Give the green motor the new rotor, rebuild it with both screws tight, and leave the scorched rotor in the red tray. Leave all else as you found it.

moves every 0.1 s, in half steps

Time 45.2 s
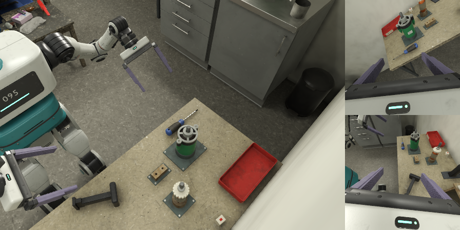C555 R428678326554565553558517420128e339686274 L492698432559563449420534450128e413713494

hold
R500494500 L500494500
R500480500e500480500 L500480500e501480502
R500464500e500464500 L500464500e500464500
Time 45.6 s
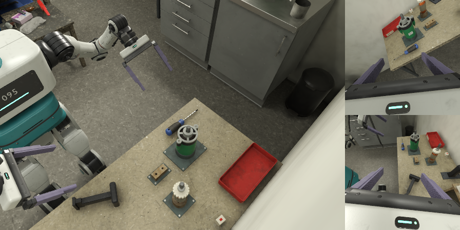C555 R428675325554565553558517420128e339684274 L492695432559563449420534450128e414712495

R500458500e500458500 L500458500e499458498
R500462500e498460501 L500462500e496460498
R500474500e497470500 L500474500e494470499
hold
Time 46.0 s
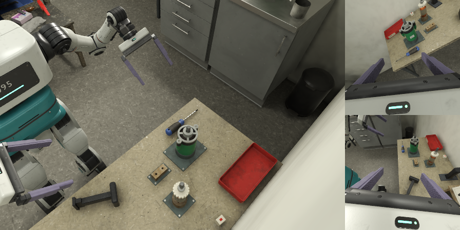C555 R428668326554565553558517420128e339676274 L492688432559563449420534450128e413703495

hold
hold
hold
hold
R500498500 B500500501
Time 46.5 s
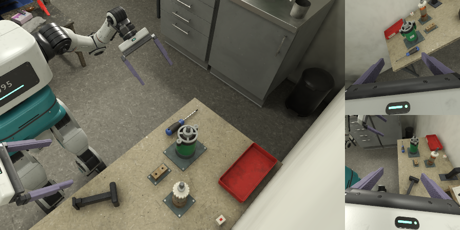C555 R428668325554565553558517420128e339676274 L492688432559563449420534450128e413703495

B500500506
B500500514
B500500524
R501500502 L500500503 B500500533
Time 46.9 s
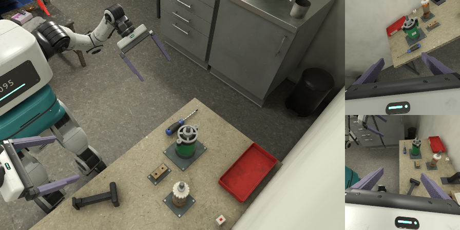C555 R432668330551565556562517423128e344676274 L490688440561563453423534446128e409703497

B500500541
R501500502 B500500549
B500500556
B500500562
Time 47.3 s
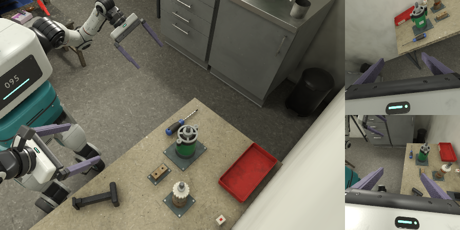C555 R442668344542565563573517434128e363676274 L482688462568563463433534434128e395703505

B500500568
L498500501 B500500572
B500500576
B500500578
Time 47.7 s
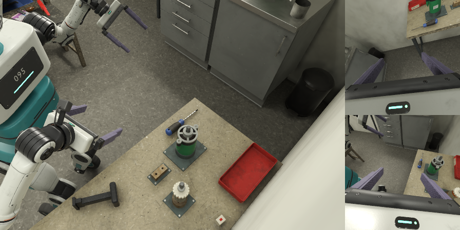C555 R452668366527565571586517452128e390676280 L464688490575563479449534421128e370703512

R500500503 B500500580
B500500580
L501500502 B500500580
B500500578
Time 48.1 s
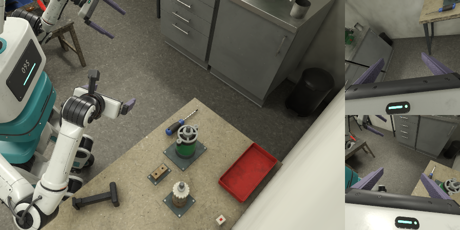C555 R457668392508565575595517475128e418676294 L439688515578563498470534411128e343703513

B500500575
B500500572
B500500567
B500500561
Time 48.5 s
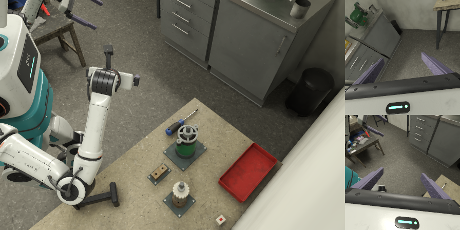C555 R457668415492565575598517496128e440676311 L412688532576563514490534406128e318703509

R500500497 B500500555
L502500499 B500500548
B500500540
B500500531
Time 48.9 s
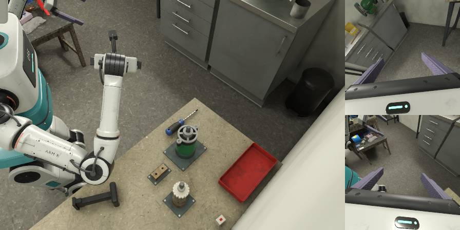C555 R453668430482565574598517510128e452676326 L393688539574563525503534406128e302703503

B500500522
L502500499 B500500514
R502500499 B501500505
L502500499 B507500500
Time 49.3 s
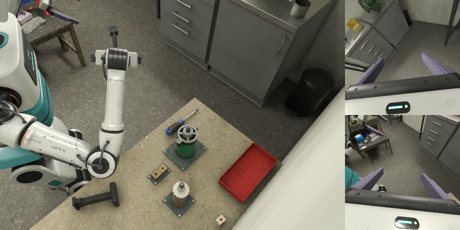C555 R453668433479565573598517513128e456676331 L389688540573563528506534406128e297703501

R502500499 B517500499
B528500500
B539500500
B548500500
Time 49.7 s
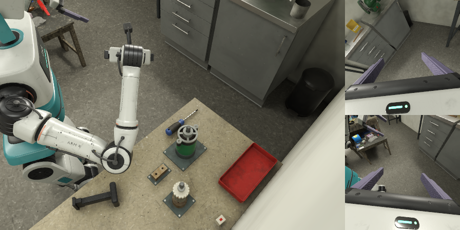C555 R465668438480565573598516513128e466676334 L402687545573563528506534406128e308703505

B555500500
B560500500
L501500502 B564500500
B565500500
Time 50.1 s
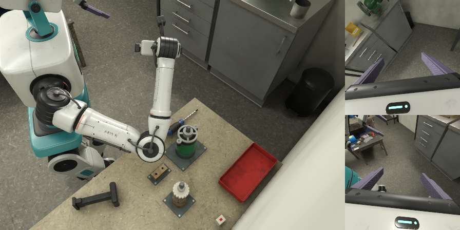C555 R491668448479565573598517513128e490676344 L427687555573563527506534406128e332703515

B564500500
B561500500
B556500500
B550500500
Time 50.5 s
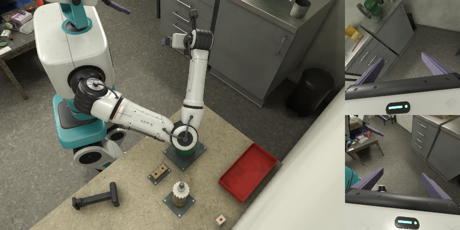C555 R515668458479565573598517513128e516676354 L452688565573563527506534406128e357703525

B541500500
B532500500
B521500500
B510500500
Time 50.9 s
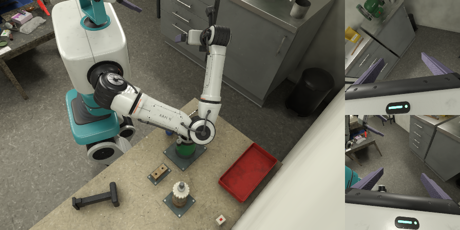C555 R527668463479565573598517513128e529676360 L464688570572563527506534406128e371703530

B502500497
B499500490
B499500480
R502500499 B500500470
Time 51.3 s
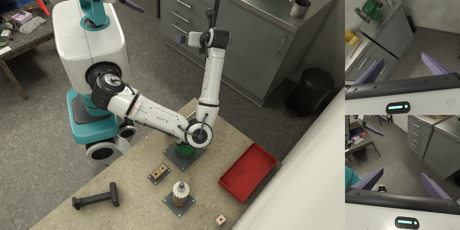C555 R528668458482565574598517509128e527676357 L469688568574563524502534406128e374703532

L503500497 B501500461
R500500497 B501500453
B500500446
B500500439
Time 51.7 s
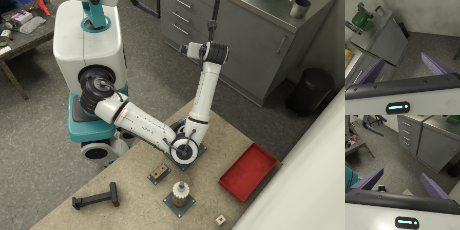C555 R531668442494565576598517494128e516676343 L490688559577563513488534407128e389703538

L500500500 B500500433
B500500429
R502500499 B500500425
L500498500 B500500422
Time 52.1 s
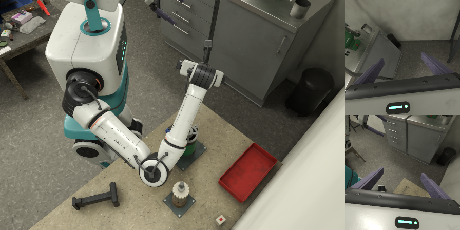C555 R531668417511565575595517472128e495676325 L517688541577563496467534412128e414703543

B500500420
B500500420
L500500500 B500500421
B500500423
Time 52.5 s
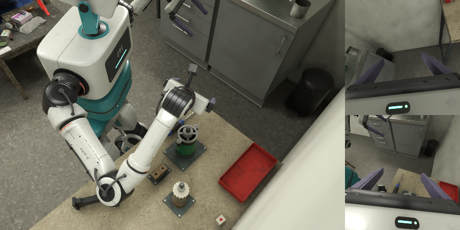C555 R525668392529565570585517450128e468676311 L542688515574563477447534422128e442703543

B500500426
B500500430
B500500435
B500500441
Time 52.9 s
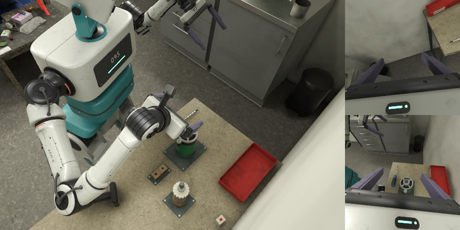C555 R515668371543565563572517433128e441676304 L557688489568563462432534435128e466703536

L498500501 B500500449
B500500457
R500500503 B500500465
B500500473
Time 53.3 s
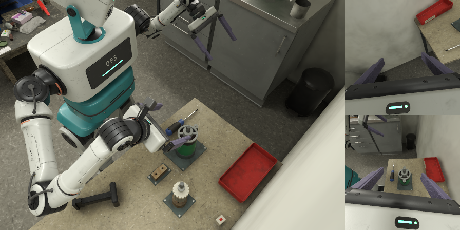C555 R507668361550565557563517425128e423676303 L563688472562563454424534444128e480703529

R501500502 B500500483
L500500503 B500500492
R501500502
hold
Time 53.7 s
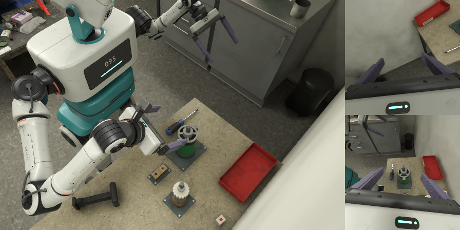C555 R506668359552565556562517423128e419676303 L564688469561563452423534446128e483703527

hold
hold
R506496511502506509460 L494506492504504502460
R515492521504516520460 L486516480508512504460
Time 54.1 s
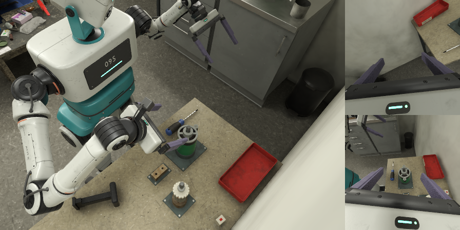C555 R506667361550567555558520421128e421675303 L563688468560565452421534449128e483703528

R529486541507532536460 L475530464515522508460
R541480559510546549460 L462540448520530512500
R547476573510558556460 L453548437521538513460
R550474576509566560471 L449552433523544515463
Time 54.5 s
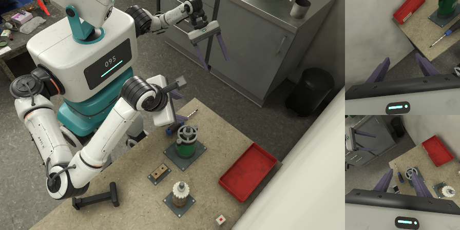C555 R515663374540581543514541410055e440660309 L555698456541576450409533475088e488697531

R547472573506568555500 L449550433521546516500
R544474565503564544500 L449550433518546516500
R531482547500548531500e543424558 L447550430516546516500
R519488529500530518500e518448534 L447548430513548515500
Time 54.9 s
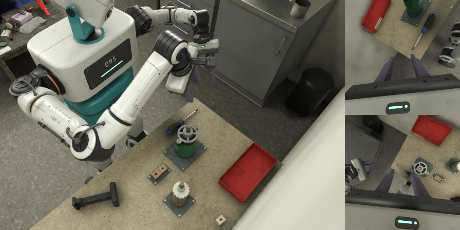C555 R524658387528592529465538414056e457640325 L543709441514587453403522512055e502685533

R509494511501514507500 L449544433508548516500
L452542436507546515500e578384490
R500500500502500499500 L459536448503536513500
R499500498 L471526462501528510500
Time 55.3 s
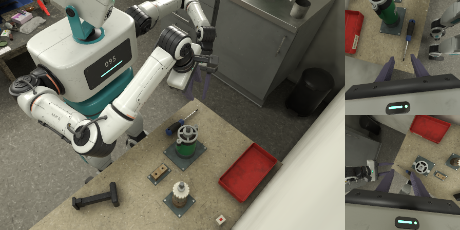C555 R524658387527592529461538416056e458637327 L533718429490590457410510542055e518660531

L477520470499522508500e550352453
L482518468501520507500e545386442
L474524459499526511500e551422421
L466530450497534513500e557444403
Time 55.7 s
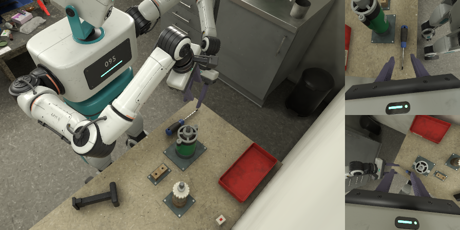C555 R524658387527592529461538416056e458637327 L528724422476589462419503559055e530633517

L466530453497534513500e551474411
L475520464498524510500
L486510480497512505500
hold
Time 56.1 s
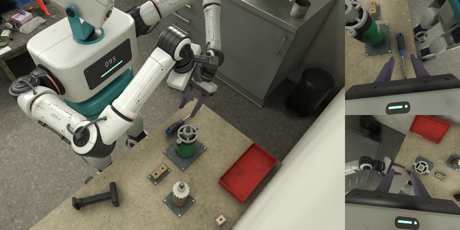C555 R524658387527592529461538416056e458637327 L523728415465587465429500571055e538630503

hold
hold
hold
L495512494500500500489
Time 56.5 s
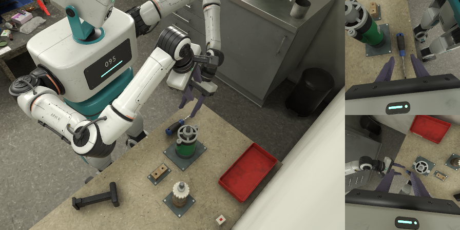C555 R524658387527592529461538416056e458637327 L523728415465587465429500570055e538631503

L490526488
L482542481498502501500e519496451
L478554477e523500440
R500500500 L481548480
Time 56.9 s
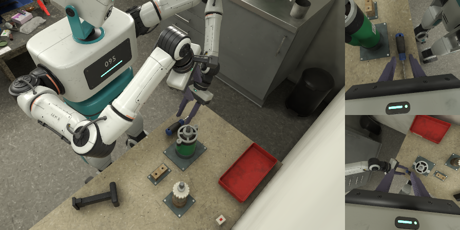C555 R524658387527592529461538416056e458637327 L519738411464586465430500571044e542631493

L487532487
L493514495
L499504498
hold
L500500500500500500460
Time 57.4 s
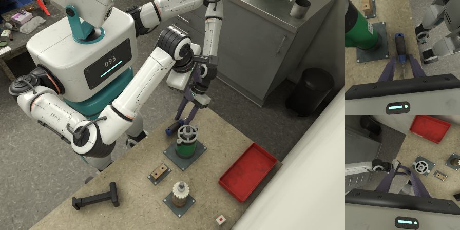C555 R524658387527592529461538416056e458637327 L518741410464586464430500571044e543632489

L500500500500500500460
L500500500500500500460
L500500500500500500468
hold
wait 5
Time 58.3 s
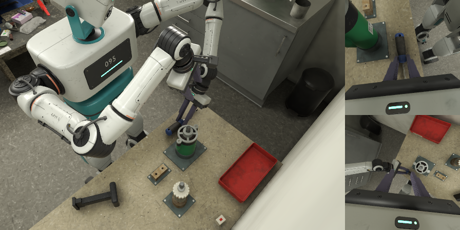C555 R524658387527592529461538416056e458637327 L518741409464586464430500571027e543632489

L500476500
L500452500
L502448496496500501500
L505454493489498506500
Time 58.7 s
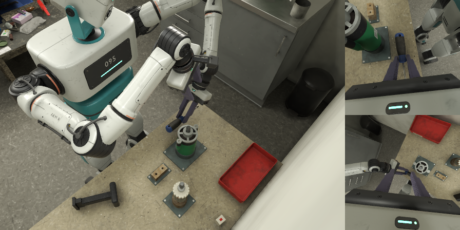C555 R524658387527592529461538416056e458637327 L518733409464586463430501571027e541629493

L507456489482496513500
L510456484476496515500e486534556
L512454483473494517500e486534548
L513450481471492519500e485532544
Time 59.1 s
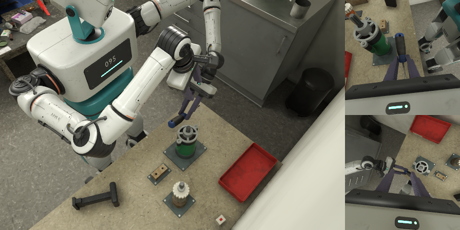C555 R524658387527592529461538416056e458637327 L520723406457574449427505568027e538635505

L513448481468494518500e485532538
L514448483468494518500e485530536
L514448483471492519500e487524529
L513448484471494519500e491520518
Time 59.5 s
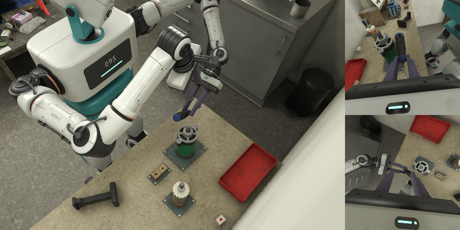C555 R524658387527592529461538416056e458637327 L523711402451554431422509562027e535641512

L514448483468494518500e495516512
L514446483468492518500e496514508
L516444484468492518500e498510504
L516446484471494519500e503514497
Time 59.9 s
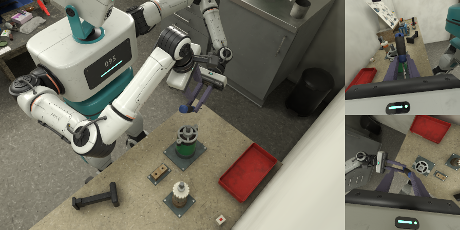C555 R524658387527592529461538416056e458637327 L526700399450529419418512556027e534644514

L517446486471494519500e505504493
L515446487470492517500e508494485
L515448487470492517500e510496484
L515454490474494516500e512494480
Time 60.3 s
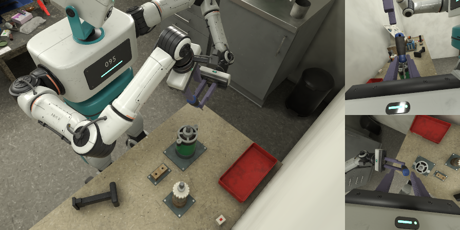C555 R524658387527592529461538416056e458637327 L530688396452504413413512549027e536644512

L512468493483496511500e510492481
L508482494489498506500e507498489
L503492497e503500495
Le500498500
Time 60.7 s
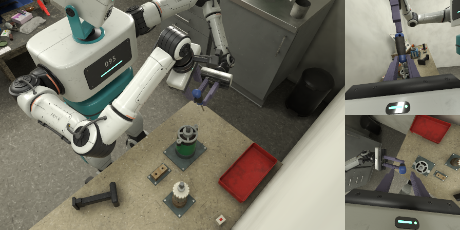C555 R524658387527592529461538416056e458637327 L532683395453493412412512546027e537643509

hold
hold
hold
hold
R503510503
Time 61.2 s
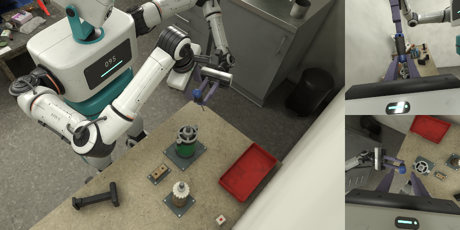C555 R524658387527592529461538416056e458637327 L532683395453493412412512546027e537643509

R506522508
R513542513
R518558519
R521566522498500501500
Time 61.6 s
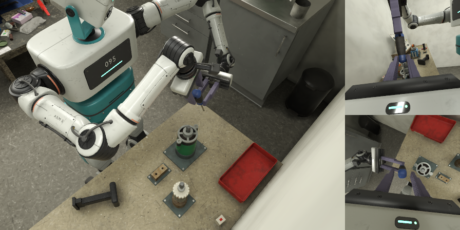C555 R527668391527592529461538416056e459642327 L532683395453493412412512546027e537643509

R521562522
R516546516
R508530509
hold
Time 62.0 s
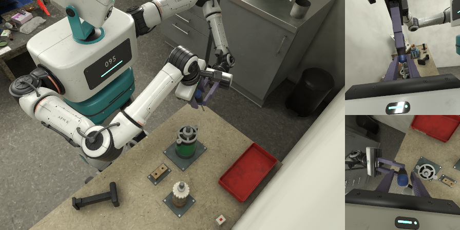C555 R530677394527592528461537416056e461646329 L532683395453493412412512546027e537643509

R501504502
R500500500
R500500500500500500460
R500500500500500500460
R500500500500500500460
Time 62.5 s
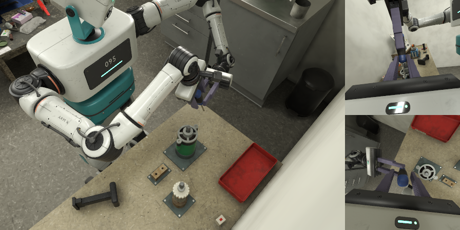C555 R530677394527592528461537416048e461647329 L532683395453493412412512546027e537643509

R500500500500500500460
R500500500500500500471
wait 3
L500498500500500500529
hold
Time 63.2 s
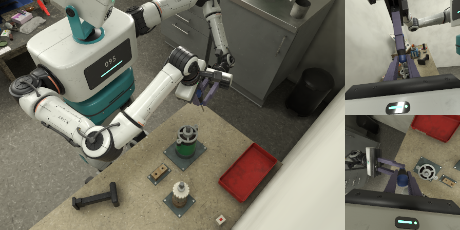C555 R530677394527592528461537416029e461647329 L532683395453494412412512546027e537643509

hold
hold
hold
hold
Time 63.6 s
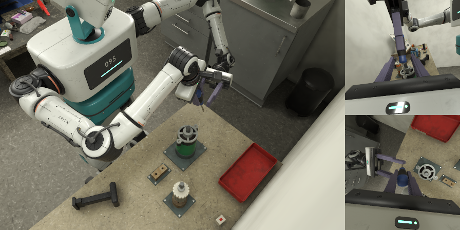C555 R530677394527592528461537416029e461647329 L532683395453493412412512546056e537643509

L505502512
L516504531e492490512
R498498501 L524504545501498502500e489482515
L529502551504498499500e484482521
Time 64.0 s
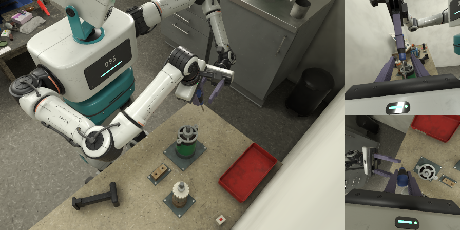C555 R530677394527592528461537416029e461647329 L535684401454494411412511545056e536641511

R499494498500502500500 L527502542512496498500e479486528
R496488495500504503500 L522500526519492497500
R491478489501510507500 L516498513526490497500
R487464485501516510500 L516496510527488495500e457512554
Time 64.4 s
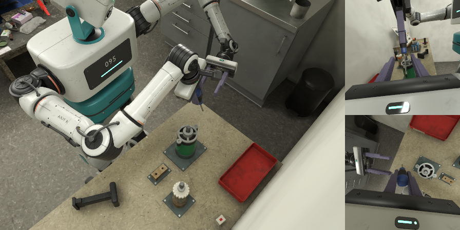C555 R529675393525593528457536418029e461645329 L540684407459507409409507542056e529639519

R483454480502520512500 L518496509527486495500e458528550
R481446480500524513500 L518496509527488495500e468508534
R480442475500528516500e492446506 L515496508526488497500e480470514
R476436471500532518500e485426507 L516496510526488497500
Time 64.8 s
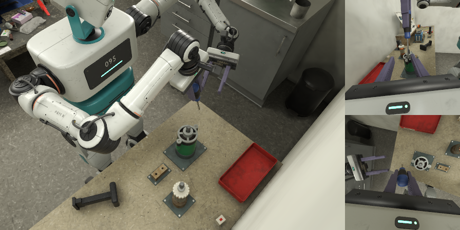C555 R525663388521595524439532427029e460636330 L543683409468526409406502534056e522639527

R471426465498538520500e471406509 L519496513529486494500
R468426459497548521500e461398512 L521494516533486493500
R469450453498560523500e462418508 L520492517535486495500
R473484449497570521500e472456497 L521494516535484495500
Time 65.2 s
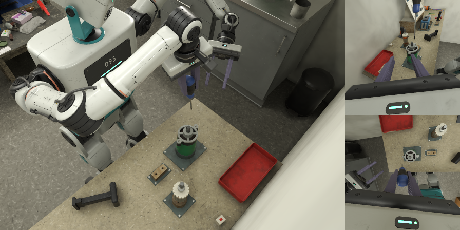C555 R519649379512598517413518455029e453616332 L548682413479549415403499523056e518619522

R479524447495578519500e479488484 L521496516535484495500
R482554450494582518500 L520496517535484495500
R486572462493584516500 L520494517535484495500e469426447
R491574476492580515500 L520494517533486496500e472442453
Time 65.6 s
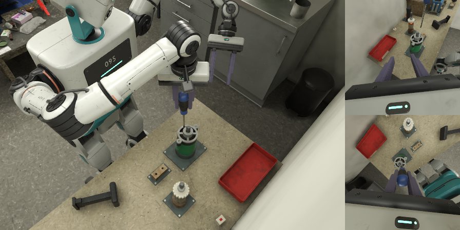C555 R515659369506600507401505513029e449616328 L552681417491570429401498510056e511600512

R495564488490568513500 L520494517530486496500e477452457
R499546496492548509500e506494511 L517496517526488497500e479462463
R499522498495524504500 L510496512517492496500e487476475
L505498506510496497500e493488485
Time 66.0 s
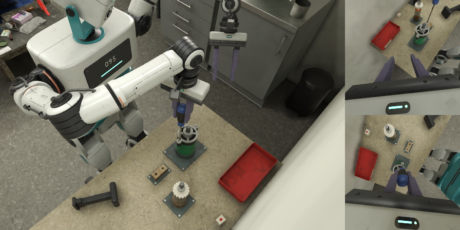C555 R514670367500600500413500548029e450616329 L556680420499583444400500501056e506591504

L504498502504498499500
hold
L500500500
hold
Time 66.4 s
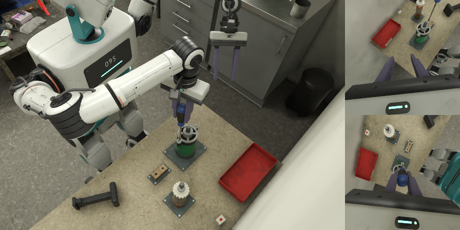C555 R514669367500600500413500549029e450616329 L556680420500584445400500500056e506591503

R498500501
R497504500
R497510500
R497512500
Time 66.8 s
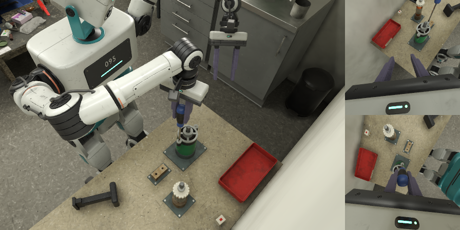C555 R513671367500600500412500548029e450616329 L556680420500584445400500500056e506591503

R500512500500484500500
R502506499500440500500
R502506499500404500500
R502506499500392500500
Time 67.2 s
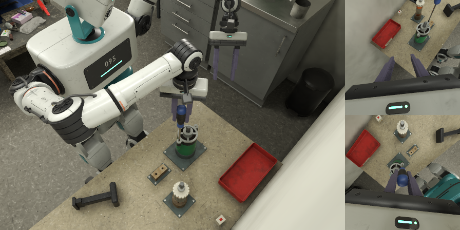C555 R513671367500600500400500500029e451618328 L556680420500584445400500500056e506591503

R502506499500390500500
R503506500500390500500
R504506499501390502500
R503504500500390500500e503500503
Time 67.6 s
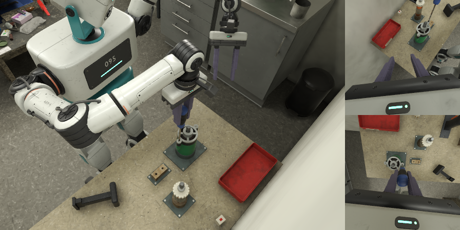C555 R514672367500600500432500427029e453622327 L556680420500584445400500500056e506591503

R503504500500390500500
R501504502500390500500e503504500
R501504502500390500500e498494501
R501504502500390500500
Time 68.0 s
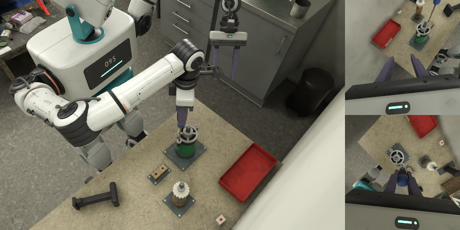C555 R514672367500600500508500400029e453621328 L556680420500584445400500500056e506591503

R501504502500390500500
R501502502501390502500e498496501
R501502502501392502500
R500502503500392500500
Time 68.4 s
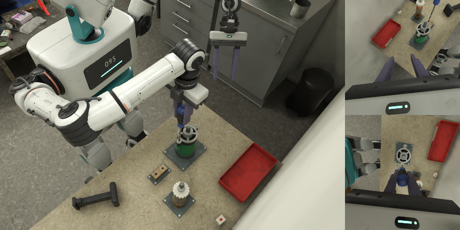C555 R514672368500600499579500438029e453622328 L556680420500584445400500500056e506591503

R500502503500390500500e496498498
R498502501501390502500
R498502501501392502500
R498502501500392500500e497500497
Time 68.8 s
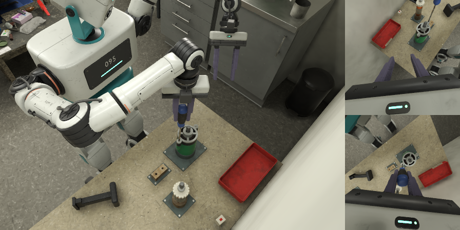C555 R514671368500600499599500516029e454623328 L556680420500584445400500500056e506591503

R498502501500390500500e493492498
R498502501501390502500
R498502501501392502500e497502497
R497502500501392502500e495496497
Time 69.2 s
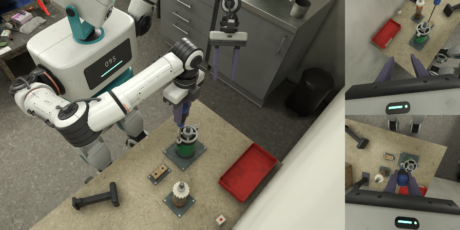C555 R514671368500600500555500583029e453622328 L556680420500584445400500500056e506591503

R497502500500390500500
R499502498500390500500
R499500498501412502500
R500492500501468502500
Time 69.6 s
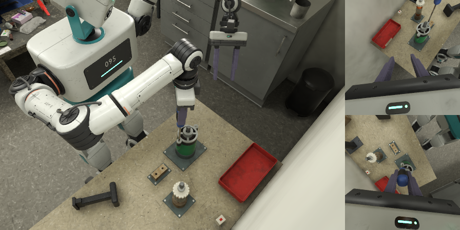C555 R514671368500600500490500599029e453624327 L556680420500584445400500500056e506591503

R500488500500524500500e494480505
R500490503500568500500e485460510
R501494502500594500500e488464510
R503498500500602500500
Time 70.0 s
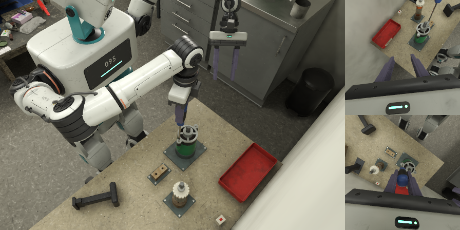C555 R514670368500600500543500590029e452618329 L556680420500584445400500500056e506591503

R503500500500602500500
R500500500500604500500e491478508
R501498502499604498500
R503498500499602498500
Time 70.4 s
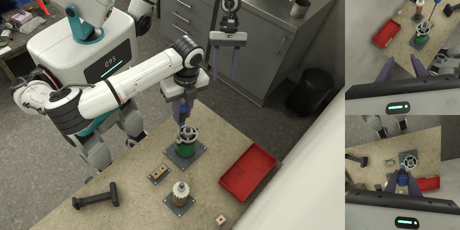C555 R514670368500600499594500534029e450614331 L556680420500584445400500500056e506591503

R503500500502602499500
R502500499502602499500
R500500497500602500500e492476512
R502498499500604500500
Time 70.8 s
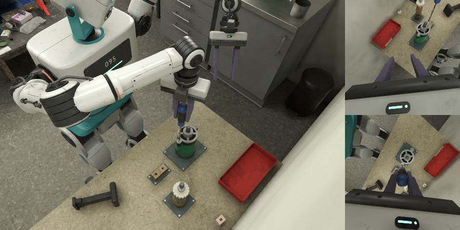C555 R514670368500600500591500458029e448610333 L556680420500584445400500500056e506591503

R502498499500604500500
R500500497500602500500
R499500498500602500500
R499500498500602500500
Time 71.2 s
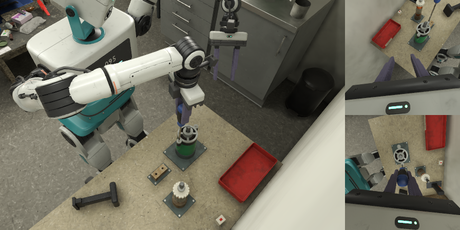C555 R514670367500600500535500406029e447606335 L556680420500584445400500500056e506591503

R502498499499604498500
R499500498500604500500
R499500498500602500500
R499500498500602500500
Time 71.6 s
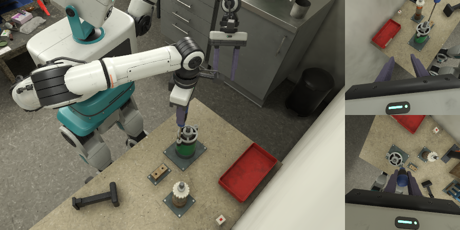C555 R514670367500600500459500409029e445601338 L556680420500584445400500500056e506591503

R497498500500604500500
R497498500500604500500e489474527
R497500500500602500500
R498500501500602500500
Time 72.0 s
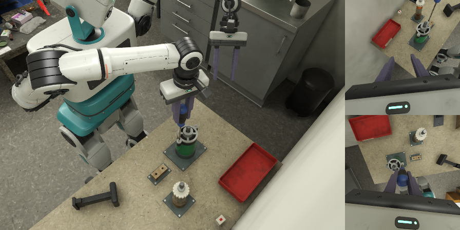C555 R514670367500600501406500465029e443596343 L556680420500584445400500500056e506591503

R500500500498586501500
R500498500498546501500
R500498500500514500500
hold
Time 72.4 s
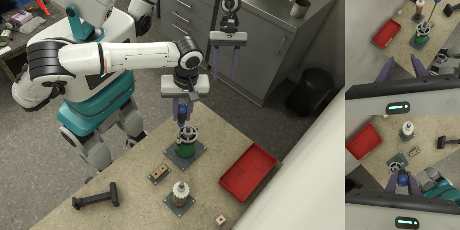C555 R514670367500600500400500495029e442594346 L556680420500584445400500500056e506591503

R499500498
hold
R500506500
R498510501
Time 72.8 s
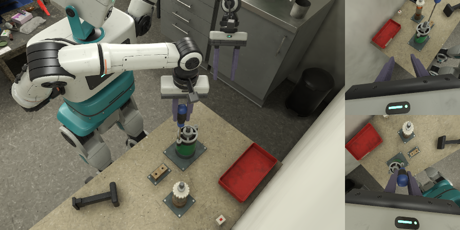C555 R514671367500600500400500495029e442594346 L556680420500584445400500500056e506591503

R500510500
R500508500500484500500
R500506500500442500500
R502504499500406500500e508518475
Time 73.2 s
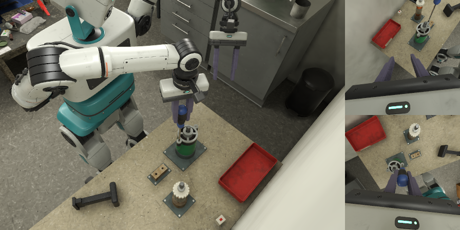C555 R514671367500600500406500467029e443595344 L556680420500584445400500500056e506591503

R502504499501392502500
R502504499501390502500
R502504499500390500500
R502504499500390500500e508524475
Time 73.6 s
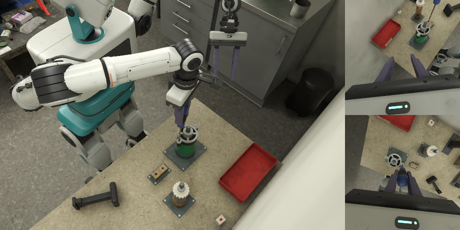C555 R514671367500600500460500408029e445601339 L556680420500584445400500500056e506591503

R502504499500390500500
R502504499500390500500
R502504499501390502500
R502504499500390500500e510524487
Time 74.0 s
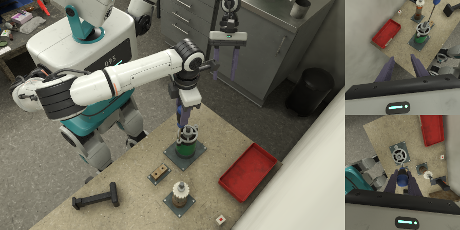C555 R514671367500600500540500408029e447606334 L556680420500584445400500500056e506591503

R500504500500390500500
R501504502500388500500
R500504500500388500500
R500504500500390500500e508520488
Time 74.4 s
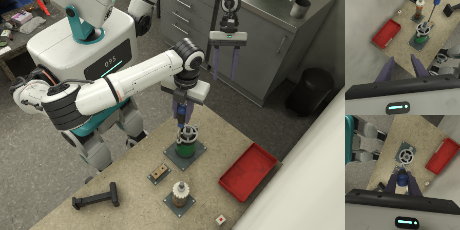C555 R514671368500600500595500468029e449611332 L556680420500584445400500500056e506591503

R500504500500390500500
R500504500500390500500
R500504500500390500500
R500504500500390500500e505520491
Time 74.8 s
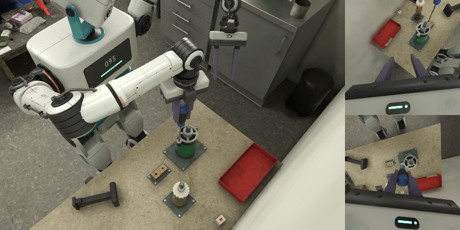C555 R514671368500600499588500548029e451616329 L556680420500584445400500500056e506591503

R499504498500390500500
R499504498500390500500
R499504498500390500500
R499500498500412500500
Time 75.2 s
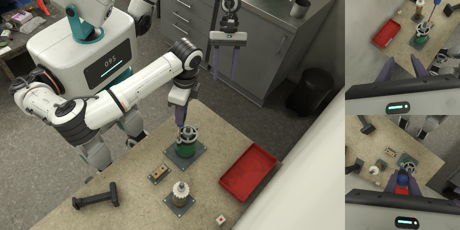C555 R514671368500600500527500596029e452620328 L556680420500584445400500500056e506591503

R500494500500466500500
R500488500500524500500e497486505
R501490502500568500500e494478508
R501496502500594500500e492480506
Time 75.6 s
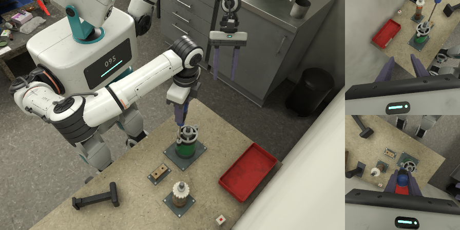C555 R514670368500600500551500586029e452618329 L556680420500584445400500500056e506591503

R503500500500602500500
R502500499502602499500
R502498499502602499500
R502498499500602500500e492478509
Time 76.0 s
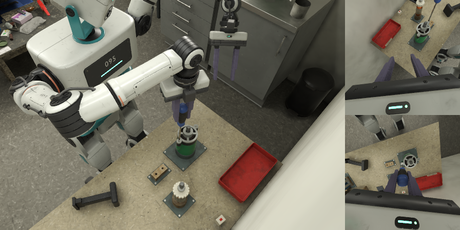C555 R514670368500600500597500526029e450615330 L556680420500584445400500500056e506591503

R503500500500602500500
R502500499500604500500
R502500499500604500500
R499500498500602500500e490476513
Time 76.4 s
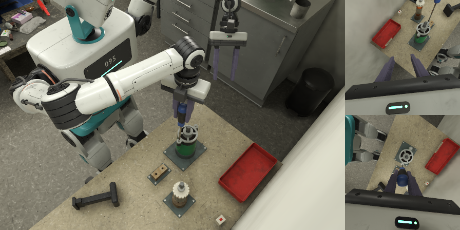C555 R514670367500600500587500450029e449611332 L556680420500584445400500500056e506591503

R500498497500602500500
R500498497500604500500
R500500500499604498500
R499500498499602498500
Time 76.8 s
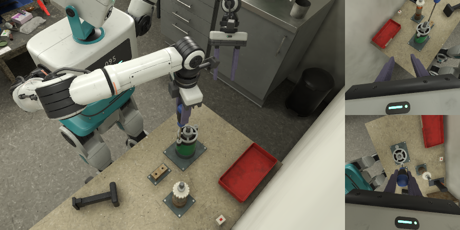C555 R514670367500600500526500403029e447606335 L556680420500584445400500500056e506591503

R499498498500602500500e490474519
R499500498500602500500
R499500498500602500500
R497500500500604500500
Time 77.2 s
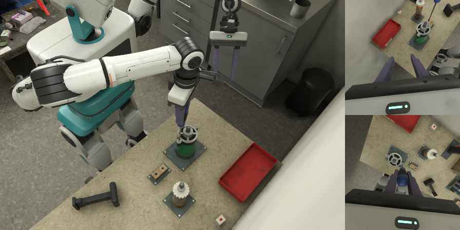C555 R514670367500600500451500413029e445601338 L556680420500584445400500500056e506591503

R497498500500604500500
R498498501500602500500e490474529
R498500501500602500500
R498500501500604500500
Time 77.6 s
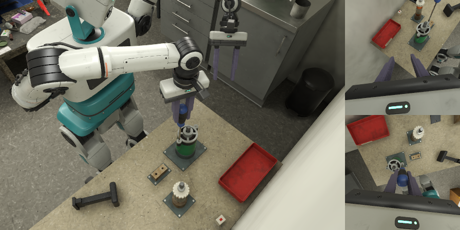C555 R514670367500600500404500473029e442596344 L556680420500584445400500500056e506591503

R498498501500604500500
R499498498500586500500
R500500500500546500500
hold
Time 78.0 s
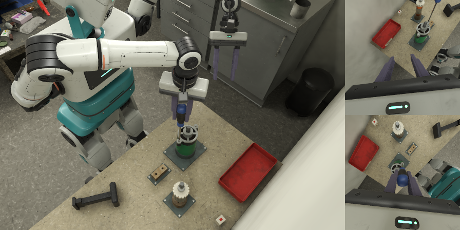C555 R514670367500600500403500523029e441592349 L556680420500584445400500500056e506591503

hold
R500502500
R500506500
R500510500
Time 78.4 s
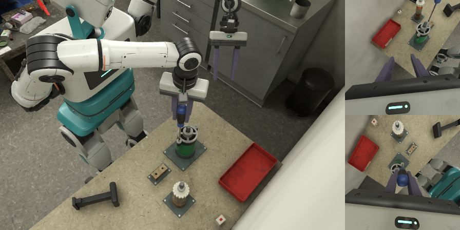C555 R514671367500600500403500523029e441593348 L556680420500584445400500500056e506591503

R500510500500494500500
R500506500500456500500
R502504499500416500500e505514478
R502504499500398500500
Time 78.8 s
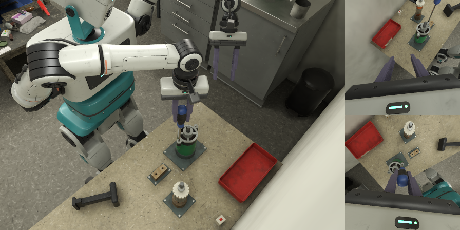C555 R514671367500600500402500482029e442594346 L556680420500584445400500500056e506591503

R502504499500394500500
R502504499500394500500
R502504499500394500500
R502504499500394500500
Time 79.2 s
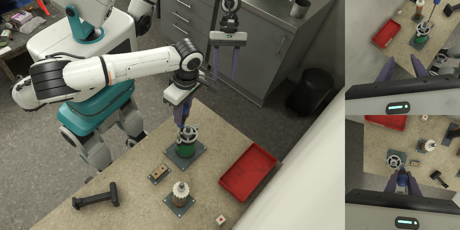C555 R514671367500600500444500417029e444599340 L556680420500584445400500500056e506591503

R502504499500394500500e509524480
R502504499500394500500
R503504500500392500500
R501502502500392500500
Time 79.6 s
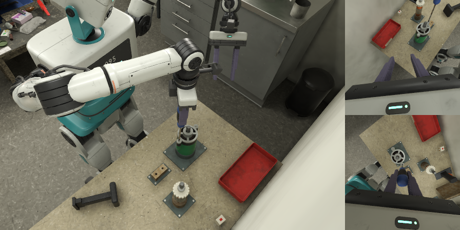C555 R514671367500600500521500402029e446605335 L556680420500584445400500500056e506591503

R500502500500394500500e510522484
R500502500500394500500
R500502500500394500500
R500502500500394500500e509520490
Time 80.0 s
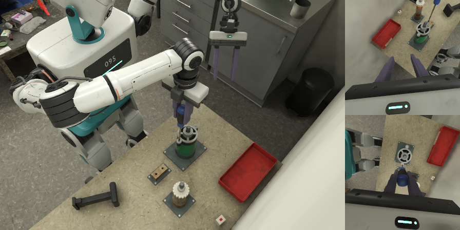C555 R514671368500600500585500447029e448610332 L556680420500584445400500500056e506591503

R500502500500396500500
R498502501500396500500
R498502501500394500500
R500502500500394500500
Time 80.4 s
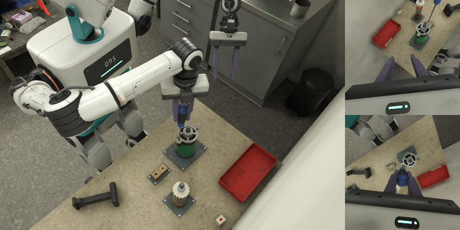C555 R514671368500600500597500524029e450614330 L556680420500584445400500500056e506591503

R500502500500396500500e506516495
R500502500500396500500
R498502501500394500500
R499502498500394500500
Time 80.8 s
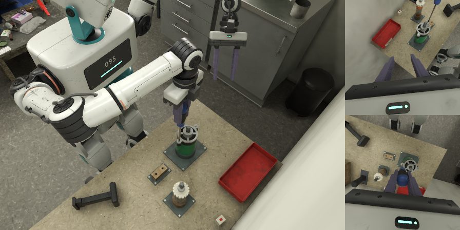C555 R514671368500600500551500586029e451618328 L556680420500584445400500500056e506591503

R499502498500404500500
R500494500500454500500
R500488500500510500500
R501488502500558500500e496480508
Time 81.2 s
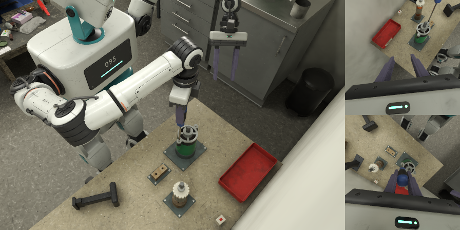C555 R514670368500600500533500594029e452620328 L556680420500584445400500500056e506591503

R500496503500588500500e494476508
R501498502500600500500
R502500499500602500500
R503500500500602500500
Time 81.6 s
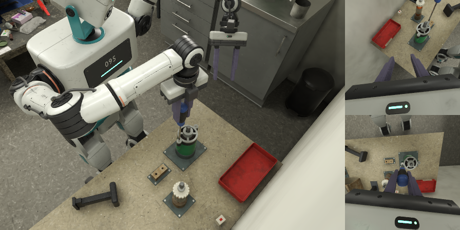C555 R514670368500600500589500546029e451616329 L556680420500584445400500500056e506591503

R501500502500602500500e492478509
R502498499502604499500
R502498499502604499500
R502500499500602500500
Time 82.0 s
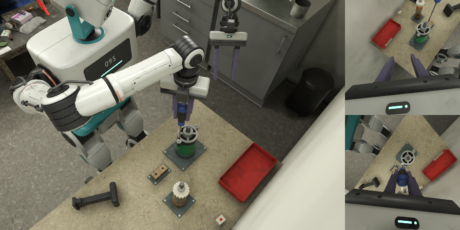C555 R514670368500600500595500470029e449612331 L556680420500584445400500500056e506591503

R502500499500602500500
R502498499500604500500e489474515
R499498498500604500500
R499498498500602500500
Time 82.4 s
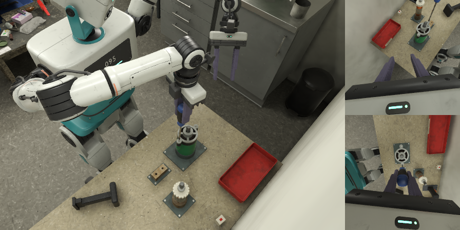C555 R514669367500600500546500411029e447607334 L556680420500584445400500500056e506591503

R500500497500602500500
R502500499500602500500
R500500500500602500500e489474522
R499498498499604498500
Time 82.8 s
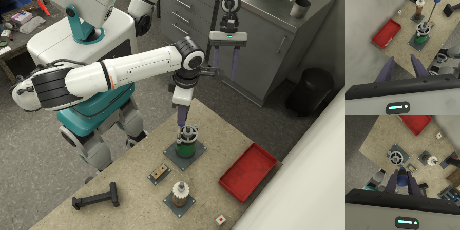C555 R514670367500600500471500404029e445602337 L556680420500584445400500500056e506591503

R496498498498604501500
R497500500500602500500
R500500500500602500500
R497500500500604500500
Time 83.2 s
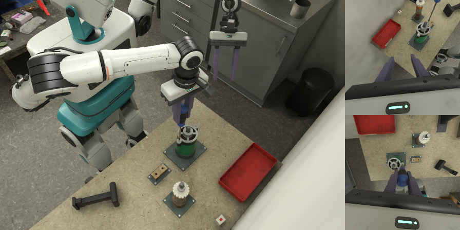C555 R514669367500600500412500453029e443597342 L556680420500584445400500500056e506591503

R497500500500604500500e490474532
R497500500500602500500
R500498500500594500500
R500498500500560500500
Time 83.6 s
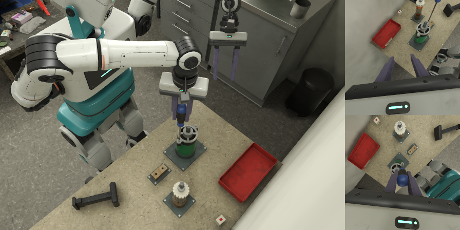C555 R514670367500600500403500523029e441592348 L556680420500584445400500500056e506591503

hold
hold
hold
R498504501
R498508501
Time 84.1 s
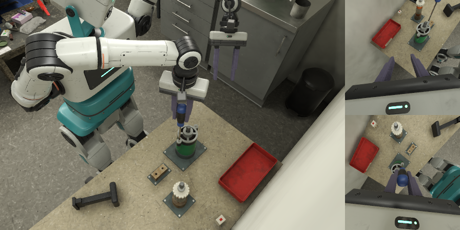C555 R513670367500600500404500526029e441592349 L556680420500584445400500500056e506591503

R500512500
R500512500500494500500
R500506500500456500500
R500506500500416500500
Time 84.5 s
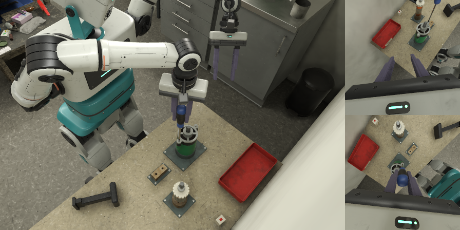C555 R513671367501600500401501513029e441593348 L556680420500584445400500500056e506591503

R502506499501398502500
R502504499501394502500e511524473
R502504499501392502500
R502504499500392500500
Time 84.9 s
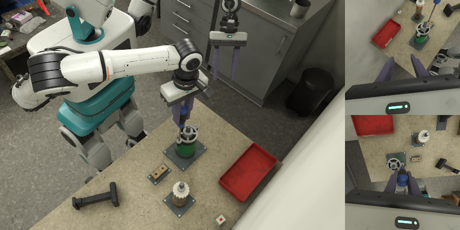C555 R514671367500600500421500439029e443598341 L556680420500584445400500500056e506591503

R500504500500394500500
R502504499500394500500
R503504500500392500500
R503504500501392502500e512524483
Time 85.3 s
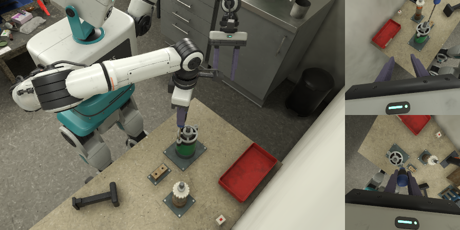C555 R514671367500600500489500401029e446604336 L556680420500584445400500500056e506591503

R501504502500394500500
R500504503500394500500
R501504502500392500500
R500504500501392502500
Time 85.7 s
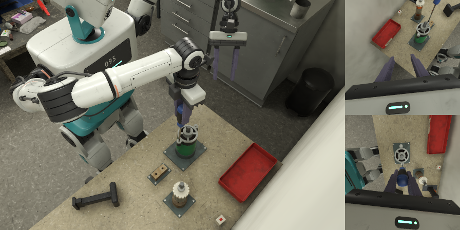C555 R514671368500600499563499423029e448608333 L556680420500584445400500500056e506591503

R500504500501394502500e505520488
R498504501500394500500
R498504501500392500500
R498504501501392502500
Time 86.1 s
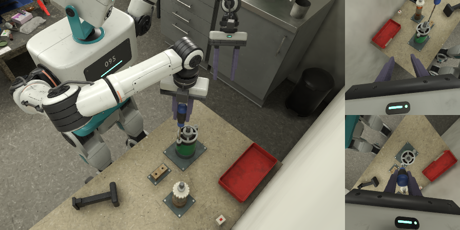C555 R514671368500600499600500492029e450613331 L556680420500584445400500500056e506591503

R500504500501394502500
R497504500501394502500e505518491
R497504500500392500500
R497504500500392500500
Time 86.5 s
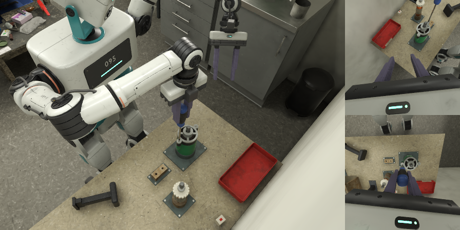C555 R514671368501600499575500566029e451617329 L556680420500584445400500500056e506591503

R499504498501394502500
R499502498501402502500
R500496500501450502500
R498490501500508500500
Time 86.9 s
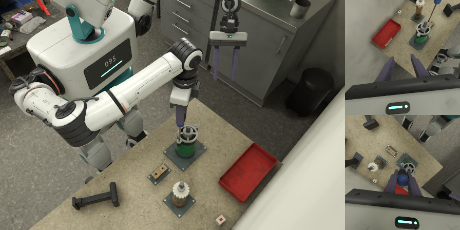C555 R514671368500600500523500597029e452621328 L556680420500584445400500500056e506591503

R498490501500556500500e494480508
R501494502500588500500e491478508
R503498500500600500500
R503500500500602500500
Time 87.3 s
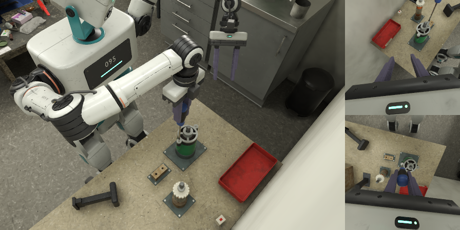C555 R514670368500600500572500569029e451617329 L556680420500584445400500500056e506591503

R503500500500604500500
R503498500500604500500e492478509
R500498500502602499500
R502500499499602498500
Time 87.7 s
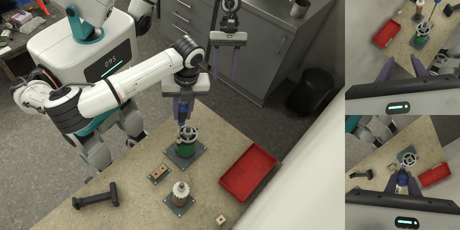C555 R514670368500600500600500498029e450613331 L556680420500584445400500500056e506591503

R502500499500602500500
R502500499500604500500e492476512
R500498497500604500500
R500498497500602500500
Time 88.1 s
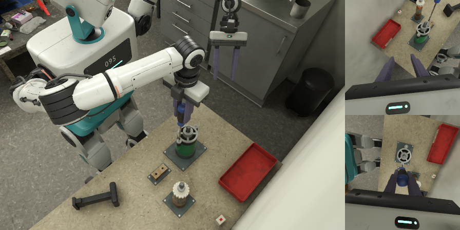C555 R514669367500600500569500428029e448608333 L556680420500584445400500500056e506591503

R502500499500602500500
R502500499499602498500e488476517
R499500498499604498500
R497498500500604500500
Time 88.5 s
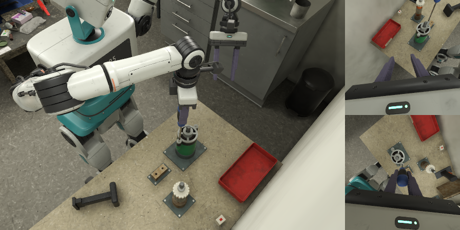C555 R514670367500600500498500400029e446603336 L556680420500584445400500500056e506591503

R499498498500602500500
R499500498500602500500e489474522
R497500500500602500500
R497498500500602500500
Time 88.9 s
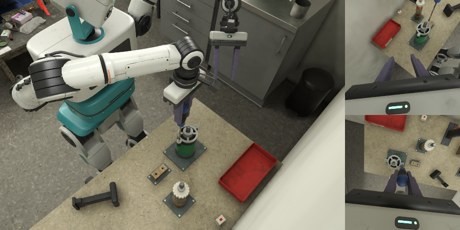C555 R514670367500600500429500430029e444598341 L556680420500584445400500500056e506591503

R499500498500604500500
R499500498500604500500
R498500501500602500500e491476536
R498498501500596500500
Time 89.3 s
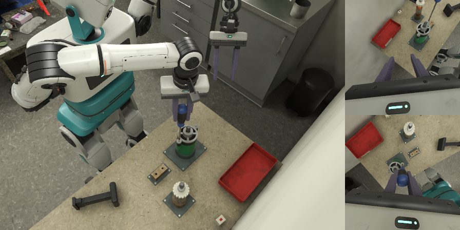C555 R514670367500600500400500501029e442593347 L556680420500584445400500500056e506591503

R498498501500560500500
hold
hold
R500500500500500500500
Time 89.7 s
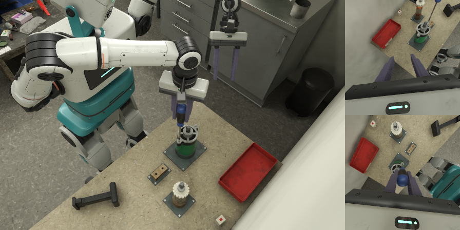C555 R513670367500600501404500528029e441592349 L556680420500584445400500500056e506591503

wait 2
R500502500
R500506500
R500508500
R502508499500494500500
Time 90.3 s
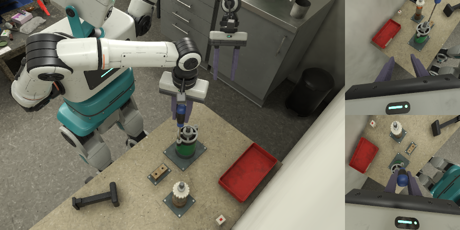C555 R513671367500600500404500527029e441592349 L556680420500584445400500500056e506591503

R502506499500456500500
R502504499500416500500
R502504499500396500500
R502504499500394500500
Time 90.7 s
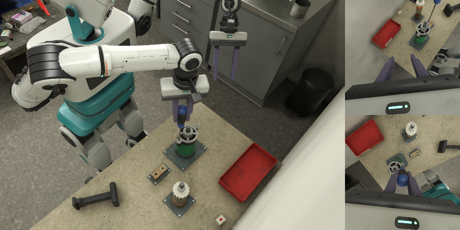C555 R514671367500600500403500476029e443596344 L556680420500584445400500500056e506591503

R502504499500394500500
R503504497500392500500e509522477
R503504497500392500500
R503504500500394500500
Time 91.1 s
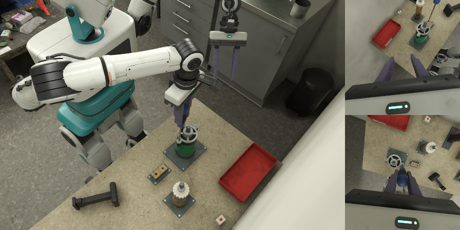C555 R514671367500600500450500413029e445601339 L556680420500584445400500500056e506591503

R503504500500394500500
R503504500500392500500
R501504502500392500500e507522484
R501502502502394499500
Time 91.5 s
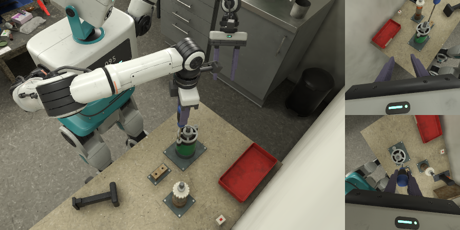C555 R514671367499600500528500404029e447606335 L556680420500584445400500500056e506591503

R501502502502394499500
R501502502500392500500
R501502502500392500500e507520486
R500502500502394499500
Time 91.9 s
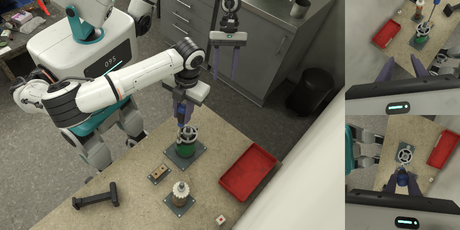C555 R514671368499600499589500454029e449611332 L556680420500584445400500500056e506591503

R498502501502396499500
R498502501500394500500
R498502501500394500500e504518492
R498502501500394500500
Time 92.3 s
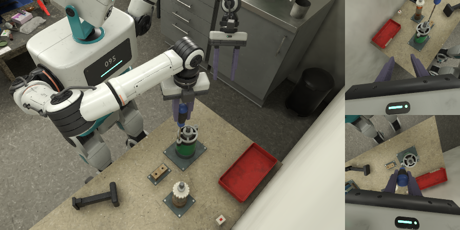C555 R514671368500600499595500531029e451615330 L556680420500584445400500500056e506591503

R498502501502394499500
R500502500501394502500
R500502500501394502500
R499502498500404500500e502512493
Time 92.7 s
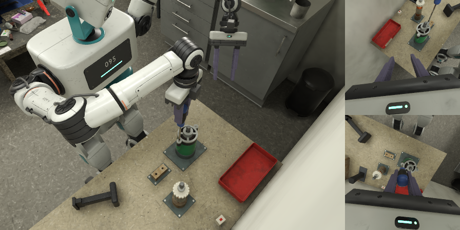C555 R514671368500600499543501590029e452620328 L556680420500584445400500500056e506591503

R497494500502452499500
R500488500502502499500
R501488502500514500500
hold
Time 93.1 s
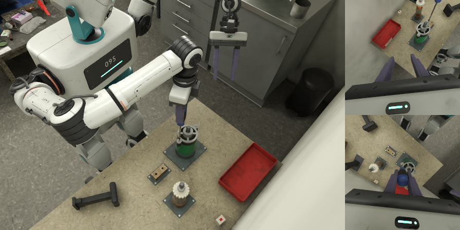C555 R514669368500600500528500596029e452619328 L556680420500584445400500500056e506591503

hold
hold
R497500497500502500500 B500500501
R496500495 L501500504 B500500506
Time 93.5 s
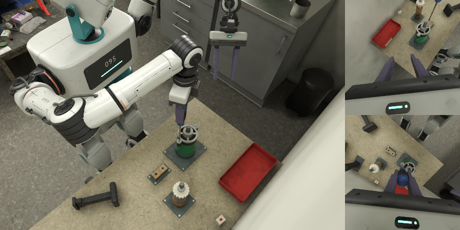C555 R513669368500600500529500596029e452619328 L556680421500584445400500500056e506591503

R495500494500502500500 L502500512500498500500 B500500511
R495500494500502500500 L501500517500496500500 B500500514
R494498492500504500500 L499500514 B500500515
R494498489 L499500508 B500500513
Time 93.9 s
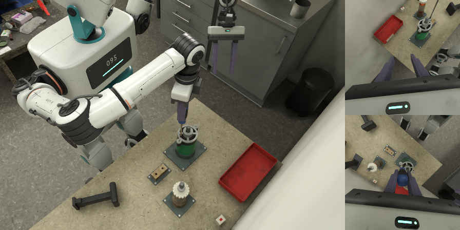C555 R515669370500600500527500596029e454619328 L556680429503584445400500494056e501591508

R494500489500502500500 L500500500 B500500508
R493500488500504500500 L501500489500502500500
R493500488500504500500 L500500482
R492500491 L498500486500502500500
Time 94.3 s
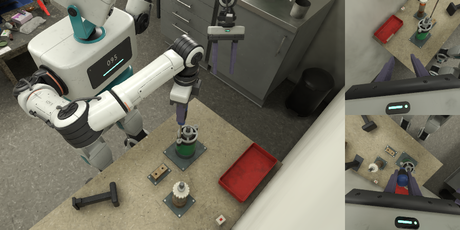C555 R514669368501600500529500596029e454619326 L556680428503584445400500494056e501591508

R496500495500502500500 L499500493500502500500
R499498498 L500500497
hold
hold
R500496500500512500500
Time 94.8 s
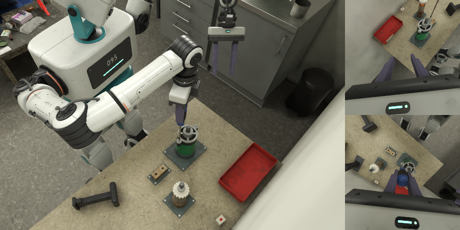C555 R514669368501600500529500596029e454619325 L556680427503584445400500495056e502591508

R500490500500530500500
R500480500500556500500
R500474500500578500500
R498470501500594500500
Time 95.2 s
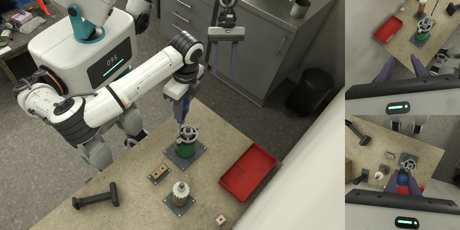C555 R514665368501600500564500577029e453616327 L556680427503584445400500495056e502591508

R498466501500602500500e488464517
R503468503500606500500e489464522
R508474506502606499500e494468524
R513482513502606499500
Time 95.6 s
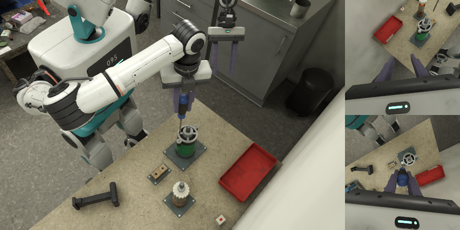C555 R514659368500600500600500508029e451609331 L556680428503584445400500495056e502591508

R520490517500606500500
R522496521500606500500
R523498525500606500500
R523500525499606498500
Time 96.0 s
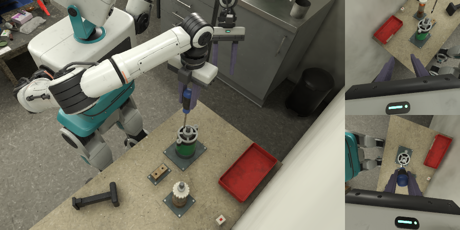C555 R519657373500600500575500434029e453605339 L556680428503584445400500495056e502591508

R525500524499606498500e510482544
R525500524502606499500e510484544
R526498525502606499500
R525500524500606500500
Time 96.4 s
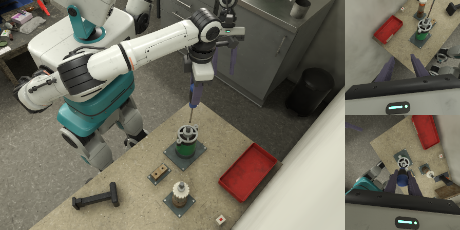C555 R524658378500600500504500400029e456602349 L556680428503584445400500495056e502591508

R525500524499606498500
R521504522499606498500
R518508519500606500500
R513516513502606499500
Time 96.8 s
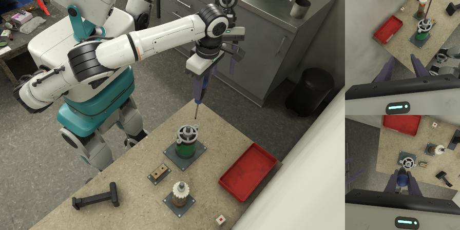C555 R529658383500600500430500428029e459602358 L556680428503584445400500495056e502591508

R508524506500606500500e497492518
R501530502500606500500e499496506
R500532500500606500500e499500498
R500532500500600500500e499500496
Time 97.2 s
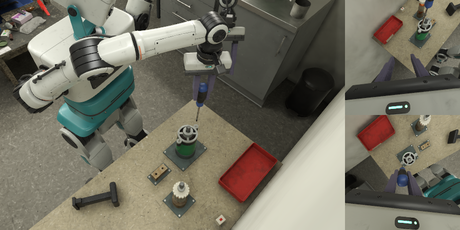C555 R530665384500600500400500501029e459602359 L556680428503584445400500495056e502591508

R500528500500590500500e502504493
R500520500500566500500
R498512501501540502500
R500504500500518500500
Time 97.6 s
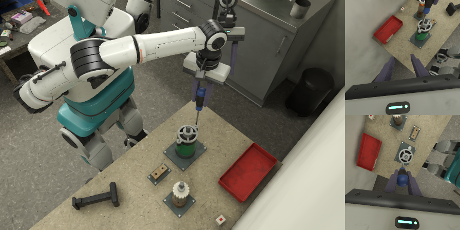C555 R530669384500600500413500549029e459602359 L556680427503584445400500495056e502591508

R500502500500506500500
hold
hold
R502504499
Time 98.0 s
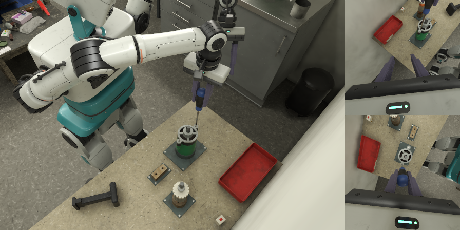C555 R530670384500600500415500552029e459602359 L556680427503584445400500495056e502591508

R502508499
R499510498
R499510498500492500500
R500506500500456500500
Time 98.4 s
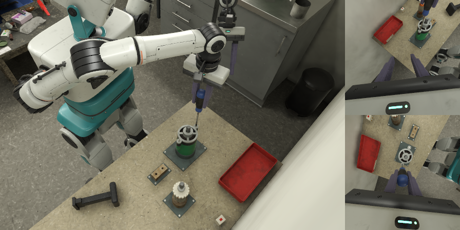C555 R530671384500600500413500550029e459602358 L556680428503584445400500495056e502591508

R502506499500416500500
R502506499500398500500
R502506499500394500500
R502506499500394500500
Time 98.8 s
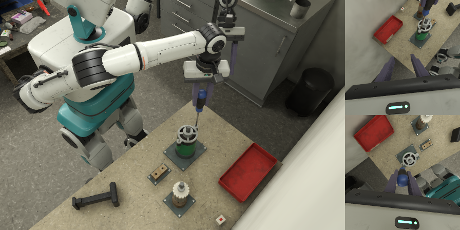C555 R530671384500600500402500482029e461606354 L556680428503584445400500495056e502591508

R502506499501394502500
R502506499501394502500
R502504499500392500500e508514491
R500504500500392500500
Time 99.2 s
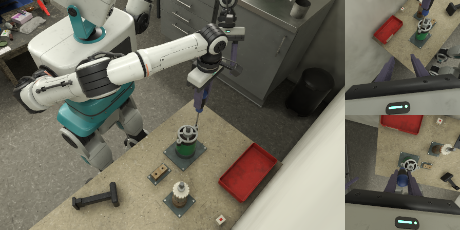C555 R531672384500600500444500417029e463609351 L556680428503584445400500495056e502591508

R500504500500394500500
R500504500498394501500
R500504500498394501500
R500504500500394500500
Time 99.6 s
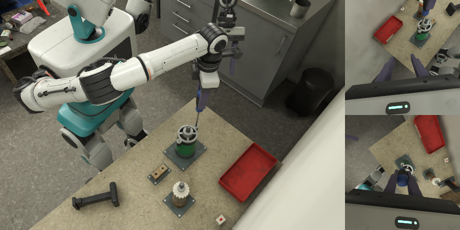C555 R531672384500600500520500402029e464613350 L556680428503584445400500495056e502591508

R500504500500394500500
R500504500500394500500
R500504500498394501500e506510498
R500504500498394501500
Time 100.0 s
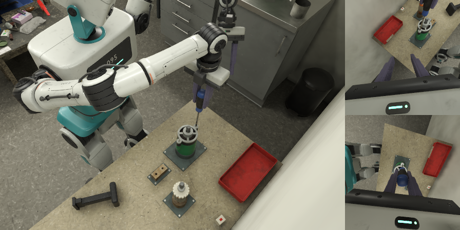C555 R531672384500600500584500446029e465616348 L556680428503584445400500495056e502591508

R500504500500394500500
R499504498500392500500
R500504500500392500500
R500504500498394501500
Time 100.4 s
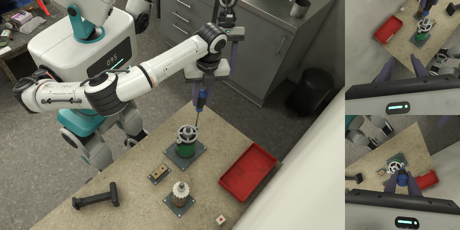C555 R530672384500600500597500523029e467619347 L556680428503584445400500495056e502591508

R500504500498394501500
R499502498500394500500
R499502498500394500500
R499502498500394500500
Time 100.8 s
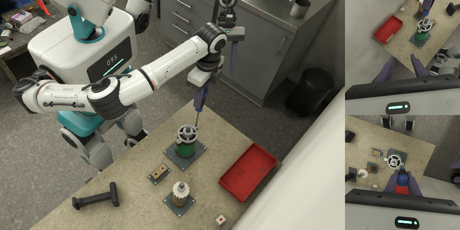C555 R530671384500600500551500586029e468621346 L556680428503584445400500495056e502591508

R499502498500404500500
R500494500500452500500
R500488500500508500500e496486508
R500488500498558501500
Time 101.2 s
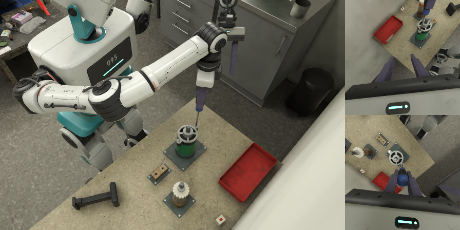C555 R530670384500600500517500599029e468621346 L556680427503584445400500495056e502591508

R501494502500590500500
R501500502500600500500
R502500499500602500500
R500498500500604500500
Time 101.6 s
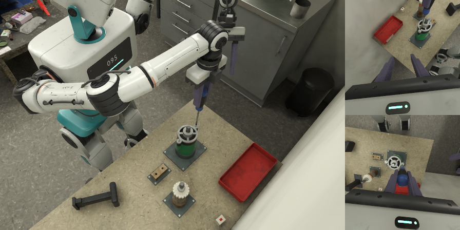C555 R530670384500600500578500563029e467619348 L556680427503584445400500495056e502591508

R502500499500604500500
R503500500502602499500
R502500499500602500500
R500498500500602500500e494482505
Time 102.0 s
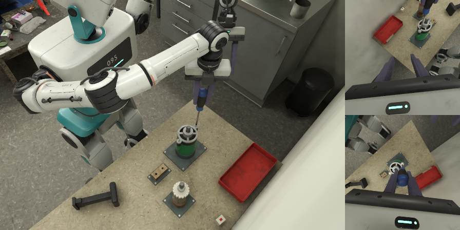C555 R531670384500600500599500489029e466617348 L556680427503584445400500495056e502591508

R500500500499604498500
R500500500499604498500
R502500499500602500500
R502498499500602500500
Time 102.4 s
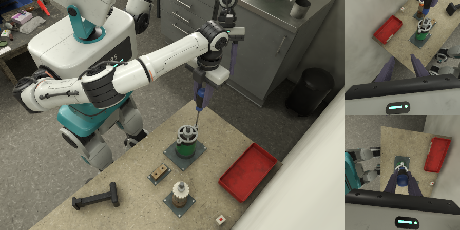C555 R531670384500600500563500422029e465614350 L556680428503584445400500495056e502591508

R499498498500604500500
R499500498500604500500
R500500497500602500500e491482508
R500500500500602500500
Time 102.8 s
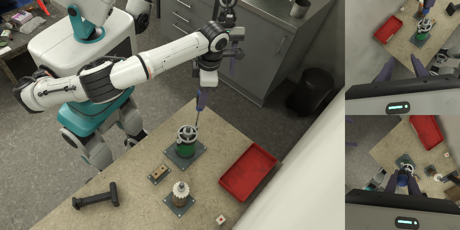C555 R531670383500600500490500401029e464611351 L556680427503584445400500495056e502591508

R498500501500602500500
R497500500499602498500
R499498498500604500500
R499498498500604500500
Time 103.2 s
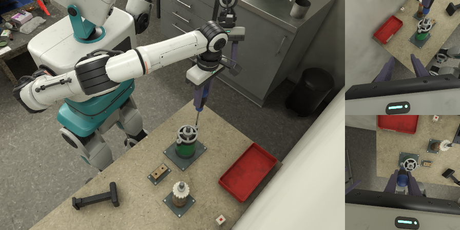C555 R530670383500600500423500437029e462608353 L556680428503584445400500495056e502591508

R498500501500602500500
R498498501500602500500
R500498500500596500500e491484520
R500500500500560500500
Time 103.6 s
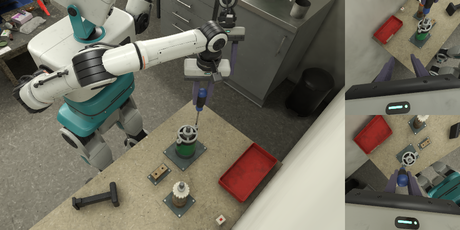C555 R530670383500600500400500507029e460604356 L556680427503584445400500495056e502591508

R500500500500522500500
hold
hold
R498504501
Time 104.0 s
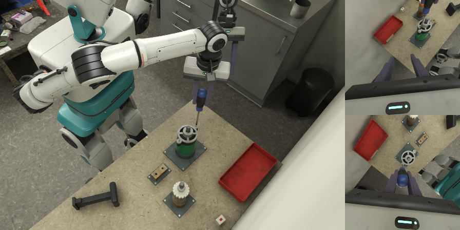C555 R530670383500600500401500517029e460604356 L556680427503584445400500495056e502591508

R498508501
R499510498
R499510498500492500500
R500506500500456500500
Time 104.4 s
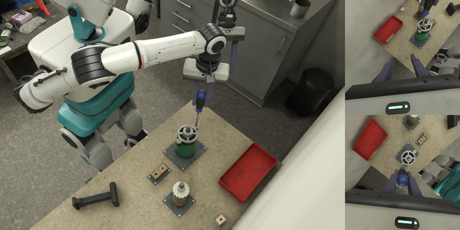C555 R530672384500600500401500515029e460604355 L556680428503584445400500495056e502591508

R502504499498416501500
R502504499498396501500
R502504499501392502500
R502504499500392500500
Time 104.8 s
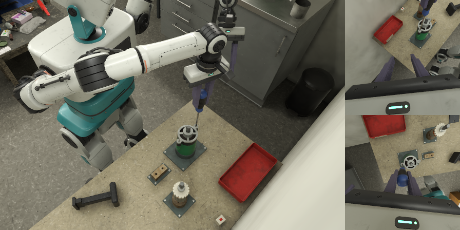C555 R530671384500600500415500447029e462608353 L556680428503584445400500495056e502591508

R502504499500392500500
R503504500500392500500
R503504500500392500500e508514494
R501504502500392500500
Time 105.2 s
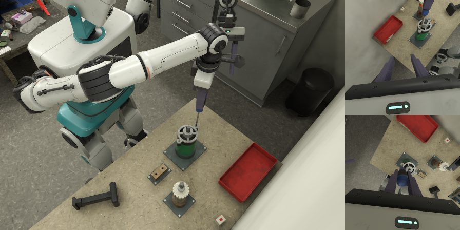C555 R531671384500600500479500402029e464611351 L556680428503584445400500495056e502591508

R501504502500392500500
R501504502500392500500
R501504502500392500500
R501504502500392500500
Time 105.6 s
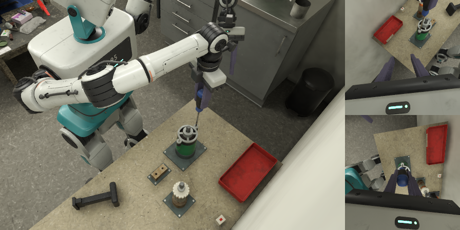C555 R531671384500600500557500418029e465615349 L556680428503584445400500495056e502591508

R501504502500392500500
R498504501500392500500
R498504501501392502500
R500504500501392502500e503510495
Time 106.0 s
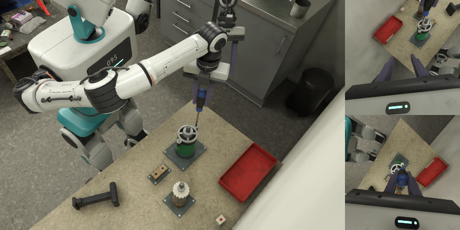C555 R531671384500600500599500484029e466618348 L556680428503584445400500495056e502591508

R498504501501392502500
R498504501500392500500
R498504501500390500500
R499504498501392502500
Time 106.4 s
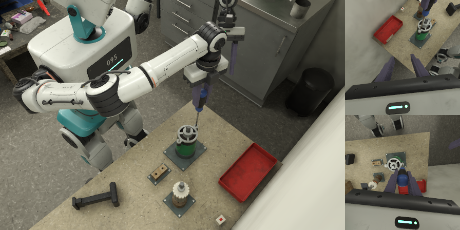C555 R530671385500600499580500561029e467620347 L556680428503584445400500495056e502591508

R499504498501392502500
R499504498501392502500
R497502500500402500500
R497496500500450500500
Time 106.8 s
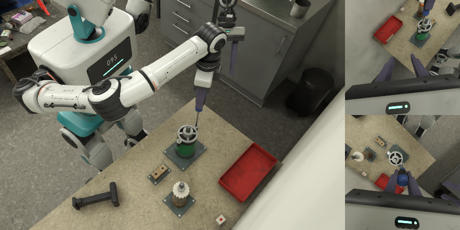C555 R530671384501600500514500599029e468622346 L556680428503584445400500495056e502591508

R500488500501506502500
R501488502501556502500
R501496502500588500500
R501500502500600500500e494484505
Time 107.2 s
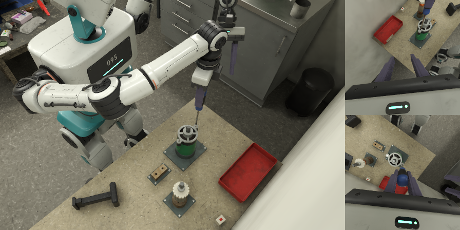C555 R530670384500600500546500589029e468621347 L556680428503584445400500495056e502591508

R501498502500602500500
R501498502500604500500
R503500500500604500500
R502500499500602500500
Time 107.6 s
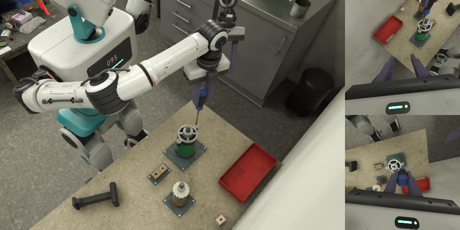C555 R530670385500600500595500531029e467618348 L556680428503584445400500495056e502591508

R502498499500602500500
R502498499500602500500
R502500499500604500500
R502500499500604500500
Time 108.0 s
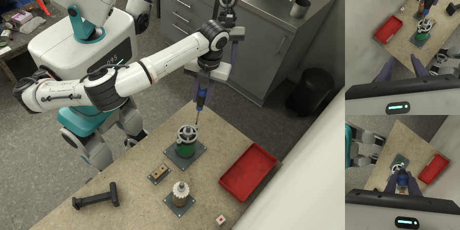C555 R531670384500600500589500455029e466616349 L556680428503584445400500495056e502591508

R502500499499602498500e492482506
R502500499500602500500
R499500498500604500500
R499500498500604500500
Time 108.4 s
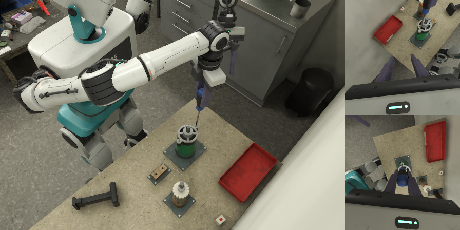C555 R531670384500600500532500405029e465613350 L556680428503584445400500495056e502591508

R500498497500602500500
R499498498500602500500
R499500498500604500500e491480510
R499500498500604500500
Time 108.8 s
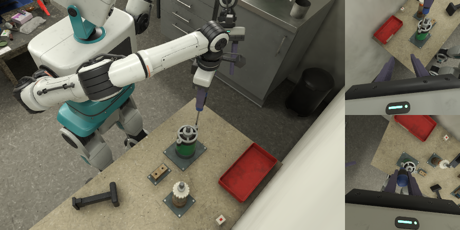C555 R531670384500600500455500411029e463610352 L556680427503584445400500495056e502591508

R497498500500602500500
R497500500500602500500
R499500498498602501500
R500498500498604501500
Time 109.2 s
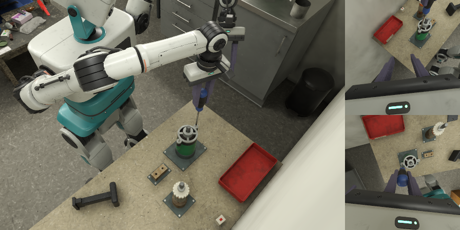C555 R530670383500600500405500468029e461606354 L556680427503584445400500495056e502591508

R498498501500596500500
R498500501500560500500
R499500498
hold
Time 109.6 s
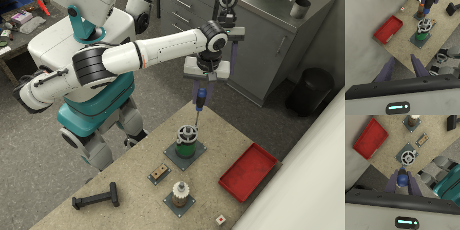C555 R530670384500600500401500514029e461605356 L556680427503584445400500495056e502591508

hold
R501502502
R501506502
R501510502
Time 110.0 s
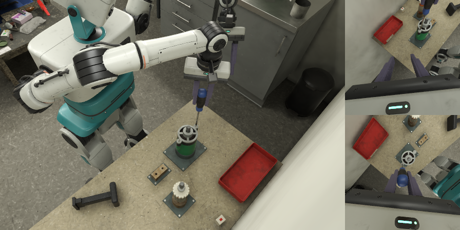C555 R530671384500600500401500513029e461605356 L556680428503584445400500495056e502591508

R500510500500494500500
R502506499500456500500
R502504499500416500500
R502504499500398500500
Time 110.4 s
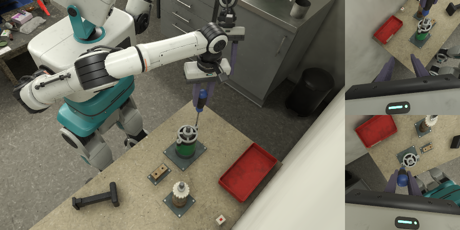C555 R530671384500600500404500472029e462607354 L556680428503584445400500495056e502591508

R502504499500394500500e505512488
R503504500500392500500
R503504500500392500500
R503504500500392500500
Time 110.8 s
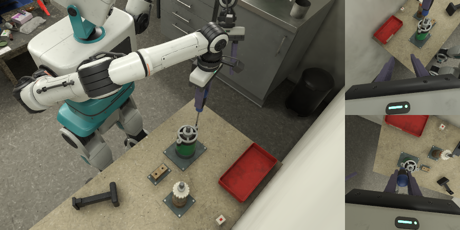C555 R531671384500600499454499411029e463610352 L556680428503584445400500495056e502591508

R503504500502392499500
R503504500502392499500
R503504500500394500500
R501504502500394500500
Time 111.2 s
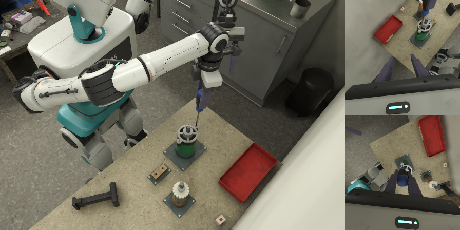C555 R531671384500600499531500405029e465614350 L556680428503584445400500495056e502591508

R501504502500392500500
R501504502502392499500e504510492
R500504500502392499500
R501504502500392500500
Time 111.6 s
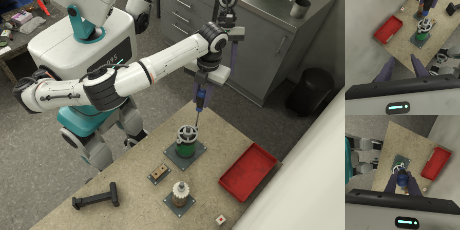C555 R531671384500600500590500457029e466616349 L556680428503584445400500495056e502591508

R501504502500392500500
R500504500500394500500
R500504500502394499500
R500504500503392500500
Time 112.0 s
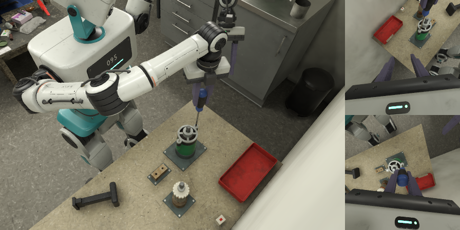C555 R530671384500600500594500535029e467619348 L556680428503584445400500495056e502591508

R500504500501392502500
R500504500500392500500
R499504498500392500500
R499502498502392499500e501506492
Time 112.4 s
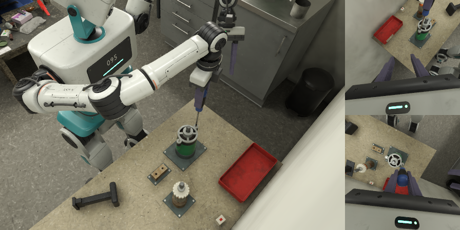C555 R530671384500600500539500592029e468622347 L556680428503584445400500495056e502591508

R499502498500402500500
R500496500500452500500
R500488500500508500500
R501488502500556500500
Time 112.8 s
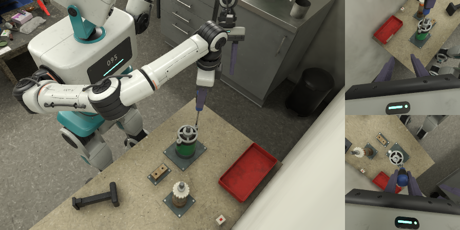C555 R530670384500600500519500598029e468622346 L556680427503584445400500495056e502591508

R501494502500588500500
R501500502500602500500
R501500502500604500500
R502498499500602500500
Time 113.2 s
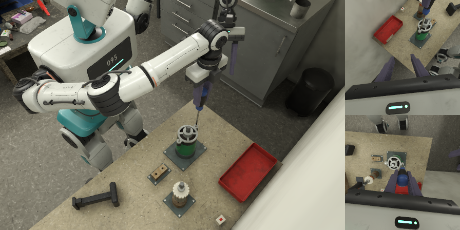C555 R530670385500600500582500558029e467620348 L556680427503584445400500495056e502591508

R502498499502602499500
R502500499502602499500e494484502
R502500499500602500500
R501498502500604500500
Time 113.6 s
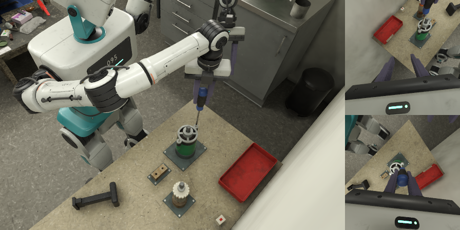C555 R531669384500600500599500484029e466617349 L556680427503584445400500495056e502591508

R501500502500604500500
R502500499500602500500
R500500497500602500500
R500500500500604500500
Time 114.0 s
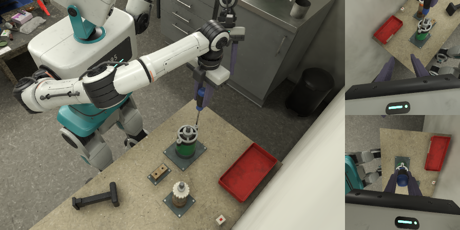C555 R531670384500600500559500419029e466615350 L556680428503584445400500495056e502591508

R502500499500604500500
R502498499500602500500e492482509
R499498498500602500500
R499498498499604498500
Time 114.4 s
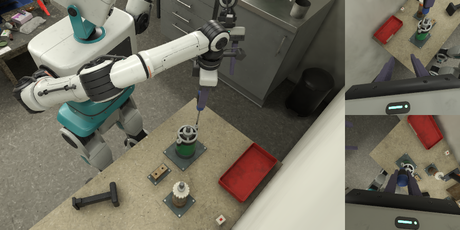C555 R531669384500600500484500401029e464611351 L556680428503584445400500495056e502591508

R499500498500604500500
R499500498500602500500
R499500498500602500500
R497500500500604500500
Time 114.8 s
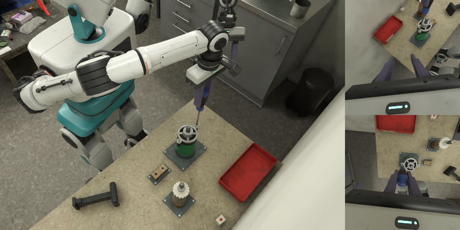C555 R531670384500600500419500441029e463609352 L556680428503584445400500495056e502591508

R497500500500604500500
R499500498500602500500e491480518
R500498500500596500500
R498498501500560500500
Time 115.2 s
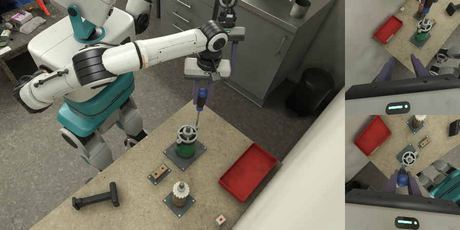C555 R530670384500600500400500509029e461605356 L556680428503584445400500495056e502591508

R500500500500520500500
hold
hold
R498502501500500500500
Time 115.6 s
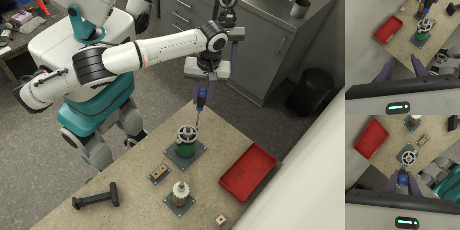C555 R530670384500600500401500513029e460604356 L556680427503584445400500495056e502591508

R497504500
R497508500
R500512500500492500500
R500508500500456500500
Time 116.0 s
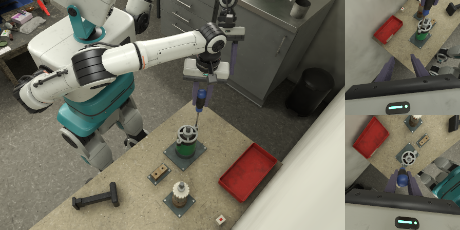C555 R530671384500600500400500506029e460605355 L556680428503584445400500495056e502591508

R502504499500416500500
R502504499501398502500
R502504499501394502500
R503504500500392500500
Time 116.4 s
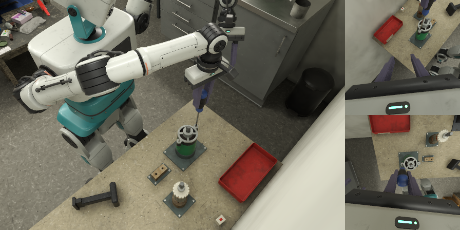C555 R530671384500600500423500436029e462608352 L556680428503584445400500495056e502591508

R501504502500392500500
R501504502500392500500
R501504502500392500500
R501504502500394500500
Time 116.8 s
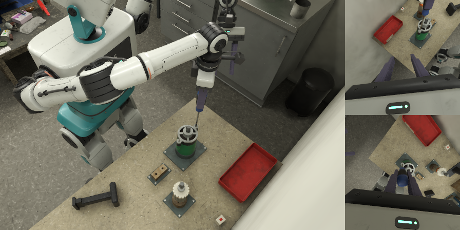C555 R531671384500600500493500400029e464612350 L556680428503584445400500495056e502591508

R501504502501394502500e503512495
R500504500501392502500
R501504502500392500500
R500504500500392500500
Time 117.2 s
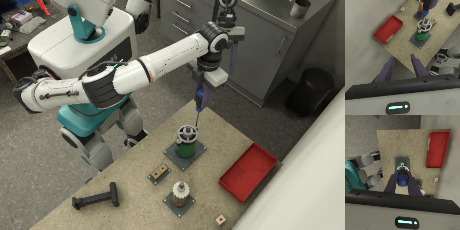C555 R531671384500600500567500426029e465615349 L556680428503584445400500495056e502591508

R500504500500392500500
R500504500500394500500
R498504501500394500500
R498504501501392502500
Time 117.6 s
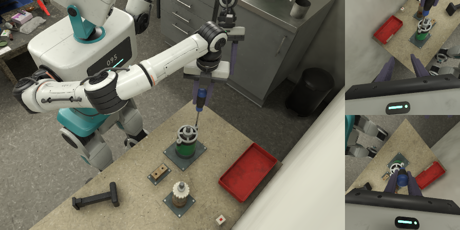C555 R530671385500600499600500496029e466618348 L556680428503584445400500495056e502591508

R500504500501392502500
R498504501500392500500
R498504501500394500500
R499504498501394502500
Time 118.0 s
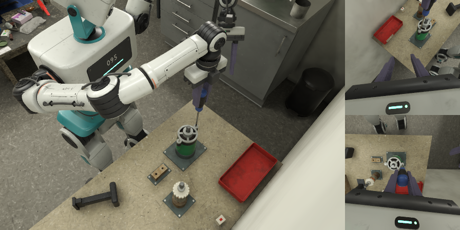C555 R530671385500600500572500569029e467621347 L556680428503584445400500495056e502591508

R499504498501392502500e502508496
R497504500500392500500
R498502501500402500500
R500496500501450502500
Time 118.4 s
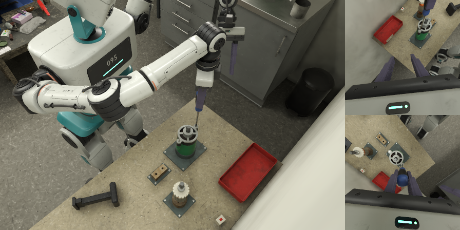C555 R530671384501600500509500600029e468622346 L556680427503584445400500495056e502591508

R500488500501508502500
R498488501500556500500
R500494503500588500500
R501500502500600500500
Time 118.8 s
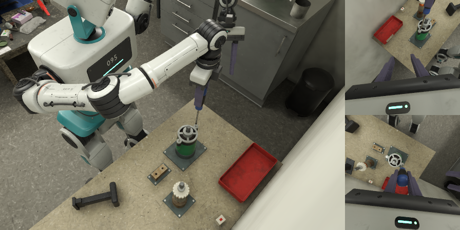C555 R530669385500600500553500585029e468621347 L556680428503584445400500495056e502591508

R503500500500602500500
R503500500500604500500
R502498499500604500500
R502498499500602500500e494484505
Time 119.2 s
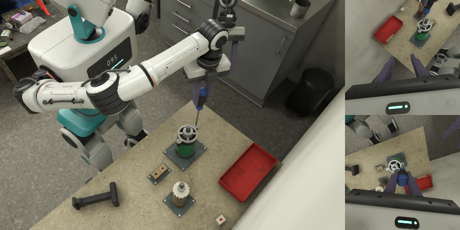C555 R530669384500600500597500522029e467619348 L556680428503584445400500495056e502591508

R502500499500602500500
R501500502500604500500
R500500500500604500500
R502500499499602498500
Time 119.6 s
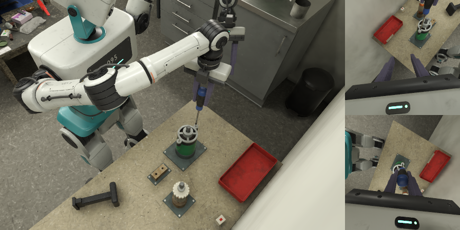C555 R531670384500600500585500447029e466616349 L556680428503584445400500495056e502591508

R502498499499602498500
R502500499500602500500
R500500497500604500500e492484506
R499500498500604500500
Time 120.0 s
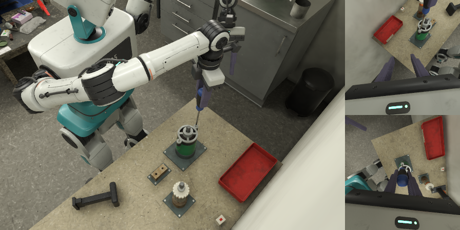C555 R531669384500600500523500403029e465613350 L556680427503584445400500495056e502591508

R499498498500602500500
R500498500500602500500
R499500498499604498500
R499500498499604498500
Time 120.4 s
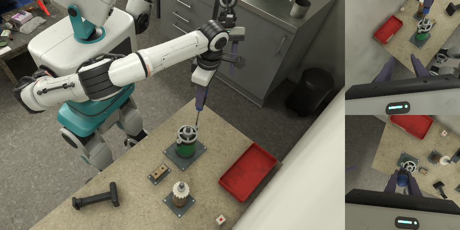C555 R531670384500600500447500415029e463610352 L556680428503584445400500495056e502591508

R499498498500602500500
R499500498501602502500e492482512
R497500500500604500500
R497500500500604500500
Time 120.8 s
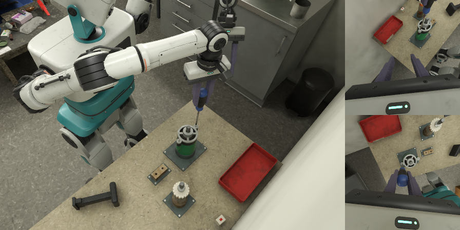C555 R530670384500600500403500477029e462606354 L556680428503584445400500495056e502591508

R498498501500596500500
R500498500500558500500
R500500500500520500500
hold
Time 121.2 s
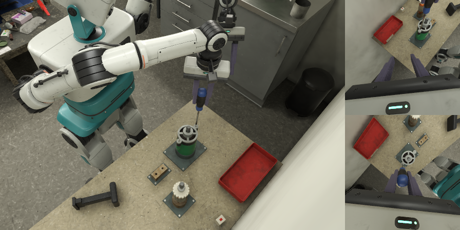C555 R530670384500600500401500513029e461605355 L556680428503584445400500495056e502591508

R500500500
R500500500500500500500
R500502500
R500506500
R502510499
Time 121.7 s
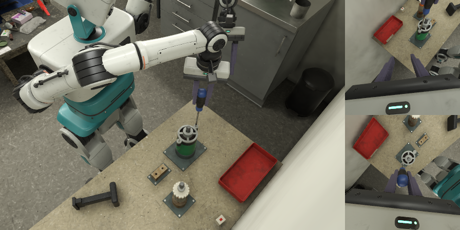C555 R530670384500600500401500513029e461605355 L556680428503584445400500495056e502591508

R502510499500492500500
R500506500500456500500
R500504500500416500500
R502504499500396500500
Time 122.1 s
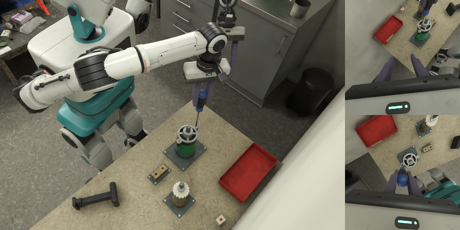C555 R530671384500600500404500471029e462607353 L556680428503584445400500495056e502591508

R502504499500392500500
R502504499500392500500
R503504500500394500500
R503504500500394500500e506514495
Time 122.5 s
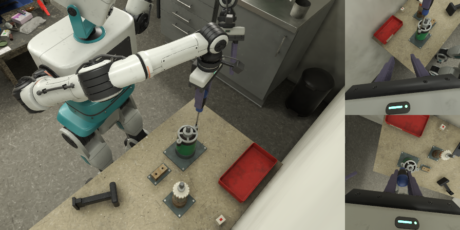C555 R531671384500600500454500411029e463611351 L556680428503584445400500495056e502591508

R503504500500392500500
R501504502500392500500
R501504502500392500500
R501504502500392500500
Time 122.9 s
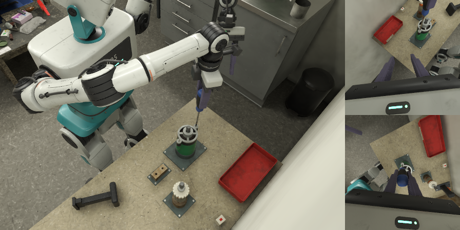C555 R531671384500600500533500405029e465614350 L556680428503584445400500495056e502591508

R501504502500392500500
R500504500500392500500
R500502500500392500500
R500502500500392500500
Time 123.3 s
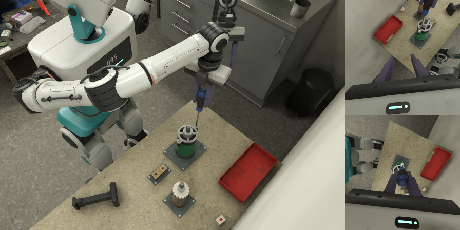C555 R531671384500600500591500459029e466617349 L556680428503584445400500495056e502591508

R498502501500394500500e502508493
R498502501500394500500
R500502500500394500500
R500502500500394500500
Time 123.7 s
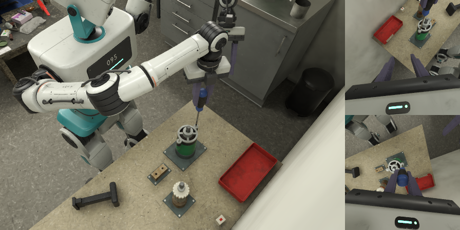C555 R530671385500600500593500537029e467619348 L556680428503584445400500495056e502591508

R499502498500394500500
R499502498500394500500
R499502498500394500500
R499502498500394500500
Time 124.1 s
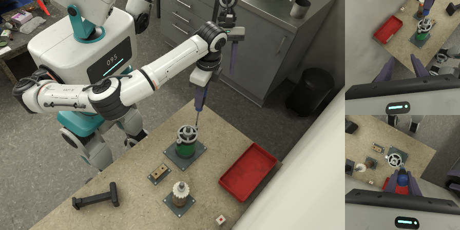C555 R530671384500600500538500593029e468622346 L556680428503584445400500495056e502591508

R499502498500404500500
R500494500500452500500
R500488500500500500500
R500488500500514500500
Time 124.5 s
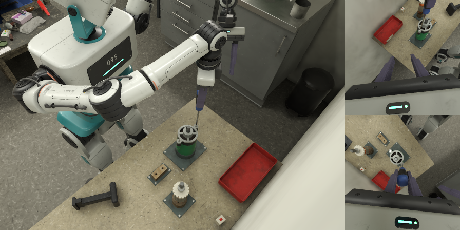C555 R530669384500600500512500599029e468622346 L556680428503584445400500495056e502591508

hold
hold
hold
R500476500
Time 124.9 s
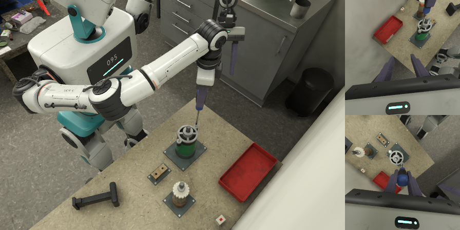C555 R530669384500600500513500599029e468622346 L556680427503584445400500495056e502591508

R500452500e491470520
R497440497502506499500e485456520
R494442489503516497500e480458507
R487456475506534492500
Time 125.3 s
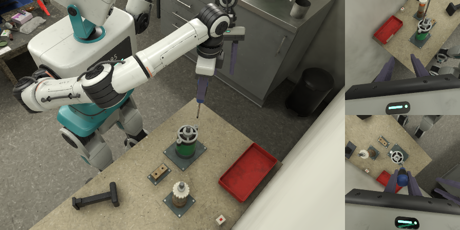C555 R529656383502600502522498598029e465614350 L556680428503584445400500495056e502591508

R480474460509550490500
R472476445517570489500
R466474434524586488500
R461472428531594490500
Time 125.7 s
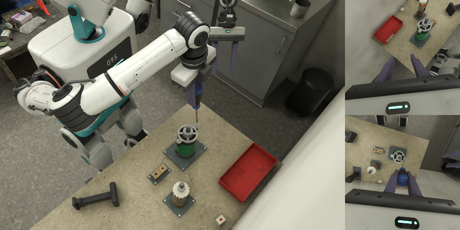C555 R523651370515598511570481569029e453611331 L556680428503584445400500495056e502591508

R457474424535594492500
R458484421533588496500e402506420
R453496419530580498500e403514430
R451510419527572501500e409532435
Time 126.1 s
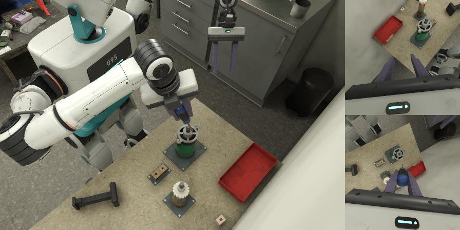C555 R513649352530593520595468507029e432613313 L556680428503584445400500495056e502591508

R447522417525564502500e410540442
R444530414523556502500e406540453
R444532414521552503500e406542461
R444534414521552503500e408544470
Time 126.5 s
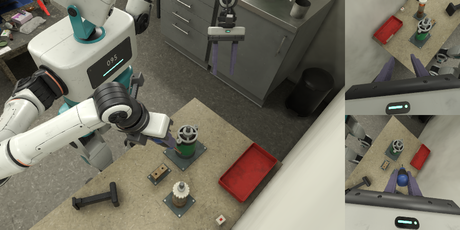C555 R501655334538590522588473462029e411623301 L556680427503584445400500495056e502591508

R444536414523550502500e410544479
R442538415524550504500
R442534415524550504500
R445534415524548504500
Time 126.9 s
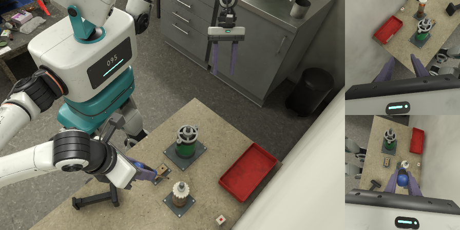C555 R488663315545587522567485427029e391633298 L556680427503584445400500495056e502591508

R448534419524546504500
R455528431521540503500
R464522447517530502500
R476514465511520501500
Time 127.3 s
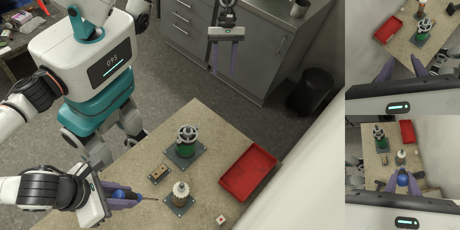C555 R479669301549584523545498410029e379641299 L556680427503584445400500495056e502591508

R486508477506512501500
R494504489503506500500
hold
hold
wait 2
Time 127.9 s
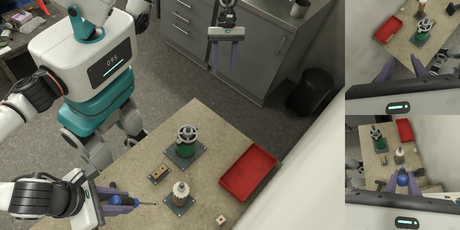C555 R478670299550584523541500409029e377642300 L556680427503584445400500495056e502591508

hold
L501498502
L504496505497500500500
L506494508494500499500
L509492514492498496500
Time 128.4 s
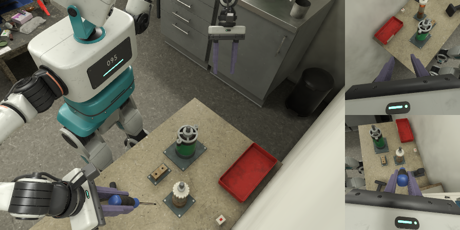C555 R478670299550584523541500409029e377642300 L557679428503583444400500495056e502592510

L511490517489498496500
L513490518487498497500
L515490521486500496500
L514492520482500494500e495544556
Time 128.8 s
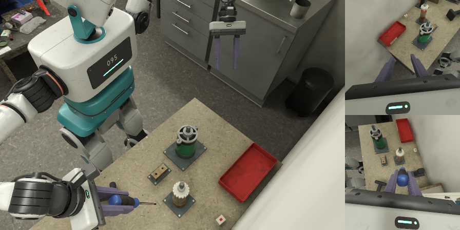C555 R478670299550584523541500409029e377642300 L560677432506577436400503494056e500598518

L510494518479500497500e496556561
L509498514479502497500e499564558
L506500508478506495500e504570554
L500504497475508495500e507578549
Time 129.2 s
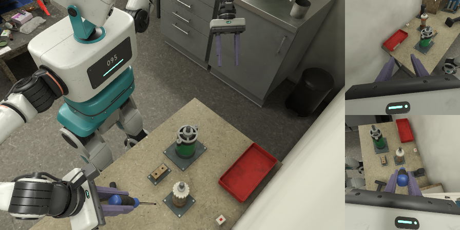C555 R478670299550584523541500409029e377642300 L562676435507565424400505495056e500612531

L496508485472510495500e512586542
L490510472472514495500e520592533
L481510458474518493500e529600523
L474510446475524492500e538598508
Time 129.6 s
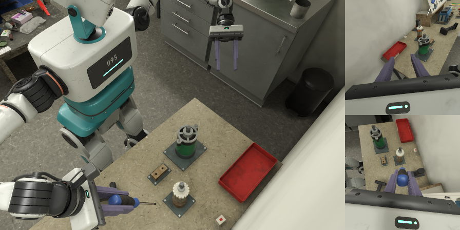C555 R478670299550584523541500409029e377642300 L559678430501547412401510504056e504632539

L463508437478532489500e546594493
L455508433483538486500e554592481
L444508430486544483500e557588465
Re501500502 L438510429492548481500e564574449
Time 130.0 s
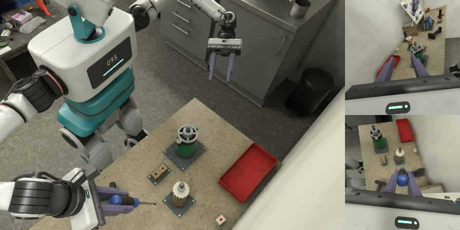C555 R478670299550584523541500409029e377642300 L550680415479535409407522530056e516652534

L434510430495550475500e569558432
L429508427498556470500e574540417
L431512433503556469500e571524410
L436514442506554466500e562508409
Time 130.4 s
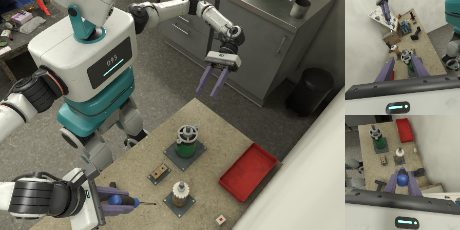C555 R478670299550584522541500409029e377642300 L535682400452541423433539563056e531662517

L442516449509552461500e557490403
L451516457512550459500e551476398
L462514464515548456500e540464404
L474514472517544455500e532452403
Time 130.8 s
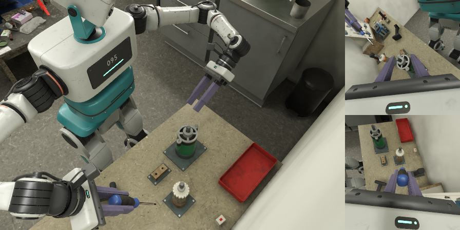C555 R478670299550584522541500409029e377642300 L524686390443564449476546585056e542657495

L485510479518540453500e521446410
L496506483518536453500e512442414
L505502488520532455500e503436422
L512498490520526458500e496440430
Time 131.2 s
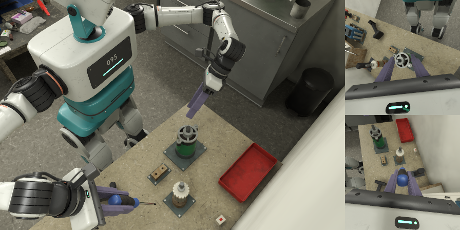C555 R478670299550584523541500409029e377642300 L522688386459588475517534593056e545644476

L518490490518522459500e491444440
L519486495516520460500e486442446
L522484498515516464500e484450456
L522484498513512471500e484456462
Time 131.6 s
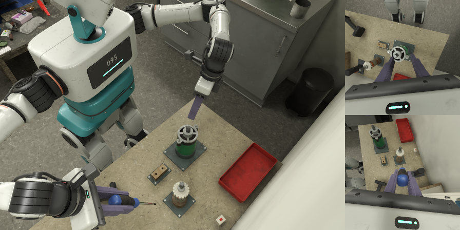C555 R478670299550584523541500409029e377642300 L527685385484598492538514591056e543632464

L519484497511510475500
L514486498509506480500
L509490498507504486500
L504494499504502492500
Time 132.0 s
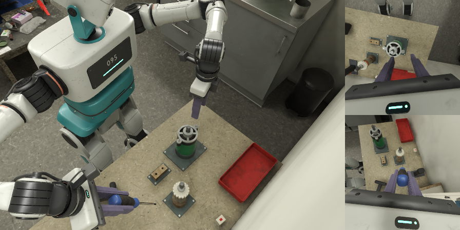C555 R478670299550584523541500409029e377642300 L530682384499600500544501590056e540626458

L503498500
hold
hold
hold
L512500505500502500463
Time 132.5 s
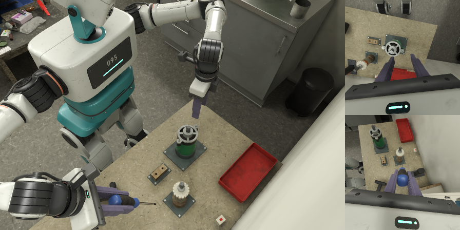C555 R478670299550584523541500409029e377642300 L530682384500600500544500590056e540626458

L530500514
L552502525498502501500
L565506532
L552516525500504500500
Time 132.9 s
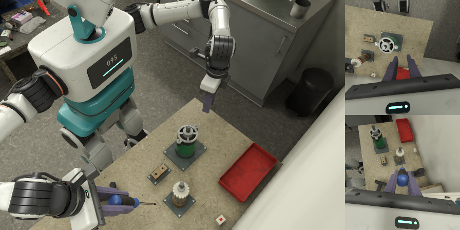C555 R478670299550584523541500409029e377642300 L541682389499600499546501589020e542628463

L523526512500506500500
L482538491500506500500
L450550477500506500500
L441554473502506499500e498508473
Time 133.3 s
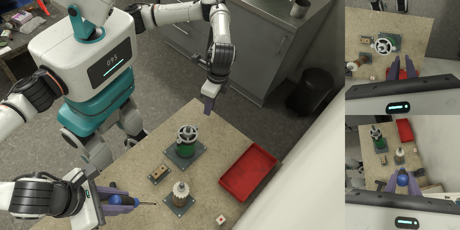C555 R478670299550584523541500409029e377642300 L538690388499600499550501587019e543632463

L450550477502504499500
L466542484500504500500
L481536490498504501500
L492520496498504501500
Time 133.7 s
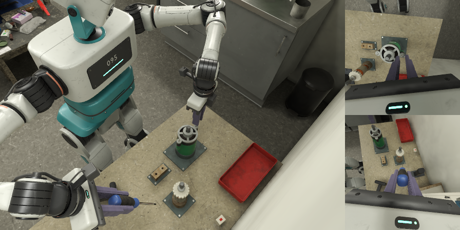C555 R478670299550584523541500409029e377642300 L531700384500600500553500585019e542634458

L497506500
L500500500500500500500
hold
hold
L500510500
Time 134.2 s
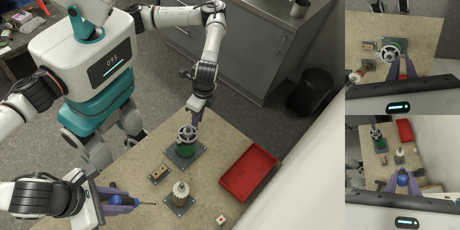C555 R478670299550584523541500409029e377642300 L530701384500600500553500585019e543635458

L500522500
L500528503
L498526501
L500516500
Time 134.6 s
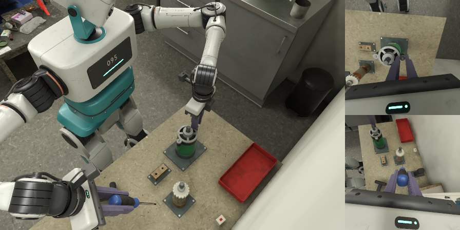C555 R478670299550584523541500409029e377642300 L530706384499600500553500585019e543638458

hold
hold
L500500500500500500482
hold
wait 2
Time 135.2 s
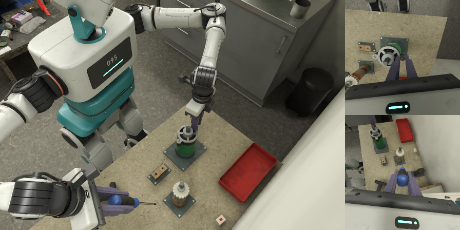C555 R478670299550584523541500409029e377642300 L530707384500600500553500585010e543638458

hold
hold
hold
hold
L500500500500478500500
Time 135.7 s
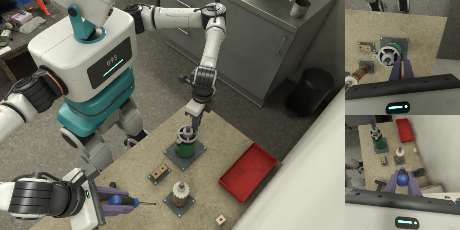C555 R478670299550584523541500409029e377642300 L530707384500600500553500585008e543638458

L500498500500452500500
L500498500500428500500
L500498500500410500500
L500498500500402500500e497482503
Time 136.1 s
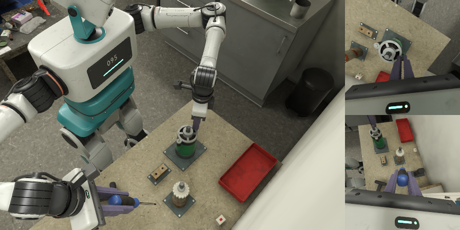C555 R478670299550584523541500409029e377642300 L530707384500600500505500600008e543637458

L501498502500402500500
L501498502500402500500
L501496502500400500500
L500496503500400500500
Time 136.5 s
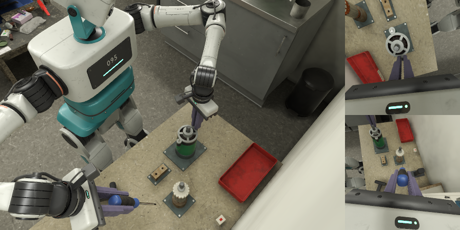C555 R478670299550584523541500409029e377642300 L530707384500600499436500576008e542634458

L500496503502400499500
L500496503502400499500
L500496503500400500500e494480499
L500496503500400500500
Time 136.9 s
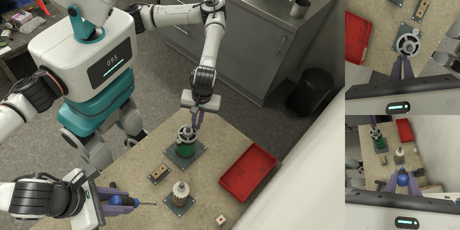C555 R478670299550584523541500409029e377642300 L530707384500600499401500511008e542631458

L498496504500400500500
L498496504500402500500
L498496504501402502500
L498498504503400500500e492480494
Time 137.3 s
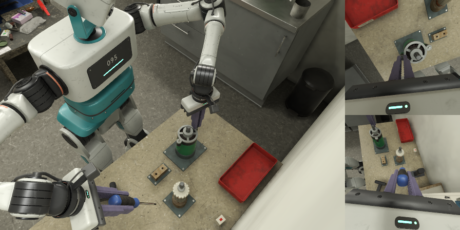C555 R478670299550584523541500409029e377642300 L530706384500600500420500440008e541629458

L500498500500400500500
L500500500500400500500
L500500500500408500500
L500500500500444500500
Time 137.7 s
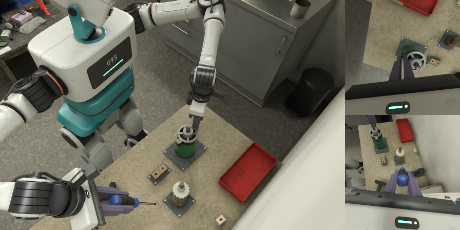C555 R478670299550584523541500409029e377642300 L530706384500600500481500402008e539625457

L500500500500480500500
hold
hold
L499474498
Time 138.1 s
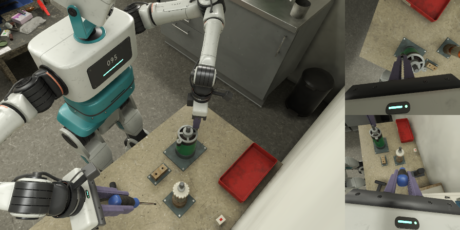C555 R478670299550584523541500409029e377642300 L530706384500600500490500401008e539625457

L499452498
L499446498500504500500
L499450493500508500500
L501466476502524499500
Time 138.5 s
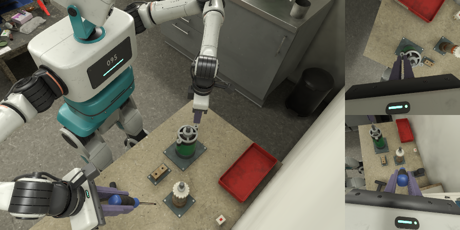C555 R478670299550584523541500409029e377642300 L530695383501600500487500401008e538620458

L500480453502544496500
L501484432502564493500e478498433
L498482419504578492500
L488492419505584493500
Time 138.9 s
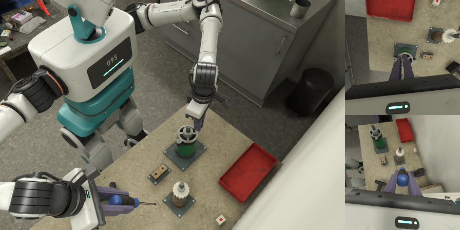C555 R478670299550584522541500409029e377642300 L530691370505600501445504417008e533621444

L477508428505582496500
L462528448502572499500
L451544466501564502500
L437560477501562504500
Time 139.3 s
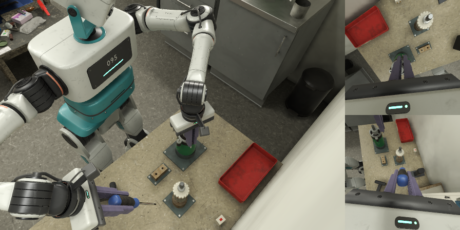C555 R478670299550584523541500409029e377642300 L522696358506600501409506459008e528626431

L428572482501562507500
L426574483501560507500
L430570485499558506500
L440564487499552506500
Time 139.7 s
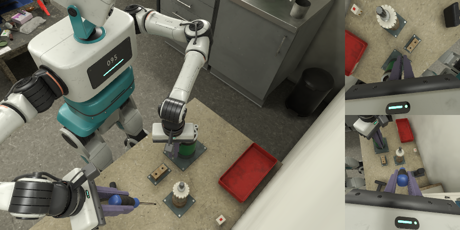C555 R478670299550584523541500409029e377642300 L506712354502600500400502504008e527635425

L454556492501546504500
L471550493500544503500
L483544496498540501500
L493526498498524501500
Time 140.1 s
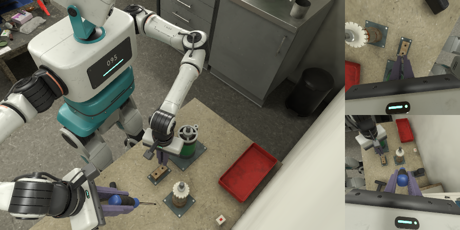C555 R478670299550584523541500409029e377642300 L499724352500600500407500537008e526642421

L499508498500508500500
L500500500
hold
hold
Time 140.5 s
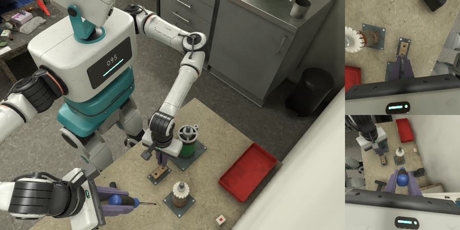C555 R478670299550584523541500409029e377642300 L499725352500600500409500541008e525643421

hold
L502504499
L502508499
L500512500
L498516501
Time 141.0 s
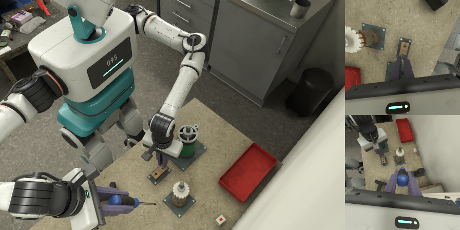C555 R478670299550584523541500409029e377642300 L499726352500600500409500541008e525644421

L497522500
L497524500
L500524500
L500518500
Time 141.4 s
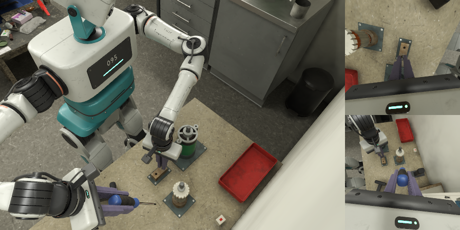C555 R478670299550584523541500409029e377642300 L499731352500600500409500541008e525646420

L500510500
L500504500
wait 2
L500500500500500500510
hold
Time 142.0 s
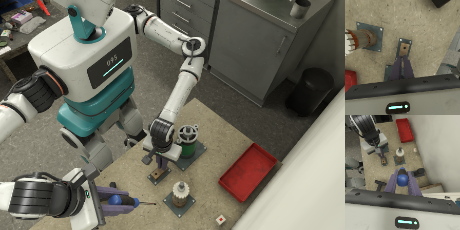C555 R478670299550584523541500409029e377642300 L499733352500600500409500541008e525647420

hold
hold
hold
hold
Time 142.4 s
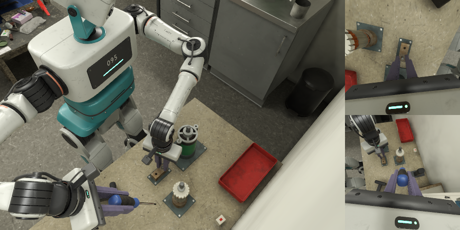C555 R478670299550584523541500409029e377642300 L499733352500600500409500541018e525647420

L500498500
L500486500
L501472502500502500500
L504466505500508500500
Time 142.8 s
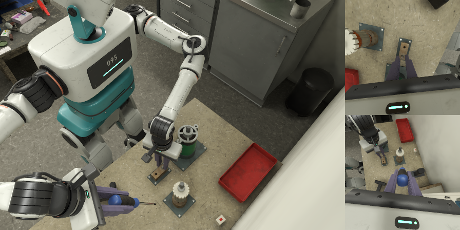C555 R478670299550584523541500409029e377642300 L499729352500600500409500542018e525646421

L505464509500518500500
L510456515500532500500
L515444521500544500500
L519430529501560502500
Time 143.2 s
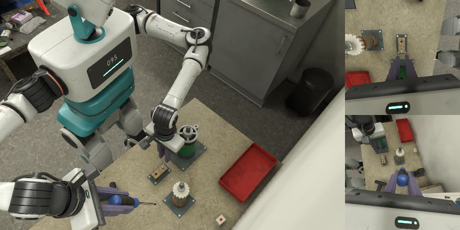C555 R478670299550584523541500409029e377642300 L501718356500600499424501565018e528641425

L523420533501572502500
L527424535501582502500e518464537
L530434533500592500500
L530448527500600500500
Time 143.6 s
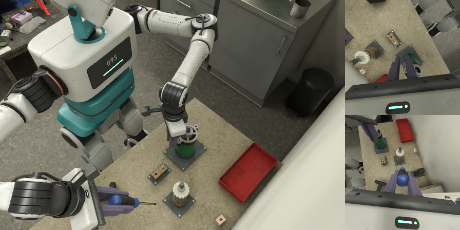C555 R478670299550584523541500409029e377642300 L507702363499600499480501598018e533633434

L530464524502604499500
L527490519502606499500
L523512515502602499500
L515514508502574499500
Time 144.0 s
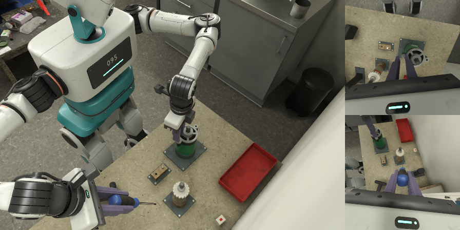C555 R478670299550584523541500409029e377642300 L513701367500600500552500585018e536636439

L509506505500542500500
L504502502500518500500
hold
hold
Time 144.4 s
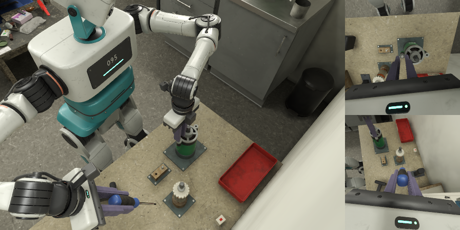C555 R478670299550584523541500409029e377642300 L514701368500600500563500578018e537637439

L500512500
L498524501
L498530501
L499526498
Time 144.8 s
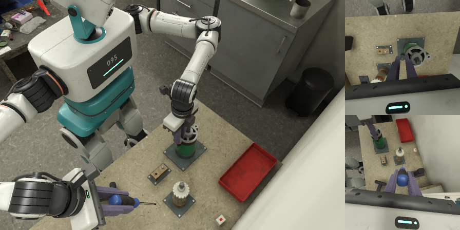C555 R478670299550584523541500409029e377642300 L514706368500600500563500578018e537639439

L500516500
hold
hold
L500498500500500500482
hold
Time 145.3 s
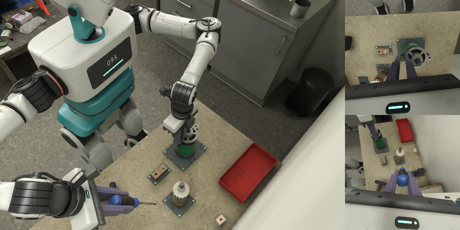C555 R478670299550584523541500409029e377642300 L513707368500600500562500578018e537640439

hold
hold
L500500500
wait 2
L502500499500478500500
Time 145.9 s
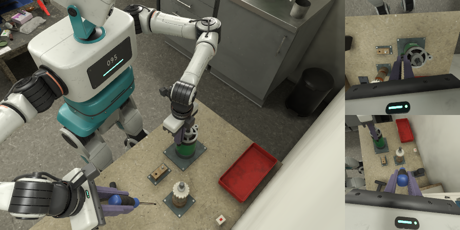C555 R478670299550584523541500409029e377642300 L513707368500600500562500578008e537640439

L502500499500452500500
L502500499500428500500e497486500
L501500502500410500500
L501498502500402500500
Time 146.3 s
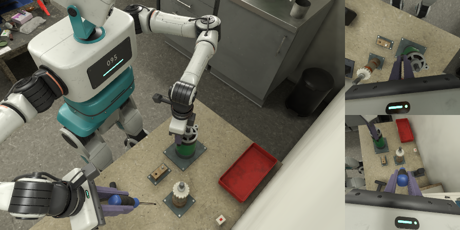C555 R478670299550584523541500409029e377642300 L513707367500600500516500599008e537638439

L501498502502402499500
L501498502502402499500
L503498503500400500500
L503498503500400500500
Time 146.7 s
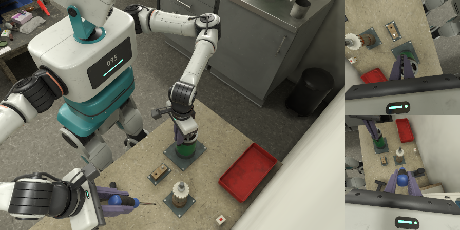C555 R478670299550584523541500409029e377642300 L513707367500600500445500583008e536636439

L501498504502400499500
L501498504502400499500e494478499
L499496506502400499500
L499496506502400499500
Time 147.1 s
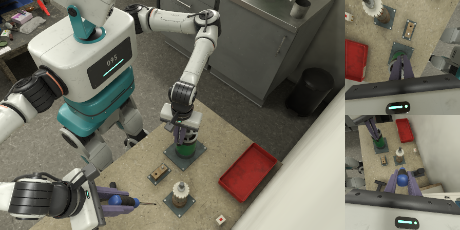C555 R478670299550584523541500409029e377642300 L514707367500600499403500522008e535632439

L499496506501402502500
L498496507501402502500
L498496507503400500500
L497496505503400500500
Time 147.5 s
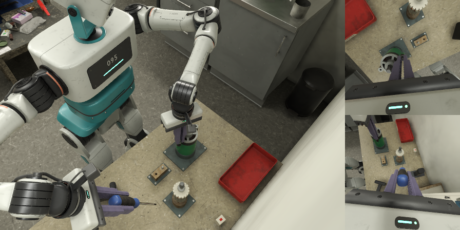C555 R478670299550584523541500409029e377642300 L514706367500600500414500449008e535630439

L497498505501400502500
L495500504500402500500e490474501
L498500501500408500500
L498498501501442502500
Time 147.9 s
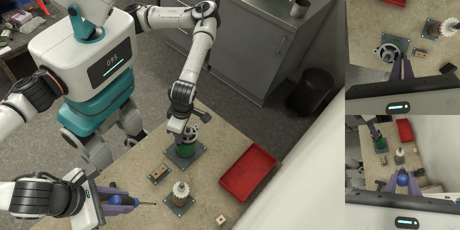C555 R478670299550584523541500409029e377642300 L514706367500600500470500405008e533625439

hold
L500500500500498500500
hold
hold
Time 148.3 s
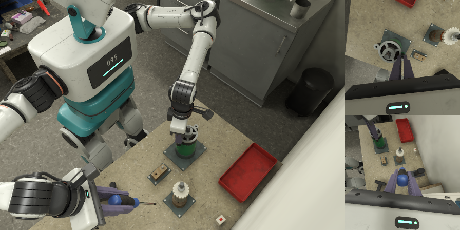C555 R478670299550584523541500409029e377642300 L514706367500600500478500402008e533625439

L500474500
L499450498
L495448494500508500500
L487466482500520500500
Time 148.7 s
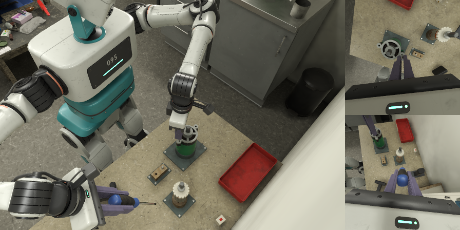C555 R478670299550584523541500409029e377642300 L513697366500600500474500403008e531622439

L477498460500540500500
L465528443501554502500
L462542451500546500500
L462546464497534500500
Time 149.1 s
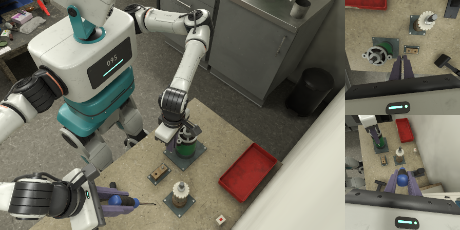C555 R478670299550584523541500409029e377642300 L505703356499600501443500418008e527626429

L456554466497530500500
L450564461499532498500
L452566462499534498500
L460560468498532501500
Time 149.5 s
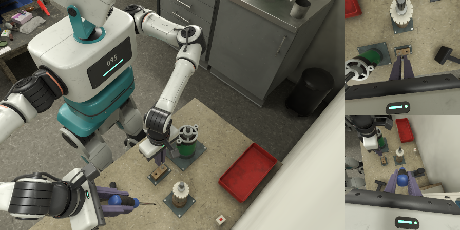C555 R478670299550584523541500409029e377642300 L495717348500600501425500434008e521634419

L473552481498528501500
L485546489499522498500
L493528495499514498500
hold
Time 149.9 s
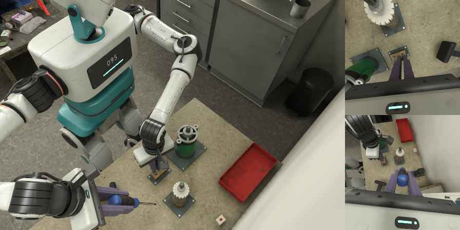C555 R478670299550584523541500409029e377642300 L492725346500600500416500446008e518640415

hold
hold
L500502500
L501504502
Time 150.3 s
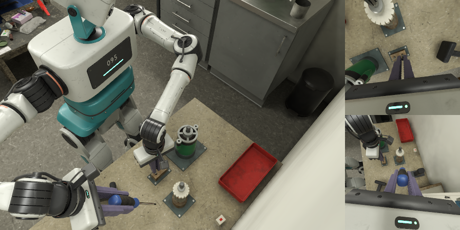C555 R478670299550584523541500409029e377642300 L492725346500600500416500445008e518641415

L501506502
L501510502
L500518500
L500524500
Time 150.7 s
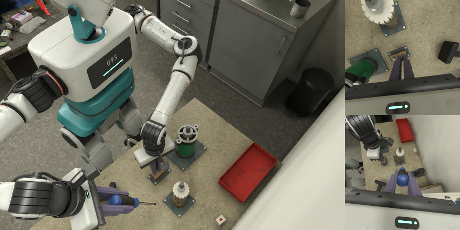C555 R478670299550584523541500409029e377642300 L493728346500600500416500445008e519642415

L500524500
L499522498
L499518498
L500512500
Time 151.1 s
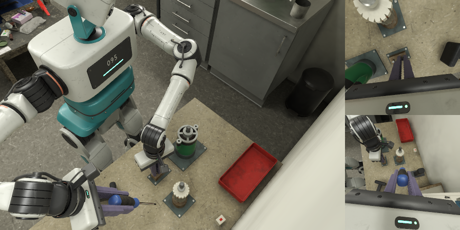C555 R478670299550584523541500409029e377642300 L493732346500600500416500445008e518644414

hold
hold
hold
L498500501501500502510
hold
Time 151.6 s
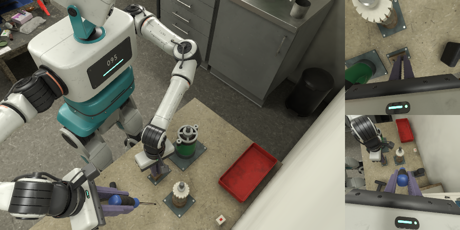C555 R478670299550584523541500409029e377642300 L493733346500600500416500445008e518645414

hold
hold
hold
hold
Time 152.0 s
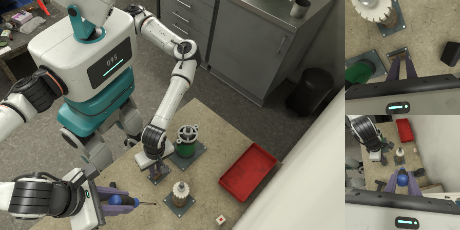C555 R478670299550584523541500409029e377642300 L492733346500600500416500445018e518645414

L502492499
L502478499
L501468504499500498500
L501466510
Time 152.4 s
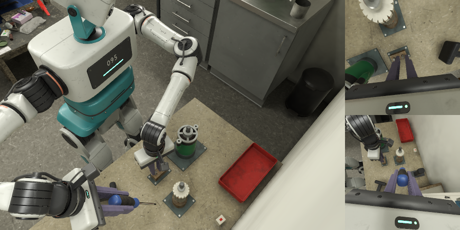C555 R478670299550584523541500409029e377642300 L492728347500600500416500446018e519643415

L503462519497498497540
L503452529495498494540
L504440539494498492540
L504426549491498492540
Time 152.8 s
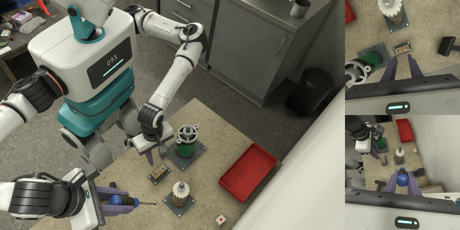C555 R478670299550584523541500409029e377642300 L493716354505600495417501444047e523634421

L505418556490498491524
L505414559491500489500
L505414559491500489500
L509418558491498489500e508436566
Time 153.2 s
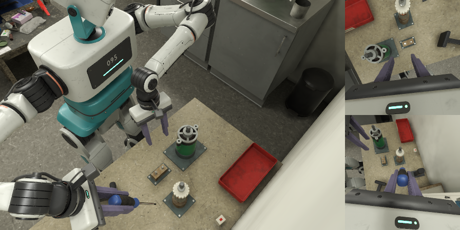C555 R478670299550584523541500409029e377642300 L494697366513598486417503444061e527619435

L521432553488500489500
L537450547485502489500
L556474539481506490500
L575498531477510491500
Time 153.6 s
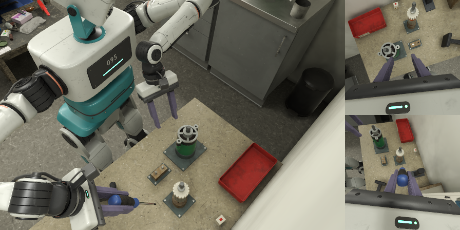C555 R478670299550584523541500409029e377642300 L504688376521594472416503446061e532612452

L580514524477510491500
L571520516480508491500
L553520511485508494500
L535514507491506495500
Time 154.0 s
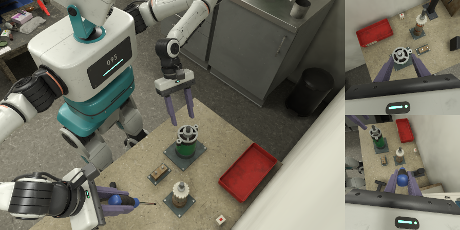C555 R478670299550584523541500409029e377642300 L518692380523588458413499451061e539620471

L519508505495502497500
hold
L502500499
hold
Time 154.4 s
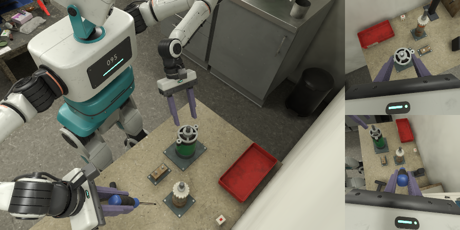C555 R478670299550584523541500409029e377642300 L519693380524587456412500452061e540621474

hold
L503506497
L505514493
L507526486
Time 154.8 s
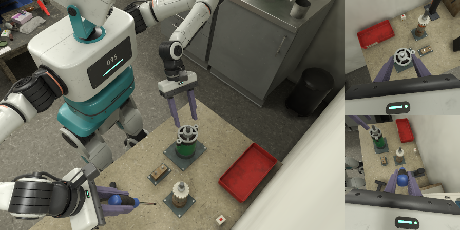C555 R478670299550584523541500409029e377642300 L520695379524587456413500452061e540622473

L509538482e503512479
L510544481
L510540481
L507530486
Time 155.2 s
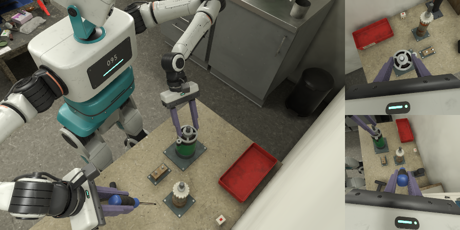C555 R478670299550584523541500409029e377642300 L522704375524587456412500452061e541626468

L505518493
L502508496
hold
hold
L498500501500500500460
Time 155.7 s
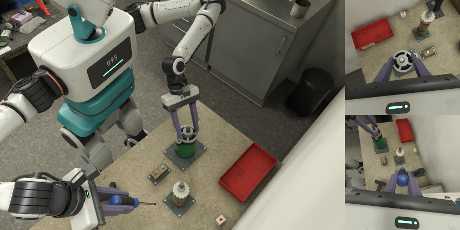C555 R478670299550584523541500409029e377642300 L523706374524587456413500452061e542627467

L498500501500500500460
L500500500500500500460
hold
L500500500500500500460
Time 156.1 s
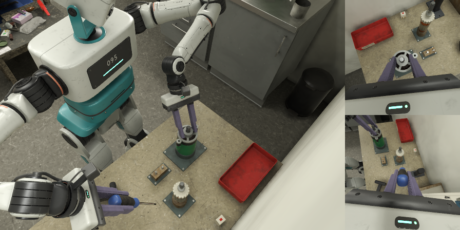C555 R478670299550584523541500409029e377642300 L523706374524587456413500452036e542627467

L500500500500500500464
hold
hold
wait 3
L500486500
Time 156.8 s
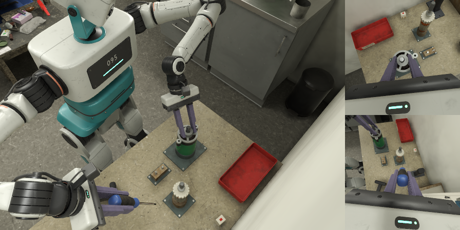C555 R478670299550584523541500409029e377642300 L523705374524587456413500452036e542627467

L500466500
L500440500
L498424501e486462517
L494434499e486464512
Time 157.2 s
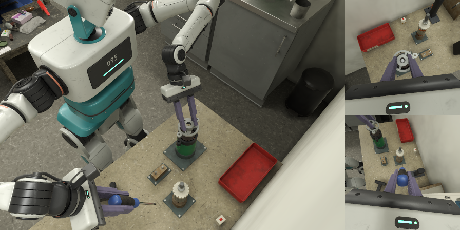C555 R478670299550584523541500409029e377642300 L522692374524587456413500452036e540622470

L487452497500502500500e488474502
L465470490500506500500
L444482486501510502500
L425488482501514502500
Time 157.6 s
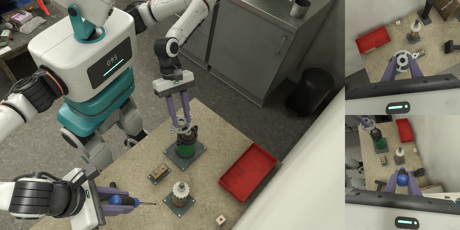C555 R478670299550584523541500409029e377642300 L513686372521587456410500456036e537617467

L418494480501516502500
L426512483501516502500
L440532485500516500500
L451556488500514500500e498512460
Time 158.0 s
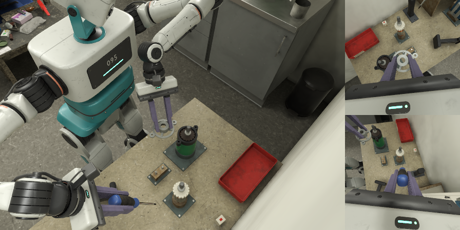C555 R478670299550584523541500409029e377642300 L498690368516587454405500467036e535616457

L457574492498514501500
L457586492498516501500
L457592492500516500500
L454592492499516498500e497548443
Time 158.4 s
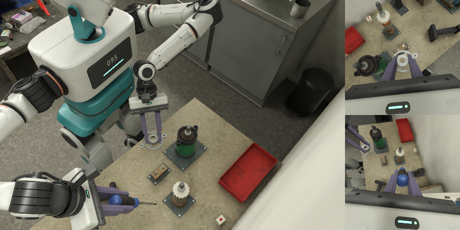C555 R478670299550584523541500409029e377642300 L489710366510587452402500478036e535624446

L454590492497516500500e495552447
L458582493498514501500
L465572495500512500500
L473560496500510500500
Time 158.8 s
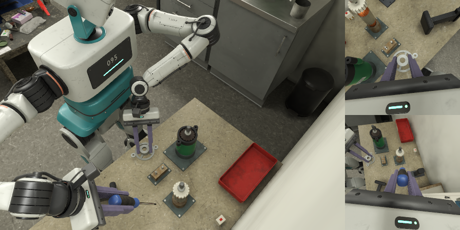C555 R478670299550584523541500409029e377642300 L480727364506587451401500489036e534636435

L482552497500506500500e494540477
L492548499e497532484
L497544500e499532490
L500534500e502526496
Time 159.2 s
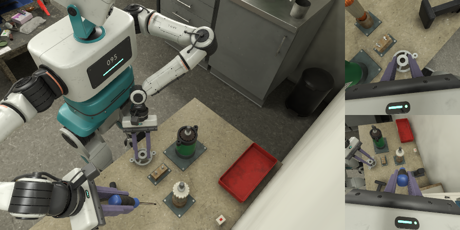C555 R478670299550584523541500409029e377642300 L478738364504587451400500490036e533644431

L500520500e500516497
L500508500e499508498
Le500504500
hold
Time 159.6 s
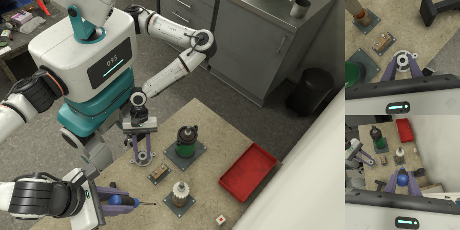C555 R478670299550584523541500409029e377642300 L478739364505587451400500490036e533647431

L500498500500502500500
L500500500
hold
L500500500500500500519
L500500500
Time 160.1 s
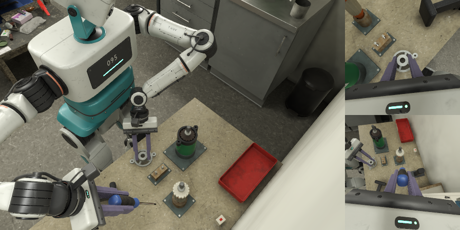C555 R478670299550584523541500409029e377642300 L478739364504587451400500491036e533647431

hold
hold
L500496503
L499476508
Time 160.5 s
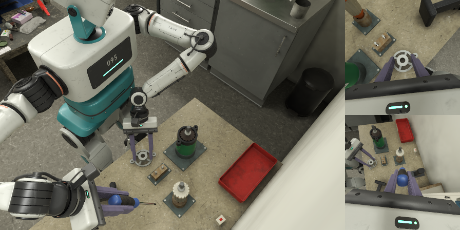C555 R478670299550584523541500409029e377642300 L478739364504587451400500491055e533646431

L500454516e504462515
L504442523500498500500e505450522
L507440528500496500485e509450529
L519442529502492499500e512452537
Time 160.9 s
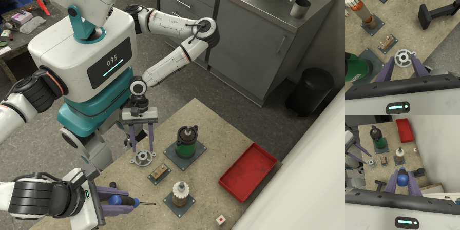C555 R478670299550584523541500409029e377642300 L479728369505587451401500490055e535637436

L530444530503490500500e507452543
L541436536504486499500e511442561
L550422544504484499500e510438578
L558418545504482499500e507440590
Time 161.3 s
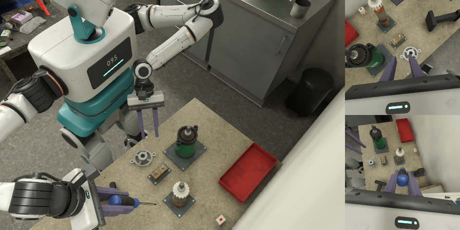C555 R478670299550584523541500409029e377642300 L488713377510588453402501480040e537625449

L564420540504480499500e503452591
L577430524502476499500e502466587
L592440507500474500500e501482577
L599456491497476500500e502498556
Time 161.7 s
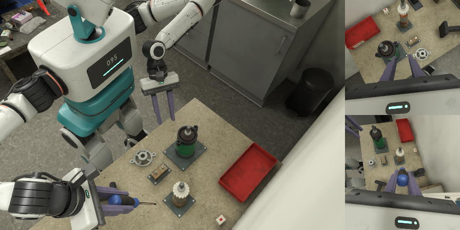C555 R478670299550584523541500409029e377642300 L504697383518588456407501463040e538617469

L593470480494478499500e503504534
L568484482496484498500
L541492487497490497500
L519498492499494498500
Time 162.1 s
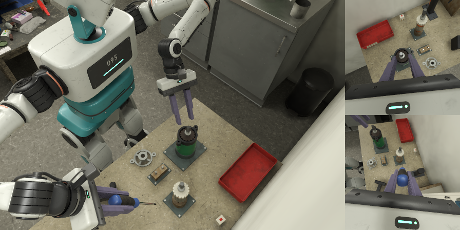C555 R478670299550584523541500409029e377642300 L520693379524587456412500452040e538618474

hold
hold
hold
L502508496
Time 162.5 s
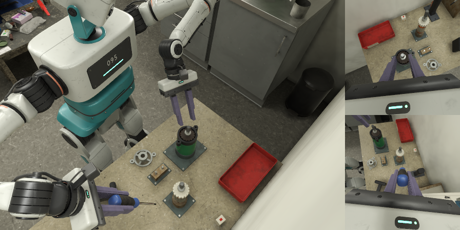C555 R478670299550584523541500409029e377642300 L520693379524587457413500451040e538619473

L504518492
L507532484
L511542478
L510536481
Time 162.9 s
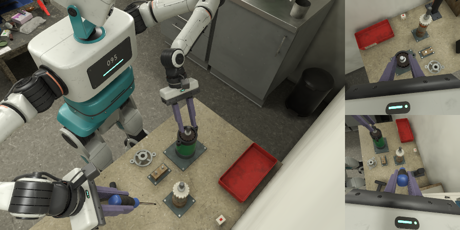C555 R478670299550584523541500409029e377642300 L522700375524587457413500451040e540622469

L507524489
L503510495
hold
hold
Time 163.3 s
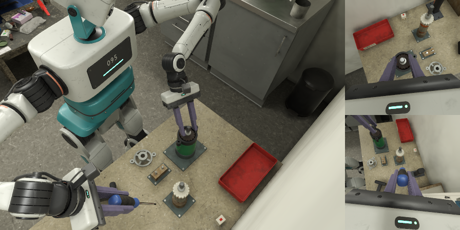C555 R478670299550584523541500409029e377642300 L523702374524587457413500451040e540624467

L498500501499502498460
hold
L500500500500500500500
hold
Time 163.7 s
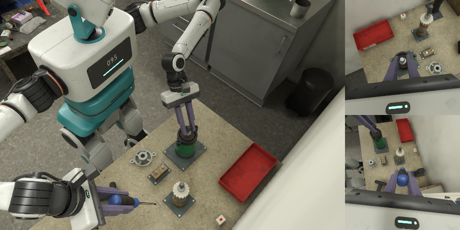C555 R478670299550584523541500409029e377642300 L523702374524587456412500452016e540624468

hold
hold
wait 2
L500486500
L500468500
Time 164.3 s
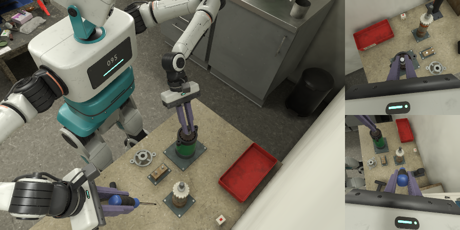C555 R478670299550584523541500409029e377642300 L523701374524587457412500452016e540624468

L500434500e487466516
L500404500e481456521
L500386500e479456522
L500388500e478460521
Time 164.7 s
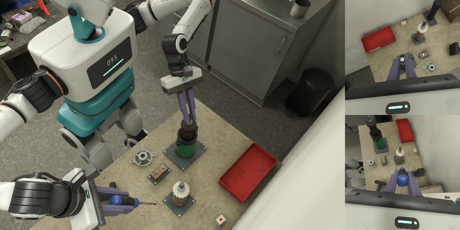C555 R478670299550584523541500409029e377642300 L523681374524587457412500452016e537616471

L502402499e482468515
L503422497e485476510
L515444496499502498500e491486505
L529460494502502496500e496494501
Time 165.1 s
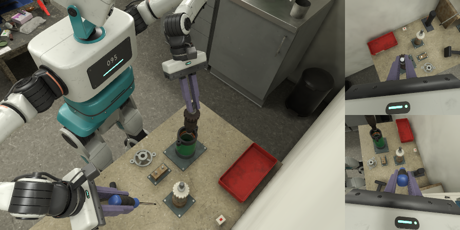C555 R478670299550584523541500409029e377642300 L525666374524587457412501453016e534610473

L549464490503504495500e499498496
L564458486506506495500e501500492
L581450485508508494500e500498484
L590448483509510492500e496498477
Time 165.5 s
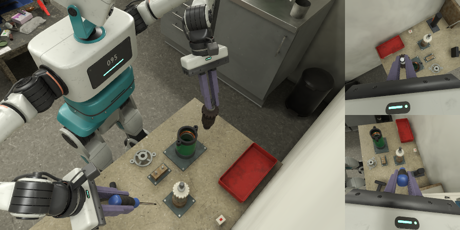C555 R478670299550584523541500409029e377642300 L540657371525589461410507458016e534610471

L591462481508510491500e498502470
L588482481508508491500e502508467
L584510482508508491500e506514466
L578536484509508492500e510524468
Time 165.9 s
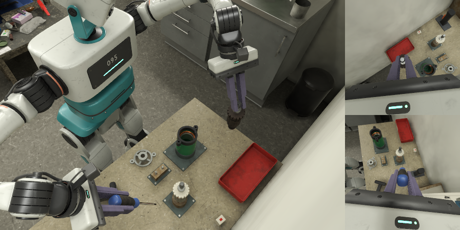C555 R478670299550584523541500409029e377642300 L559657367527590466408515465016e534612463

L575560484509508492500e513532469
L571576482508508494500e514538470
L568582482508508494500e513542469
L567582483509508492500e511544463
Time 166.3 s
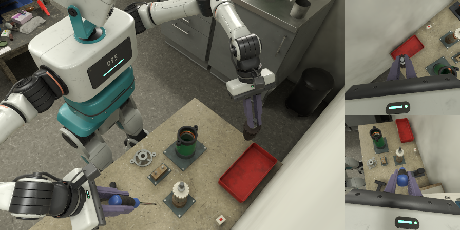C555 R478670299550584523541500409029e377642300 L576674363529591470406521472016e537621456

L567580483509508492500e507544458
L564578483508506494500e503542456
L554566486506506495500
L544552490506506495500
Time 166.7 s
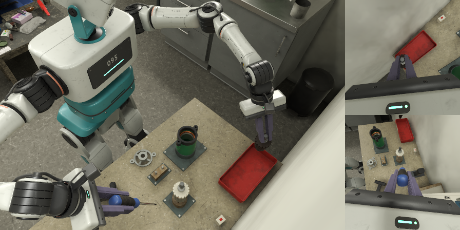C555 R478670299550584523541500409029e377642300 L589691360531591474406525478016e538630447

L529532491
L516518494503500497500
L506504498502500496500
hold
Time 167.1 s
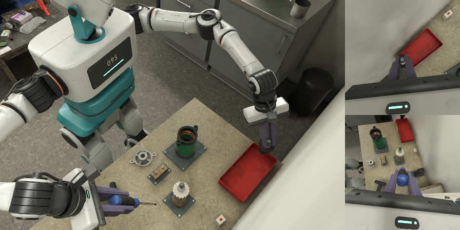C555 R478670299550584523541500409029e377642300 L592696358532591475406528480016e538635443

hold
hold
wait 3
L498492501
hold
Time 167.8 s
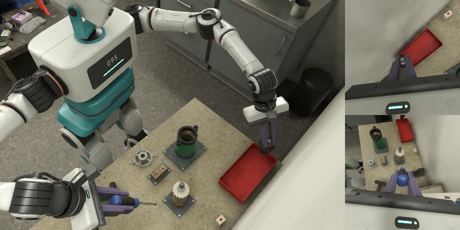C555 R478670299550584523541500409029e377642300 L592695359532591475406528479016e538634443

hold
hold
L500502500
L500512500
L498528501
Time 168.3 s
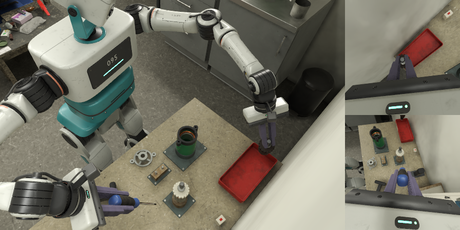C555 R478670299550584523541500409029e377642300 L592697358532591475406528479016e538635443

L498538501502500499500
L497540500503502497500
L495532497502504496500
L487522487504510492500
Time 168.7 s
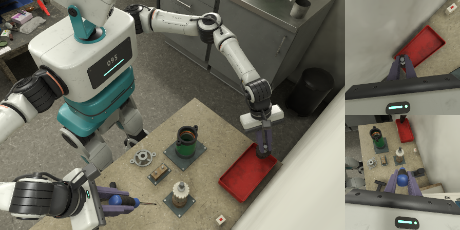C555 R478670299550584523541500409029e377642300 L592706358533591475406529481016e539639443

L482514481505516488500
L476516471506522485500
L473522465504528486500
L471530465505530488500
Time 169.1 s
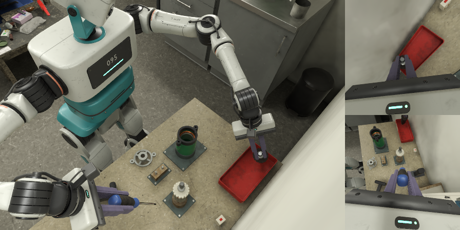C555 R478670299550584523541500409029e377642300 L587709352539588474408540498016e538639441

L468534467505530488500
L466542466506532492500
L466550466506534495500
L468558467507532496500
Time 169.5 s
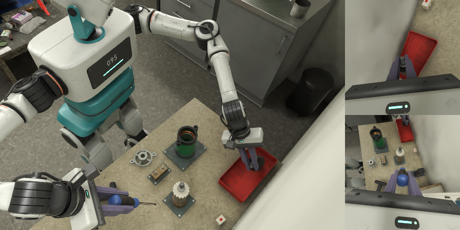C555 R478670299550584523541500409029e377642300 L581717344541585467416549523016e537643437

L470564470507532496500
L473566471506532495500
L477568475505532496500
L483556483503526497500
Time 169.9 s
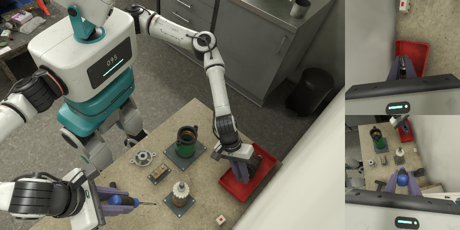C555 R478670299550584523541500409029e377642300 L575732338537585463428551546016e535652433

L490538488500518497500
L495520494
hold
L497500500500500503500
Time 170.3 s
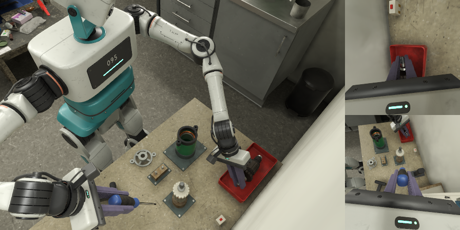C555 R478670299550584523541500409029e377642300 L574737336536585461433552552016e534655432

hold
hold
L498496501502500499500
hold
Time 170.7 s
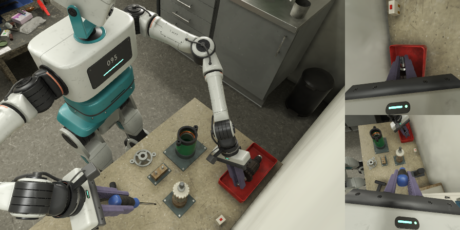C555 R478670299550584523541500409029e377642300 L573737336535585461433552553016e534655432

hold
hold
L498496501
hold
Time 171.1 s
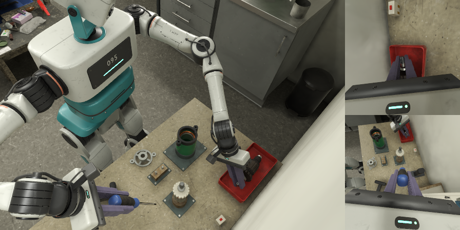C555 R478670299550584523541500409029e377642300 L573737336535585461433552553016e534655432

hold
hold
L500496500502500499519
L500500500500500500500
hold
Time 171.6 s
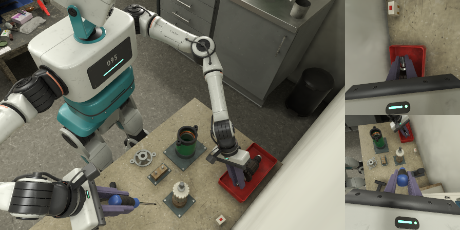C555 R478670299550584523541500409029e377642300 L573736336535585461433552553028e534655432

hold
hold
L498492504498500501500
L494476508497498503500
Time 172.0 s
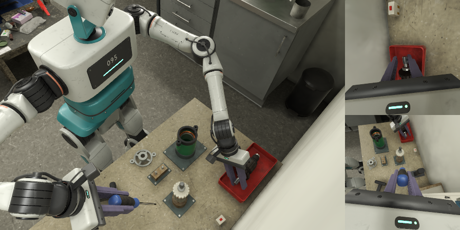C555 R478670299550584523541500409029e377642300 L573736336535585461433552553035e535654433

L487458516
L478440521
L471440519498498504500
L466456513496494508505
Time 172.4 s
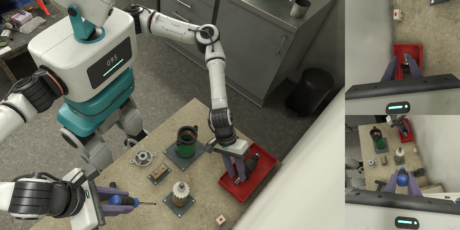C555 R478670299550584523541500409029e377642300 L568725340534585460431552551035e538646439

L457462507496490511500
L444454505493486514500
L431446505490482516500
L424440506490480519500
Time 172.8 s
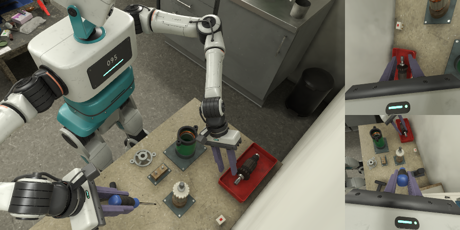C555 R478670299550584523541500409029e377642300 L556714341530586458422547540040e539639443

L421436508491480520500
L417434507491480520500
L418440501491478523500e490460503
L418448492489472525500e486466493
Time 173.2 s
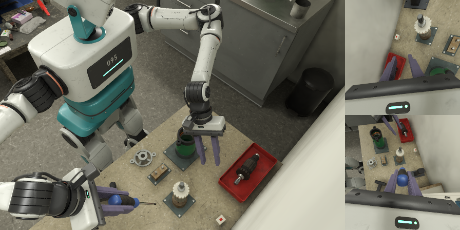C555 R478670299550584523541500409029e377642300 L539700343523587456410536523040e538630445

L419458474489464527500e481480471
L418472454487456534500e474490454
L426486442485452536500
L436498439487454531500
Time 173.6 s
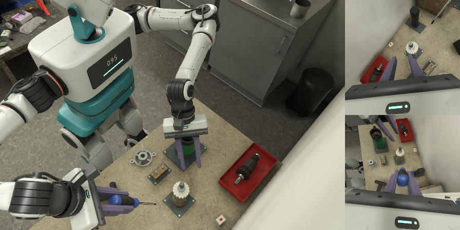C555 R478670299550584523541500409029e377642300 L521694334517587454402515490040e532628436

L455504449490464526500
L472504466493476516500
L487502482496488508500
hold
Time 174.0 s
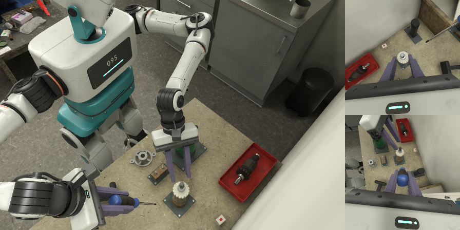C555 R478670299550584523541500409029e377642300 L514695326515587453404500470040e528629429

hold
hold
hold
hold
L501502502
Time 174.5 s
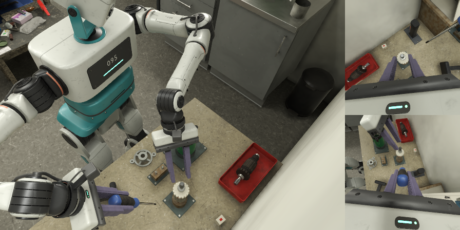C555 R478670299550584523541500409029e377642300 L514694326515587453404500471040e528630429

hold
hold
L502502499
L502508496
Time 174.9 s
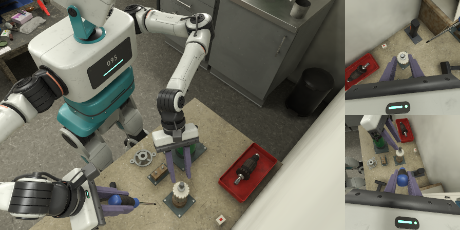C555 R478670299550584523541500409029e377642300 L514695325515587453404500471040e528630429

L502518490
L504532483
L506542479
L505536481
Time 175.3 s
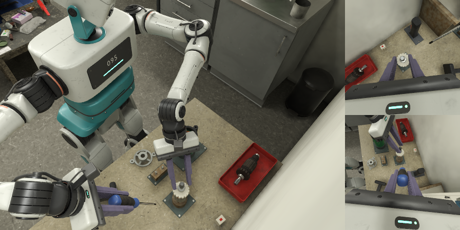C555 R478670299550584523541500409029e377642300 L515702322515587453404500471040e527634426

L503524487
L501510494
hold
hold
L500500500500498500460
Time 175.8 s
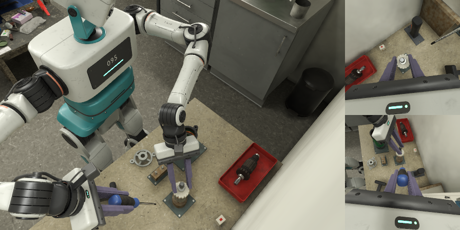C555 R478670299550584523541500409029e377642300 L516704321515587453404500470040e527636424

hold
hold
hold
hold
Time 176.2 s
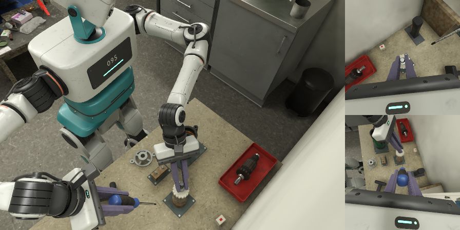C555 R478670299550584523541500409029e377642300 L516704321515587453405500470016e526636424

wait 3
L500480500
L500460500
L501436502497500500500
L499426506
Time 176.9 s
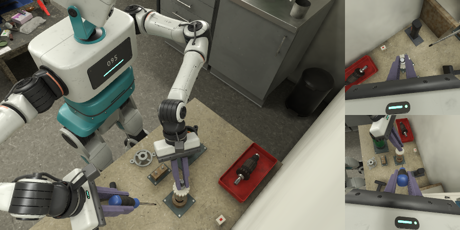C555 R478670299550584523541500409029e377642300 L516698321515587453405500470016e526633425

L502438514
L503458526497498500500
L506462542497496500500
L508452553496494501500
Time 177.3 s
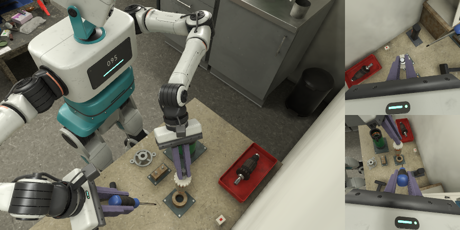C555 R478670299550584523541500409029e377642300 L517687326516586452405500468016e528627431

L507442565496492501500
L508434572496492501500
L510432578496492501500
L511438582498490501500e514464577
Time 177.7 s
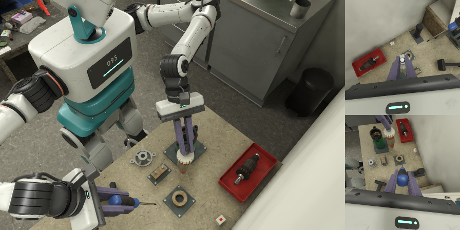C555 R478670299550584523541500409029e377642300 L518674342518585450407498463016e533620446

L513450591500490500500e511468579
L513464601502490499500e512476586
L514480605504488499500e509486586
L513492601506488501500e506494579
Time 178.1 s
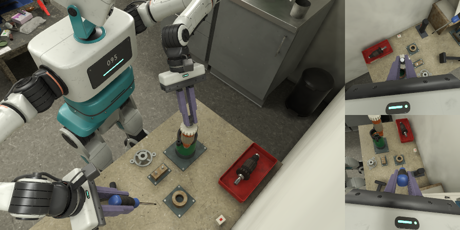C555 R478670299550584523541500409029e377642300 L521667363522585453410498456016e536614464

L510500575504492499500e505500556
L506502545504496499500e503500531
L501502517503498500500e499498511
L501500504
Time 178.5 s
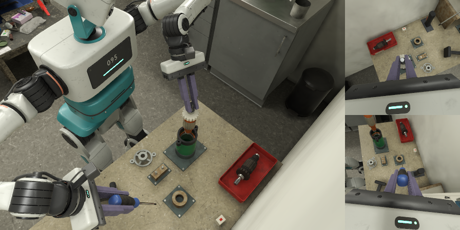C555 R478670299550584523541500409029e377642300 L523668374524587456412500452016e536615472

hold
hold
L498504501
L498512501
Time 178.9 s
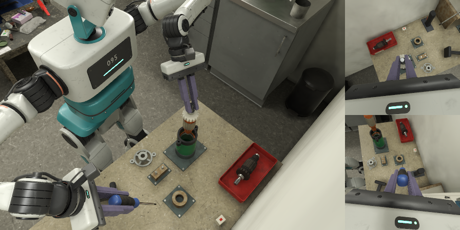C555 R478670299550584523541500409029e377642300 L523669374524587456412500452016e536615472

L498528501
L498542501
L498552501
L498556501
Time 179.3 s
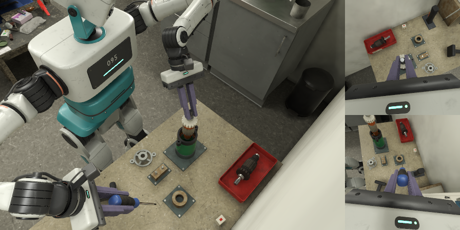C555 R478670299550584523541500409029e377642300 L523679374524587456412500452016e538618472

L498556501
L498556501
L498554501e506518492
L498550501500500500500e506518492
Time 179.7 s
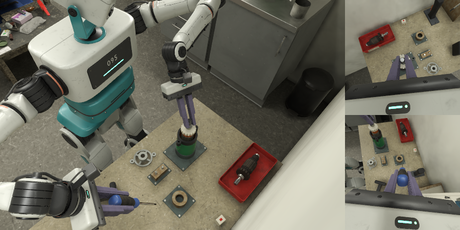C555 R478670299550584523541500409029e377642300 L523692374524587456412500452016e541624470

L497540503e505518491
L498532501e505514493
L498526501e503510495
L500522503e502510496
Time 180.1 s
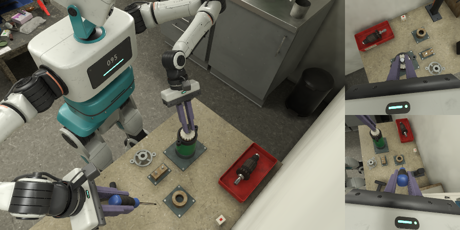C555 R478670299550584523541500409029e377642300 L523700374524587456412500452016e542627468

L498514501e502510496
L498508501e500504497
hold
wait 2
L500500500500500500520
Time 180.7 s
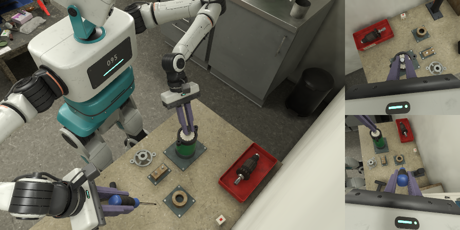C555 R478670299550584523541500409029e377642300 L523702374524587456412500452016e542629468

hold
hold
hold
hold
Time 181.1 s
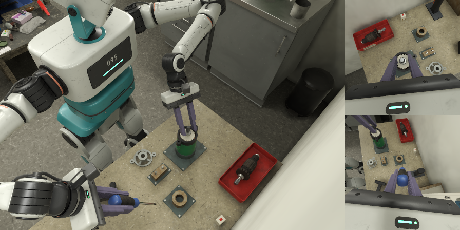C555 R478670299550584523541500409029e377642300 L523702374524587456412500452036e542629468

hold
L498490507
L492468515
L484460521
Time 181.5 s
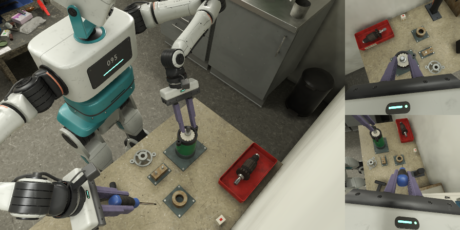C555 R478670299550584523541500409029e377642300 L522698376524587456412500452036e542627469

L475468520500502500500
L463488521501508502525
L444510520501512502500e496492495
L430528519501514502500
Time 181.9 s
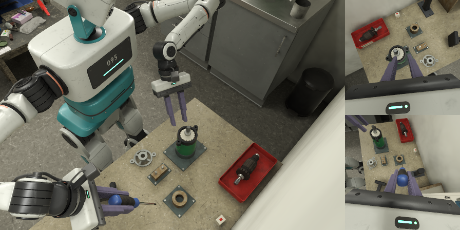C555 R478670299550584523541500409029e377642300 L512697381521587455409500457041e541625471

L422536518503516503500
L422542510503518503500
L431548498501518502500
L439556483500518500500e498522434
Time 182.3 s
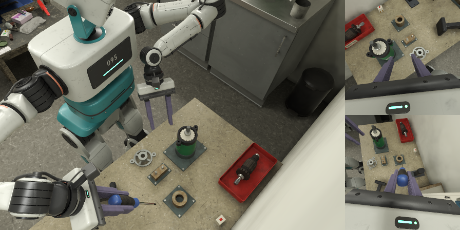C555 R478670299550584523541500409029e377642300 L496707381514588454405499470061e541628462

L443562472499518498500
L446566467499520498500
L445566465497520500500
L450560468497518500500
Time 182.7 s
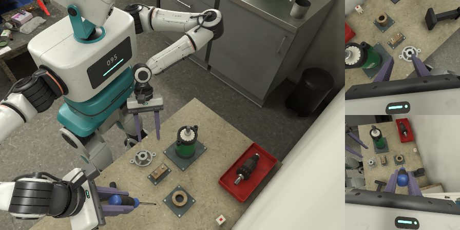C555 R478670299550584523541500409029e377642300 L483721374508587451401500484061e539637445

L460550474497514500500e487536453
L471536480498510501500
L480522488500508500500
L491512495
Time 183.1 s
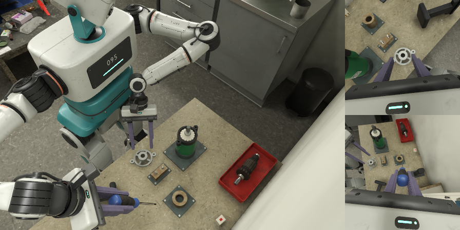C555 R478670299550584523541500409029e377642300 L478728370505587450400500491061e537643437

hold
L500500500
hold
hold
L501508494
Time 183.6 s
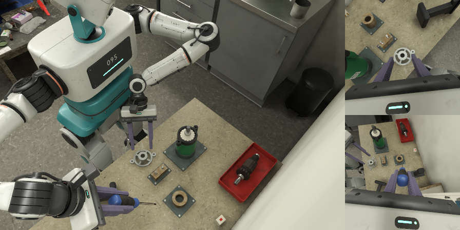C555 R478670299550584523541500409029e377642300 L478729370505587450400500491061e537643437

L501520489
L502536480
L501546473
L502540477
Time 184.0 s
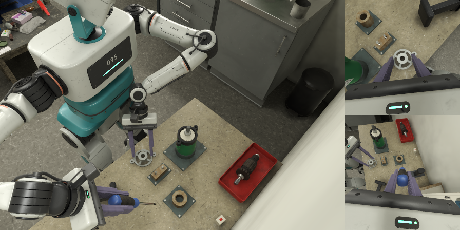C555 R478670299550584523541500409029e377642300 L478737365505587450400500491061e535649434

L500526484e497516490
L501514494e495506494
hold
hold
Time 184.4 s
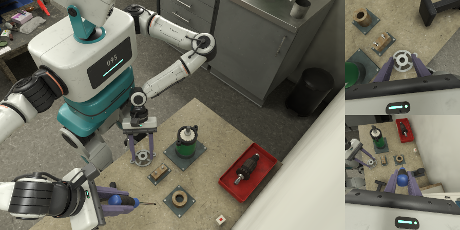C555 R478670299550584523541500409029e377642300 L478740364505587450400500491061e535652433

L500498500500502500460
L500498500500502500460
L500500500500500500460
L500500500500500500460
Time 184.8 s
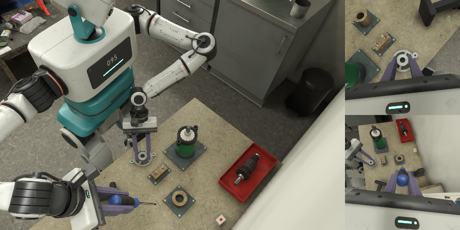C555 R478670299550584523541500409029e377642300 L478740364504587450400500492036e535651433

L500500500500500500490
L500500500498500501490
L500500500498500501490
hold
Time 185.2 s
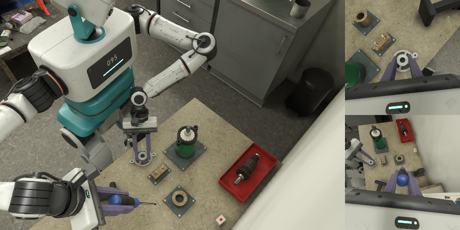C555 R478670299550584523541500409029e377642300 L478739364504586450400500492036e535652433

hold
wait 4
L500478500
L500454500
L506446501500498500500e502456509
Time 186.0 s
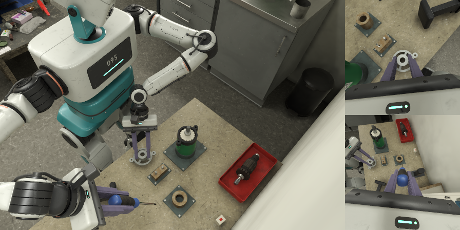C555 R478670299550584523541500409029e377642300 L478735364504586450400500492036e535648434

L513448503500494500500e501456510
L521442503500492500500e501454517
L529430507502490499500
L538414508502486499500
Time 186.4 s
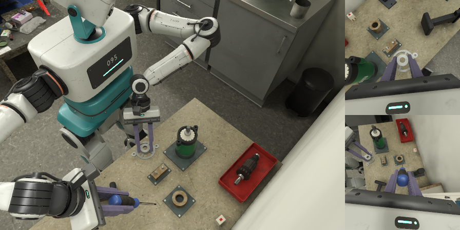C555 R478670299550584523541500409029e377642300 L483721365507587450401500486036e536638438

L540402508500484500500
L543396508499484498500e500434550
L546398508500484497500e497436549
L553408511502482499500e498452551
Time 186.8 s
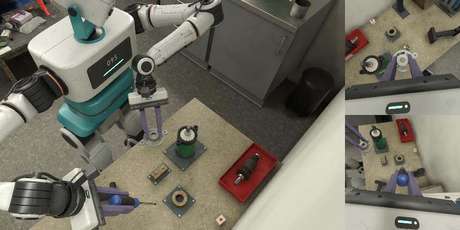C555 R478670299550584523541500409029e377642300 L492699367514586452403501474036e537624449

L563424513500480500500e502468556
L578448516500480500500e509486560
L592470520500480500500e513500562
L592492520500480500500
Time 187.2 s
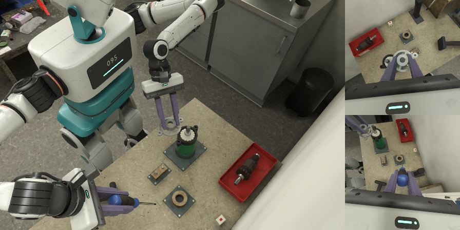C555 R478670299550584523541500409029e377642300 L508687371520587454408500460036e538620462

L583508519500482500500
L561510514500488500500
L536506509500494500500
L515504503499496498500
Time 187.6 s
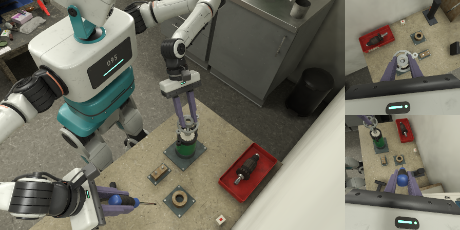C555 R478670299550584523541500409029e377642300 L522688374524587456412500452036e541624470

hold
L500500500
hold
L498500501
L498510501
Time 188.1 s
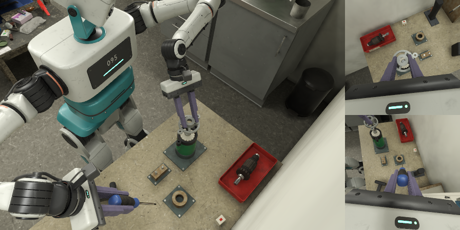C555 R478670299550584523541500409029e377642300 L523689374525586456413500451036e541624470

L500520500500502500500
L500524500
L500526500
L500532500
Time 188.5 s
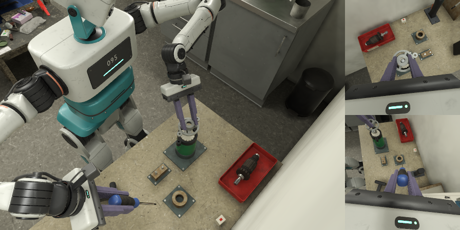C555 R478670299550584523541500409029e377642300 L523694374524586456412500452036e542627470

L500540500
L500540500
L500532500e503510495
L498524501e502506496
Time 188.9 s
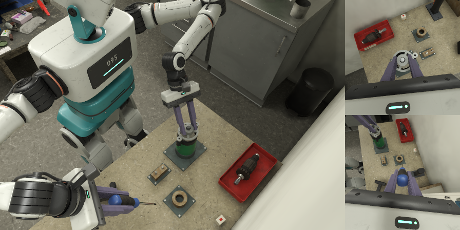C555 R478670299550584523541500409029e377642300 L523702374524586456412500452036e543630468

L498520501e502508496
L500516500e501508494
L500510500
L500504500
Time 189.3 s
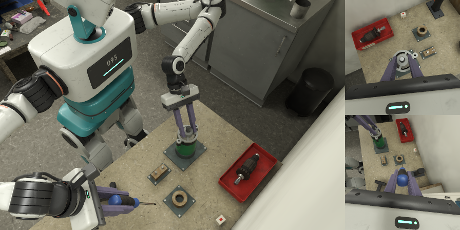C555 R478670299550584523541500409029e377642300 L523705374524586456412500452036e543632468

hold
hold
L500502500500500500519
hold
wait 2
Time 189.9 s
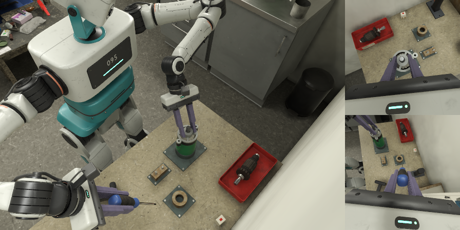C555 R478670299550584523541500409029e377642300 L523706374525586456412500452046e543632467

hold
hold
L500488503
L496472508
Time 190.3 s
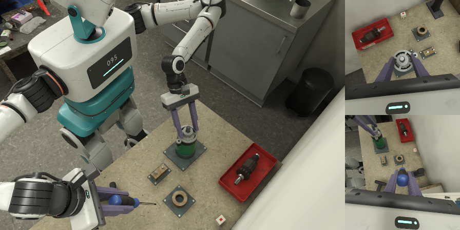C555 R478670299550584523541500409029e377642300 L523704375524586456412500452055e543632468

L492450515
L488430517501500502500
L486426512506498501500
L485436494511494501500e481452474
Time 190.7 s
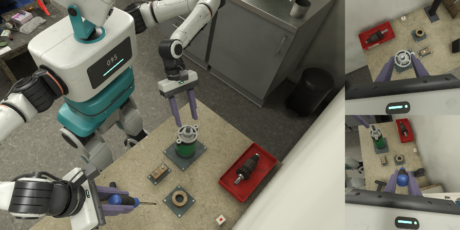C555 R478670299550584523541500409029e377642300 L520690377525588458413501451055e541625471

L484442474517490504463e473448442
L480436460522488505500
L473442455525488505500
L469464456524488506500
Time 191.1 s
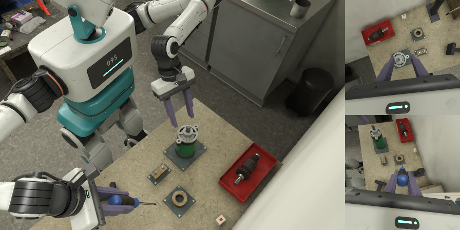C555 R478670299550584522541500409029e377642300 L515677369524594476418507444050e534614455

L467500457516490507500
L468538462512492508500
L468568464509492511500
L465588461507492512500
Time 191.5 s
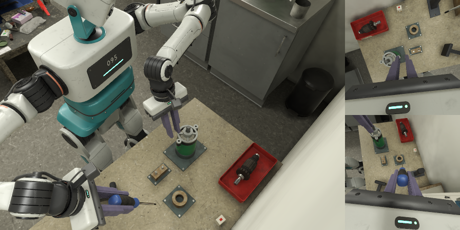C555 R478670299550584522541500409029e377642300 L507687360518598487421506439018e528616438

L461598460506492513500
L460598461506494513500
L461596462506494513500
L462594464505494512500
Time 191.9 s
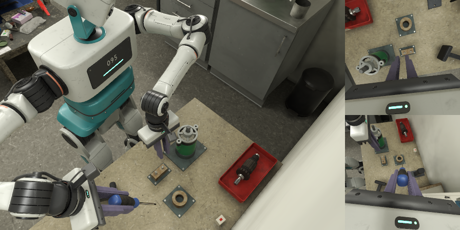C555 R478670299550584522541500409029e377642300 L499709352508599494424502435018e525629425

L466586468506494511500
L473574473505494509500
L479560478504496507500
L487546487504496507500
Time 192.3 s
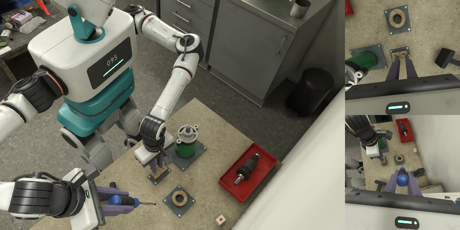C555 R478670299550584523541500409029e377642300 L493724346502600499426500432018e520641416

L493530495504496505500
hold
hold
hold
L500500500
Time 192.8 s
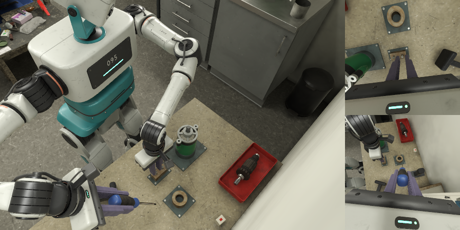C555 R478670299550584523541500409029e377642300 L493727346500600500427500431018e519644415

L500502500
L500512500
L500522500
L500526500
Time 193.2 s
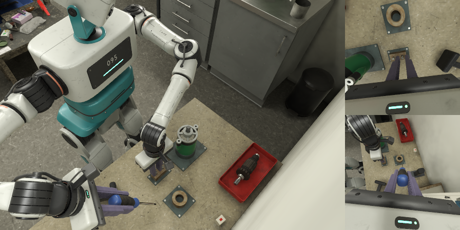C555 R478670299550584523541500409029e377642300 L493730346500600500427500431018e519645414

L498524501
L498516501
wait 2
L500498500500500500482
hold
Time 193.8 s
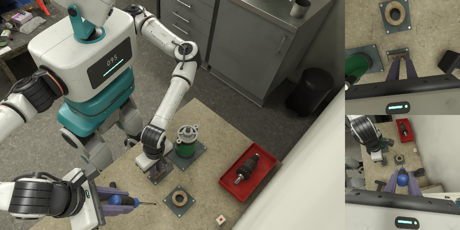C555 R478670299550584523541500409029e377642300 L492733346500600500427500431018e519647414

L500500500
hold
hold
hold
hold
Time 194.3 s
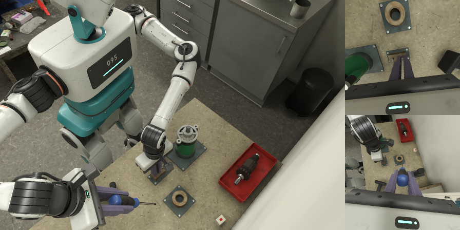C555 R478670299550584523541500409029e377642300 L492733346500600500427500431008e519647414

hold
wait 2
L500474500
L502448499
L503448500500494500500
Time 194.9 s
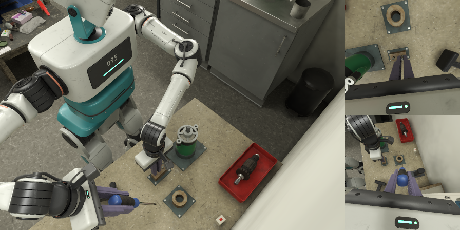C555 R478670299550584523541500409029e377642300 L493727346500600500427500431008e519644415

L503458503500486500500
L505450503500474500500
L507436505501460502500
L512420511501442502500
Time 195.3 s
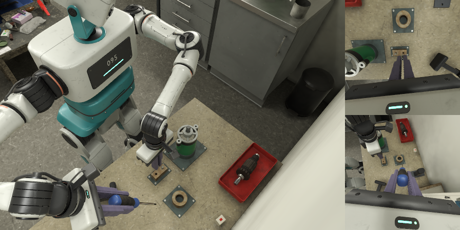C555 R478670299550584523541500409029e377642300 L494716347500600500442500418008e520637417

L518408516500428500500
L531414528500418500500e512438537
L543430545500412500500e521442550
L557454559501408502500e532454564
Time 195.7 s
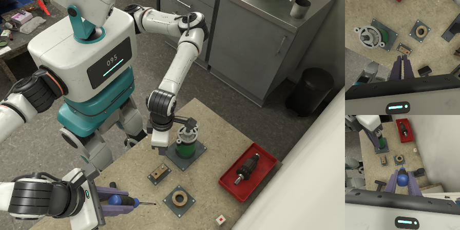C555 R478670299550584523541500409029e377642300 L500697353500600499499499400008e523624425

L565474568501410502500e538466570
L557490562503424500500
L542502548503440500500
L525512526502456499500
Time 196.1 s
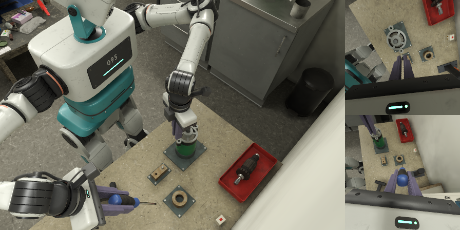C555 R478670299550584523541500409029e377642300 L512694366500600500554500416008e530619439

L512518511500470500500
L503514503500486500500
L500504500500496500500
L500500500
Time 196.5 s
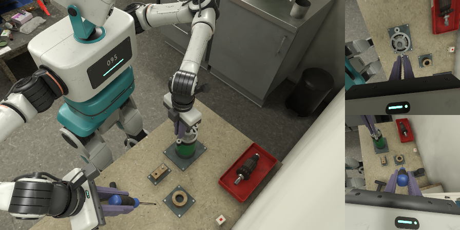C555 R478670299550584523541500409029e377642300 L514697367500600500566500425008e531619440

hold
hold
L500502500
L499506498
L499508498
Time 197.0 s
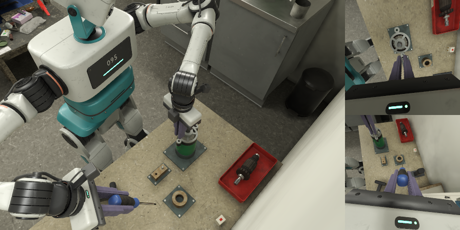C555 R478670299550584523541500409029e377642300 L514698367500600500566500425008e531619440

L499510498
L500516500
L500522500
L500526500
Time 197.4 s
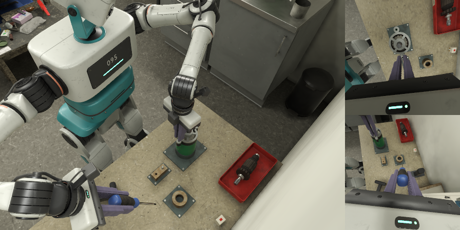C555 R478670299550584523541500409029e377642300 L514701367500600500566500425008e531621439

L500526500
L500524500
L500522500
L500516500
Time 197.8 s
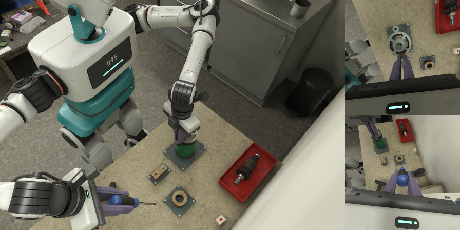C555 R478670299550584523541500409029e377642300 L514707367501600500566500425008e532623439

L500510500
hold
hold
hold
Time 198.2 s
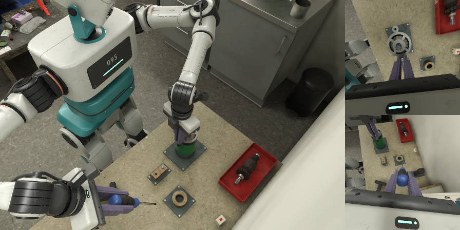C555 R478670299550584523541500409029e377642300 L514707367501600500566500425008e532623438

L498504501500544500500
L497504500500590500500
L497504500501606502500
L497504500501608502500
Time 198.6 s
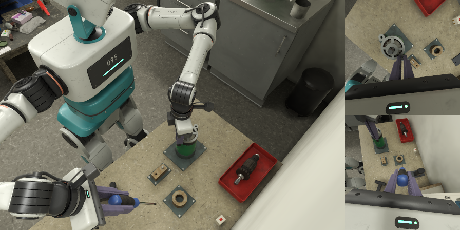C555 R478670299550584523541500409029e377642300 L514707367501600500509500400008e533626439

L497504500501608502500
L498504501500610500500
L498504501500610503500
L498504501501608502500
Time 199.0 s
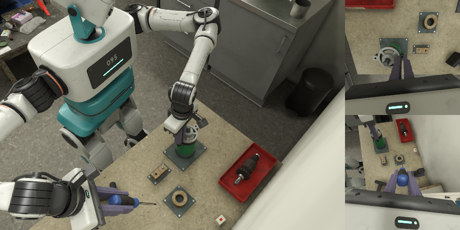C555 R478670299550584523541500409029e377642300 L514707367500600500433500425008e535631439

L498504501501608502500
L498504501500608500500
L498504501500608500500
L498504501501608502500e502510499
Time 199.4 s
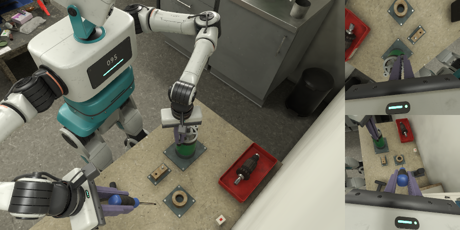C555 R478670299550584523541500409029e377642300 L514707367500600499400500497008e536634439

L498504501501608502500
L498504501501608502500
L498502501500610500500
L498502501500610500500
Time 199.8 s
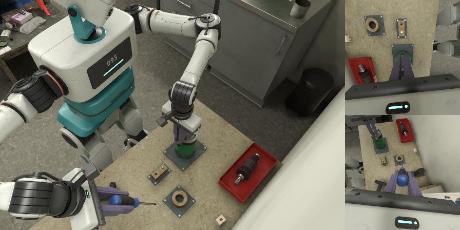C555 R478670299550584523541500409029e377642300 L514707367500600499429501571008e537637439

L498502501503608500500
L498502501503608500500
L498502501500608500500
L498502501500608500500
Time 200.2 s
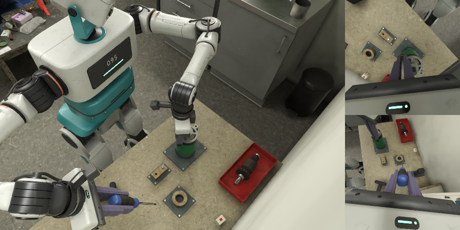C555 R478670299550584523541500409029e377642300 L514707367500600500503500600008e537639439

L498502501501608502500
L498502501501608502500e499504496
L498502501500606500500
L498502501500606500500
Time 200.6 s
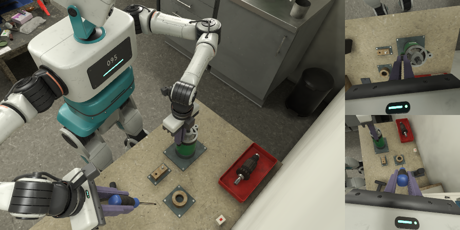C555 R478670299550584523541500409029e377642300 L514707367500600499574500567008e537641439

L498502501502608499500
L498502501502600499500
L498502501501562502500
L498502501501522502500
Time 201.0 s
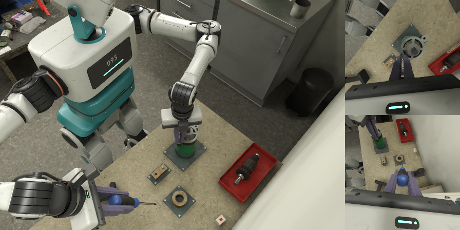C555 R478670299550584523541500409029e377642300 L514707367500600500599500515008e537643439

hold
hold
L500500500500500500500
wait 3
L500500500500498500510
L500500500500498500509
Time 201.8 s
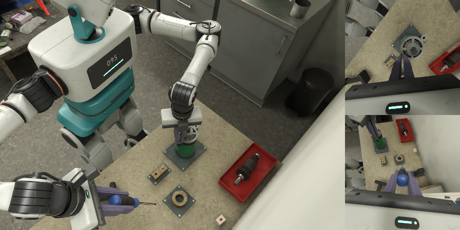C555 R478670299550584523541500409029e377642300 L514707367500600500599500514008e537643439

L500500500500500500500
hold
L500492500
L500472500
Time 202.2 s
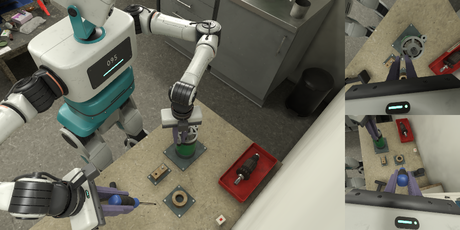C555 R478670299550584523541500409029e377642300 L514707367500600500599500514017e537642439

L497454500500496500500
L496450498500490500500
L493460495500482500500
L490482491501466502500
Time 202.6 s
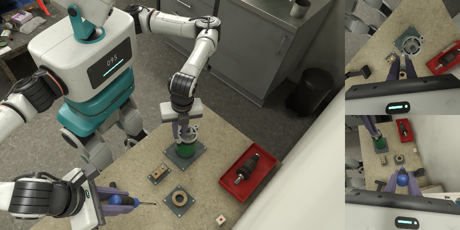C555 R478670299550584523541500409029e377642300 L513697367500600500598500522017e536637438

L486500486501446502500
L481508480500428500500
L476508478500414500500
L475512476501406502500
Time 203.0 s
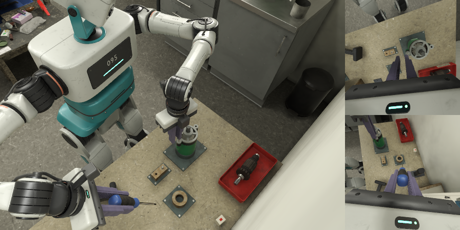C555 R478670299550584523541500409029e377642300 L509698363500600500574500567017e533636433

L474518475501402502500
L475530476500402500500
L479540478499402498500e487502482
L481552480500402500500
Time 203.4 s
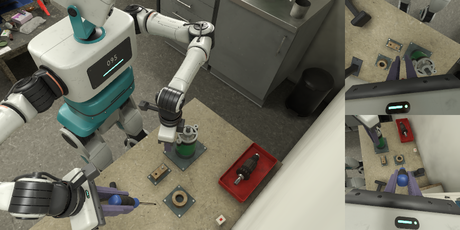C555 R478670299550584523541500409029e377642300 L504704358499600501509499600017e530637428

L482560481500402500500
L485566482499406498500
L486564483499410498500
L488558486500414500500
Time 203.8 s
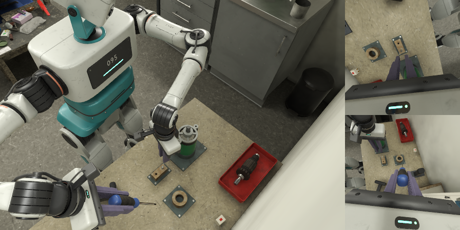C555 R478670299550584523541500409029e377642300 L500718354500600501441499581017e527642423

L491550489499424498500
L495538494499438498500
L497524497498456501500
L499512498498480501500
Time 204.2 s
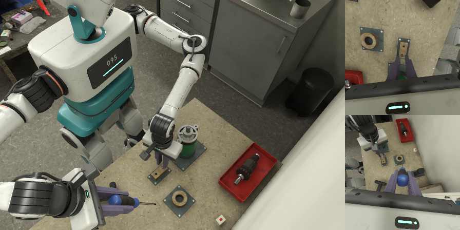C555 R478670299550584523541500409029e377642300 L499726352500600500411500545017e526646421

hold
hold
L500498500500500500500
hold
L500504500
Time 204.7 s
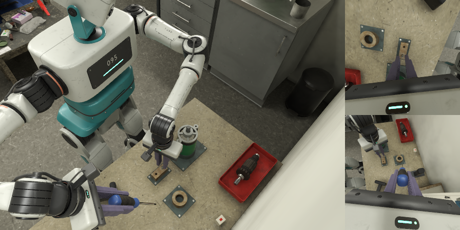C555 R478670299550584523541500409029e377642300 L499727352500600500410500543017e526646421

L500514500
L500524500
L500528500
L498524501
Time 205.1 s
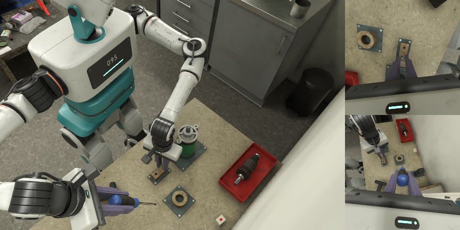C555 R478670299550584523541500409029e377642300 L499732352499600500410499543017e525648420

hold
hold
L499500498500500500483
hold
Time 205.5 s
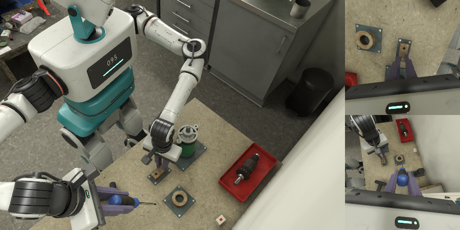C555 R478670299550584523541500409029e377642300 L498733352499600500410500543017e525649420

L500500500
hold
hold
hold
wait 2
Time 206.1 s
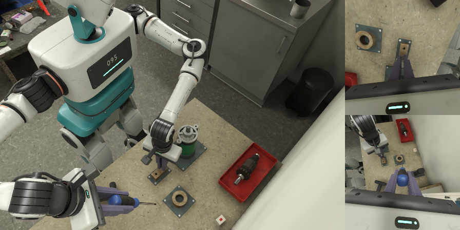C555 R478670299550584523541500409029e377642300 L498733352499600500410499543008e525649420

L500474500
L501450502
L504448502500494500500
L508460504500488500500
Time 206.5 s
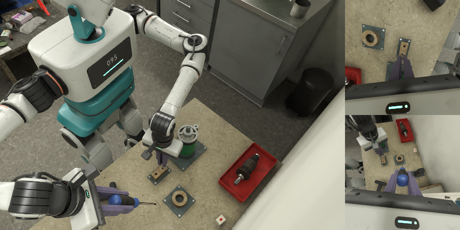C555 R478670299550584523541500409029e377642300 L499724352500600500409500541008e526645421

L520458509500476500500
L530448514500462500500
L541430518500448500500
L548416520500438500500
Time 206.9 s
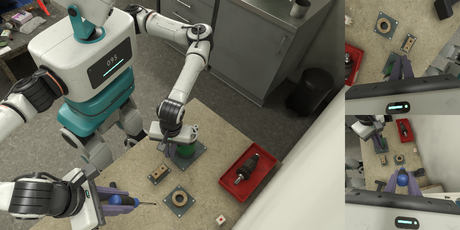C555 R478670299550584523541500409029e377642300 L507710355500600499400500509008e529638426

L553408523500434500500
L556406524500430500500e507442536
L556404524501430502500
L553406523500430500500
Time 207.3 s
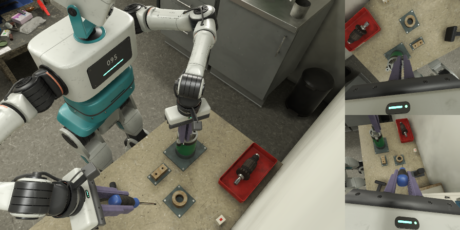C555 R478670299550584523541500409029e377642300 L519689360500600499409499458008e531626435

L550418526500426500500
L547434528500422500500
L538462533501418502500
L528490539501412502500
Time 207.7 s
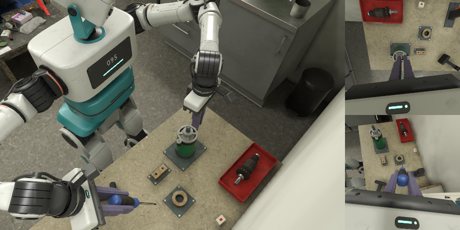C555 R478670299550584523541500409029e377642300 L528678367500600499450499413008e531619442

L517520546501402502500
L510542549503398500500
L505552550503398500500e511492545
L503554547501402502500e507490543
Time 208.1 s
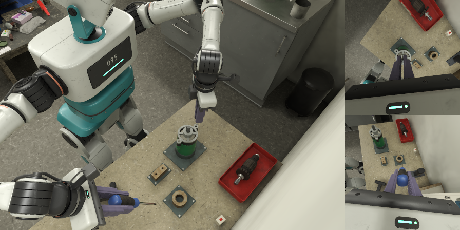C555 R478670299550584523541500409029e377642300 L530687378500600499524499403008e534617452

L502548540501414502500e505494535
L502540530503428500500e506500523
L500534518502442499500e503500513
L501530510500454500500
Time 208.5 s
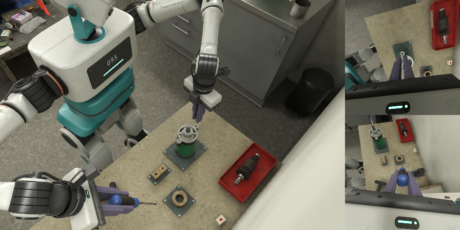C555 R478670299550584523541500409029e377642300 L530696384500600500569500427008e536616458

L501516504500474500500
hold
L500500500500498500500
hold
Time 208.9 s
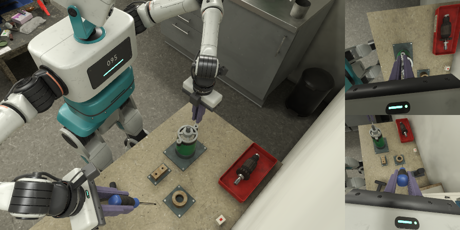C555 R478670299550584523541500409029e377642300 L530697384500600500574500433008e536616458

hold
L502502499
L502504499
L500508500
L500510500
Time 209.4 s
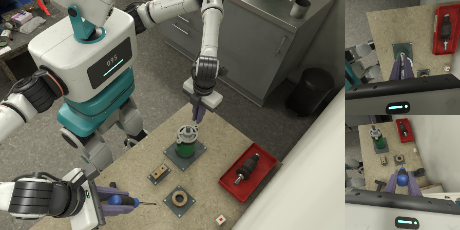C555 R478670299550584523541500409029e377642300 L530698384500600500574500433008e536617458

L500516500
L500522500
L500526500
L500526500
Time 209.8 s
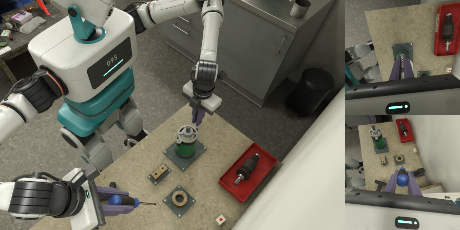C555 R478670299550584523541500409029e377642300 L530702384500600500574500433008e537619457

L500524500
L498522501
L498516501
L500510500
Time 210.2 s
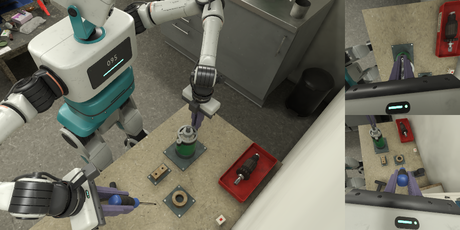C555 R478670299550584523541500409029e377642300 L530707384500600500574500433008e537620457

hold
hold
L500502500500546500500
L500502500500590500500
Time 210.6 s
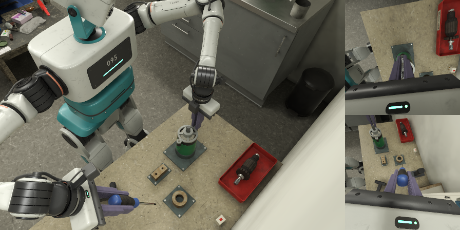C555 R478670299550584523541500409029e377642300 L530707384500600500564500424008e538621457

L500502500500604500500
L500502500500606500500
L500502500500608500500
L500502500500608500500e506514501
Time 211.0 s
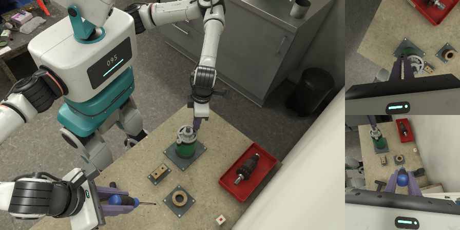C555 R478670299550584523541500409029e377642300 L530707384500600500491500400008e540626457

L500502500500608500500
L498502501500608500500
L498502501500608500500
L498502501501608502500
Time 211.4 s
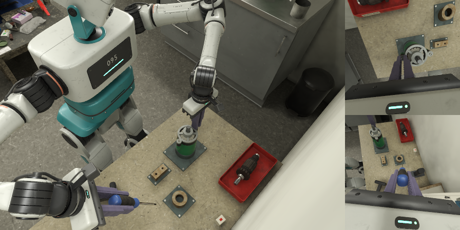C555 R478670299550584523541500409029e377642300 L530707384500600500421500438008e541629458

L500502500501608502500
L500502500500606500500e503510500
L500502500500606500500
L500502500500608500500
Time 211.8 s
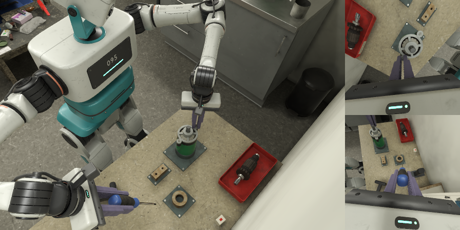C555 R478670299550584523541500409029e377642300 L530707384500600500401500514008e542632458

L500502500500608500500
L500502500500606500500
L500502500500606500500
L500502500500606500500e502508499
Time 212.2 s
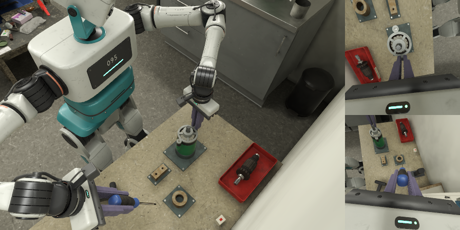C555 R478670299550584523541500409029e377642300 L530707384500600500442500581008e543636458

L501504502500606500500
L500504500500606500500
L500504500500608500500
L500504500500608500500
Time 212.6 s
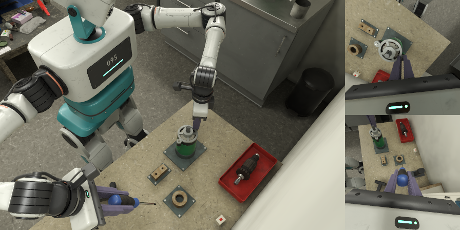C555 R478670299550584523541500409029e377642300 L530707384500600499519501598008e543638458

L500504500502606499500e501506502
L500504500500606500500
L500504500500606500500
L500504500500600500500
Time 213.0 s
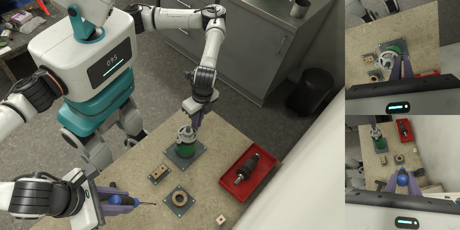C555 R478670299550584523541500409029e377642300 L530707384500600500584500555008e544640458

L500504500500562500500
L500504500500522500500
hold
hold
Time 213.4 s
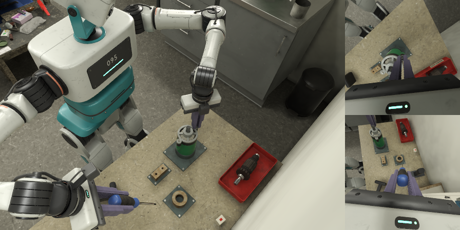C555 R478670299550584523541500409029e377642300 L530707384500600499596500529008e544641458

L500500500500500500500
hold
hold
hold
L500500500500500500510
L500500500500500500509
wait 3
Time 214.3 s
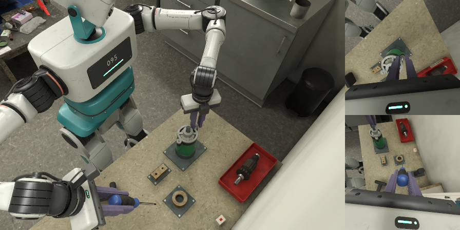C555 R478670299550584523541500409029e377642300 L530707384500600499596500529018e544641458

hold
L500498500
L500480500500498500500
L500458500
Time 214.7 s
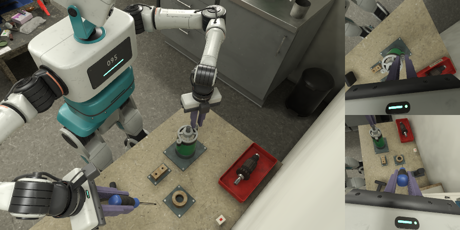C555 R478670299550584523541500409029e377642300 L530704384500600499596500530017e544640458

L502448506500490500500
L507452512497476500538
L516464526491452502500
L522476539485428504500
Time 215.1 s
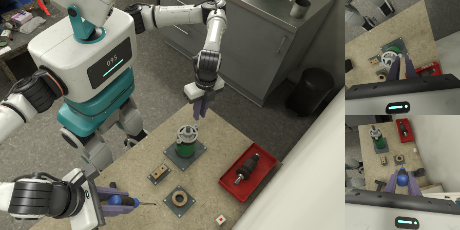C555 R478670299550584523541500409029e377642300 L533695388500600495584503554018e544636463

R505498509494492499500 L530482548482410507500
R511496522486480499500 L532482551479400509500e498498601
R523492543473460499500 L533480553479398515500e490498604
R534488566463440499500 L532480554480398519500
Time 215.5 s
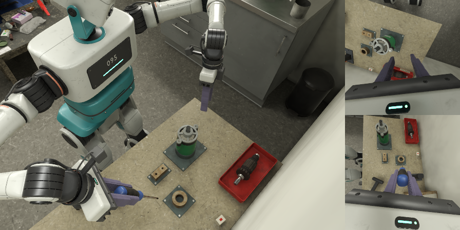C555 R481669306546586521560487421029e380640299 L540691399501598479524520595055e543636485

R542486582456426500500 L533480556479398525500
R547486588455416499500 L533482556479400528500
R548484592456410500500e592454501 L532480554479400531500
R548486592459408500500e600450511 L532480554478402536500
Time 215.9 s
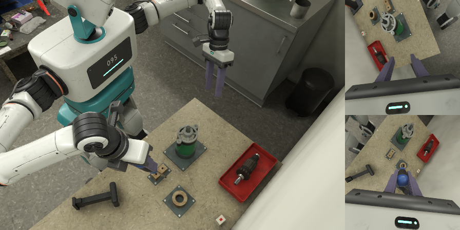C555 R492666325533593515593470482029e398632298 L547686411502593464447532579055e537640506

R548486592463408502500 L532480554478404539500
R548484592464406504500 L532480554479406544500
R548484592468404506500 L532480551480412545500
R548484592471404506500e612464553 L530480548480420542500
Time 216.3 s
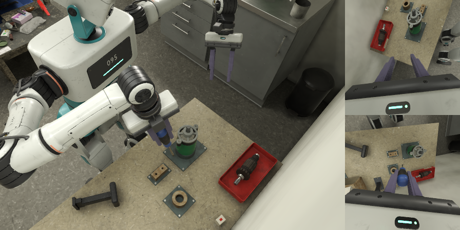C555 R502662346520597510580478555029e423623304 L554682423502587450403514520055e528645522

R547486591475404508500e609466565 L521486535486442533500
R546486589476404509500 L514490523489464522500
R541496578482406510500 L508496509495482512500
R531512563486412512500 L503500503
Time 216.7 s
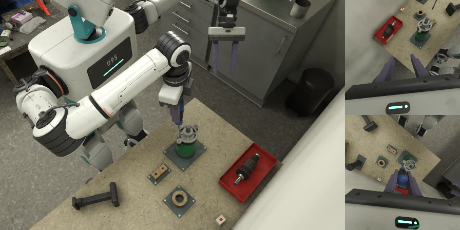C555 R512661364507600504524495597029e446617319 L557680428502583445400500495055e522647528

R519532539491422510500
R507548518492432509500 L499500498502500499500
R501538504497456505500
R498516501498482501500
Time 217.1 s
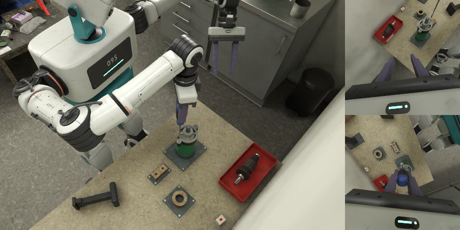C555 R513669368500600500483500599029e455622325 L557680427503584445400500495055e523647528

hold
hold
R503504497
R505508496
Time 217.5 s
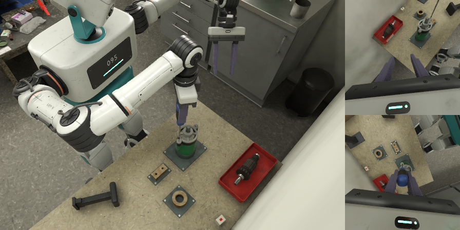C555 R513669367500600500482500598029e455622325 L556680427503584445400500495055e523647528

R502512496
R502514499500508500500
R500508500500544500500e496490501
R501506502500584500500e493482504
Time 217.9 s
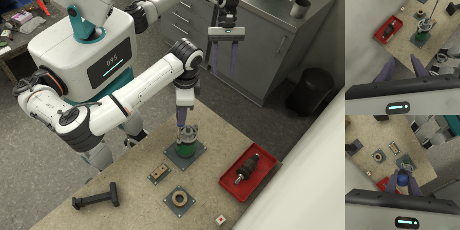C555 R514671367500600500505500600029e455622325 L556680427503584445400500495055e523647528

R501506502500602500500
R503506500500606500500 L500500500
R502506499500606500500
R502506499500608500500e493480504
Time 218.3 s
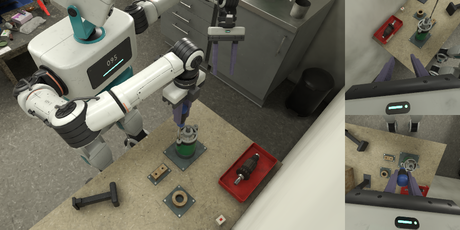C555 R514671367500600500575500567029e453619326 L556680427503584445400500495055e523647528

R502506499500608500500
R502506499500606500500
R502506499500606500500
R503506500500606500500e491476510
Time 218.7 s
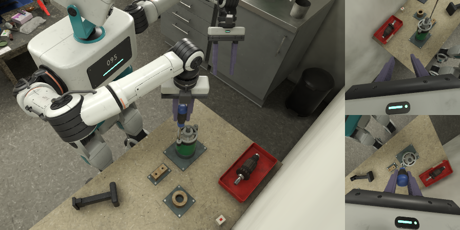C555 R514671367500600501600500493029e452615327 L556680427503584445400500495055e523647528

R503506500500606500500
R502508499500606500500
R502508499500606500500
R502508499500608500500
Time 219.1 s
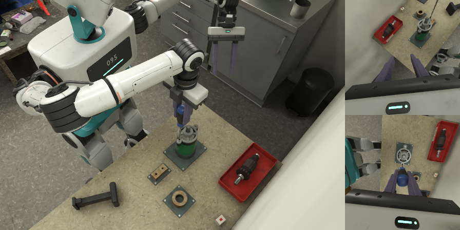C555 R514671367500600501565501424029e450610329 L556680427503584445400500495055e523647528

R500508500498608501500e490474516
R500508500497606500500e490470519
R500508500500606500500e490474519
R500508497500606500500
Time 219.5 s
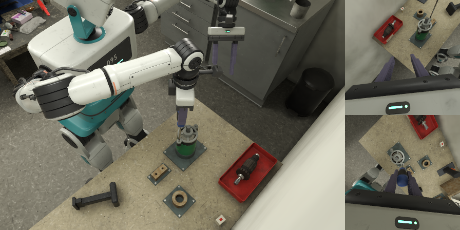C555 R514671367500600501490501401029e447604333 L556680428503584445400500495055e523647528

R502508499500606500500
R500508500498606501500
R500508500500608500500
R499508498500608500500
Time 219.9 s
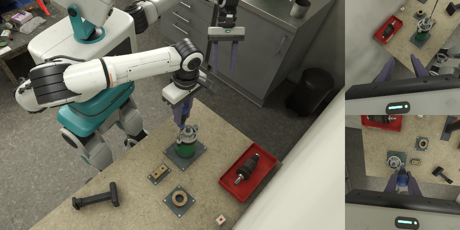C555 R514671367500600500422500438029e445599337 L556680427503584445400500495055e523647528

R500508500500606500500e490472532
R500506500498596501500
R500498500498548501500
R500492500500492500500
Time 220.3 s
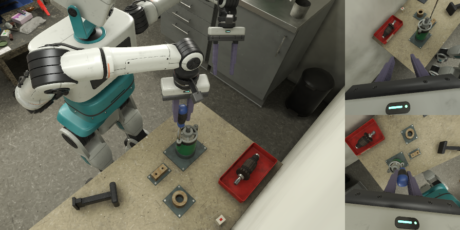C555 R514671367500600500402500482029e444595342 L556680428503584445400500495055e523647528

R500490500500444500500
R500494500500414500500
R502500499500400500500
R502500499500398500500
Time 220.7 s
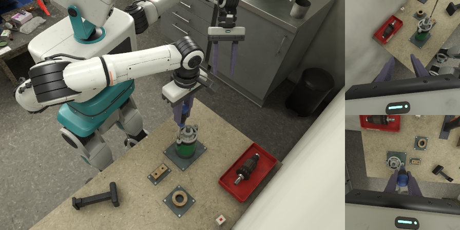C555 R514670367500600500433500426029e445599338 L556680427503584445400500495055e523647528

R500500500500398500500e508520478
R501500502502398499500
R501500502500398500500
R500500500500396500500
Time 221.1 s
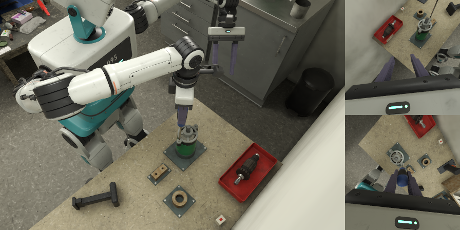C555 R514670367500600500504500400029e447604333 L556680427503584445400500495055e523647528

R498500501500396500500e508520488
R498500501500398500500
R500500503500398500500
R501500502500398500500
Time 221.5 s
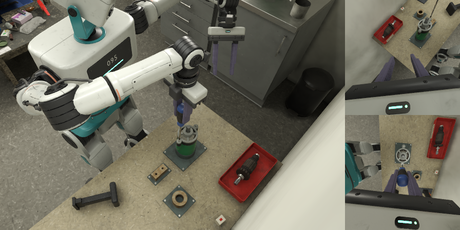C555 R514670367500600500573500432029e449609330 L556680427503584445400500495055e523647528

R500500500500396500500
R498500501501396502500e509518492
R498500501498398501500
R498500501500398500500
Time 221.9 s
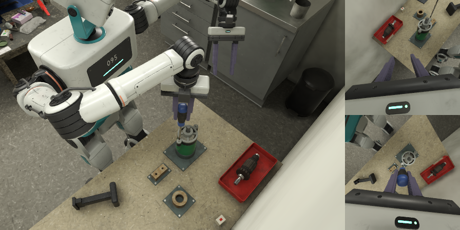C555 R514670367500600500600500503029e451613328 L556680427503584445400500495055e523647528

R498500501500396500500
R499500498500396500500
R499500498500398500500e507514496
R500500500500398500500
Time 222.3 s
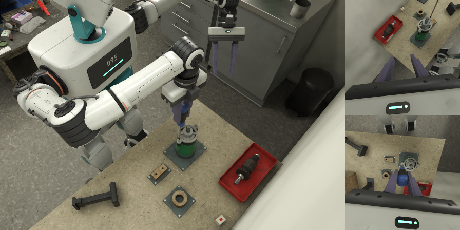C555 R514670367500600500569500573029e453618326 L556680427503584445400500495055e523647528

R500500500500396500500
R500500500498396501500
R499500498498398501500
R499500498500404500500
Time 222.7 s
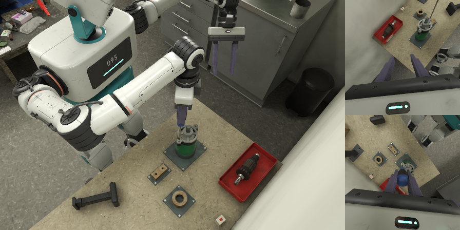C555 R514670367499600500498500600029e455622325 L556680427503584445400500495055e523647528

R500500500500440500500
R500500500500480500500
Re496492501
hold
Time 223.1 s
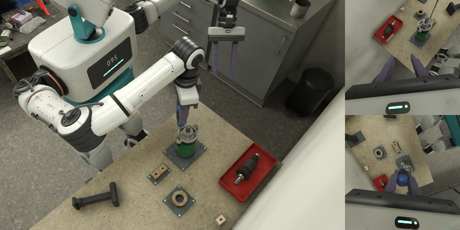C555 R514670367500600500480500598029e455623325 L556680427503584445400500495055e523647528

hold
R500502503
R500504503
R500508503500498500500
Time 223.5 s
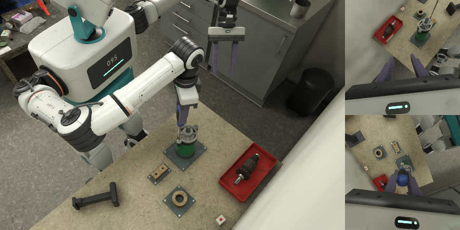C555 R514670367500600500480500598029e455623325 L556680427503584445400500495055e523647528

R500512500500506500500
R500508500500544500500
R501506502500584500500
R501508502500604500500
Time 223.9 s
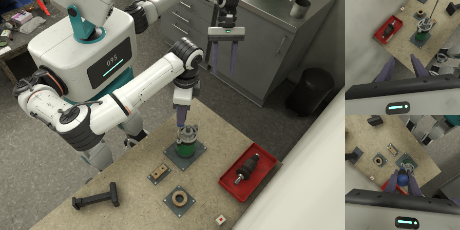C555 R514671368500600499522501598029e455622325 L556680427503584445400500495055e523647528

R501508502502608499500
R502508499502608499500e490482501
R503508500502606499500e490480503
R503508500500606500500e493484504
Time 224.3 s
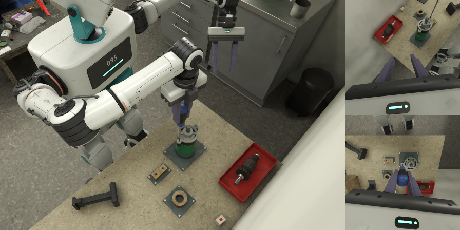C555 R514671368500600500585500552029e453618326 L556680427503584445400500495055e523647528

R503508500500608500500e494482505
R503508500500608500500e491482505
R502508499502608499500e491482505
R502508499500606500500e489482506
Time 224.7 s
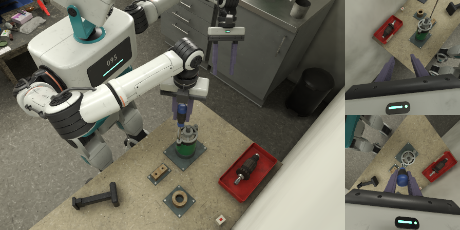C555 R514671368500600500597500474029e451613328 L556680428503584445400500495055e523647528

R502508499500606500500e491480508
R502508499500608500500e492480509
R500508500500608500500e491478510
R500508500500608500500
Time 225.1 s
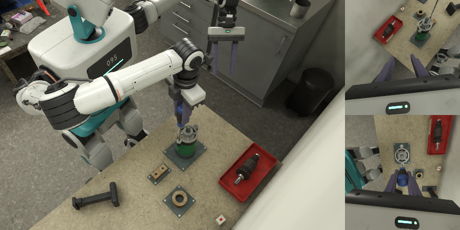C555 R514671367500600500548500412029e449609330 L556680427503584445400500495055e523647528

R500508500500606500500
R500508500500606500500
R500508500500608500500
R500508500500608500500e490474519
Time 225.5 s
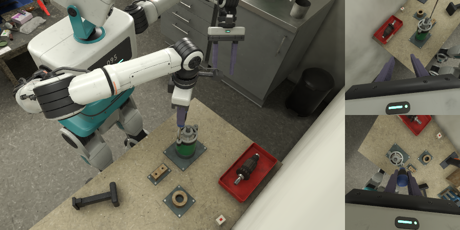C555 R514671367500600500471500404029e447604333 L556680427503584445400500495055e523647528

R500508500500608500500e489472522
R500508500500606500500e491474523
R500508500500606500500e490476526
R500508500500608500500e492478528
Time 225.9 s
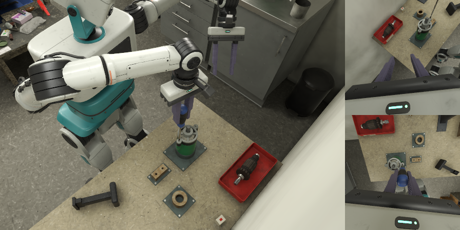C555 R514671367500600499411500455029e445598338 L556680427503584445400500495055e523647528

R500506500500598500500e493480526
R500500500500550500500
R500492500500492500500
R500490500500444500500
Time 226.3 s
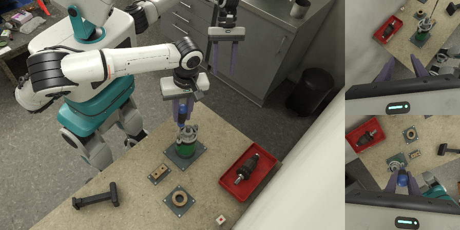C555 R514670367500600499403500474029e444595341 L556680427503584445400500495055e523647528

R500494500500412500500
R503498500500400500500
R503500500501398502500e511522478
R500500500501398502500
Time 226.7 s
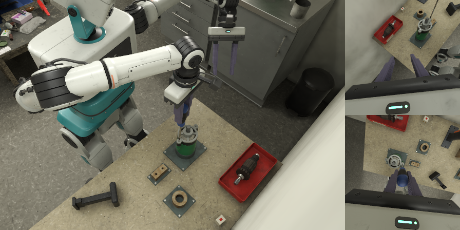C555 R514670367500600500447500415029e446600336 L556680427503584445400500495055e523647528

R500500500500398500500
R500500500502398499500
R501500502500396500500
R500500503500396500500e509520490
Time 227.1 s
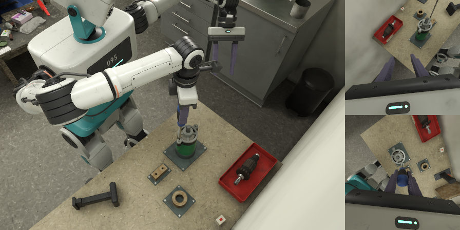C555 R514670367500600500523500403029e448606331 L556680427503584445400500495055e523647528

R500500503500398500500
R500500500500398500500
R500500500500396500500
R498500501501396502500
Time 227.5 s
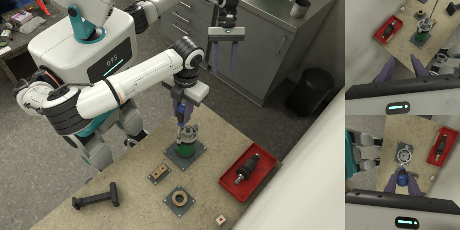C555 R514670368500600500585500447029e450611329 L556680427503584445400500495055e523647528

R498500501500398500500e508516494
R500500500500398500500
R498500501500396500500
R498500501498396501500
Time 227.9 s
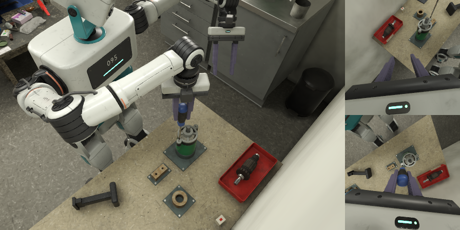C555 R514670368500600500597500523029e452615327 L556680427503584445400500495055e523647528

R500500500498398501500
R500500500500398500500e507514496
R498500501500398500500
R499500498500396500500
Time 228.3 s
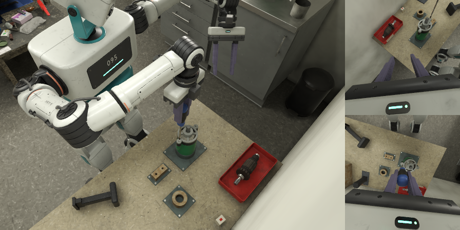C555 R514670368500600500554500584029e454619326 L556680427503584445400500495055e523647528

R500500500500396500500
R500500500500398500500
R500500500500404500500
R499500498498440501500
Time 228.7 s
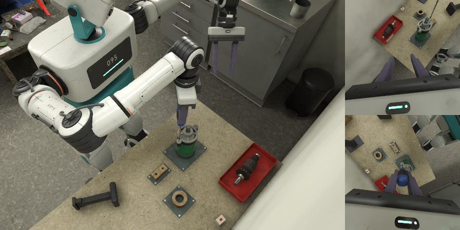C555 R514670367500600500484500599029e456624325 L556680427503584445400500495055e523647528

hold
R500500500500498500500
hold
hold
R498502501
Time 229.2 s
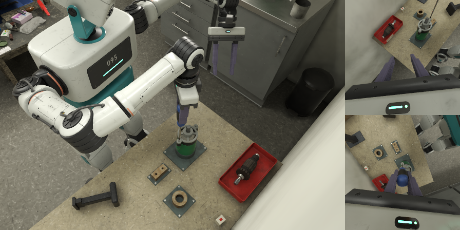C555 R514670367500600500481500598029e456624325 L556680427503584445400500495055e523647528

R498506501e496496498
R500510500500498500500
R502508499500506500500
R500506500500544500500
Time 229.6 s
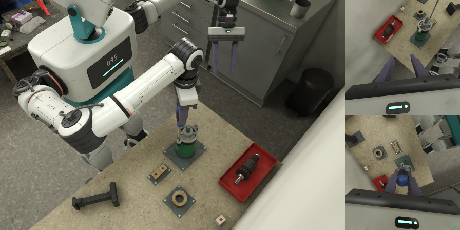C555 R514671367500600500482500598029e455624325 L556680427503584445400500495055e523647528

R501508502500584500500
R501508502500602500500
R501508502500606500500
R500508500502608499500e490482501
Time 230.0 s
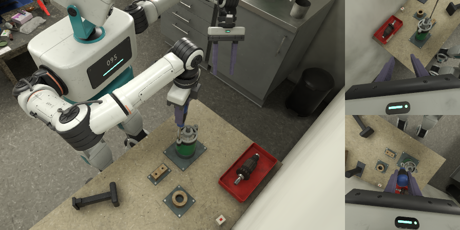C555 R514671368500600499550501587029e455621325 L556680427503584445400500495055e523647528

R502508499502608499500e488480502
R502508499500606500500e493482504
R503508500500606500500e494484505
R502506499500608500500e491482505
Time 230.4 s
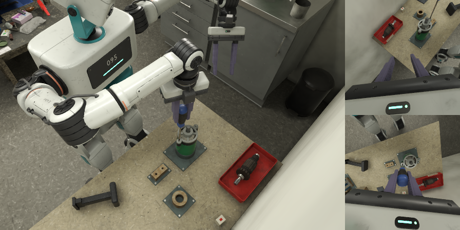C555 R514671368500600500597500524029e452616326 L556680427503584445400500495055e523647528

R500506500500608500500
R500506500500606500500
R500506500500606500500
R500506500500606500500e491476510
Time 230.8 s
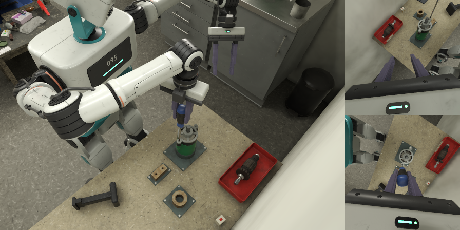C555 R514671367500600500585500447029e451612328 L556680427503584445400500495055e523647528

R500506500500606500500
R500506500500606500500
R500506500501606502500
R500506500501608502500e490474516
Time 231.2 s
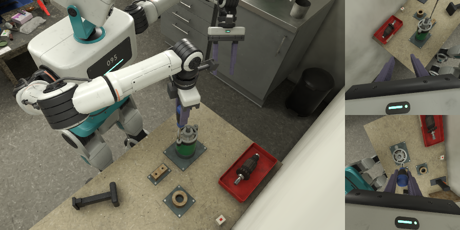C555 R514671367501600500521500402029e448608330 L556680427503584445400500495055e523647528

R500506500500608500500
R498506501500606500500
R500506500500606500500
R500506500501606502500
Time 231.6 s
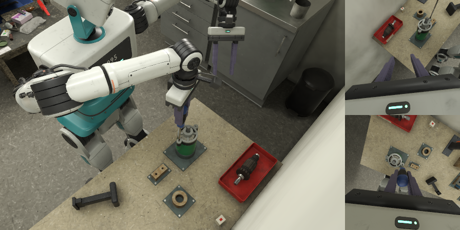C555 R514671367501600500444500417029e446602334 L556680427503584445400500495055e523647528

R500506500501606502500e492474528
R498506501500606500500
R500504503498598501500
R500498503498550501500
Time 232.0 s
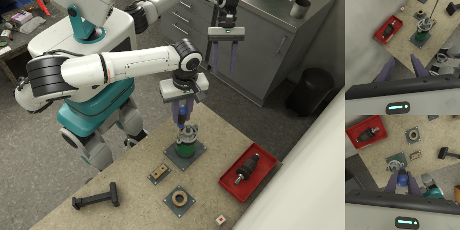C555 R514671367500600500402500479029e444596340 L556680427503584445400500495055e523647528

R500490500500492500500
R500488500500442500500
R500494500501412502500
R500500500501400502500
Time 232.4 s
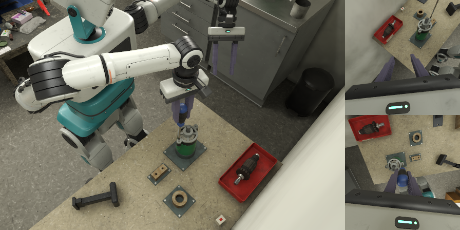C555 R514670367500600500415500448029e445599337 L556680427503584445400500495055e523647528

R502500499502398499500
R500500500502398499500e507520481
R500500500500398500500
R501500502500398500500
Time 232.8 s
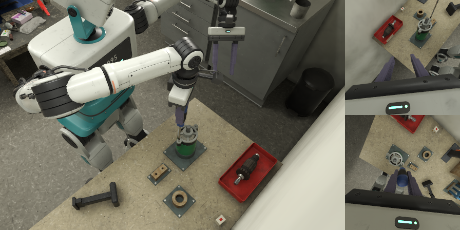C555 R514670367500600500476500403029e447604333 L556680427503584445400500495055e523647528

R501500502500396500500
R500500500500396500500
R500500500500398500500
R500500500500398500500e508518491
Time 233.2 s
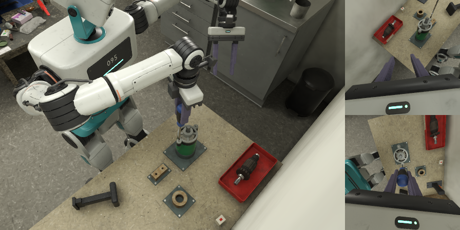C555 R514670367500600500551500414029e450610329 L556680427503584445400500495055e523647528

R500500500500398500500
R500500503500396500500
R498500501500396500500
R500500500500398500500
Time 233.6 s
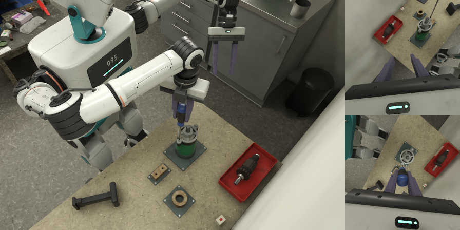C555 R514670368500600500597500476029e451614327 L556680427503584445400500495055e523647528

R500500500500398500500e507514496
R498500501500396500500
R498498501498396501500
R500500500498398501500
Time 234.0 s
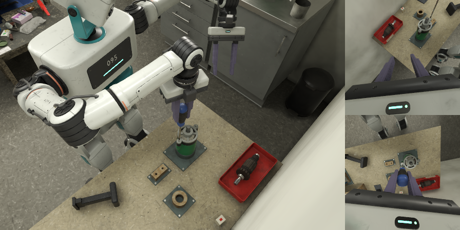C555 R514670368500600500586500551029e453618326 L556680427503584445400500495055e523647528

R500500500500398500500
R500500500500396500500e505514496
R499500498500396500500e498496501
R498500501500398500500
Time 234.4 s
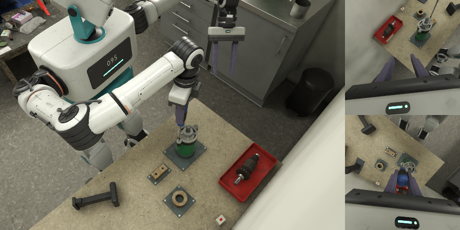C555 R514670367500600500525500597029e454620325 L556680427503584445400500495055e523647528

R500500500500404500500e502504499
R500500500500440500500
R500500500500480500500
hold
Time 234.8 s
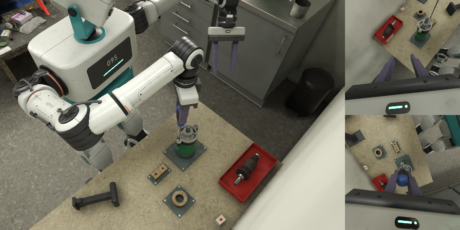C555 R514670368500600500479500598029e454621325 L556680427503584445400500495055e523647528

hold
R499502498500500500500
R500506497
R502510499
R500510500500508500500
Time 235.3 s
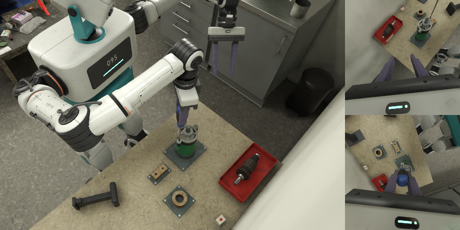C555 R514671367500600500479500598029e454622325 L556680427503584445400500495055e523647528

R500506500500544500500
R500504500500584500500
R500504500500604500500
R500504500500608500500e491480505
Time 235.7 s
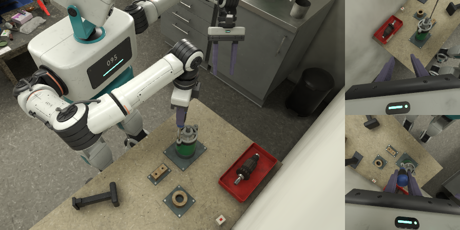C555 R514671367500600500531500595029e454620325 L556680427503584445400500495055e523647528

R500504500500606500500
R502504499500606500500
R502504499500608500500
R499504498500608500500e491476508
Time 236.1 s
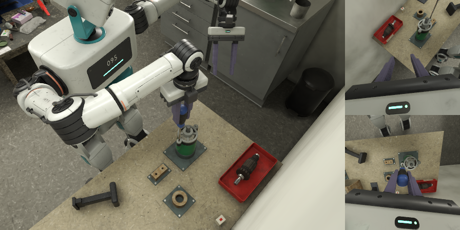C555 R514671367500600501590500544029e452616326 L556680427503584445400500495055e523647528

R499504498500608500500
R499504498498608501500
R500504500498606501500
R500506500498606501500e492474515
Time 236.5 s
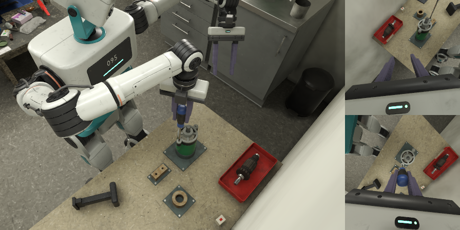C555 R514672367500600500594500465029e450611328 L556680427503584445400500495055e523647528

R499506498500606500500
R499506498500608500500
R500506500500608503500
R500506500500606503500e492474522
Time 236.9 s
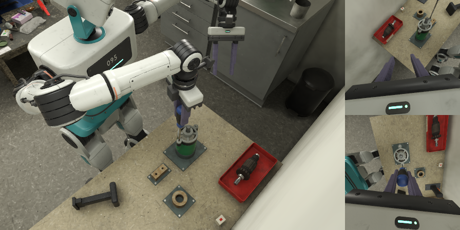C555 R514672367501600501539500408029e448606331 L556680427503584445400500495055e523647528

R498506501498606501500
R497506500498606501500
R498506501500606500500
R500506500501608502500e492474528
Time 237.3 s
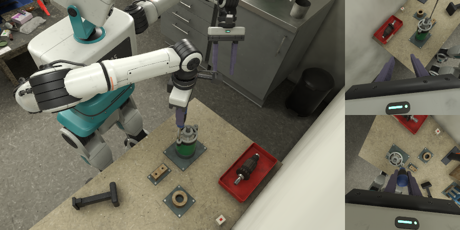C555 R514672367501600500461500408029e445600335 L556680427503584445400500495055e523647528

R500506500501608502500
R498506501498606501500
R498506501498606501500
R498504501500598500500
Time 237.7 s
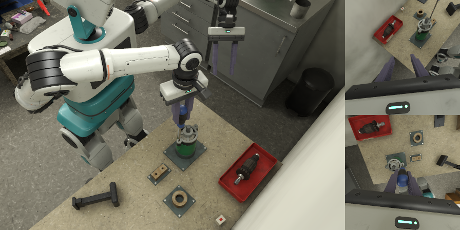C555 R514672367501600500407500464029e443595342 L556680428503584445400500495055e523647528

R500496500500550500500
R500490500500492500500
R500488500500442500500
R500494500501412502500e508516478
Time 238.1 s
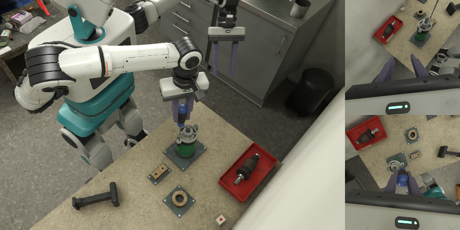C555 R514670367501600500406500466029e443594342 L556680427503584445400500495055e523647528

R500500500500400500500
R500500500500398500500
R500500500500398500500
R500500500500398500500
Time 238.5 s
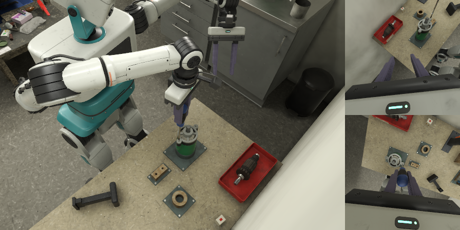C555 R514670367500600500456500410029e445599336 L556680427503584445400500495055e523647528

R500500500500396500500
R500500500500396500500e509520482
R500500500500398500500
R498500501500398500500
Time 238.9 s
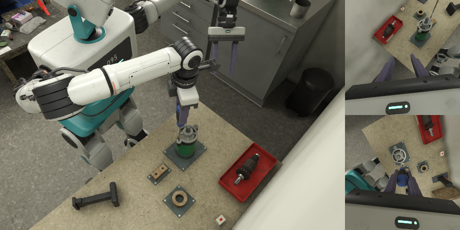C555 R514670367500600500532500405029e447604332 L556680427503584445400500495055e523647528

R501500502501398502500
R500500500501396502500e509522490
R500500500500396500500
R500500500499398498500
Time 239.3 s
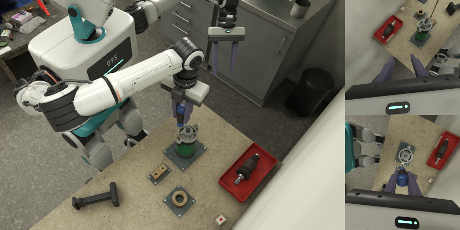C555 R514670367500600500590500456029e449610329 L556680427503584445400500495055e523647528

R500500500500398500500
R500500500501396502500
R500500500500396500500e508516494
R500500500500398500500
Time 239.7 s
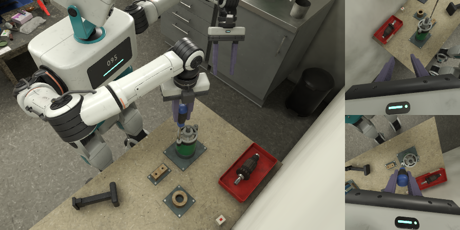C555 R514670367500600500595500532029e451615327 L556680427503584445400500495055e523647528

R498498501500398500500
R500500500500398500500
R500500500500396500500
R500500500500396500500e507514499
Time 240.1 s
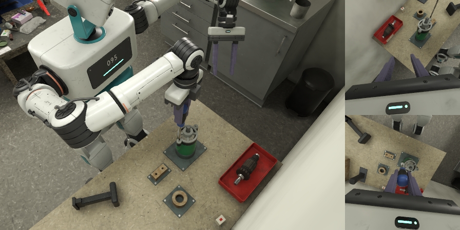C555 R514670367500600500545500589029e453619325 L556680427503584445400500495055e523647528

R500500500498398501500
R500500500499404498500
R498500501500440500500
R500500500500480500500
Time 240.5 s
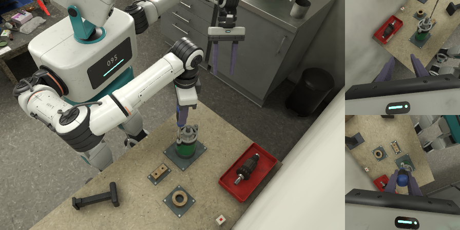C555 R514670367500600500482500598029e455622325 L556680427503584445400500495055e523647528

hold
R500500500500500500500
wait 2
R498502501
R500506503
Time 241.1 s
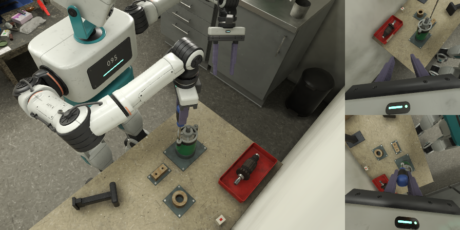C555 R514670367500600500481500598029e455622325 L556680427503584445400500495055e523647528

R501510502
R500510500500506500500
R500506500500544500500
R500504500500584500500
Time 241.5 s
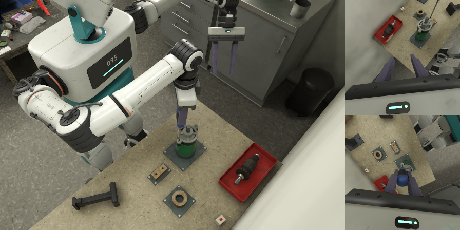C555 R514672367500600500495500600029e455622325 L556680427503584445400500495055e523647528

R500504500500602500500e491480502
R500504500500606500500
R500504500500608500500
R502504499500608500500
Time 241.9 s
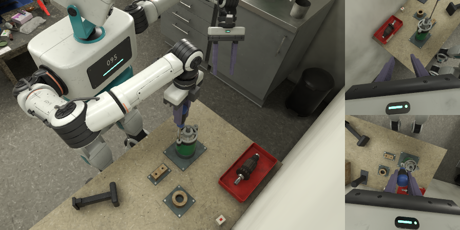C555 R514672368500600500567500574029e453618325 L556680427503584445400500495055e523647528

R502504499500606500500e489478506
R502504499500606500500
R499506498500606500500
R499506498500606500500
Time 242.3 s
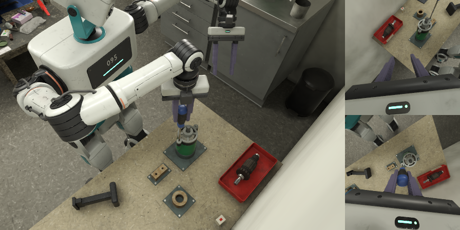C555 R514672367500600500600500504029e451614327 L556680428503584445400500495055e523647528

R500506497500608500500e491476510
R502506499498608501500
R500506500498606501500
R499506498498606501500
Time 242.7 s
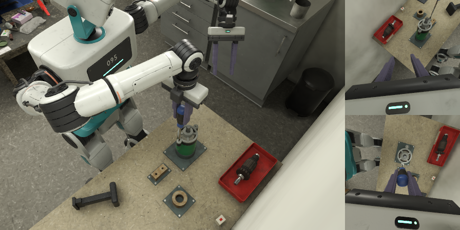C555 R514672367500600500572500431029e449609329 L556680428503584445400500495055e523647528

R499506498500608500500e489474515
R499506498500608500500
R499506498498608501500
R499506498500610503500e491472523
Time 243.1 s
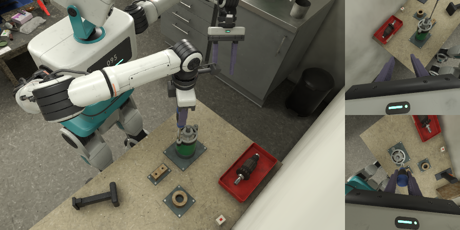C555 R514672367501600500502500400029e447604332 L556680427503584445400500495055e523647528

R499506498501610502500
R497506500498606501500
R498506501498582501500
R502500499500484500500
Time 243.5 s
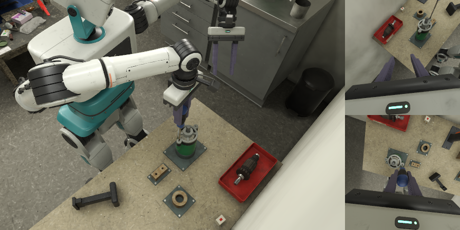C555 R514672367501600500437500422029e445599337 L556680427503584445400500495055e523647528

R502500499
hold
hold
hold
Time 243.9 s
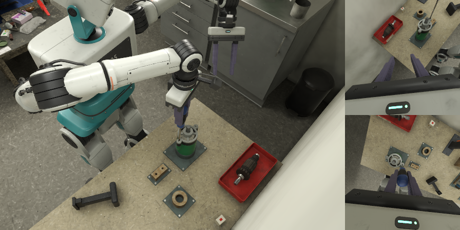C555 R514672367501600500452501412029e445600335 L556680427503584445400500495055e523647528

R500502500500520500500
R500504500500542500500
R500506500500558500500e493484516
R500506500500564500500
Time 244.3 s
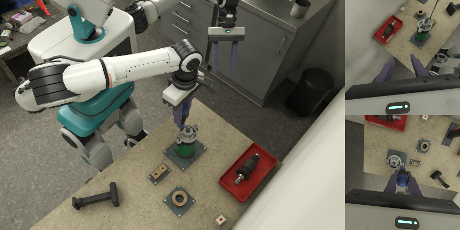C555 R514672367501600500432501427029e445598337 L556680427503584445400500495055e523647528

R502506499500568500500
R502506499500562500500
R502506499500540500500
hold
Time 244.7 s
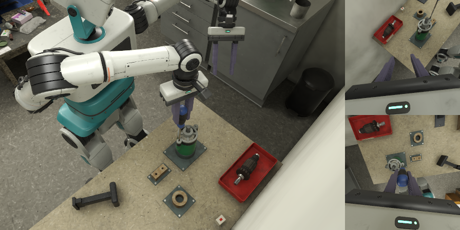C555 R514672367501600500411501455029e444596340 L556680428503584445400500495055e523647528

R500506500500510500500
hold
hold
R502502499500494500500
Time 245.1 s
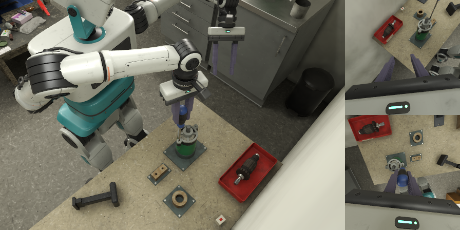C555 R514672367501600500410501456029e444596340 L556680427503584445400500495055e523647528

R502500499500482500500
R502494499500484500500
R500488500
hold
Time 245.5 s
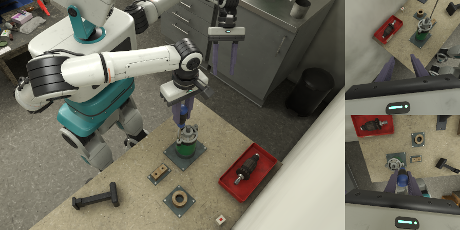C555 R514671367501600500414500448029e444596339 L556680427503584445400500495055e523647528

hold
hold
R500494500500486500500
R500486500500470500500
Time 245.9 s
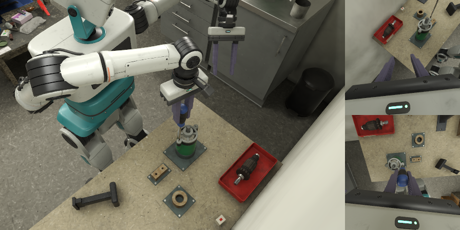C555 R514670367501600500417500445029e444596339 L556680427503584445400500495055e523647528

R500476500500446500500
R500468500500420500500e502508490
R500464500500404500500e505510491
R501462502500398500500e508512491
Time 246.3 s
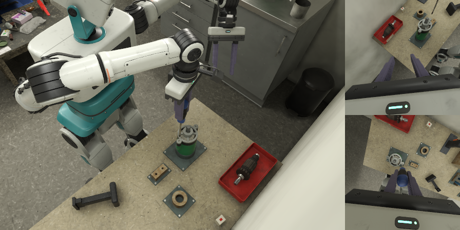C555 R514663367501600500458500409029e444598337 L556680427503584445400500495055e523647528

R505468506500394500500
R513474513500392500500
R519486520498394501500
R525496526497394500500
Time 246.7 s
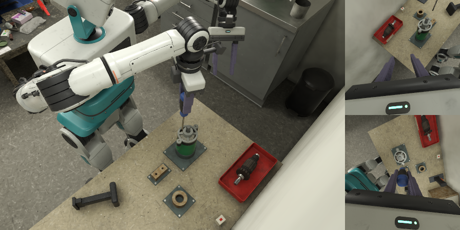C555 R516658370500600500537500407029e450603337 L556680427503584446400500495055e523647528

R528500531499392498500
R528500531500392500500e535520526
R528500531500394500500e534518532
R528500531500394500500e532520533
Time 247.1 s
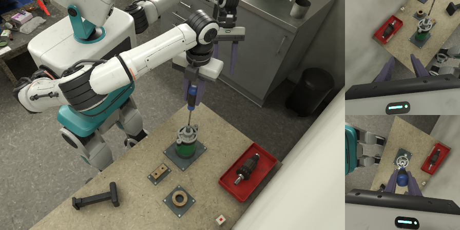C555 R523658376500600500593500463029e458608343 L556680427503584446400500495055e523647528

R528500531500392500500
R527502529500392500500
R523508525500394500500
R518516519500394500500
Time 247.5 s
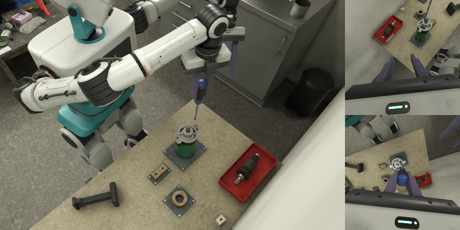C555 R528658383500600500591500542029e464613350 L556680427503584446400500495055e523647528

R512526511500392500500
R504534505499394498500
R501536502500400500500
R500534500500410500500
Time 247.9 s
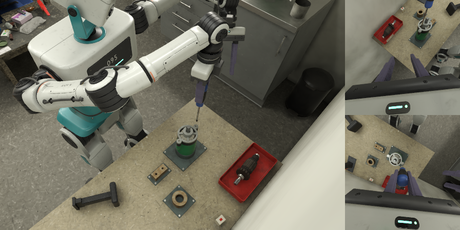C555 R530665384500600500534500594029e467618349 L556680427503584445400500495055e523647528

R500526500500434500500
R500516500500460500500e499504493
R500506500500482500500
R500500500500494500500
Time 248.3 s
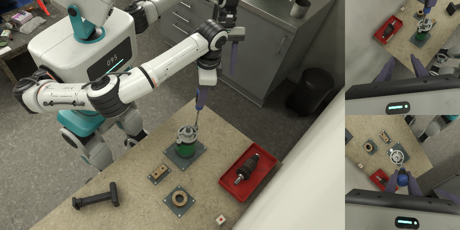C555 R530669384500600500500500600029e467620347 L556680427503584445400500495055e523647528

hold
hold
R500502500
R500506497
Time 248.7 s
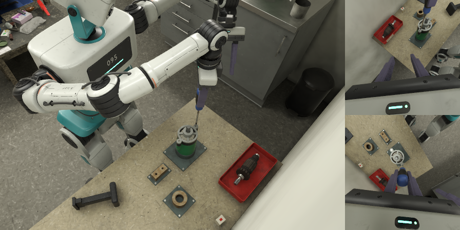C555 R530670384500600500499500600029e467620347 L556680427503584445400500495055e523647528

R500512497
R502514499500508500500
R500508500500544500500
R500506500500582500500
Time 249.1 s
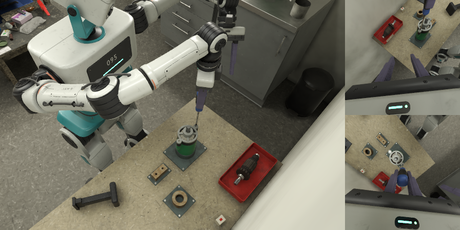C555 R530671384500600500522500598029e467621346 L556680427503584445400500495055e523647528

R500508500500600500500
R500508500500604500500
R501508502498604501500
R501508502498606501500
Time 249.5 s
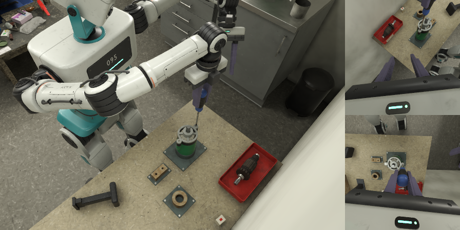C555 R530671384500600500584500554029e467619347 L556680427503584445400500495055e523647528

R501508502500606500500e494486505
R500508500500604500500e493484504
R500508500500604500500e494486505
R501508502500604500500
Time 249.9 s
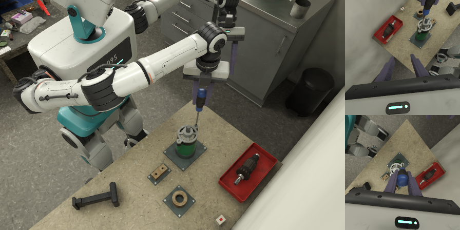C555 R530671384501600500598499479029e465615348 L556680427503584445400500495055e523647528

R501508502500604503500
R501508502501606502500
R500508500500606500500
R500508500500604500500
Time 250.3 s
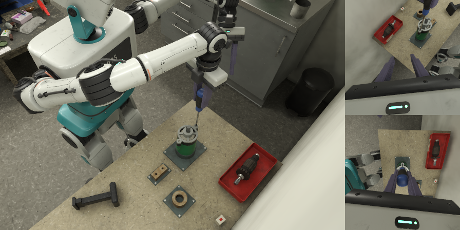C555 R530671384501600500554500416029e464613349 L556680427503584445400500495055e523647528

R500508500500604500500
R501508502500604503500e493484514
R500508500500604503500
R500508500500606500500
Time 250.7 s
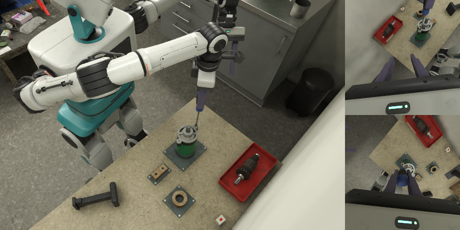C555 R531671384500600500478500402029e463609352 L556680427503584445400500495055e523647528

R500508500500606500500
R500508500500604500500
R501508502498604501500
R500508500498604501500
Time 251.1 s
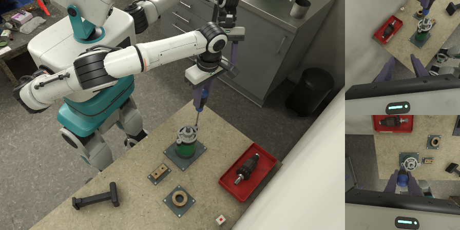C555 R531671384500600500416500446029e461606354 L556680427503584445400500495055e523647528

R500508500500604500500e493482519
R500506500500596500500
R500500500500548500500
R501492502500492500500
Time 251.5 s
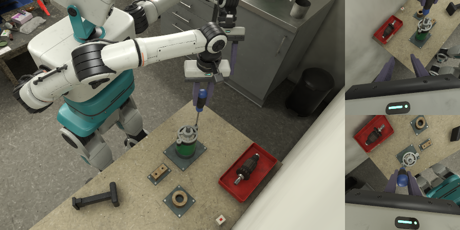C555 R530671384500600500400500492029e460603357 L556680427503584445400500495055e523647528

R501490502500444500500
R500494500500412500500
R500500500500400500500
R501500502500398500500
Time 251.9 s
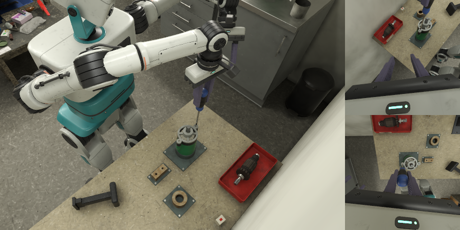C555 R531670384500600500426500433029e461606355 L556680427503584445400500495055e523647528

R500500500500398500500
R500500500500398500500
R498500501500398500500e504510492
R500500503500396500500
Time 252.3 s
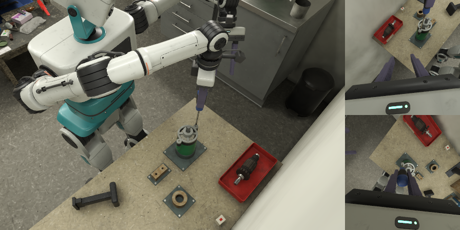C555 R531670384500600500494500400029e463609352 L556680427503584445400500495055e523647528

R500500503500396500500
R500500500500398500500
R500500500500398500500
R498500501500396500500
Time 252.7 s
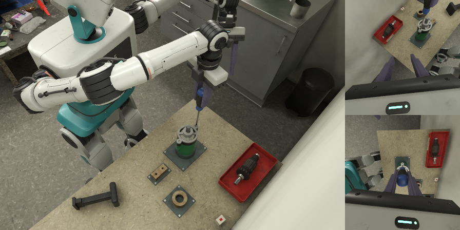C555 R531670384500600500566500425029e464612350 L556680427503584445400500495055e523647528

R498500501500396500500
R500498500501398502500e503508497
R499500498501398502500
R497500500500398500500
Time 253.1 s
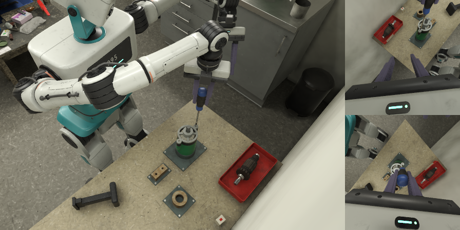C555 R530670384500600501600500493029e465615349 L556680427503584445400500495055e523647528

R499500498500396500500
R500500500500396500500
R500500500500398500500
R499500498500398500500
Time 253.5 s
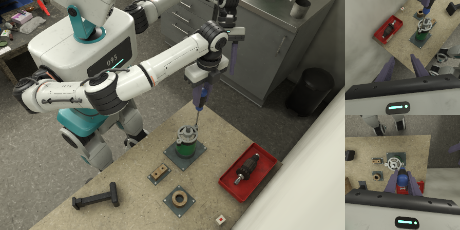C555 R530670384500600501575500566029e466618347 L556680427503584445400500495055e523647528

R499500498500396500500
R500500500500396500500
R500500500500398500500
R500498500500404500500
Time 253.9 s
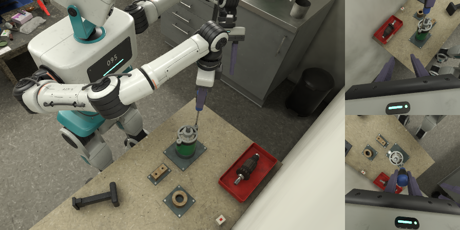C555 R530670384500600500508500600029e468621347 L556680427503584445400500495055e523647528

R500500500499440498500
hold
R500500500500498500500
hold
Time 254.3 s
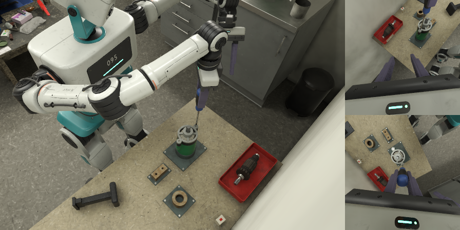C555 R530670384500600500490500600029e468622346 L556680427503584445400500495055e523647528

hold
R500502500
R500506500500498500500
R500508500
R500508500500508500500
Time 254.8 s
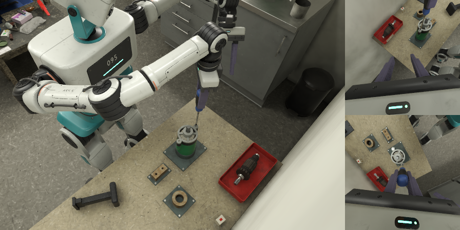C555 R530671384500600500489500599029e468622346 L556680427503584445400500495055e523647528

R500506500500546500500e497494500
R500506500500584500500
R500506500500602500500
R500506500500606500500
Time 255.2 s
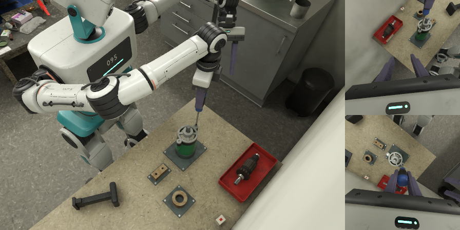C555 R530671384500600500541500591029e467620346 L556680427503584445400500495055e523647528

R500508500500606500500
R501508502498606501500e495486507
R501508502500608503500e494484508
R500508500501608502500
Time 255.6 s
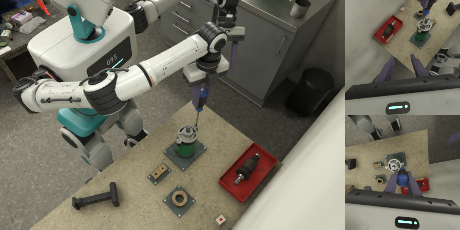C555 R530671384500600500594500534029e466617347 L556680427503584445400500495055e523647528

R500508500500606500500
R501508502498606501500
R501508502498608501500
R500508500500608500500
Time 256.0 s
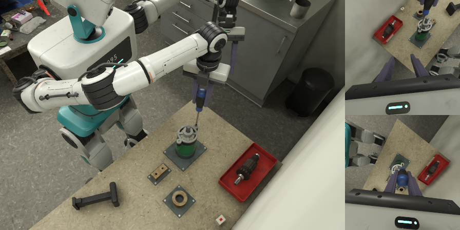C555 R530671384500600500590500456029e465615349 L556680428503584445400500495055e523647528

R500508500500606500500
R500506500501606502500e493486511
R501506502501606502500
R501506502500606500500
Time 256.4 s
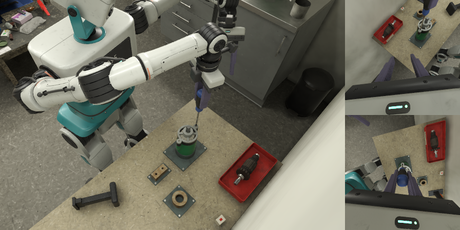C555 R530671384500600500531500405029e464612350 L556680427503584445400500495055e523647528

R501506502500606500500
R500506500500606500500
R500506500500608500500
R500506500500608500500e493480516
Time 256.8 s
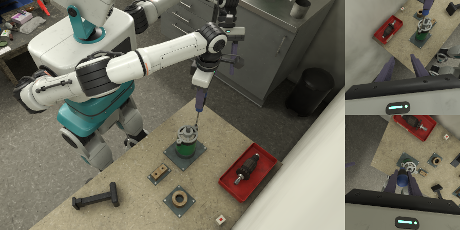C555 R530671384501600500453500411029e462609352 L556680427503584445400500495055e523647528

R500506500500606500500
R501506502500606500500
R500506500500606500500
R500504500500596500500
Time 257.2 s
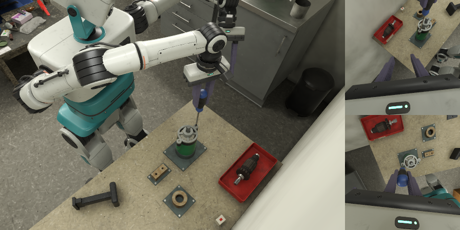C555 R530671384500600500404500472029e461605356 L556680427503584445400500495055e523647528

R500498500500548500500
R501490502500492500500
R501488502500444500500
R500494500500414500500
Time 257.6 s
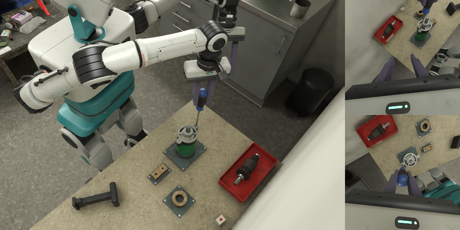C555 R530670384500600500404500473029e461605356 L556680427503584445400500495055e523647528

R500498500500400500500
R501500502500398500500e505512491
R501500502500398500500
R500500500500396500500
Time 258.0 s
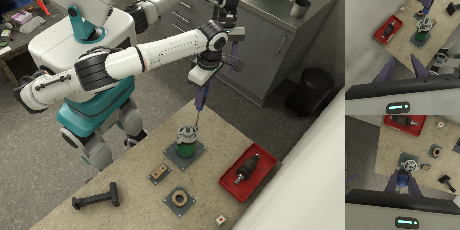C555 R531670384500600500449500414029e462608354 L556680427503584445400500495055e523647528

R500500500500396500500
R498500501500398500500
R498500501500398500500
R498500501500398500500
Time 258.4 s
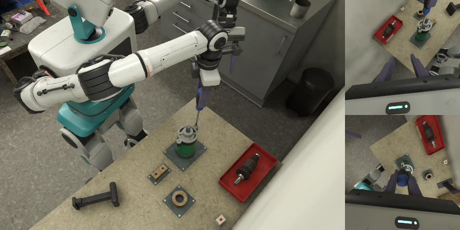C555 R530670384500600500525500403029e464611351 L556680427503584445400500495055e523647528

R500500500500398500500e505510493
R499500498500396500500
R498500501500396500500
R500500500500398500500
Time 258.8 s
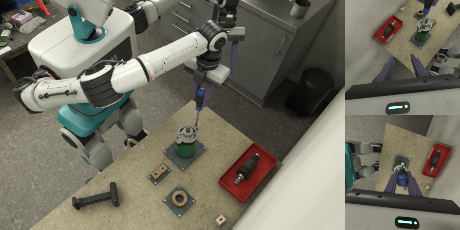C555 R530670384500600500586500449029e465614349 L556680427503584445400500495055e523647528

R499500498498398501500
R499500498500396500500
R498500501500396500500
R499500498500398500500
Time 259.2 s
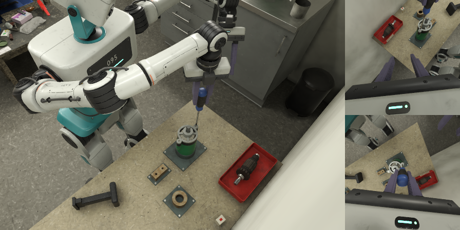C555 R530670384500600500597500524029e466617347 L556680427503584445400500495055e523647528

R500500500498398501500e504508502
R500500500498396501500
R500500500500396500500
R499500498500398500500
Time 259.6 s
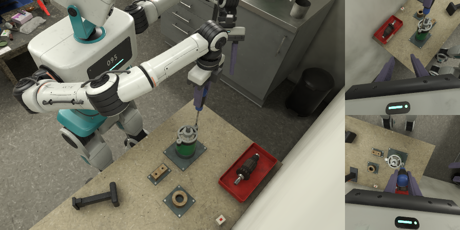C555 R530670384500600500552500586029e467620347 L556680427503584445400500495055e523647528

R500500497500398500500
R500498500500404500500
R501500502500440500500
R500500500500478500500
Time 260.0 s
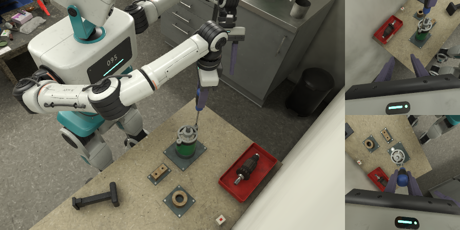C555 R530670384500600500490500600029e468622347 L556680427503584445400500495055e523647528

hold
hold
R500504500
R502508499
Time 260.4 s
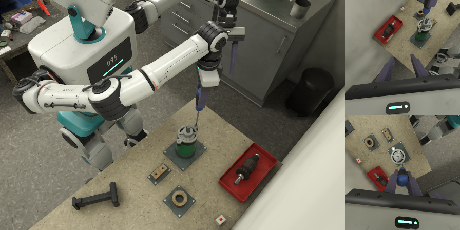C555 R530670384500600500488500599029e468622346 L556680427503584445400500495055e523647528

R502510499
R500508500500508500500
R500506500500544500500
R500506500498584501500e495488504
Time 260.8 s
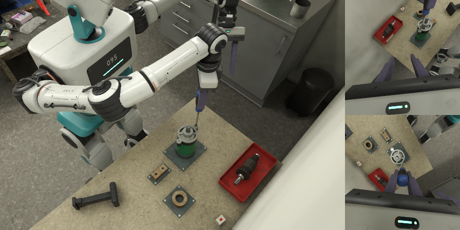C555 R530671384500600500502500600029e468622346 L556680427503584445400500495055e523647528

R498506501498602501500
R498506501498606501500
R500506500500608500500
R500506500500608500500
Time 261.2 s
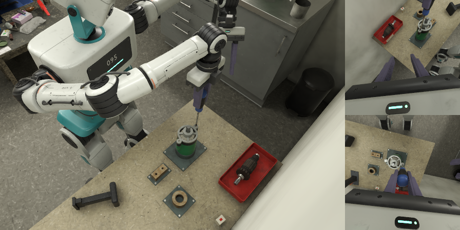C555 R530671384500600500572500569029e467619346 L556680427503584445400500495055e523647528

R500506500498608501500
R500506500498608501500
R500506500500606500500e494484505
R500506500500606500500
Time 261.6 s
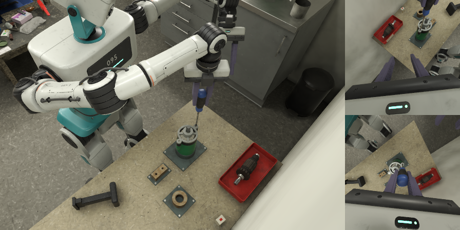C555 R530671384501600500600499496029e465616347 L556680427503584445400500495055e523647528

R500506500500608500500
R501506502498608501500
R501506502500606503500
R500506500500606500500
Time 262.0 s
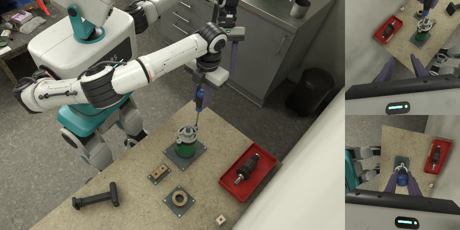C555 R530671384500600500566500425029e465614349 L556680427503584445400500495055e523647528

R500506500500608500500e492482509
R502506499500608500500
R502506499500608500500
R500506500500606500500
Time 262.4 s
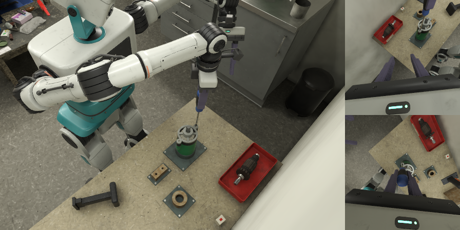C555 R530671384501600500492500400029e463610351 L556680427503584445400500495055e523647528

R500506500500606500500
R500506500500608500500
R502506499500608500500e494480521
R502506499498606501500
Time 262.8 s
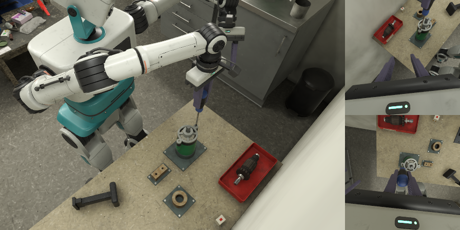C555 R530671384501600500423501437029e461607354 L556680427503584445400500495055e523647528

R500506500498606501500
R500504500500598500500
R500498500500550500500
R500490500500494500500
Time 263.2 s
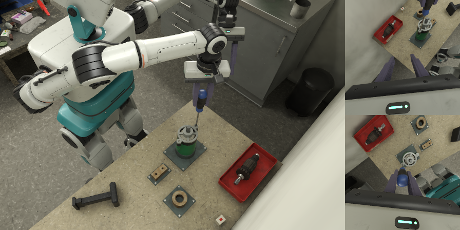C555 R530671384500600500400500493029e460604357 L556680427503584445400500495055e523647528

R501490502500444500500
R500494500500412500500
R500498500500400500500
R501500502500398500500
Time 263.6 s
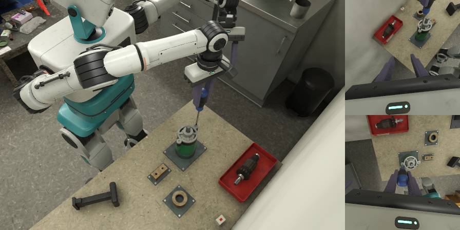C555 R530670384500600500420500440029e462607354 L556680427503584445400500495055e523647528

R501500502500398500500
R500500500500398500500
R498500501500396500500e502508490
R498500501500396500500
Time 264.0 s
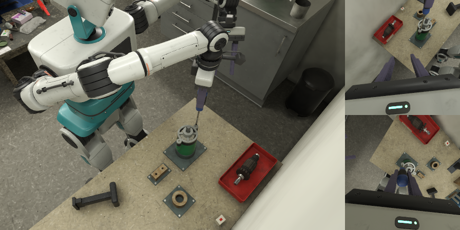C555 R531670384500600500485500401029e463610352 L556680427503584445400500495055e523647528

R498500501500398500500
R498500501500398500500
R500500500500396500500
R500500500501396502500
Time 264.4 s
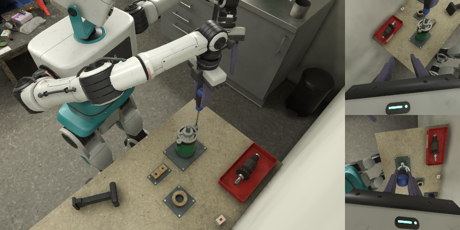C555 R530670384500600500559500420029e464613350 L556680427503584445400500495055e523647528

R498500501501398502500
R498500501500398500500
R499498498500396500500e501506494
R499500498500396500500
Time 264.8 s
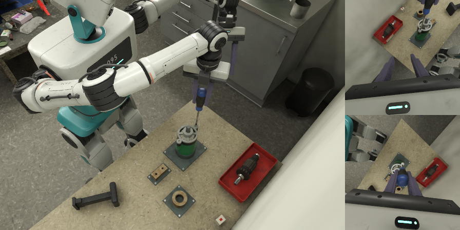C555 R530670384500600500599500485029e465616348 L556680427503584445400500495055e523647528

R499500498500398500500
R499500498500398500500
R500500500500396500500
R500500500500396500500
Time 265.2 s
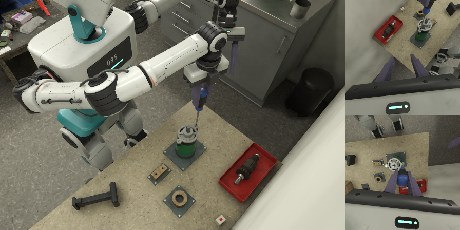C555 R530670384500600500581500559029e466618347 L556680427503584445400500495055e523647528

R500500500498398501500
R500500500498398501500
R500500500500396500500
R500500497500404500500
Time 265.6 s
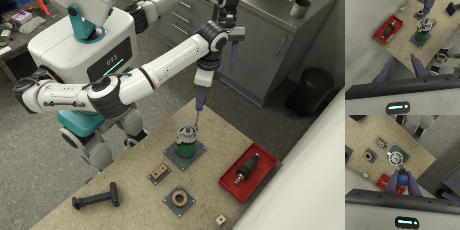C555 R530670384500600500516500599029e468621347 L556680427503584445400500495055e523647528

R499500498500440500500
hold
hold
R500498500500500500500
hold
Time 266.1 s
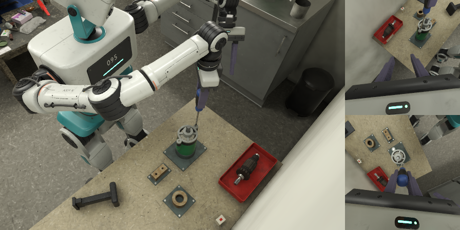C555 R530670384500600500489500599029e468622346 L556680427503584445400500495055e523647528

R501500502
R501502502
R501504502
R501508502
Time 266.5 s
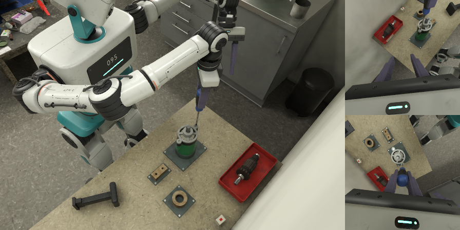C555 R530671384500600500489500599029e468622347 L556680427503584445400500495055e523647528

R501512502500506500500
R500508500500544500500
R500506500500584500500e492488499
R500506500500602500500
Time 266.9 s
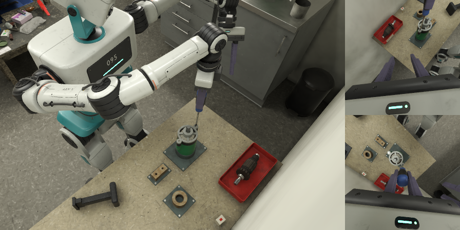C555 R530672384500600500530500595029e468621346 L556680427503584445400500495055e523647528

R500506500500606500500
R500506500500608500500
R501506502500608500500
R501506502500606500500
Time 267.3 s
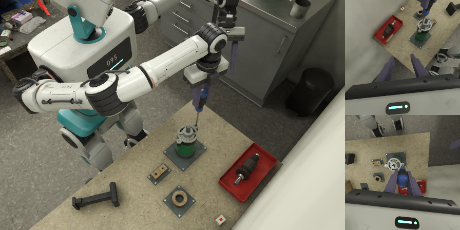C555 R530672384500600500590500544029e467619347 L556680427503584445400500495055e523647528

R501506502500606500500
R501506502500606500500
R501506502500606500500e494484505
R500506500500608500500
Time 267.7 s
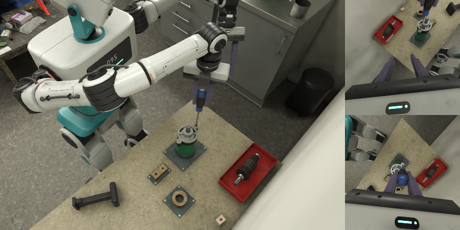C555 R530672384500600500594500467029e466616348 L556680427503584445400500495055e523647528

R500506500500608500500
R501506502500606500500
R503506500500606500500
R503506500500606500500
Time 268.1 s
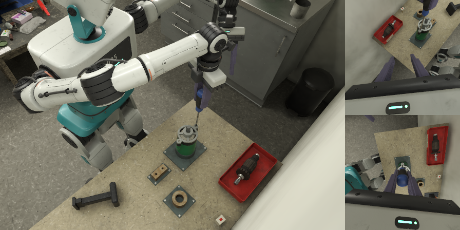C555 R531672384500600500541500409029e465613350 L556680427503584445400500495055e523647528

R500506500502608499500e491484505
R500506500502608499500
R503506500500606500500
R503506500500606500500
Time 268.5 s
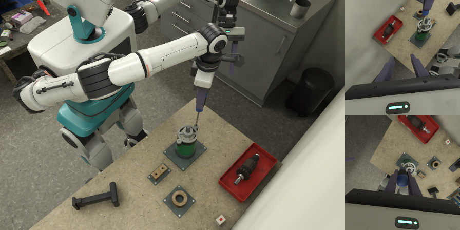C555 R531672384500600500463500407029e463610352 L556680427503584445400500495055e523647528

R501506502500606500500
R500506500500606500500e492480515
R500506500500608500500
R500506500500608500500
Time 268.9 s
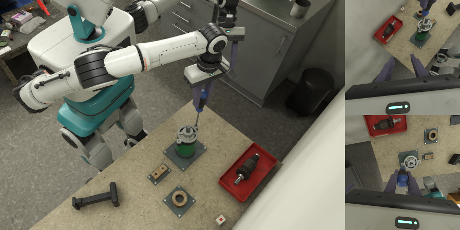C555 R531672384500600500407500462029e462606355 L556680427503584445400500495055e523647528

R501504502500596500500
R501498502500548500500
R501490502500492500500
R501488502502444499500
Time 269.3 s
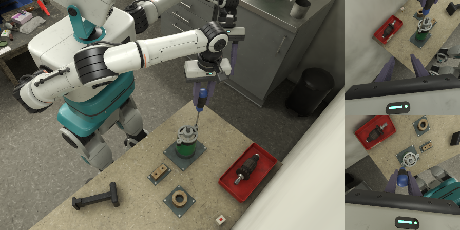C555 R531670384500600500402500481029e461605357 L556680427503584445400500495055e523647528

R500494500502412499500
R500500500500400500500
R500500500500398500500
R500500500500398500500
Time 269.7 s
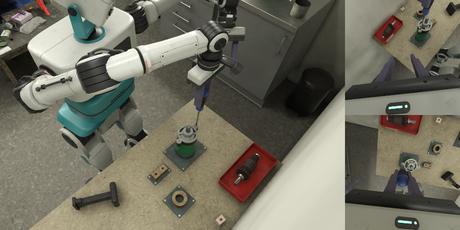C555 R531670384500600500441500419029e462608353 L556680427503584445400500495055e523647528

R500500500500398500500e505510493
R500500500500398500500
R500500503500398500500
R498500501500396500500
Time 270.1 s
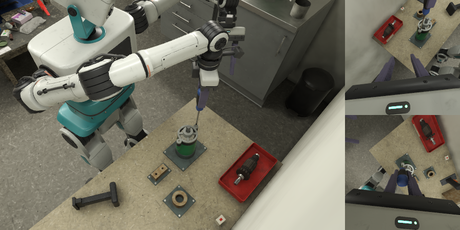C555 R531670384500600500515500401029e464611351 L556680427503584445400500495055e523647528

R500500500500396500500
R500500500500398500500
R498500501500398500500
R498500501500396500500
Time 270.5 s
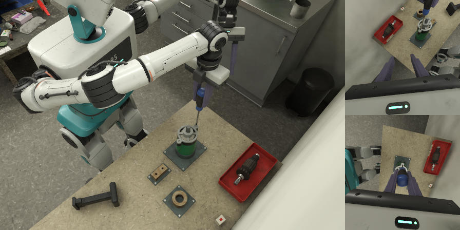C555 R531670385500600500581500441029e465614349 L556680427503584445400500495055e523647528

R499500498500396500500
R499500498500398500500e503508497
R500500500501398502500
R500498500500396500500
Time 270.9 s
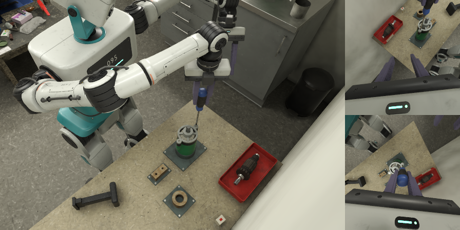C555 R530670384500600501599500515029e466617348 L556680427503584445400500495055e523647528

R499500498500396500500
R499500498500398500500
R500500500500398500500
R500500500498396501500
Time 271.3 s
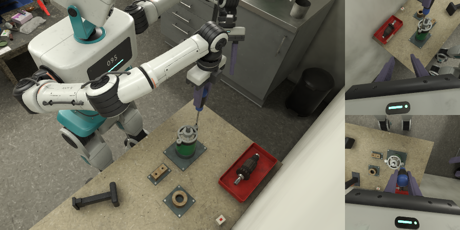C555 R530670384500600500560500580029e467620347 L556680427503584445400500495055e523647528

R500500500498396501500
R500498500500398500500
R502500499500404500500
R500500500500440500500
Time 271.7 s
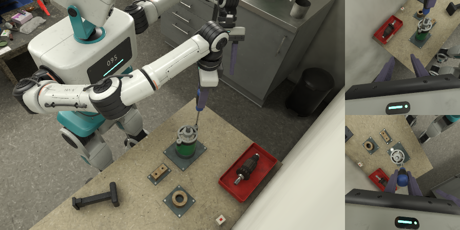C555 R530670384499600500492500600029e468622347 L556680427503584445400500495055e523647528

R500500500
hold
R499500498500500500500
hold
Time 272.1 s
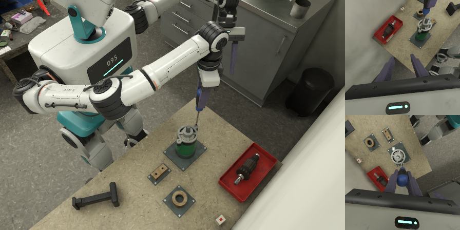C555 R530670384500600500488500599029e468622347 L556680427503584445400500495055e523647528

hold
R500502500
R500506500
R500510500
R500510500500506500500e496496495
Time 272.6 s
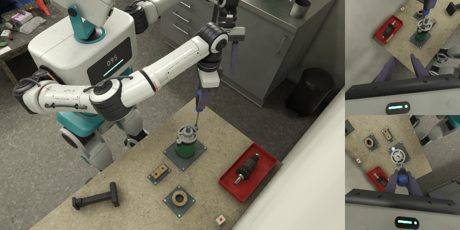C555 R530672384500600500488500599029e468623346 L556680427503584445400500495055e523647528

R500506500500544500500
R500506500500584500500
R500506500500602500500
R500506500500606500500
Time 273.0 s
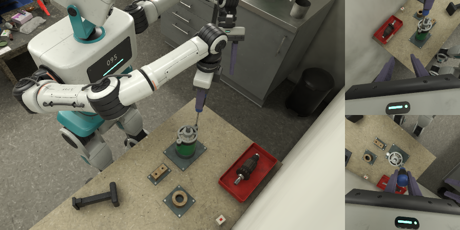C555 R530672384500600500539500592029e467621346 L556680427503584445400500495055e523647528

R500506500498608501500
R500506500498608501500
R500506500498606501500
R500506500500606500500
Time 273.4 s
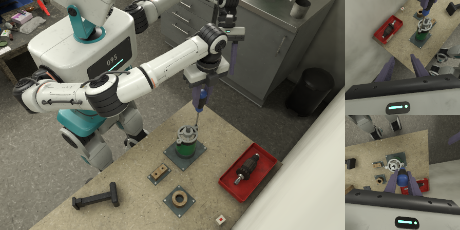C555 R530672384500600500593500536029e467619347 L556680428503584445400500495055e523647528

R500506500500608500500e494484505
R500506500498608501500
R500506500498608501500
R500506500498608501500
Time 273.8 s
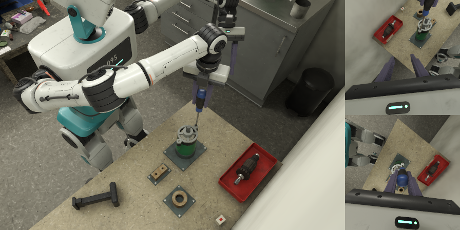C555 R530672384500600500590500457029e465616348 L556680428503584445400500495055e523647528

R500506500498608501500
R500506500498608501500
R500506500500608500500e495482509
R500506500500608500500
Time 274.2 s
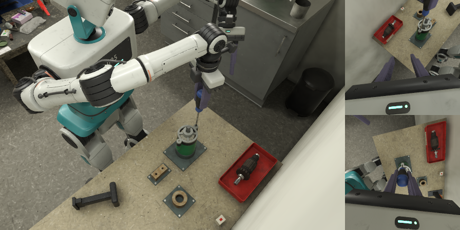C555 R530672384501600500533500406029e464612349 L556680427503584445400500495055e523647528

R500506500500610500500
R501506502498610501500
R501506502501612502500
R500506500501608502500
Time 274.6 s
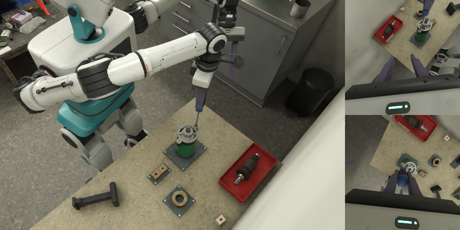C555 R530672384500600500456500410029e463609352 L556680427503584445400500495055e523647528

R500500500500496500500
hold
hold
hold
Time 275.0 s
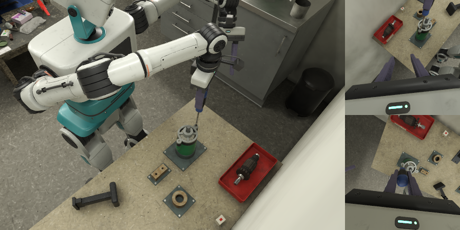C555 R531672384500600500457500410029e463610351 L556680427503584445400500495055e523647528

hold
R500502500500518500500
R500506500500542500500
R500506500500558500500
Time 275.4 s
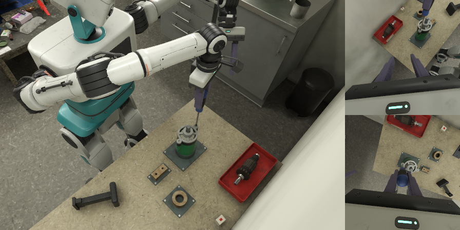C555 R530672384501600500444500417029e463609352 L556680427503584445400500495055e523647528

R500506500500564500500
R500506500500568500500
R503506500500562500500
R503506500500540500500
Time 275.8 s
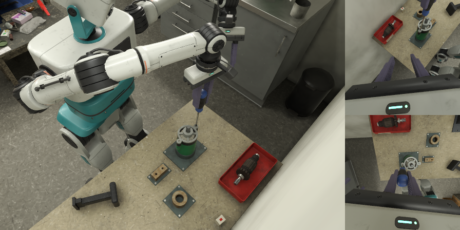C555 R530672384501600500415500447029e462607353 L556680427503584445400500495055e523647528

R502506499500520500500
hold
hold
R502504499501494502500
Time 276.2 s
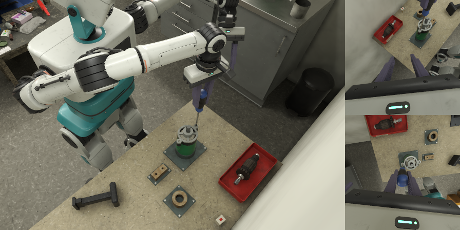C555 R530672384501600499413500451029e462607353 L556680427503584445400500495055e523647528

R502500499501482502500
R500494500500484500500
R500490500
R500490500
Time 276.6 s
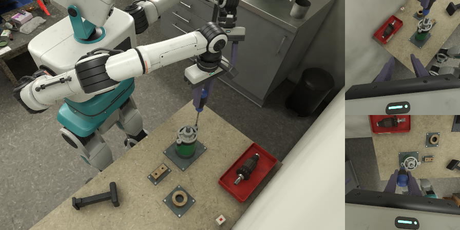C555 R530671384500600500417500444029e462608353 L556680427503584445400500495055e523647528

hold
hold
hold
R500478500
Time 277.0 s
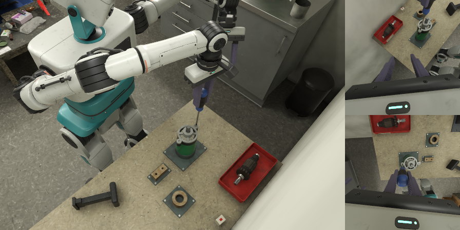C555 R530670384500600500417500444029e462607353 L556680427503584445400500495055e523647528

R500456500
R498452504503496497500
R499466508506490495500
R500498513511480488500e480486473 L497500497497502500500
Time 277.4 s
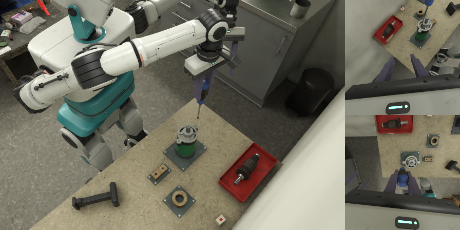C555 R531661385504600503421505439029e461605354 L556680427503584445400500496055e523647528

R500528518514470483500 L498502494493504501500
R498546523518462477500 L495502488488506502500
R499550527521458472500 L493504485484508503500
R499548527518462472500 L488506479477512504500
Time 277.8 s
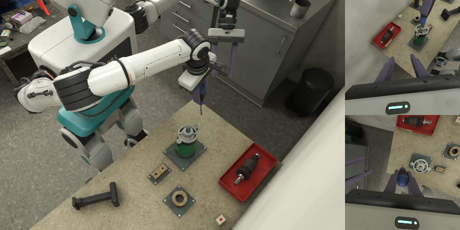C555 R530671390519596520444527422029e454606340 L555681425498578437400499501055e521648530

R498540525515468474500 L485506473471516506500
R497530518510476481500 L485504473468518506500
R499518508505484488500 L485502473468518506500
L484502474467518504500
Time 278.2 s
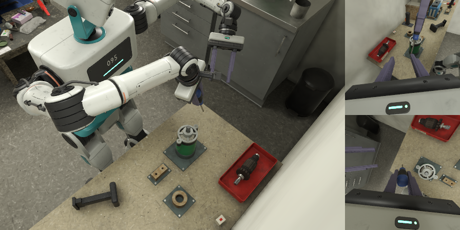C555 R530677394527592529461538416029e451611330 L552681418486560422401496515055e518651532

R501500502 L484504474467518504500
L484504477465516505500
L481504480465516505500
L479504481467516504500
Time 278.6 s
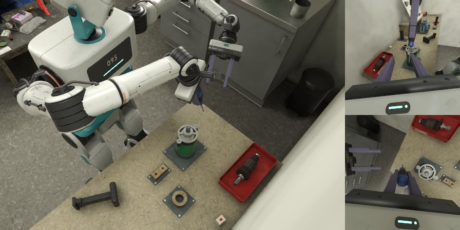C555 R530677394527592529461538416029e451611330 L548682414473538411404498528055e518652532

L477504482467516504500
R500500500 L477504485466516503500
L476504486466516503500
L476504486467514504500
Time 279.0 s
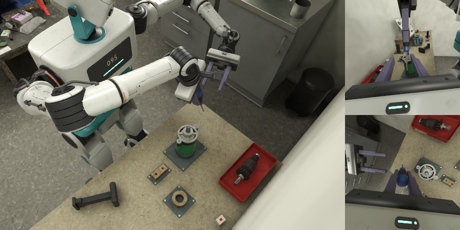C555 R530677394527592529461538416029e451611330 L543683410462514409408504539055e522654529

L477504488469514503500
L482504491473512502500
L486502493478510502500
L489500496486506502500
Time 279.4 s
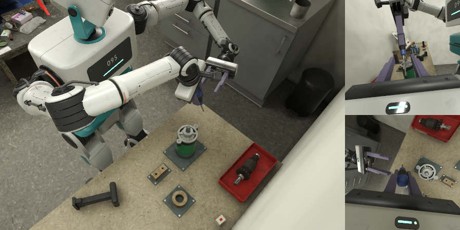C555 R530677394527592529461538416029e451611330 L539684408454496411411510545055e527658524

L493500498490504501500
hold
hold
hold
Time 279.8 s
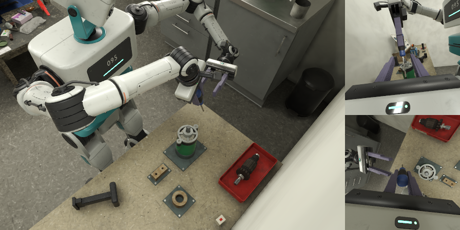C555 R530677394527592529461538416029e451611330 L538684408453493412412512546055e528660522

L493500488
L485498473e508496491
L476496455501500502500e513498484
L470496445e516502479
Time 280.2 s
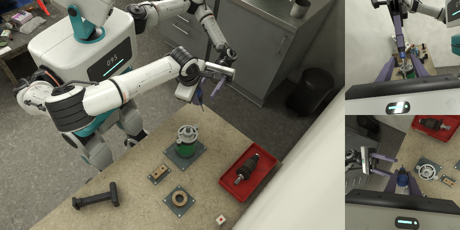C555 R530677394527592529461538416029e451611330 L534684401453493412412511546055e529659520

L473498452
L482498468498500501500
L493498485
hold
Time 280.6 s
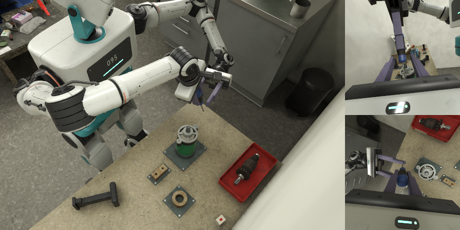C555 R530677394527592529461538416029e451611330 L531683395453492412412511546055e532660517

hold
L498500501500500500460
L498500501500500500460
L500500500500500500460
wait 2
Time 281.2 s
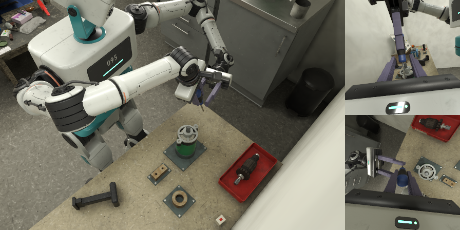C555 R530677394527592529461538416029e451611330 L531683395453492412412511546036e532660517

L500500500500500500464
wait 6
R500500500500500500526
hold
hold
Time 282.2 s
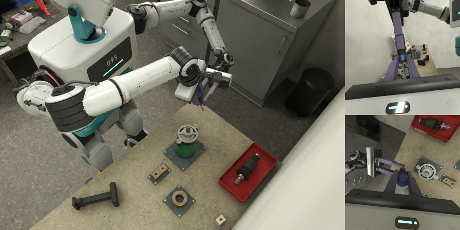C555 R530677394527592529461538416029e451611330 L531683395453492412412511546027e532660517

hold
hold
hold
R499494498500500500540
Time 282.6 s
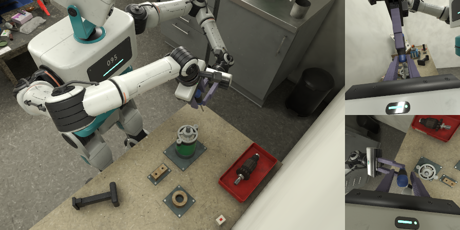C555 R530677394527592529461538416065e451611330 L531683395453493412412511546027e532660517

R496486495500500500540
R490470491500500500525
R484450484
R481436480
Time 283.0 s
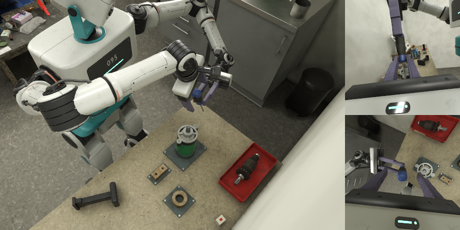C555 R528669391527592529461538416100e448608329 L531683395453493412412511546027e532660517

R479434478
R483444483500500500500 L498504501502500499500
R488462489 L497510503506500498500
R495480494 L494522505512502493500
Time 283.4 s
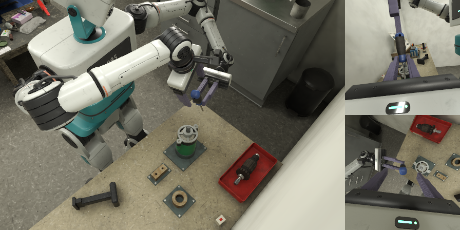C555 R524658388527592529461538416100e444605327 L531685395453496412412511546027e531660517

L488534507521504488500
R500500500 L485546510526506484500
L485554513529508481500
L483556514532508482500
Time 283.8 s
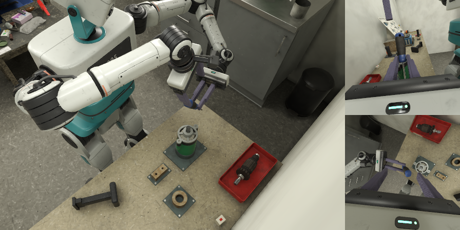C555 R524658388527592529461538416100e443605327 L527695398449520416416512553027e531658518

L484556516532506482500
L484554516530506480500
L484554516530508480500
L484554516532508482500e513478487
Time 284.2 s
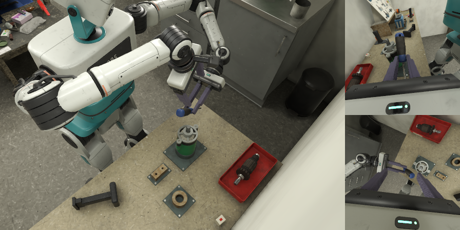C555 R524658388527592529461538416100e443605328 L524708401450546426421510560027e531655518

L486556517532508482500
L486554517530508480500
L484554518530506480500
L485552520533506480500
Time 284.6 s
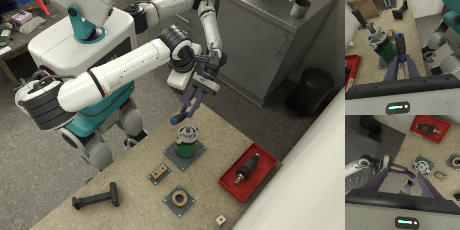C555 R524658388527592529461538416100e443605328 L520720405455568442425507566027e534650514

L487552519533508480500
L488554517530508483500
L490554516526506484500e520478458
L492552515520504486500e516486460
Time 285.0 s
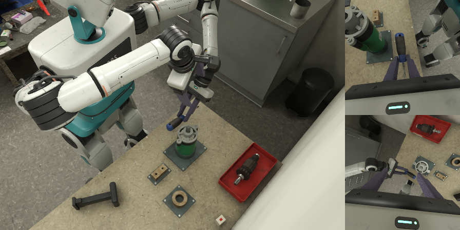C555 R524658388527592529461538416100e443605328 L518732409463584461429501571027e538646505

L495552509512502493500
L497546505506502498500
L498532501e505518491
L500516500e502516499
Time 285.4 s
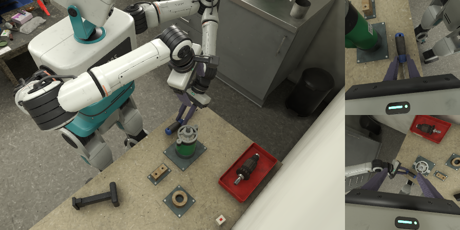C555 R524658388527592529461538416100e443605328 L517740410464587465430500572027e541648501

Le500508503
hold
hold
hold
L500502500502500499518
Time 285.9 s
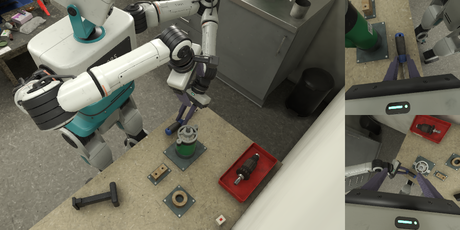C555 R524658388527592529461538416100e443605327 L517740410464586465430500572027e541649501

hold
hold
hold
hold
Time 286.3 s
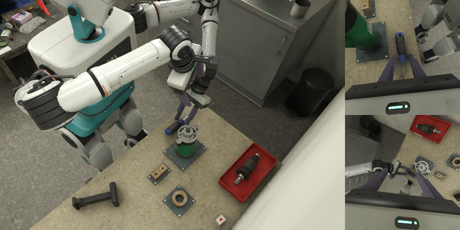C555 R524658388527592529461538416100e444605327 L517741410464587465430500571045e541649500

hold
L505488503
L513470513
L515452524
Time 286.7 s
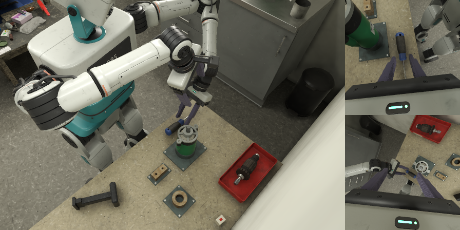C555 R524658387527592529461538416100e444605327 L519736412465587465430500572045e540648503

L508440535
L494434546
L474432556
L469430547500500500540
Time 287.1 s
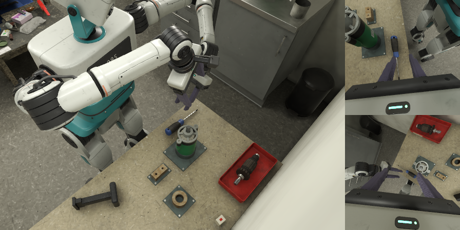C555 R524658388527592529461538416100e444605327 L516722422465587465430501571045e532646516

L479432528501500502540
L491448510501500502540
L497476503501500502540
L500496500501500502535
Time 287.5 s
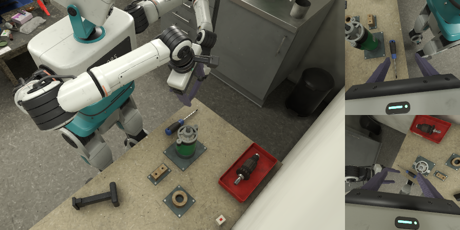C555 R524658388527592529461538416100e444605327 L515713424465587465430500571095e528645522

hold
hold
hold
hold
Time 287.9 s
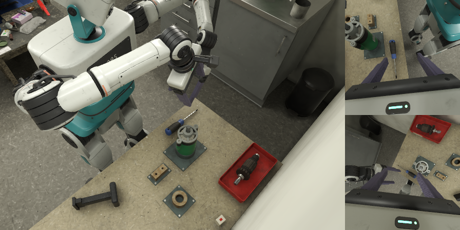C555 R524658388527592529461538416100e444605327 L515713424465587465430500571100e528645522

hold
hold
hold
hold
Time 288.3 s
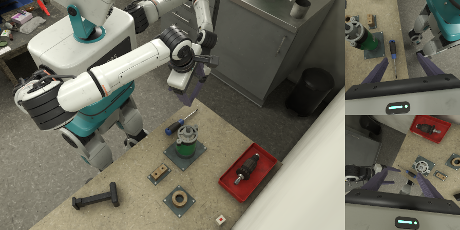C555 R524658388527592529461538416100e443605327 L515713424465587465430500571100e528645522

done
